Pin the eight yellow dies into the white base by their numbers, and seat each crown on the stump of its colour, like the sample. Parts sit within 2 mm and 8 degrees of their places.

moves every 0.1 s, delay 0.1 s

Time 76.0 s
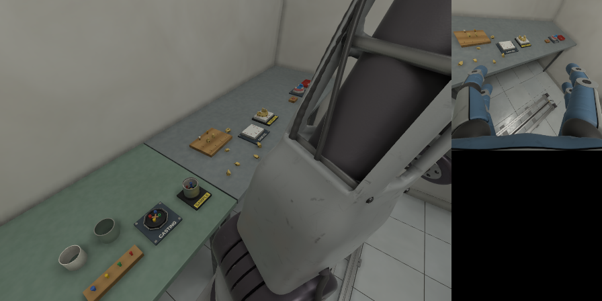C541 R579580368490546588589465529126t518426647i518574647m482574647r482426647e540471292 E447541

hold
B500497500
B500490500
B500480500
B500470500
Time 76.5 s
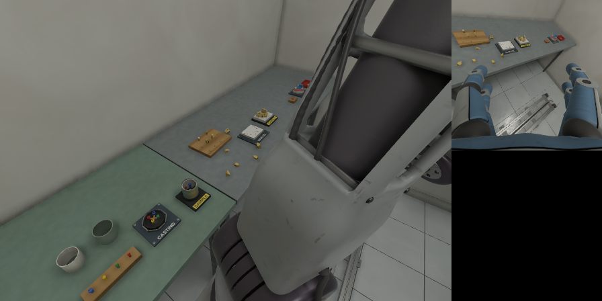C541 R579580368490546588589465529126t518426647i518574647m482574647r482426647e540471291 E447541

B500461500
B500453501
B500445501
B500439500
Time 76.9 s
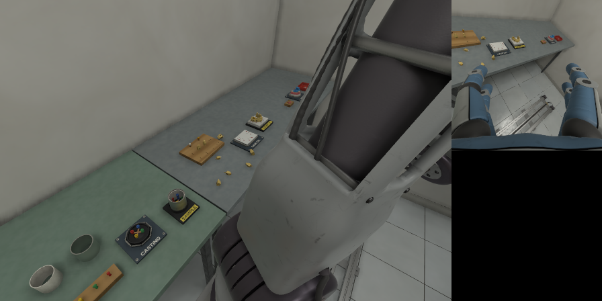C541 R579580368490546588589465529126t518426647i518574647m482574647r482426647e539471290 E447541

B500434500
B501431501
B501429501
B500429500
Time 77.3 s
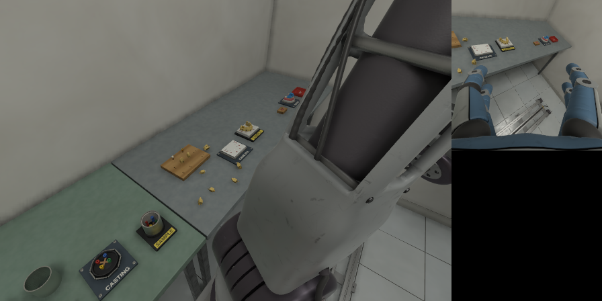C541 R579580368490546588589465529126t518426647i518574647m482574647r482426647e538471289 E447541

B499431500
B500433501
B500437501
B500442500
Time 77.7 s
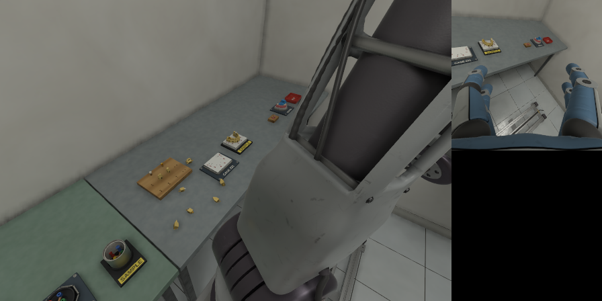C541 R579580368490546588589465529126t518426647i518574647m482574647r482426647e538471289 E447541

B500449500
B500456500
B500465500
B500474500
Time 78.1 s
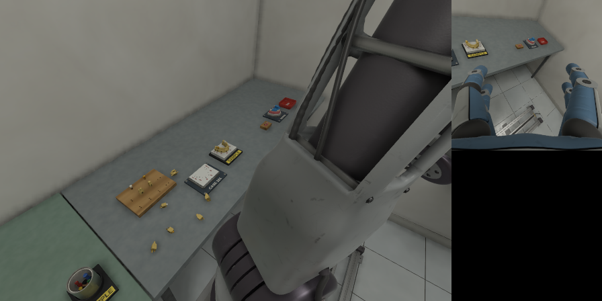C541 R579580368490546588589465529126t518426647i518574647m482574647r482426647e539471290 E447541

B500484500
hold
hold
B500500500
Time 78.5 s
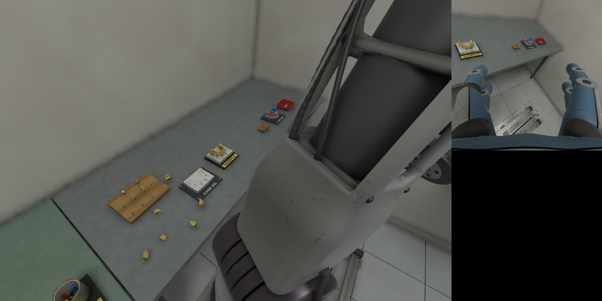C541 R579580368490546588589465529126t518426647i518574647m482574647r482426647e540471292 E447541

E510504
E536515
E569529
E597541
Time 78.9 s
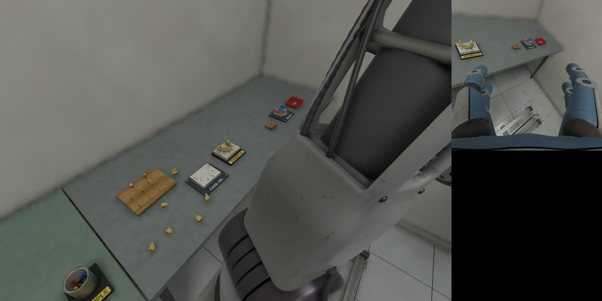C543 R594579359500546589592465518126t518426647i518574647m482574647r482426647e547470287 E454543

E607545
E597540
E567528
hold
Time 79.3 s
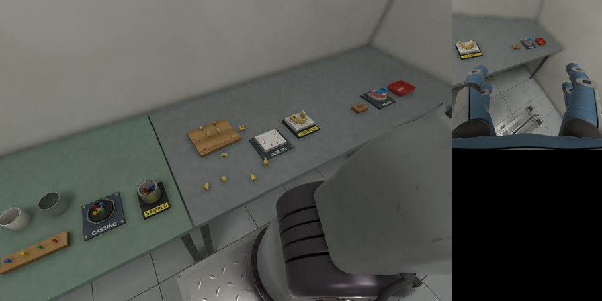C553 R637576313535546581592465480126t518426647i518574647m482574647r482426647e565467265 E477553

hold
hold
hold
hold
hold
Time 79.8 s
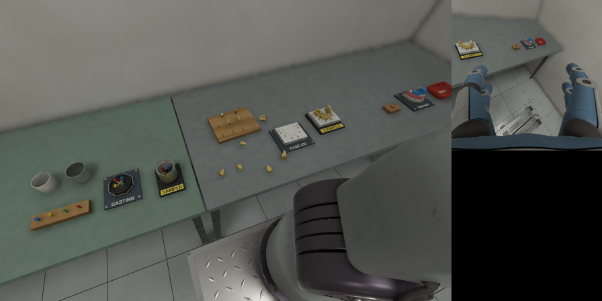C555 R641576306539546579591465476126t518426647i518574647m482574647r482426647e567467262 E480554

hold
R500497499e500497499
R501491498e501491496
R501484498e502483493
R501478498e501478492
R501473498e496475491
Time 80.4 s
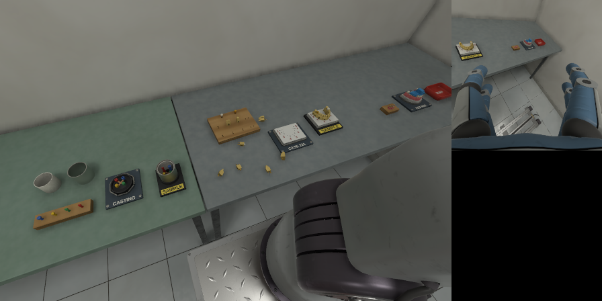C555 R640576307539546579591465476126t518426647i518574647m482574647r482426647e566466263 E480554

R501473498e496476491
R500477499e500477490
R500480499e503477490
R500480499e503478489
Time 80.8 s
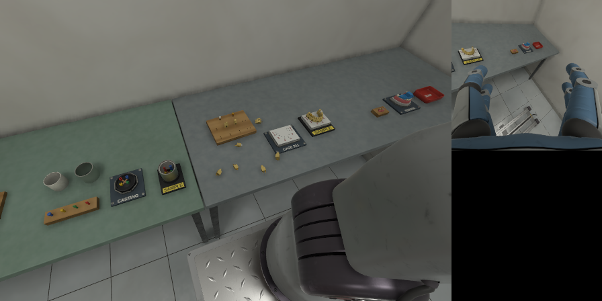C555 R639574312539547579591465476126t518426647i518574647m482574647r482426647e563466265 E480554

R501479500e503478489
R501479500e503478488
R502479495e504478486
R504481490e507479484
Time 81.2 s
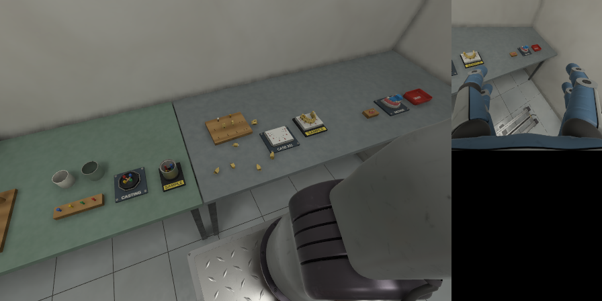C555 R636574319539546579591465476126t518426647i518574647m482574647r482426647e561465267 E480554

R506481484e509479481
R506483483e512480480
R504488487e513483484
R502496495
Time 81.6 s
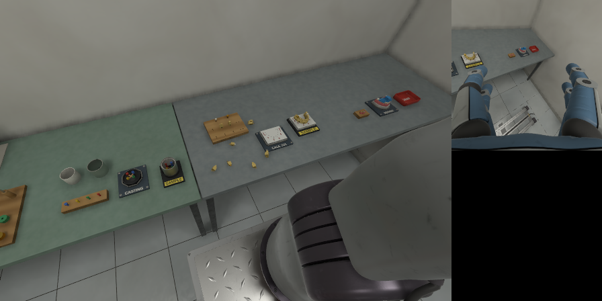C555 R635575321539546579591465476126t518426647i518574647m482574647r482426647e562465268 E480554

hold
hold
hold
hold
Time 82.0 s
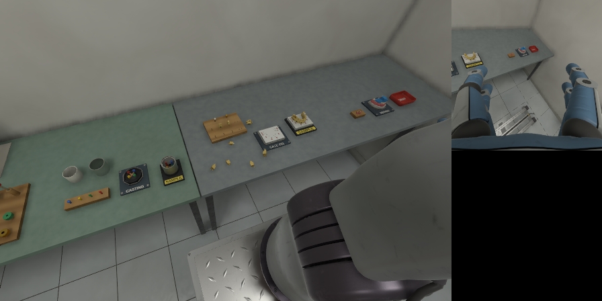C555 R635577323539546580591465476126t518426647i518574647m482574647r482426647e563466269 E480554

R498501504500498501500t500502500i500498500m500498500r500502500
R495503510500495502500t500506500i500494500m500494500r500506500
R490507521500491503500t500509500i500491500m500491500r500509500
R485510529500488504500t500510500i500490500m500490500r500510500
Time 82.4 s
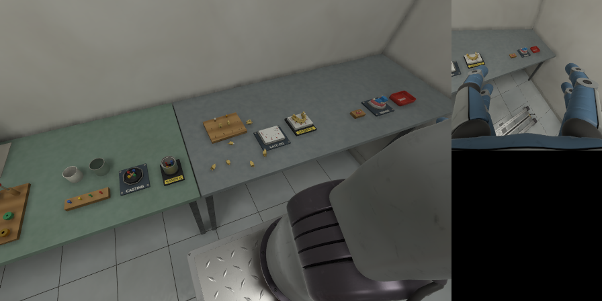C555 R634577325536547581592467479126t518429647i518571647m482571647r482429647e564466269 E480554

R480513537500485505500t500509500i500490500m500490500r500510500
R476515541500482506500t500507500i500490500m500490500r500510500
R474517543500481506500t500506500i500489500m500489500r500511500
R472518542499481506500t500505500i500489500m500489500r500511500
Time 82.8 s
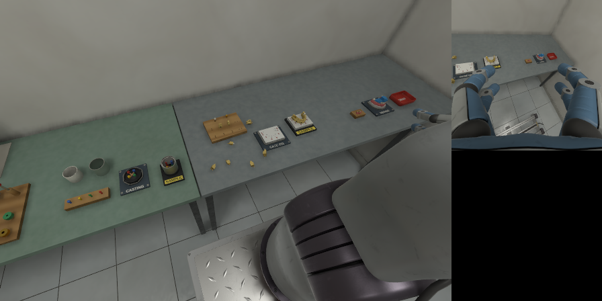C555 R624583342511549586597474502100t518442647i518557647m482557647r482443647e575470277 E480554

R470518541499481505500t500506500i500489500m500489500r500511500
R469518540499481505500t500507500i500489500m500489500r500511500
R468519539498480505500t500508500i500489500m500489500r500511500
R467520538498480505500t500508500i500489500m500489500r500511500
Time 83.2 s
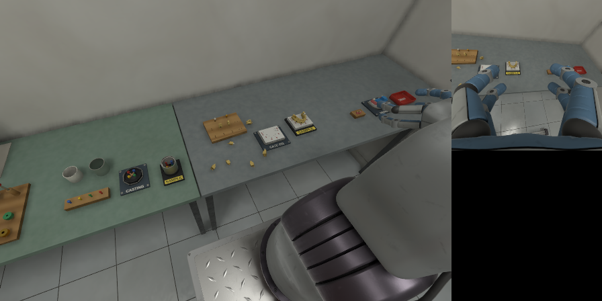C555 R612590357488551585595481525082t518448647i518545647m482545647r482455647e581474286 E480554

R466520536498481505500t500509500i500488500m500488500r500511500
R465521535498482504500t500509500i500488500m500488500r500512500
R463521534498481504500t500509500i500488500m500488500r500512500
R462522534498481503500t500509500i500488500m500488500r500512500
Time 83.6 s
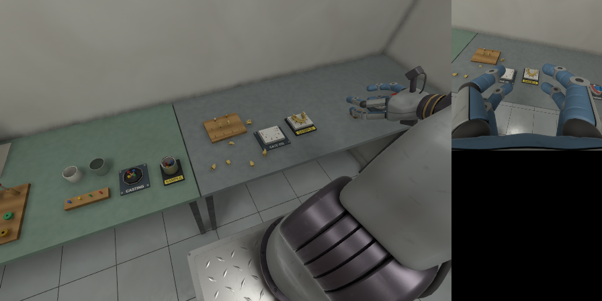C555 R596599372461552576585488551058t518459647i518532647m482532647r482468647e587481301 E480554

R461522532498481503500t500510500i500494500m500494500r500506500
R460523531497482502500t500511500i500494500m500494500r500506500
R460523530497482502500t500511500
R459523528498482501500t500506500
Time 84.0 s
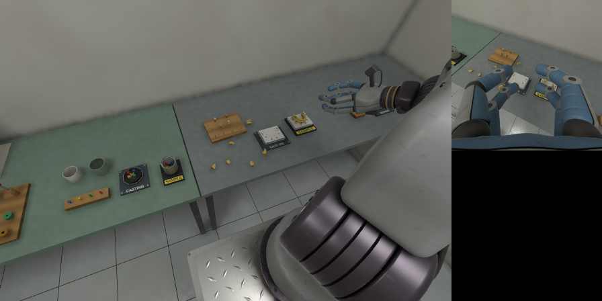C555 R577610387438553558566494575033t518473647i518521647m482521647r482479647e587493322 E480554

R458524527498482501500t500506500
R457524525498482501500t500504498i500495498m500495498r500505498
R457524524498482500500t500503500i500500499m500500499r500500499
R456524523498483500500t500501500i500501500m500501500
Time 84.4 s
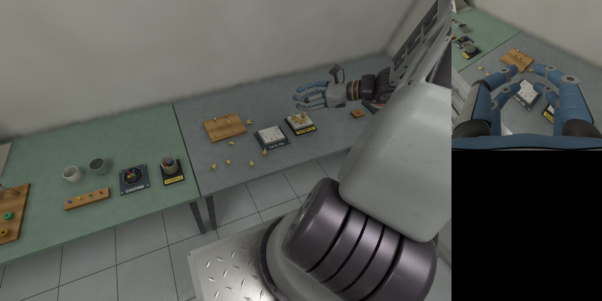C555 R558620398424553538544498590022t518480646i518517646m482517646r482482646e582504338 E480554

R455525522498483499500r500498501
R455526520499483499500
R455526518499483499500
R454527517499483498500
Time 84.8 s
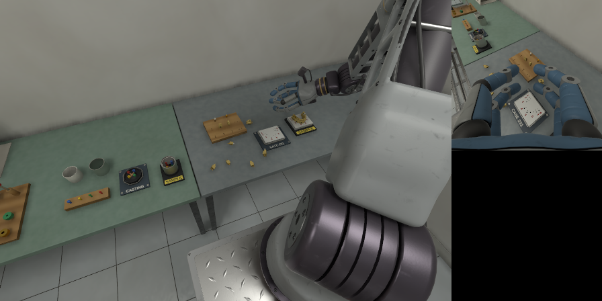C555 R539631406418555517520500598023t518480647i518519647m482519647r482481647e571516353 E480554

R453527516500483498500
R453527514500484497500
R454528512500484497500
R453528511500484497500
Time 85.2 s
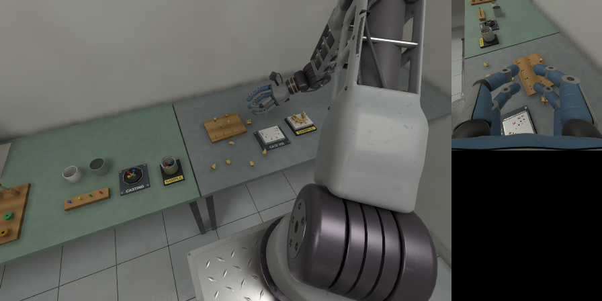C555 R522641411418557498498500600023t518480647i518519647m482519647r482481647e561526361 E480554

R453529510501484497500
R453529508501485496500
R458527506501486496500
R464523504501488497500
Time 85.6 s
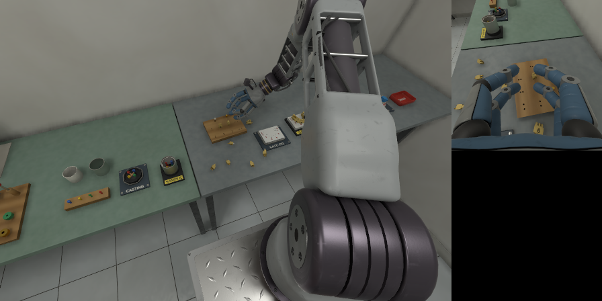C555 R502653415424561480475501597023t518480647i518519647m482519647r482481647e546540369 E480554

R474516503501492498500
R484510502501495499500
R493505501
hold
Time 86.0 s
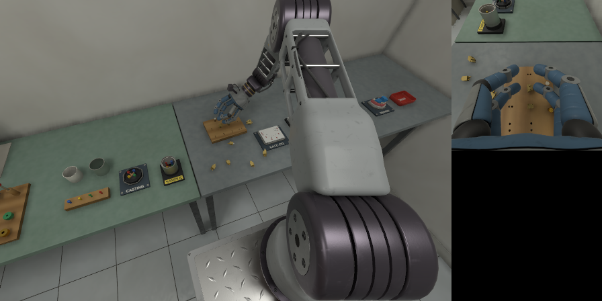C555 R490660415429564470462501592023t518480647i518519647m482519647r482481647e536549372 E480554

hold
hold
hold
R499503500
R498507500
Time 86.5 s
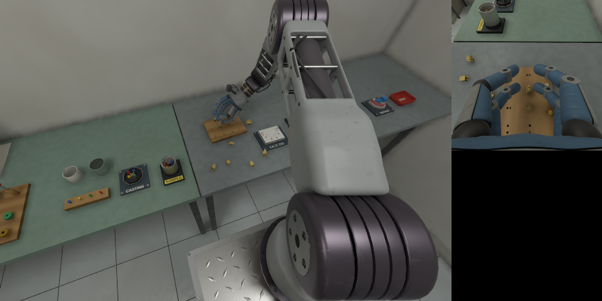C555 R489661416429564470461500592023t518480647i518519647m482519647r482481647e536550372 E480554

R497511500501501500500
R496513501
R497513501
R498513501
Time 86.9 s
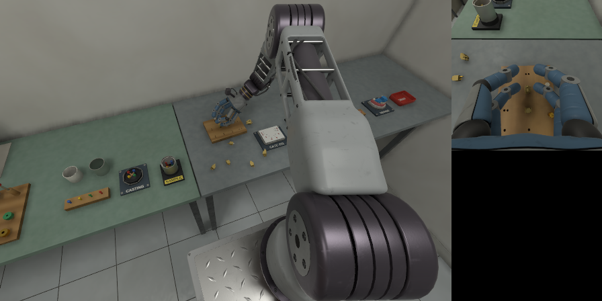C555 R488666416429564471462500593023t518480647i518519647m482519647r482481647e535553372 E480554

R500513500
R500512500
R500510500
R500507500
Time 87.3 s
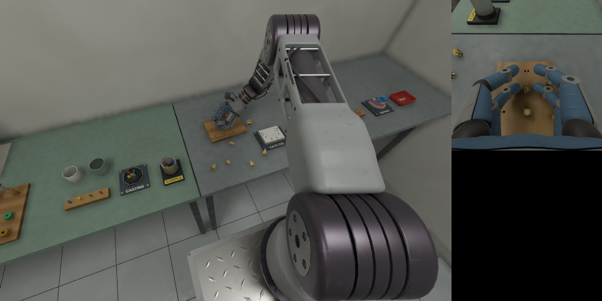C555 R488671416429564471462500593023t518480647i518519647m482519647r482481647e535558373 E480554

hold
R500501500
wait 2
Rt500504500i500496500m500496500r500504500
Rt500505500i500495500m500495500r500506500
Rt500505500i500495500m500495500
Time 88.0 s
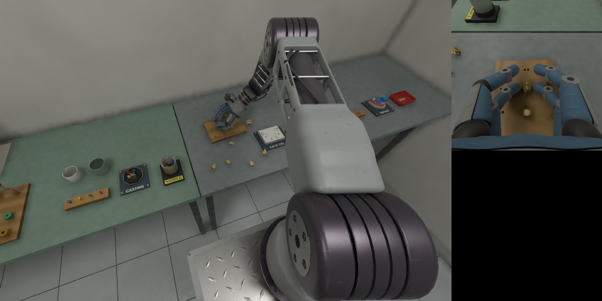C555 R488672416429564471462500593022t518481647i518519647m482519647r482481647e535559373 E480554

Rt500505500i500495500m500495500r500507499
Rt500505500i500495500m500495500r500508499
Rt500505500i500495500m500495500
Rt500505500i500495500m500499500r500507499
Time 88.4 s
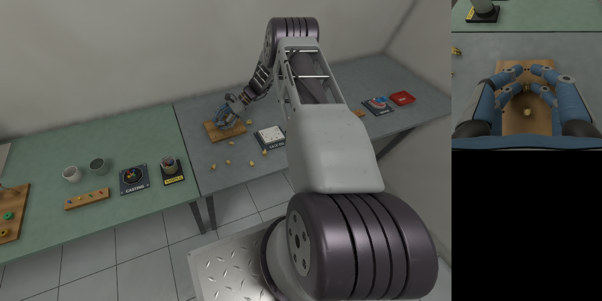C555 R488672416429564471462500593009t518488647i518513647m482513647r482484647e535559373 E480554

Rt500505500i500494500r500503499
Rt500505500i500494500
Rt500502499i500497498m500494498r500507497
R500500500t500506496i500490494m500486494r500515494
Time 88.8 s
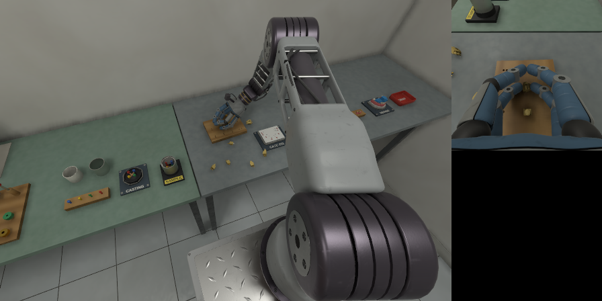C555 R488672416429564471462500593000t518493647i518507647m482513647r482485648e535559373 E480554

R500497500t500502498i500496497m500492497r500509497
R500493500
R500489500
R500487500
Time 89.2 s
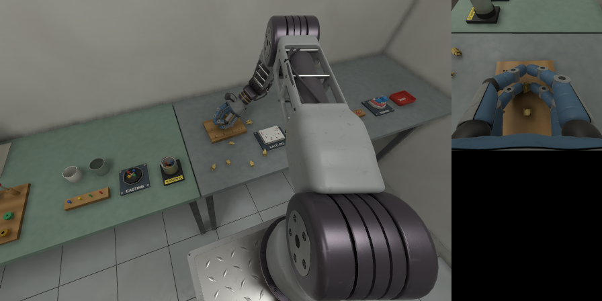C555 R488671416429564471462500593000t518494646i518506646m482512647r482486647e535558373 E480554

R500488500
R500492500
hold
hold
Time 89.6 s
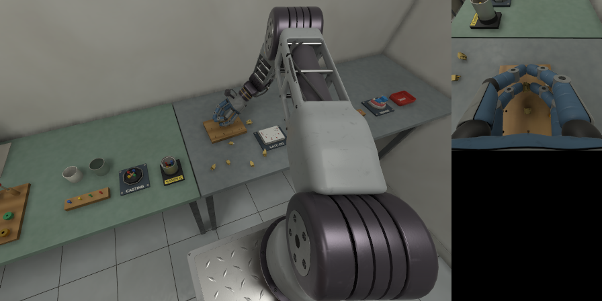C555 R488666416429564471462500593000t518494646i518507646m482512647r482486647e535554372 E480554

hold
R505499498499501500500
R513498496499503500500
R526496493499506500500
R536495490498508500500
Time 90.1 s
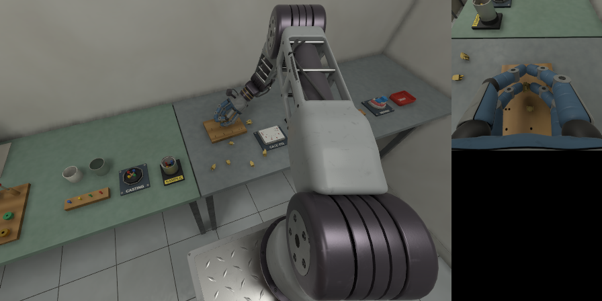C555 R490665415429564472464500593000t518494646i518507646m482512647r482486647e537553372 E480554

R546495487498510500500
R552496484497511500500
R555496483498512499500
R554498483498512499500t500501499i500497499
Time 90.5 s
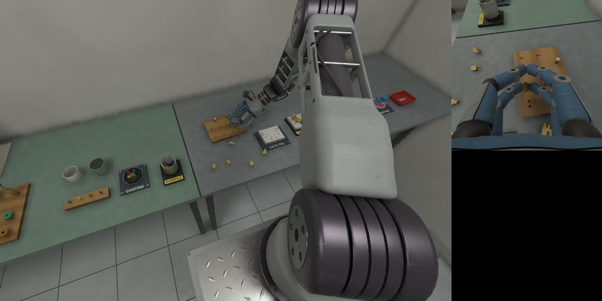C555 R508664410425563481478503597000t518494646i518507646m482512647r482486647e550545370 E480554

R554500483499513499500
R554501484499513499500t500502499
R549502485499511499500
R542503487500509499500
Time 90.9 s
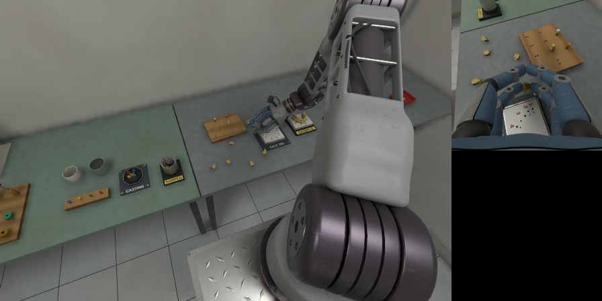C555 R532663404423564494496505600000t518493646i518506646m482512647r482486647e567540365 E480554

R530503490500507499500
R519501494500505499500
R508501498
hold
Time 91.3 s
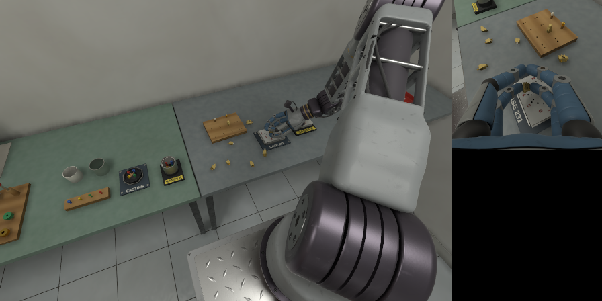C555 R545664400424565502507505600000t518493646i518507646m482512647r482486647e578539360 E480554

hold
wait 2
R501501501
R502502503501499500500
R503504503
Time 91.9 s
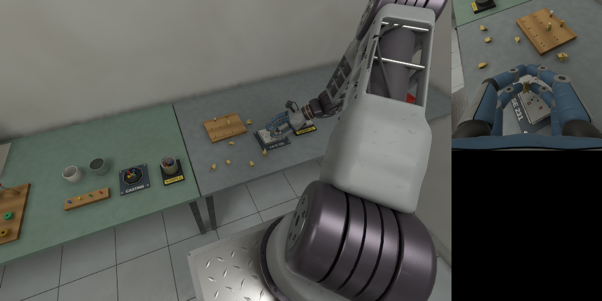C555 R546665400424565503508505600000t518493646i518507646m482512647r482486647e578539360 E480554

R503506503
R502507502
R500506501
hold
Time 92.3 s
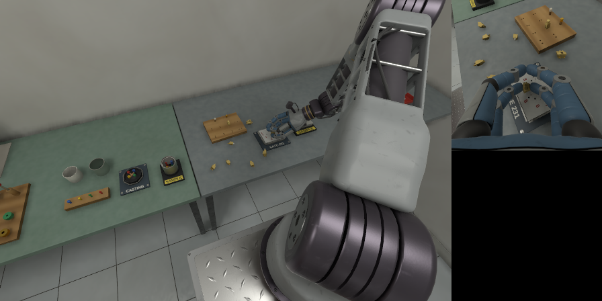C555 R547667401424565502507504600000t518493646i518507646m482512647r482486647e579541361 E480554

hold
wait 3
R501501500
hold
R500502500
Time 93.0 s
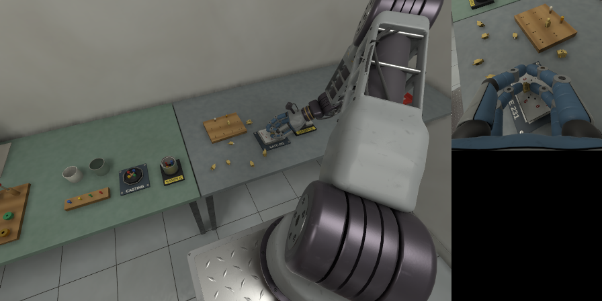C555 R547668401424565503507504600000t518493646i518507646m482512647r482486647e579542361 E480554

R500503500
R500504500
hold
R500501500
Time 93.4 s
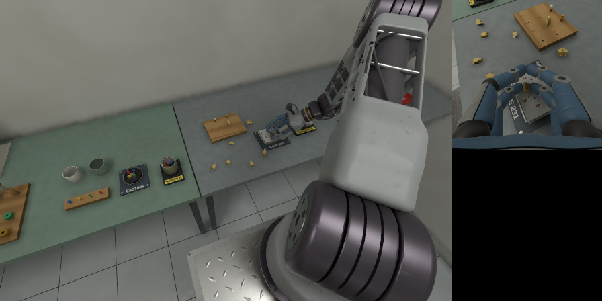C555 R547669401424565502507504600000t518493646i518507646m482512647r482486647e579543361 E480554

R500501500
hold
hold
hold
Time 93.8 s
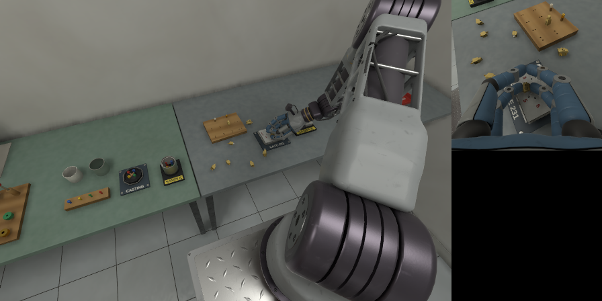C555 R547669401424565503507504600000t518493646i518507646m482512647r482486647e579544361 E480554

R500502500
R500503500
R500504500
R500503500
R500502500
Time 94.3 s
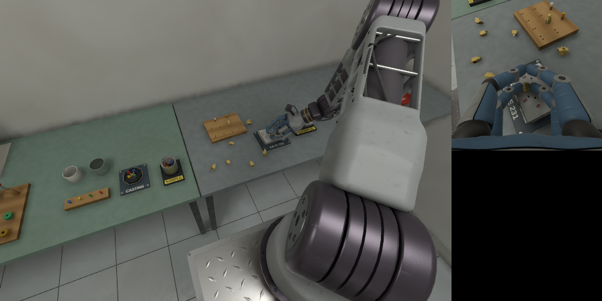C555 R547670401424565503507504600000t518493646i518507646m482512647r482486647e579544361 E480554

R500501500
hold
hold
Rt500501500i500499499m500495498r500506498
Rt500494500i500506500m500502499r500500499
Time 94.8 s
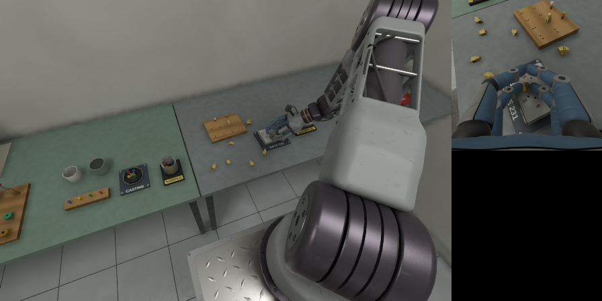C555 R547671401424565503507504600000t518493646i518507646m482512647r482486647e579545361 E480554

Rt500486501i500514501m500509500r500494500
Rt500485501i500515501m500511501r500492500
Rm500512501r500492500
Ri500506500m500511501
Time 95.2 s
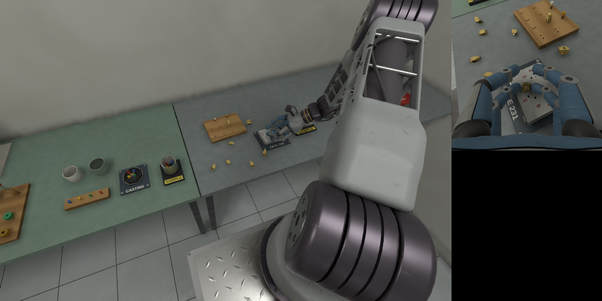C555 R547671401424565503507504600024t518480647i518519647m482517646r482480647e579545361 E480554

R500501500m500510501
Rm500509501
R500499500
R500495500
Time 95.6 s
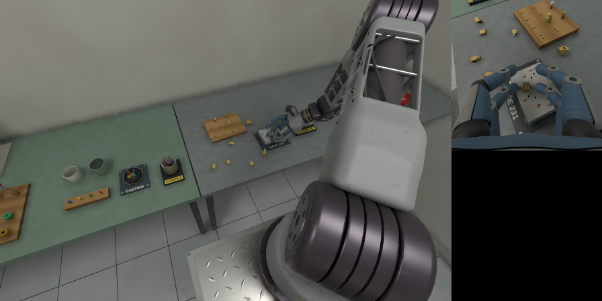C555 R547671401424565503507504600030t518477647i518523647m482523646r482476647e579545361 E480554

R499489501m500504501
R499482501m500497500
R495480505m500495500r500501500
R490482511501500500500
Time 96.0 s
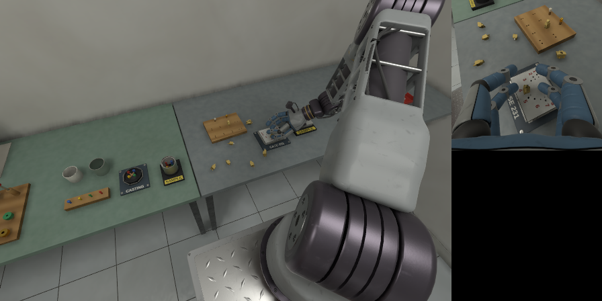C555 R547665402424565503507504600030t518477647i518523647m482527647r482476647e579541361 E480554

R482488519m500497500
R474493527502500500500
R469501533502501500500
R467509536
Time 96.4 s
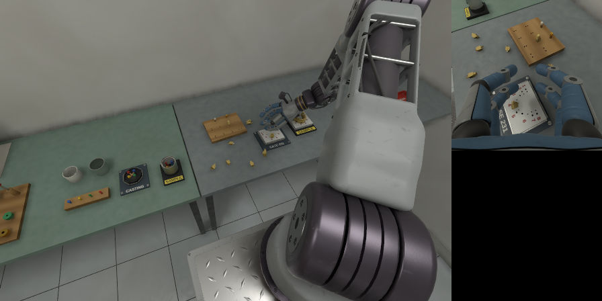C555 R538661411424565504507502600030t518477647i518523647m482523647r482477647e572538362 E480554

R469516534501502500500
R473519528501502501500
R481517520
R488513513
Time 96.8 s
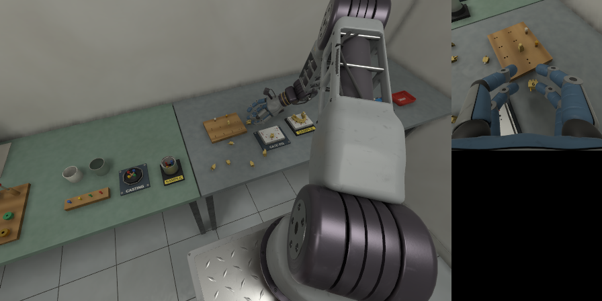C555 R526667423424565506509501600030t518477647i518523647m482523647r482477647e563547368 E480554

R493507507501501500500
R498503503
hold
hold
hold
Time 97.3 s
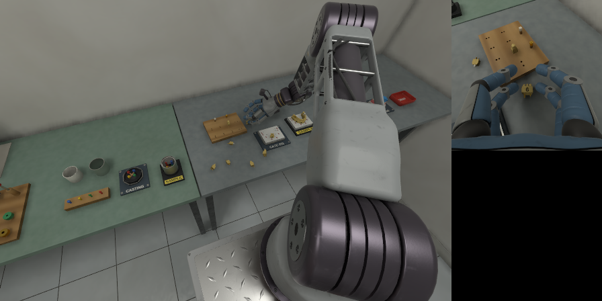C555 R523670426424564507510500600030t518477647i518523647m482523647r482477647e560552369 E480554

R500500500
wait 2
R500502500
R500505500
R499508500
R499510500501499500500
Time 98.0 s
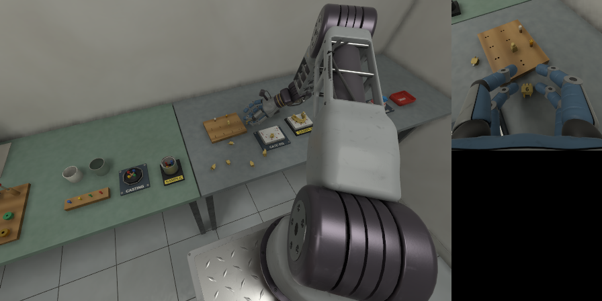C555 R523671426424564507510500600030t518477647i518523647m482523647r482477647e560552369 E480554

R499511500
R500510500
R500507500
R500505500
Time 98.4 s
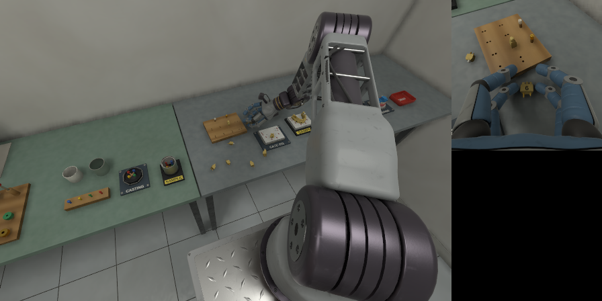C555 R523675426424564507509500600030t518477647i518523647m482523647r482477647e560556370 E480554

R500503500
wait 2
Rt500505500i500496500m500496500r500504500
Rt500506500i500495500m500495500r500506500
Rt500506500i500495500m500495500
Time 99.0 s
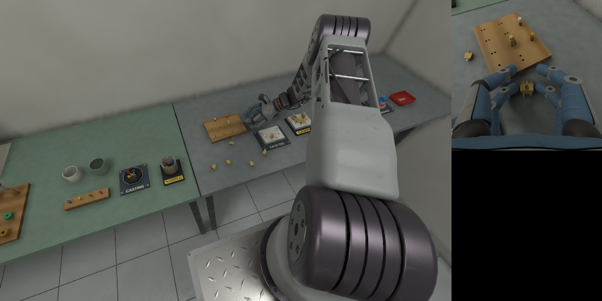C555 R523676426424564507509500600028t518478647i518522647m482523647r482477647e560557370 E480554

Rt500506500i500495500m500495500r500506500
Rt500506500i500495500m500495500r500506500
Rt500506500i500495500m500495500r500506500
Rt500506500i500495500m500500499r500502499
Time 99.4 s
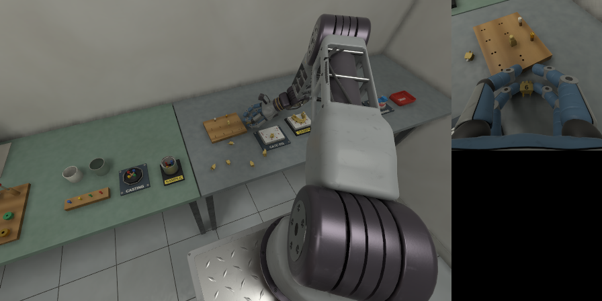C555 R523676426424564507509500600014t518486647i518516647m482517647r482481647e560557370 E480554

Rt500506500i500495500
Rt500506500i500495500m500500499
Ri500495500
Ri500495500m500500501r500501500
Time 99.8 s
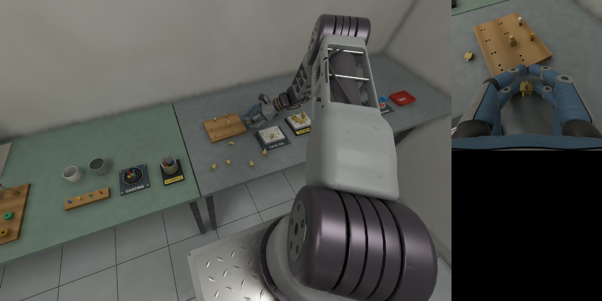C555 R523676426424564507509500600001t518494647i518511647m482518646r482481647e560557370 E480554

Rt500502499m500499500
Rt500505497i500494497m500494498r500507498
hold
Ri500495497m500495498r500506498
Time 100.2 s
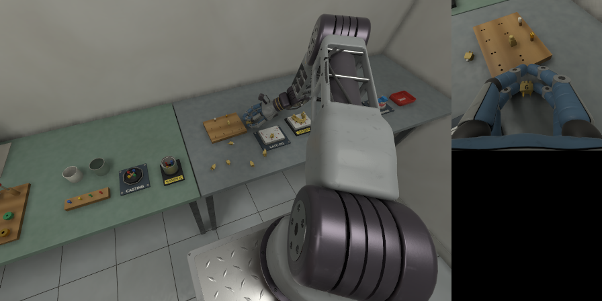C555 R523676426424564507509500600000t518495647i518508647m482517647r482481647e560557370 E480554

hold
Rt500504499i500495498m500496499
R500500500
R500497500t500503499i500496498
R500493500t500503498
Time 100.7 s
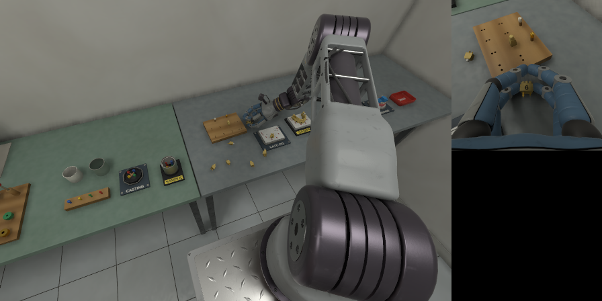C555 R523676426424564507509500600000t518496647i518509647m482517646r482482646e560557370 E480554

R500489500
R500488500
R500488501
R500492500
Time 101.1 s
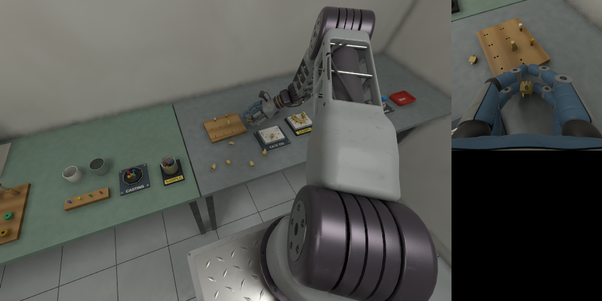C555 R523671426424564507509499600000t518496646i518509646m482517646r482482646e560554370 E480554

hold
R500499500t500502499
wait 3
R500496500
R501491500i500497499
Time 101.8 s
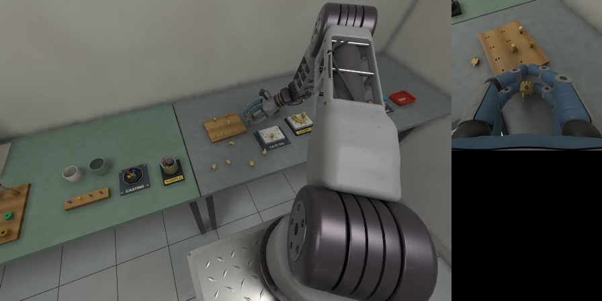C555 R523670426424564507509500600000t518496646i518509646m482517646r482482646e560552369 E480554

R503487502500499501500
R507487505500496501500
R513494509500492502500
R518502512499489502500
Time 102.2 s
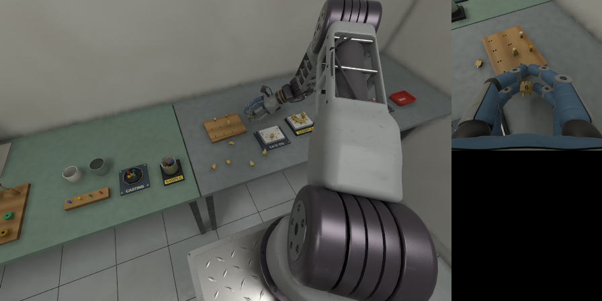C555 R525665428423564504505499600000t518496646i518509646m482517646r482482646e562551369 E480554

R520511514499487501500
R518513513500487499500
R513513510500490498500
R508509506500494498500
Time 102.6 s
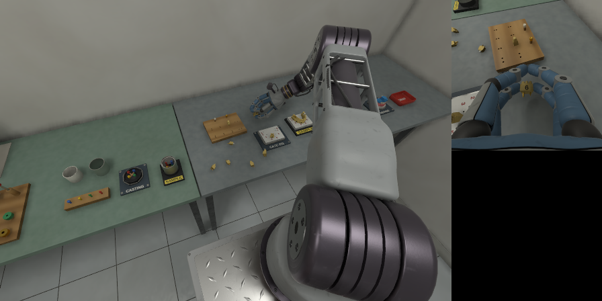C555 R532668432423563491489500599000t518496646i518509646m482517646r482482646e564565370 E480554

R504505503
hold
R500500500
hold
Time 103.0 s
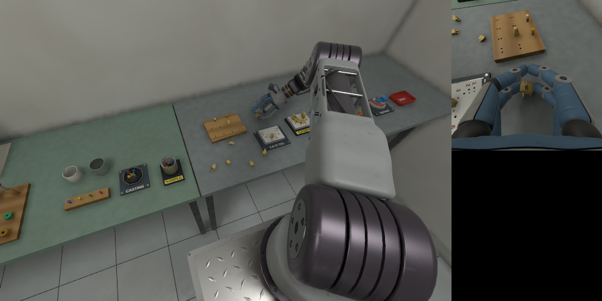C555 R534671434424564487483501599000t518496646i518509646m482517646r482482646e564572370 E480554

hold
R500501500
R500503500
R500506500
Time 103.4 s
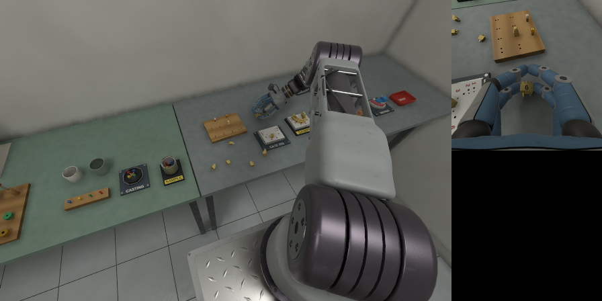C555 R534671434424564487484501599000t518496646i518509646m482517646r482482646e564572370 E480554

R500508500
R500509500
R500509500
R500507500
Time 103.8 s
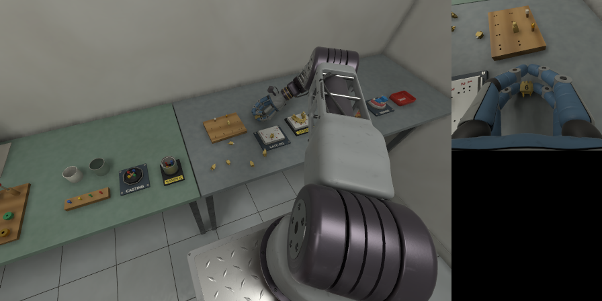C555 R534674433424564487484501599000t518496646i518509646m482517646r482482646e564575369 E480554

R500505500
hold
hold
Rt500494499i500505500m500505500r500495500
Rm500504500r500496500
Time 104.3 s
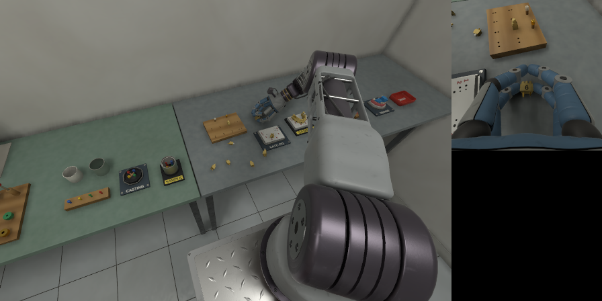C555 R534676434424564487484500599000t518496646i518509646m482517646r482482646e564577369 E480554

Rt500487504i500509503m500503499r500497499
Rt500487503i500509502m500504499r500496499
Rt500487503i500509502m500505500r500496500
Rt500487503i500508502m500503501r500498501
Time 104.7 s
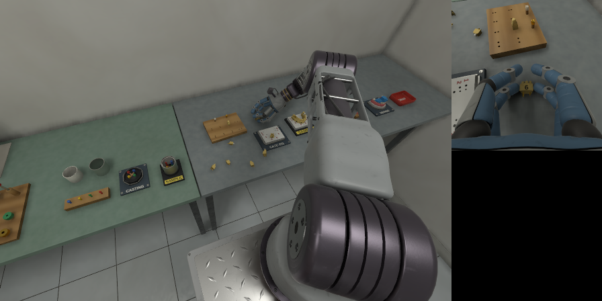C555 R534676434424564487484501599017t518484649i518517648m482520645r482478646e564577369 E480554

Rt500487502i500508502m500501501r500500501
Rt500487501i500508501m500498501r500501501
Rt500487501i500509501m500497501r500502501
Rt500487500i500509501r500503500
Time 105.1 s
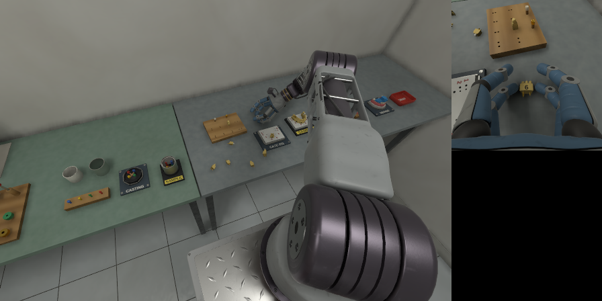C555 R534676434424564487484501599043t518468651i518526650m482523646r482476647e564577369 E480554

Rt500487500i500509501m500497501r500503500
Rt500487499i500509500m500498500r500503499
R500500499t500487498i500509500m500500499r500500499
R500497499t500487498i500509500m500502499r500498500
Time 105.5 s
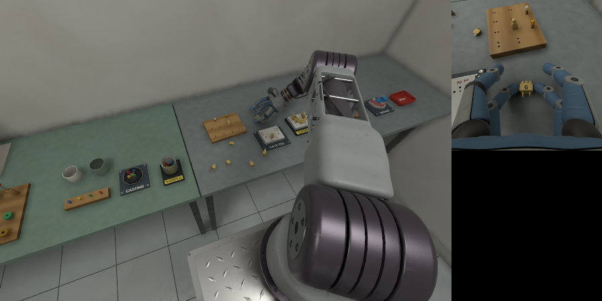C555 R534676434424564487484500599069t518451651i518537651m482520647r482479647e564577369 E480554

R500492500t500487497i500509500m500503499
R500486500501499500500t500487497i500509500
R499483500502497499500t500487496i500509499m500501500
R499487500503494497500t500487496i500509499
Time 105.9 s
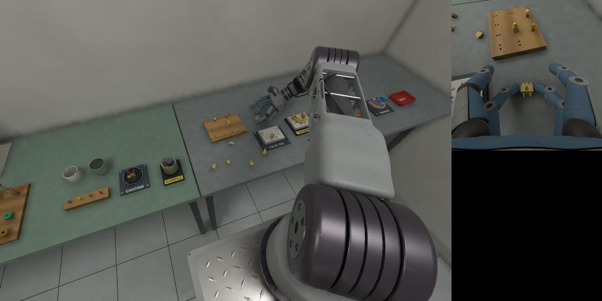C555 R534673433425564487483500599096t518435648i518547651m482522646r482478647e564574369 E480554

R499493500504491495500t500487495i500509499
R499498499505487494500t500490496i500509499
R498499498506485493500t500491496i500509498
R498499498506484493500t500494497i500509498
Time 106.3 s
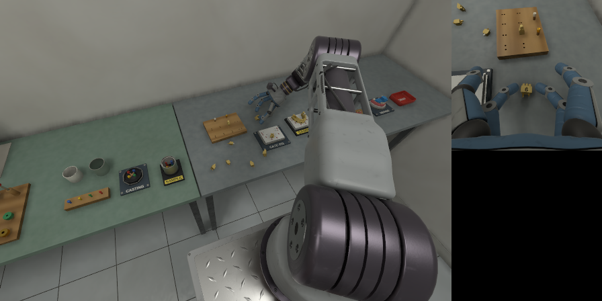C555 R534669433431570482471496596123t518419643i518558650m482523646r482477647e561569370 E480554

R499498499506483492500t500494498i500509498
R499499499506483492500t500495498i500509498
R499499498506483493500t500495497i500509497
R499499498505483493500t500493495i500509497
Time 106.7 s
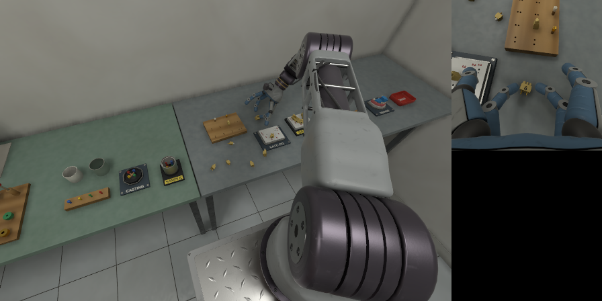C555 R534669432446580473446492584126t518411639i518570648m482523646r482477647e555566372 E480554

R499500499505483493500t500494496i500508497
R499499499504483493500t500497498i500508496
R499499499504482493500t500498499i500508496
R500500499504482493500t500498499i500508496
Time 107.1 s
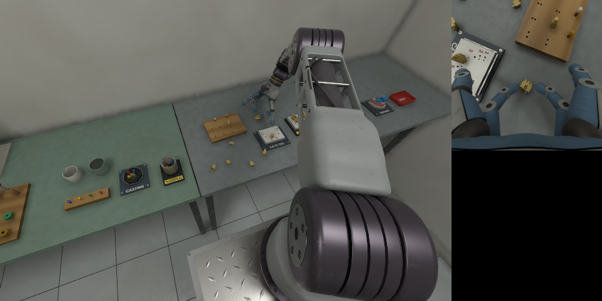C555 R534669431459585468428492569126t518404635i518578644m482523646r482477647e550565372 E480554

R500500499503482493500i500508496
R500500498502482493500t500496497i500508496
R499500498502482494500t500495496i500508495
R500500499502482494500i500508495
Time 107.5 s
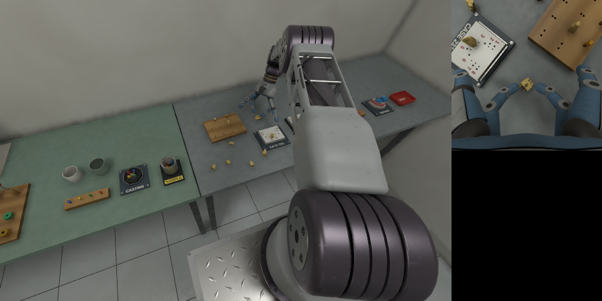C555 R534669431477590463412497548126t518402633i518588640m482523646r482477647e544563373 E480554

R500500499502482494500t500499499i500507496
R500499499501482493500i500505497
R500499499500482493500i500503498
R500500500500482494500i500503498
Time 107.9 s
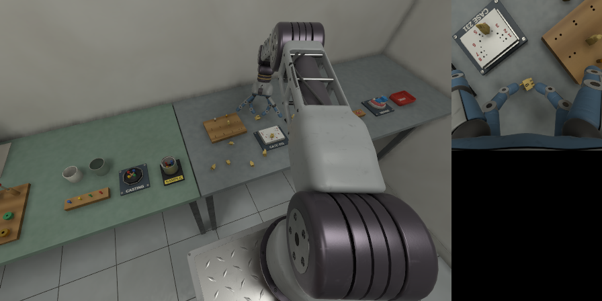C555 R535669430495592462403505523126t518399630i518597634m482523646r482477647e538562373 E480554

R500500500500482494500
R500500500499481494500i500503498
R500500500498481494500i500503498
R501500500498482494500
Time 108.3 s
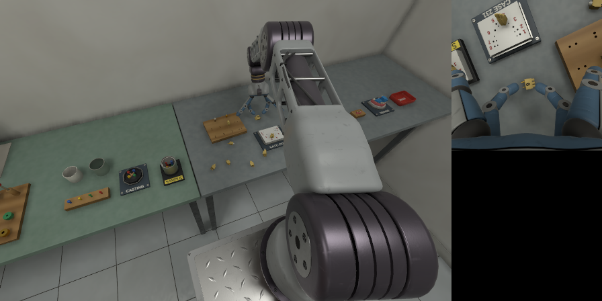C555 R535669430514592463401513497126t518399631i518599632m482523646r482477647e532561373 E480554

R501500500498482493500
R500500500498482493500i500502498
R500500500497482494500
R500500500496482494500
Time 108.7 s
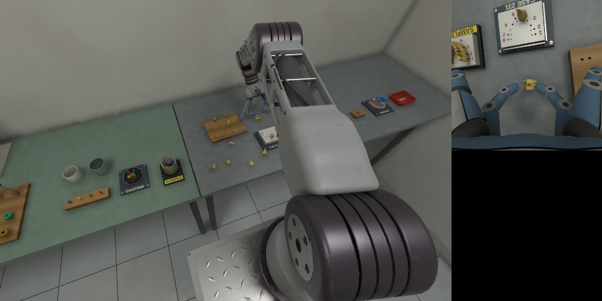C555 R536669430534588467408523467126t518399631i518601631m482523646r482477647e525561372 E480554

R500501500496482494500
R500500500496483493500
R500499501496483493500
R500501501495483493500
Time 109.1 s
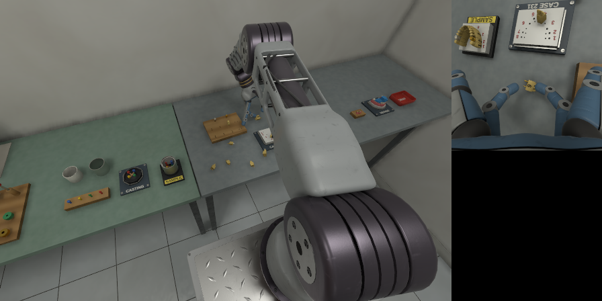C555 R537669430547583472420527446126t518399631i518601631m482523646r482477647e520562372 E480554

R499501501494482494500
R500500501494483494500
R500500501494483493500
R500501501493483493500
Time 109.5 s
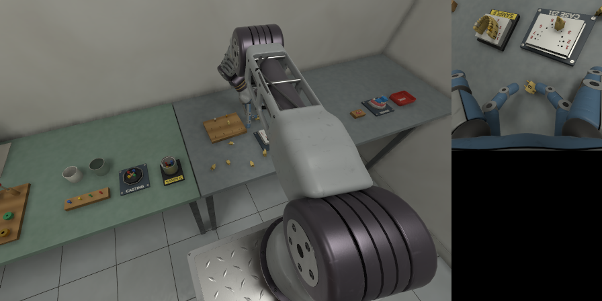C555 R537669431561576479439529426126t518399631i518601631m482523646r482477647e515563371 E480554

R499501501493483493500
R499501501493484493500
R499501501493484493500
R499501501492484493500
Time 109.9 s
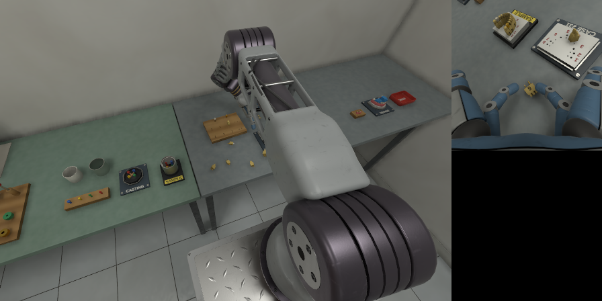C555 R537669432573568489462526411126t518399631i518601631m482523646r482477647e511564370 E480554

R498500501492484493500
R499501501492484492500
R499501501492484492500
R498502501491485492500
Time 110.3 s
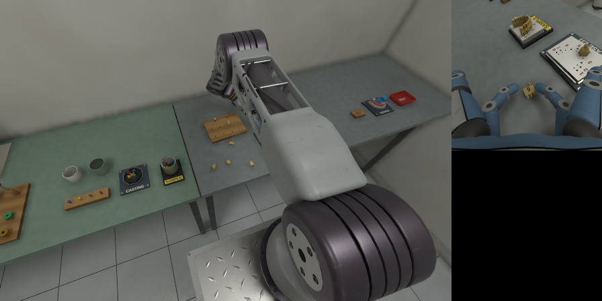C555 R537669432581559499486518403126t518399631i518601631m482523646r482477647e507565369 E480554

R499502501491485493500
R499502501492486493500
R499501501493489494500
R499501501495492496500
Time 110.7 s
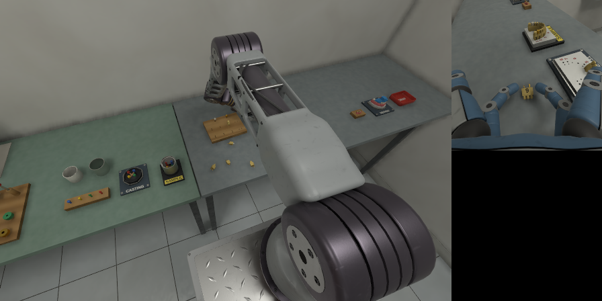C555 R537669433586550511509506401126t518399631i518601631m482523646r482477647e504566368 E480554

R500500500497495497500
hold
hold
hold
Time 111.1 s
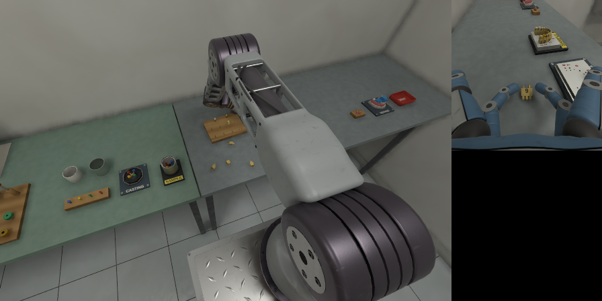C555 R536669433587547515517500402126t518399631i518601631m482523646r482477647e502567368 E480554

R500501500
hold
R500500500
hold
hold
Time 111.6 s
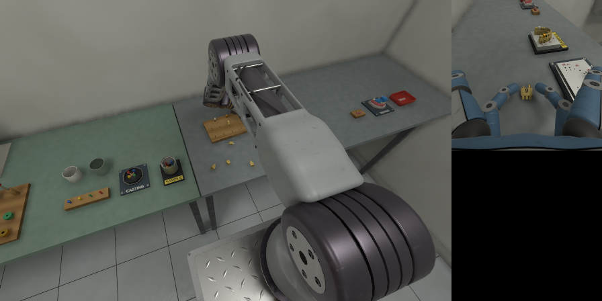C555 R536670433587547515517500401126t518399631i518601630m482523646r482477647e502567368 E480554

R500502500
R499505500
R499509500
R499510501
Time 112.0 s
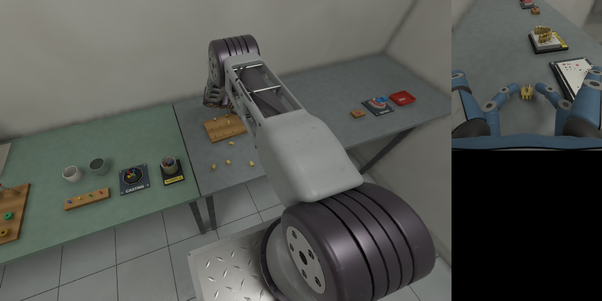C555 R536671433587547515517500401126t518399631i518601630m482523646r482477647e502569368 E480554

R499510501500501500500
R499510500
R500508500
R500505500
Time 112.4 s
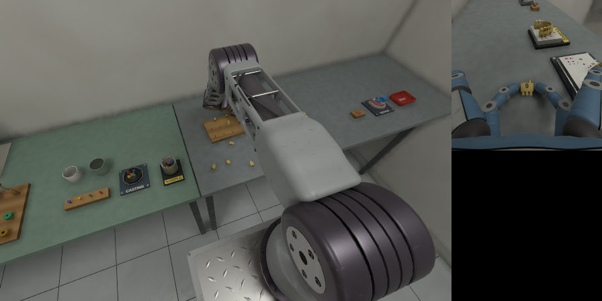C555 R536675433587547514516500401126t518399631i518601630m482523646r482477647e502573368 E480554

R500503500
hold
hold
Rt500531516i500469516m500498500r500504500
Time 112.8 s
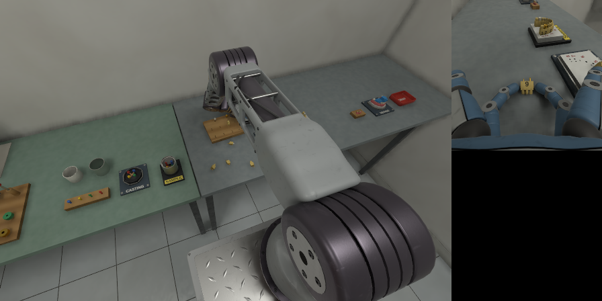C555 R536676434587547514516500401126t518399631i518601630m482523646r482477647e502574368 E480554

Rt500532516i500468516m500496500r500505500
Rr500505500
Rt500512503i500488504m500496501r500506500
Rt500508501i500493501m500496501r500506500
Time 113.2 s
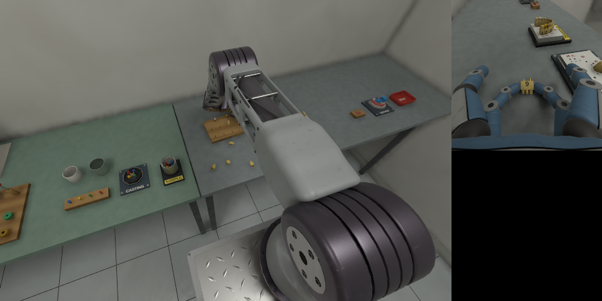C555 R536676434587547514516500401124t518431647i518570646m482519646r482481647e502574368 E480554

Rt500509500i500494500m500496500r500506499
Rt500510500m500499500r500501500
Rt500505500i500501500m500498499r500503499
Rt500500501i500505499m500492497r500508497
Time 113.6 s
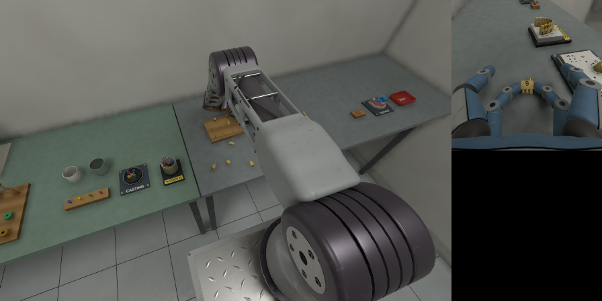C555 R536676434587547514516500401107t518442647i518565646m482519647r482483647e502574368 E480554

Rt500496500i500509497
Rt500495500i500508497
Rt500494499i500508497m500493498
Ri500508497
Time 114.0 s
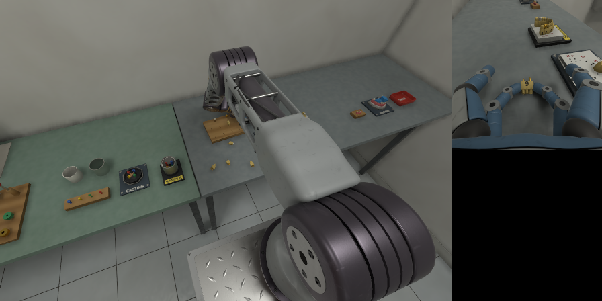C555 R536676434587547514516500401120t518438647i518573644m482517647r482483647e502574368 E480554

Rt500495500i500508497
Rt500496500i500507497
Rt500496500i500505498
Rt500495499i500504498r500506498
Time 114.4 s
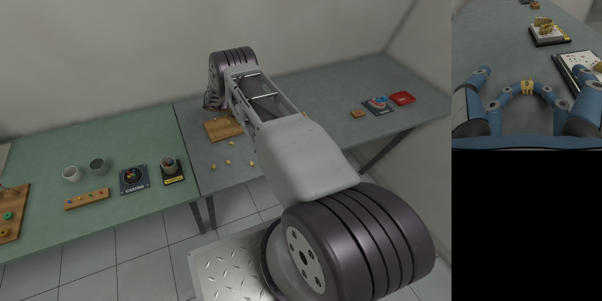C555 R536676434587547514516500401126t518431647i518581641m482517647r482483647e502574368 E480554

hold
hold
R500498500
R500495500
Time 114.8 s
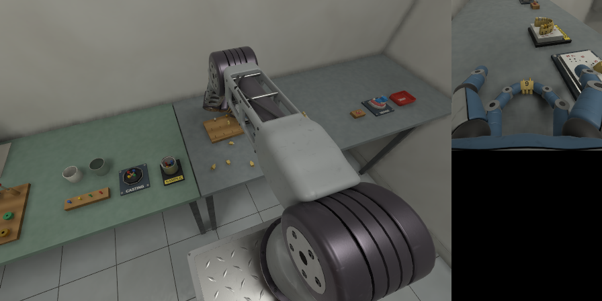C555 R536676433587547514516500401126t518427646i518584639m482517647r482483647e502574368 E480554

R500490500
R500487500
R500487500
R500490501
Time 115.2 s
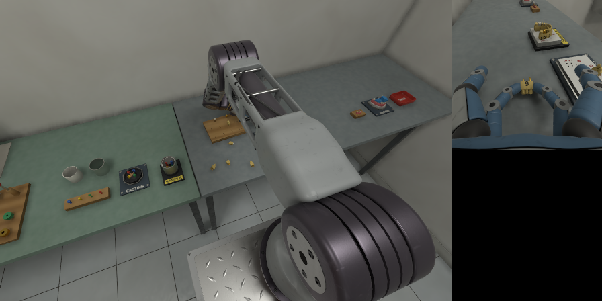C555 R536672434587547514516500401126t518427646i518584639m482517647r482483647e502570368 E480554

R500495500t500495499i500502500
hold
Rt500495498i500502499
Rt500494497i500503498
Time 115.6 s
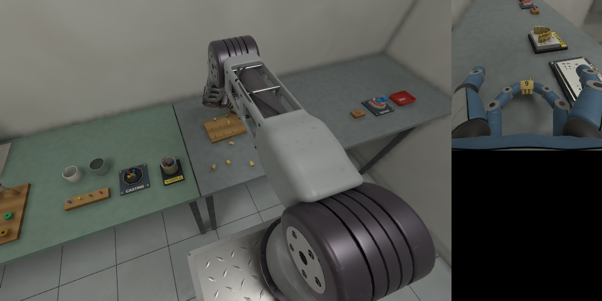C555 R536670433587547514516500401126t518422645i518587639m482517647r482483647e502568368 E480554

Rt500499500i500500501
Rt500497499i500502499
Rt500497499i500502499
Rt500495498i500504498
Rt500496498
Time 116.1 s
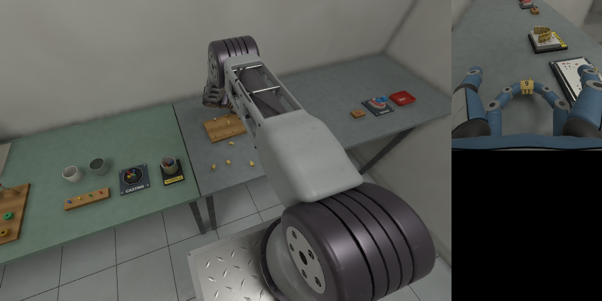C555 R536670433587547514516500401126t518418643i518589638m482517647r482483647e502568368 E480554

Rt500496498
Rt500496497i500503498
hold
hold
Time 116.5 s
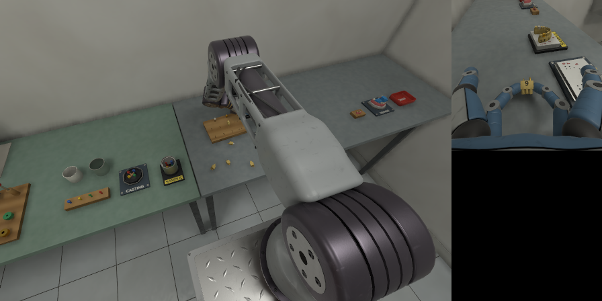C555 R536670433587547514516500401126t518413640i518592636m482517647r482483647e502568368 E480554

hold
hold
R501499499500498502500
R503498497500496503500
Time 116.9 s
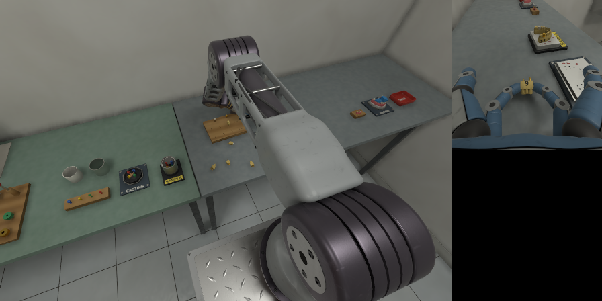C555 R536670433587547514516500401126t518411639i518594635m482517647r482483647e502568368 E480554

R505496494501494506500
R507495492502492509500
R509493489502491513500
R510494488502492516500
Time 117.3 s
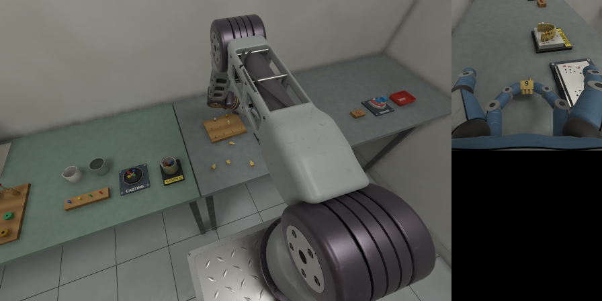C555 R538668431580555524526504404126t518411639i518594635m482517647r482483647e504557368 E480554

R511494488503494518500
R510495489503496519500
R510495489502497519500
R510496489501499519500
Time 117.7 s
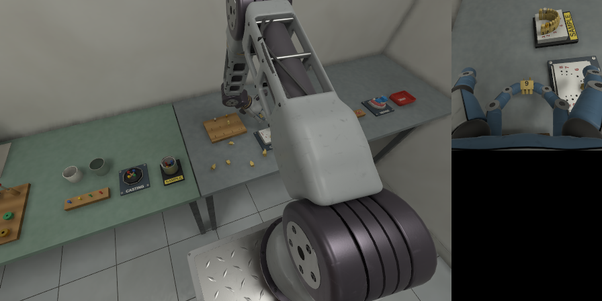C555 R542667427561572533532515406126t518411639i518594635m482517647r482483647e513538366 E480554

R510497489501500519500
R509497490501501520500
R509497490501502520500
R510498491500503519500
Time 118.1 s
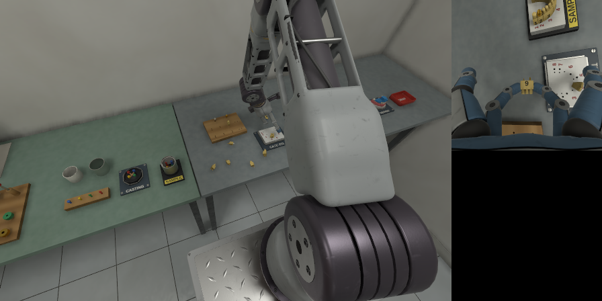C555 R545666422539586534526525407126t518411639i518594635m482517647r482483647e524526364 E480554

R509499491499504519500
R509499491499504519500
R509500490499504519500
R509500490498504519500
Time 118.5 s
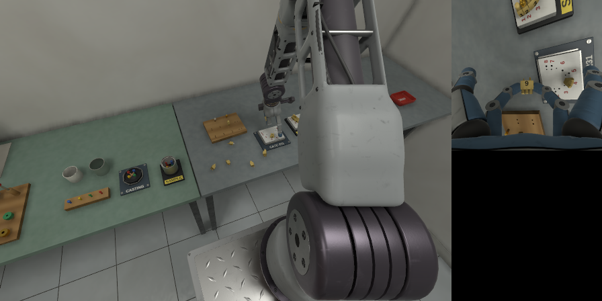C555 R549665418513594531512530405126t518411639i518594635m482517647r482483647e540519361 E480554

R508500490498505519500
R508501490498505519500
R507501490498504519500
R508501490498504519500
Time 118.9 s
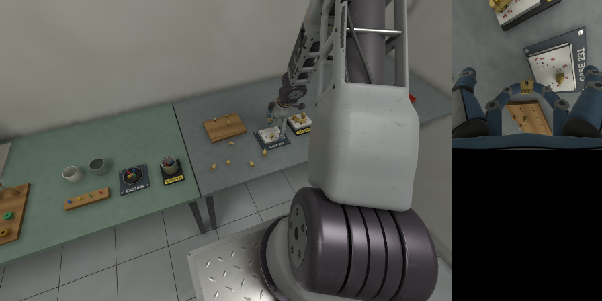C555 R551665414492596529499529404126t518411639i518594635m482517647r482483647e550518360 E480554

R507502490497504519500
R507502490496504519500
R507502491495504518500
R508502491495503518500
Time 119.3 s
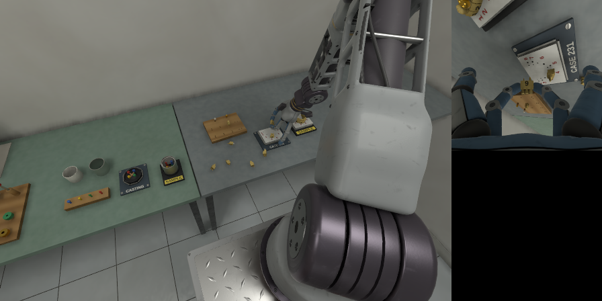C555 R553666410468591525486522403126t518411639i518594635m482517647r482483647e562521358 E480554

R507503491494502519500
R507502491493501518500
R505502492493500516500
R504502493494500513500
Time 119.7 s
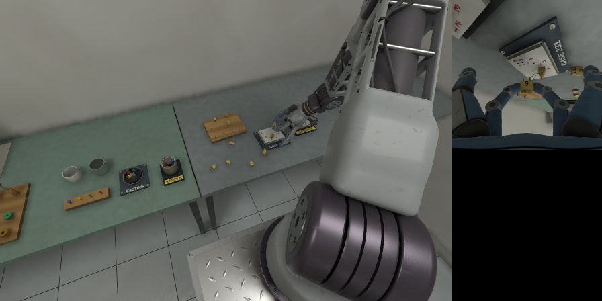C555 R556666406446582518480508402126t518411639i518594635m482517647r482483647e574528358 E480554

R504501495496500510500
R503501497497500506500
hold
hold
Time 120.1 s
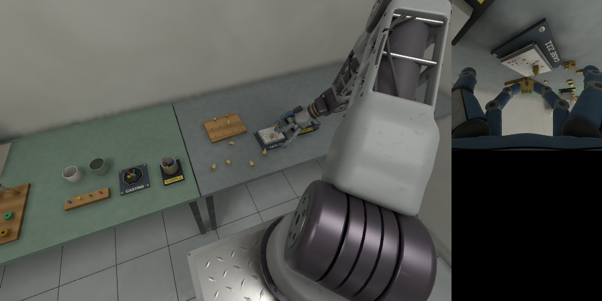C555 R557667404436576513480500402126t518411639i518594635m482517647r482483647e580534358 E480554

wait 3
R501502500
R502504501
R503506502
R503508502
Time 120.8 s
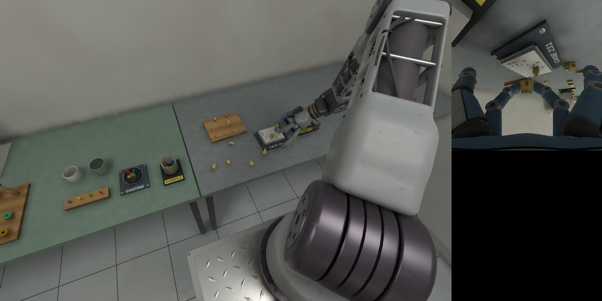C555 R557668404437576513480500402126t518411639i518594635m482517647r482483647e580535358 E480554

R503510501
R501510500
R500509500
R500506500
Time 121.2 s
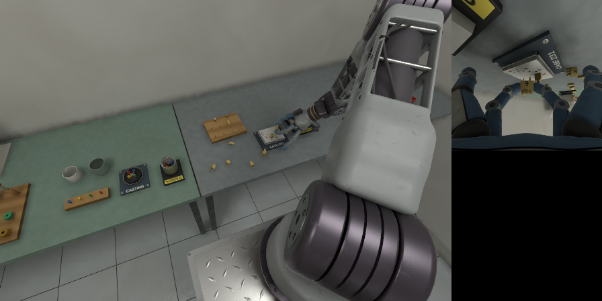C555 R558672405437576513480500402126t518411639i518594635m482517647r482483647e581539359 E480554

R500503500
R500501500
hold
hold
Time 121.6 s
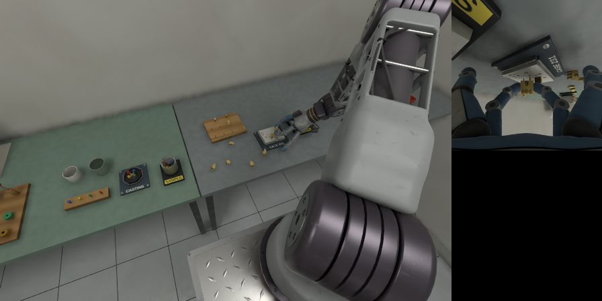C555 R558673405437576513480500402126t518411639i518594635m482517647r482483647e581540359 E480554

hold
R500501500
hold
R500503501
R501504501
R500504500
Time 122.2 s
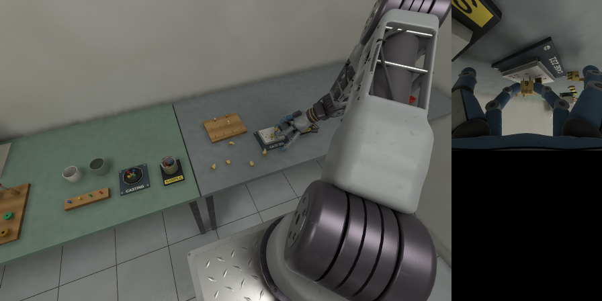C555 R558674405437576513480500402126t518411639i518594635m482517647r482483647e581541359 E480554

R500502500
R500501500
hold
hold
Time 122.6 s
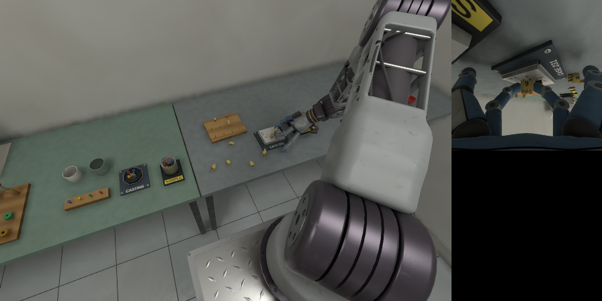C555 R558675405437576513480500402126t518411639i518594635m482517647r482483647e581542360 E480554

R500501500
hold
R500503500
R500503500
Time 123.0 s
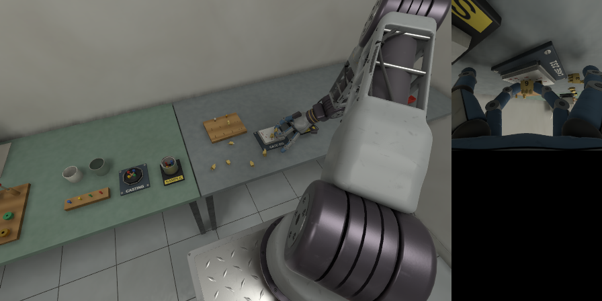C555 R558675405437576513480500402126t518411639i518594635m482517647r482483647e581542360 E480554

R500503500
R500502500
hold
hold
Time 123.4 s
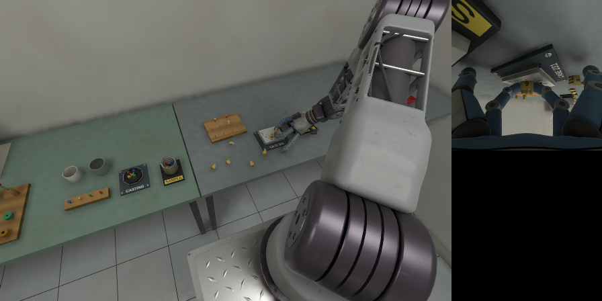C555 R558676405437576513480500402126t518411639i518594635m482517647r482483647e581543360 E480554

Rt500503502i500501499m500505500r500495500
Rm500504499r500496499
Rt500502502
Ri500500501m500504500r500496500
Rt500499500i500500501
Rt500497498i500501500m500502501
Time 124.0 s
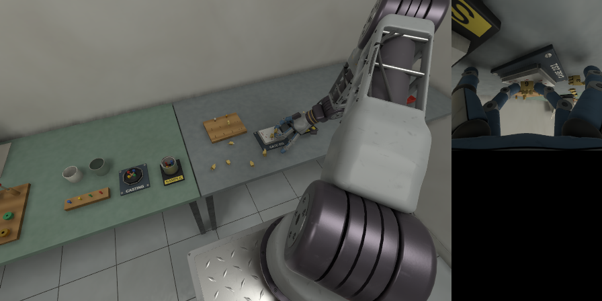C555 R558676405437576513480500402126t518413641i518595634m482521646r482479646e581543360 E480554

Rt500496497i500503498
hold
Rt500499499
Rt500501501
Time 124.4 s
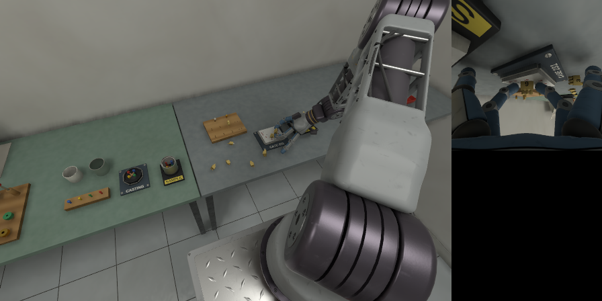C555 R558676405437576513480500402126t518409638i518598633m482523647r482477646e581543360 E480554

Rt500502502
hold
Rt500499499
R500496500t500498499
R500491500
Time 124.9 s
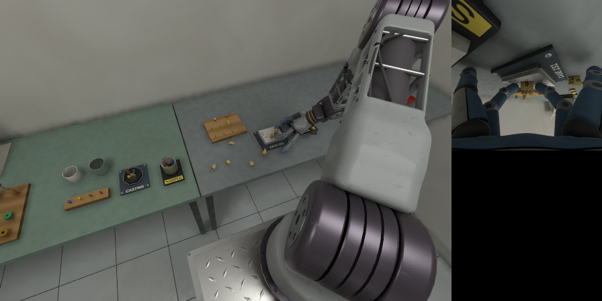C555 R558676405437576513480500402126t518410639i518598633m482523647r482477646e581543360 E480554

R499485500
R499481499500501500500
R496484497499504500500
R492489494499508499500
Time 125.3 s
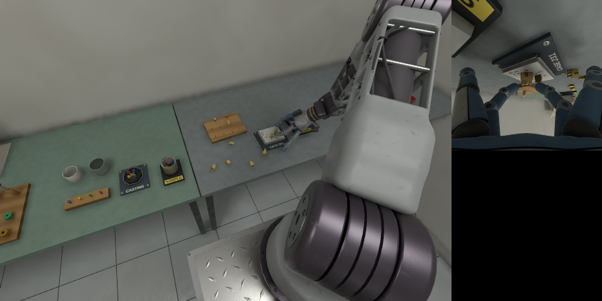C555 R558671405437576513479500402126t518409639i518598633m482523647r482477646e581538359 E480554

R487494491498512496500
R484494488497514494500
R481495487496515492500
R480495486496515491500
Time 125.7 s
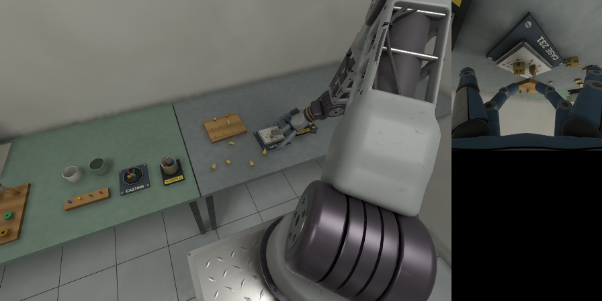C555 R553667402443580521464499407126t518409639i518598633m482523647r482477646e576529357 E480554

R479495486495514489500
R479495486494512487500
R477495486494511485500
R477495486493510485500
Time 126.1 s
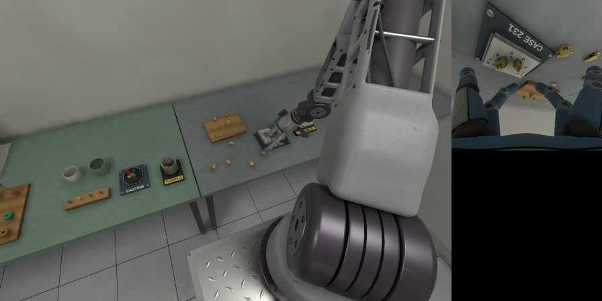C555 R545666396461589525446500416126t518409639i518598633m482523647r482477646e564519357 E480554

R477496486493509485500
R477496487493509485500
R475497487492509485500
R475497486492508485500
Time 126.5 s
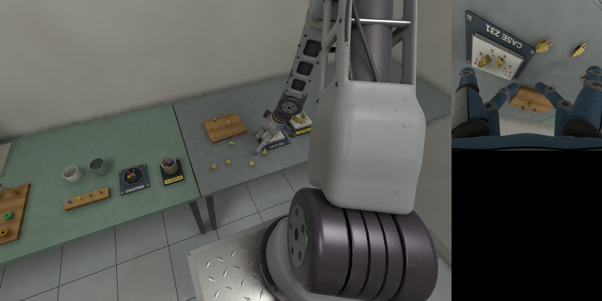C555 R536664390484597520435505424126t518409639i518598633m482523647r482477646e545511356 E480554

R475498487493508484500
R475499487495509483500
R475500488497509483500
R475500487496509484500
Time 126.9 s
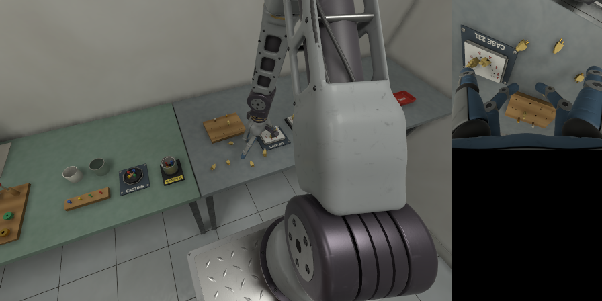C555 R526663384509599511428514432126t518409639i518598633m482523647r482477646e525509354 E480554

R475501487495510485500
R474502487494512487500
R475502488493513489500
R477502489492515491500
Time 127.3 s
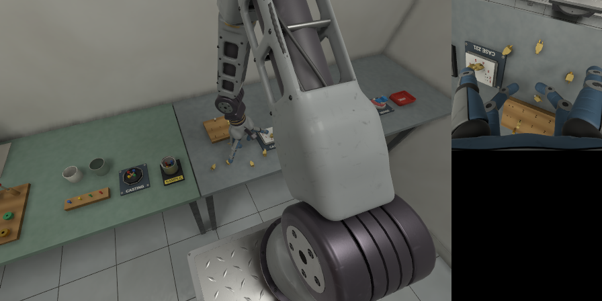C555 R516663378531595502422526443126t518409639i518598633m482523647r482477646e507513353 E480554

R478503490492516493500
R479503490492516495500
R481503492491516497500
R483503493491516498500
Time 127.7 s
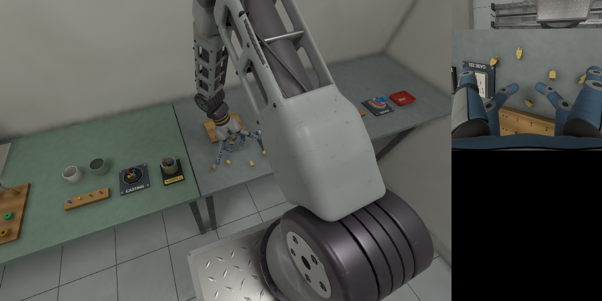C555 R506664372540590481413529460126t518409639i518598633m482523647r482477646e497521354 E480554

R484503494490516500500
R484503493490517501500
R486503495490517503500
R487503495490516503500
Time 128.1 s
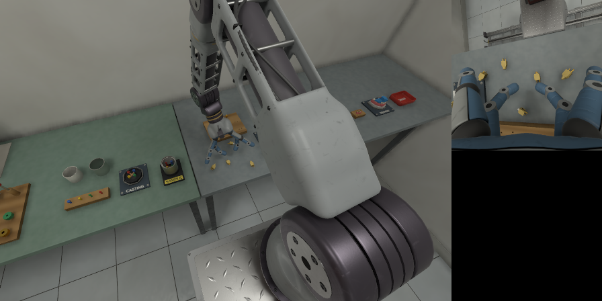C555 R500665369534586462407526475126t518409639i518598633m482523647r482477646e497526356 E480554

R488503496489515504500
R488503496489515505500
R489503496489515505500
R489503496489515505500
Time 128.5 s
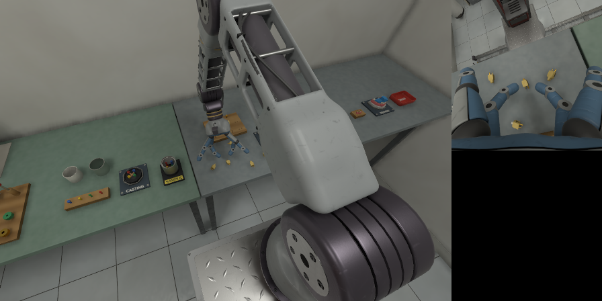C555 R493666367516579441402517496126t518409639i518598633m482523647r482477646e501535362 E480554

R491504496489515506500
R491504496489514507500
R491504497489514507500
R491504497489514508500
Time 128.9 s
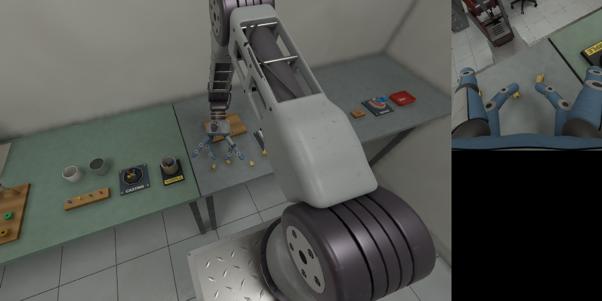C555 R489667365499570429401511512126t518409639i518598633m482523647r482477646e505541365 E480554

R492503497489514508500
R493504496489513508500
R494504497490511507500
R495503497491510506500
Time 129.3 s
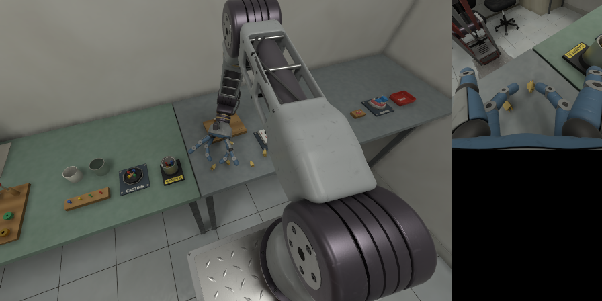C555 R485668363477557421405503530126t518409639i518598633m482523647r482477646e512550369 E480554

R496502498494507505500
R498502499496505503500
R499501500
hold
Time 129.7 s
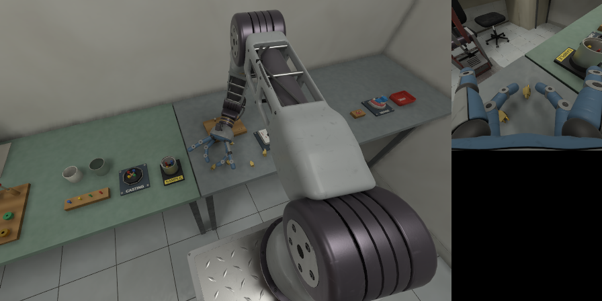C555 R483669362465547419408500540126t518409639i518598633m482523647r482477646e515556370 E480554

hold
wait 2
R500502499
R500505498500499501500
R500509498
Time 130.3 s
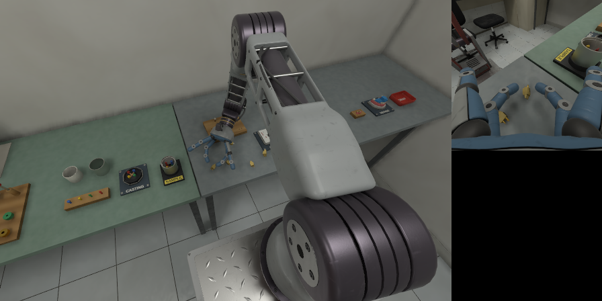C555 R483670362465547419409501540126t518409639i518598633m482523647r482477646e515556371 E480554

R500511498
R500511499
R500510499
R500509500
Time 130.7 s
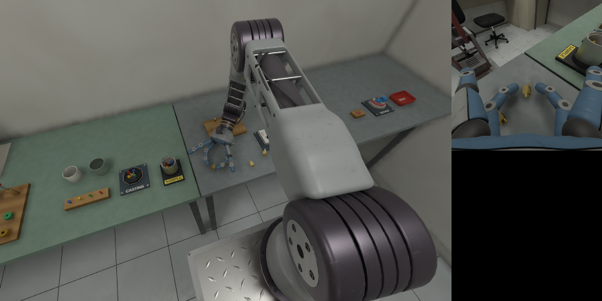C555 R483674361465546419408500540126t518409639i518598633m482523647r482477646e515561371 E480554

R500506500
hold
hold
hold
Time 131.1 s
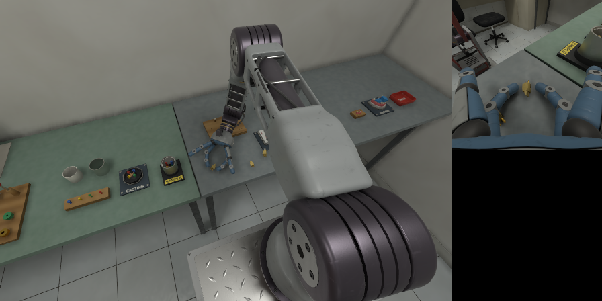C555 R483676361465546419408500540126t518409639i518598633m482523647r482477646e515563371 E480554

Rt500520508i500472514m500496500r500503500
Rt500522508i500471514m500495500r500504500
Ri500475511m500495500r500504500
Rt500508501i500488503m500495500r500504500
Rt500507500i500493501m500495500r500504500
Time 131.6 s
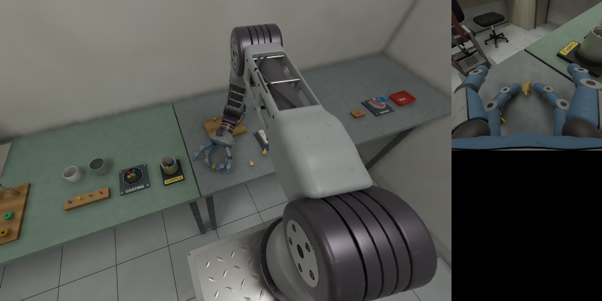C555 R483676361465547419408500540126t518430647i518572646m482519647r482480646e515563371 E480554

Rt500509500i500495500m500495500r500504500
Rt500510500i500495500m500495500r500505500
Rt500504500i500501500
Rt500500501i500505499m500492497r500508497
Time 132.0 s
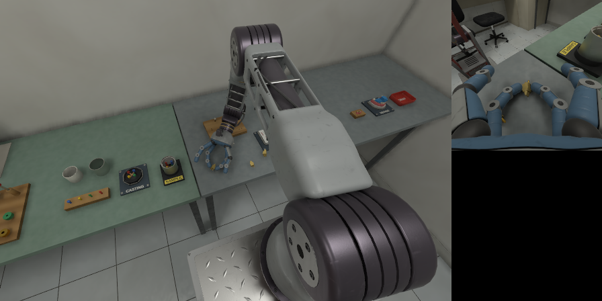C555 R483676361465547419408500540109t518440647i518564647m482514647r482484647e515562371 E480554

Rt500492499i500509498
Rt500488497i500509497
Rt500488497i500508497
Rt500491498i500508497
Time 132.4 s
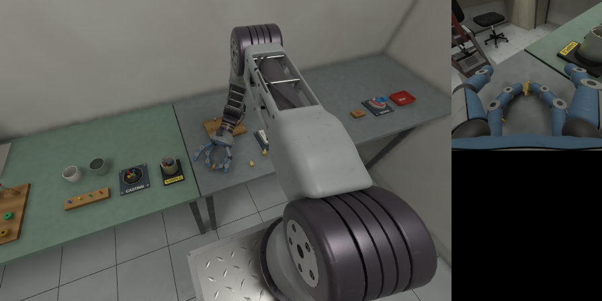C555 R483676361465547419408500540125t518432645i518573645m482513647r482485646e515562371 E480554

Rt500494499i500508497
Rt500494498i500508496
Rt500494498i500507497
hold
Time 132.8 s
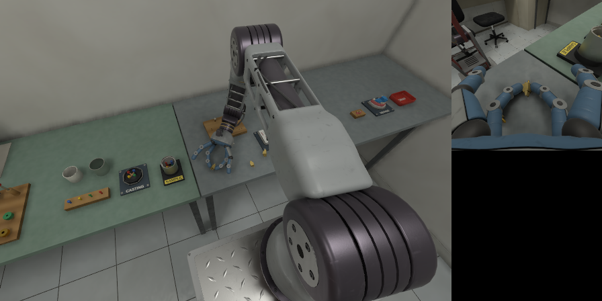C555 R483676361465547419408500540126t518424644i518581642m482513647r482485646e515562371 E480554

hold
hold
R500498500
R500495500
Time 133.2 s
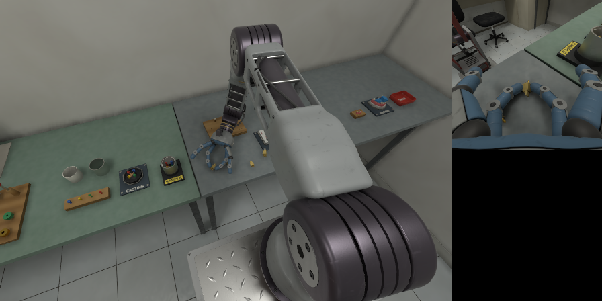C555 R483676361465547419408500540126t518420642i518586639m482513647r482485646e515562371 E480554

R500491500
R500488500
R500488500
R500490500
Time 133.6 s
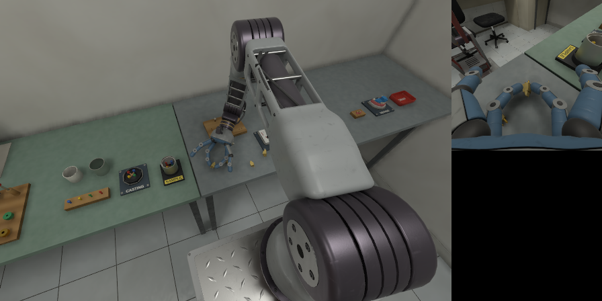C555 R483672361465547419408500540126t518420642i518586639m482513647r482485646e515559371 E480554

R500494500
hold
R500500500
hold
Rt500506503i500499501
Rt500502502i500504498
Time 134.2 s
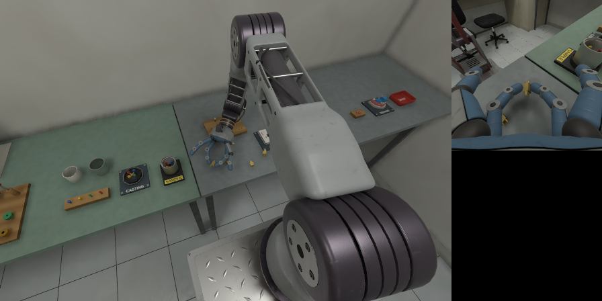C555 R483670361465547419408500540126t518420642i518586640m482513647r482485646e515557370 E480554

Rt500495498
Rt500492496i500504497
Rt500492496i500503498
hold
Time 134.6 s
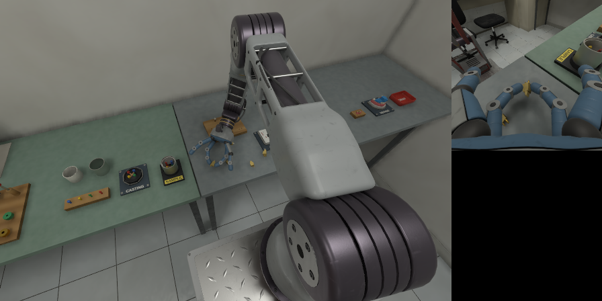C555 R483670361465547419408500540126t518417641i518589637m482513647r482485646e515557370 E480554

Rt500497498i500501500
Rt500497498i500501500
Rt500497499i500501500
hold
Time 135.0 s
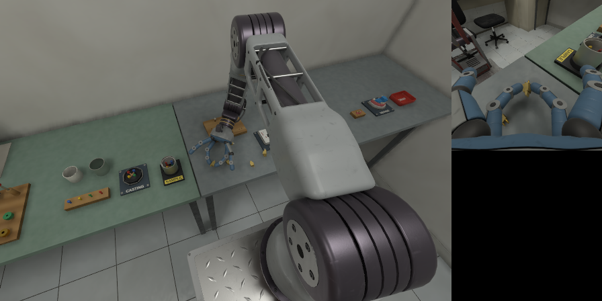C555 R483670361465547419408500540126t518411638i518591637m482513647r482485646e515557370 E480554

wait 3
Rt500503502i500503498
Rt500496497
Rt500495497
Ri500502499
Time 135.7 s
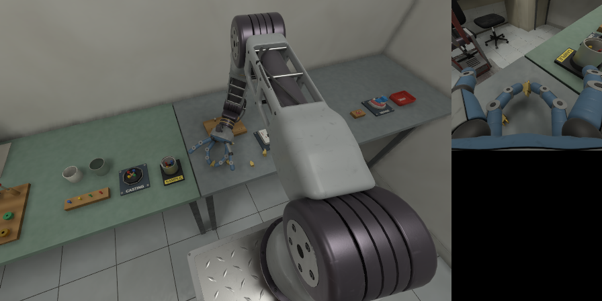C555 R483670361465547419408500540126t518409638i518594635m482513647r482485646e515557370 E480554

hold
Rt500497498i500502499
Rt500497498i500502499
Rt500497498
hold
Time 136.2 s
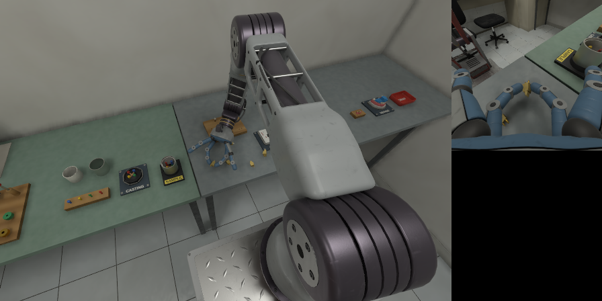C555 R483670361465547419408500540126t518403634i518598633m482513647r482485646e515557370 E480554

hold
R500499501501499498500
R499498503502499496500
R498496506502498492500
R497495509503498489500
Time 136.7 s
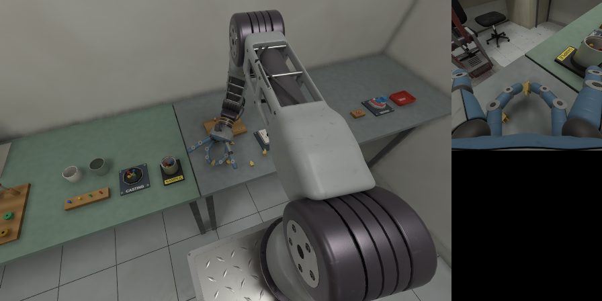C555 R483670362468549419408503539126t518402633i518598633m482513647r482485646e514555370 E480554

R496494512504498485500
R495494513505498483500
R495495514507499482500
R495495513507500482500
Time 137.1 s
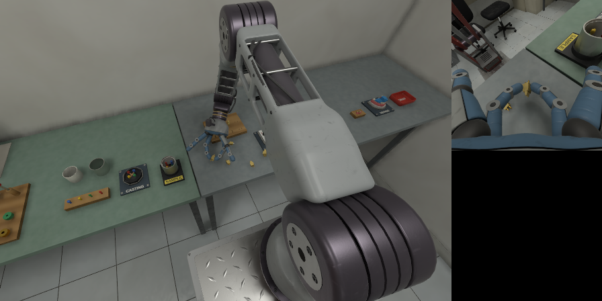C555 R481668367482560422409520537126t518402633i518598633m482513647r482485646e509551368 E480554

R495495513507500483500
R495496513508501483500
R496497513509502483500
R496498514509502483500
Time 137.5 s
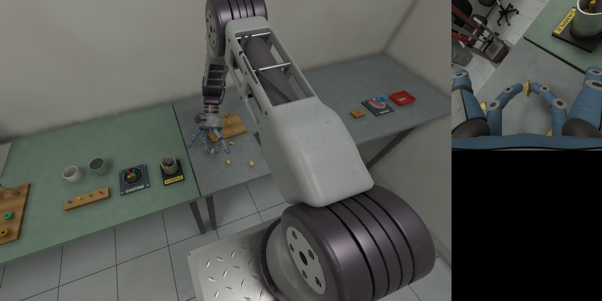C555 R480666373497571430417538542126t518402633i518598633m482513647r482485646e502546365 E480554

R496498514510503484500
R496498514510503485500
R496499514511504485500
R496500514511505485500
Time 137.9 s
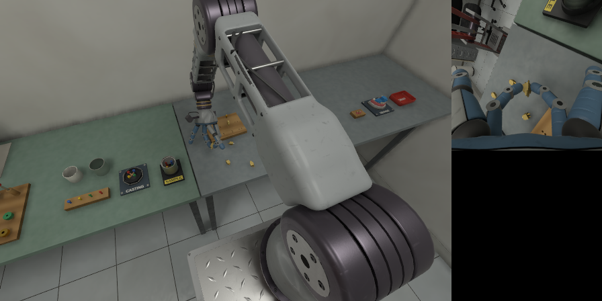C555 R478665380513580442432550553126t518402633i518598633m482513647r482485646e496543362 E480554

R497500514512505486500
R497501515512505487500
R497501515513506487500
R497501515513506488500
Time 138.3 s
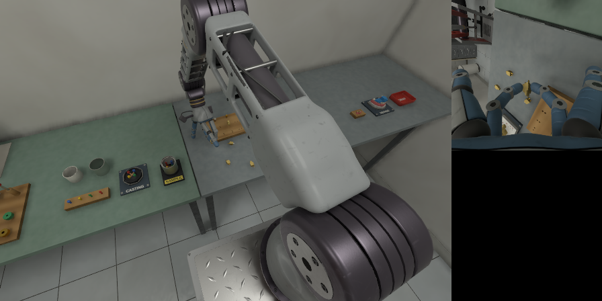C555 R478666386523585453445552565126t518402633i518598633m482513647r482485646e492542360 E480554

R497502516514507489500
R497503516514507489500
R497503515514507490500
R498503516514508491500
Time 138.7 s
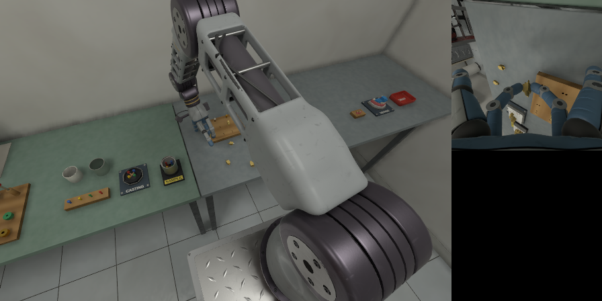C555 R476667393533588467460545580126t518402633i518598633m482513647r482485646e488542358 E480554

R498504517515508491500
R497505517516508492500
R498505516516508493500
R499505517516509494500
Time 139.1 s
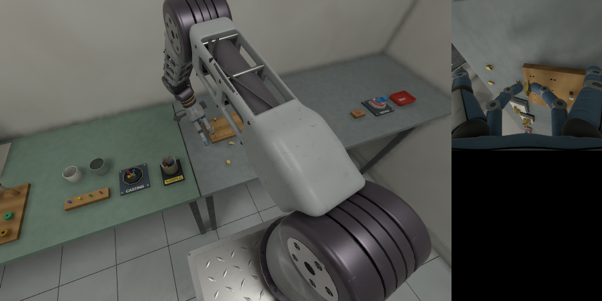C555 R476669401541590484477528593126t518402633i518598633m482513647r482485646e484544356 E480554

R498506517516509495500
R498506517516508496500
R499505516514507496500
R499505514512507497500
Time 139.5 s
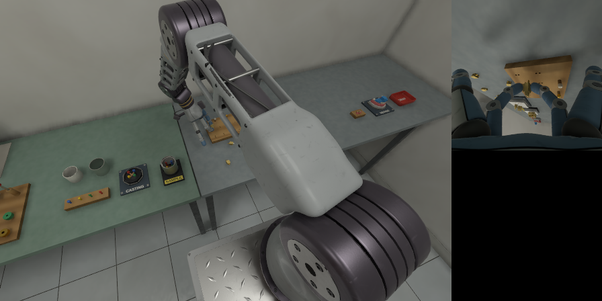C555 R475671408546589498490507599126t518402633i518598633m482513647r482485646e482546356 E480554

R499504510509505499500
R500502506506503500500
R500500503
hold
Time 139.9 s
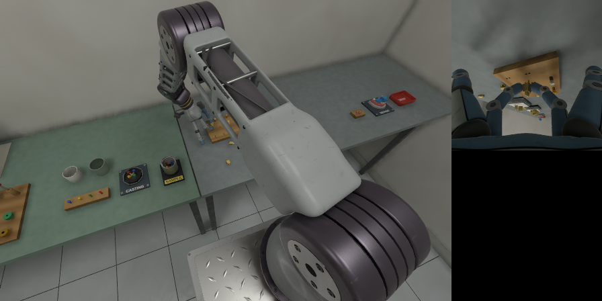C555 R475672412547588503496498600126t518402633i518598633m482513647r482485646e481548355 E480554

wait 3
R499501500
R498503500501499500500
R498505500
R498505500
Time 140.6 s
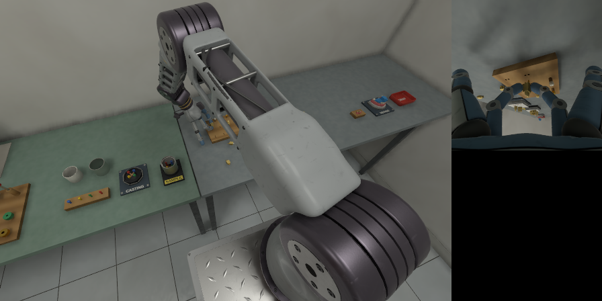C555 R474673412547588504495498600126t518402633i518598633m482513647r482485646e481548355 E480554

R498505501501500501500
R499504500
hold
hold
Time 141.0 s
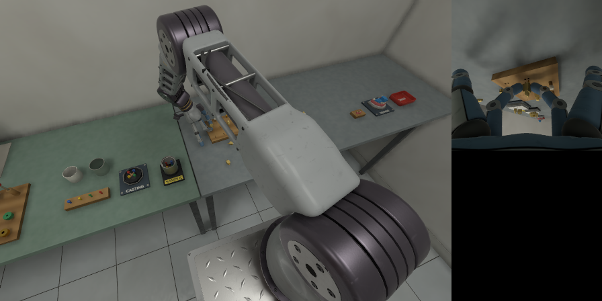C555 R474675412546589505495497600126t518402633i518598633m482513647r482485646e480549355 E480554

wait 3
R500501500
R500502500
R500503500
R500503501
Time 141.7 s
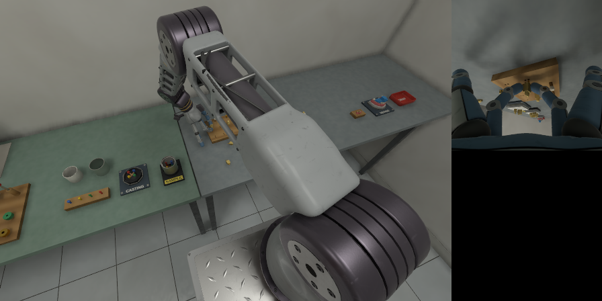C555 R474675412546589505495497600126t518402633i518598633m482513647r482485646e480550355 E480554

R500503501
R500503500
hold
hold
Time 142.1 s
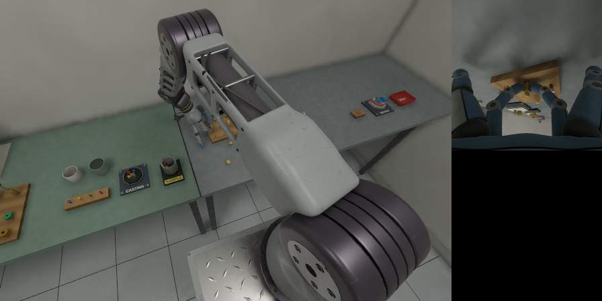C555 R474677412546589505495497600126t518402633i518598633m482513647r482485646e480551356 E480554

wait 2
R500501500
R500503500
R500504500
R500503500
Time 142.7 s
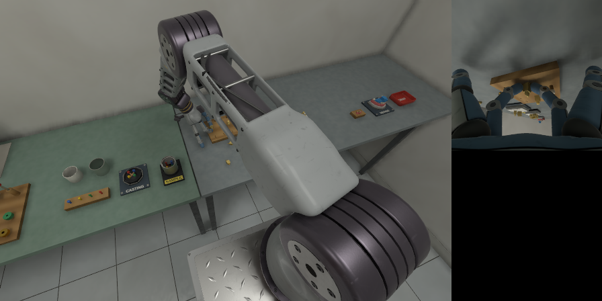C555 R474677412546589505495497600126t518402633i518598633m482513647r482485646e480551356 E480554

R500504500
Rt500496497m500495498
hold
hold
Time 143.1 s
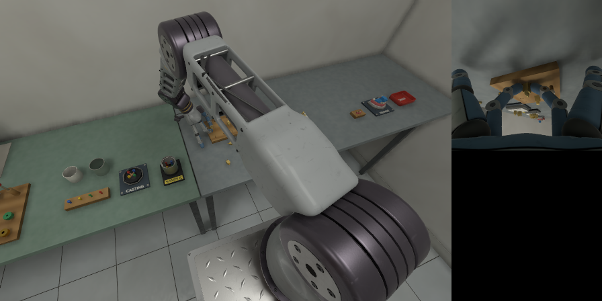C555 R474677412547588505495497600126t518400632i518598633m482513646r482485646e480552356 E480554

Rm500503499r500496499
Rr500497499
Rm500503499
Rm500505501r500494501
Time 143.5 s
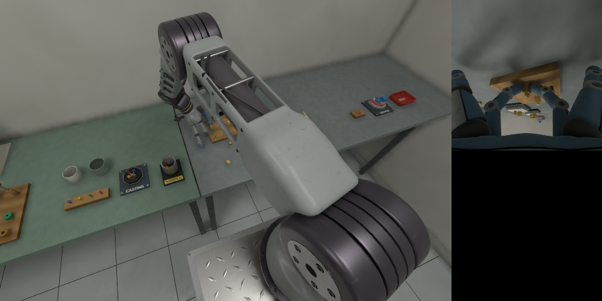C555 R474678412547588505495497600126t518398630i518598633m482514645r482484644e480552356 E480554

Rm500507502r500492502
Rm500508502
hold
hold
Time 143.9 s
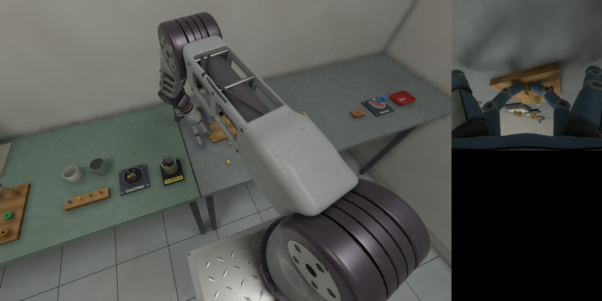C555 R474678412546588505495497600126t518398630i518598633m482516645r482483644e480552356 E480554

hold
R500498500
R500493499
R500485499m500501501r500500501
R501480499501499500500r500503501
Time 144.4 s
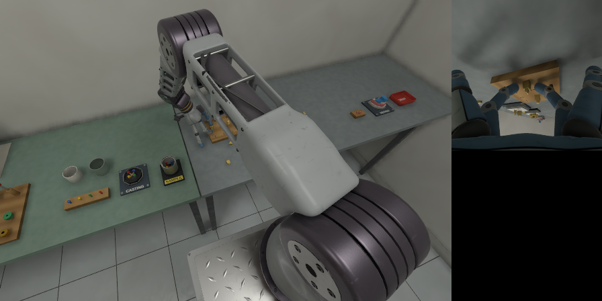C555 R474676412546589505495497600126t518399630i518598633m482522646r482477646e480551356 E480554

R503482498503497501500i500500499m500498500
R505487495505495503500
R508491492506492507500
R511492490507491510500i500501500
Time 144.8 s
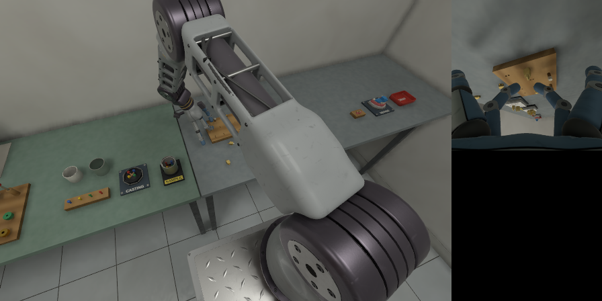C555 R475669411543589512490491599126t518398630i518597633m482520646r482480647e481541354 E480554

R513492489507492514500i500499501
R513493489506493516500i500500501
R513494489504494518500
R512496490502496518500i500501499
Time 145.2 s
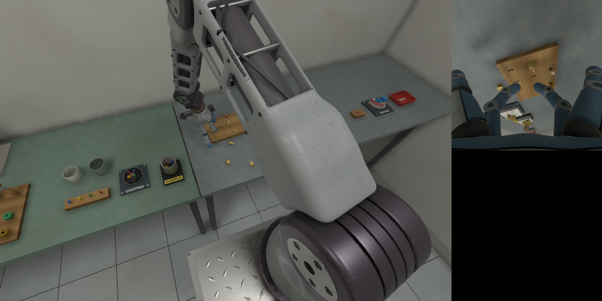C555 R480666407522594525481479596126t518398630i518598633m482520646r482480647e488526352 E480554

R513496491500498519500i500502498
R512497491499499519500i500503497
R512498492499500520500i500503497
R512500492499501519500
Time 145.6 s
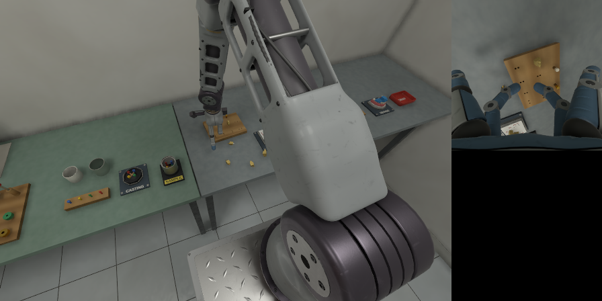C555 R484665403495597526485474595126t518398630i518597634m482520646r482480647e500517353 E480554

R513501492499502519500
R512501492499502519500i500503497
R511502493498503519500i500503497
R511502494497503519500i500503498
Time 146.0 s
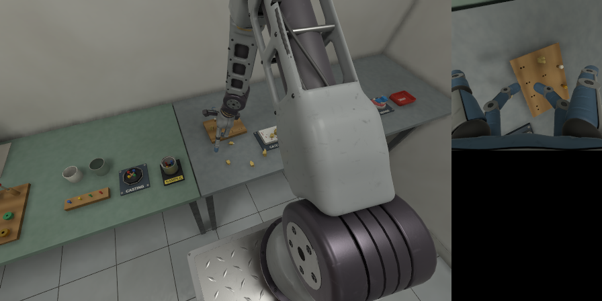C555 R489664400470592525495472596126t518398630i518595635m482520646r482480647e514516357 E480554

R511503495496503519500
R511503495496503519500
R510504495496503519500
R511504495495502518500i500503498
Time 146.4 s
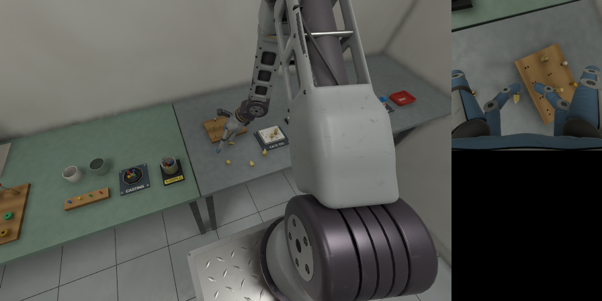C555 R492665398447582522506478597126t518398630i518597634m482520646r482480647e527521362 E480554

R511506496495502518500
R511506496495502518500i500503498
R511506496495502519500i500503497
R510507495495501519500
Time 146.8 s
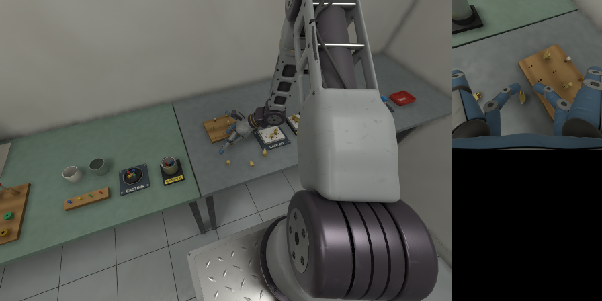C555 R497667395426565518515490598126t518398630i518600632m482520646r482480647e544534367 E480554

R509507496495500517500i500503497
R508506497496500514500i500503497
R506504498497500510500i500503497
R504503498498500506500
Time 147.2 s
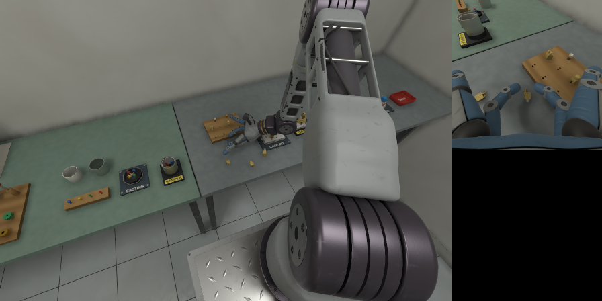C555 R500669394415550515516498599126t518399630i518598633m482520646r482480647e551543369 E480554

Ri500503497
Ri500503497
Ri500503497
Ri500503497
Ri500503497
Ri500503498
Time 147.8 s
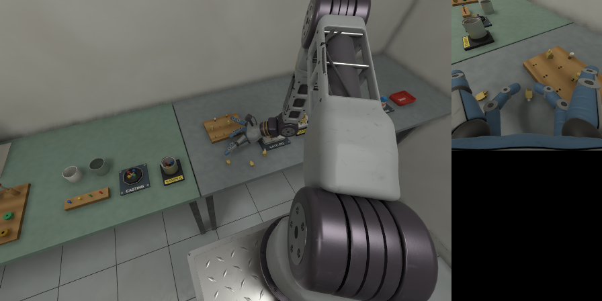C555 R501669394413547514516500599126t518398630i518595636m482520646r482480647e554546369 E480554

hold
hold
R501503501500499500500
R502505502i500503498
R503508502500499501500
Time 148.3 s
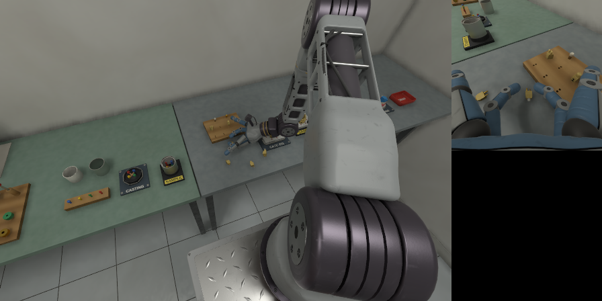C555 R501670394413547513515500599126t518398630i518597634m482520646r482480647e554547370 E480554

R504510501501499501500i500503498
R503511501501499500500i500503497
R501510501
R500508500i500503497
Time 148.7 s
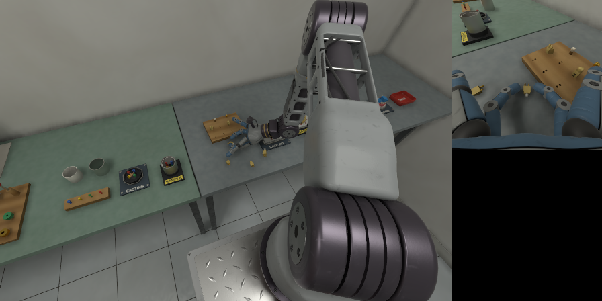C555 R502674394413547512514499599126t518399630i518599633m482520646r482480647e555552370 E480554

R500505500i500503497
Ri500503497
hold
R500501500i500503497
Ri500503497r500501500
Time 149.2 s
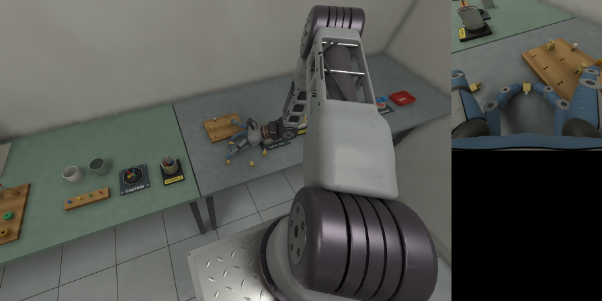C555 R502676394413547512514499599126t518399630i518596634m482520646r482480647e555553370 E480554

Rt500521513i500482510m500499500r500502500
Rt500532516i500473512m500496500r500505500
Rt500529513
R500501500500500500500t500516505m500496500r500505500
Rt500509501i500494500m500495500r500506499
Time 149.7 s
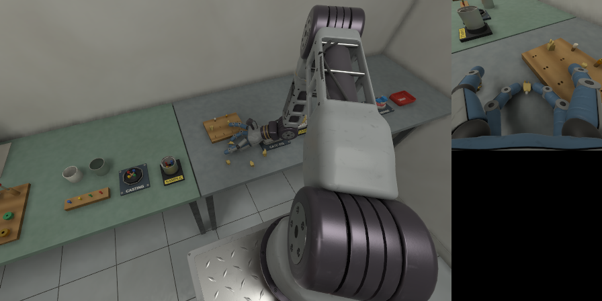C555 R502676394412547512514500599126t518427645i518573646m482517646r482482647e555553371 E480554

Rt500509500i500495500r500506499
Rt500511500i500495500m500495500r500506500
Rt500511500i500495500m500495500r500505500
Rt500505501i500500501m500497500r500500499
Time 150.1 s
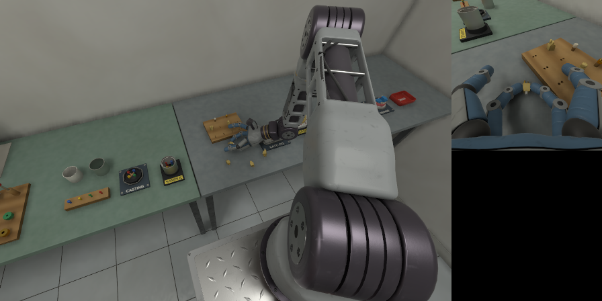C555 R502676394412547512514500599108t518441646i518565647m482513647r482485647e555553370 E480554

Rt500502502i500505499m500492497r500500499
Rt500493500i500509498
Rt500487497i500509497m500494497
Rt500487497i500508497m500496498r500502500
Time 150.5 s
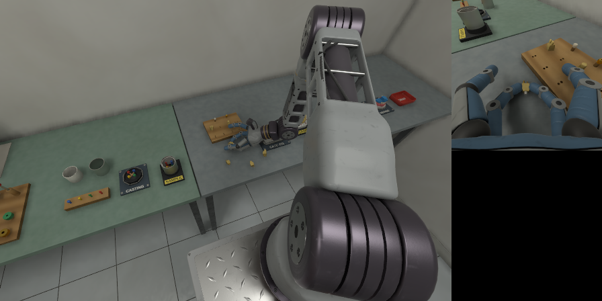C555 R502676394412547512514500599109t518443648i518568646m482511646r482484647e555553370 E480554

Rt500489497i500508497
Rt500493498i500508496m500496499r500502500
Rt500494499i500508497
Rt500495499i500506497
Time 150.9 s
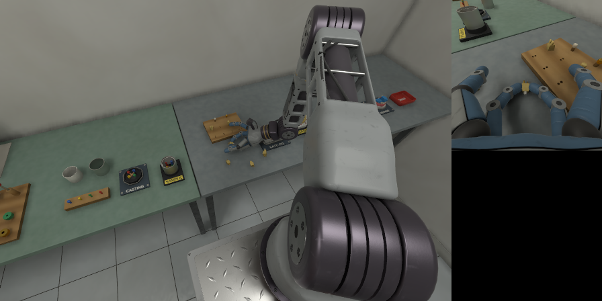C555 R502676394412547512514500599126t518428644i518578643m482511646r482484647e555553370 E480554

Rt500496499i500504498r500501500
Rt500495499i500504499
Rt500496499i500503499
Rt500496499i500503499
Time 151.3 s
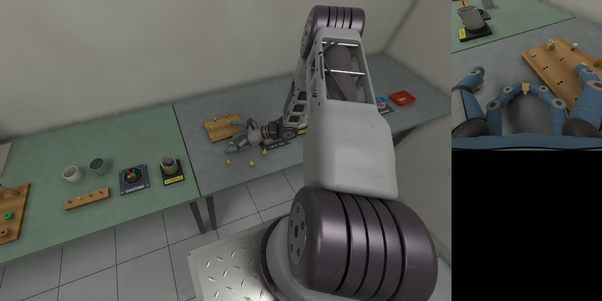C555 R502676394412547512514500599126t518422643i518584640m482511646r482484647e555553370 E480554

Rt500495498i500504498
R499500500t500495498
R499497500t500495498
R499493500t500496499i500503499
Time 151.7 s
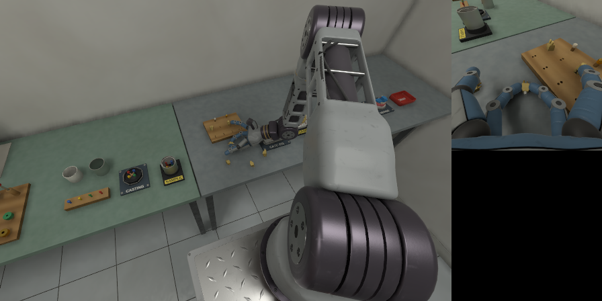C555 R502676394412547512514500599126t518416641i518589638m482511646r482483647e555553370 E480554

R500488500t500496498m500497499
R500487500t500495498i500503499r499503499
R500489500t500495497i500504498
R500493500t500495497i500504497r499502499
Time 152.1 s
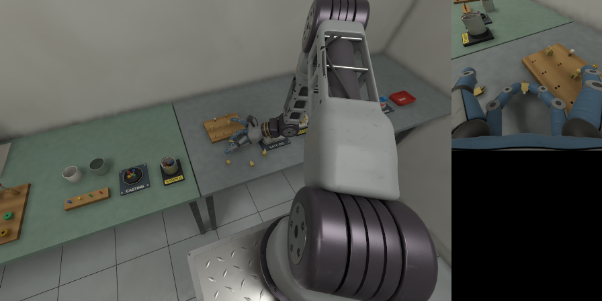C555 R502671394413547512514500599126t518410638i518593636m482510646r482483648e555549370 E480554

Rt500494496i500505496r499502499
Rt500496497r499502499
hold
hold
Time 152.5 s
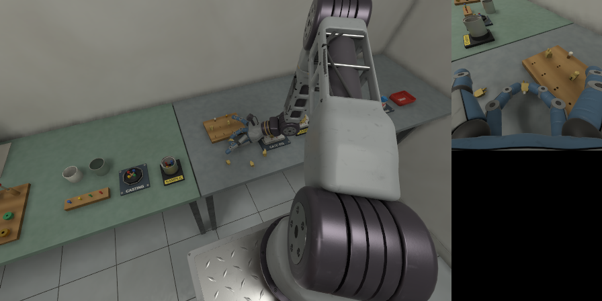C555 R502670394413547512514500599126t518404634i518598633m482510646r482482647e555547369 E480554

R501499500501500500500
R502497500503500499500
R505492500507500497500
R507489500510500495500
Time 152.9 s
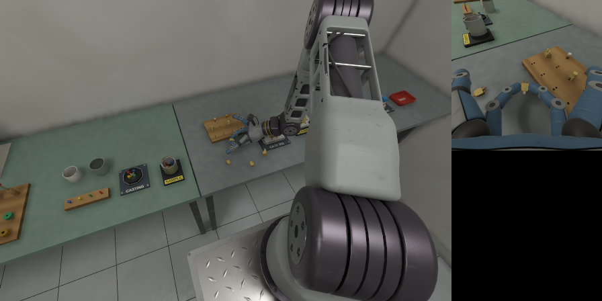C555 R503669394413547514514496599126t518404634i518598632m482510646r482482647e555547369 E480554

R509486500514500493500
R510485500516500492500
R511484500517499491500
R511485500516498490500
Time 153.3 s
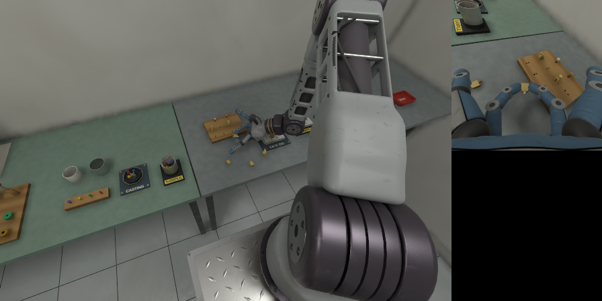C555 R507663395418552524512475596126t518404634i518598632m482510646r482482647e556538367 E480554

R511487500515498489500
R510488500515498489500
R510490500515497488500
R510490501514496487500
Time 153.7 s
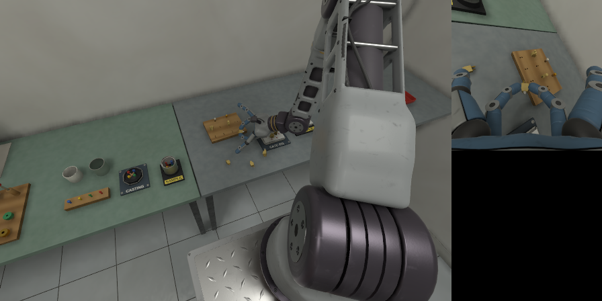C555 R512657395427558536502450586126t518404634i518598632m482510646r482482647e557527363 E480554

R511492501514495487500
R511492501513495487500
R511494501512495486500
R510494501512495486500
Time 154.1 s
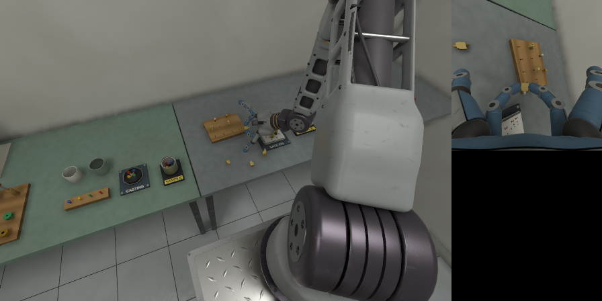C555 R516655396435563542487437576126t518404634i518598632m482510646r482482647e556522360 E480554

R511496501512494486500
R512496501511493485500
R512497502510493485500
R511498502510493485500
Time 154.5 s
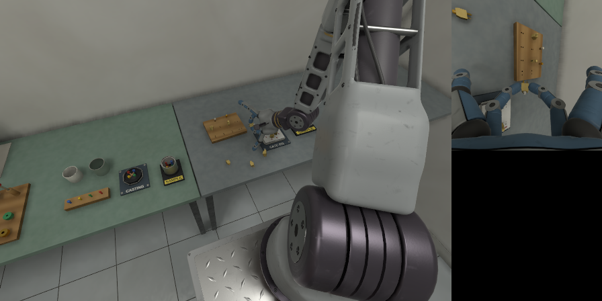C555 R521653396445568548467430563126t518404634i518598632m482510646r482482647e555517358 E480554

R512500502509493484500
R512499502508493484500
R512500502508492484500
R513501502507491484500
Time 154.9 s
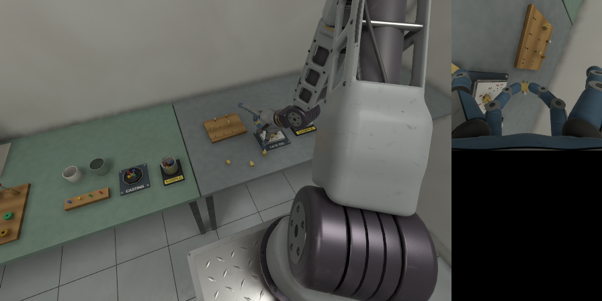C555 R527653398456573552445432549126t518404634i518598632m482510646r482482647e554513356 E480554

R513502503506491484500
R513503503506491484500
R513504503505491484500
R514505502504491483500
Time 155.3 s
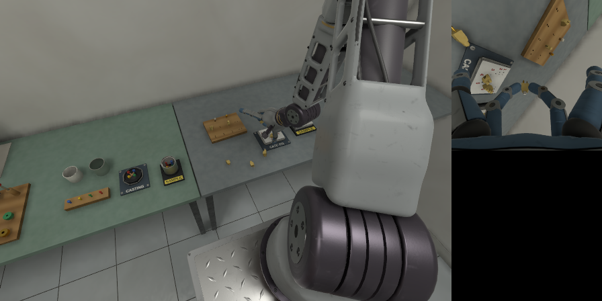C555 R533654399466577554425443534126t518404634i518598632m482510646r482482647e553511355 E480554

R514505503504490483500
R515506503503490484500
R515507503502490484500
R515507503502490484500
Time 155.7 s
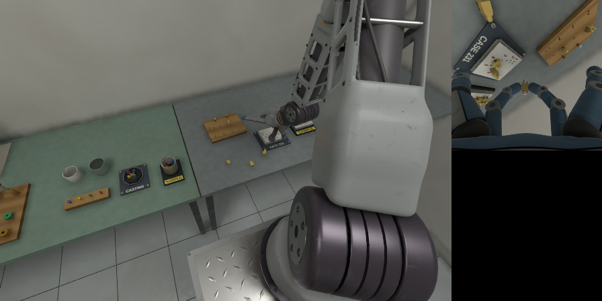C555 R540657400479582554408464518126t518404634i518598632m482510646r482482647e552512355 E480554

R515508504501489484500
R516510504500489484500
R516511504499488484500
R516512503499488484500
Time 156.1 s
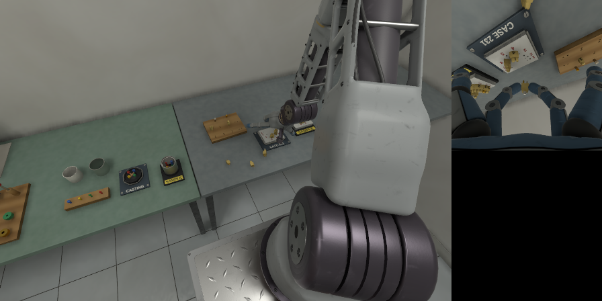C555 R546660401488585552401484504126t518404634i518598632m482510646r482482647e552513356 E480554

R516511504499489486500
R514511503498490488500
R511509502498493491500
R506506501499495494500
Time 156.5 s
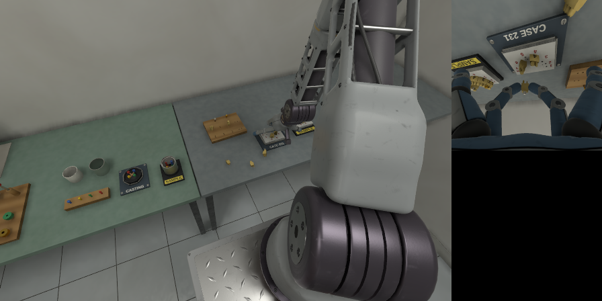C555 R553665403497587549401504488126t518404634i518598632m482510646r482482647e553517358 E480554

R503503501
R501501501500499498500
hold
hold
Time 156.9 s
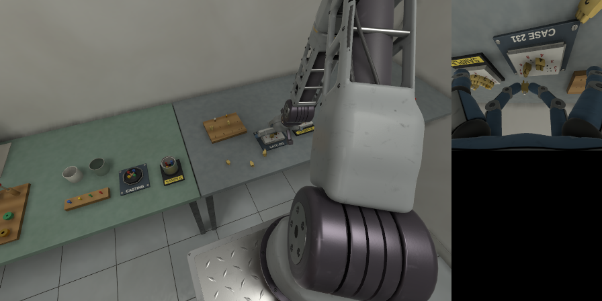C555 R554666403499587548401507485126t518404634i518598632m482510646r482482647e553518359 E480554

hold
R500502502500500501500
R500504503501500501500
R501507504501500501500
R501508503501500501500
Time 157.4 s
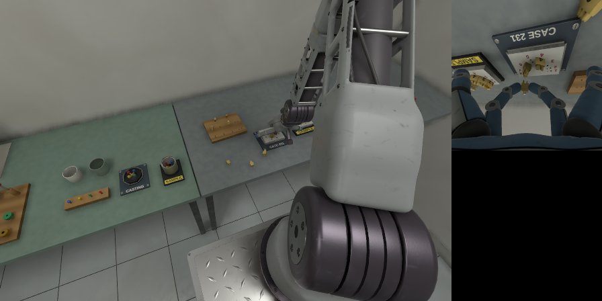C555 R554667404499587549401507485126t518404634i518598632m482510646r482482647e553519359 E480554

R501510502
R500510500
R500509500
R500506500
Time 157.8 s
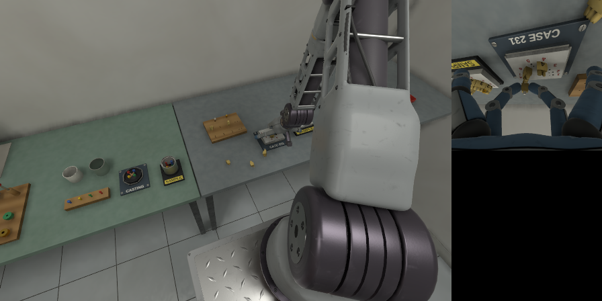C555 R554671404498587549401506485126t518404634i518598632m482510646r482482647e554524362 E480554

R500503501
hold
hold
hold
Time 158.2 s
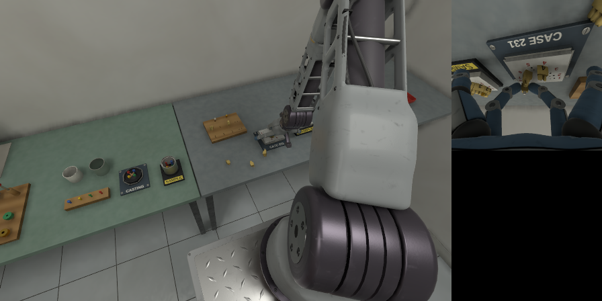C555 R554673405498587550401506485126t518404634i518598632m482510646r482482647e554524362 E480554

hold
R499501499
hold
R499502498
R500502498
R500503499
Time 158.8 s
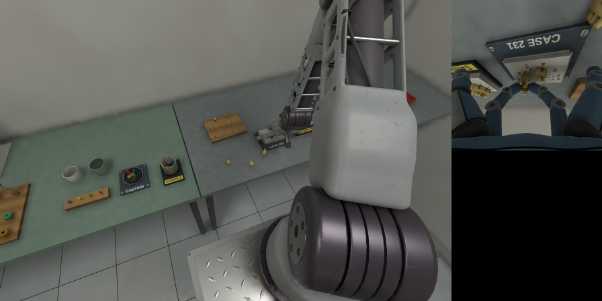C555 R554673404498587550401506485126t518404634i518598632m482510646r482482647e554525362 E480554

R500504500
R500503500
R500502500
hold
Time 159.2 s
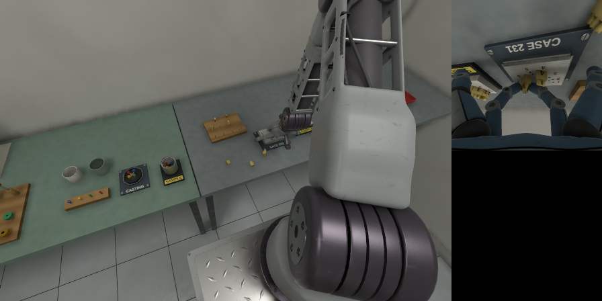C555 R554674404498587550401506485126t518404634i518598632m482510646r482482647e554526363 E480554

hold
hold
R500501500
R500502500
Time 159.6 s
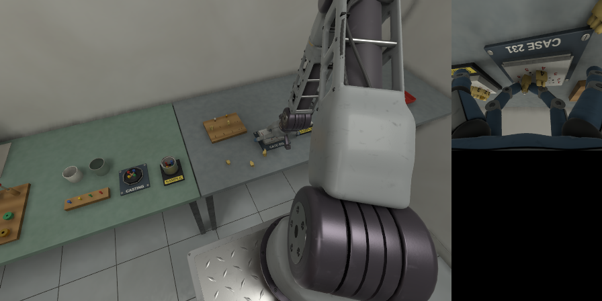C555 R554675404498587550401506485126t518404634i518598632m482510646r482482647e554526363 E480554

R500502500
R500502500
hold
hold
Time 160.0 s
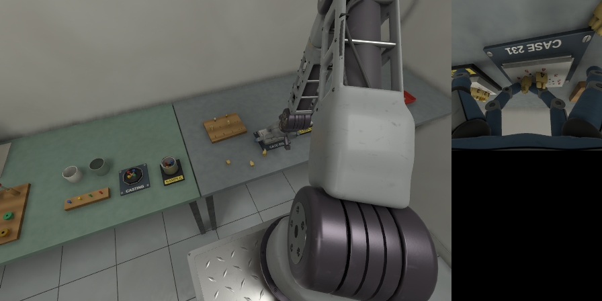C555 R554676404498587550401506485126t518404634i518598632m482510646r482482647e554527363 E480554

hold
Rm500504499r500501500
Rr500501500
Rr500501500
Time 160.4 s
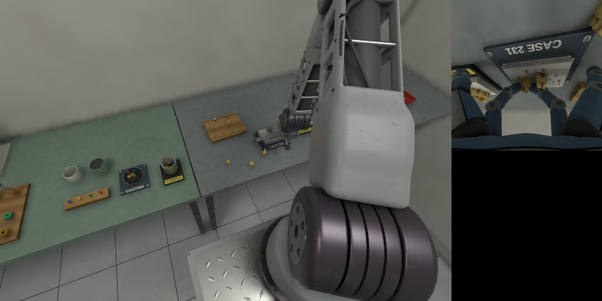C555 R554676404498587550401506485126t518404634i518598632m482511646r482482647e554527363 E480554

Rm500504500r500500499
Rm500505500
Rm500506501
Rr500500501
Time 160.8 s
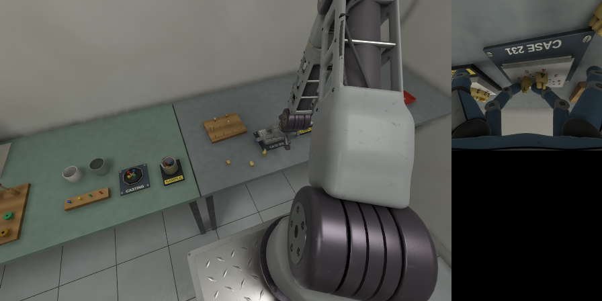C555 R554676404498587550401506485126t518404634i518598632m482516645r482482647e554527363 E480554

Rm500503501r500500501
Rm500505501
Rm500506502
Rm500507502
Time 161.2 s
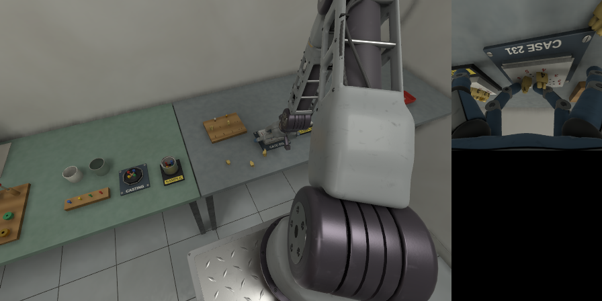C555 R554675404498587550401506485126t518404634i518598632m482519646r482482648e554527363 E480554

hold
hold
hold
R500498500m500503501
R500495500m500502501
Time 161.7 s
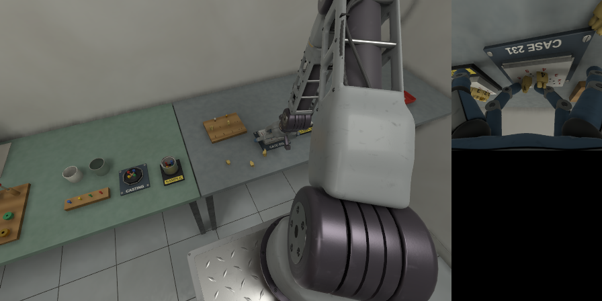C555 R554675404498587550401506485126t518404634i518598632m482521647r482482648e554527363 E480554

R500489500m500499500
R499486500m500497499r500499499
R499487500
R500491500
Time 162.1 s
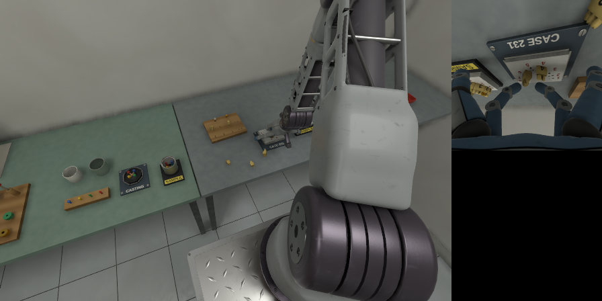C555 R554671404498587550401506485126t518404634i518598632m482522647r482482647e554523362 E480554

Rm500499500
Rm500499500
hold
hold
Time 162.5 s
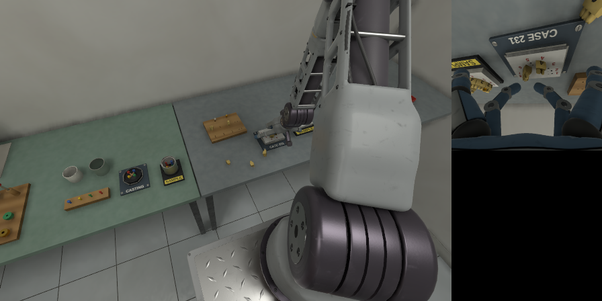C555 R554669404498587550401506485126t518404634i518598632m482520646r482481647e554521360 E480554

R498499501499498500500t500526513i500472514
R495499501498496499500t500530513i500469514
R490498502496493498500t500528509i500470511
R485497502495489497500t500517502i500481504
R482496503494486495500t500512500i500486501
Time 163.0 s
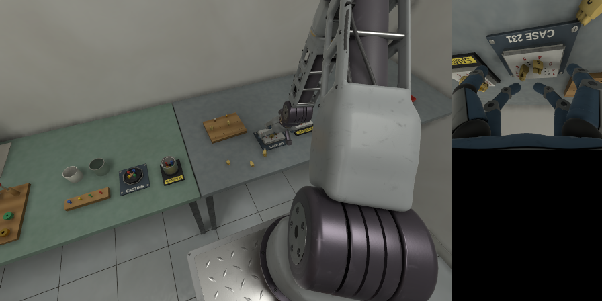C555 R551669404496588547402507480123t518432646i518570645m482520646r482481647e552520360 E480554

R479496503493484494500t500511500i500488500
R478497504492484494500t500511500i500488500
R479497504492484493500t500511500i500489500
R480497504493484492500t500511500i500488500
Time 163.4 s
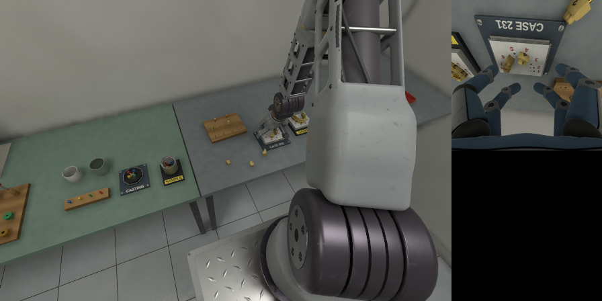C555 R543667405494593537410511458092t518447647i518554646m482520646r482481647e545517360 E480554

R480496504494484492500t500511500i500488500
R483497503495487494500t500511500i500488500
R487499502496490495500t500511500i500488500
R490500501497492496500t500511500i500488500
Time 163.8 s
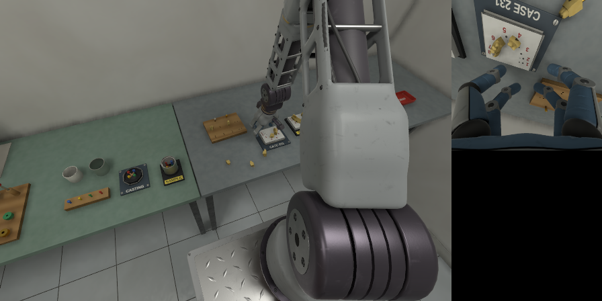C555 R535666406498596528423516438064t518460647i518540646m482520646r482481647e537516359 E480554

R490499502497493497500t500511500i500488500
R488498502496491495500t500511500i500488500
R483498504495487493500t500502500i500499500m500498500r500501500
R479499504494484492500t500504499i500494499m500492498r500507498
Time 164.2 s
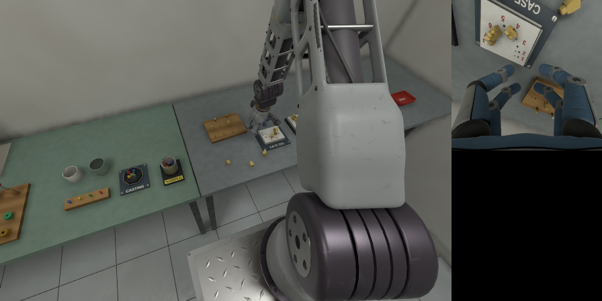C555 R529666407501598521434517427033t518476647i518525647m482520646r482481647e531516359 E480554

R478498505494484491500t500502500i500499500m500500501r500499500
R478498505494484491500t500505500i500495500m500502500r500498500
R477498505494484491500i500496501m500504501
R478499505494484490500t500504499i500493498m500494498r500506498
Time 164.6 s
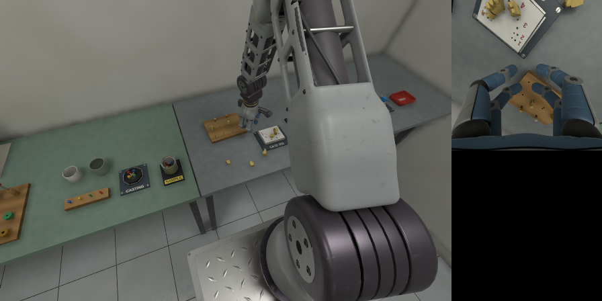C555 R521665409508598515452517414029t518478646i518523646m482518646r482482646e523518359 E480554

R477499505495485490500t500501500i500499500m500501500r500499500
R477499504496485489500i500499500
R477499504496485489500i500501501
R477500504496485489500
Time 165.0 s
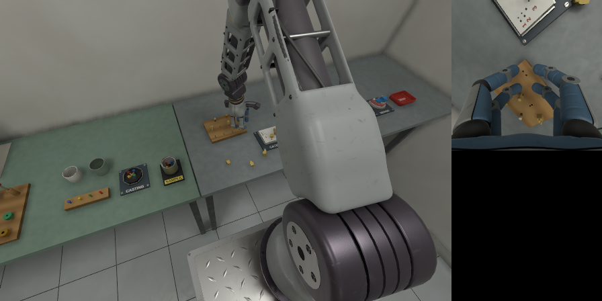C555 R512664410520597511476516404023t518481646i518519646m482518646r482482646e512521359 E480554

R477500505496485488500
R476499504496486487500
R476500504497486487500
R476501504498486487500
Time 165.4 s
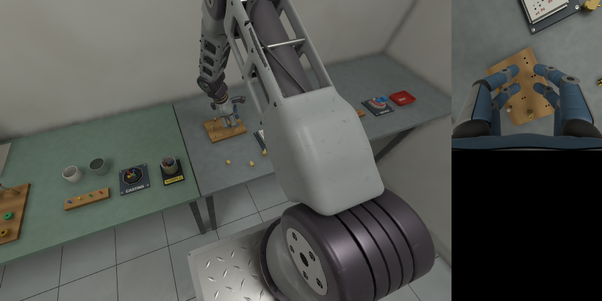C555 R503664412535593511499512401023t518480646i518519647m482519646r482481646e501526358 E480554

R475501504498486487500
R474501503498487486500
R474501503498487486500
R476502503499488486500
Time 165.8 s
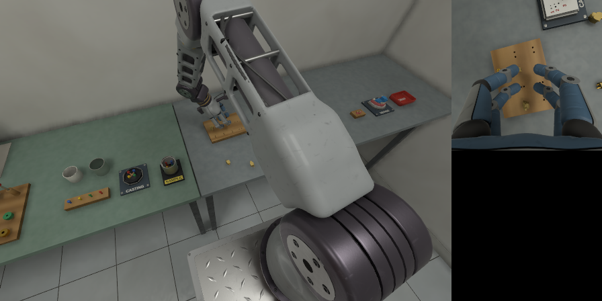C555 R493664413549585516521507402023t518480646i518519647m482519646r482481646e489533356 E480554

R479502502500489488500
R483502501500492491500
R489501501500495494500
R494501501500497496500
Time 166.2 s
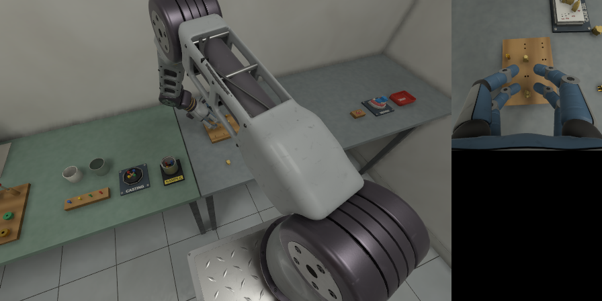C555 R483665414561576524537500407023t518480646i518519647m482519646r482481646e478543352 E480554

hold
hold
hold
hold
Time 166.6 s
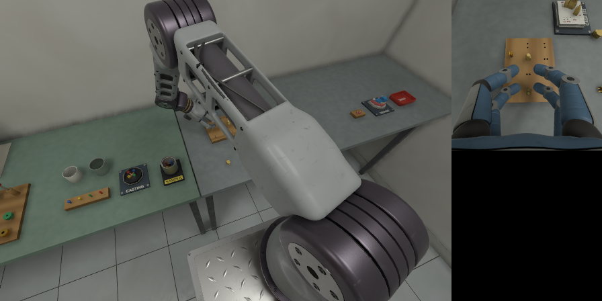C555 R482665415562574526539500408023t518480646i518519647m482519646r482481646e477543352 E480554

R500503498501503500500
R498506497501505501500
R497509496501506501500
R497511497501507501500
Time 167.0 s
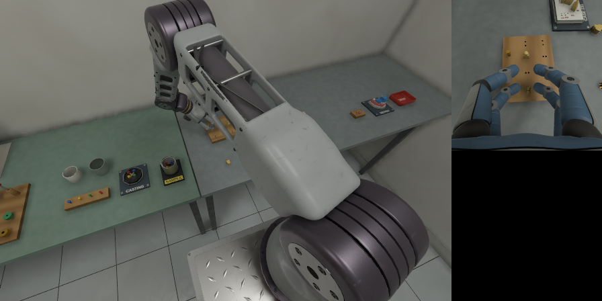C555 R482666414563574524534501406023t518480646i518519647m482519646r482481646e477545352 E480554

R498512498
R500512499500502500500
R500509499
R500507500
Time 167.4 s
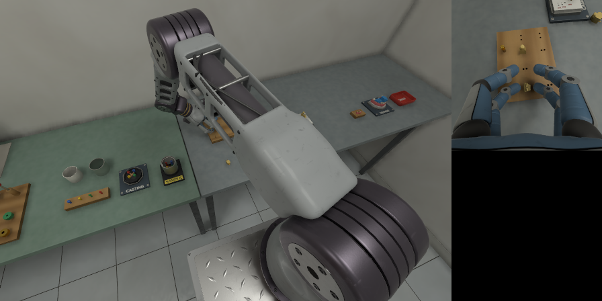C555 R481672413564574520529501404023t518480646i518519647m482519646r482481646e476551353 E480554

hold
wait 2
Rt500503500i500497500m500497500r500503500
Rt500505500i500495500m500496500r500504500
hold
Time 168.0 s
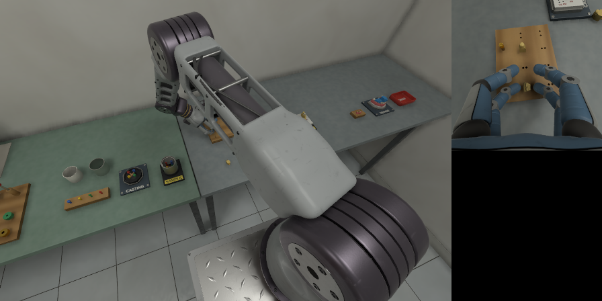C555 R481672413564574520529501404021t518482646i518518647m482519646r482482646e476551353 E480554

Rt500505500i500495500m500495500r500504500
Rt500505500i500495500m500495500r500504500
Rt500505500i500495500m500495500r500504500
Rt500505500i500495500m500495500r500504500
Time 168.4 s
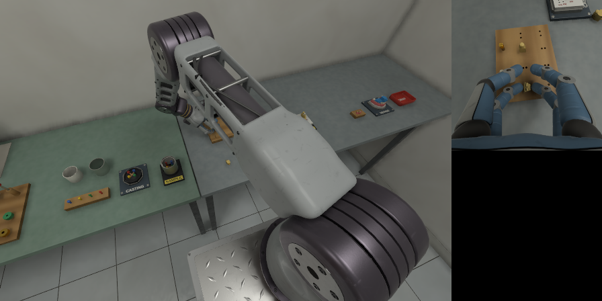C555 R481672413564574520529501404010t518487646i518513647m482515647r482486646e476551353 E480554

Rt500505500i500495500m500499500r500499500
Rt500505500i500495500r500499500
Rt500500499i500499499m500496498r500502499
R500500500t500503498i500493496m500490496r500510497
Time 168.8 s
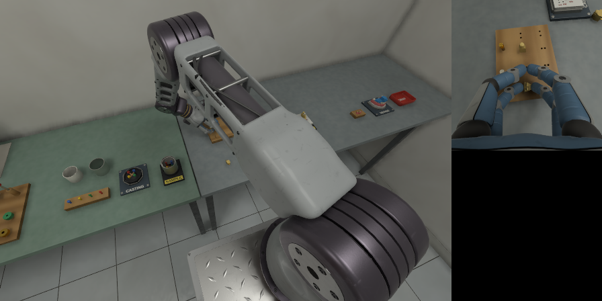C555 R481672413564574520529501404000t518493647i518508647m482515647r482486647e476551353 E480554

R500497500t500509495i500485492m500482492r500518493
R500493500t500515492i500478488m500475488r500525488
R500489500t500509496i500487494m500483493r500516493
R500488500t500501499i500498499m500494498r500505498
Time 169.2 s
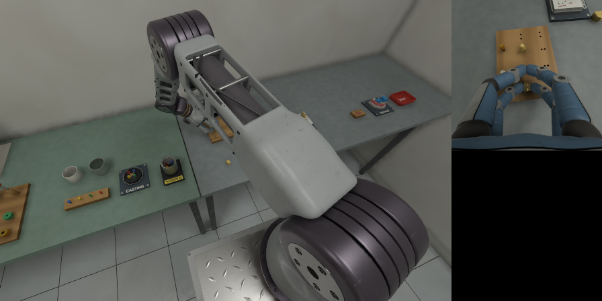C555 R481671413564574520529502404000t518494645i518505645m482513646r482488646e476550353 E480554

R500488500t500499500i500499500
R500492500i500499499
R500496500i500499499m500494498r500506498
hold
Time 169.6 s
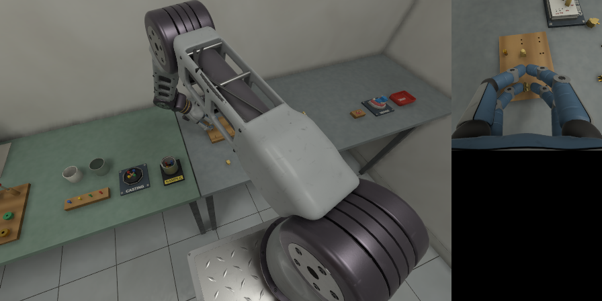C555 R481666413564574520529502404000t518492646i518506646m482513646r482487646e477546352 E480554

Rt500502499
Rt500508496i500490495m500486494r500514494
Rt500514493i500481490m500477489r500523489
Ri500481490m500477489r500523489
R501500500500501500500t500505498i500491497m500487495r500513495
R503500500500503501500t500499500i500500501m500495498r500505498
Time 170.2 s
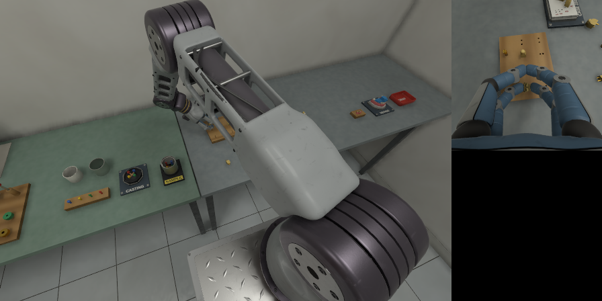C555 R481666413564574520529501404000t518494645i518505644m482512646r482488646e477546352 E480554

R505499499501505501500t500499500
R509498498501509502500i500500499r500505498
R513498497502513503500m500494498
R517497497502516504500t500505498i500494497m500488496r500511496
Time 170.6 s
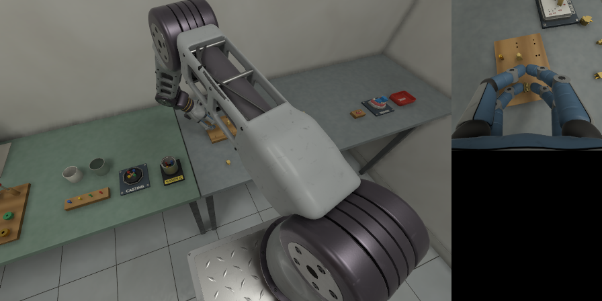C555 R484666412564576515519503402000t518492645i518506645m482513646r482487646e478546353 E480554

R519497495502518504500t500511495i500485492m500480491r500520491
R520497495502519503500t500514493i500481489m500476488r500525488
R520497496502519503500t500506497i500491496m500486494r500515494
R519497496502519503500t500499500i500501500m500495498r500505498
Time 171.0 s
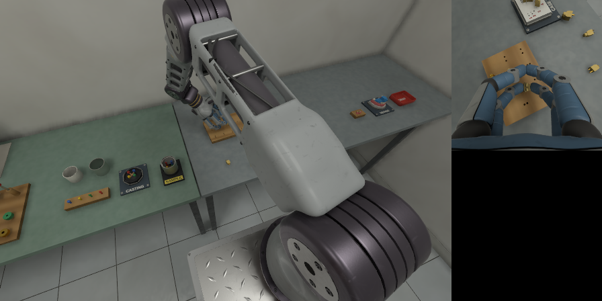C555 R492665410562579501493507400000t518494645i518505644m482512646r482488646e484543356 E480554

R519498496502519503500t500498500
R518498496502519503500i500501500r500505498
R518497496502519503500t500501500i500499500m500493498r500507498
R518497495502519502500t500508496i500490495m500484493r500516493
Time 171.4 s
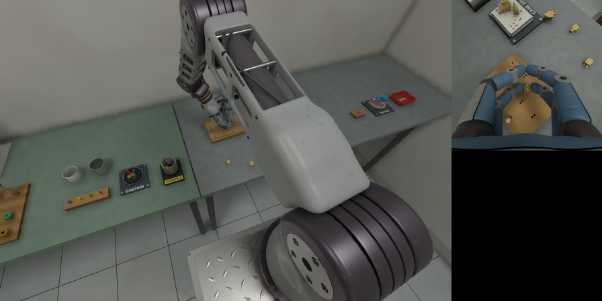C555 R500664408556582487466509407000t518492645i518506645m482513647r482487647e492542360 E480554

R518498496501519502500t500514493i500481490m500476488r500524488
R518499496501519502500m500476488r500524488
R518499496501519502500t500505498i500492497m500486494r500514494
R517498496501519502500t500498501i500502501m500495499r500505499
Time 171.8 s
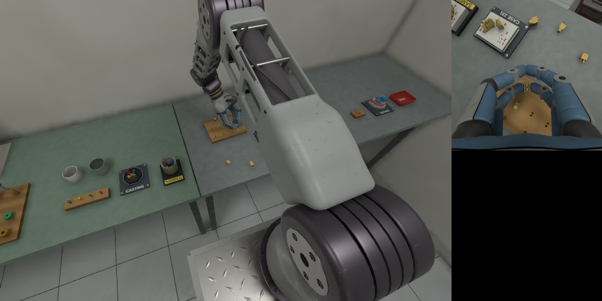C555 R507663406548584474441509420000t518494644i518505644m482512646r482488646e500540363 E480554

R517498496500519502500i500502501
R517498496500519502500t500498500
R517499497500519502500t500500499i500499499m500493497r500507497
R517499497500519501500t500507496i500490495m500484493r500516493
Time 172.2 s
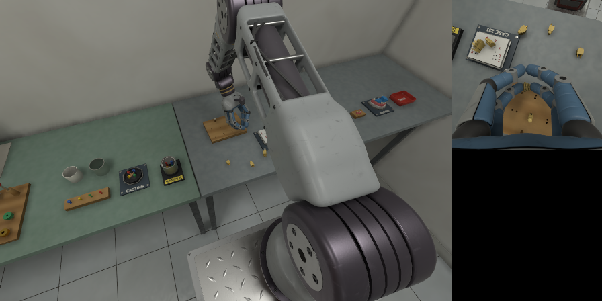C555 R515662404535585461419507442000t518491645i518507645m482513647r482487647e511539366 E480554

R517499497500519501500t500514494i500481490m500475488r500524488
R517499496500519502500t500513494m500476488r500524488
R517499496500520502500t500505498i500493497m500486494r500514494
R517499497499520501500t500498501i500502501m500495498r500505498
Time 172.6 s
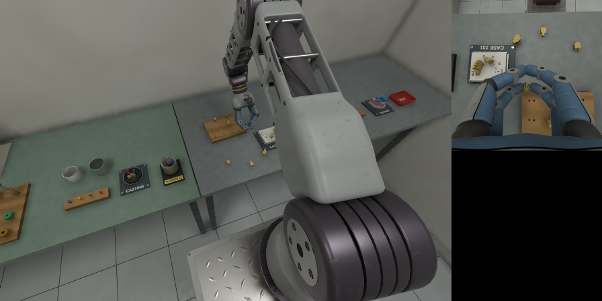C555 R522662402521586453406505467000t518494644i518505644m482512647r482488646e520539368 E480554

R517499498499519501500i500502501
R517499497498519501500
R516499497498519502500i500499500m500493498r500507498
R516499498498519502500t500507496i500490495m500484493r500516493
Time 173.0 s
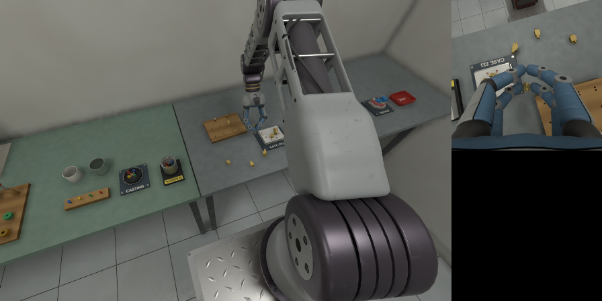C555 R528661401508585448400504491000t518492645i518507645m482513647r482487647e528539369 E480554

R517499497498519501500t500514493i500481490m500476488r500524488
R517500497498519501500i500482490r500524488
R517500497498519502500t500505498i500493497m500486494r500514494
R517500498497519502500t500498501i500502501m500495498r500505499
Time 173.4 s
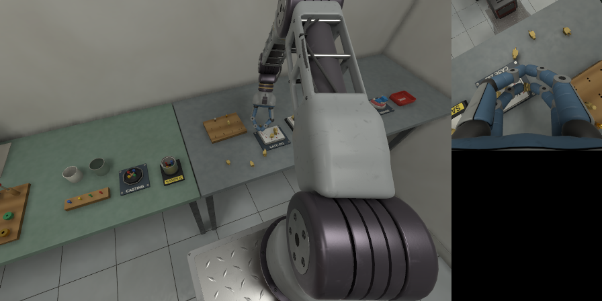C555 R535661400489583446402501522000t518494644i518505644m482512646r482488646e541540369 E480554

R516500498497519502500
R516500498497519502500
R517500497496519502500i500499500m500493498r500507498
R517500498496519502500t500507496i500490495m500484493r500516493
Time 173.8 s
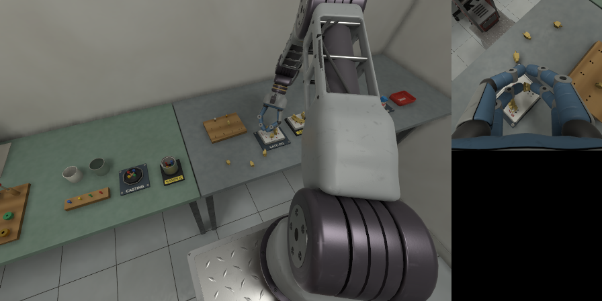C555 R541661399474581447411500545000t518492645i518507645m482513647r482487647e549541369 E480554

R517500499496518502500t500513493i500482490m500476488r500525488
R515500499497516502500m500476488r500525487
R513501499497513502500t500505498i500493497m500486494r500514494
R509500499498509501500t500498501i500503501m500495498r500505498
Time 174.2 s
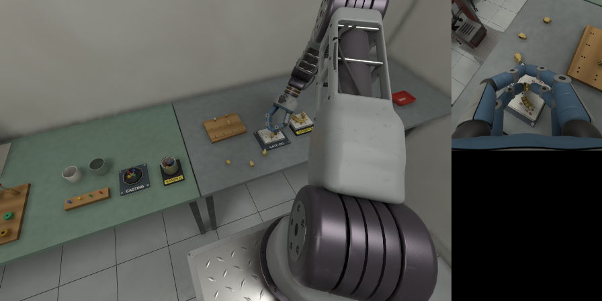C555 R547661399459577451425501566000t518494644i518504644m482512646r482488646e559542367 E480554

R505500499499506501500t500497501
hold
Rt500503499i500495498m500489496r500511496
R500500500t500511495i500486493m500480491r500520491
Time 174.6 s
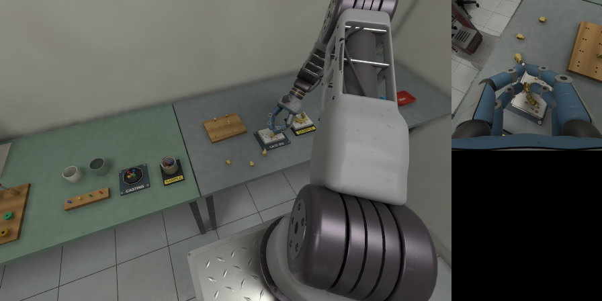C555 R549661398454576454430501571000t518491645i518507645m482513647r482487647e563543367 E480554

Rt500514493i500481489m500475487r500525487
Rt500509496i500488494m500481491r500519491
Rt500501500i500498500m500491497r500509497
Rt500498501i500503502m500495499r500505499
Rt500498500r500505498
Rt500499500m500494498
Rt500505498i500493497m500487495r500512495
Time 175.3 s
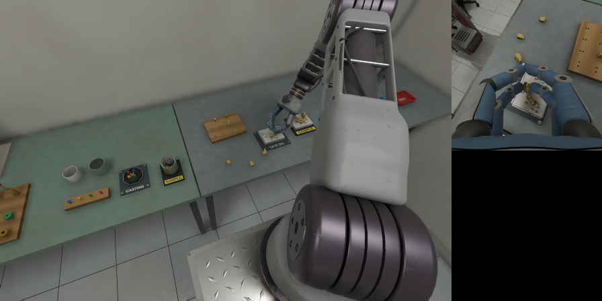C555 R549661398454576454429501571000t518491645i518507645m482513647r482487647e563543367 E480554

Rt500512495i500484492m500479490r500521490
Rt500514493i500480489m500474487r500525487
Rt500508496i500487493m500481491r500519491
Rt500501500i500498499m500491497r500509497
Rt500497501i500502501m500495498r500505498
hold
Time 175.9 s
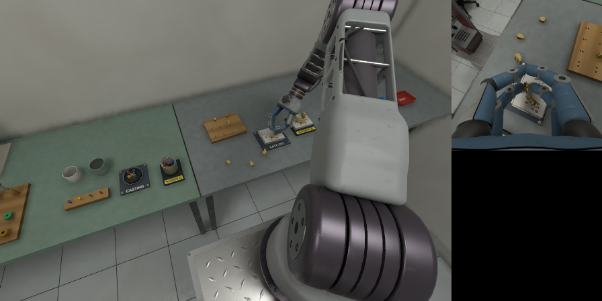C555 R549661398454576454429501571000t518493645i518506645m482513647r482487647e563543367 E480554

hold
Rt500504498i500494497m500489495r500512495
Rt500511495i500485492m500480490r500520491
Rt500515493i500481489m500475487r500525487
Rt500510496i500487493m500480491r500520491
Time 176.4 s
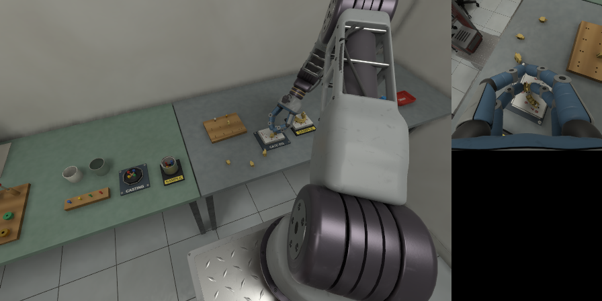C555 R549661398454576454429501571000t518493644i518505644m482512646r482487646e563543367 E480554

Rt500502499i500497498m500490496r500510496
Rt500498501i500502501m500495499r500505499
R501501501t500498500i500502501
R502503502
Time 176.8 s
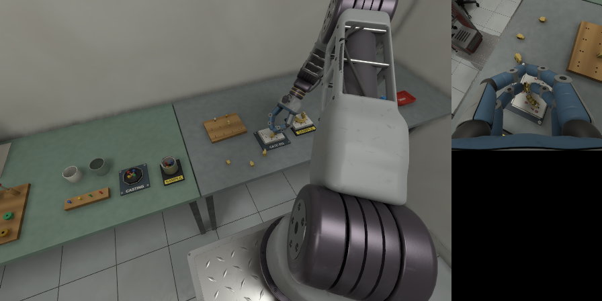C555 R549661399454576454429501571000t518492645i518506645m482513647r482487647e563543367 E480554

R504505502t500502498i500497498m500490496r500510496
R505506502501501501500t500509496i500487494m500481492r500519492
R504507502t500514493i500480489m500475487r500526487
R502508502t500510496i500486493m500479490r500521490
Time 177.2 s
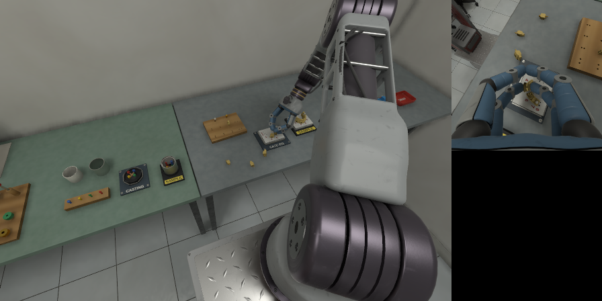C555 R550663399453576454430500571000t518493644i518505644m482512647r482488647e564545367 E480554

R500509501t500502499i500496498m500489495r500511495
R500509500t500498501i500503501m500495498r500505498
R500507500t500498501
R500505500
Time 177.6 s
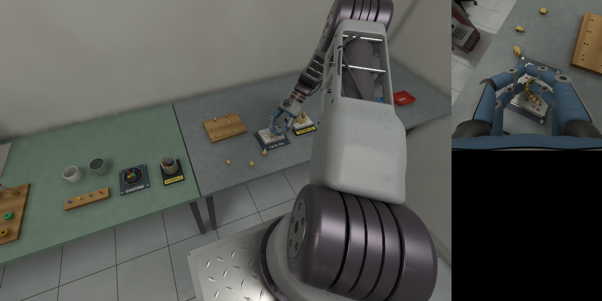C555 R551667400453576454430500571000t518492645i518506644m482513647r482487647e565548367 E480554

Rt500502499i500496499m500490496r500510496
R500501500t500509496i500487494m500481492r500518492
Rt500515493i500480489m500475487r500525487
Rt500511495i500485492m500479490r500521490
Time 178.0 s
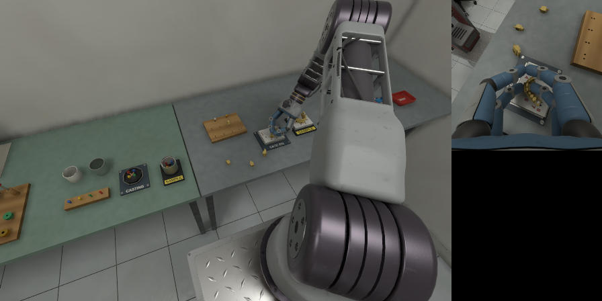C555 R551668400453576455430500571000t518494644i518505644m482512646r482488646e565549368 E480554

Rt500503499i500495499m500489496r500511496
Rt500498500i500502501m500495498r500505498
Rt500498500
Rr500506498
Rt500503499i500496498m500490496r500511496
Rt500510496i500486493m500481491r500520491
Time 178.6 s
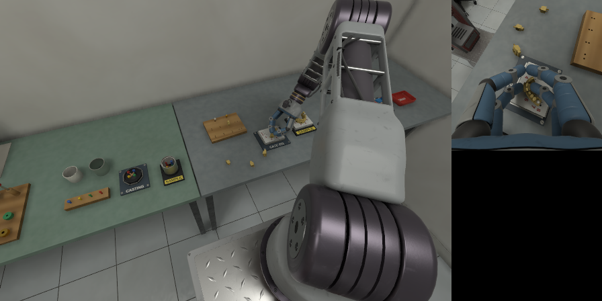C555 R551668400453576455430500571000t518491645i518507645m482513647r482487647e565549368 E480554

Rt500514493i500481489m500475487r500525487
Rt500510495i500486492m500479490r500521490
Rt500502499i500496498m500489496r500511496
Rt500497501i500502502m500495499r500505499
Ri500502501
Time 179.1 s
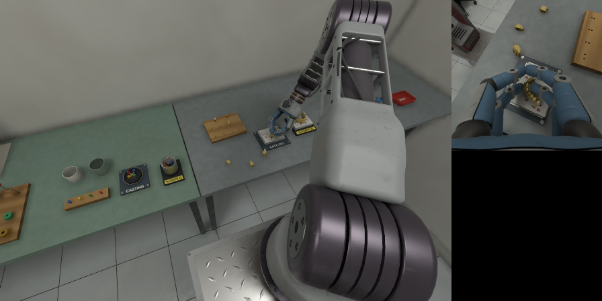C555 R551668400453576455430500571000t518493644i518506644m482513647r482487647e565549368 E480554

Rm500494498
Rt500504498i500495497m500488495r500511495
R499501501t500511495i500485492m500479490r500520490
Rt500514493i500481489m500474487r500525487
R499501501t500509496i500488494m500480491r500519491
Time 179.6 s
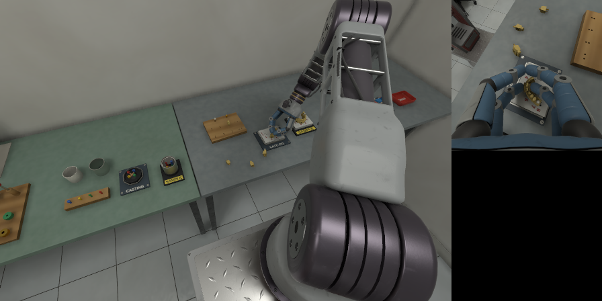C555 R550668400453576455430500571000t518493644i518505644m482512646r482488646e564550368 E480554

R499501500t500501500i500498500m500491497r500509497
R499502500t500498501i500502501m500495498r500505498
R500503500i500502501
R500503500t500499500
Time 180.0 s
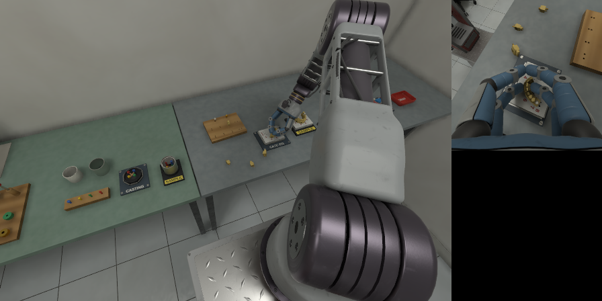C555 R550668400453576455430500571000t518492645i518506644m482513647r482487647e564550368 E480554

R500502500t500504498i500495497m500488495r500511495
R500501500t500511495i500486493m500480491r500520491
Rt500514493i500481489m500475487r500525487
Rt500508496i500488494m500481491r500519492
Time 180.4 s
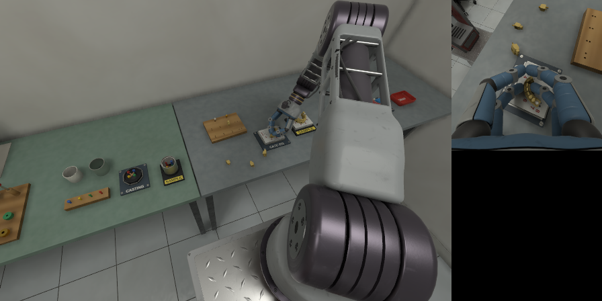C555 R550669400453576455430500571000t518493644i518505644m482512646r482488646e564551368 E480554

Rt500501500i500498500m500491497r500509497
Rt500497501i500502502m500495499r500505499
Ri500502501
Rm500494498
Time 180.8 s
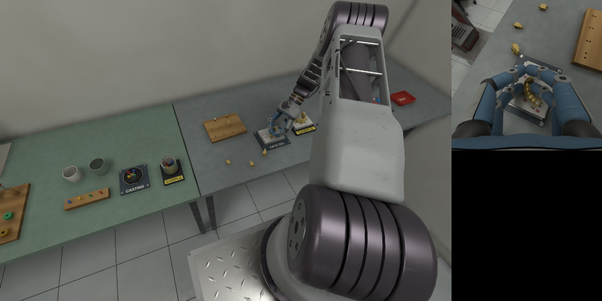C555 R550669400453576455430500571000t518492645i518506645m482513647r482487647e564551368 E480554

Rt500504499i500495498m500489496r500510496
R500501500t500511495i500486493m500480491r500519491
R500502500t500515493i500480489m500474487r500525487
R500503500t500508496i500489494m500482491r500517492
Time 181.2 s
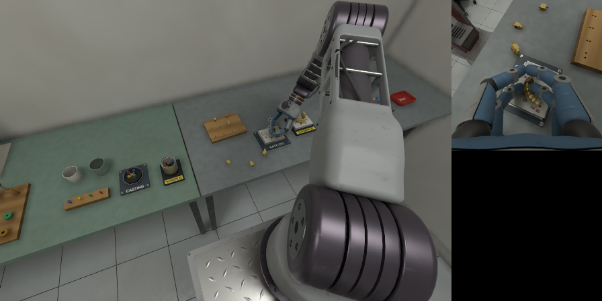C555 R550669400453576455430500571000t518493644i518505644m482512647r482488646e564551368 E480554

R500504500t500499500i500499500m500493497r500507498
R500504500t500498501i500502501m500495498r500505499
Rt500498500i500502501
R500501500
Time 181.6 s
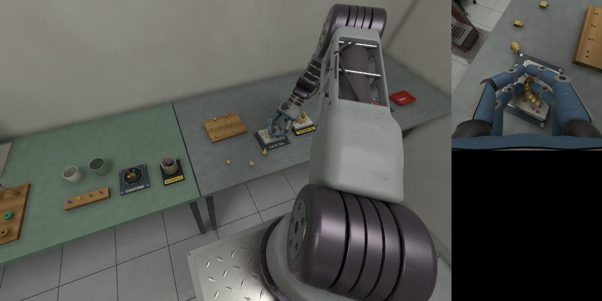C555 R550671400453576455430500571000t518491645i518506645m482513647r482487647e564552368 E480554

Rt500506497i500493496m500487494r500513494
Rt500512494i500483491m500478489r500522489
Rt500514493i500481489m500475487r500525487
Rt500507497i500489495m500483493r500517493
Rt500500501i500500501m500493498r500507498
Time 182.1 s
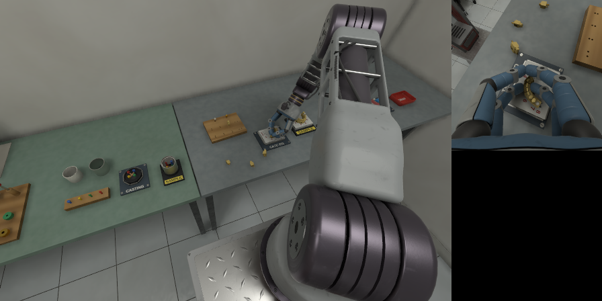C555 R550671400453576455430500571000t518494644i518504644m482512646r482488646e564552368 E480554

Rt500498501i500502501m500495498r500505498
Rr500505498
Rt500487501i500509501m500505500r500495500
Rt500487502i500507500m500504499r500496499
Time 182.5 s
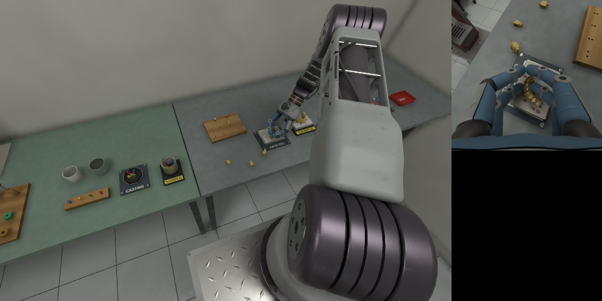C555 R550671400453576455430500571000t518491645i518507645m482513646r482487646e564552368 E480554

Rt500483503i500511503m500504499r500496499
Rt500483502i500511503m500505499r500495499
Rt500483502i500511503m500505501r500495501
Rt500484501i500511502m500503501r500497501
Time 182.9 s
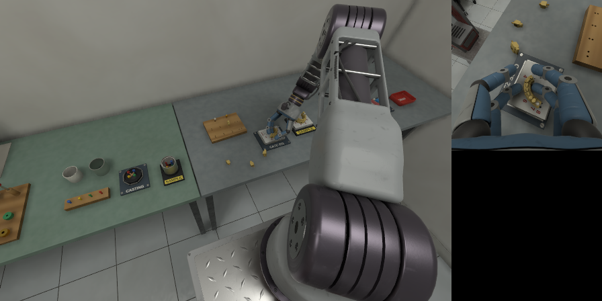C555 R550671400453576455430500571028t518473648i518517647m482517645r482483645e564552368 E480554

Rt500484500i500511502m500501501r500499502
Rt500484499i500511501m500500501
Rt500484498i500510501m500498501r500501501
Rt500484498i500510501m500499501r500500502
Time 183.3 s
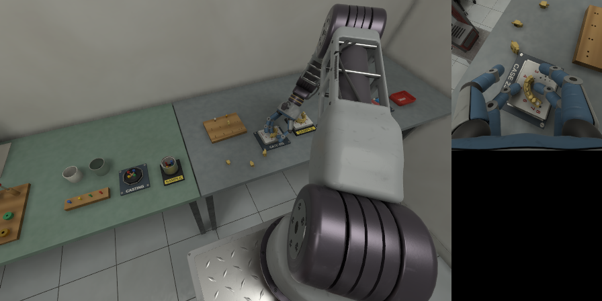C555 R550671400453576455430500571062t518452649i518530650m482520646r482481646e564552368 E480554

Rt500484496i500510500m500499500r500500501
Rt500486497i500511500
Rt500489498i500511500r500499500
Rt500493498i500511499r500498499
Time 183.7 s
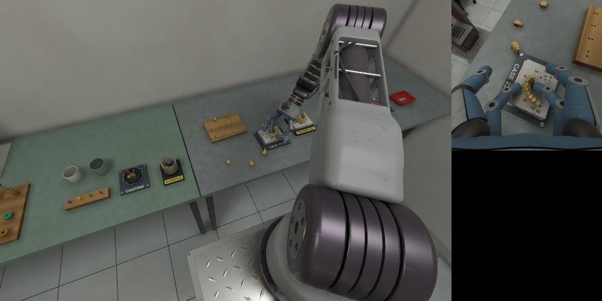C555 R550671400453576455430500571097t518431645i518544650m482519647r482482647e564552368 E480554

Rt500494498i500511499m500501500r500497499
R500497500t500494498i500511499r500497499
R500492500i500511498r500497499
R500485500t500496499i500511498r500499500
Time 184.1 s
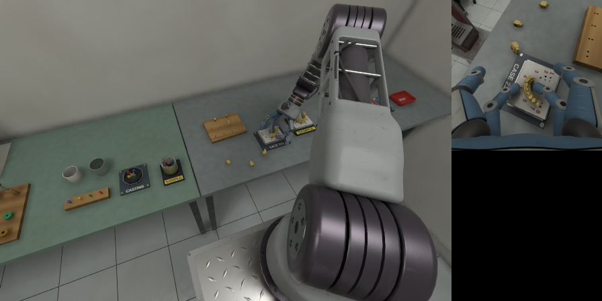C555 R550671400453576455430500571116t518424643i518555650m482519647r482480646e564552368 E480554

R499481498499499500500t500496499i500510497r500501501
R497482494498496501500t500496499i500510497r500502501
R494485491498493501500t500496499i500510497
R491490485497490502500t500496498i500510496
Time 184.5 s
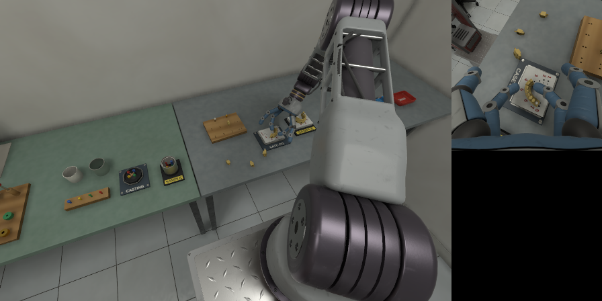C555 R549663399454575452428500569126t518417641i518569646m482519647r482479647e563545367 E480554

R489493480495487503500t500496498i500510496
R487499478494485504500t500496498i500510496
R486504477493484504500i500509496
R486509477493483504500t500497499i500508496
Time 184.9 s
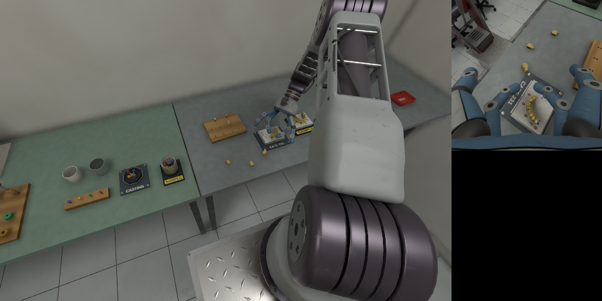C555 R546661391461570441417501556126t518413639i518579643m482519647r482480647e559544368 E480554

R487513479492484504500t500497499i500507497
R488516481493486504500t500497499
R491517484494489503500t500496498i500504498
R493513489496492502500t500495497i500505497
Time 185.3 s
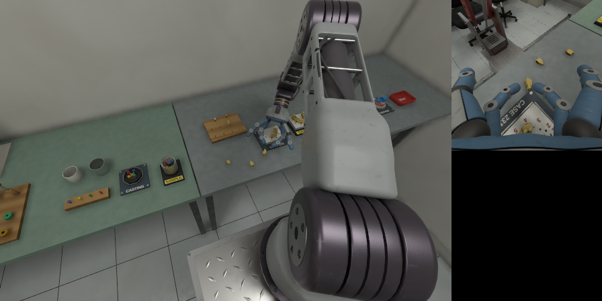C555 R540665382472562426407501536126t518409638i518588638m482519647r482480647e551552371 E480554

R496509494497495501500t500495497
R498504497t500495496
Rt500495496i500503499
R500500500500500500500t500496496i500502499
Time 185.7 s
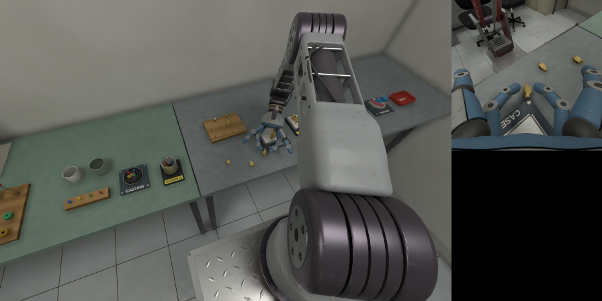C555 R539669378477557421404500528126t518403634i518593636m482519647r482480647e548557372 E480554

Ri500503498
R500500500t500499499i500503498
Rt500501501
Rt500502502
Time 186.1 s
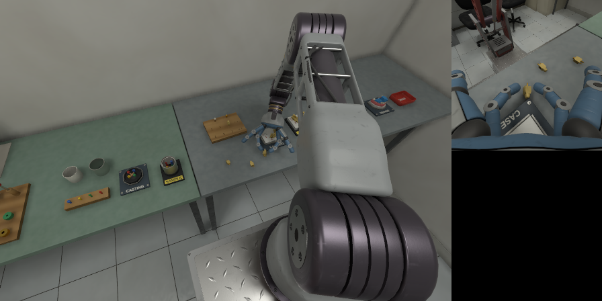C555 R539669378477557421404500528126t518399630i518598633m482519647r482480647e548557372 E480554

Rt500501501
hold
R500502500500499500500
R501505500
R501509499
R501511499
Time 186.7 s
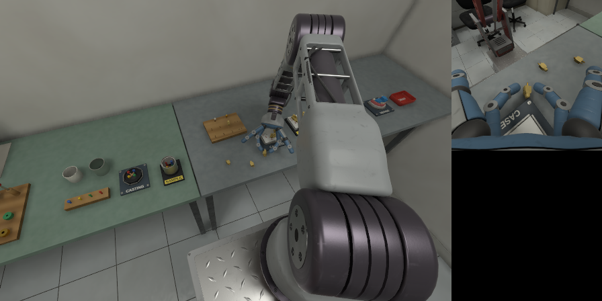C555 R539670378478557421404500527126t518400632i518598633m482519647r482480647e548558372 E480554

R500511500500499501500
R500510500
R500508500
R500506500
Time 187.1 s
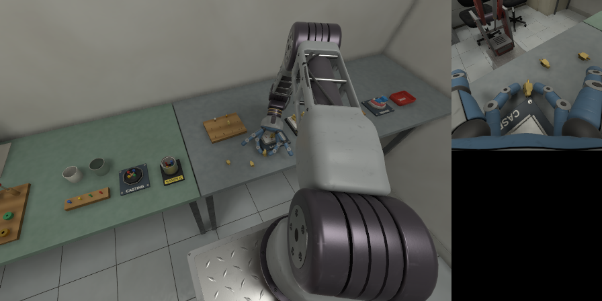C555 R539675378478557421404500526126t518400632i518598633m482519647r482480647e548562372 E480554

hold
R500501500
hold
hold
Rt500529515i500472514m500496500r500503500
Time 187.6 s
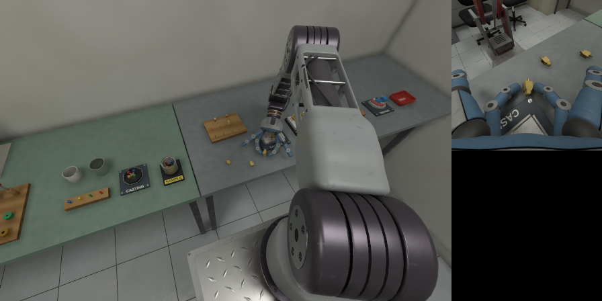C555 R539676378478557421404500526126t518400632i518598633m482519647r482480646e548564373 E480554

Rt500531515i500471514m500495500r500505500
Rm500495500
Rt500512503i500489503m500495500r500505500
Rt500509501i500494501m500495500r500505500
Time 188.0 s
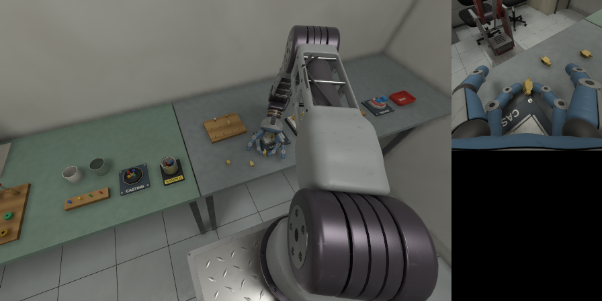C555 R539676378478557421404500526125t518430646i518571646m482515647r482484647e548564373 E480554

Rt500510500i500495500m500495500r500505500
Rt500511500i500496500m500499500r500500499
Rt500511499i500496499m500500499r500500499
Rt500503502i500504499m500492497r500508497
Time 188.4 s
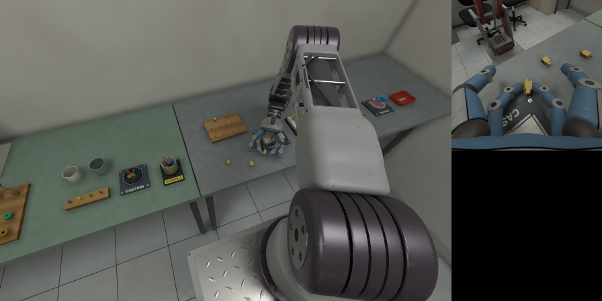C555 R539676378478557421404500526104t518444647i518564647m482513647r482484647e548564373 E480554

Rt500495500i500509498
Rt500488498i500509498m500493498r500508498
Rt500487497i500508497
Rt500489497i500508497
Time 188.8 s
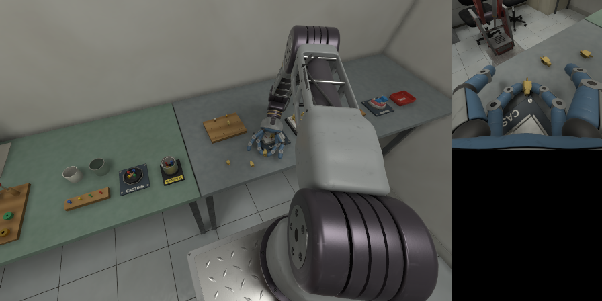C555 R539676378478557421404500526118t518438646i518572645m482512647r482485647e548564373 E480554

Rt500493498i500508497
Rt500494499i500508497
Ri500507497m501494498
Rt500496499i500506497m501494498r499507498
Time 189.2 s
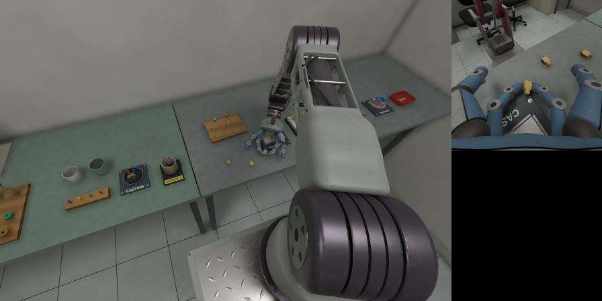C555 R539676378478557421404500526126t518426644i518582641m482512647r482486647e548564373 E480554

hold
hold
R500498500
R500495500
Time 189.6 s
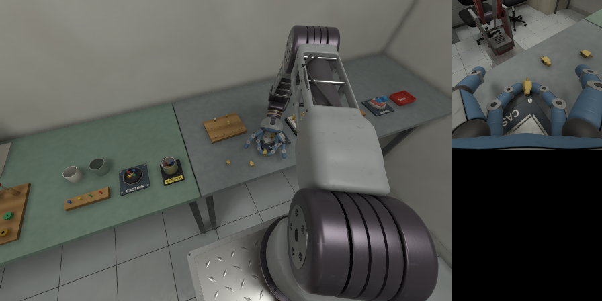C555 R539676378478557421404500526126t518425643i518585639m482512647r482486647e548564373 E480554

R500491500
R500488500
R500487500
R500489500
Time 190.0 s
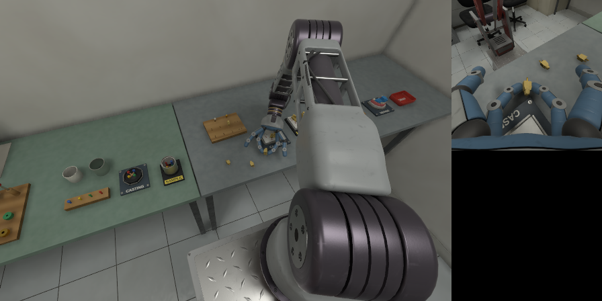C555 R539672378478557421404500526126t518424643i518585639m482512647r482486647e548560372 E480554

R500494500
hold
hold
Rt500506504i500498502
Rt500505503i500502499
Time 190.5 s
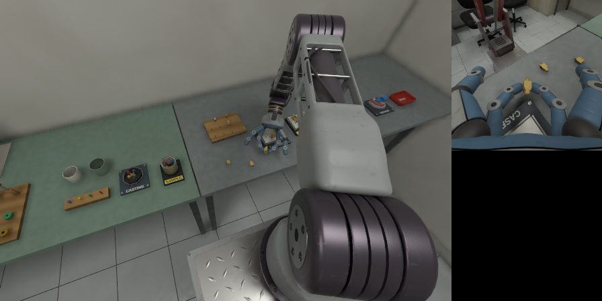C555 R539670378478557421404500526126t518425643i518585639m482512647r482486647e548558372 E480554

Rt500496499i500503499
Rt500490496i500504498
hold
Rt500494498i500503499
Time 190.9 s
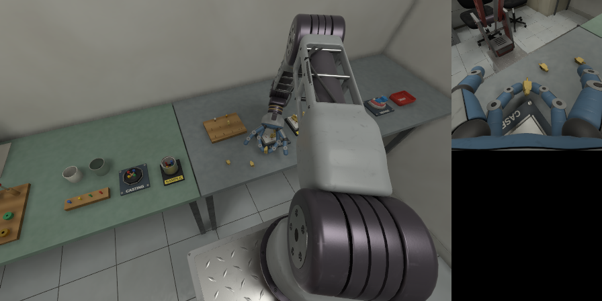C555 R539670378478557421404500526126t518421643i518588638m482512647r482486647e548558372 E480554

Rt500495498i500503499
Rt500496498i500503498
Rt500495498i500504498
hold
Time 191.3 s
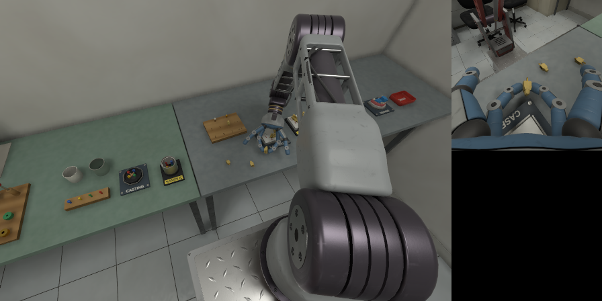C555 R539670378478557421404500526126t518415640i518592637m482512647r482486647e548558372 E480554

hold
hold
R500499501500501498500
R500497502501501495500
R499494503501501491500
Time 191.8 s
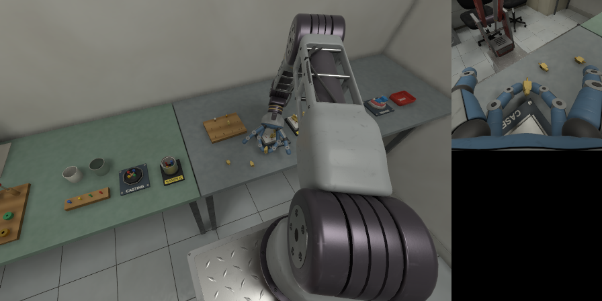C555 R539670378479558421404503527126t518412639i518595635m482512647r482486647e548557372 E480554

R498492503500502488500
R498491504501503485500
R498490505502504483500
R497490506502505482500
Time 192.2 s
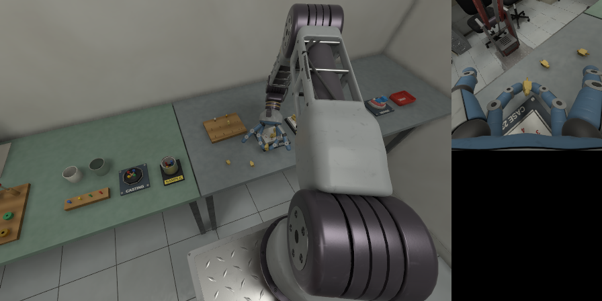C555 R539667380487562423407519531126t518412639i518595635m482512647r482486647e545553372 E480554

R498491506502505482500
R498491506503505482500
R498491506504505482500
R498493506504506482500
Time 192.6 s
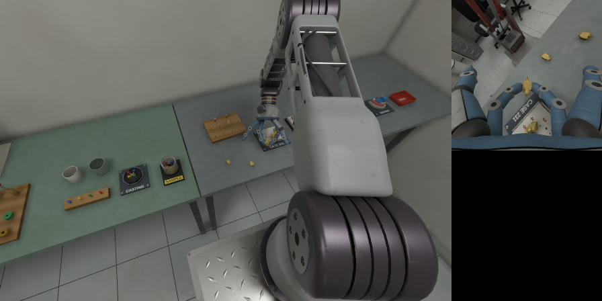C555 R538662383500568427419543540126t518412639i518595635m482512647r482486647e539545371 E480554

R498494506505506482500
R499495506505506483500
R499495506506507483500
R500496506506507484500
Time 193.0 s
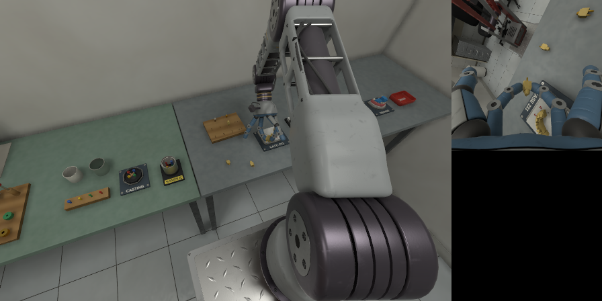C555 R538660385510572431436558551126t518412639i518595635m482512647r482486647e534541370 E480554

R500496506507507484500
R499498507507507484500
R499498507508508484500
R500499507508508485500
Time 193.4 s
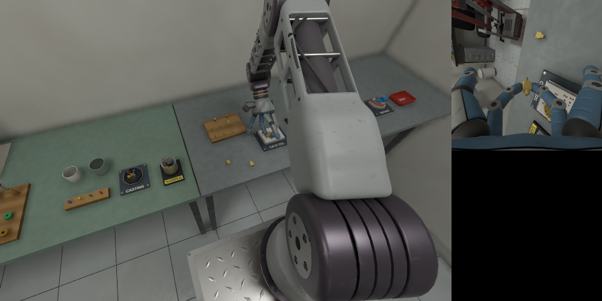C555 R538659388519575437454564562126t518412639i518595635m482512647r482486647e531539369 E480554

R500499506508508485500
R500500507509509486500
R501500507509509486500
R501501507509509486500
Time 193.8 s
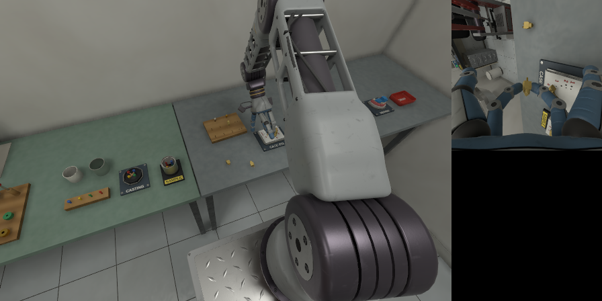C555 R538659391527578443477563574126t518412639i518595635m482512647r482486647e528537368 E480554

R500502507510509486500
R501503507511509487500
R501503508511509488500
R502503508511510488500
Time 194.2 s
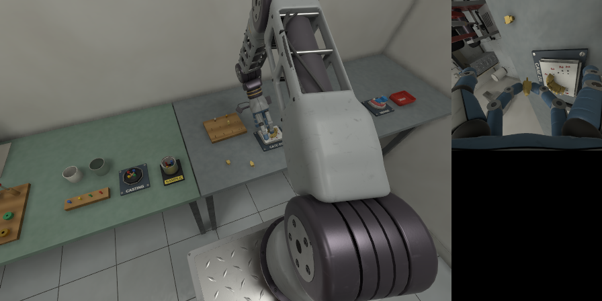C555 R539660394535579451499553585126t518412639i518595635m482512647r482486647e525536368 E480554

R502504508511510488500
R501505508511510489500
R501505508512510489500
R502505508512510490500
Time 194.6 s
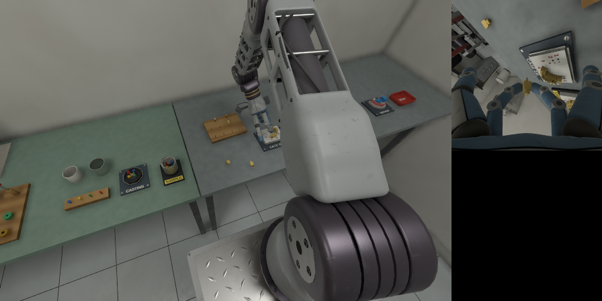C555 R539662398541581458520537591126t518412639i518595635m482512647r482486647e523536367 E480554

R503506508512510490500
R503508509513511490500
R502508508513511491500
R502507507512509493500
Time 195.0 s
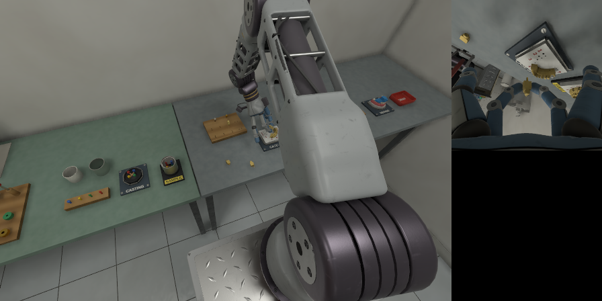C555 R541665402548581466540514590126t518412639i518595635m482512647r482486647e521538368 E480554

R502506506510508494500
R501504505507506496500
R501503503504504497500
hold
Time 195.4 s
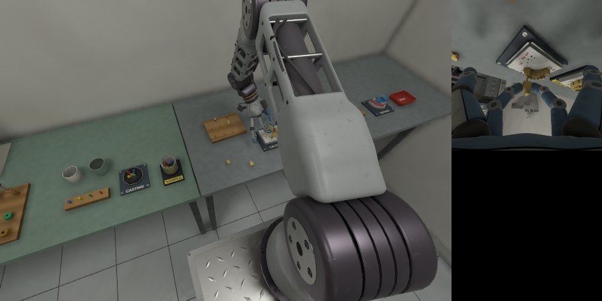C555 R541667404550582470549502587126t518412639i518595635m482512647r482486647e520539368 E480554

hold
hold
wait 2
R498501501501500501500
R497504502
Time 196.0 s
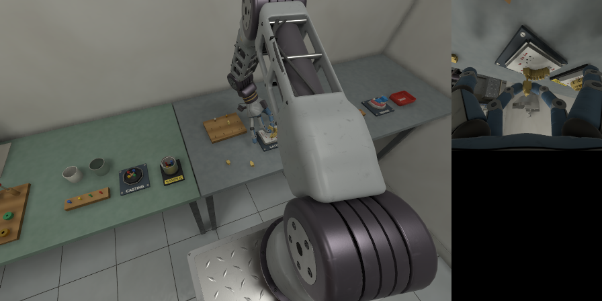C555 R541667404550581471549501587126t518412639i518595635m482512647r482486647e520540368 E480554

R497506502501500502500
R497509501
R498510500501500501500
R499511500
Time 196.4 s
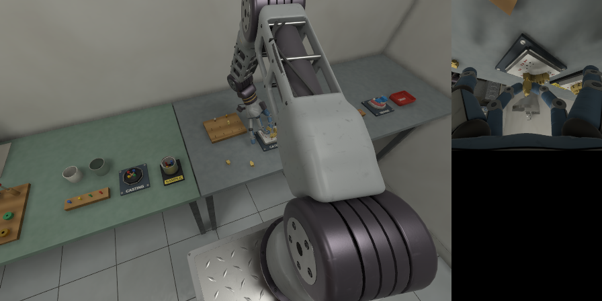C555 R540670405548583472549501587126t518412639i518595635m482512647r482486647e520541368 E480554

R500508500
R500506501
hold
hold
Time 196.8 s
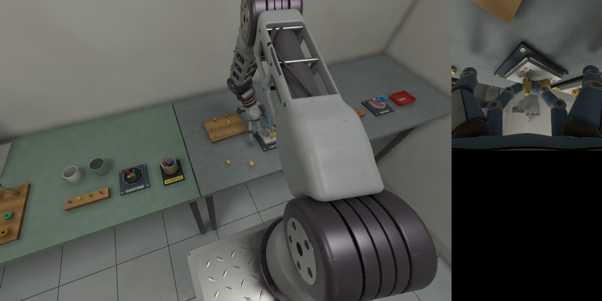C555 R540673405548583472549500587126t518412639i518595635m482512647r482486647e520544369 E480554

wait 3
R500501499
hold
R501502499
R501502499
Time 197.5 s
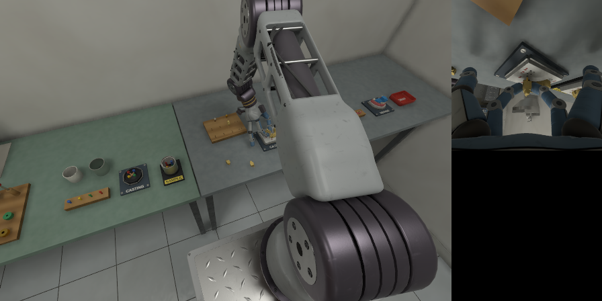C555 R540674405548583472549500587126t518412639i518595635m482512647r482486647e520544369 E480554

R501503499
R500503500
R500503501
R500502500
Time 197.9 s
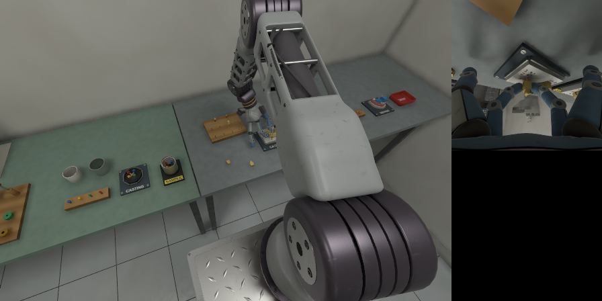C555 R540675404548583472549500587126t518412639i518595635m482512647r482486647e520545369 E480554

hold
hold
hold
R500501500
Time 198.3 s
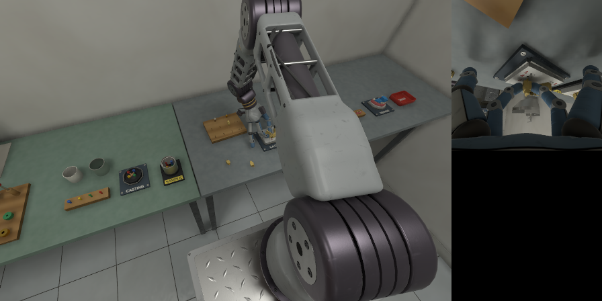C555 R540675404548583472549500587126t518412639i518595635m482512647r482486647e520545369 E480554

hold
R500503500
R500504500
hold
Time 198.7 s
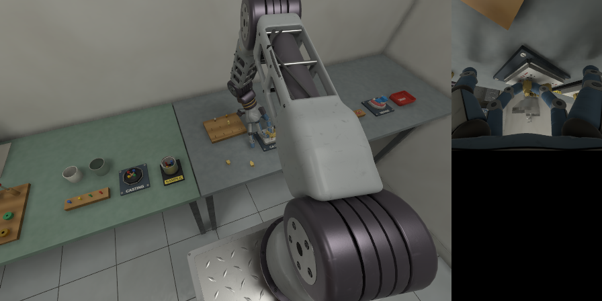C555 R540676405548583472549500587126t518412639i518595635m482512647r482486647e520546370 E480554

R500502500t500496497i500503497
Rm500496499
hold
Rt500499500i500501499r500505498
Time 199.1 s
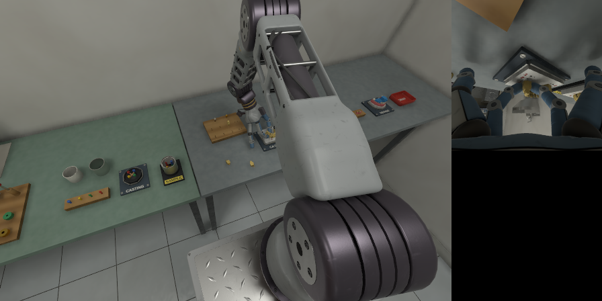C555 R540676405548583472550500587126t518409637i518597633m482512647r482486647e520546370 E480554

Ri500500501
Ri500499501m500504499r500496499
Rt500497498i500501500m500503499
R500502500m500503499
Rt500497498i500501499m500505500r500494500
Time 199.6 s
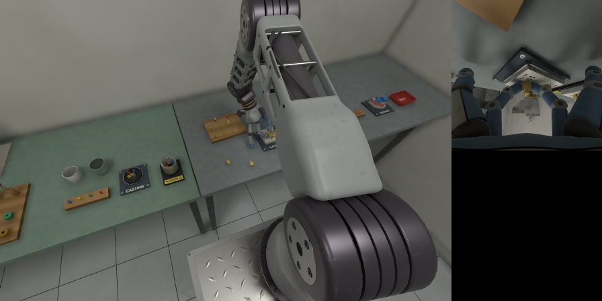C555 R540677405548583472549500587126t518407636i518598633m482513645r482483646e520546370 E480554

Rt500498499m500507502r500492502
Ri500501499m500508502r500493502
Rt500498499i500500499m500508502r500497502
Rt500497497r500500501
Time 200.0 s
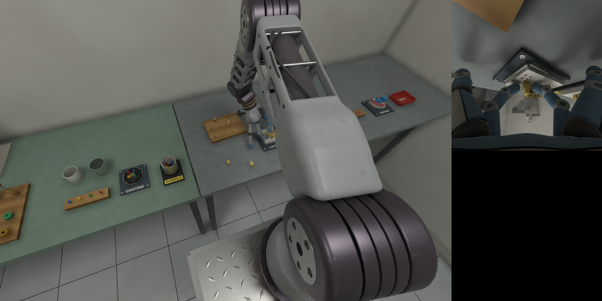C555 R540676405548583472549500587126t518404634i518599632m482517646r482479646e520546370 E480554

Rt500496497i500499501m500506502r500502501
hold
hold
R501498500
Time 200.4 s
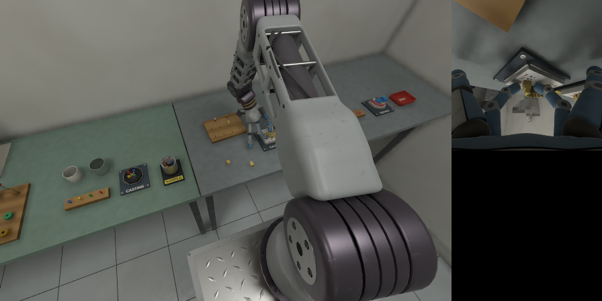C555 R540676405548583472550500587126t518399631i518598633m482520646r482480647e520546370 E480554

R501493500
R500485499t500499499m500497500
R498480499501500501500m500496499r500500499
R496482497503500504500
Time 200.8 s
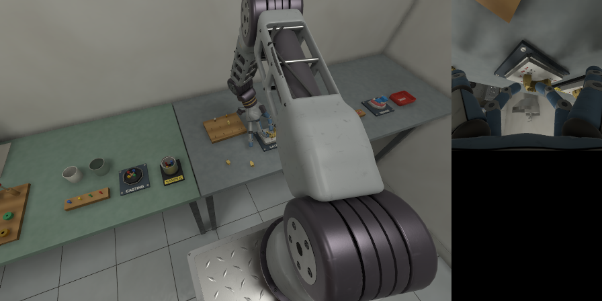C555 R540672404548583472549500587126t518399631i518598633m482522647r482481647e520543369 E480554

R493487495506501507500
R490491492509502510500r500499500
R487493490511502512500
R486493488513503513500
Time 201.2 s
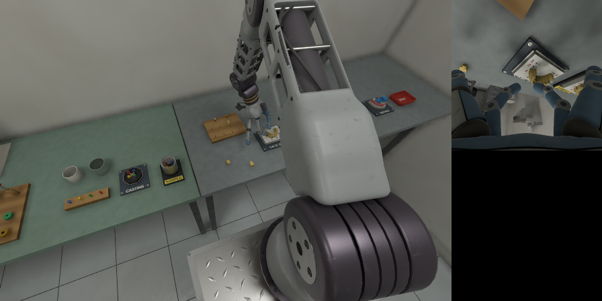C555 R536667402536592482551496586126t518399630i518598633m482519647r482481646e522529364 E480554

R486493488514504514500
R486493488513505514500
R486494488513505514500
R486495487513506514500
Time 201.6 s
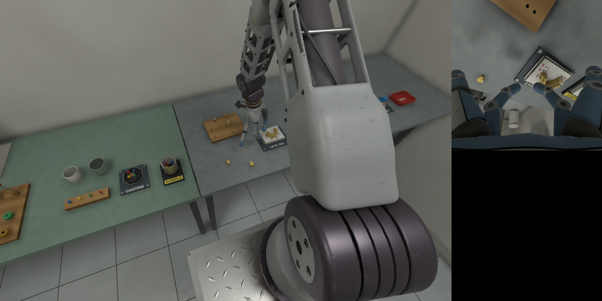C555 R529664397516599500558491581126t518399630i518598633m482519647r482481646e525516359 E480554

R486496487513506513500
R488498489512506512500
R488499489510506511500
R488499489510506511500
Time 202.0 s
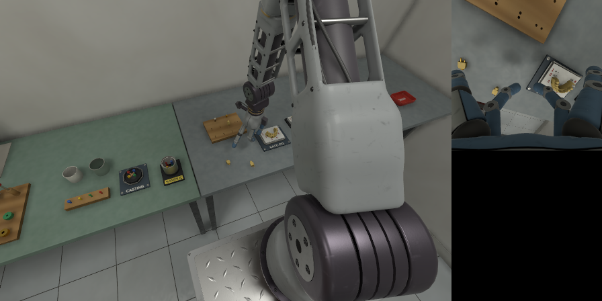C555 R524663393501599514565488575126t518399630i518598633m482519647r482481646e527511356 E480554

R486500487511506511500
R486501485512507512500
R485501485512508513500
R484502484512508514500
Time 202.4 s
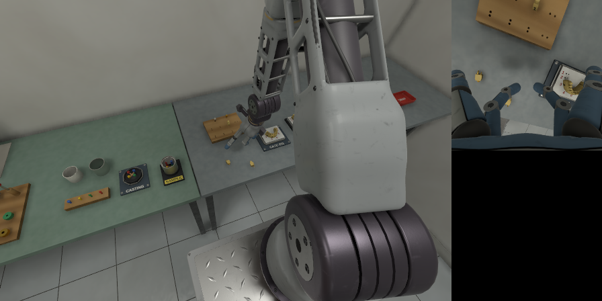C555 R518663388488594531574488566126t518399630i518598633m482519647r482481646e528510355 E480554

R482503484512508514500
R481505484512508513500
R481506483513508513500
R480507482514507513500
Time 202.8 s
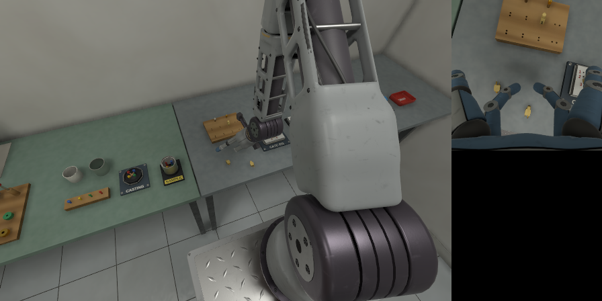C555 R510664382475584548583493555126t518399630i518598633m482519647r482481646e527515359 E480554

R479509481514506513500
R478511481514505512500
R480511483514504510500
R484509486512503508500
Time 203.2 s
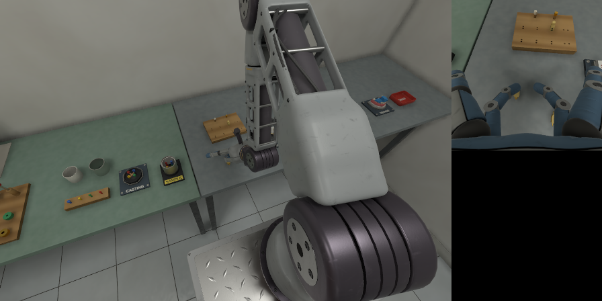C555 R501668374466566567589499546126t518399630i518598633m482519647r482481646e515539367 E480554

R489507490509501505500
R494504494506501503500
hold
hold
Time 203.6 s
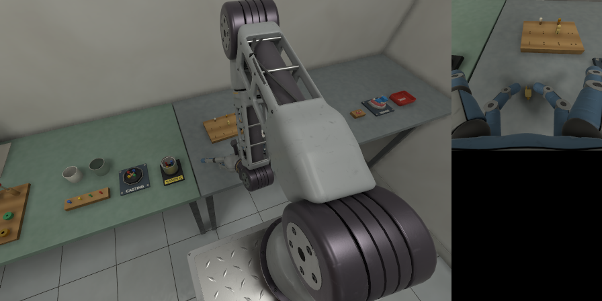C555 R497670371464558573589500545126t518399630i518598633m482519647r482481646e510550368 E480554

hold
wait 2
R501502499500499500500
R502505499
R503508498
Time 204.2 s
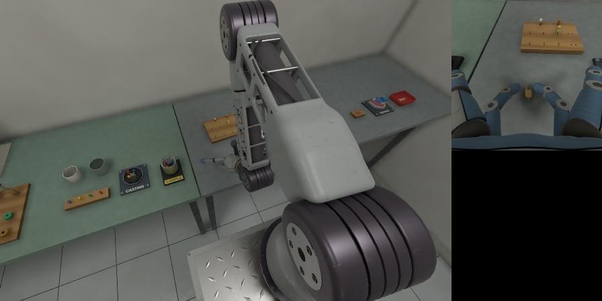C555 R498670371463558573589499545126t518399630i518598633m482519647r482481646e510551369 E480554

R502510498500499501500
R502510498
R502510499
R500508500
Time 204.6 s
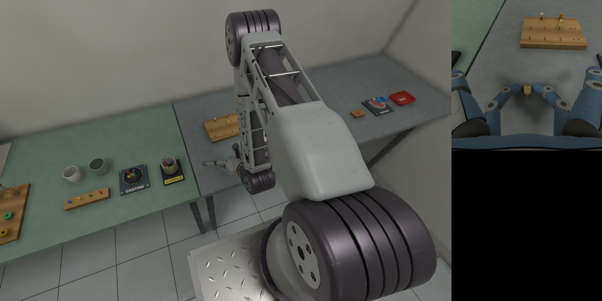C555 R499674370462557573589500546126t518399630i518598633m482519647r482481646e512556370 E480554

R500506500
hold
hold
R500501500t500531516i500473513m500497500r500503500
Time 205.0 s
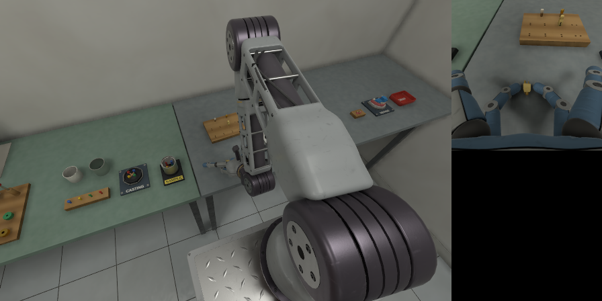C555 R499676370462557573589500546126t518399630i518598633m482519647r482481646e512558370 E480554

Rt500532516i500471513m500495500r500505500
Rt500527512
Rt500512503i500488503m500495500r500505500
Rt500509501i500492501m500495500r500505500
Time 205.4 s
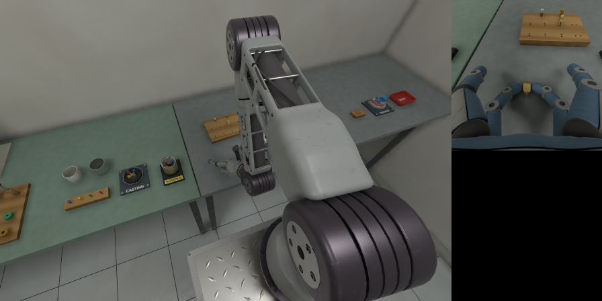C555 R499676370462557573589500546126t518428646i518572645m482516647r482483647e513558370 E480554

Rt500510500i500493501m500495500r500505500
Rt500511500i500494501m500494500r500505500
Rt500505500i500500501m500497499r500503499
Rt500500501i500505499m500492497r500508497
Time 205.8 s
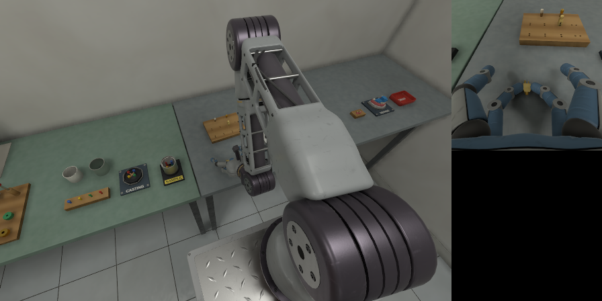C555 R499676370462557573589500546105t518442647i518563647m482514648r482486647e513558370 E480554

Rt500493499i500509498
Rt500488497i500509497
Rt500488497i500508497m500495498r500507498
Ri500508497
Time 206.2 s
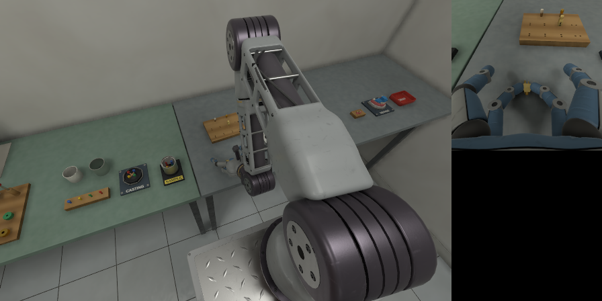C555 R499676370462557573589500546118t518436646i518570645m482513647r482487647e513558370 E480554

Rt500495499i500508497
Rt500495499i500508497r500506498
Rt500495499i500507497
Rt500496499i500506497m500495499
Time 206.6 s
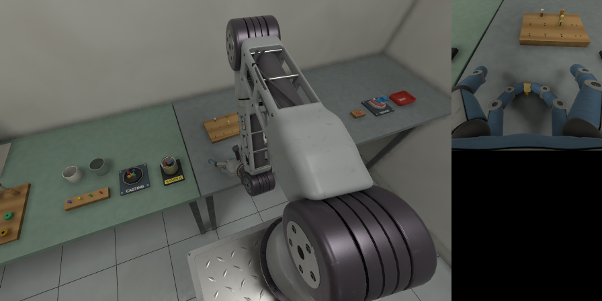C555 R499676370462557573589500546126t518427644i518580642m482514647r482487647e513558370 E480554

Rt500496499i500505498
hold
Rt500496499i500503499
Rt500496499i500503499
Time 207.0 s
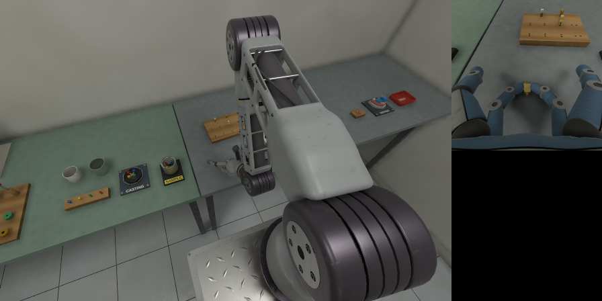C555 R499676370462557573589500546126t518421642i518587639m482514647r482487647e513558370 E480554

R500500500t500496498i500503498m500497499
R500497500t500496498i500503498
R500492500t500496498i500503498
R500488500i500502499m500496499
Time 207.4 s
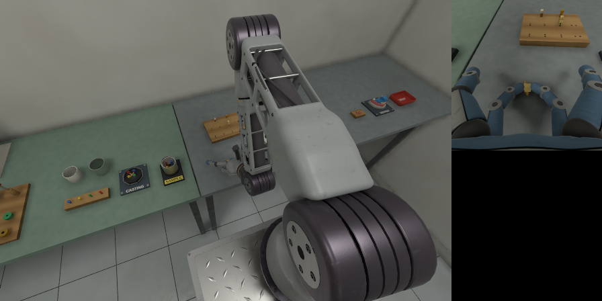C555 R499675370462557573589500546126t518416640i518590637m482514647r482488647e513557370 E480554

R500488500r500506498
R500489500t500498500i500501500
R500493500i500501500
Rt500497499
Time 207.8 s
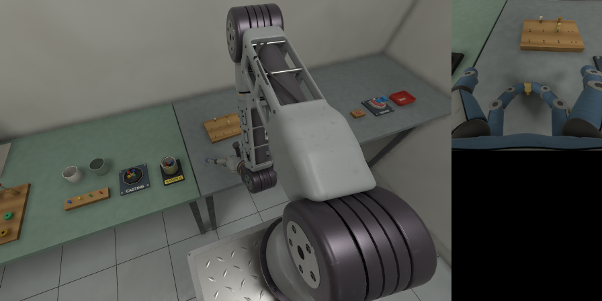C555 R499670370462557573589500546126t518412639i518592636m482515648r482488647e513552369 E480554

R500499500
hold
Rt500501501i500501499
Ri500503498r500506498
Rt500495497m500496499
Rt500493496r500507498
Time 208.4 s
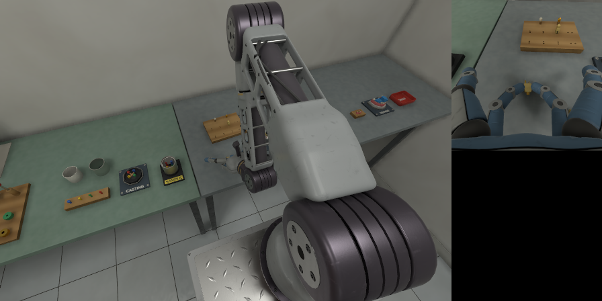C555 R499670370462557573589500546126t518411639i518595635m482515648r482489647e513551369 E480554

Rt500493495i500502499r500507497
Rt500494495
Rt500493495i500502499
Rt500497498r500505498
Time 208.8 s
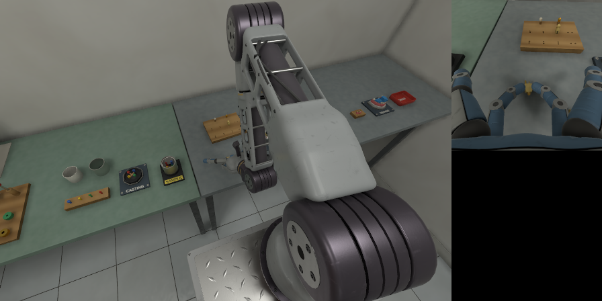C555 R499670370462557573589500546126t518401632i518597634m482516648r482490646e513551369 E480554

Rt500498498i500501499
hold
hold
R501499502498500499500
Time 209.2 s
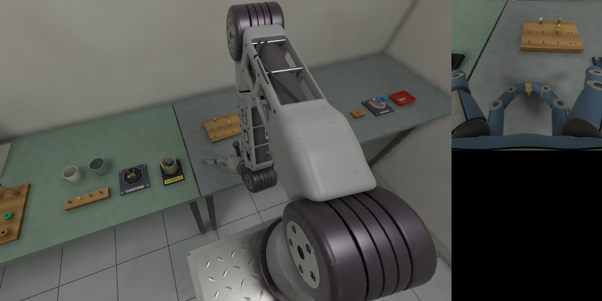C555 R499670370462557573589500546126t518399631i518598633m482516648r482490646e513551369 E480554

R503498504496500498500
R507497509493500496500
R510496513490499493500
R514494517488498491500
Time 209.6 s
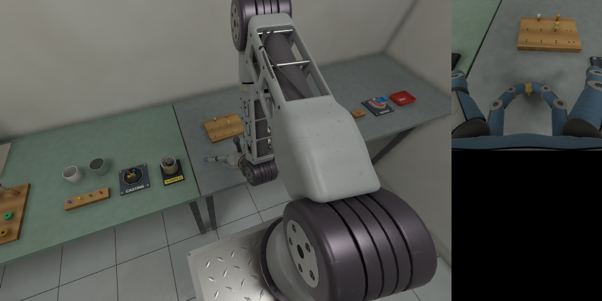C555 R501669372465564568589500546126t518399630i518598633m482516648r482490646e515545368 E480554

R516494519486498490500
R517494520485497489500
R516494519485496488500
R516495519485496488500
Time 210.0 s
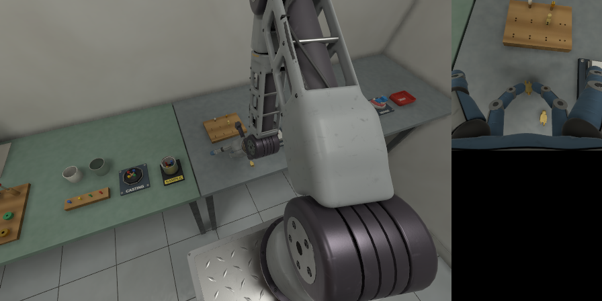C555 R507667380473580553586496550126t518399630i518598633m482516648r482490646e522526363 E480554

R516496519485496488500
R516496518485496488500
R515497517485496488500
R514498517486497488500
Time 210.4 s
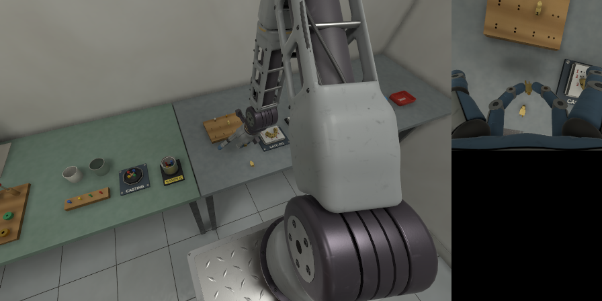C555 R515666388487594531582492557126t518399630i518598633m482516648r482490646e526513357 E480554

R513499517486497488500
R513499516485497489500
R514499516485497488500
R515500516485498488500
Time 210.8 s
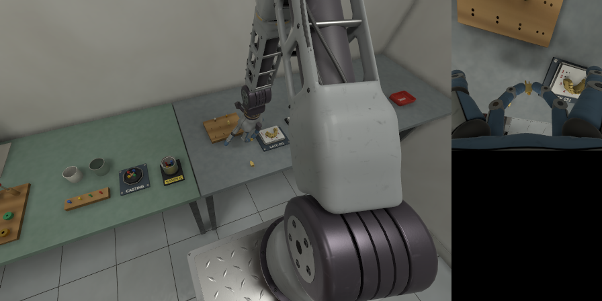C555 R520666394500599513578492562126t518399630i518598633m482516648r482490646e525513357 E480554

R514501516485498488500
R513501515485499488500
R513501515485499488500
R514502515485500488500
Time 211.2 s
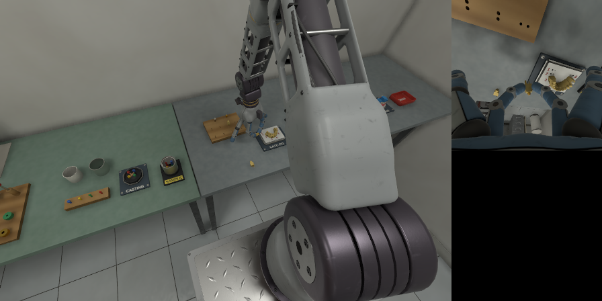C555 R526666400517598492575492565126t518399630i518598633m482516648r482490646e523519360 E480554

R514502515485501488500
R514502515485501488500
R514503514486502489500
R513503512487502490500
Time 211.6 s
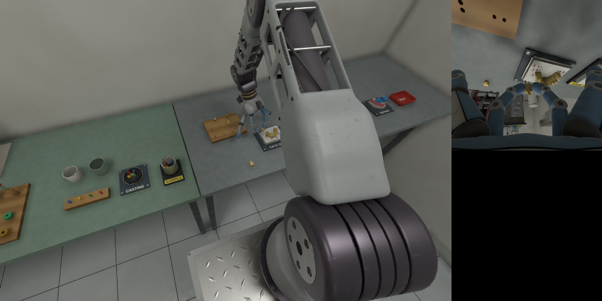C555 R532666406533590472575494566126t518399630i518598633m482516648r482490646e522533366 E480554

R511502510489502491500
R508502508492502493500
R505501505496502496500
R502501502498501498500
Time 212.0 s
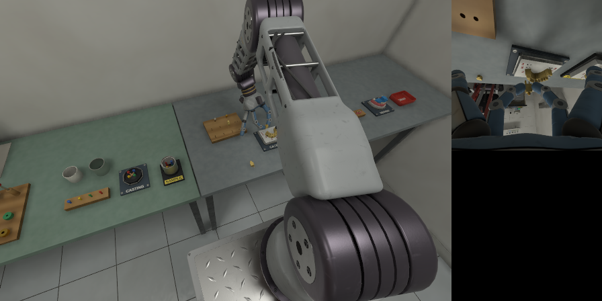C555 R537667409541581458576495564126t518399630i518598633m482516648r482490646e522547370 E480554

R501500500
hold
hold
hold
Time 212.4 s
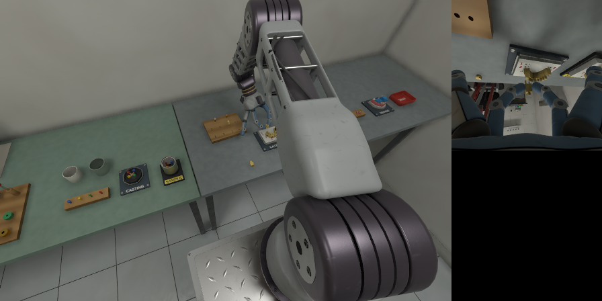C555 R537667409542580457577495564126t518399630i518598633m482516648r482490646e522550371 E480554

R499502500502497499500
R499505500504495497500
R498508500504494496500
R499510501503495497500
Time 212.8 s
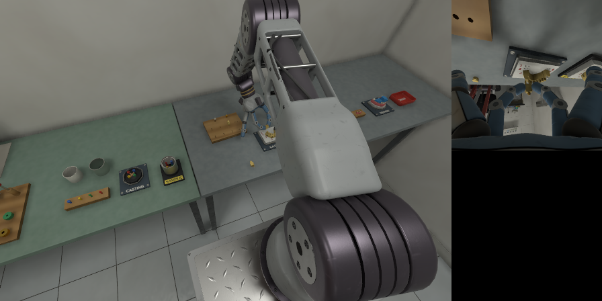C555 R537668409546580462573490567126t518399630i518598633m482516648r482490646e521549370 E480554

R499510500
R500510500501499500500
R500509500
R500507500
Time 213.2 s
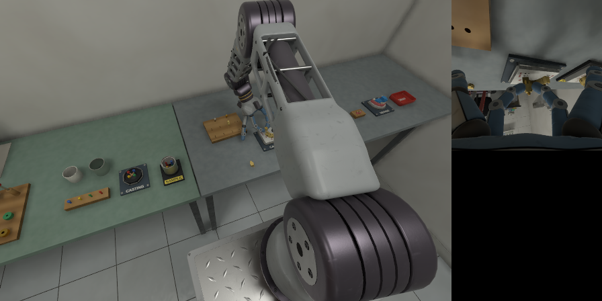C555 R537673410548580465571488570126t518399630i518598633m482516648r482490646e519551370 E480554

hold
hold
hold
R500500500
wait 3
R500501499
R500503499
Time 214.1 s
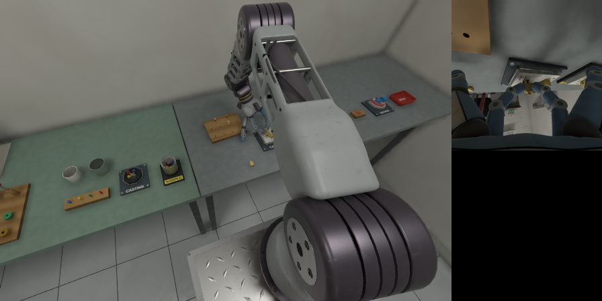C555 R537674410548581466571488570126t518399630i518598633m482516648r482490646e519552371 E480554

R500504499
R500504500
R500503500
hold
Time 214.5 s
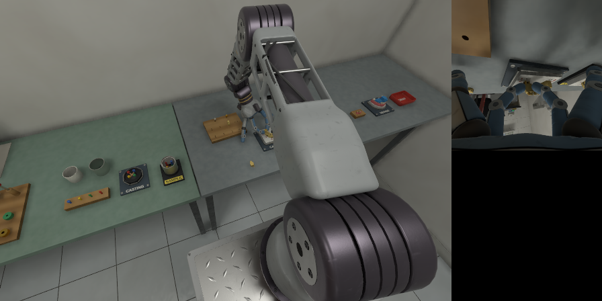C555 R537675409548581466571487570126t518399630i518598633m482516648r482490646e519553371 E480554

hold
hold
R500501500
hold
R500502500
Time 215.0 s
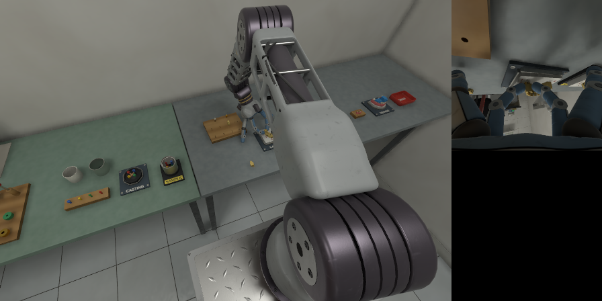C555 R537676409548581466571487570126t518399630i518598633m482516648r482490646e519553371 E480554

hold
hold
hold
Rt500502502m500502500r500497499
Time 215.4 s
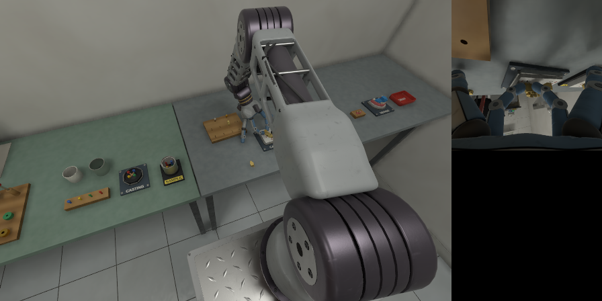C555 R537676409548581465571488570126t518399630i518598633m482516648r482490646e519554371 E480554

Rm500504500
Rm500505500r500496499
Rt500499500m500503500r500496500
Rm500500499r500494501
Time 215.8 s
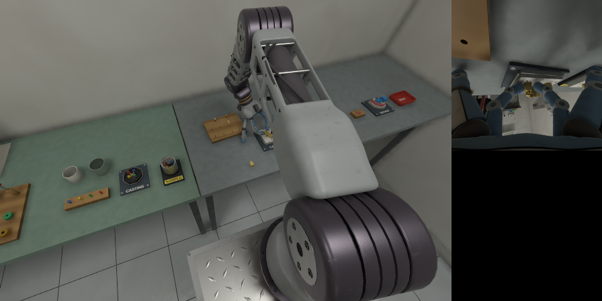C555 R537676409548581466571488570126t518401632i518598633m482520648r482487645e519554371 E480554

Rt500498498r500494501
hold
Rt500499499m500500499r500495501
Rr500495502
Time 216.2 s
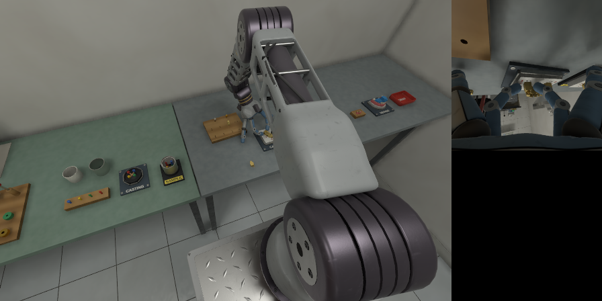C555 R537676409548581465571488570126t518399630i518598633m482519647r482481646e519554371 E480554

Rt500501501
hold
Rt500500501r500496502
hold
R500499499
R500495499r500495501
R500490500
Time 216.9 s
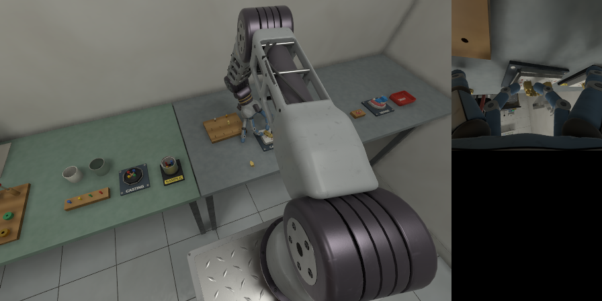C555 R537676409548580465571488570126t518399631i518598633m482520647r482479648e519554371 E480554

R500486500r500501499
R500487500r500503499
R500491500
R500496500r500502500
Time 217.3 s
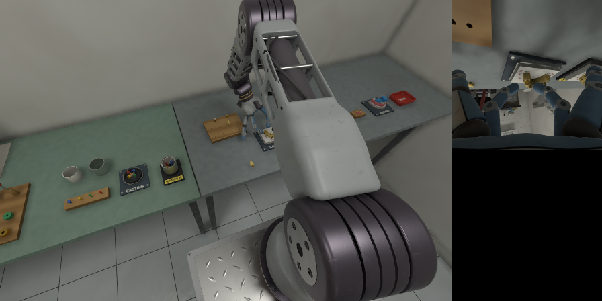C555 R537671409548581466571488570126t518399631i518598633m482520647r482478647e519549370 E480554

R500498500
Rr500501500
hold
Rt500521513i500474514r500501500
R499499500499498500500t500532516i500471514
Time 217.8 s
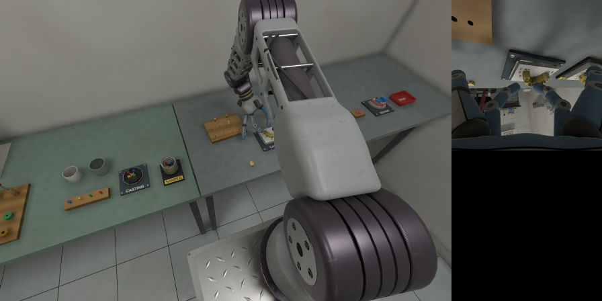C555 R537670409548581466571488570126t518399631i518598633m482520647r482480647e519548370 E480554

R498498500498496501500t500532513i500471511
R496496500497492502500t500522505i500481504
R494494500495488502500t500514501i500487501
R492492500493485503500t500511500i500488500
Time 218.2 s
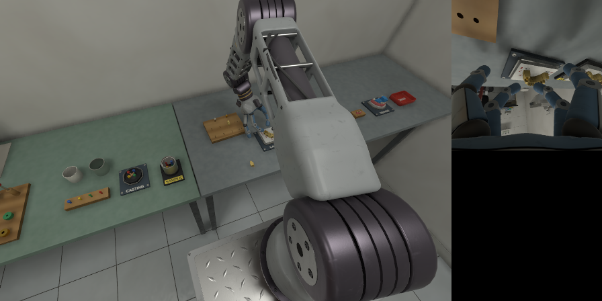C555 R536669409549580466566490574117t518434647i518566646m482520647r482481647e518547369 E480554

R492492500492484504500t500511500i500489500
R492491499492483504500t500511500i500489500
R492492499492483503500t500511500i500489500
R492492499492483503500t500511500i500488500
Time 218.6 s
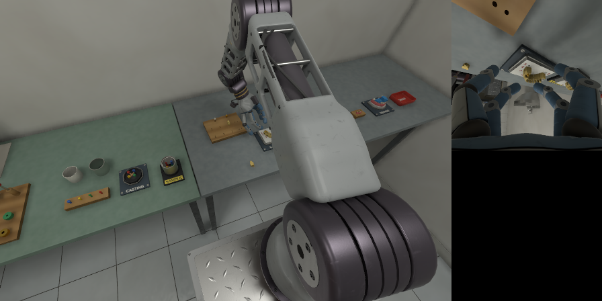C555 R533665409553579470545503589085t518450647i518551647m482520647r482481647e513543368 E480554

R492493500491483503500t500511500i500488500
R492492500491483503500t500511500i500488500
R493493499491483503500t500511500i500488500
R493493499491483503500t500511500i500488500
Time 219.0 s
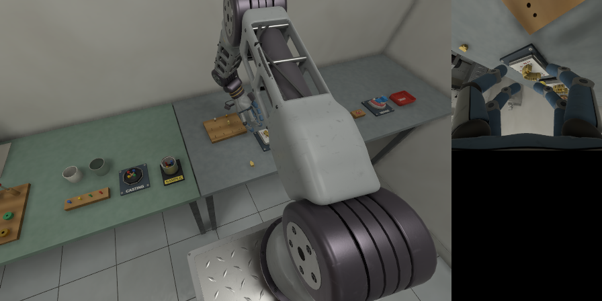C555 R530662409557578474524515596061t518462647i518539647m482520647r482481647e511541367 E480554

R493493499491483503500t500511500i500488500
R493493499491483502500t500511500i500488500
R494493499490483502500t500503499i500497499m500496499r500504499
R493494500490483502500t500506497i500491497m500490496r500510496
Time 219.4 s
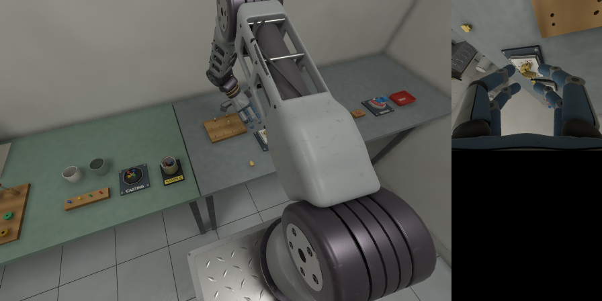C555 R527659409560577478499528596033t518476647i518525647m482520647r482481647e508538365 E480554

R494494499490483502500t500503500i500498500m500501500r500499500
R494495499490483502500t500502500i500498500m500499500r500501500
R494495499490484502500t500505499i500493498m500494498r500505498
R494495500490484501500t500500501i500499501m500503501r500497501
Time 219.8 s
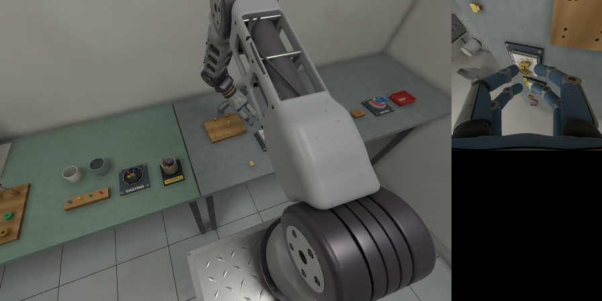C555 R524657408563576483475541588024t518480646i518520646m482516646r482484646e505536363 E480554

R495495500490484501500t500502500i500497500m500498500r500502500
R495496500490484501500t500498501i500503502m500507502r500494502
R495496500489483501500m500504501r500496501
R495497500489483501500
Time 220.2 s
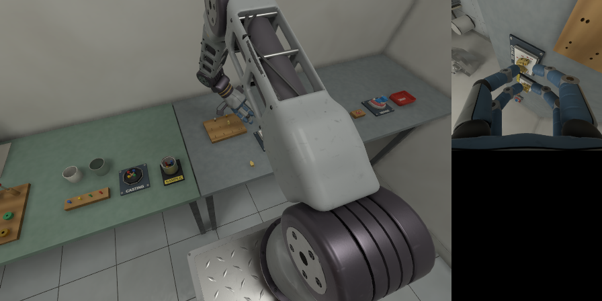C555 R522655408565575487455552572020t518482646i518517646m482515646r482485646e503534362 E480554

R495496500489484501500
R495496501489484501500
R495497501489484500500
R495498501490484500500
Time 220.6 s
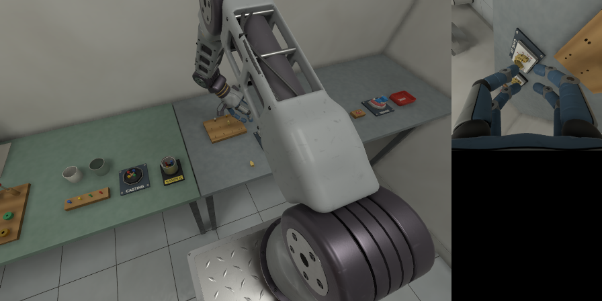C555 R520653409567574491439562550023t518481646i518519647m482519646r482481647e500533360 E480554

R495498501489484500500
R496497501489484500500
R496498501489484500500
R496499502489484500500
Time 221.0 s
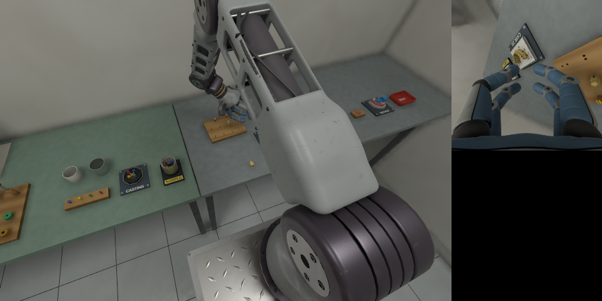C555 R518652409569572495430568524023t518481646i518519647m482519646r482481647e498532359 E480554

R495499502489484499500
R495499502489484499500
R495500502489484499500
R496501503488485499500
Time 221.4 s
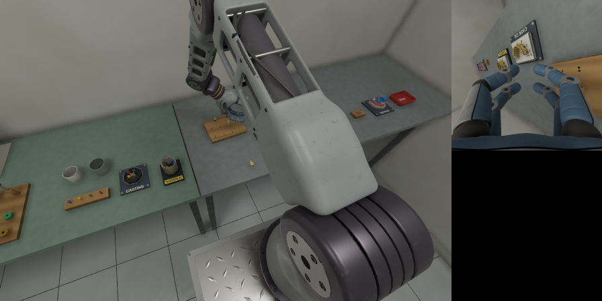C555 R516651410570571500429570496023t518481646i518519647m482519646r482481647e496531358 E480554

R496501503488485498500
R496500503489484498500
R495501503489484498500
R495501503488485498500
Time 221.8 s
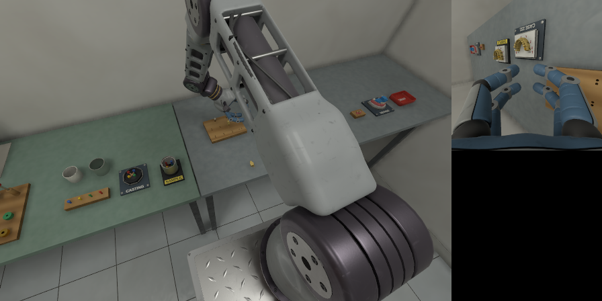C555 R514652412571570505436568465023t518481646i518519647m482519646r482481647e494532358 E480554

R495502504488485498500
R495502504488484498500
R495503504488484498500
R495504504489485498500
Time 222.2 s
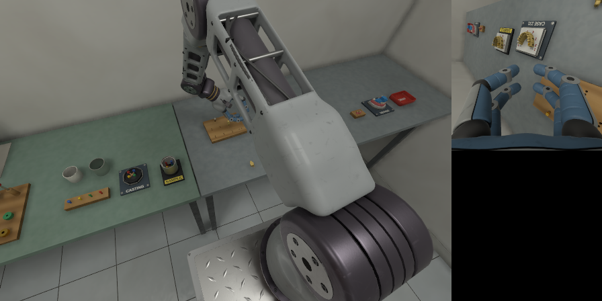C555 R512652413572569509447563443023t518481646i518519647m482519646r482481647e493533357 E480554

R495504504489485497500
R494504504488485497500
R494505505488485497500
R494505505488485497500
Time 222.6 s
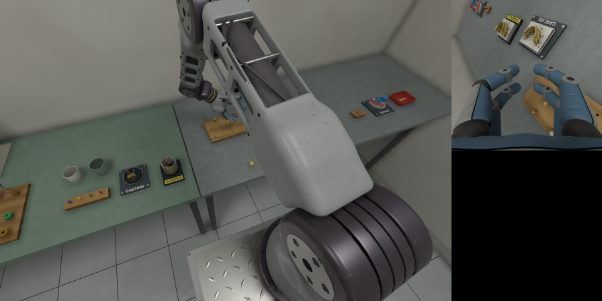C555 R510654415572568513464553423023t518481646i518519647m482519646r482481647e491535357 E480554

R494506505489484496500
R494506505489484496500
R494507505488485496500
R494507505488485496500
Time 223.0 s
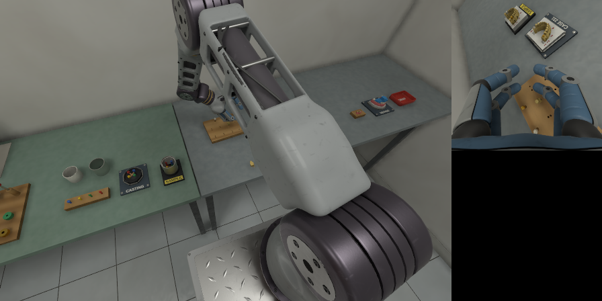C555 R508656417572566519486541410023t518481646i518519647m482519646r482481647e489538357 E480554

R493507505488485496500
R493507505489485496500
R493508505489485496500
R493509505488485495500
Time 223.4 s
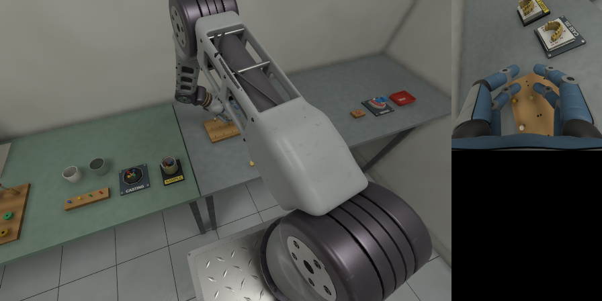C555 R505659419572566523509524403023t518481646i518519647m482519646r482481647e487541357 E480554

R492510505488486495500
R493509505490487495500
R494508504492488496500
R496505503494492497500
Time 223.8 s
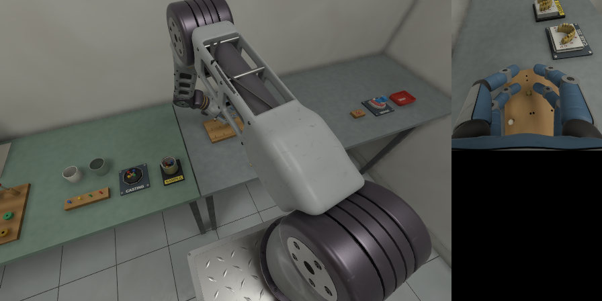C555 R502663421572564527530507405023t518481646i518519647m482519646r482481647e485546357 E480554

R497504501496495498500
hold
hold
hold
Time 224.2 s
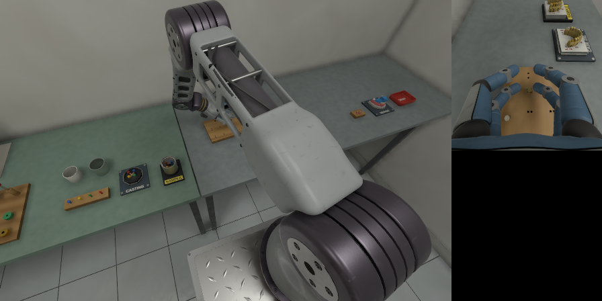C555 R500665422571564529538500408023t518481646i518519647m482519646r482481647e484548357 E480554

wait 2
R500503499
R500505498500500501500
R500509498
R501511498499500501500
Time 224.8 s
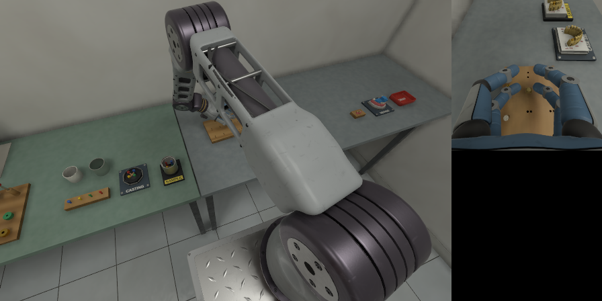C555 R500666422571564529538500407023t518481646i518519647m482519646r482481647e484548357 E480554

R500512498
R500510499
R500509500
R500506500
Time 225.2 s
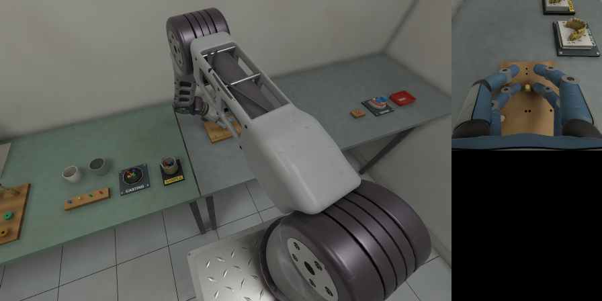C555 R500670421571565529538500407023t518481646i518519647m482519646r482481647e484552358 E480554

R500503500
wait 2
Rt500501500i500498500m500499500r500501500
Rt500504500i500495500m500496500r500505500
hold
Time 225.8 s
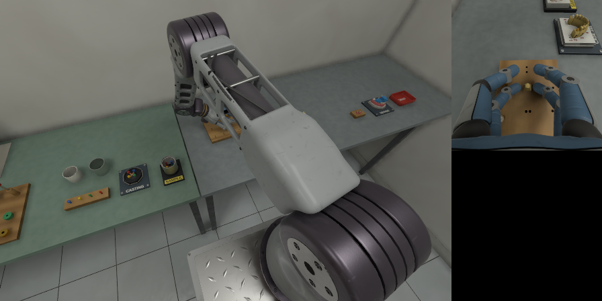C555 R500672421570565529538500407022t518481646i518519647m482519646r482481646e484553358 E480554

Rt500504500i500495500m500495500r500505500
Rt500504500i500495500m500495500r500506500
Rt500504500i500495500m500495500r500506500
Rt500504501i500495500m500501500r500506500
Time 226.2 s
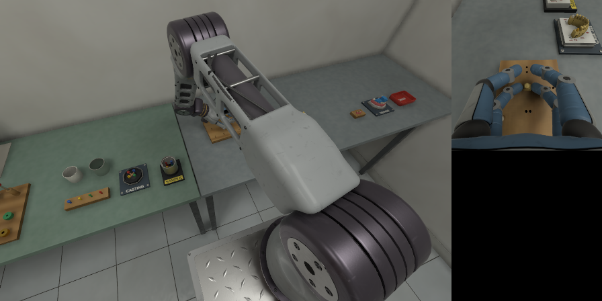C555 R500672421570565529538500407010t518487646i518512647m482514647r482485647e484553358 E480554

Rt500504501i500495500m500501500r500507499
Rt500505500i500495500r500503499
Rt500506500i500495500
Rt500502498i500497498m500495498r500507497
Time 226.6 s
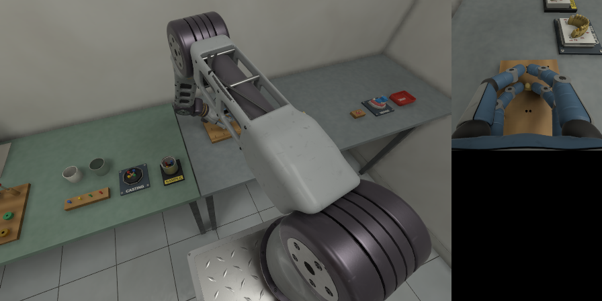C555 R500672421570565529538500408000t518492647i518507647m482515647r482487648e484553358 E480554

R501498499500500500500t500506496i500490494m500487495r500515494
R500495499t500507496i500489494m500486495r500516494
R500490500t500502499i500497498m500494498r500508497
R500488501
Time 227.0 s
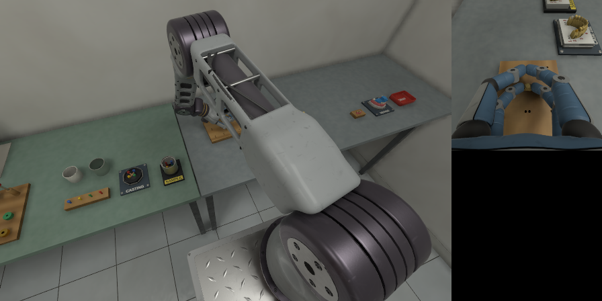C555 R500671421570565529538500408000t518493646i518505645m482514647r482489647e484552358 E480554

R500488500i500497499
R500490500
hold
hold
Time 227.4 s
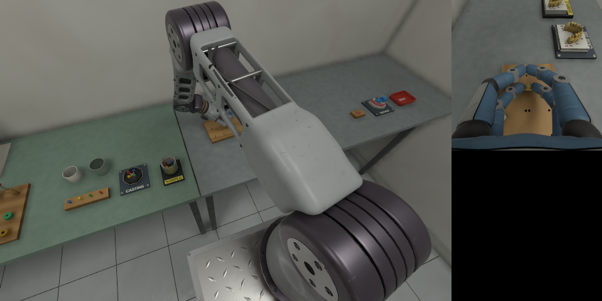C555 R500666421570565529538500408000t518493646i518506646m482515647r482489647e484547357 E480554

R500500500
hold
hold
R502500499500502500500
R504499498501505500500
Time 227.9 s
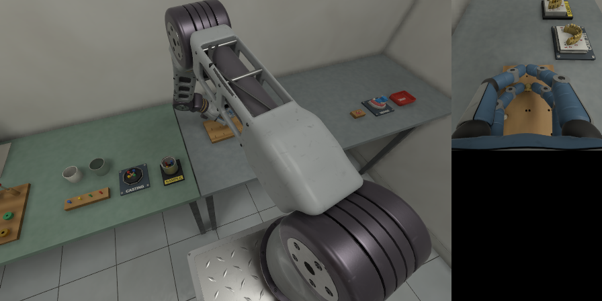C555 R500666421570565529538500408000t518493646i518506646m482515647r482489647e484547357 E480554

R509497497502509500500
R512496496502513500500
R516496494502516500500
R517496493503518499500
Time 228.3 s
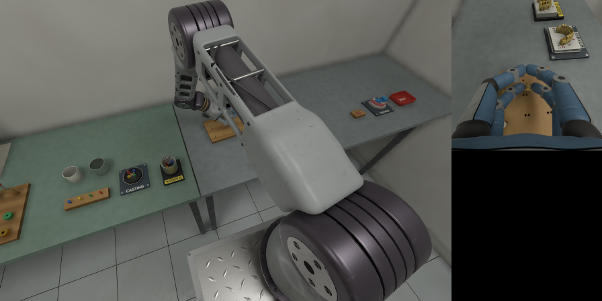C555 R504665420573564521526502404000t518493646i518506646m482515647r482489647e486548358 E480554

R518495493503519499500
R518495494502520500500
R518496494502520500500
R518497494502520500500
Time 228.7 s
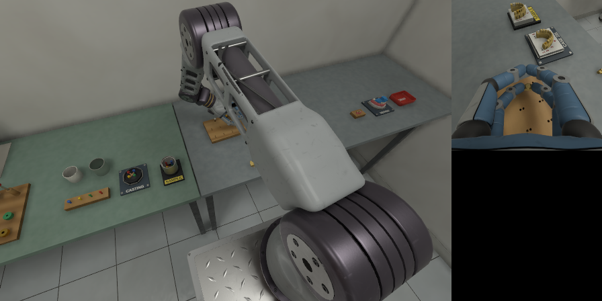C555 R511663416577564503500506400000t518493646i518506646m482515647r482489647e491550361 E480554

R517497493501520500500
R518497494501520501500
R518498495501519501500
R518498495500519501500
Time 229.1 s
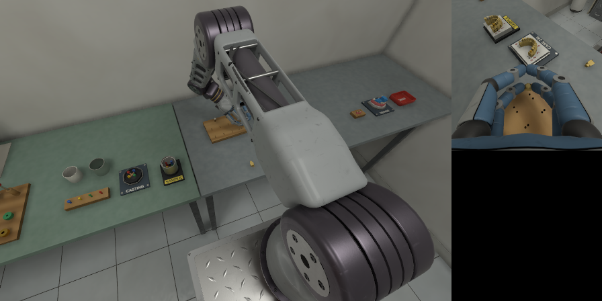C555 R519662413574564482471508405000t518493646i518506646m482515647r482489647e498552365 E480554

R517498494499520500500
R517498494499520501500
R517499494499520501500
R518499495499520501500
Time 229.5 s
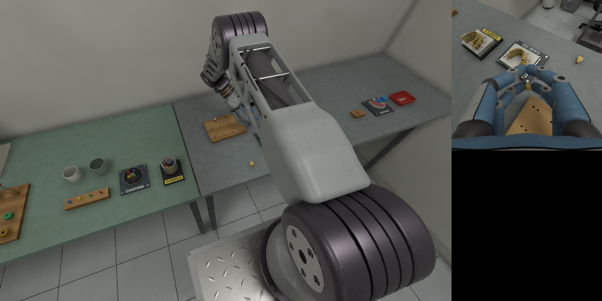C555 R526661410566565462445507417000t518493646i518506646m482515647r482489647e506556368 E480554

R518500495499519501500
R518499495498519502500
R518500494498519502500
R518501495498519502500
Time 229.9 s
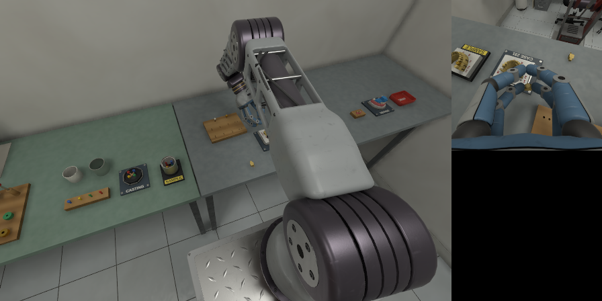C555 R533660408551566444424504435000t518493646i518506646m482515647r482489647e516560371 E480554

R516501495497518502500
R514500496497515502500
R510500497498511502500
R506500498499507501500
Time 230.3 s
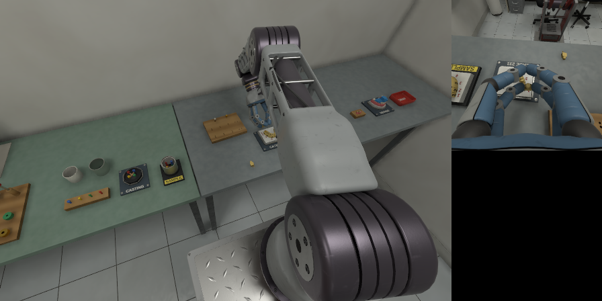C555 R539661405533565431410500456000t518493646i518506646m482515647r482489647e527564373 E480554

R503501499
R501500500
hold
hold
hold
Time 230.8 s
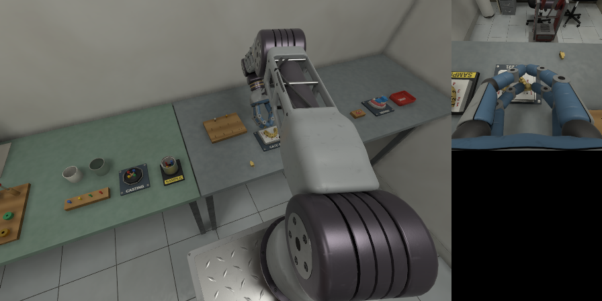C555 R541661405528564429407498462000t518493646i518506646m482515647r482489647e530565373 E480554

R501501501500500501500
R501503502
R502505503
R502506504500499501500
R502508503
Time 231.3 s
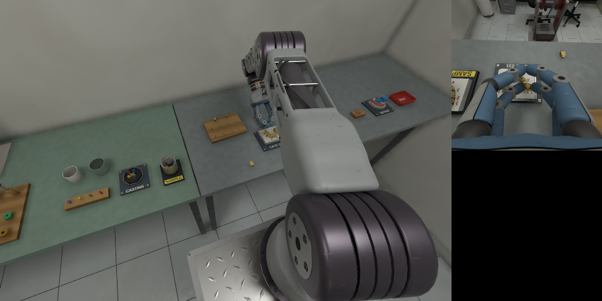C555 R541662406527564429407498462000t518493646i518506646m482515647r482489647e530567373 E480554

R501509502
R500509501
R500509500
R500506500
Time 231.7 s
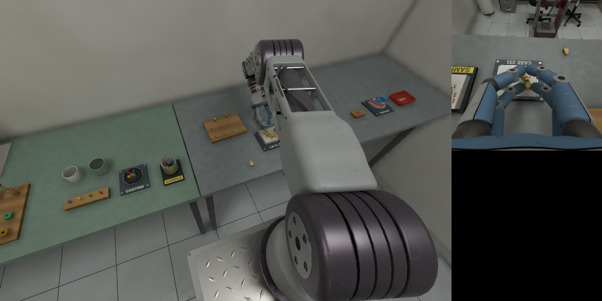C555 R542665407528565429408497461000t518493646i518506646m482515647r482489647e530572373 E480554

R500505500
hold
hold
hold
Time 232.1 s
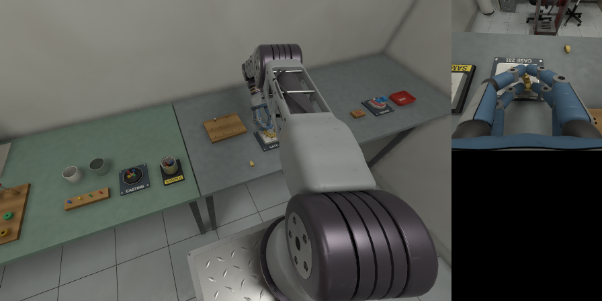C555 R542667407528565429408497461000t518493646i518506646m482515647r482489647e530574373 E480554

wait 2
R500500499
R500501499
R500503499
R500504499
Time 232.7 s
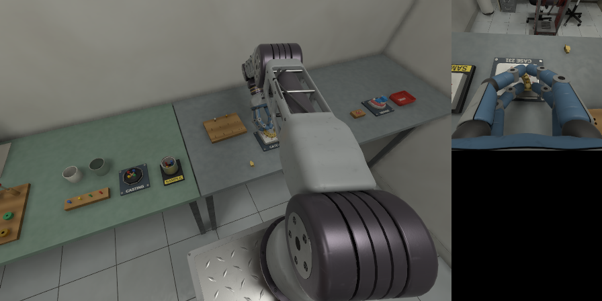C555 R542667406528565429408497461000t518493646i518506646m482515647r482489647e530574373 E480554

R500504500
R500503500
hold
hold
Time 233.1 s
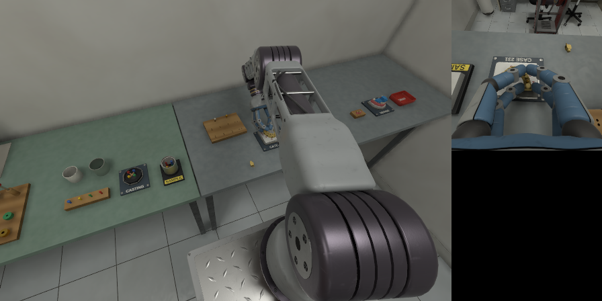C555 R542669406528565429408497461000t518493646i518506646m482515647r482489647e530575373 E480554

hold
hold
R500501500
hold
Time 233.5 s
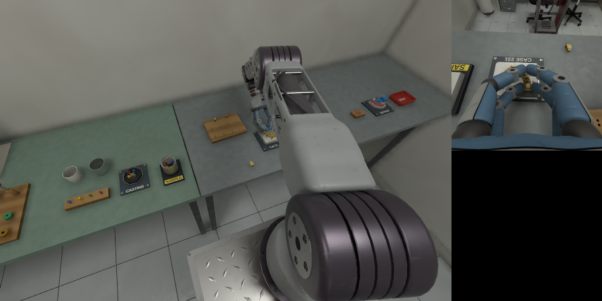C555 R542669406528565429408497461000t518493646i518506646m482515647r482489647e530575373 E480554

R501503500
R501504500
R500504500
hold
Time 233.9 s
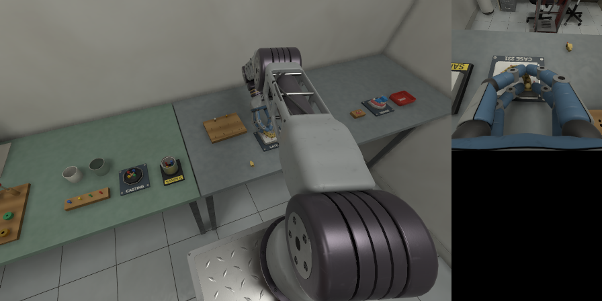C555 R542670406528565429408497461000t518493646i518506646m482515647r482489647e531576373 E480554

R500501500
hold
hold
Rt500493499i500504499m500506500r500496499
Rt500488502i500505500m500505499
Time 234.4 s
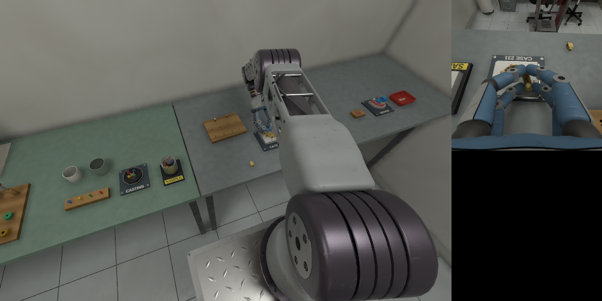C555 R542671406528565429408497461000t518493646i518506646m482515647r482489647e531577373 E480554

Rt500485504i500510503
Rt500485503i500510503m500502500r500495500
Rt500484503i500510503m500500501r500494501
Rt500484502i500510503m500499501r500492502
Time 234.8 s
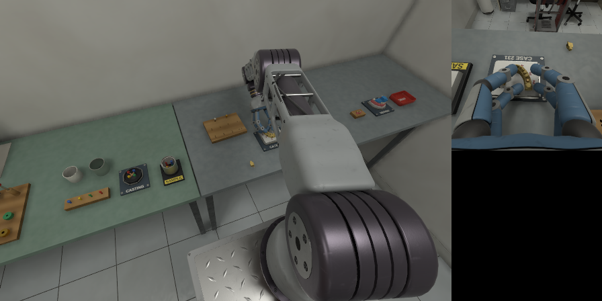C555 R542671406528565429408497461024t518475649i518515648m482520646r482485645e531577373 E480554

Rt500484501i500510502r500490502
Rt500484500i500510502r500490502
Rt500484499i500510501m500499500r500491502
Rt500484498i500510501r500495502
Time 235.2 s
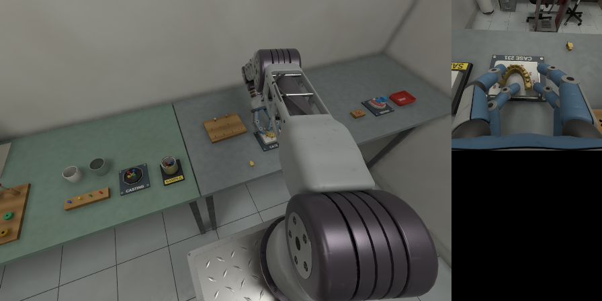C555 R542671406528565429408497461060t518452650i518528651m482519647r482479646e531577373 E480554

Rt500484497i500511501r500499502
Rt500484496i500511500r500502501
Rt500484495i500511500r500503501
R500498499t500485495i500511500r500505500
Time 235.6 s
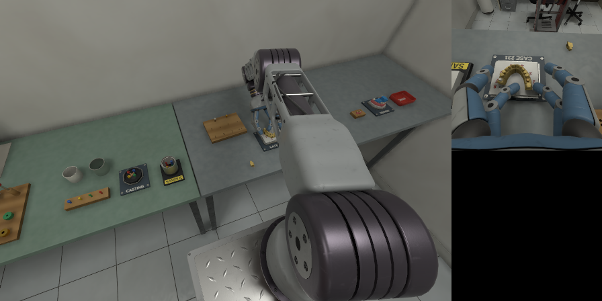C555 R542670406528565429408497461089t518435647i518539651m482518647r482479647e530577373 E480554

R500494499t500489496i500511499r500505500
R500486499t500493498i500511499r500503499
R499481498499500500500t500495499i500511499m500501500r500499500
R496481491498501500500t500495498i500511498r500497499
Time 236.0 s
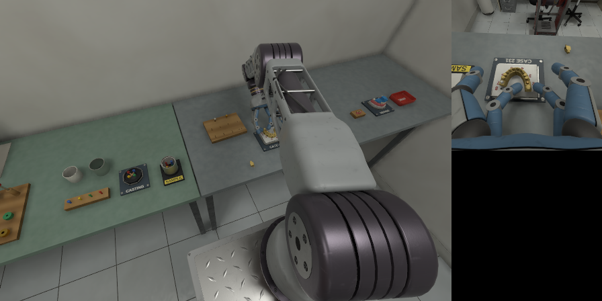C555 R542666406528565429408497461116t518421642i518552651m482518647r482484647e531574373 E480554

R492485483497502499500t500495498i500511498
R487489473495502499500t500494498i500511498
R483493465494503498500i500510497
R480498458494503497500t500495498i500510497
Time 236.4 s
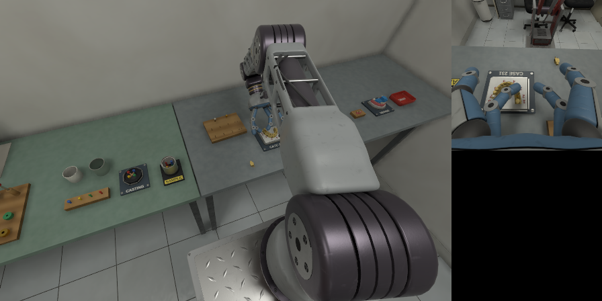C555 R538661397527560425407496464126t518414640i518565649m482519647r482481646e529563373 E480554

R480503455494504497500t500494496i500510496
R479510455494504497500t500493496i500510496
R481514457494503496500i500510496
R482516463495502496500t500496497i500510495
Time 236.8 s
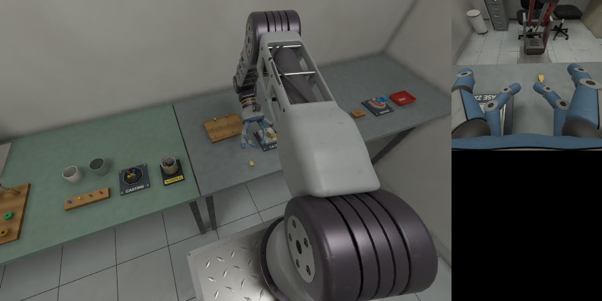C555 R529663378525552419405498469126t518406636i518577645m482519647r482481646e523556372 E480554

R486516470496502497500t500495496i500510495
R490513479t500495496i500510494
R494508487498501499500t500498499i500508496
R498503495t500499499i500506496
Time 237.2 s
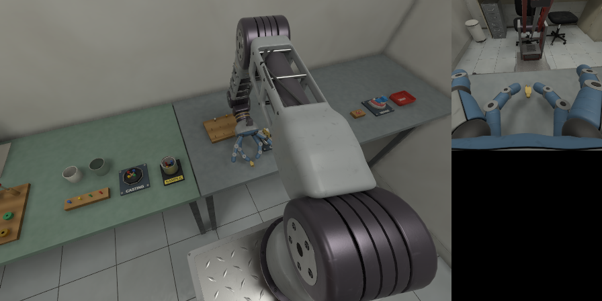C555 R524669366526547416404500471126t518400632i518590638m482519647r482481646e518559371 E480554

Rt500498498i500505497
R500500500i500505497
Rt500499499i500503498
Rt500501501i500503498
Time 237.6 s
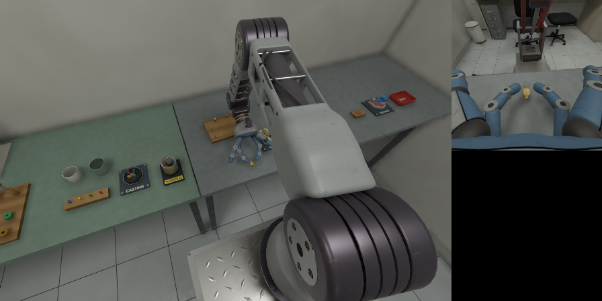C555 R524669366526547415404500471126t518400631i518596634m482519647r482481646e518559371 E480554

Ri500502498
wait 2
R500503500i500500501
R501505500500499500500
R501509499i500500501
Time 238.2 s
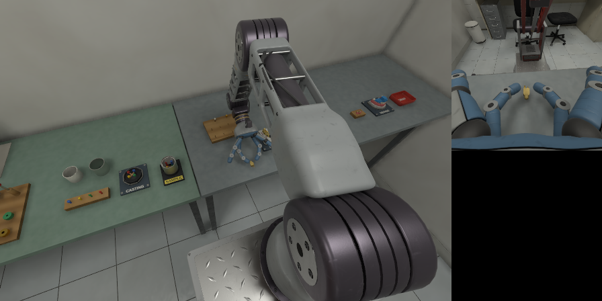C555 R524670366526547415404500471126t518400631i518599633m482519647r482481646e518560371 E480554

R501511499501499500500i500501499
R501512499i500503497
R501510500
R500508500i500503497
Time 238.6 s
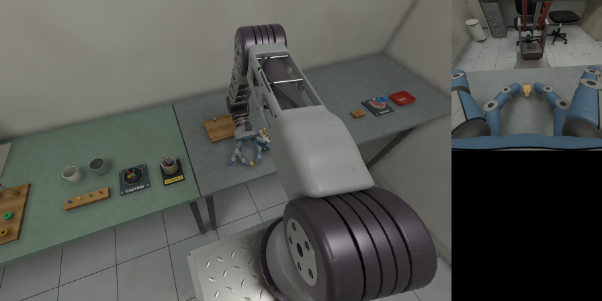C555 R524674366527547416405500470126t518400631i518598634m482519647r482481646e517563372 E480554

R500506500
Ri500503497
Ri500503497
Ri500503497m500501499
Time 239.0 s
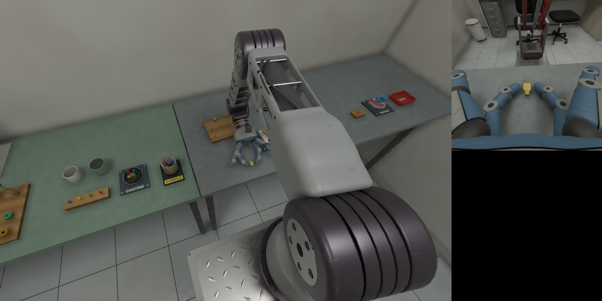C555 R524676366527547416405500470126t518400631i518596635m482519647r482481646e517565372 E480554

Ri500503498
Rt500523514i500482510m500497500r500501500
Rt500531515i500473511m500496500r500504500
Ri500475510
Rt500515504m500495500r500505500
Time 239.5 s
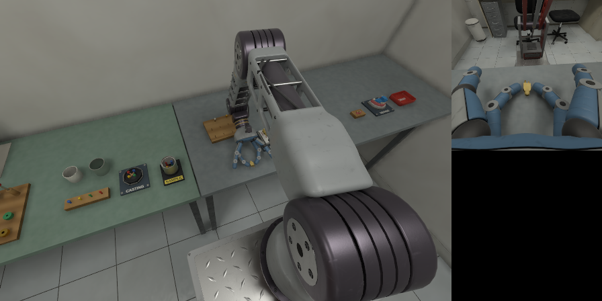C555 R524676366527547416405500470126t518424645i518576645m482517646r482483646e518565372 E480554

Rt500509501i500493501m500495500r500505500
Rt500509500i500494500r500505500
Rt500510500i500495500m500499500r500502500
Rt500511500i500495500m500500499r500500499
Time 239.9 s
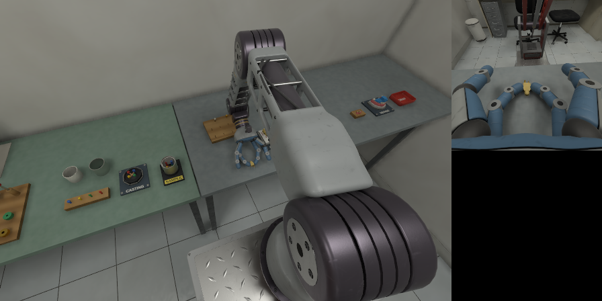C555 R524676366527547416405500470111t518438647i518565647m482514647r482486647e518565372 E480554

Ri500498500m500499499r500501499
Rt500502502i500503500m500492497r500508497
Rt500501502i500509498
hold
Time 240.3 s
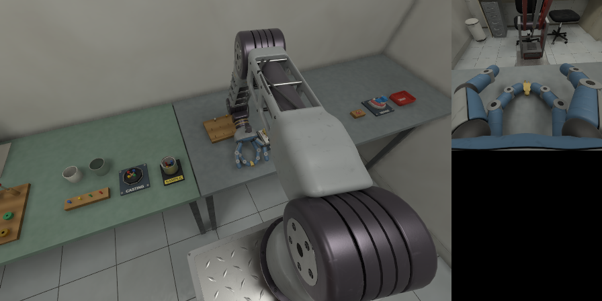C555 R524676366527547416405500470103t518446648i518564647m482513646r482487646e517565372 E480554

Rt500497501i500508498
Rt500496500i500508497
Rt500495500i500508497
Rt500495500i500508497
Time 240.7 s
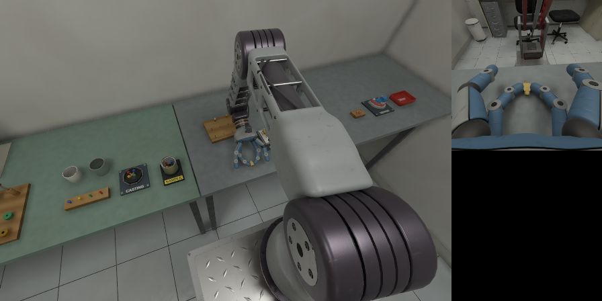C555 R524676366527547416405500470117t518443649i518576643m482513646r482487646e518565372 E480554

Ri500507497
hold
hold
hold
R500498500
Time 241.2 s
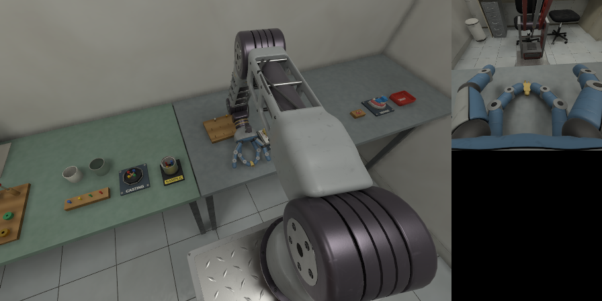C555 R524676366527547416405500470126t518439649i518582641m482513646r482487646e518565372 E480554

R500495500
R500490500
R500487500
R500488500
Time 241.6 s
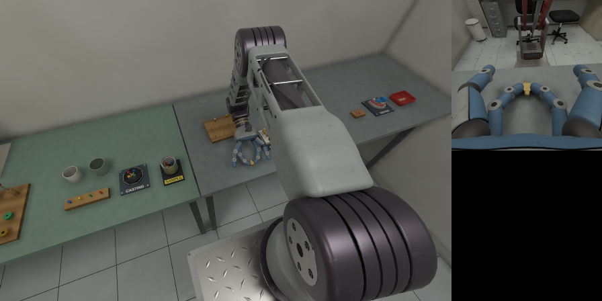C555 R524673366527547416405500470126t518439649i518582640m482513646r482487646e518562371 E480554

R500490500
hold
R500498500
hold
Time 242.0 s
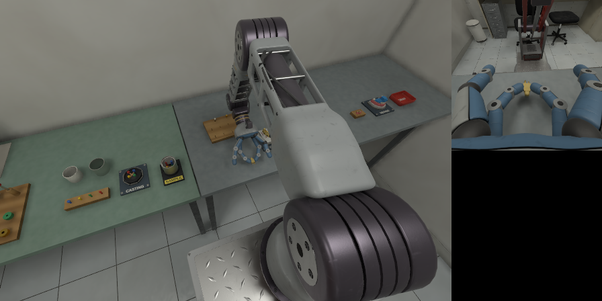C555 R524670366527547416405500470126t518439649i518582640m482513646r482487646e518559371 E480554

hold
Rt500501498i500497502
Rt500495500i500503499
Rt500496500
Rt500498501i500505498
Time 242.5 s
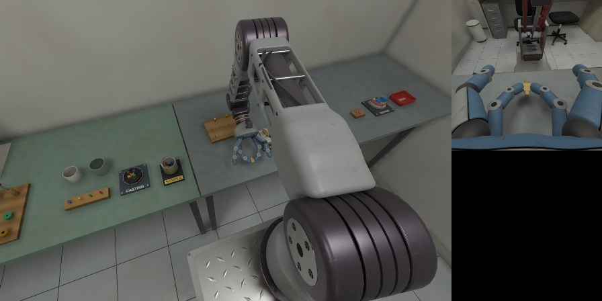C555 R524670366527547416405500470126t518436648i518583641m482513646r482487646e518559371 E480554

Rt500495499i500504498
hold
Rt500495499i500503499
Rt500496499i500503499
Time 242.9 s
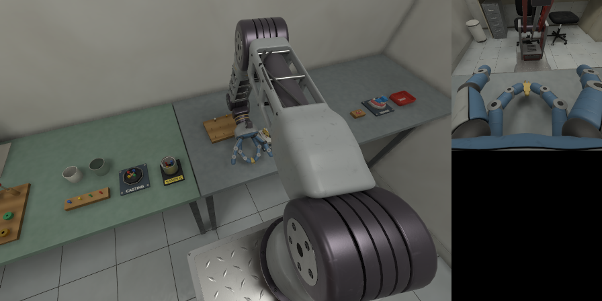C555 R524670366527547416405500470126t518431648i518587639m482513646r482487646e518559371 E480554

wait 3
Rt500496499i500503498
hold
Rt500496499i500503498
Rt500497499i500502499
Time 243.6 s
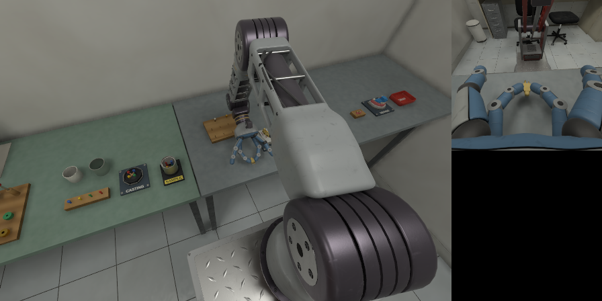C555 R524670366527547416405500470126t518424646i518592636m482513646r482487646e518559371 E480554

hold
Ri500502500
hold
hold
hold
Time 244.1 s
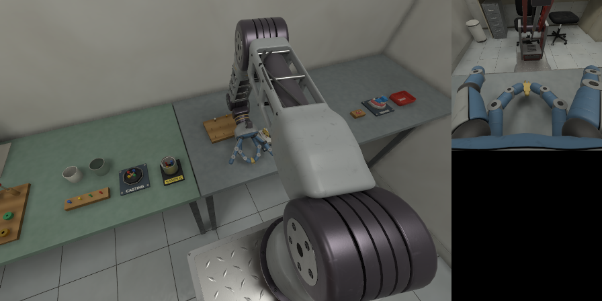C555 R524670366527547416405500470126t518422645i518596635m482513646r482487646e518559371 E480554

Ri500503498
hold
hold
Ri500503498
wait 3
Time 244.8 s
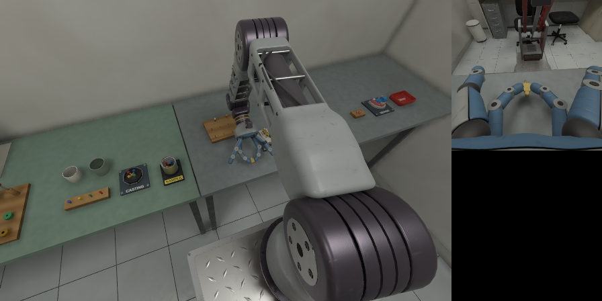C555 R524670366527547416405500470126t518422645i518599632m482513646r482487646e518559371 E480554

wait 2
R501499501501499500500
R502497502504498500500
R504495505508497500500
R506493507511495500500
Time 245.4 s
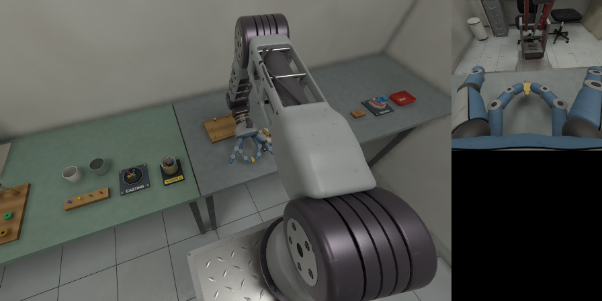C555 R525669367529552420405502468126t518422645i518599632m482513646r482487646e517555371 E480554

R508492509514494500500
R509490511517493500500
R511490512518493501500
R512491512518494502500
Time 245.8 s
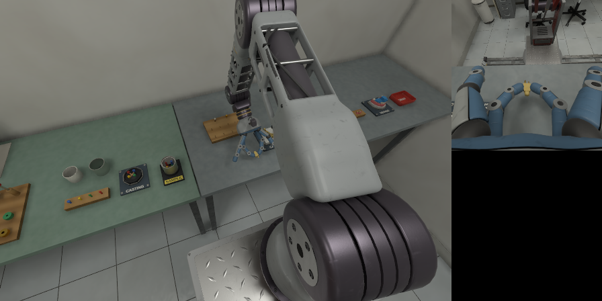C555 R529666371535566434408509461126t518422645i518599632m482513646r482487646e517544369 E480554

R513493513518494503500
R512493513518494503500
R513494513518495504500
R514495514518495505500
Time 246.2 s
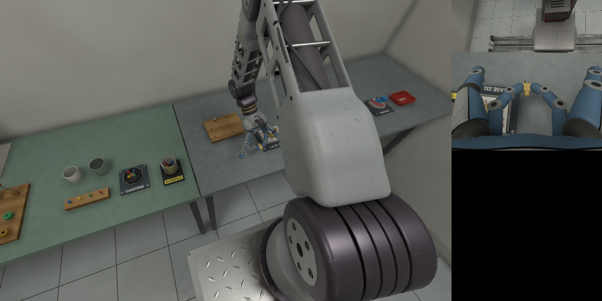C555 R534664377536582456411516457126t518422645i518599632m482513646r482487646e519529364 E480554

R514496514517496507500
R513496514517497507500
R514497515517498508500
R514499515517498509500
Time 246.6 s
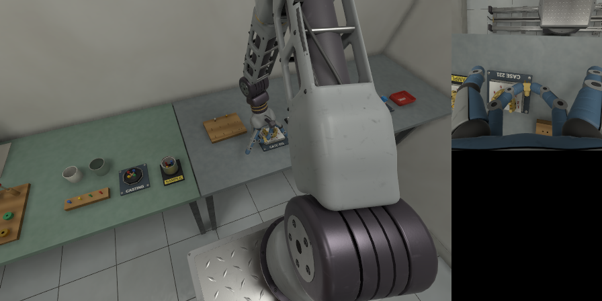C555 R539662384529594480412518456126t518422645i518599632m482513646r482487646e526518360 E480554

R515500516517499510500
R514500516516499510500
R514501516516500511500
R514503516515501511500
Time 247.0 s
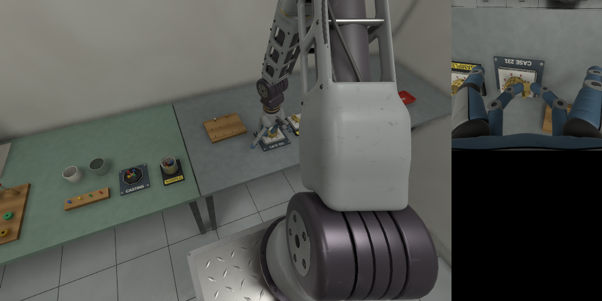C555 R546663392513599506410514459126t518422645i518599632m482513646r482487646e538511357 E480554

R513503515514501510500
R509504513512501510500
R510504513513501510500
R513505516514501510500
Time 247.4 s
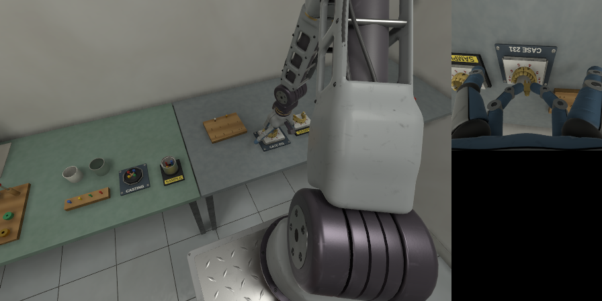C555 R550664399498597524407508463126t518422645i518599632m482513646r482487646e548513357 E480554

R514506516515501510500
R511506514513501510500
R508505511510501508500
R505504507507501505500
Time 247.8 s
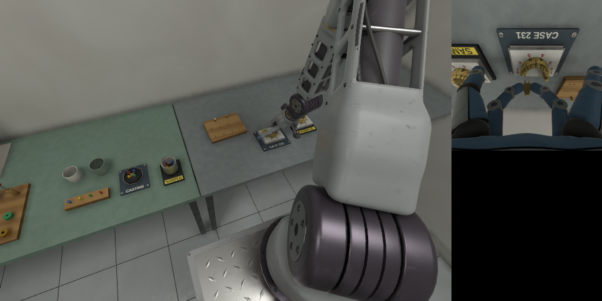C555 R554666405487591540406502465126t518422645i518599632m482513646r482487646e557516357 E480554

R503502504504501503500
hold
R501500501
hold
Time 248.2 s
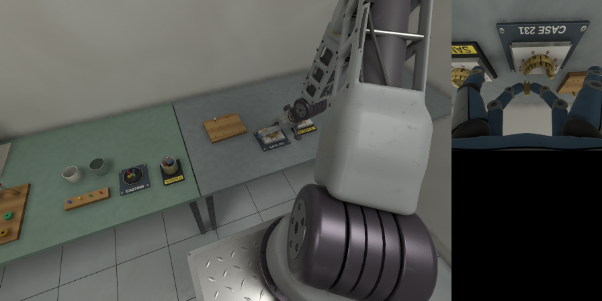C555 R555666407484588545406500466126t518422645i518599632m482513646r482487646e561519358 E480554

hold
hold
Ri500501499
hold
hold
Ri500499501
hold
Ri500499501
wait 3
R500502501501500500500
R500504502
R500507502501500501500
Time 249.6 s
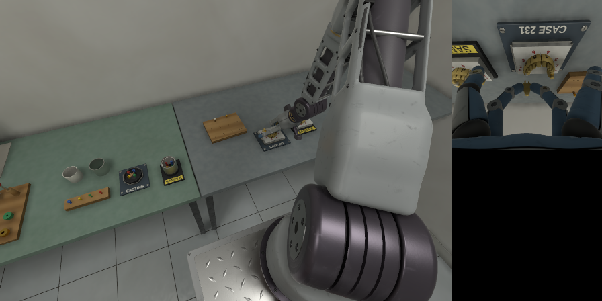C555 R555667407484588545406501466126t518422645i518599632m482513646r482487646e561519358 E480554

R500508502
R500510501
R499510500
R500508500
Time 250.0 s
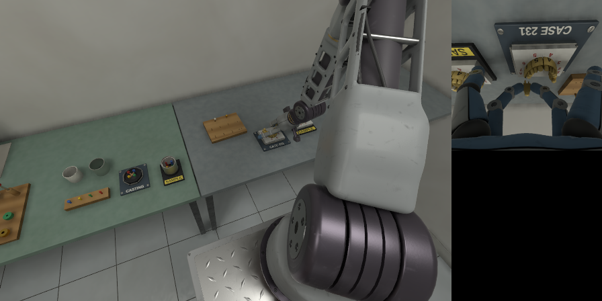C555 R555670408483587546406500466126t518422645i518599632m482513646r482487646e561523360 E480554

R500505500
R500503500
hold
hold
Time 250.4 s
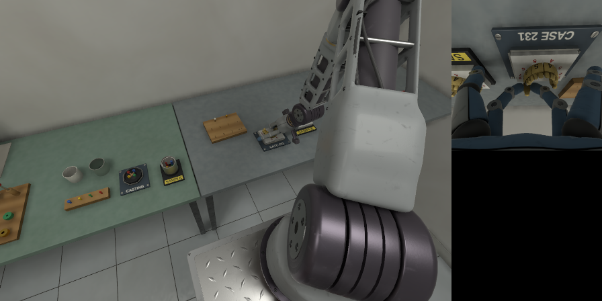C555 R555673407484587546406500466126t518422645i518599632m482513646r482487646e562525361 E480554

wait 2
R501501500
hold
R501503499
R500504499
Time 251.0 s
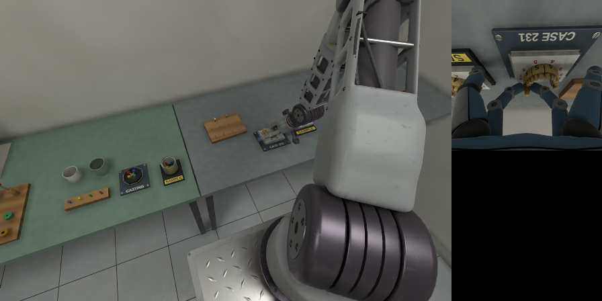C555 R555673407483587546406500466126t518422645i518599632m482513646r482487646e562525361 E480554

R500504500
R500502500
hold
hold
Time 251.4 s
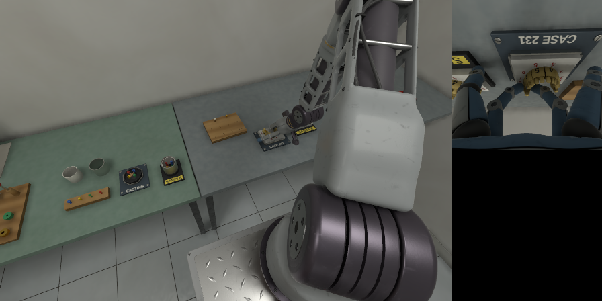C555 R555674407483587546406500466126t518422645i518599632m482513646r482487646e562527361 E480554

hold
R500501500
R500502500
R500503500
R500504500
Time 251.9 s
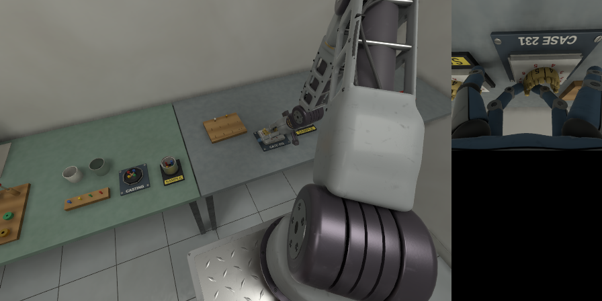C555 R555675407484587546406500466126t518422645i518599632m482513646r482487646e562527361 E480554

hold
R500503500
Ri500502498
hold
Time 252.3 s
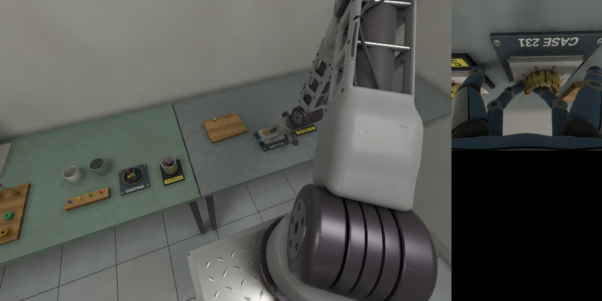C555 R555676407483587546406500466126t518422645i518599632m482513646r482487646e562528362 E480554

Ri500501499m500496499r500505498
Ri500499501
Ri500498502
Ri500498501m500503499r500496499
Rt500501500i500501499
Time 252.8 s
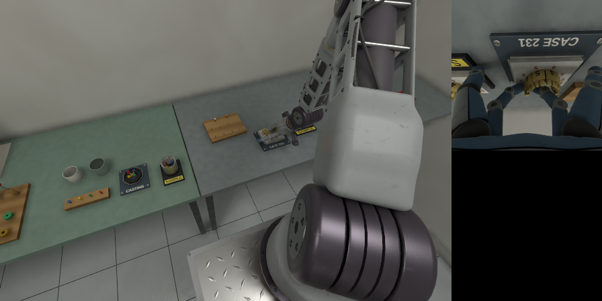C555 R555676407483587546406500466126t518422645i518600632m482513646r482487646e562528362 E480554

Rm500503499
Ri500499500m500505500r500495500
Ri500498501m500506501r500493501
Rm500508502r500492502
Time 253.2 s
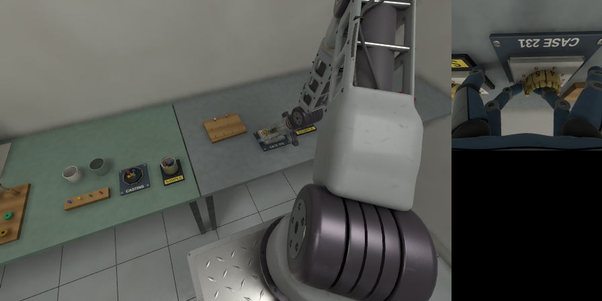C555 R555676407483587546406500466126t518423645i518599632m482516644r482484644e562528362 E480554

Rm500508502r500493502
Rr500495502
Rr500498501
hold
hold
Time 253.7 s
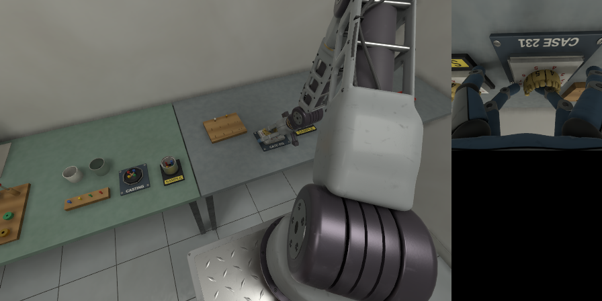C555 R555676407483587546406500466126t518423645i518598633m482521645r482480645e562528362 E480554

R500498500
R500495500
R500490500m500497500r500502500
R500486500m500496500r500502500
R500486500
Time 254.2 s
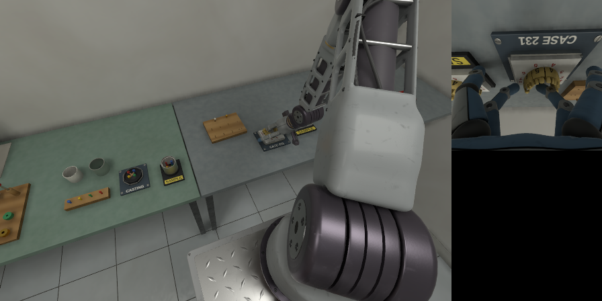C555 R555673407484587546406500466126t518423645i518598633m482523646r482480646e562525360 E480554

R500491500
R500496500
hold
hold
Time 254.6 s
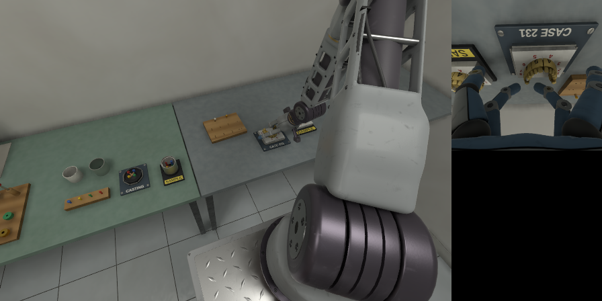C555 R555670407484587546406500466126t518423645i518598633m482520646r482481646e562522359 E480554

hold
R498498501500501501500t500513501i500473514m500498500r500501500
R496495501500504502500t500517501i500469514
R493490502500507505500t500517500i500470511
R489486503500510507500t500513500i500481504r500500501
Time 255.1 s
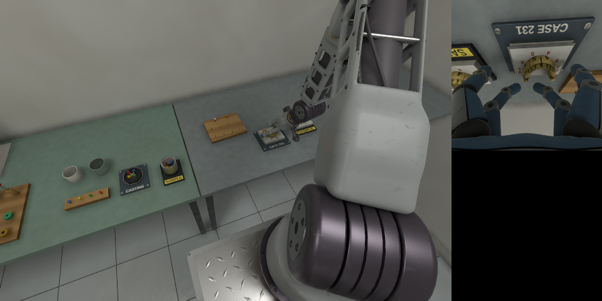C555 R554668407483587546405498469121t518437647i518574645m482519646r482481646e561522359 E480554

R486482504500513509500t500511500i500487501
R484481504499515510500t500511500i500488500
R485482504499516511500t500511500i500488500
R484482505499516511500t500511500i500489500
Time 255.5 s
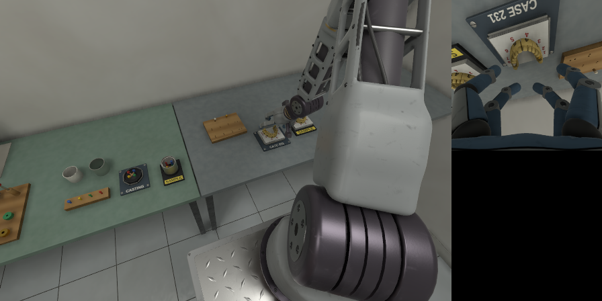C555 R548661409481585549402485488089t518451646i518556647m482518646r482481647e557516357 E480554

R484484505499515512500t500511500i500489500
R484484506499515512500t500511500i500489500
R485486506499515512500t500511500i500488500
R484486505498514512500t500511500i500488500
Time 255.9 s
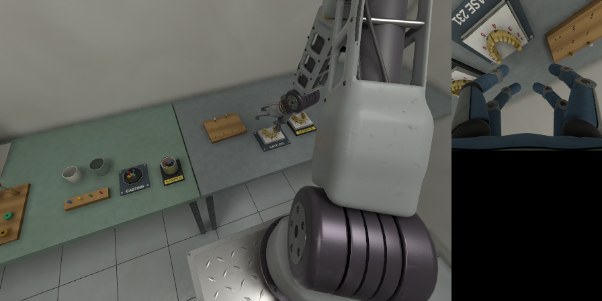C555 R542654411478582552406468511062t518465647i518543647m482518646r482481647e553511355 E480554

R485488505498514512500t500511500i500488500
R484489506498515512500t500511500i500488500
R484490506498514513500t500505500i500488500
R485490506498514513500t500505500i500488500
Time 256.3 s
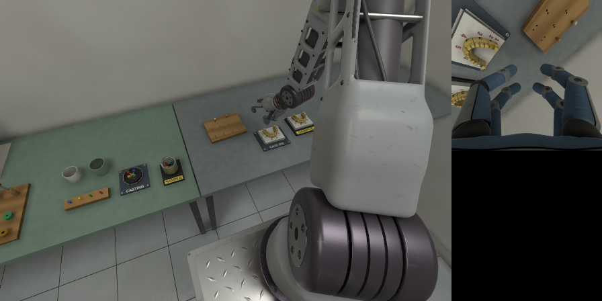C555 R534648414474579555419451533032t518479647i518527647m482518646r482481647e548507353 E480554

R486492506497514513500t500503499i500496499m500495499r500506498
R485493506497514513500t500501500i500499500m500500501r500501500
R486494506497514513500t500501500i500498500
R486494506497514513500i500497501
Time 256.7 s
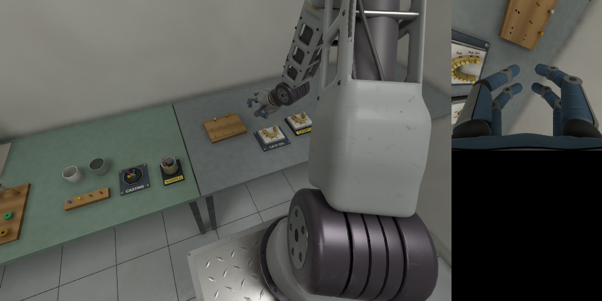C555 R528645416471577557436440548025t518482646i518522646m482516646r482484646e545507353 E480554

R486496506496513513500
R486497506496513513500i500498500m500501500r500499500
R486498507496513513500
R486498507496513513500
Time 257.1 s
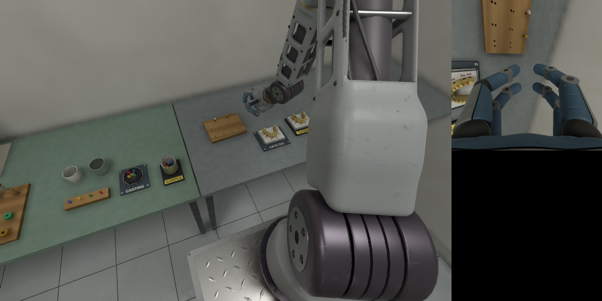C555 R522643419468575558459434562021t518482646i518519647m482518647r482482647e542506353 E480554

R487500507496513513500
R488501506495513513500
R488503506495513513500
R487503507495512513500
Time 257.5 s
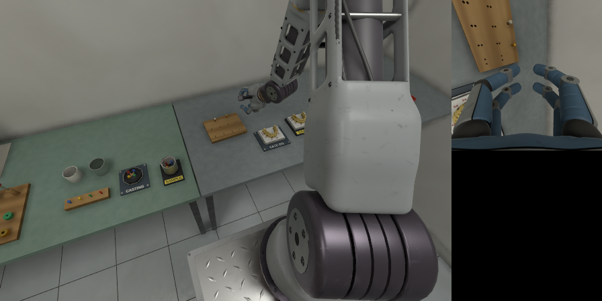C555 R516643422465572560488433573021t518482646i518519647m482518647r482482647e538508355 E480554

R488504507495512514500
R489505507494512514500
R489506506494513513500
R488507507494513513500
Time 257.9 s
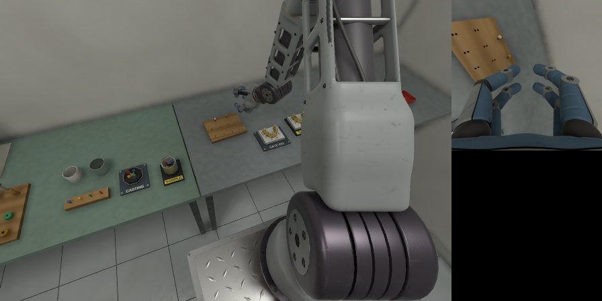C555 R511646425462570560514440579021t518482646i518519647m482518647r482482647e536512357 E480554

R488508507494512513500
R489510507494512513500
R490510507493512513500
R490511506493512513500
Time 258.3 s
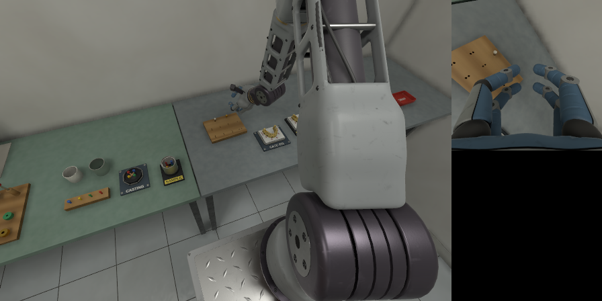C555 R507649427460568561536451579021t518482646i518519647m482518647r482482647e534515359 E480554

R490513507493512513500
R489514506493512513500
R490515507493512513500
R490515506493512513500
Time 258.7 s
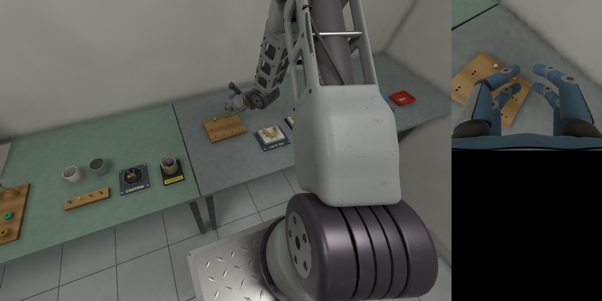C555 R502654430457567561557468576021t518482646i518519647m482518647r482482647e532521362 E480554

R491517507493512513500
R491518506493511513500
R492517506493510512500
R493515504494509510500
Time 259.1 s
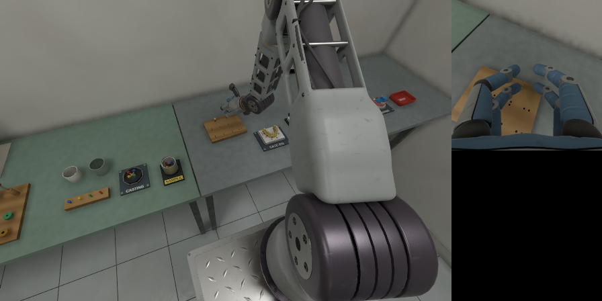C555 R498661433455565561573489567021t518482646i518519647m482518647r482482647e530529366 E480554

R495511503496506507500
R497506502497504504500
R499503501
hold
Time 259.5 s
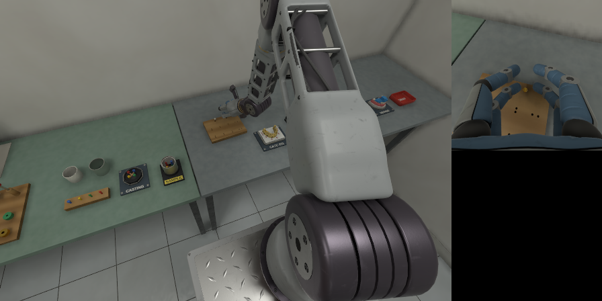C555 R496665434454565561579499561021t518482646i518519647m482518647r482482647e529534367 E480554

hold
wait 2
R499502499500500501500t500501500i500497499m500497499r500503499
R499506498t500503499i500494498m500494498r500506498
R499509498t500501500i500498500m500498500r500502500
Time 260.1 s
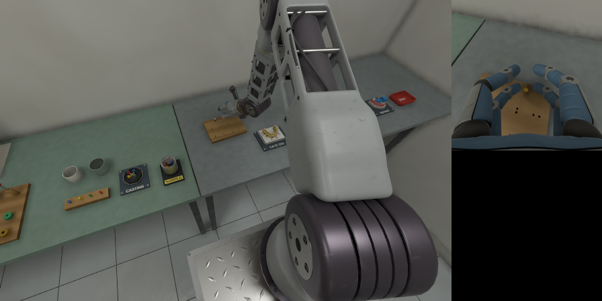C555 R496666434453565560579500561019t518483646i518518646m482517647r482483646e529535368 E480554

R499510499501500500500t500503499i500496499m500495499r500504499
R499509499t500499501i500502501m500502501r500498501
R500507500
R500503500t500499501i500502501
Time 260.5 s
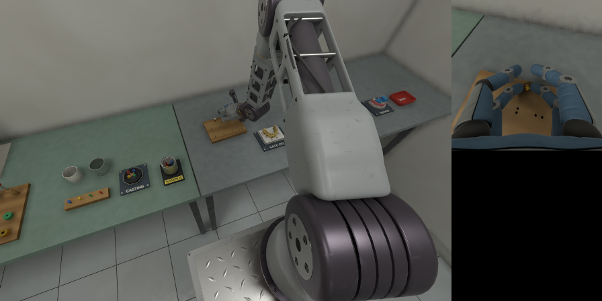C555 R496670433453564561579500561015t518484646i518515646m482514646r482485646e528539369 E480554

hold
R500500500
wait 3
Rt500504500i500496500m500496500r500503500
Rt500506500i500495500m500495500r500505500
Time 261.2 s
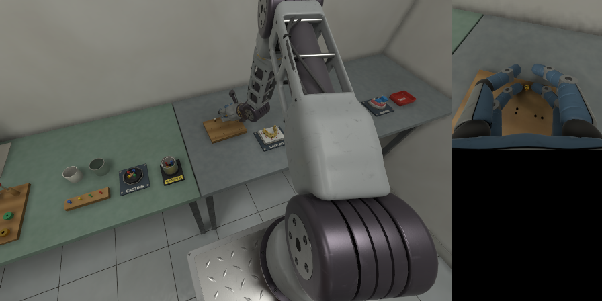C555 R496670433453564561579500561017t518484647i518516647m482516647r482484646e528539369 E480554

Rt500506500i500495500m500495500
Rt500506500i500495500m500495500r500505500
Rt500506500i500495500m500495500r500505500
Rt500506500i500495500m500499500r500501500
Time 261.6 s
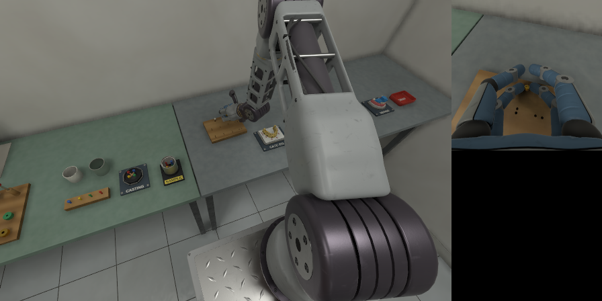C555 R496670433453564561579500561004t518491647i518511647m482511647r482488647e528539369 E480554

Ri500494500
Rt500502498i500496498m500494497r500506497
Rt500503498i500495497m500492497r500507497
hold
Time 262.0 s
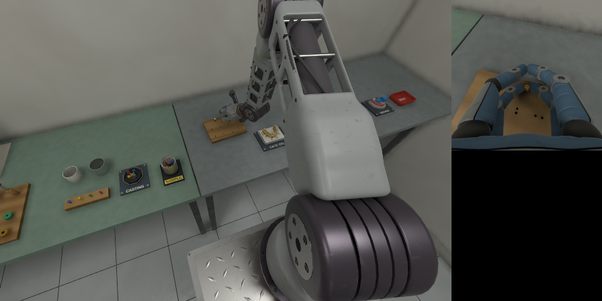C555 R496670433453564561579500561000t518494647i518507647m482511647r482489647e528539369 E480554

hold
R500498500
R500496500
R500494500
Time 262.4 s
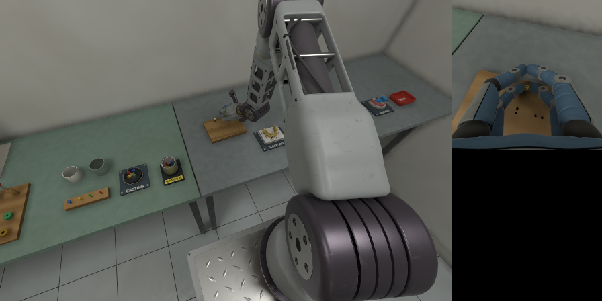C555 R496670433453564561579500561000t518495646i518508646m482510647r482489647e528539369 E480554

R500493500
R500492500
R500494500
R500497500
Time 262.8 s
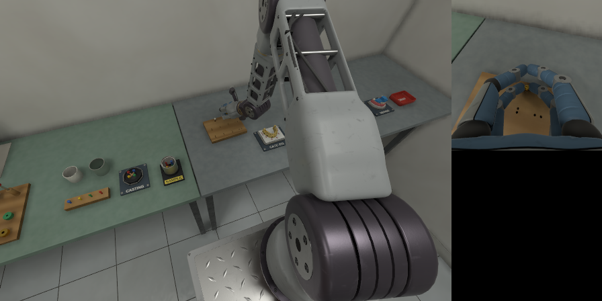C555 R496667433453564561579500561000t518495646i518508646m482510647r482489647e528536368 E480554

hold
hold
R504498497
R509497494
R518495489
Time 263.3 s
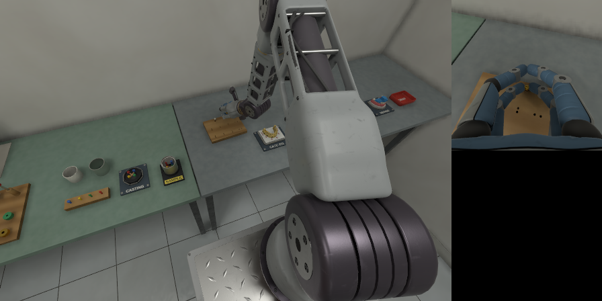C555 R496666433453564561579500561000t518495646i518508646m482510647r482489647e529535368 E480554

R526494484499500499500
R535492478t500502498i500497498
R539492475
R542493473t500502499
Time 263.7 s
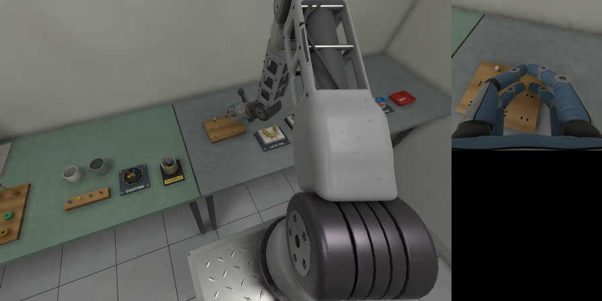C555 R507664426454565561579499561000t518495646i518508646m482510647r482489647e537531366 E480554

R542495473499501500500
R543496473499502500500
R542498473500502501500t500502499
R538499476500502501500
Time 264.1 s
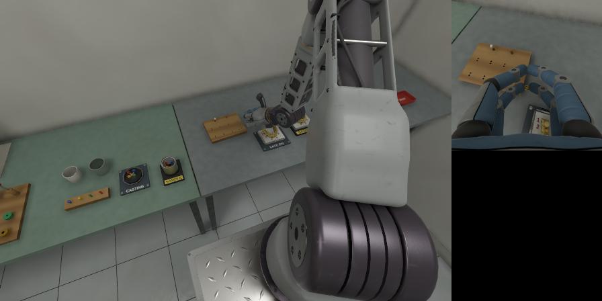C555 R525661415455565561580500560000t518495646i518508646m482510647r482489647e552527363 E480554

R531501481500502501500
R522501487500502500500
R514501492i500496499
R506500496t500503499
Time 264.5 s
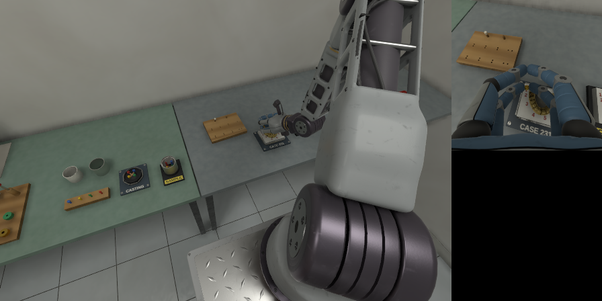C555 R539661407456565563582500557000t518495646i518508646m482510647r482489647e566527360 E480554

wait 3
Rt500502499
hold
hold
R501502501500500501500
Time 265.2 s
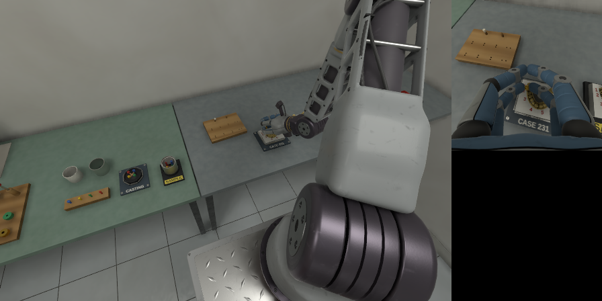C555 R540661406457565563582500557000t518495646i518508646m482510647r482489647e566526360 E480554

R502503502
R503506503500500501500
R502508503500500501500
R501508502
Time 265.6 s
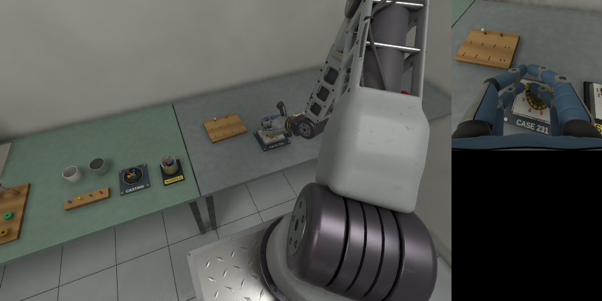C555 R541663407456564563582501557000t518495646i518508646m482510647r482489647e567528360 E480554

R500506500
hold
hold
hold
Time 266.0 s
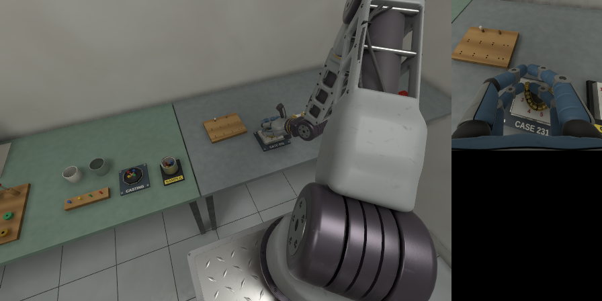C555 R541665407455564563582502557000t518495646i518508646m482510647r482489647e568531361 E480554

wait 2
R501501500
R501502500
R501503500
R500503500
R500503500
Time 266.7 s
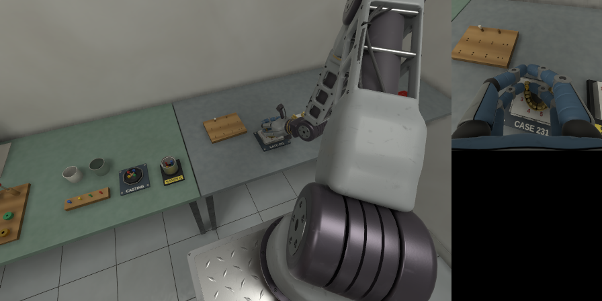C555 R541666407455564563582502557000t518495646i518508646m482510647r482489647e568531361 E480554

R500502500
hold
hold
R500501501t500502499
R500502500
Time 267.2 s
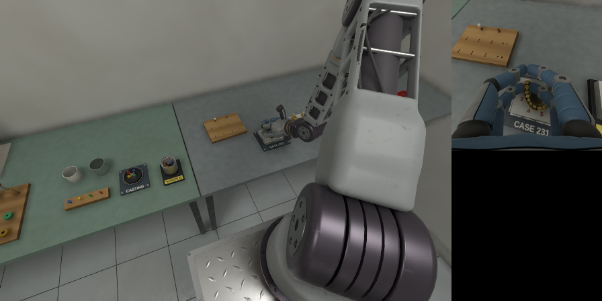C555 R541667407455564563582502557000t518495646i518508646m482510647r482489647e568532362 E480554

R500502500
R500502500
hold
hold
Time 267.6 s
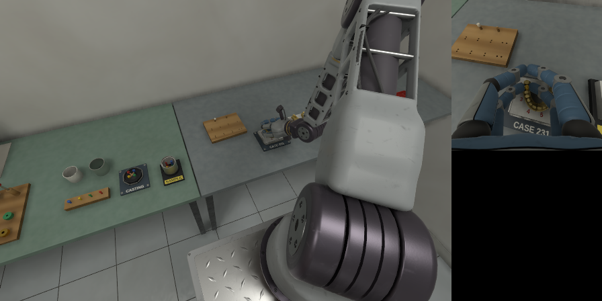C555 R541668407455564563582502557000t518494646i518508646m482510647r482489647e568533362 E480554

hold
hold
R500501500
R500502500
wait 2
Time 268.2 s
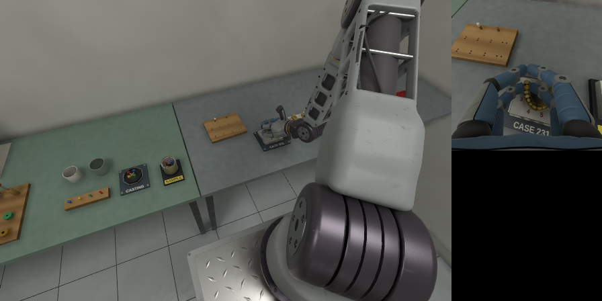C555 R541668407455564563582502557000t518494646i518508646m482510647r482489647e568533362 E480554

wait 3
Rt500502499i500497499m500494498
Rt500498500i500500499m500497499r500503499
Rt500493500i500506500m500502499r500498499
Rt500491501i500508501m500505500r500496500
Ri500507501m500506500r500496500
Rt500496500r500496500
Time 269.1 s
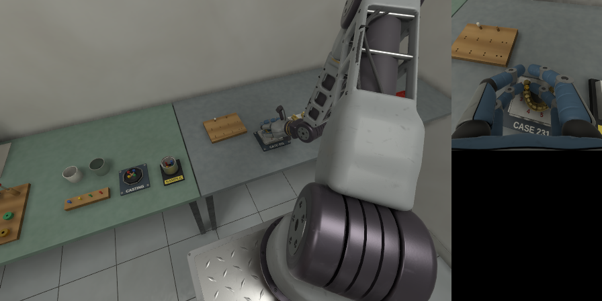C555 R541668407456564562582502557010t518487647i518513646m482513646r482487646e568534362 E480554

Rm500502500r500498500
hold
R500499500
R500495500
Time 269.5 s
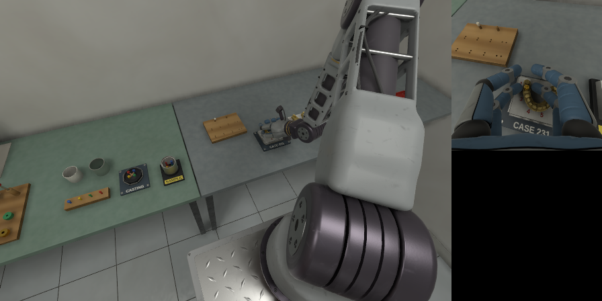C555 R541668407455564563582502557015t518485646i518515647m482516647r482484646e568534362 E480554

R499491500
R495486502500501499500
R489484504499502498500
R479486507498503497500
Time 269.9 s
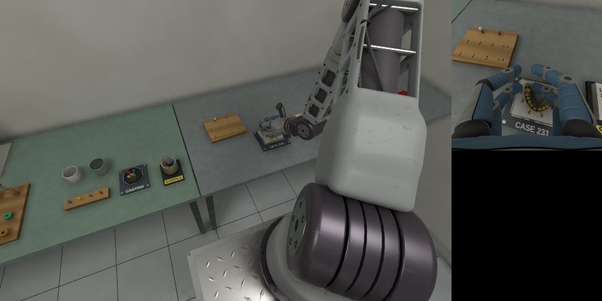C555 R540664408457564563583501556015t518485646i518515647m482516647r482484646e567530361 E480554

R470489511498505496500
R460492516498507494500
R454494517497508494500
R451496518497509495500
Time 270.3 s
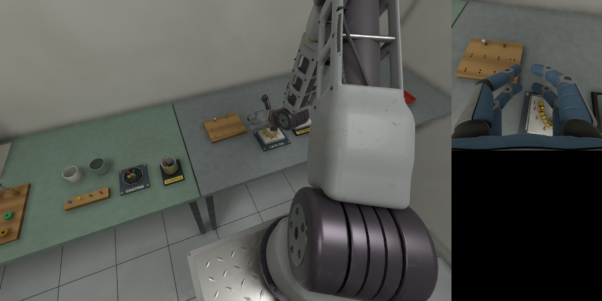C555 R526660413466569564587497549015t518485646i518515647m482516647r482484646e551523362 E480554

R452498518498510496500
R451501519498511497500
R451504519498512498500
R452508519498513500500
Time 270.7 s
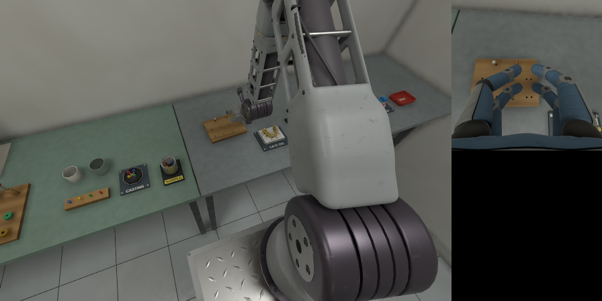C555 R503660421481573565594494534015t518485646i518515647m482516647r482484646e520521361 E480554

R455511518499514501500
R460512516499513502500
R468511512499511503500
R479508509499507503500
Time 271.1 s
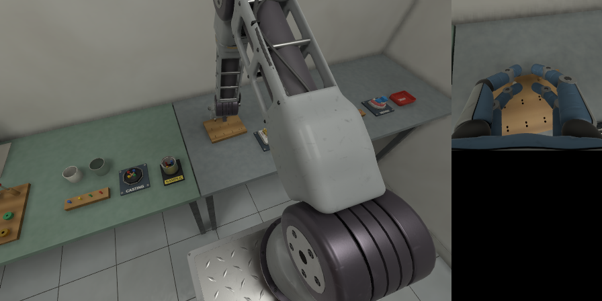C555 R488664427490574566598497518015t518485646i518515647m482516647r482484646e506526360 E480554

R488505505499504502500
R495502503
hold
R500500500
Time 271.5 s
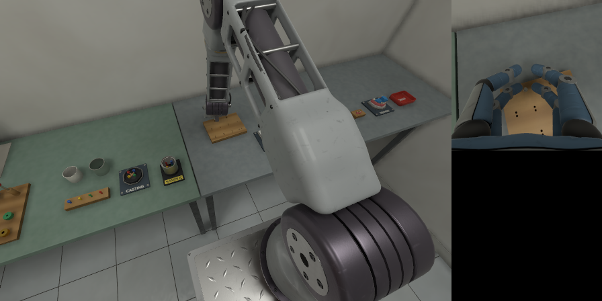C555 R483666429491575566599500513015t518485646i518515647m482516647r482484646e501530359 E480554

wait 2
R500502499t500499500i500501500
R499505498
R498509498
R498511498
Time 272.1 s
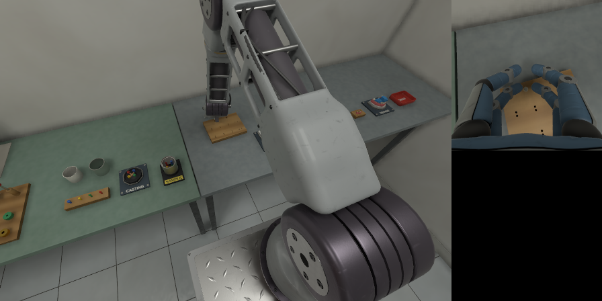C555 R483667429491575566599500513016t518484646i518516647m482516647r482484646e501530360 E480554

R499510499
R500506500
R500503500
R500501500500500501500
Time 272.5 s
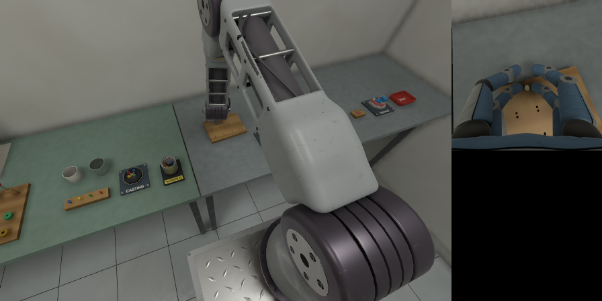C555 R483670428491574566599500513017t518484646i518516647m482516647r482484646e500534361 E480554

hold
hold
hold
Rt500503500i500496500m500496500r500503500
R500501499t500504500i500495500m500495500r500504500
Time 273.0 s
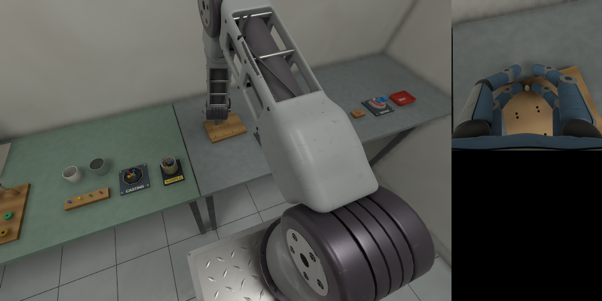C555 R483671428491574566599501513016t518484646i518516647m482515647r482484646e500534361 E480554

Rt500504500i500495500m500495500r500504500
Rt500504500i500494500m500495500r500504500
Rt500504500i500494500m500495500r500504500
Rt500504500i500494500m500499500r500500501
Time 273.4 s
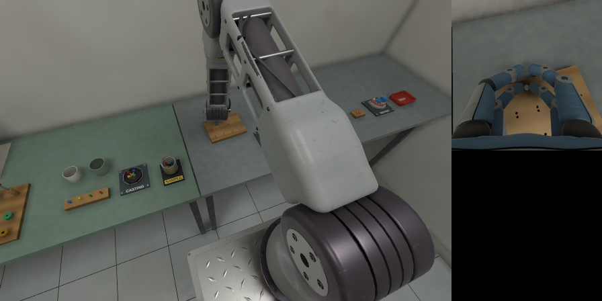C555 R483671428491574566599501513005t518489646i518510647m482511647r482488647e500534361 E480554

Rt500504500i500495500r500499500
Rt500504500
Rt500501500i500498499m500496499r500503499
Rt500502498i500494497m500492497r500508497
Rt500502498
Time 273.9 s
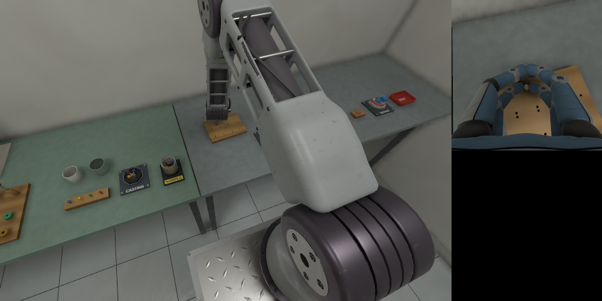C555 R483671428491574566599501513000t518493647i518506648m482511647r482487647e500534361 E480554

Rt500503498i500493497m500492497
Ri500494498r500507498
hold
hold
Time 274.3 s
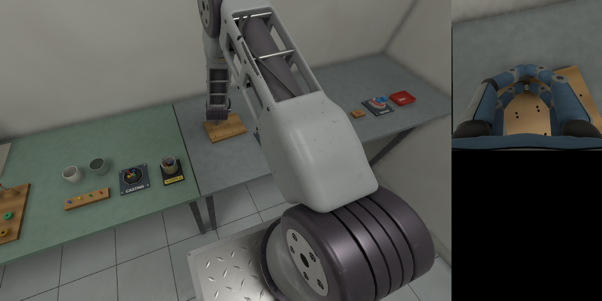C555 R483671428491574566599501513000t518492646i518505646m482510647r482489646e500534361 E480554

hold
R500499500
R500497500
R500494500
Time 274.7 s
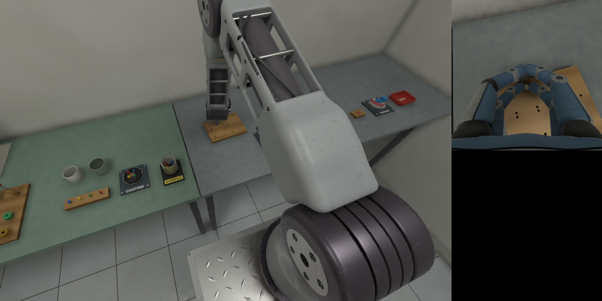C555 R483671428491574566599501513000t518492646i518504647m482510647r482489647e500534361 E480554

R500492500t500503499
R500492500i500495497
R500493501i500495498
R500496500i500496498
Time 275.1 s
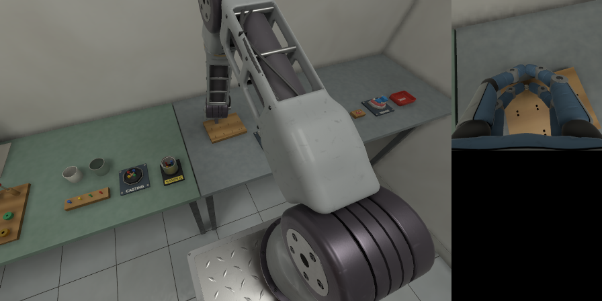C555 R483668428491574566599501513000t518492646i518504646m482510647r482489647e500531360 E480554

hold
hold
hold
R504499499
R510498498500500499500
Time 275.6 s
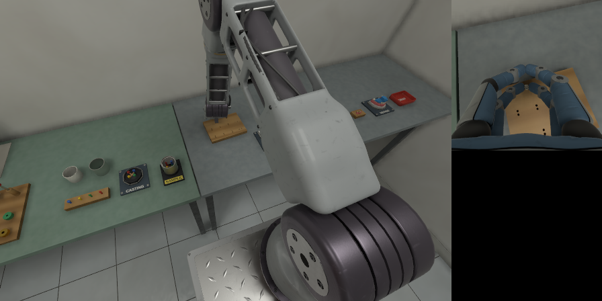C555 R483667428491574566599500513000t518492646i518505647m482510647r482489647e501530360 E480554

R521497495500499498500t500502499
R530495493
R539494490499499499500
R544494489499499498500
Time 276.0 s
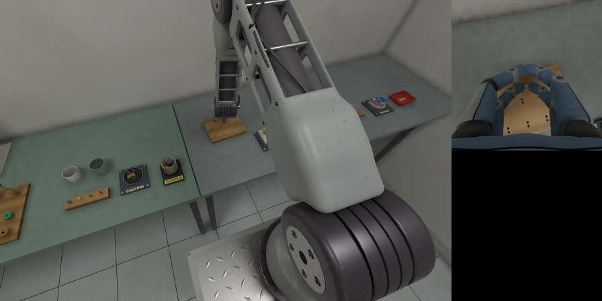C555 R493665426492575566599499514000t518492646i518505647m482510647r482489647e505528360 E480554

R548494488499500498500
R549494488499500499500
R549496487
R549497488499501500500
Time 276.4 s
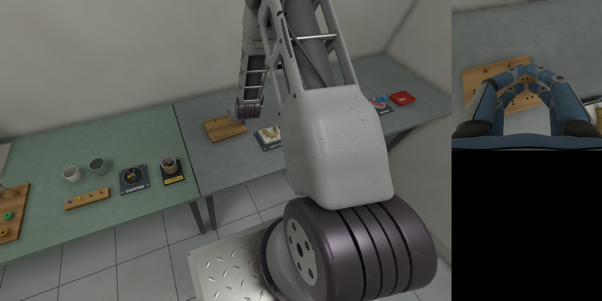C555 R515663420493576565599497515000t518492646i518504647m482510647r482489647e524522362 E480554

R549497488
R549498487500502501500
R548499487
R547500488500502501500
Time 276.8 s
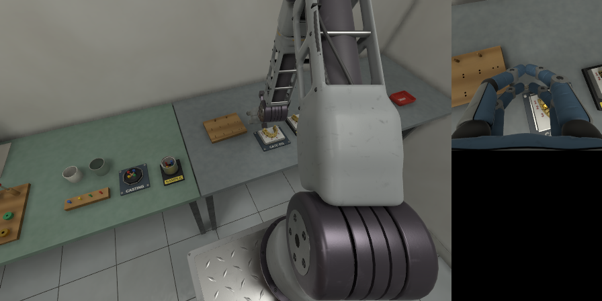C555 R533662416493576565599498513000t518492646i518504647m482510647r482489647e536521362 E480554

R542500490501503501500
R536500491501503501500
R525501494
R515501496
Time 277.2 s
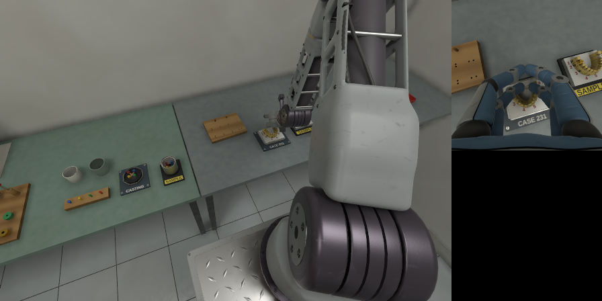C555 R550662412494575566600499510000t518492646i518504647m482510647r482489647e552521361 E480554

R506501498500500501500
hold
hold
hold
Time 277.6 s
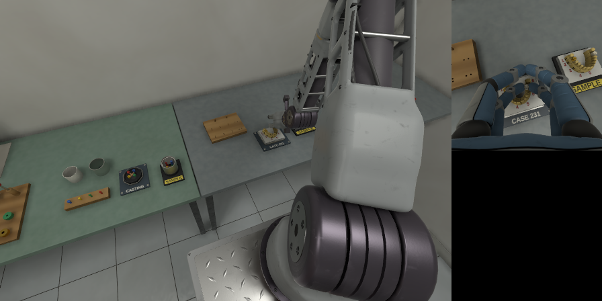C555 R553662411494575566600500510000t518492646i518505646m482510647r482489647e556521360 E480554

Ri500497498
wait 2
R501500501
R501501503
R502503504
R502505504
R502507503
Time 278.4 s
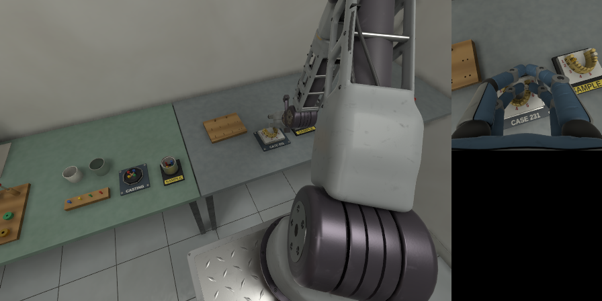C555 R553663412494575566600500510000t518492646i518505646m482510647r482489647e556522360 E480554

R501507502
R500506501
R500504500
hold
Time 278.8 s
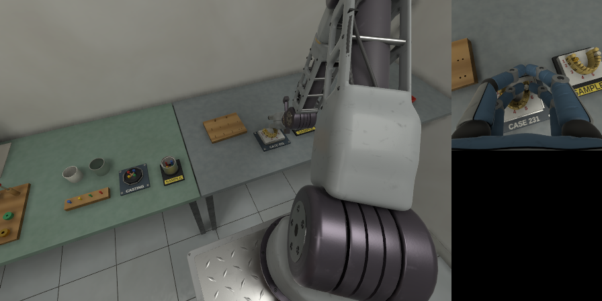C555 R554665413494575566600500510000t518492646i518505646m482510647r482489647e557524361 E480554

hold
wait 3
R500501500
hold
R500503500
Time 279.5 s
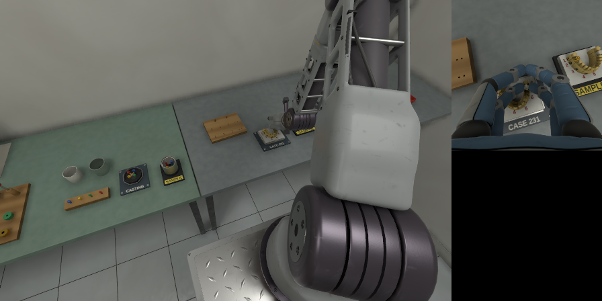C555 R554666413494575566600500510000t518492646i518505646m482510647r482489647e557525362 E480554

R500503500
R500503500
R500502500
hold
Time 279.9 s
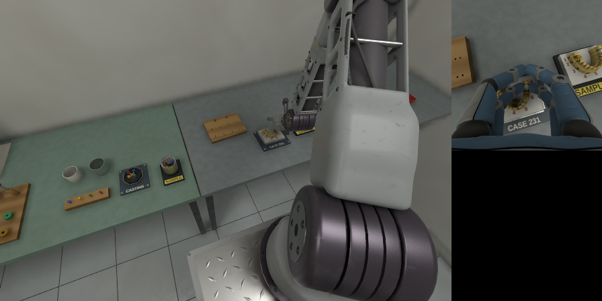C555 R554667413494575566600500510000t518492646i518505646m482510647r482489647e557526362 E480554

hold
hold
Ri500496499
R500501500
Ri500496498
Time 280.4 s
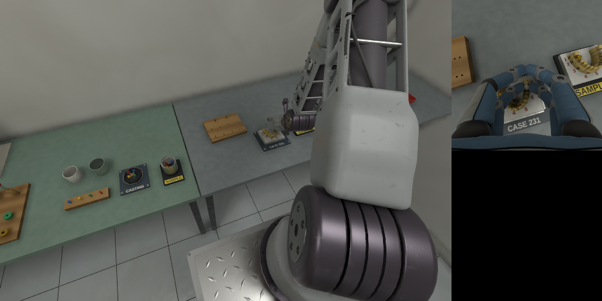C555 R554668413494575566600500510000t518492646i518505646m482510647r482489647e557526362 E480554

R500502500
R500502500
R500502500
hold
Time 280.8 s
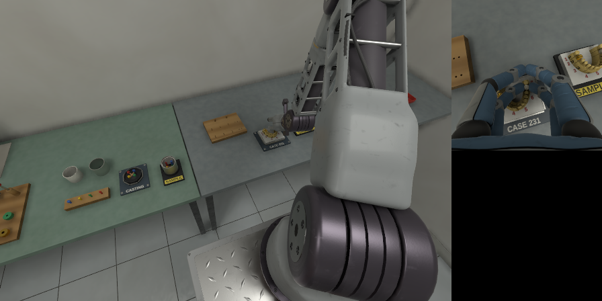C555 R554668413494575566600500510000t518492646i518505646m482510647r482489647e557527363 E480554

hold
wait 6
Rt500500499i500498499m500495498r500505498
R500500500t500488501i500512501m500508500r500493500
R500498500t500477502i500531502m500525501r500476501
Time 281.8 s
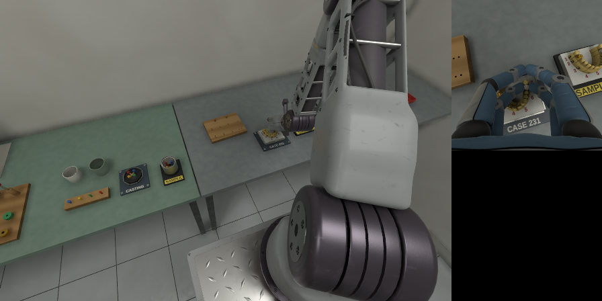C555 R554668413494575566600500510000t518491646i518505646m482510647r482489647e557527363 E480554

R500496500t500470501i500538501m500532500r500469500
R500491500t500475499
R500487500
R499485499
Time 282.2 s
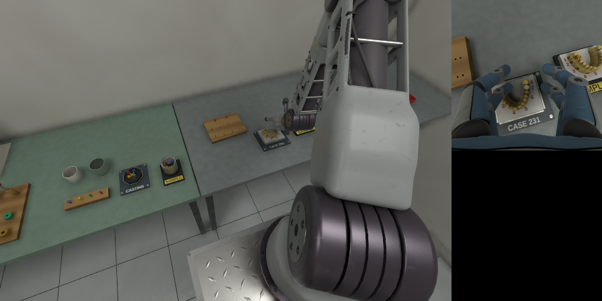C555 R554665413494575566600500510065t518460647i518541648m482539647r482460647e557524361 E480554

R497484497t500499500i500501499
R495481494
R494479492
R493475489
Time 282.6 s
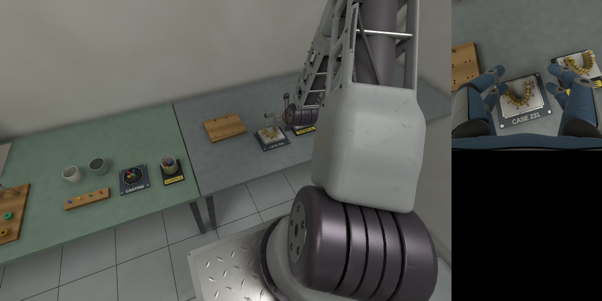C555 R553659411494575566600500510071t518457646i518543647m482542647r482457647e555518359 E480554

R491471488
R491472488
R493478491
R495485494
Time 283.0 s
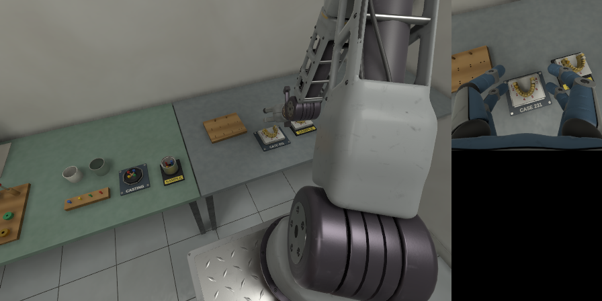C555 R549647406494575566600500510070t518457646i518543646m482543647r482457647e551505351 E480554

R497491496
R499496498
hold
hold
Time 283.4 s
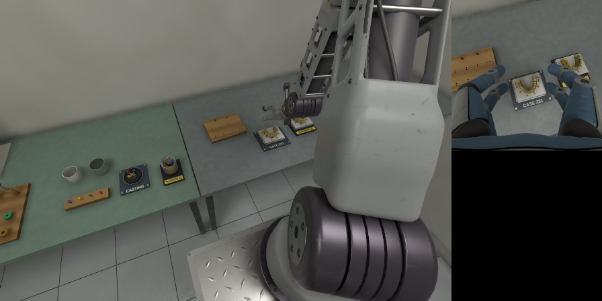C555 R548644405494575566600500510070t518457646i518543646m482543647r482457647e551503349 E480554

hold
hold
hold
hold
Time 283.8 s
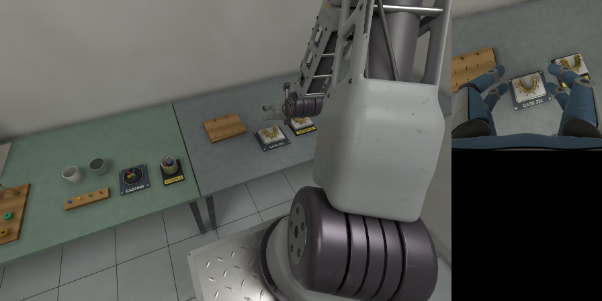C555 R548644405494575566600500510070t518457646i518543646m482543647r482457647e551503349 E480554

hold
hold
hold
hold
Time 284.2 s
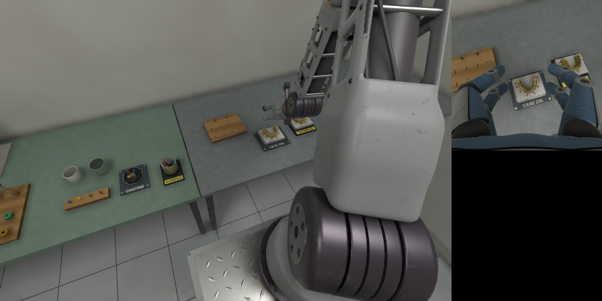C555 R548644405494575566600500510070t518457646i518543646m482543647r482457647e551503349 E480554

done
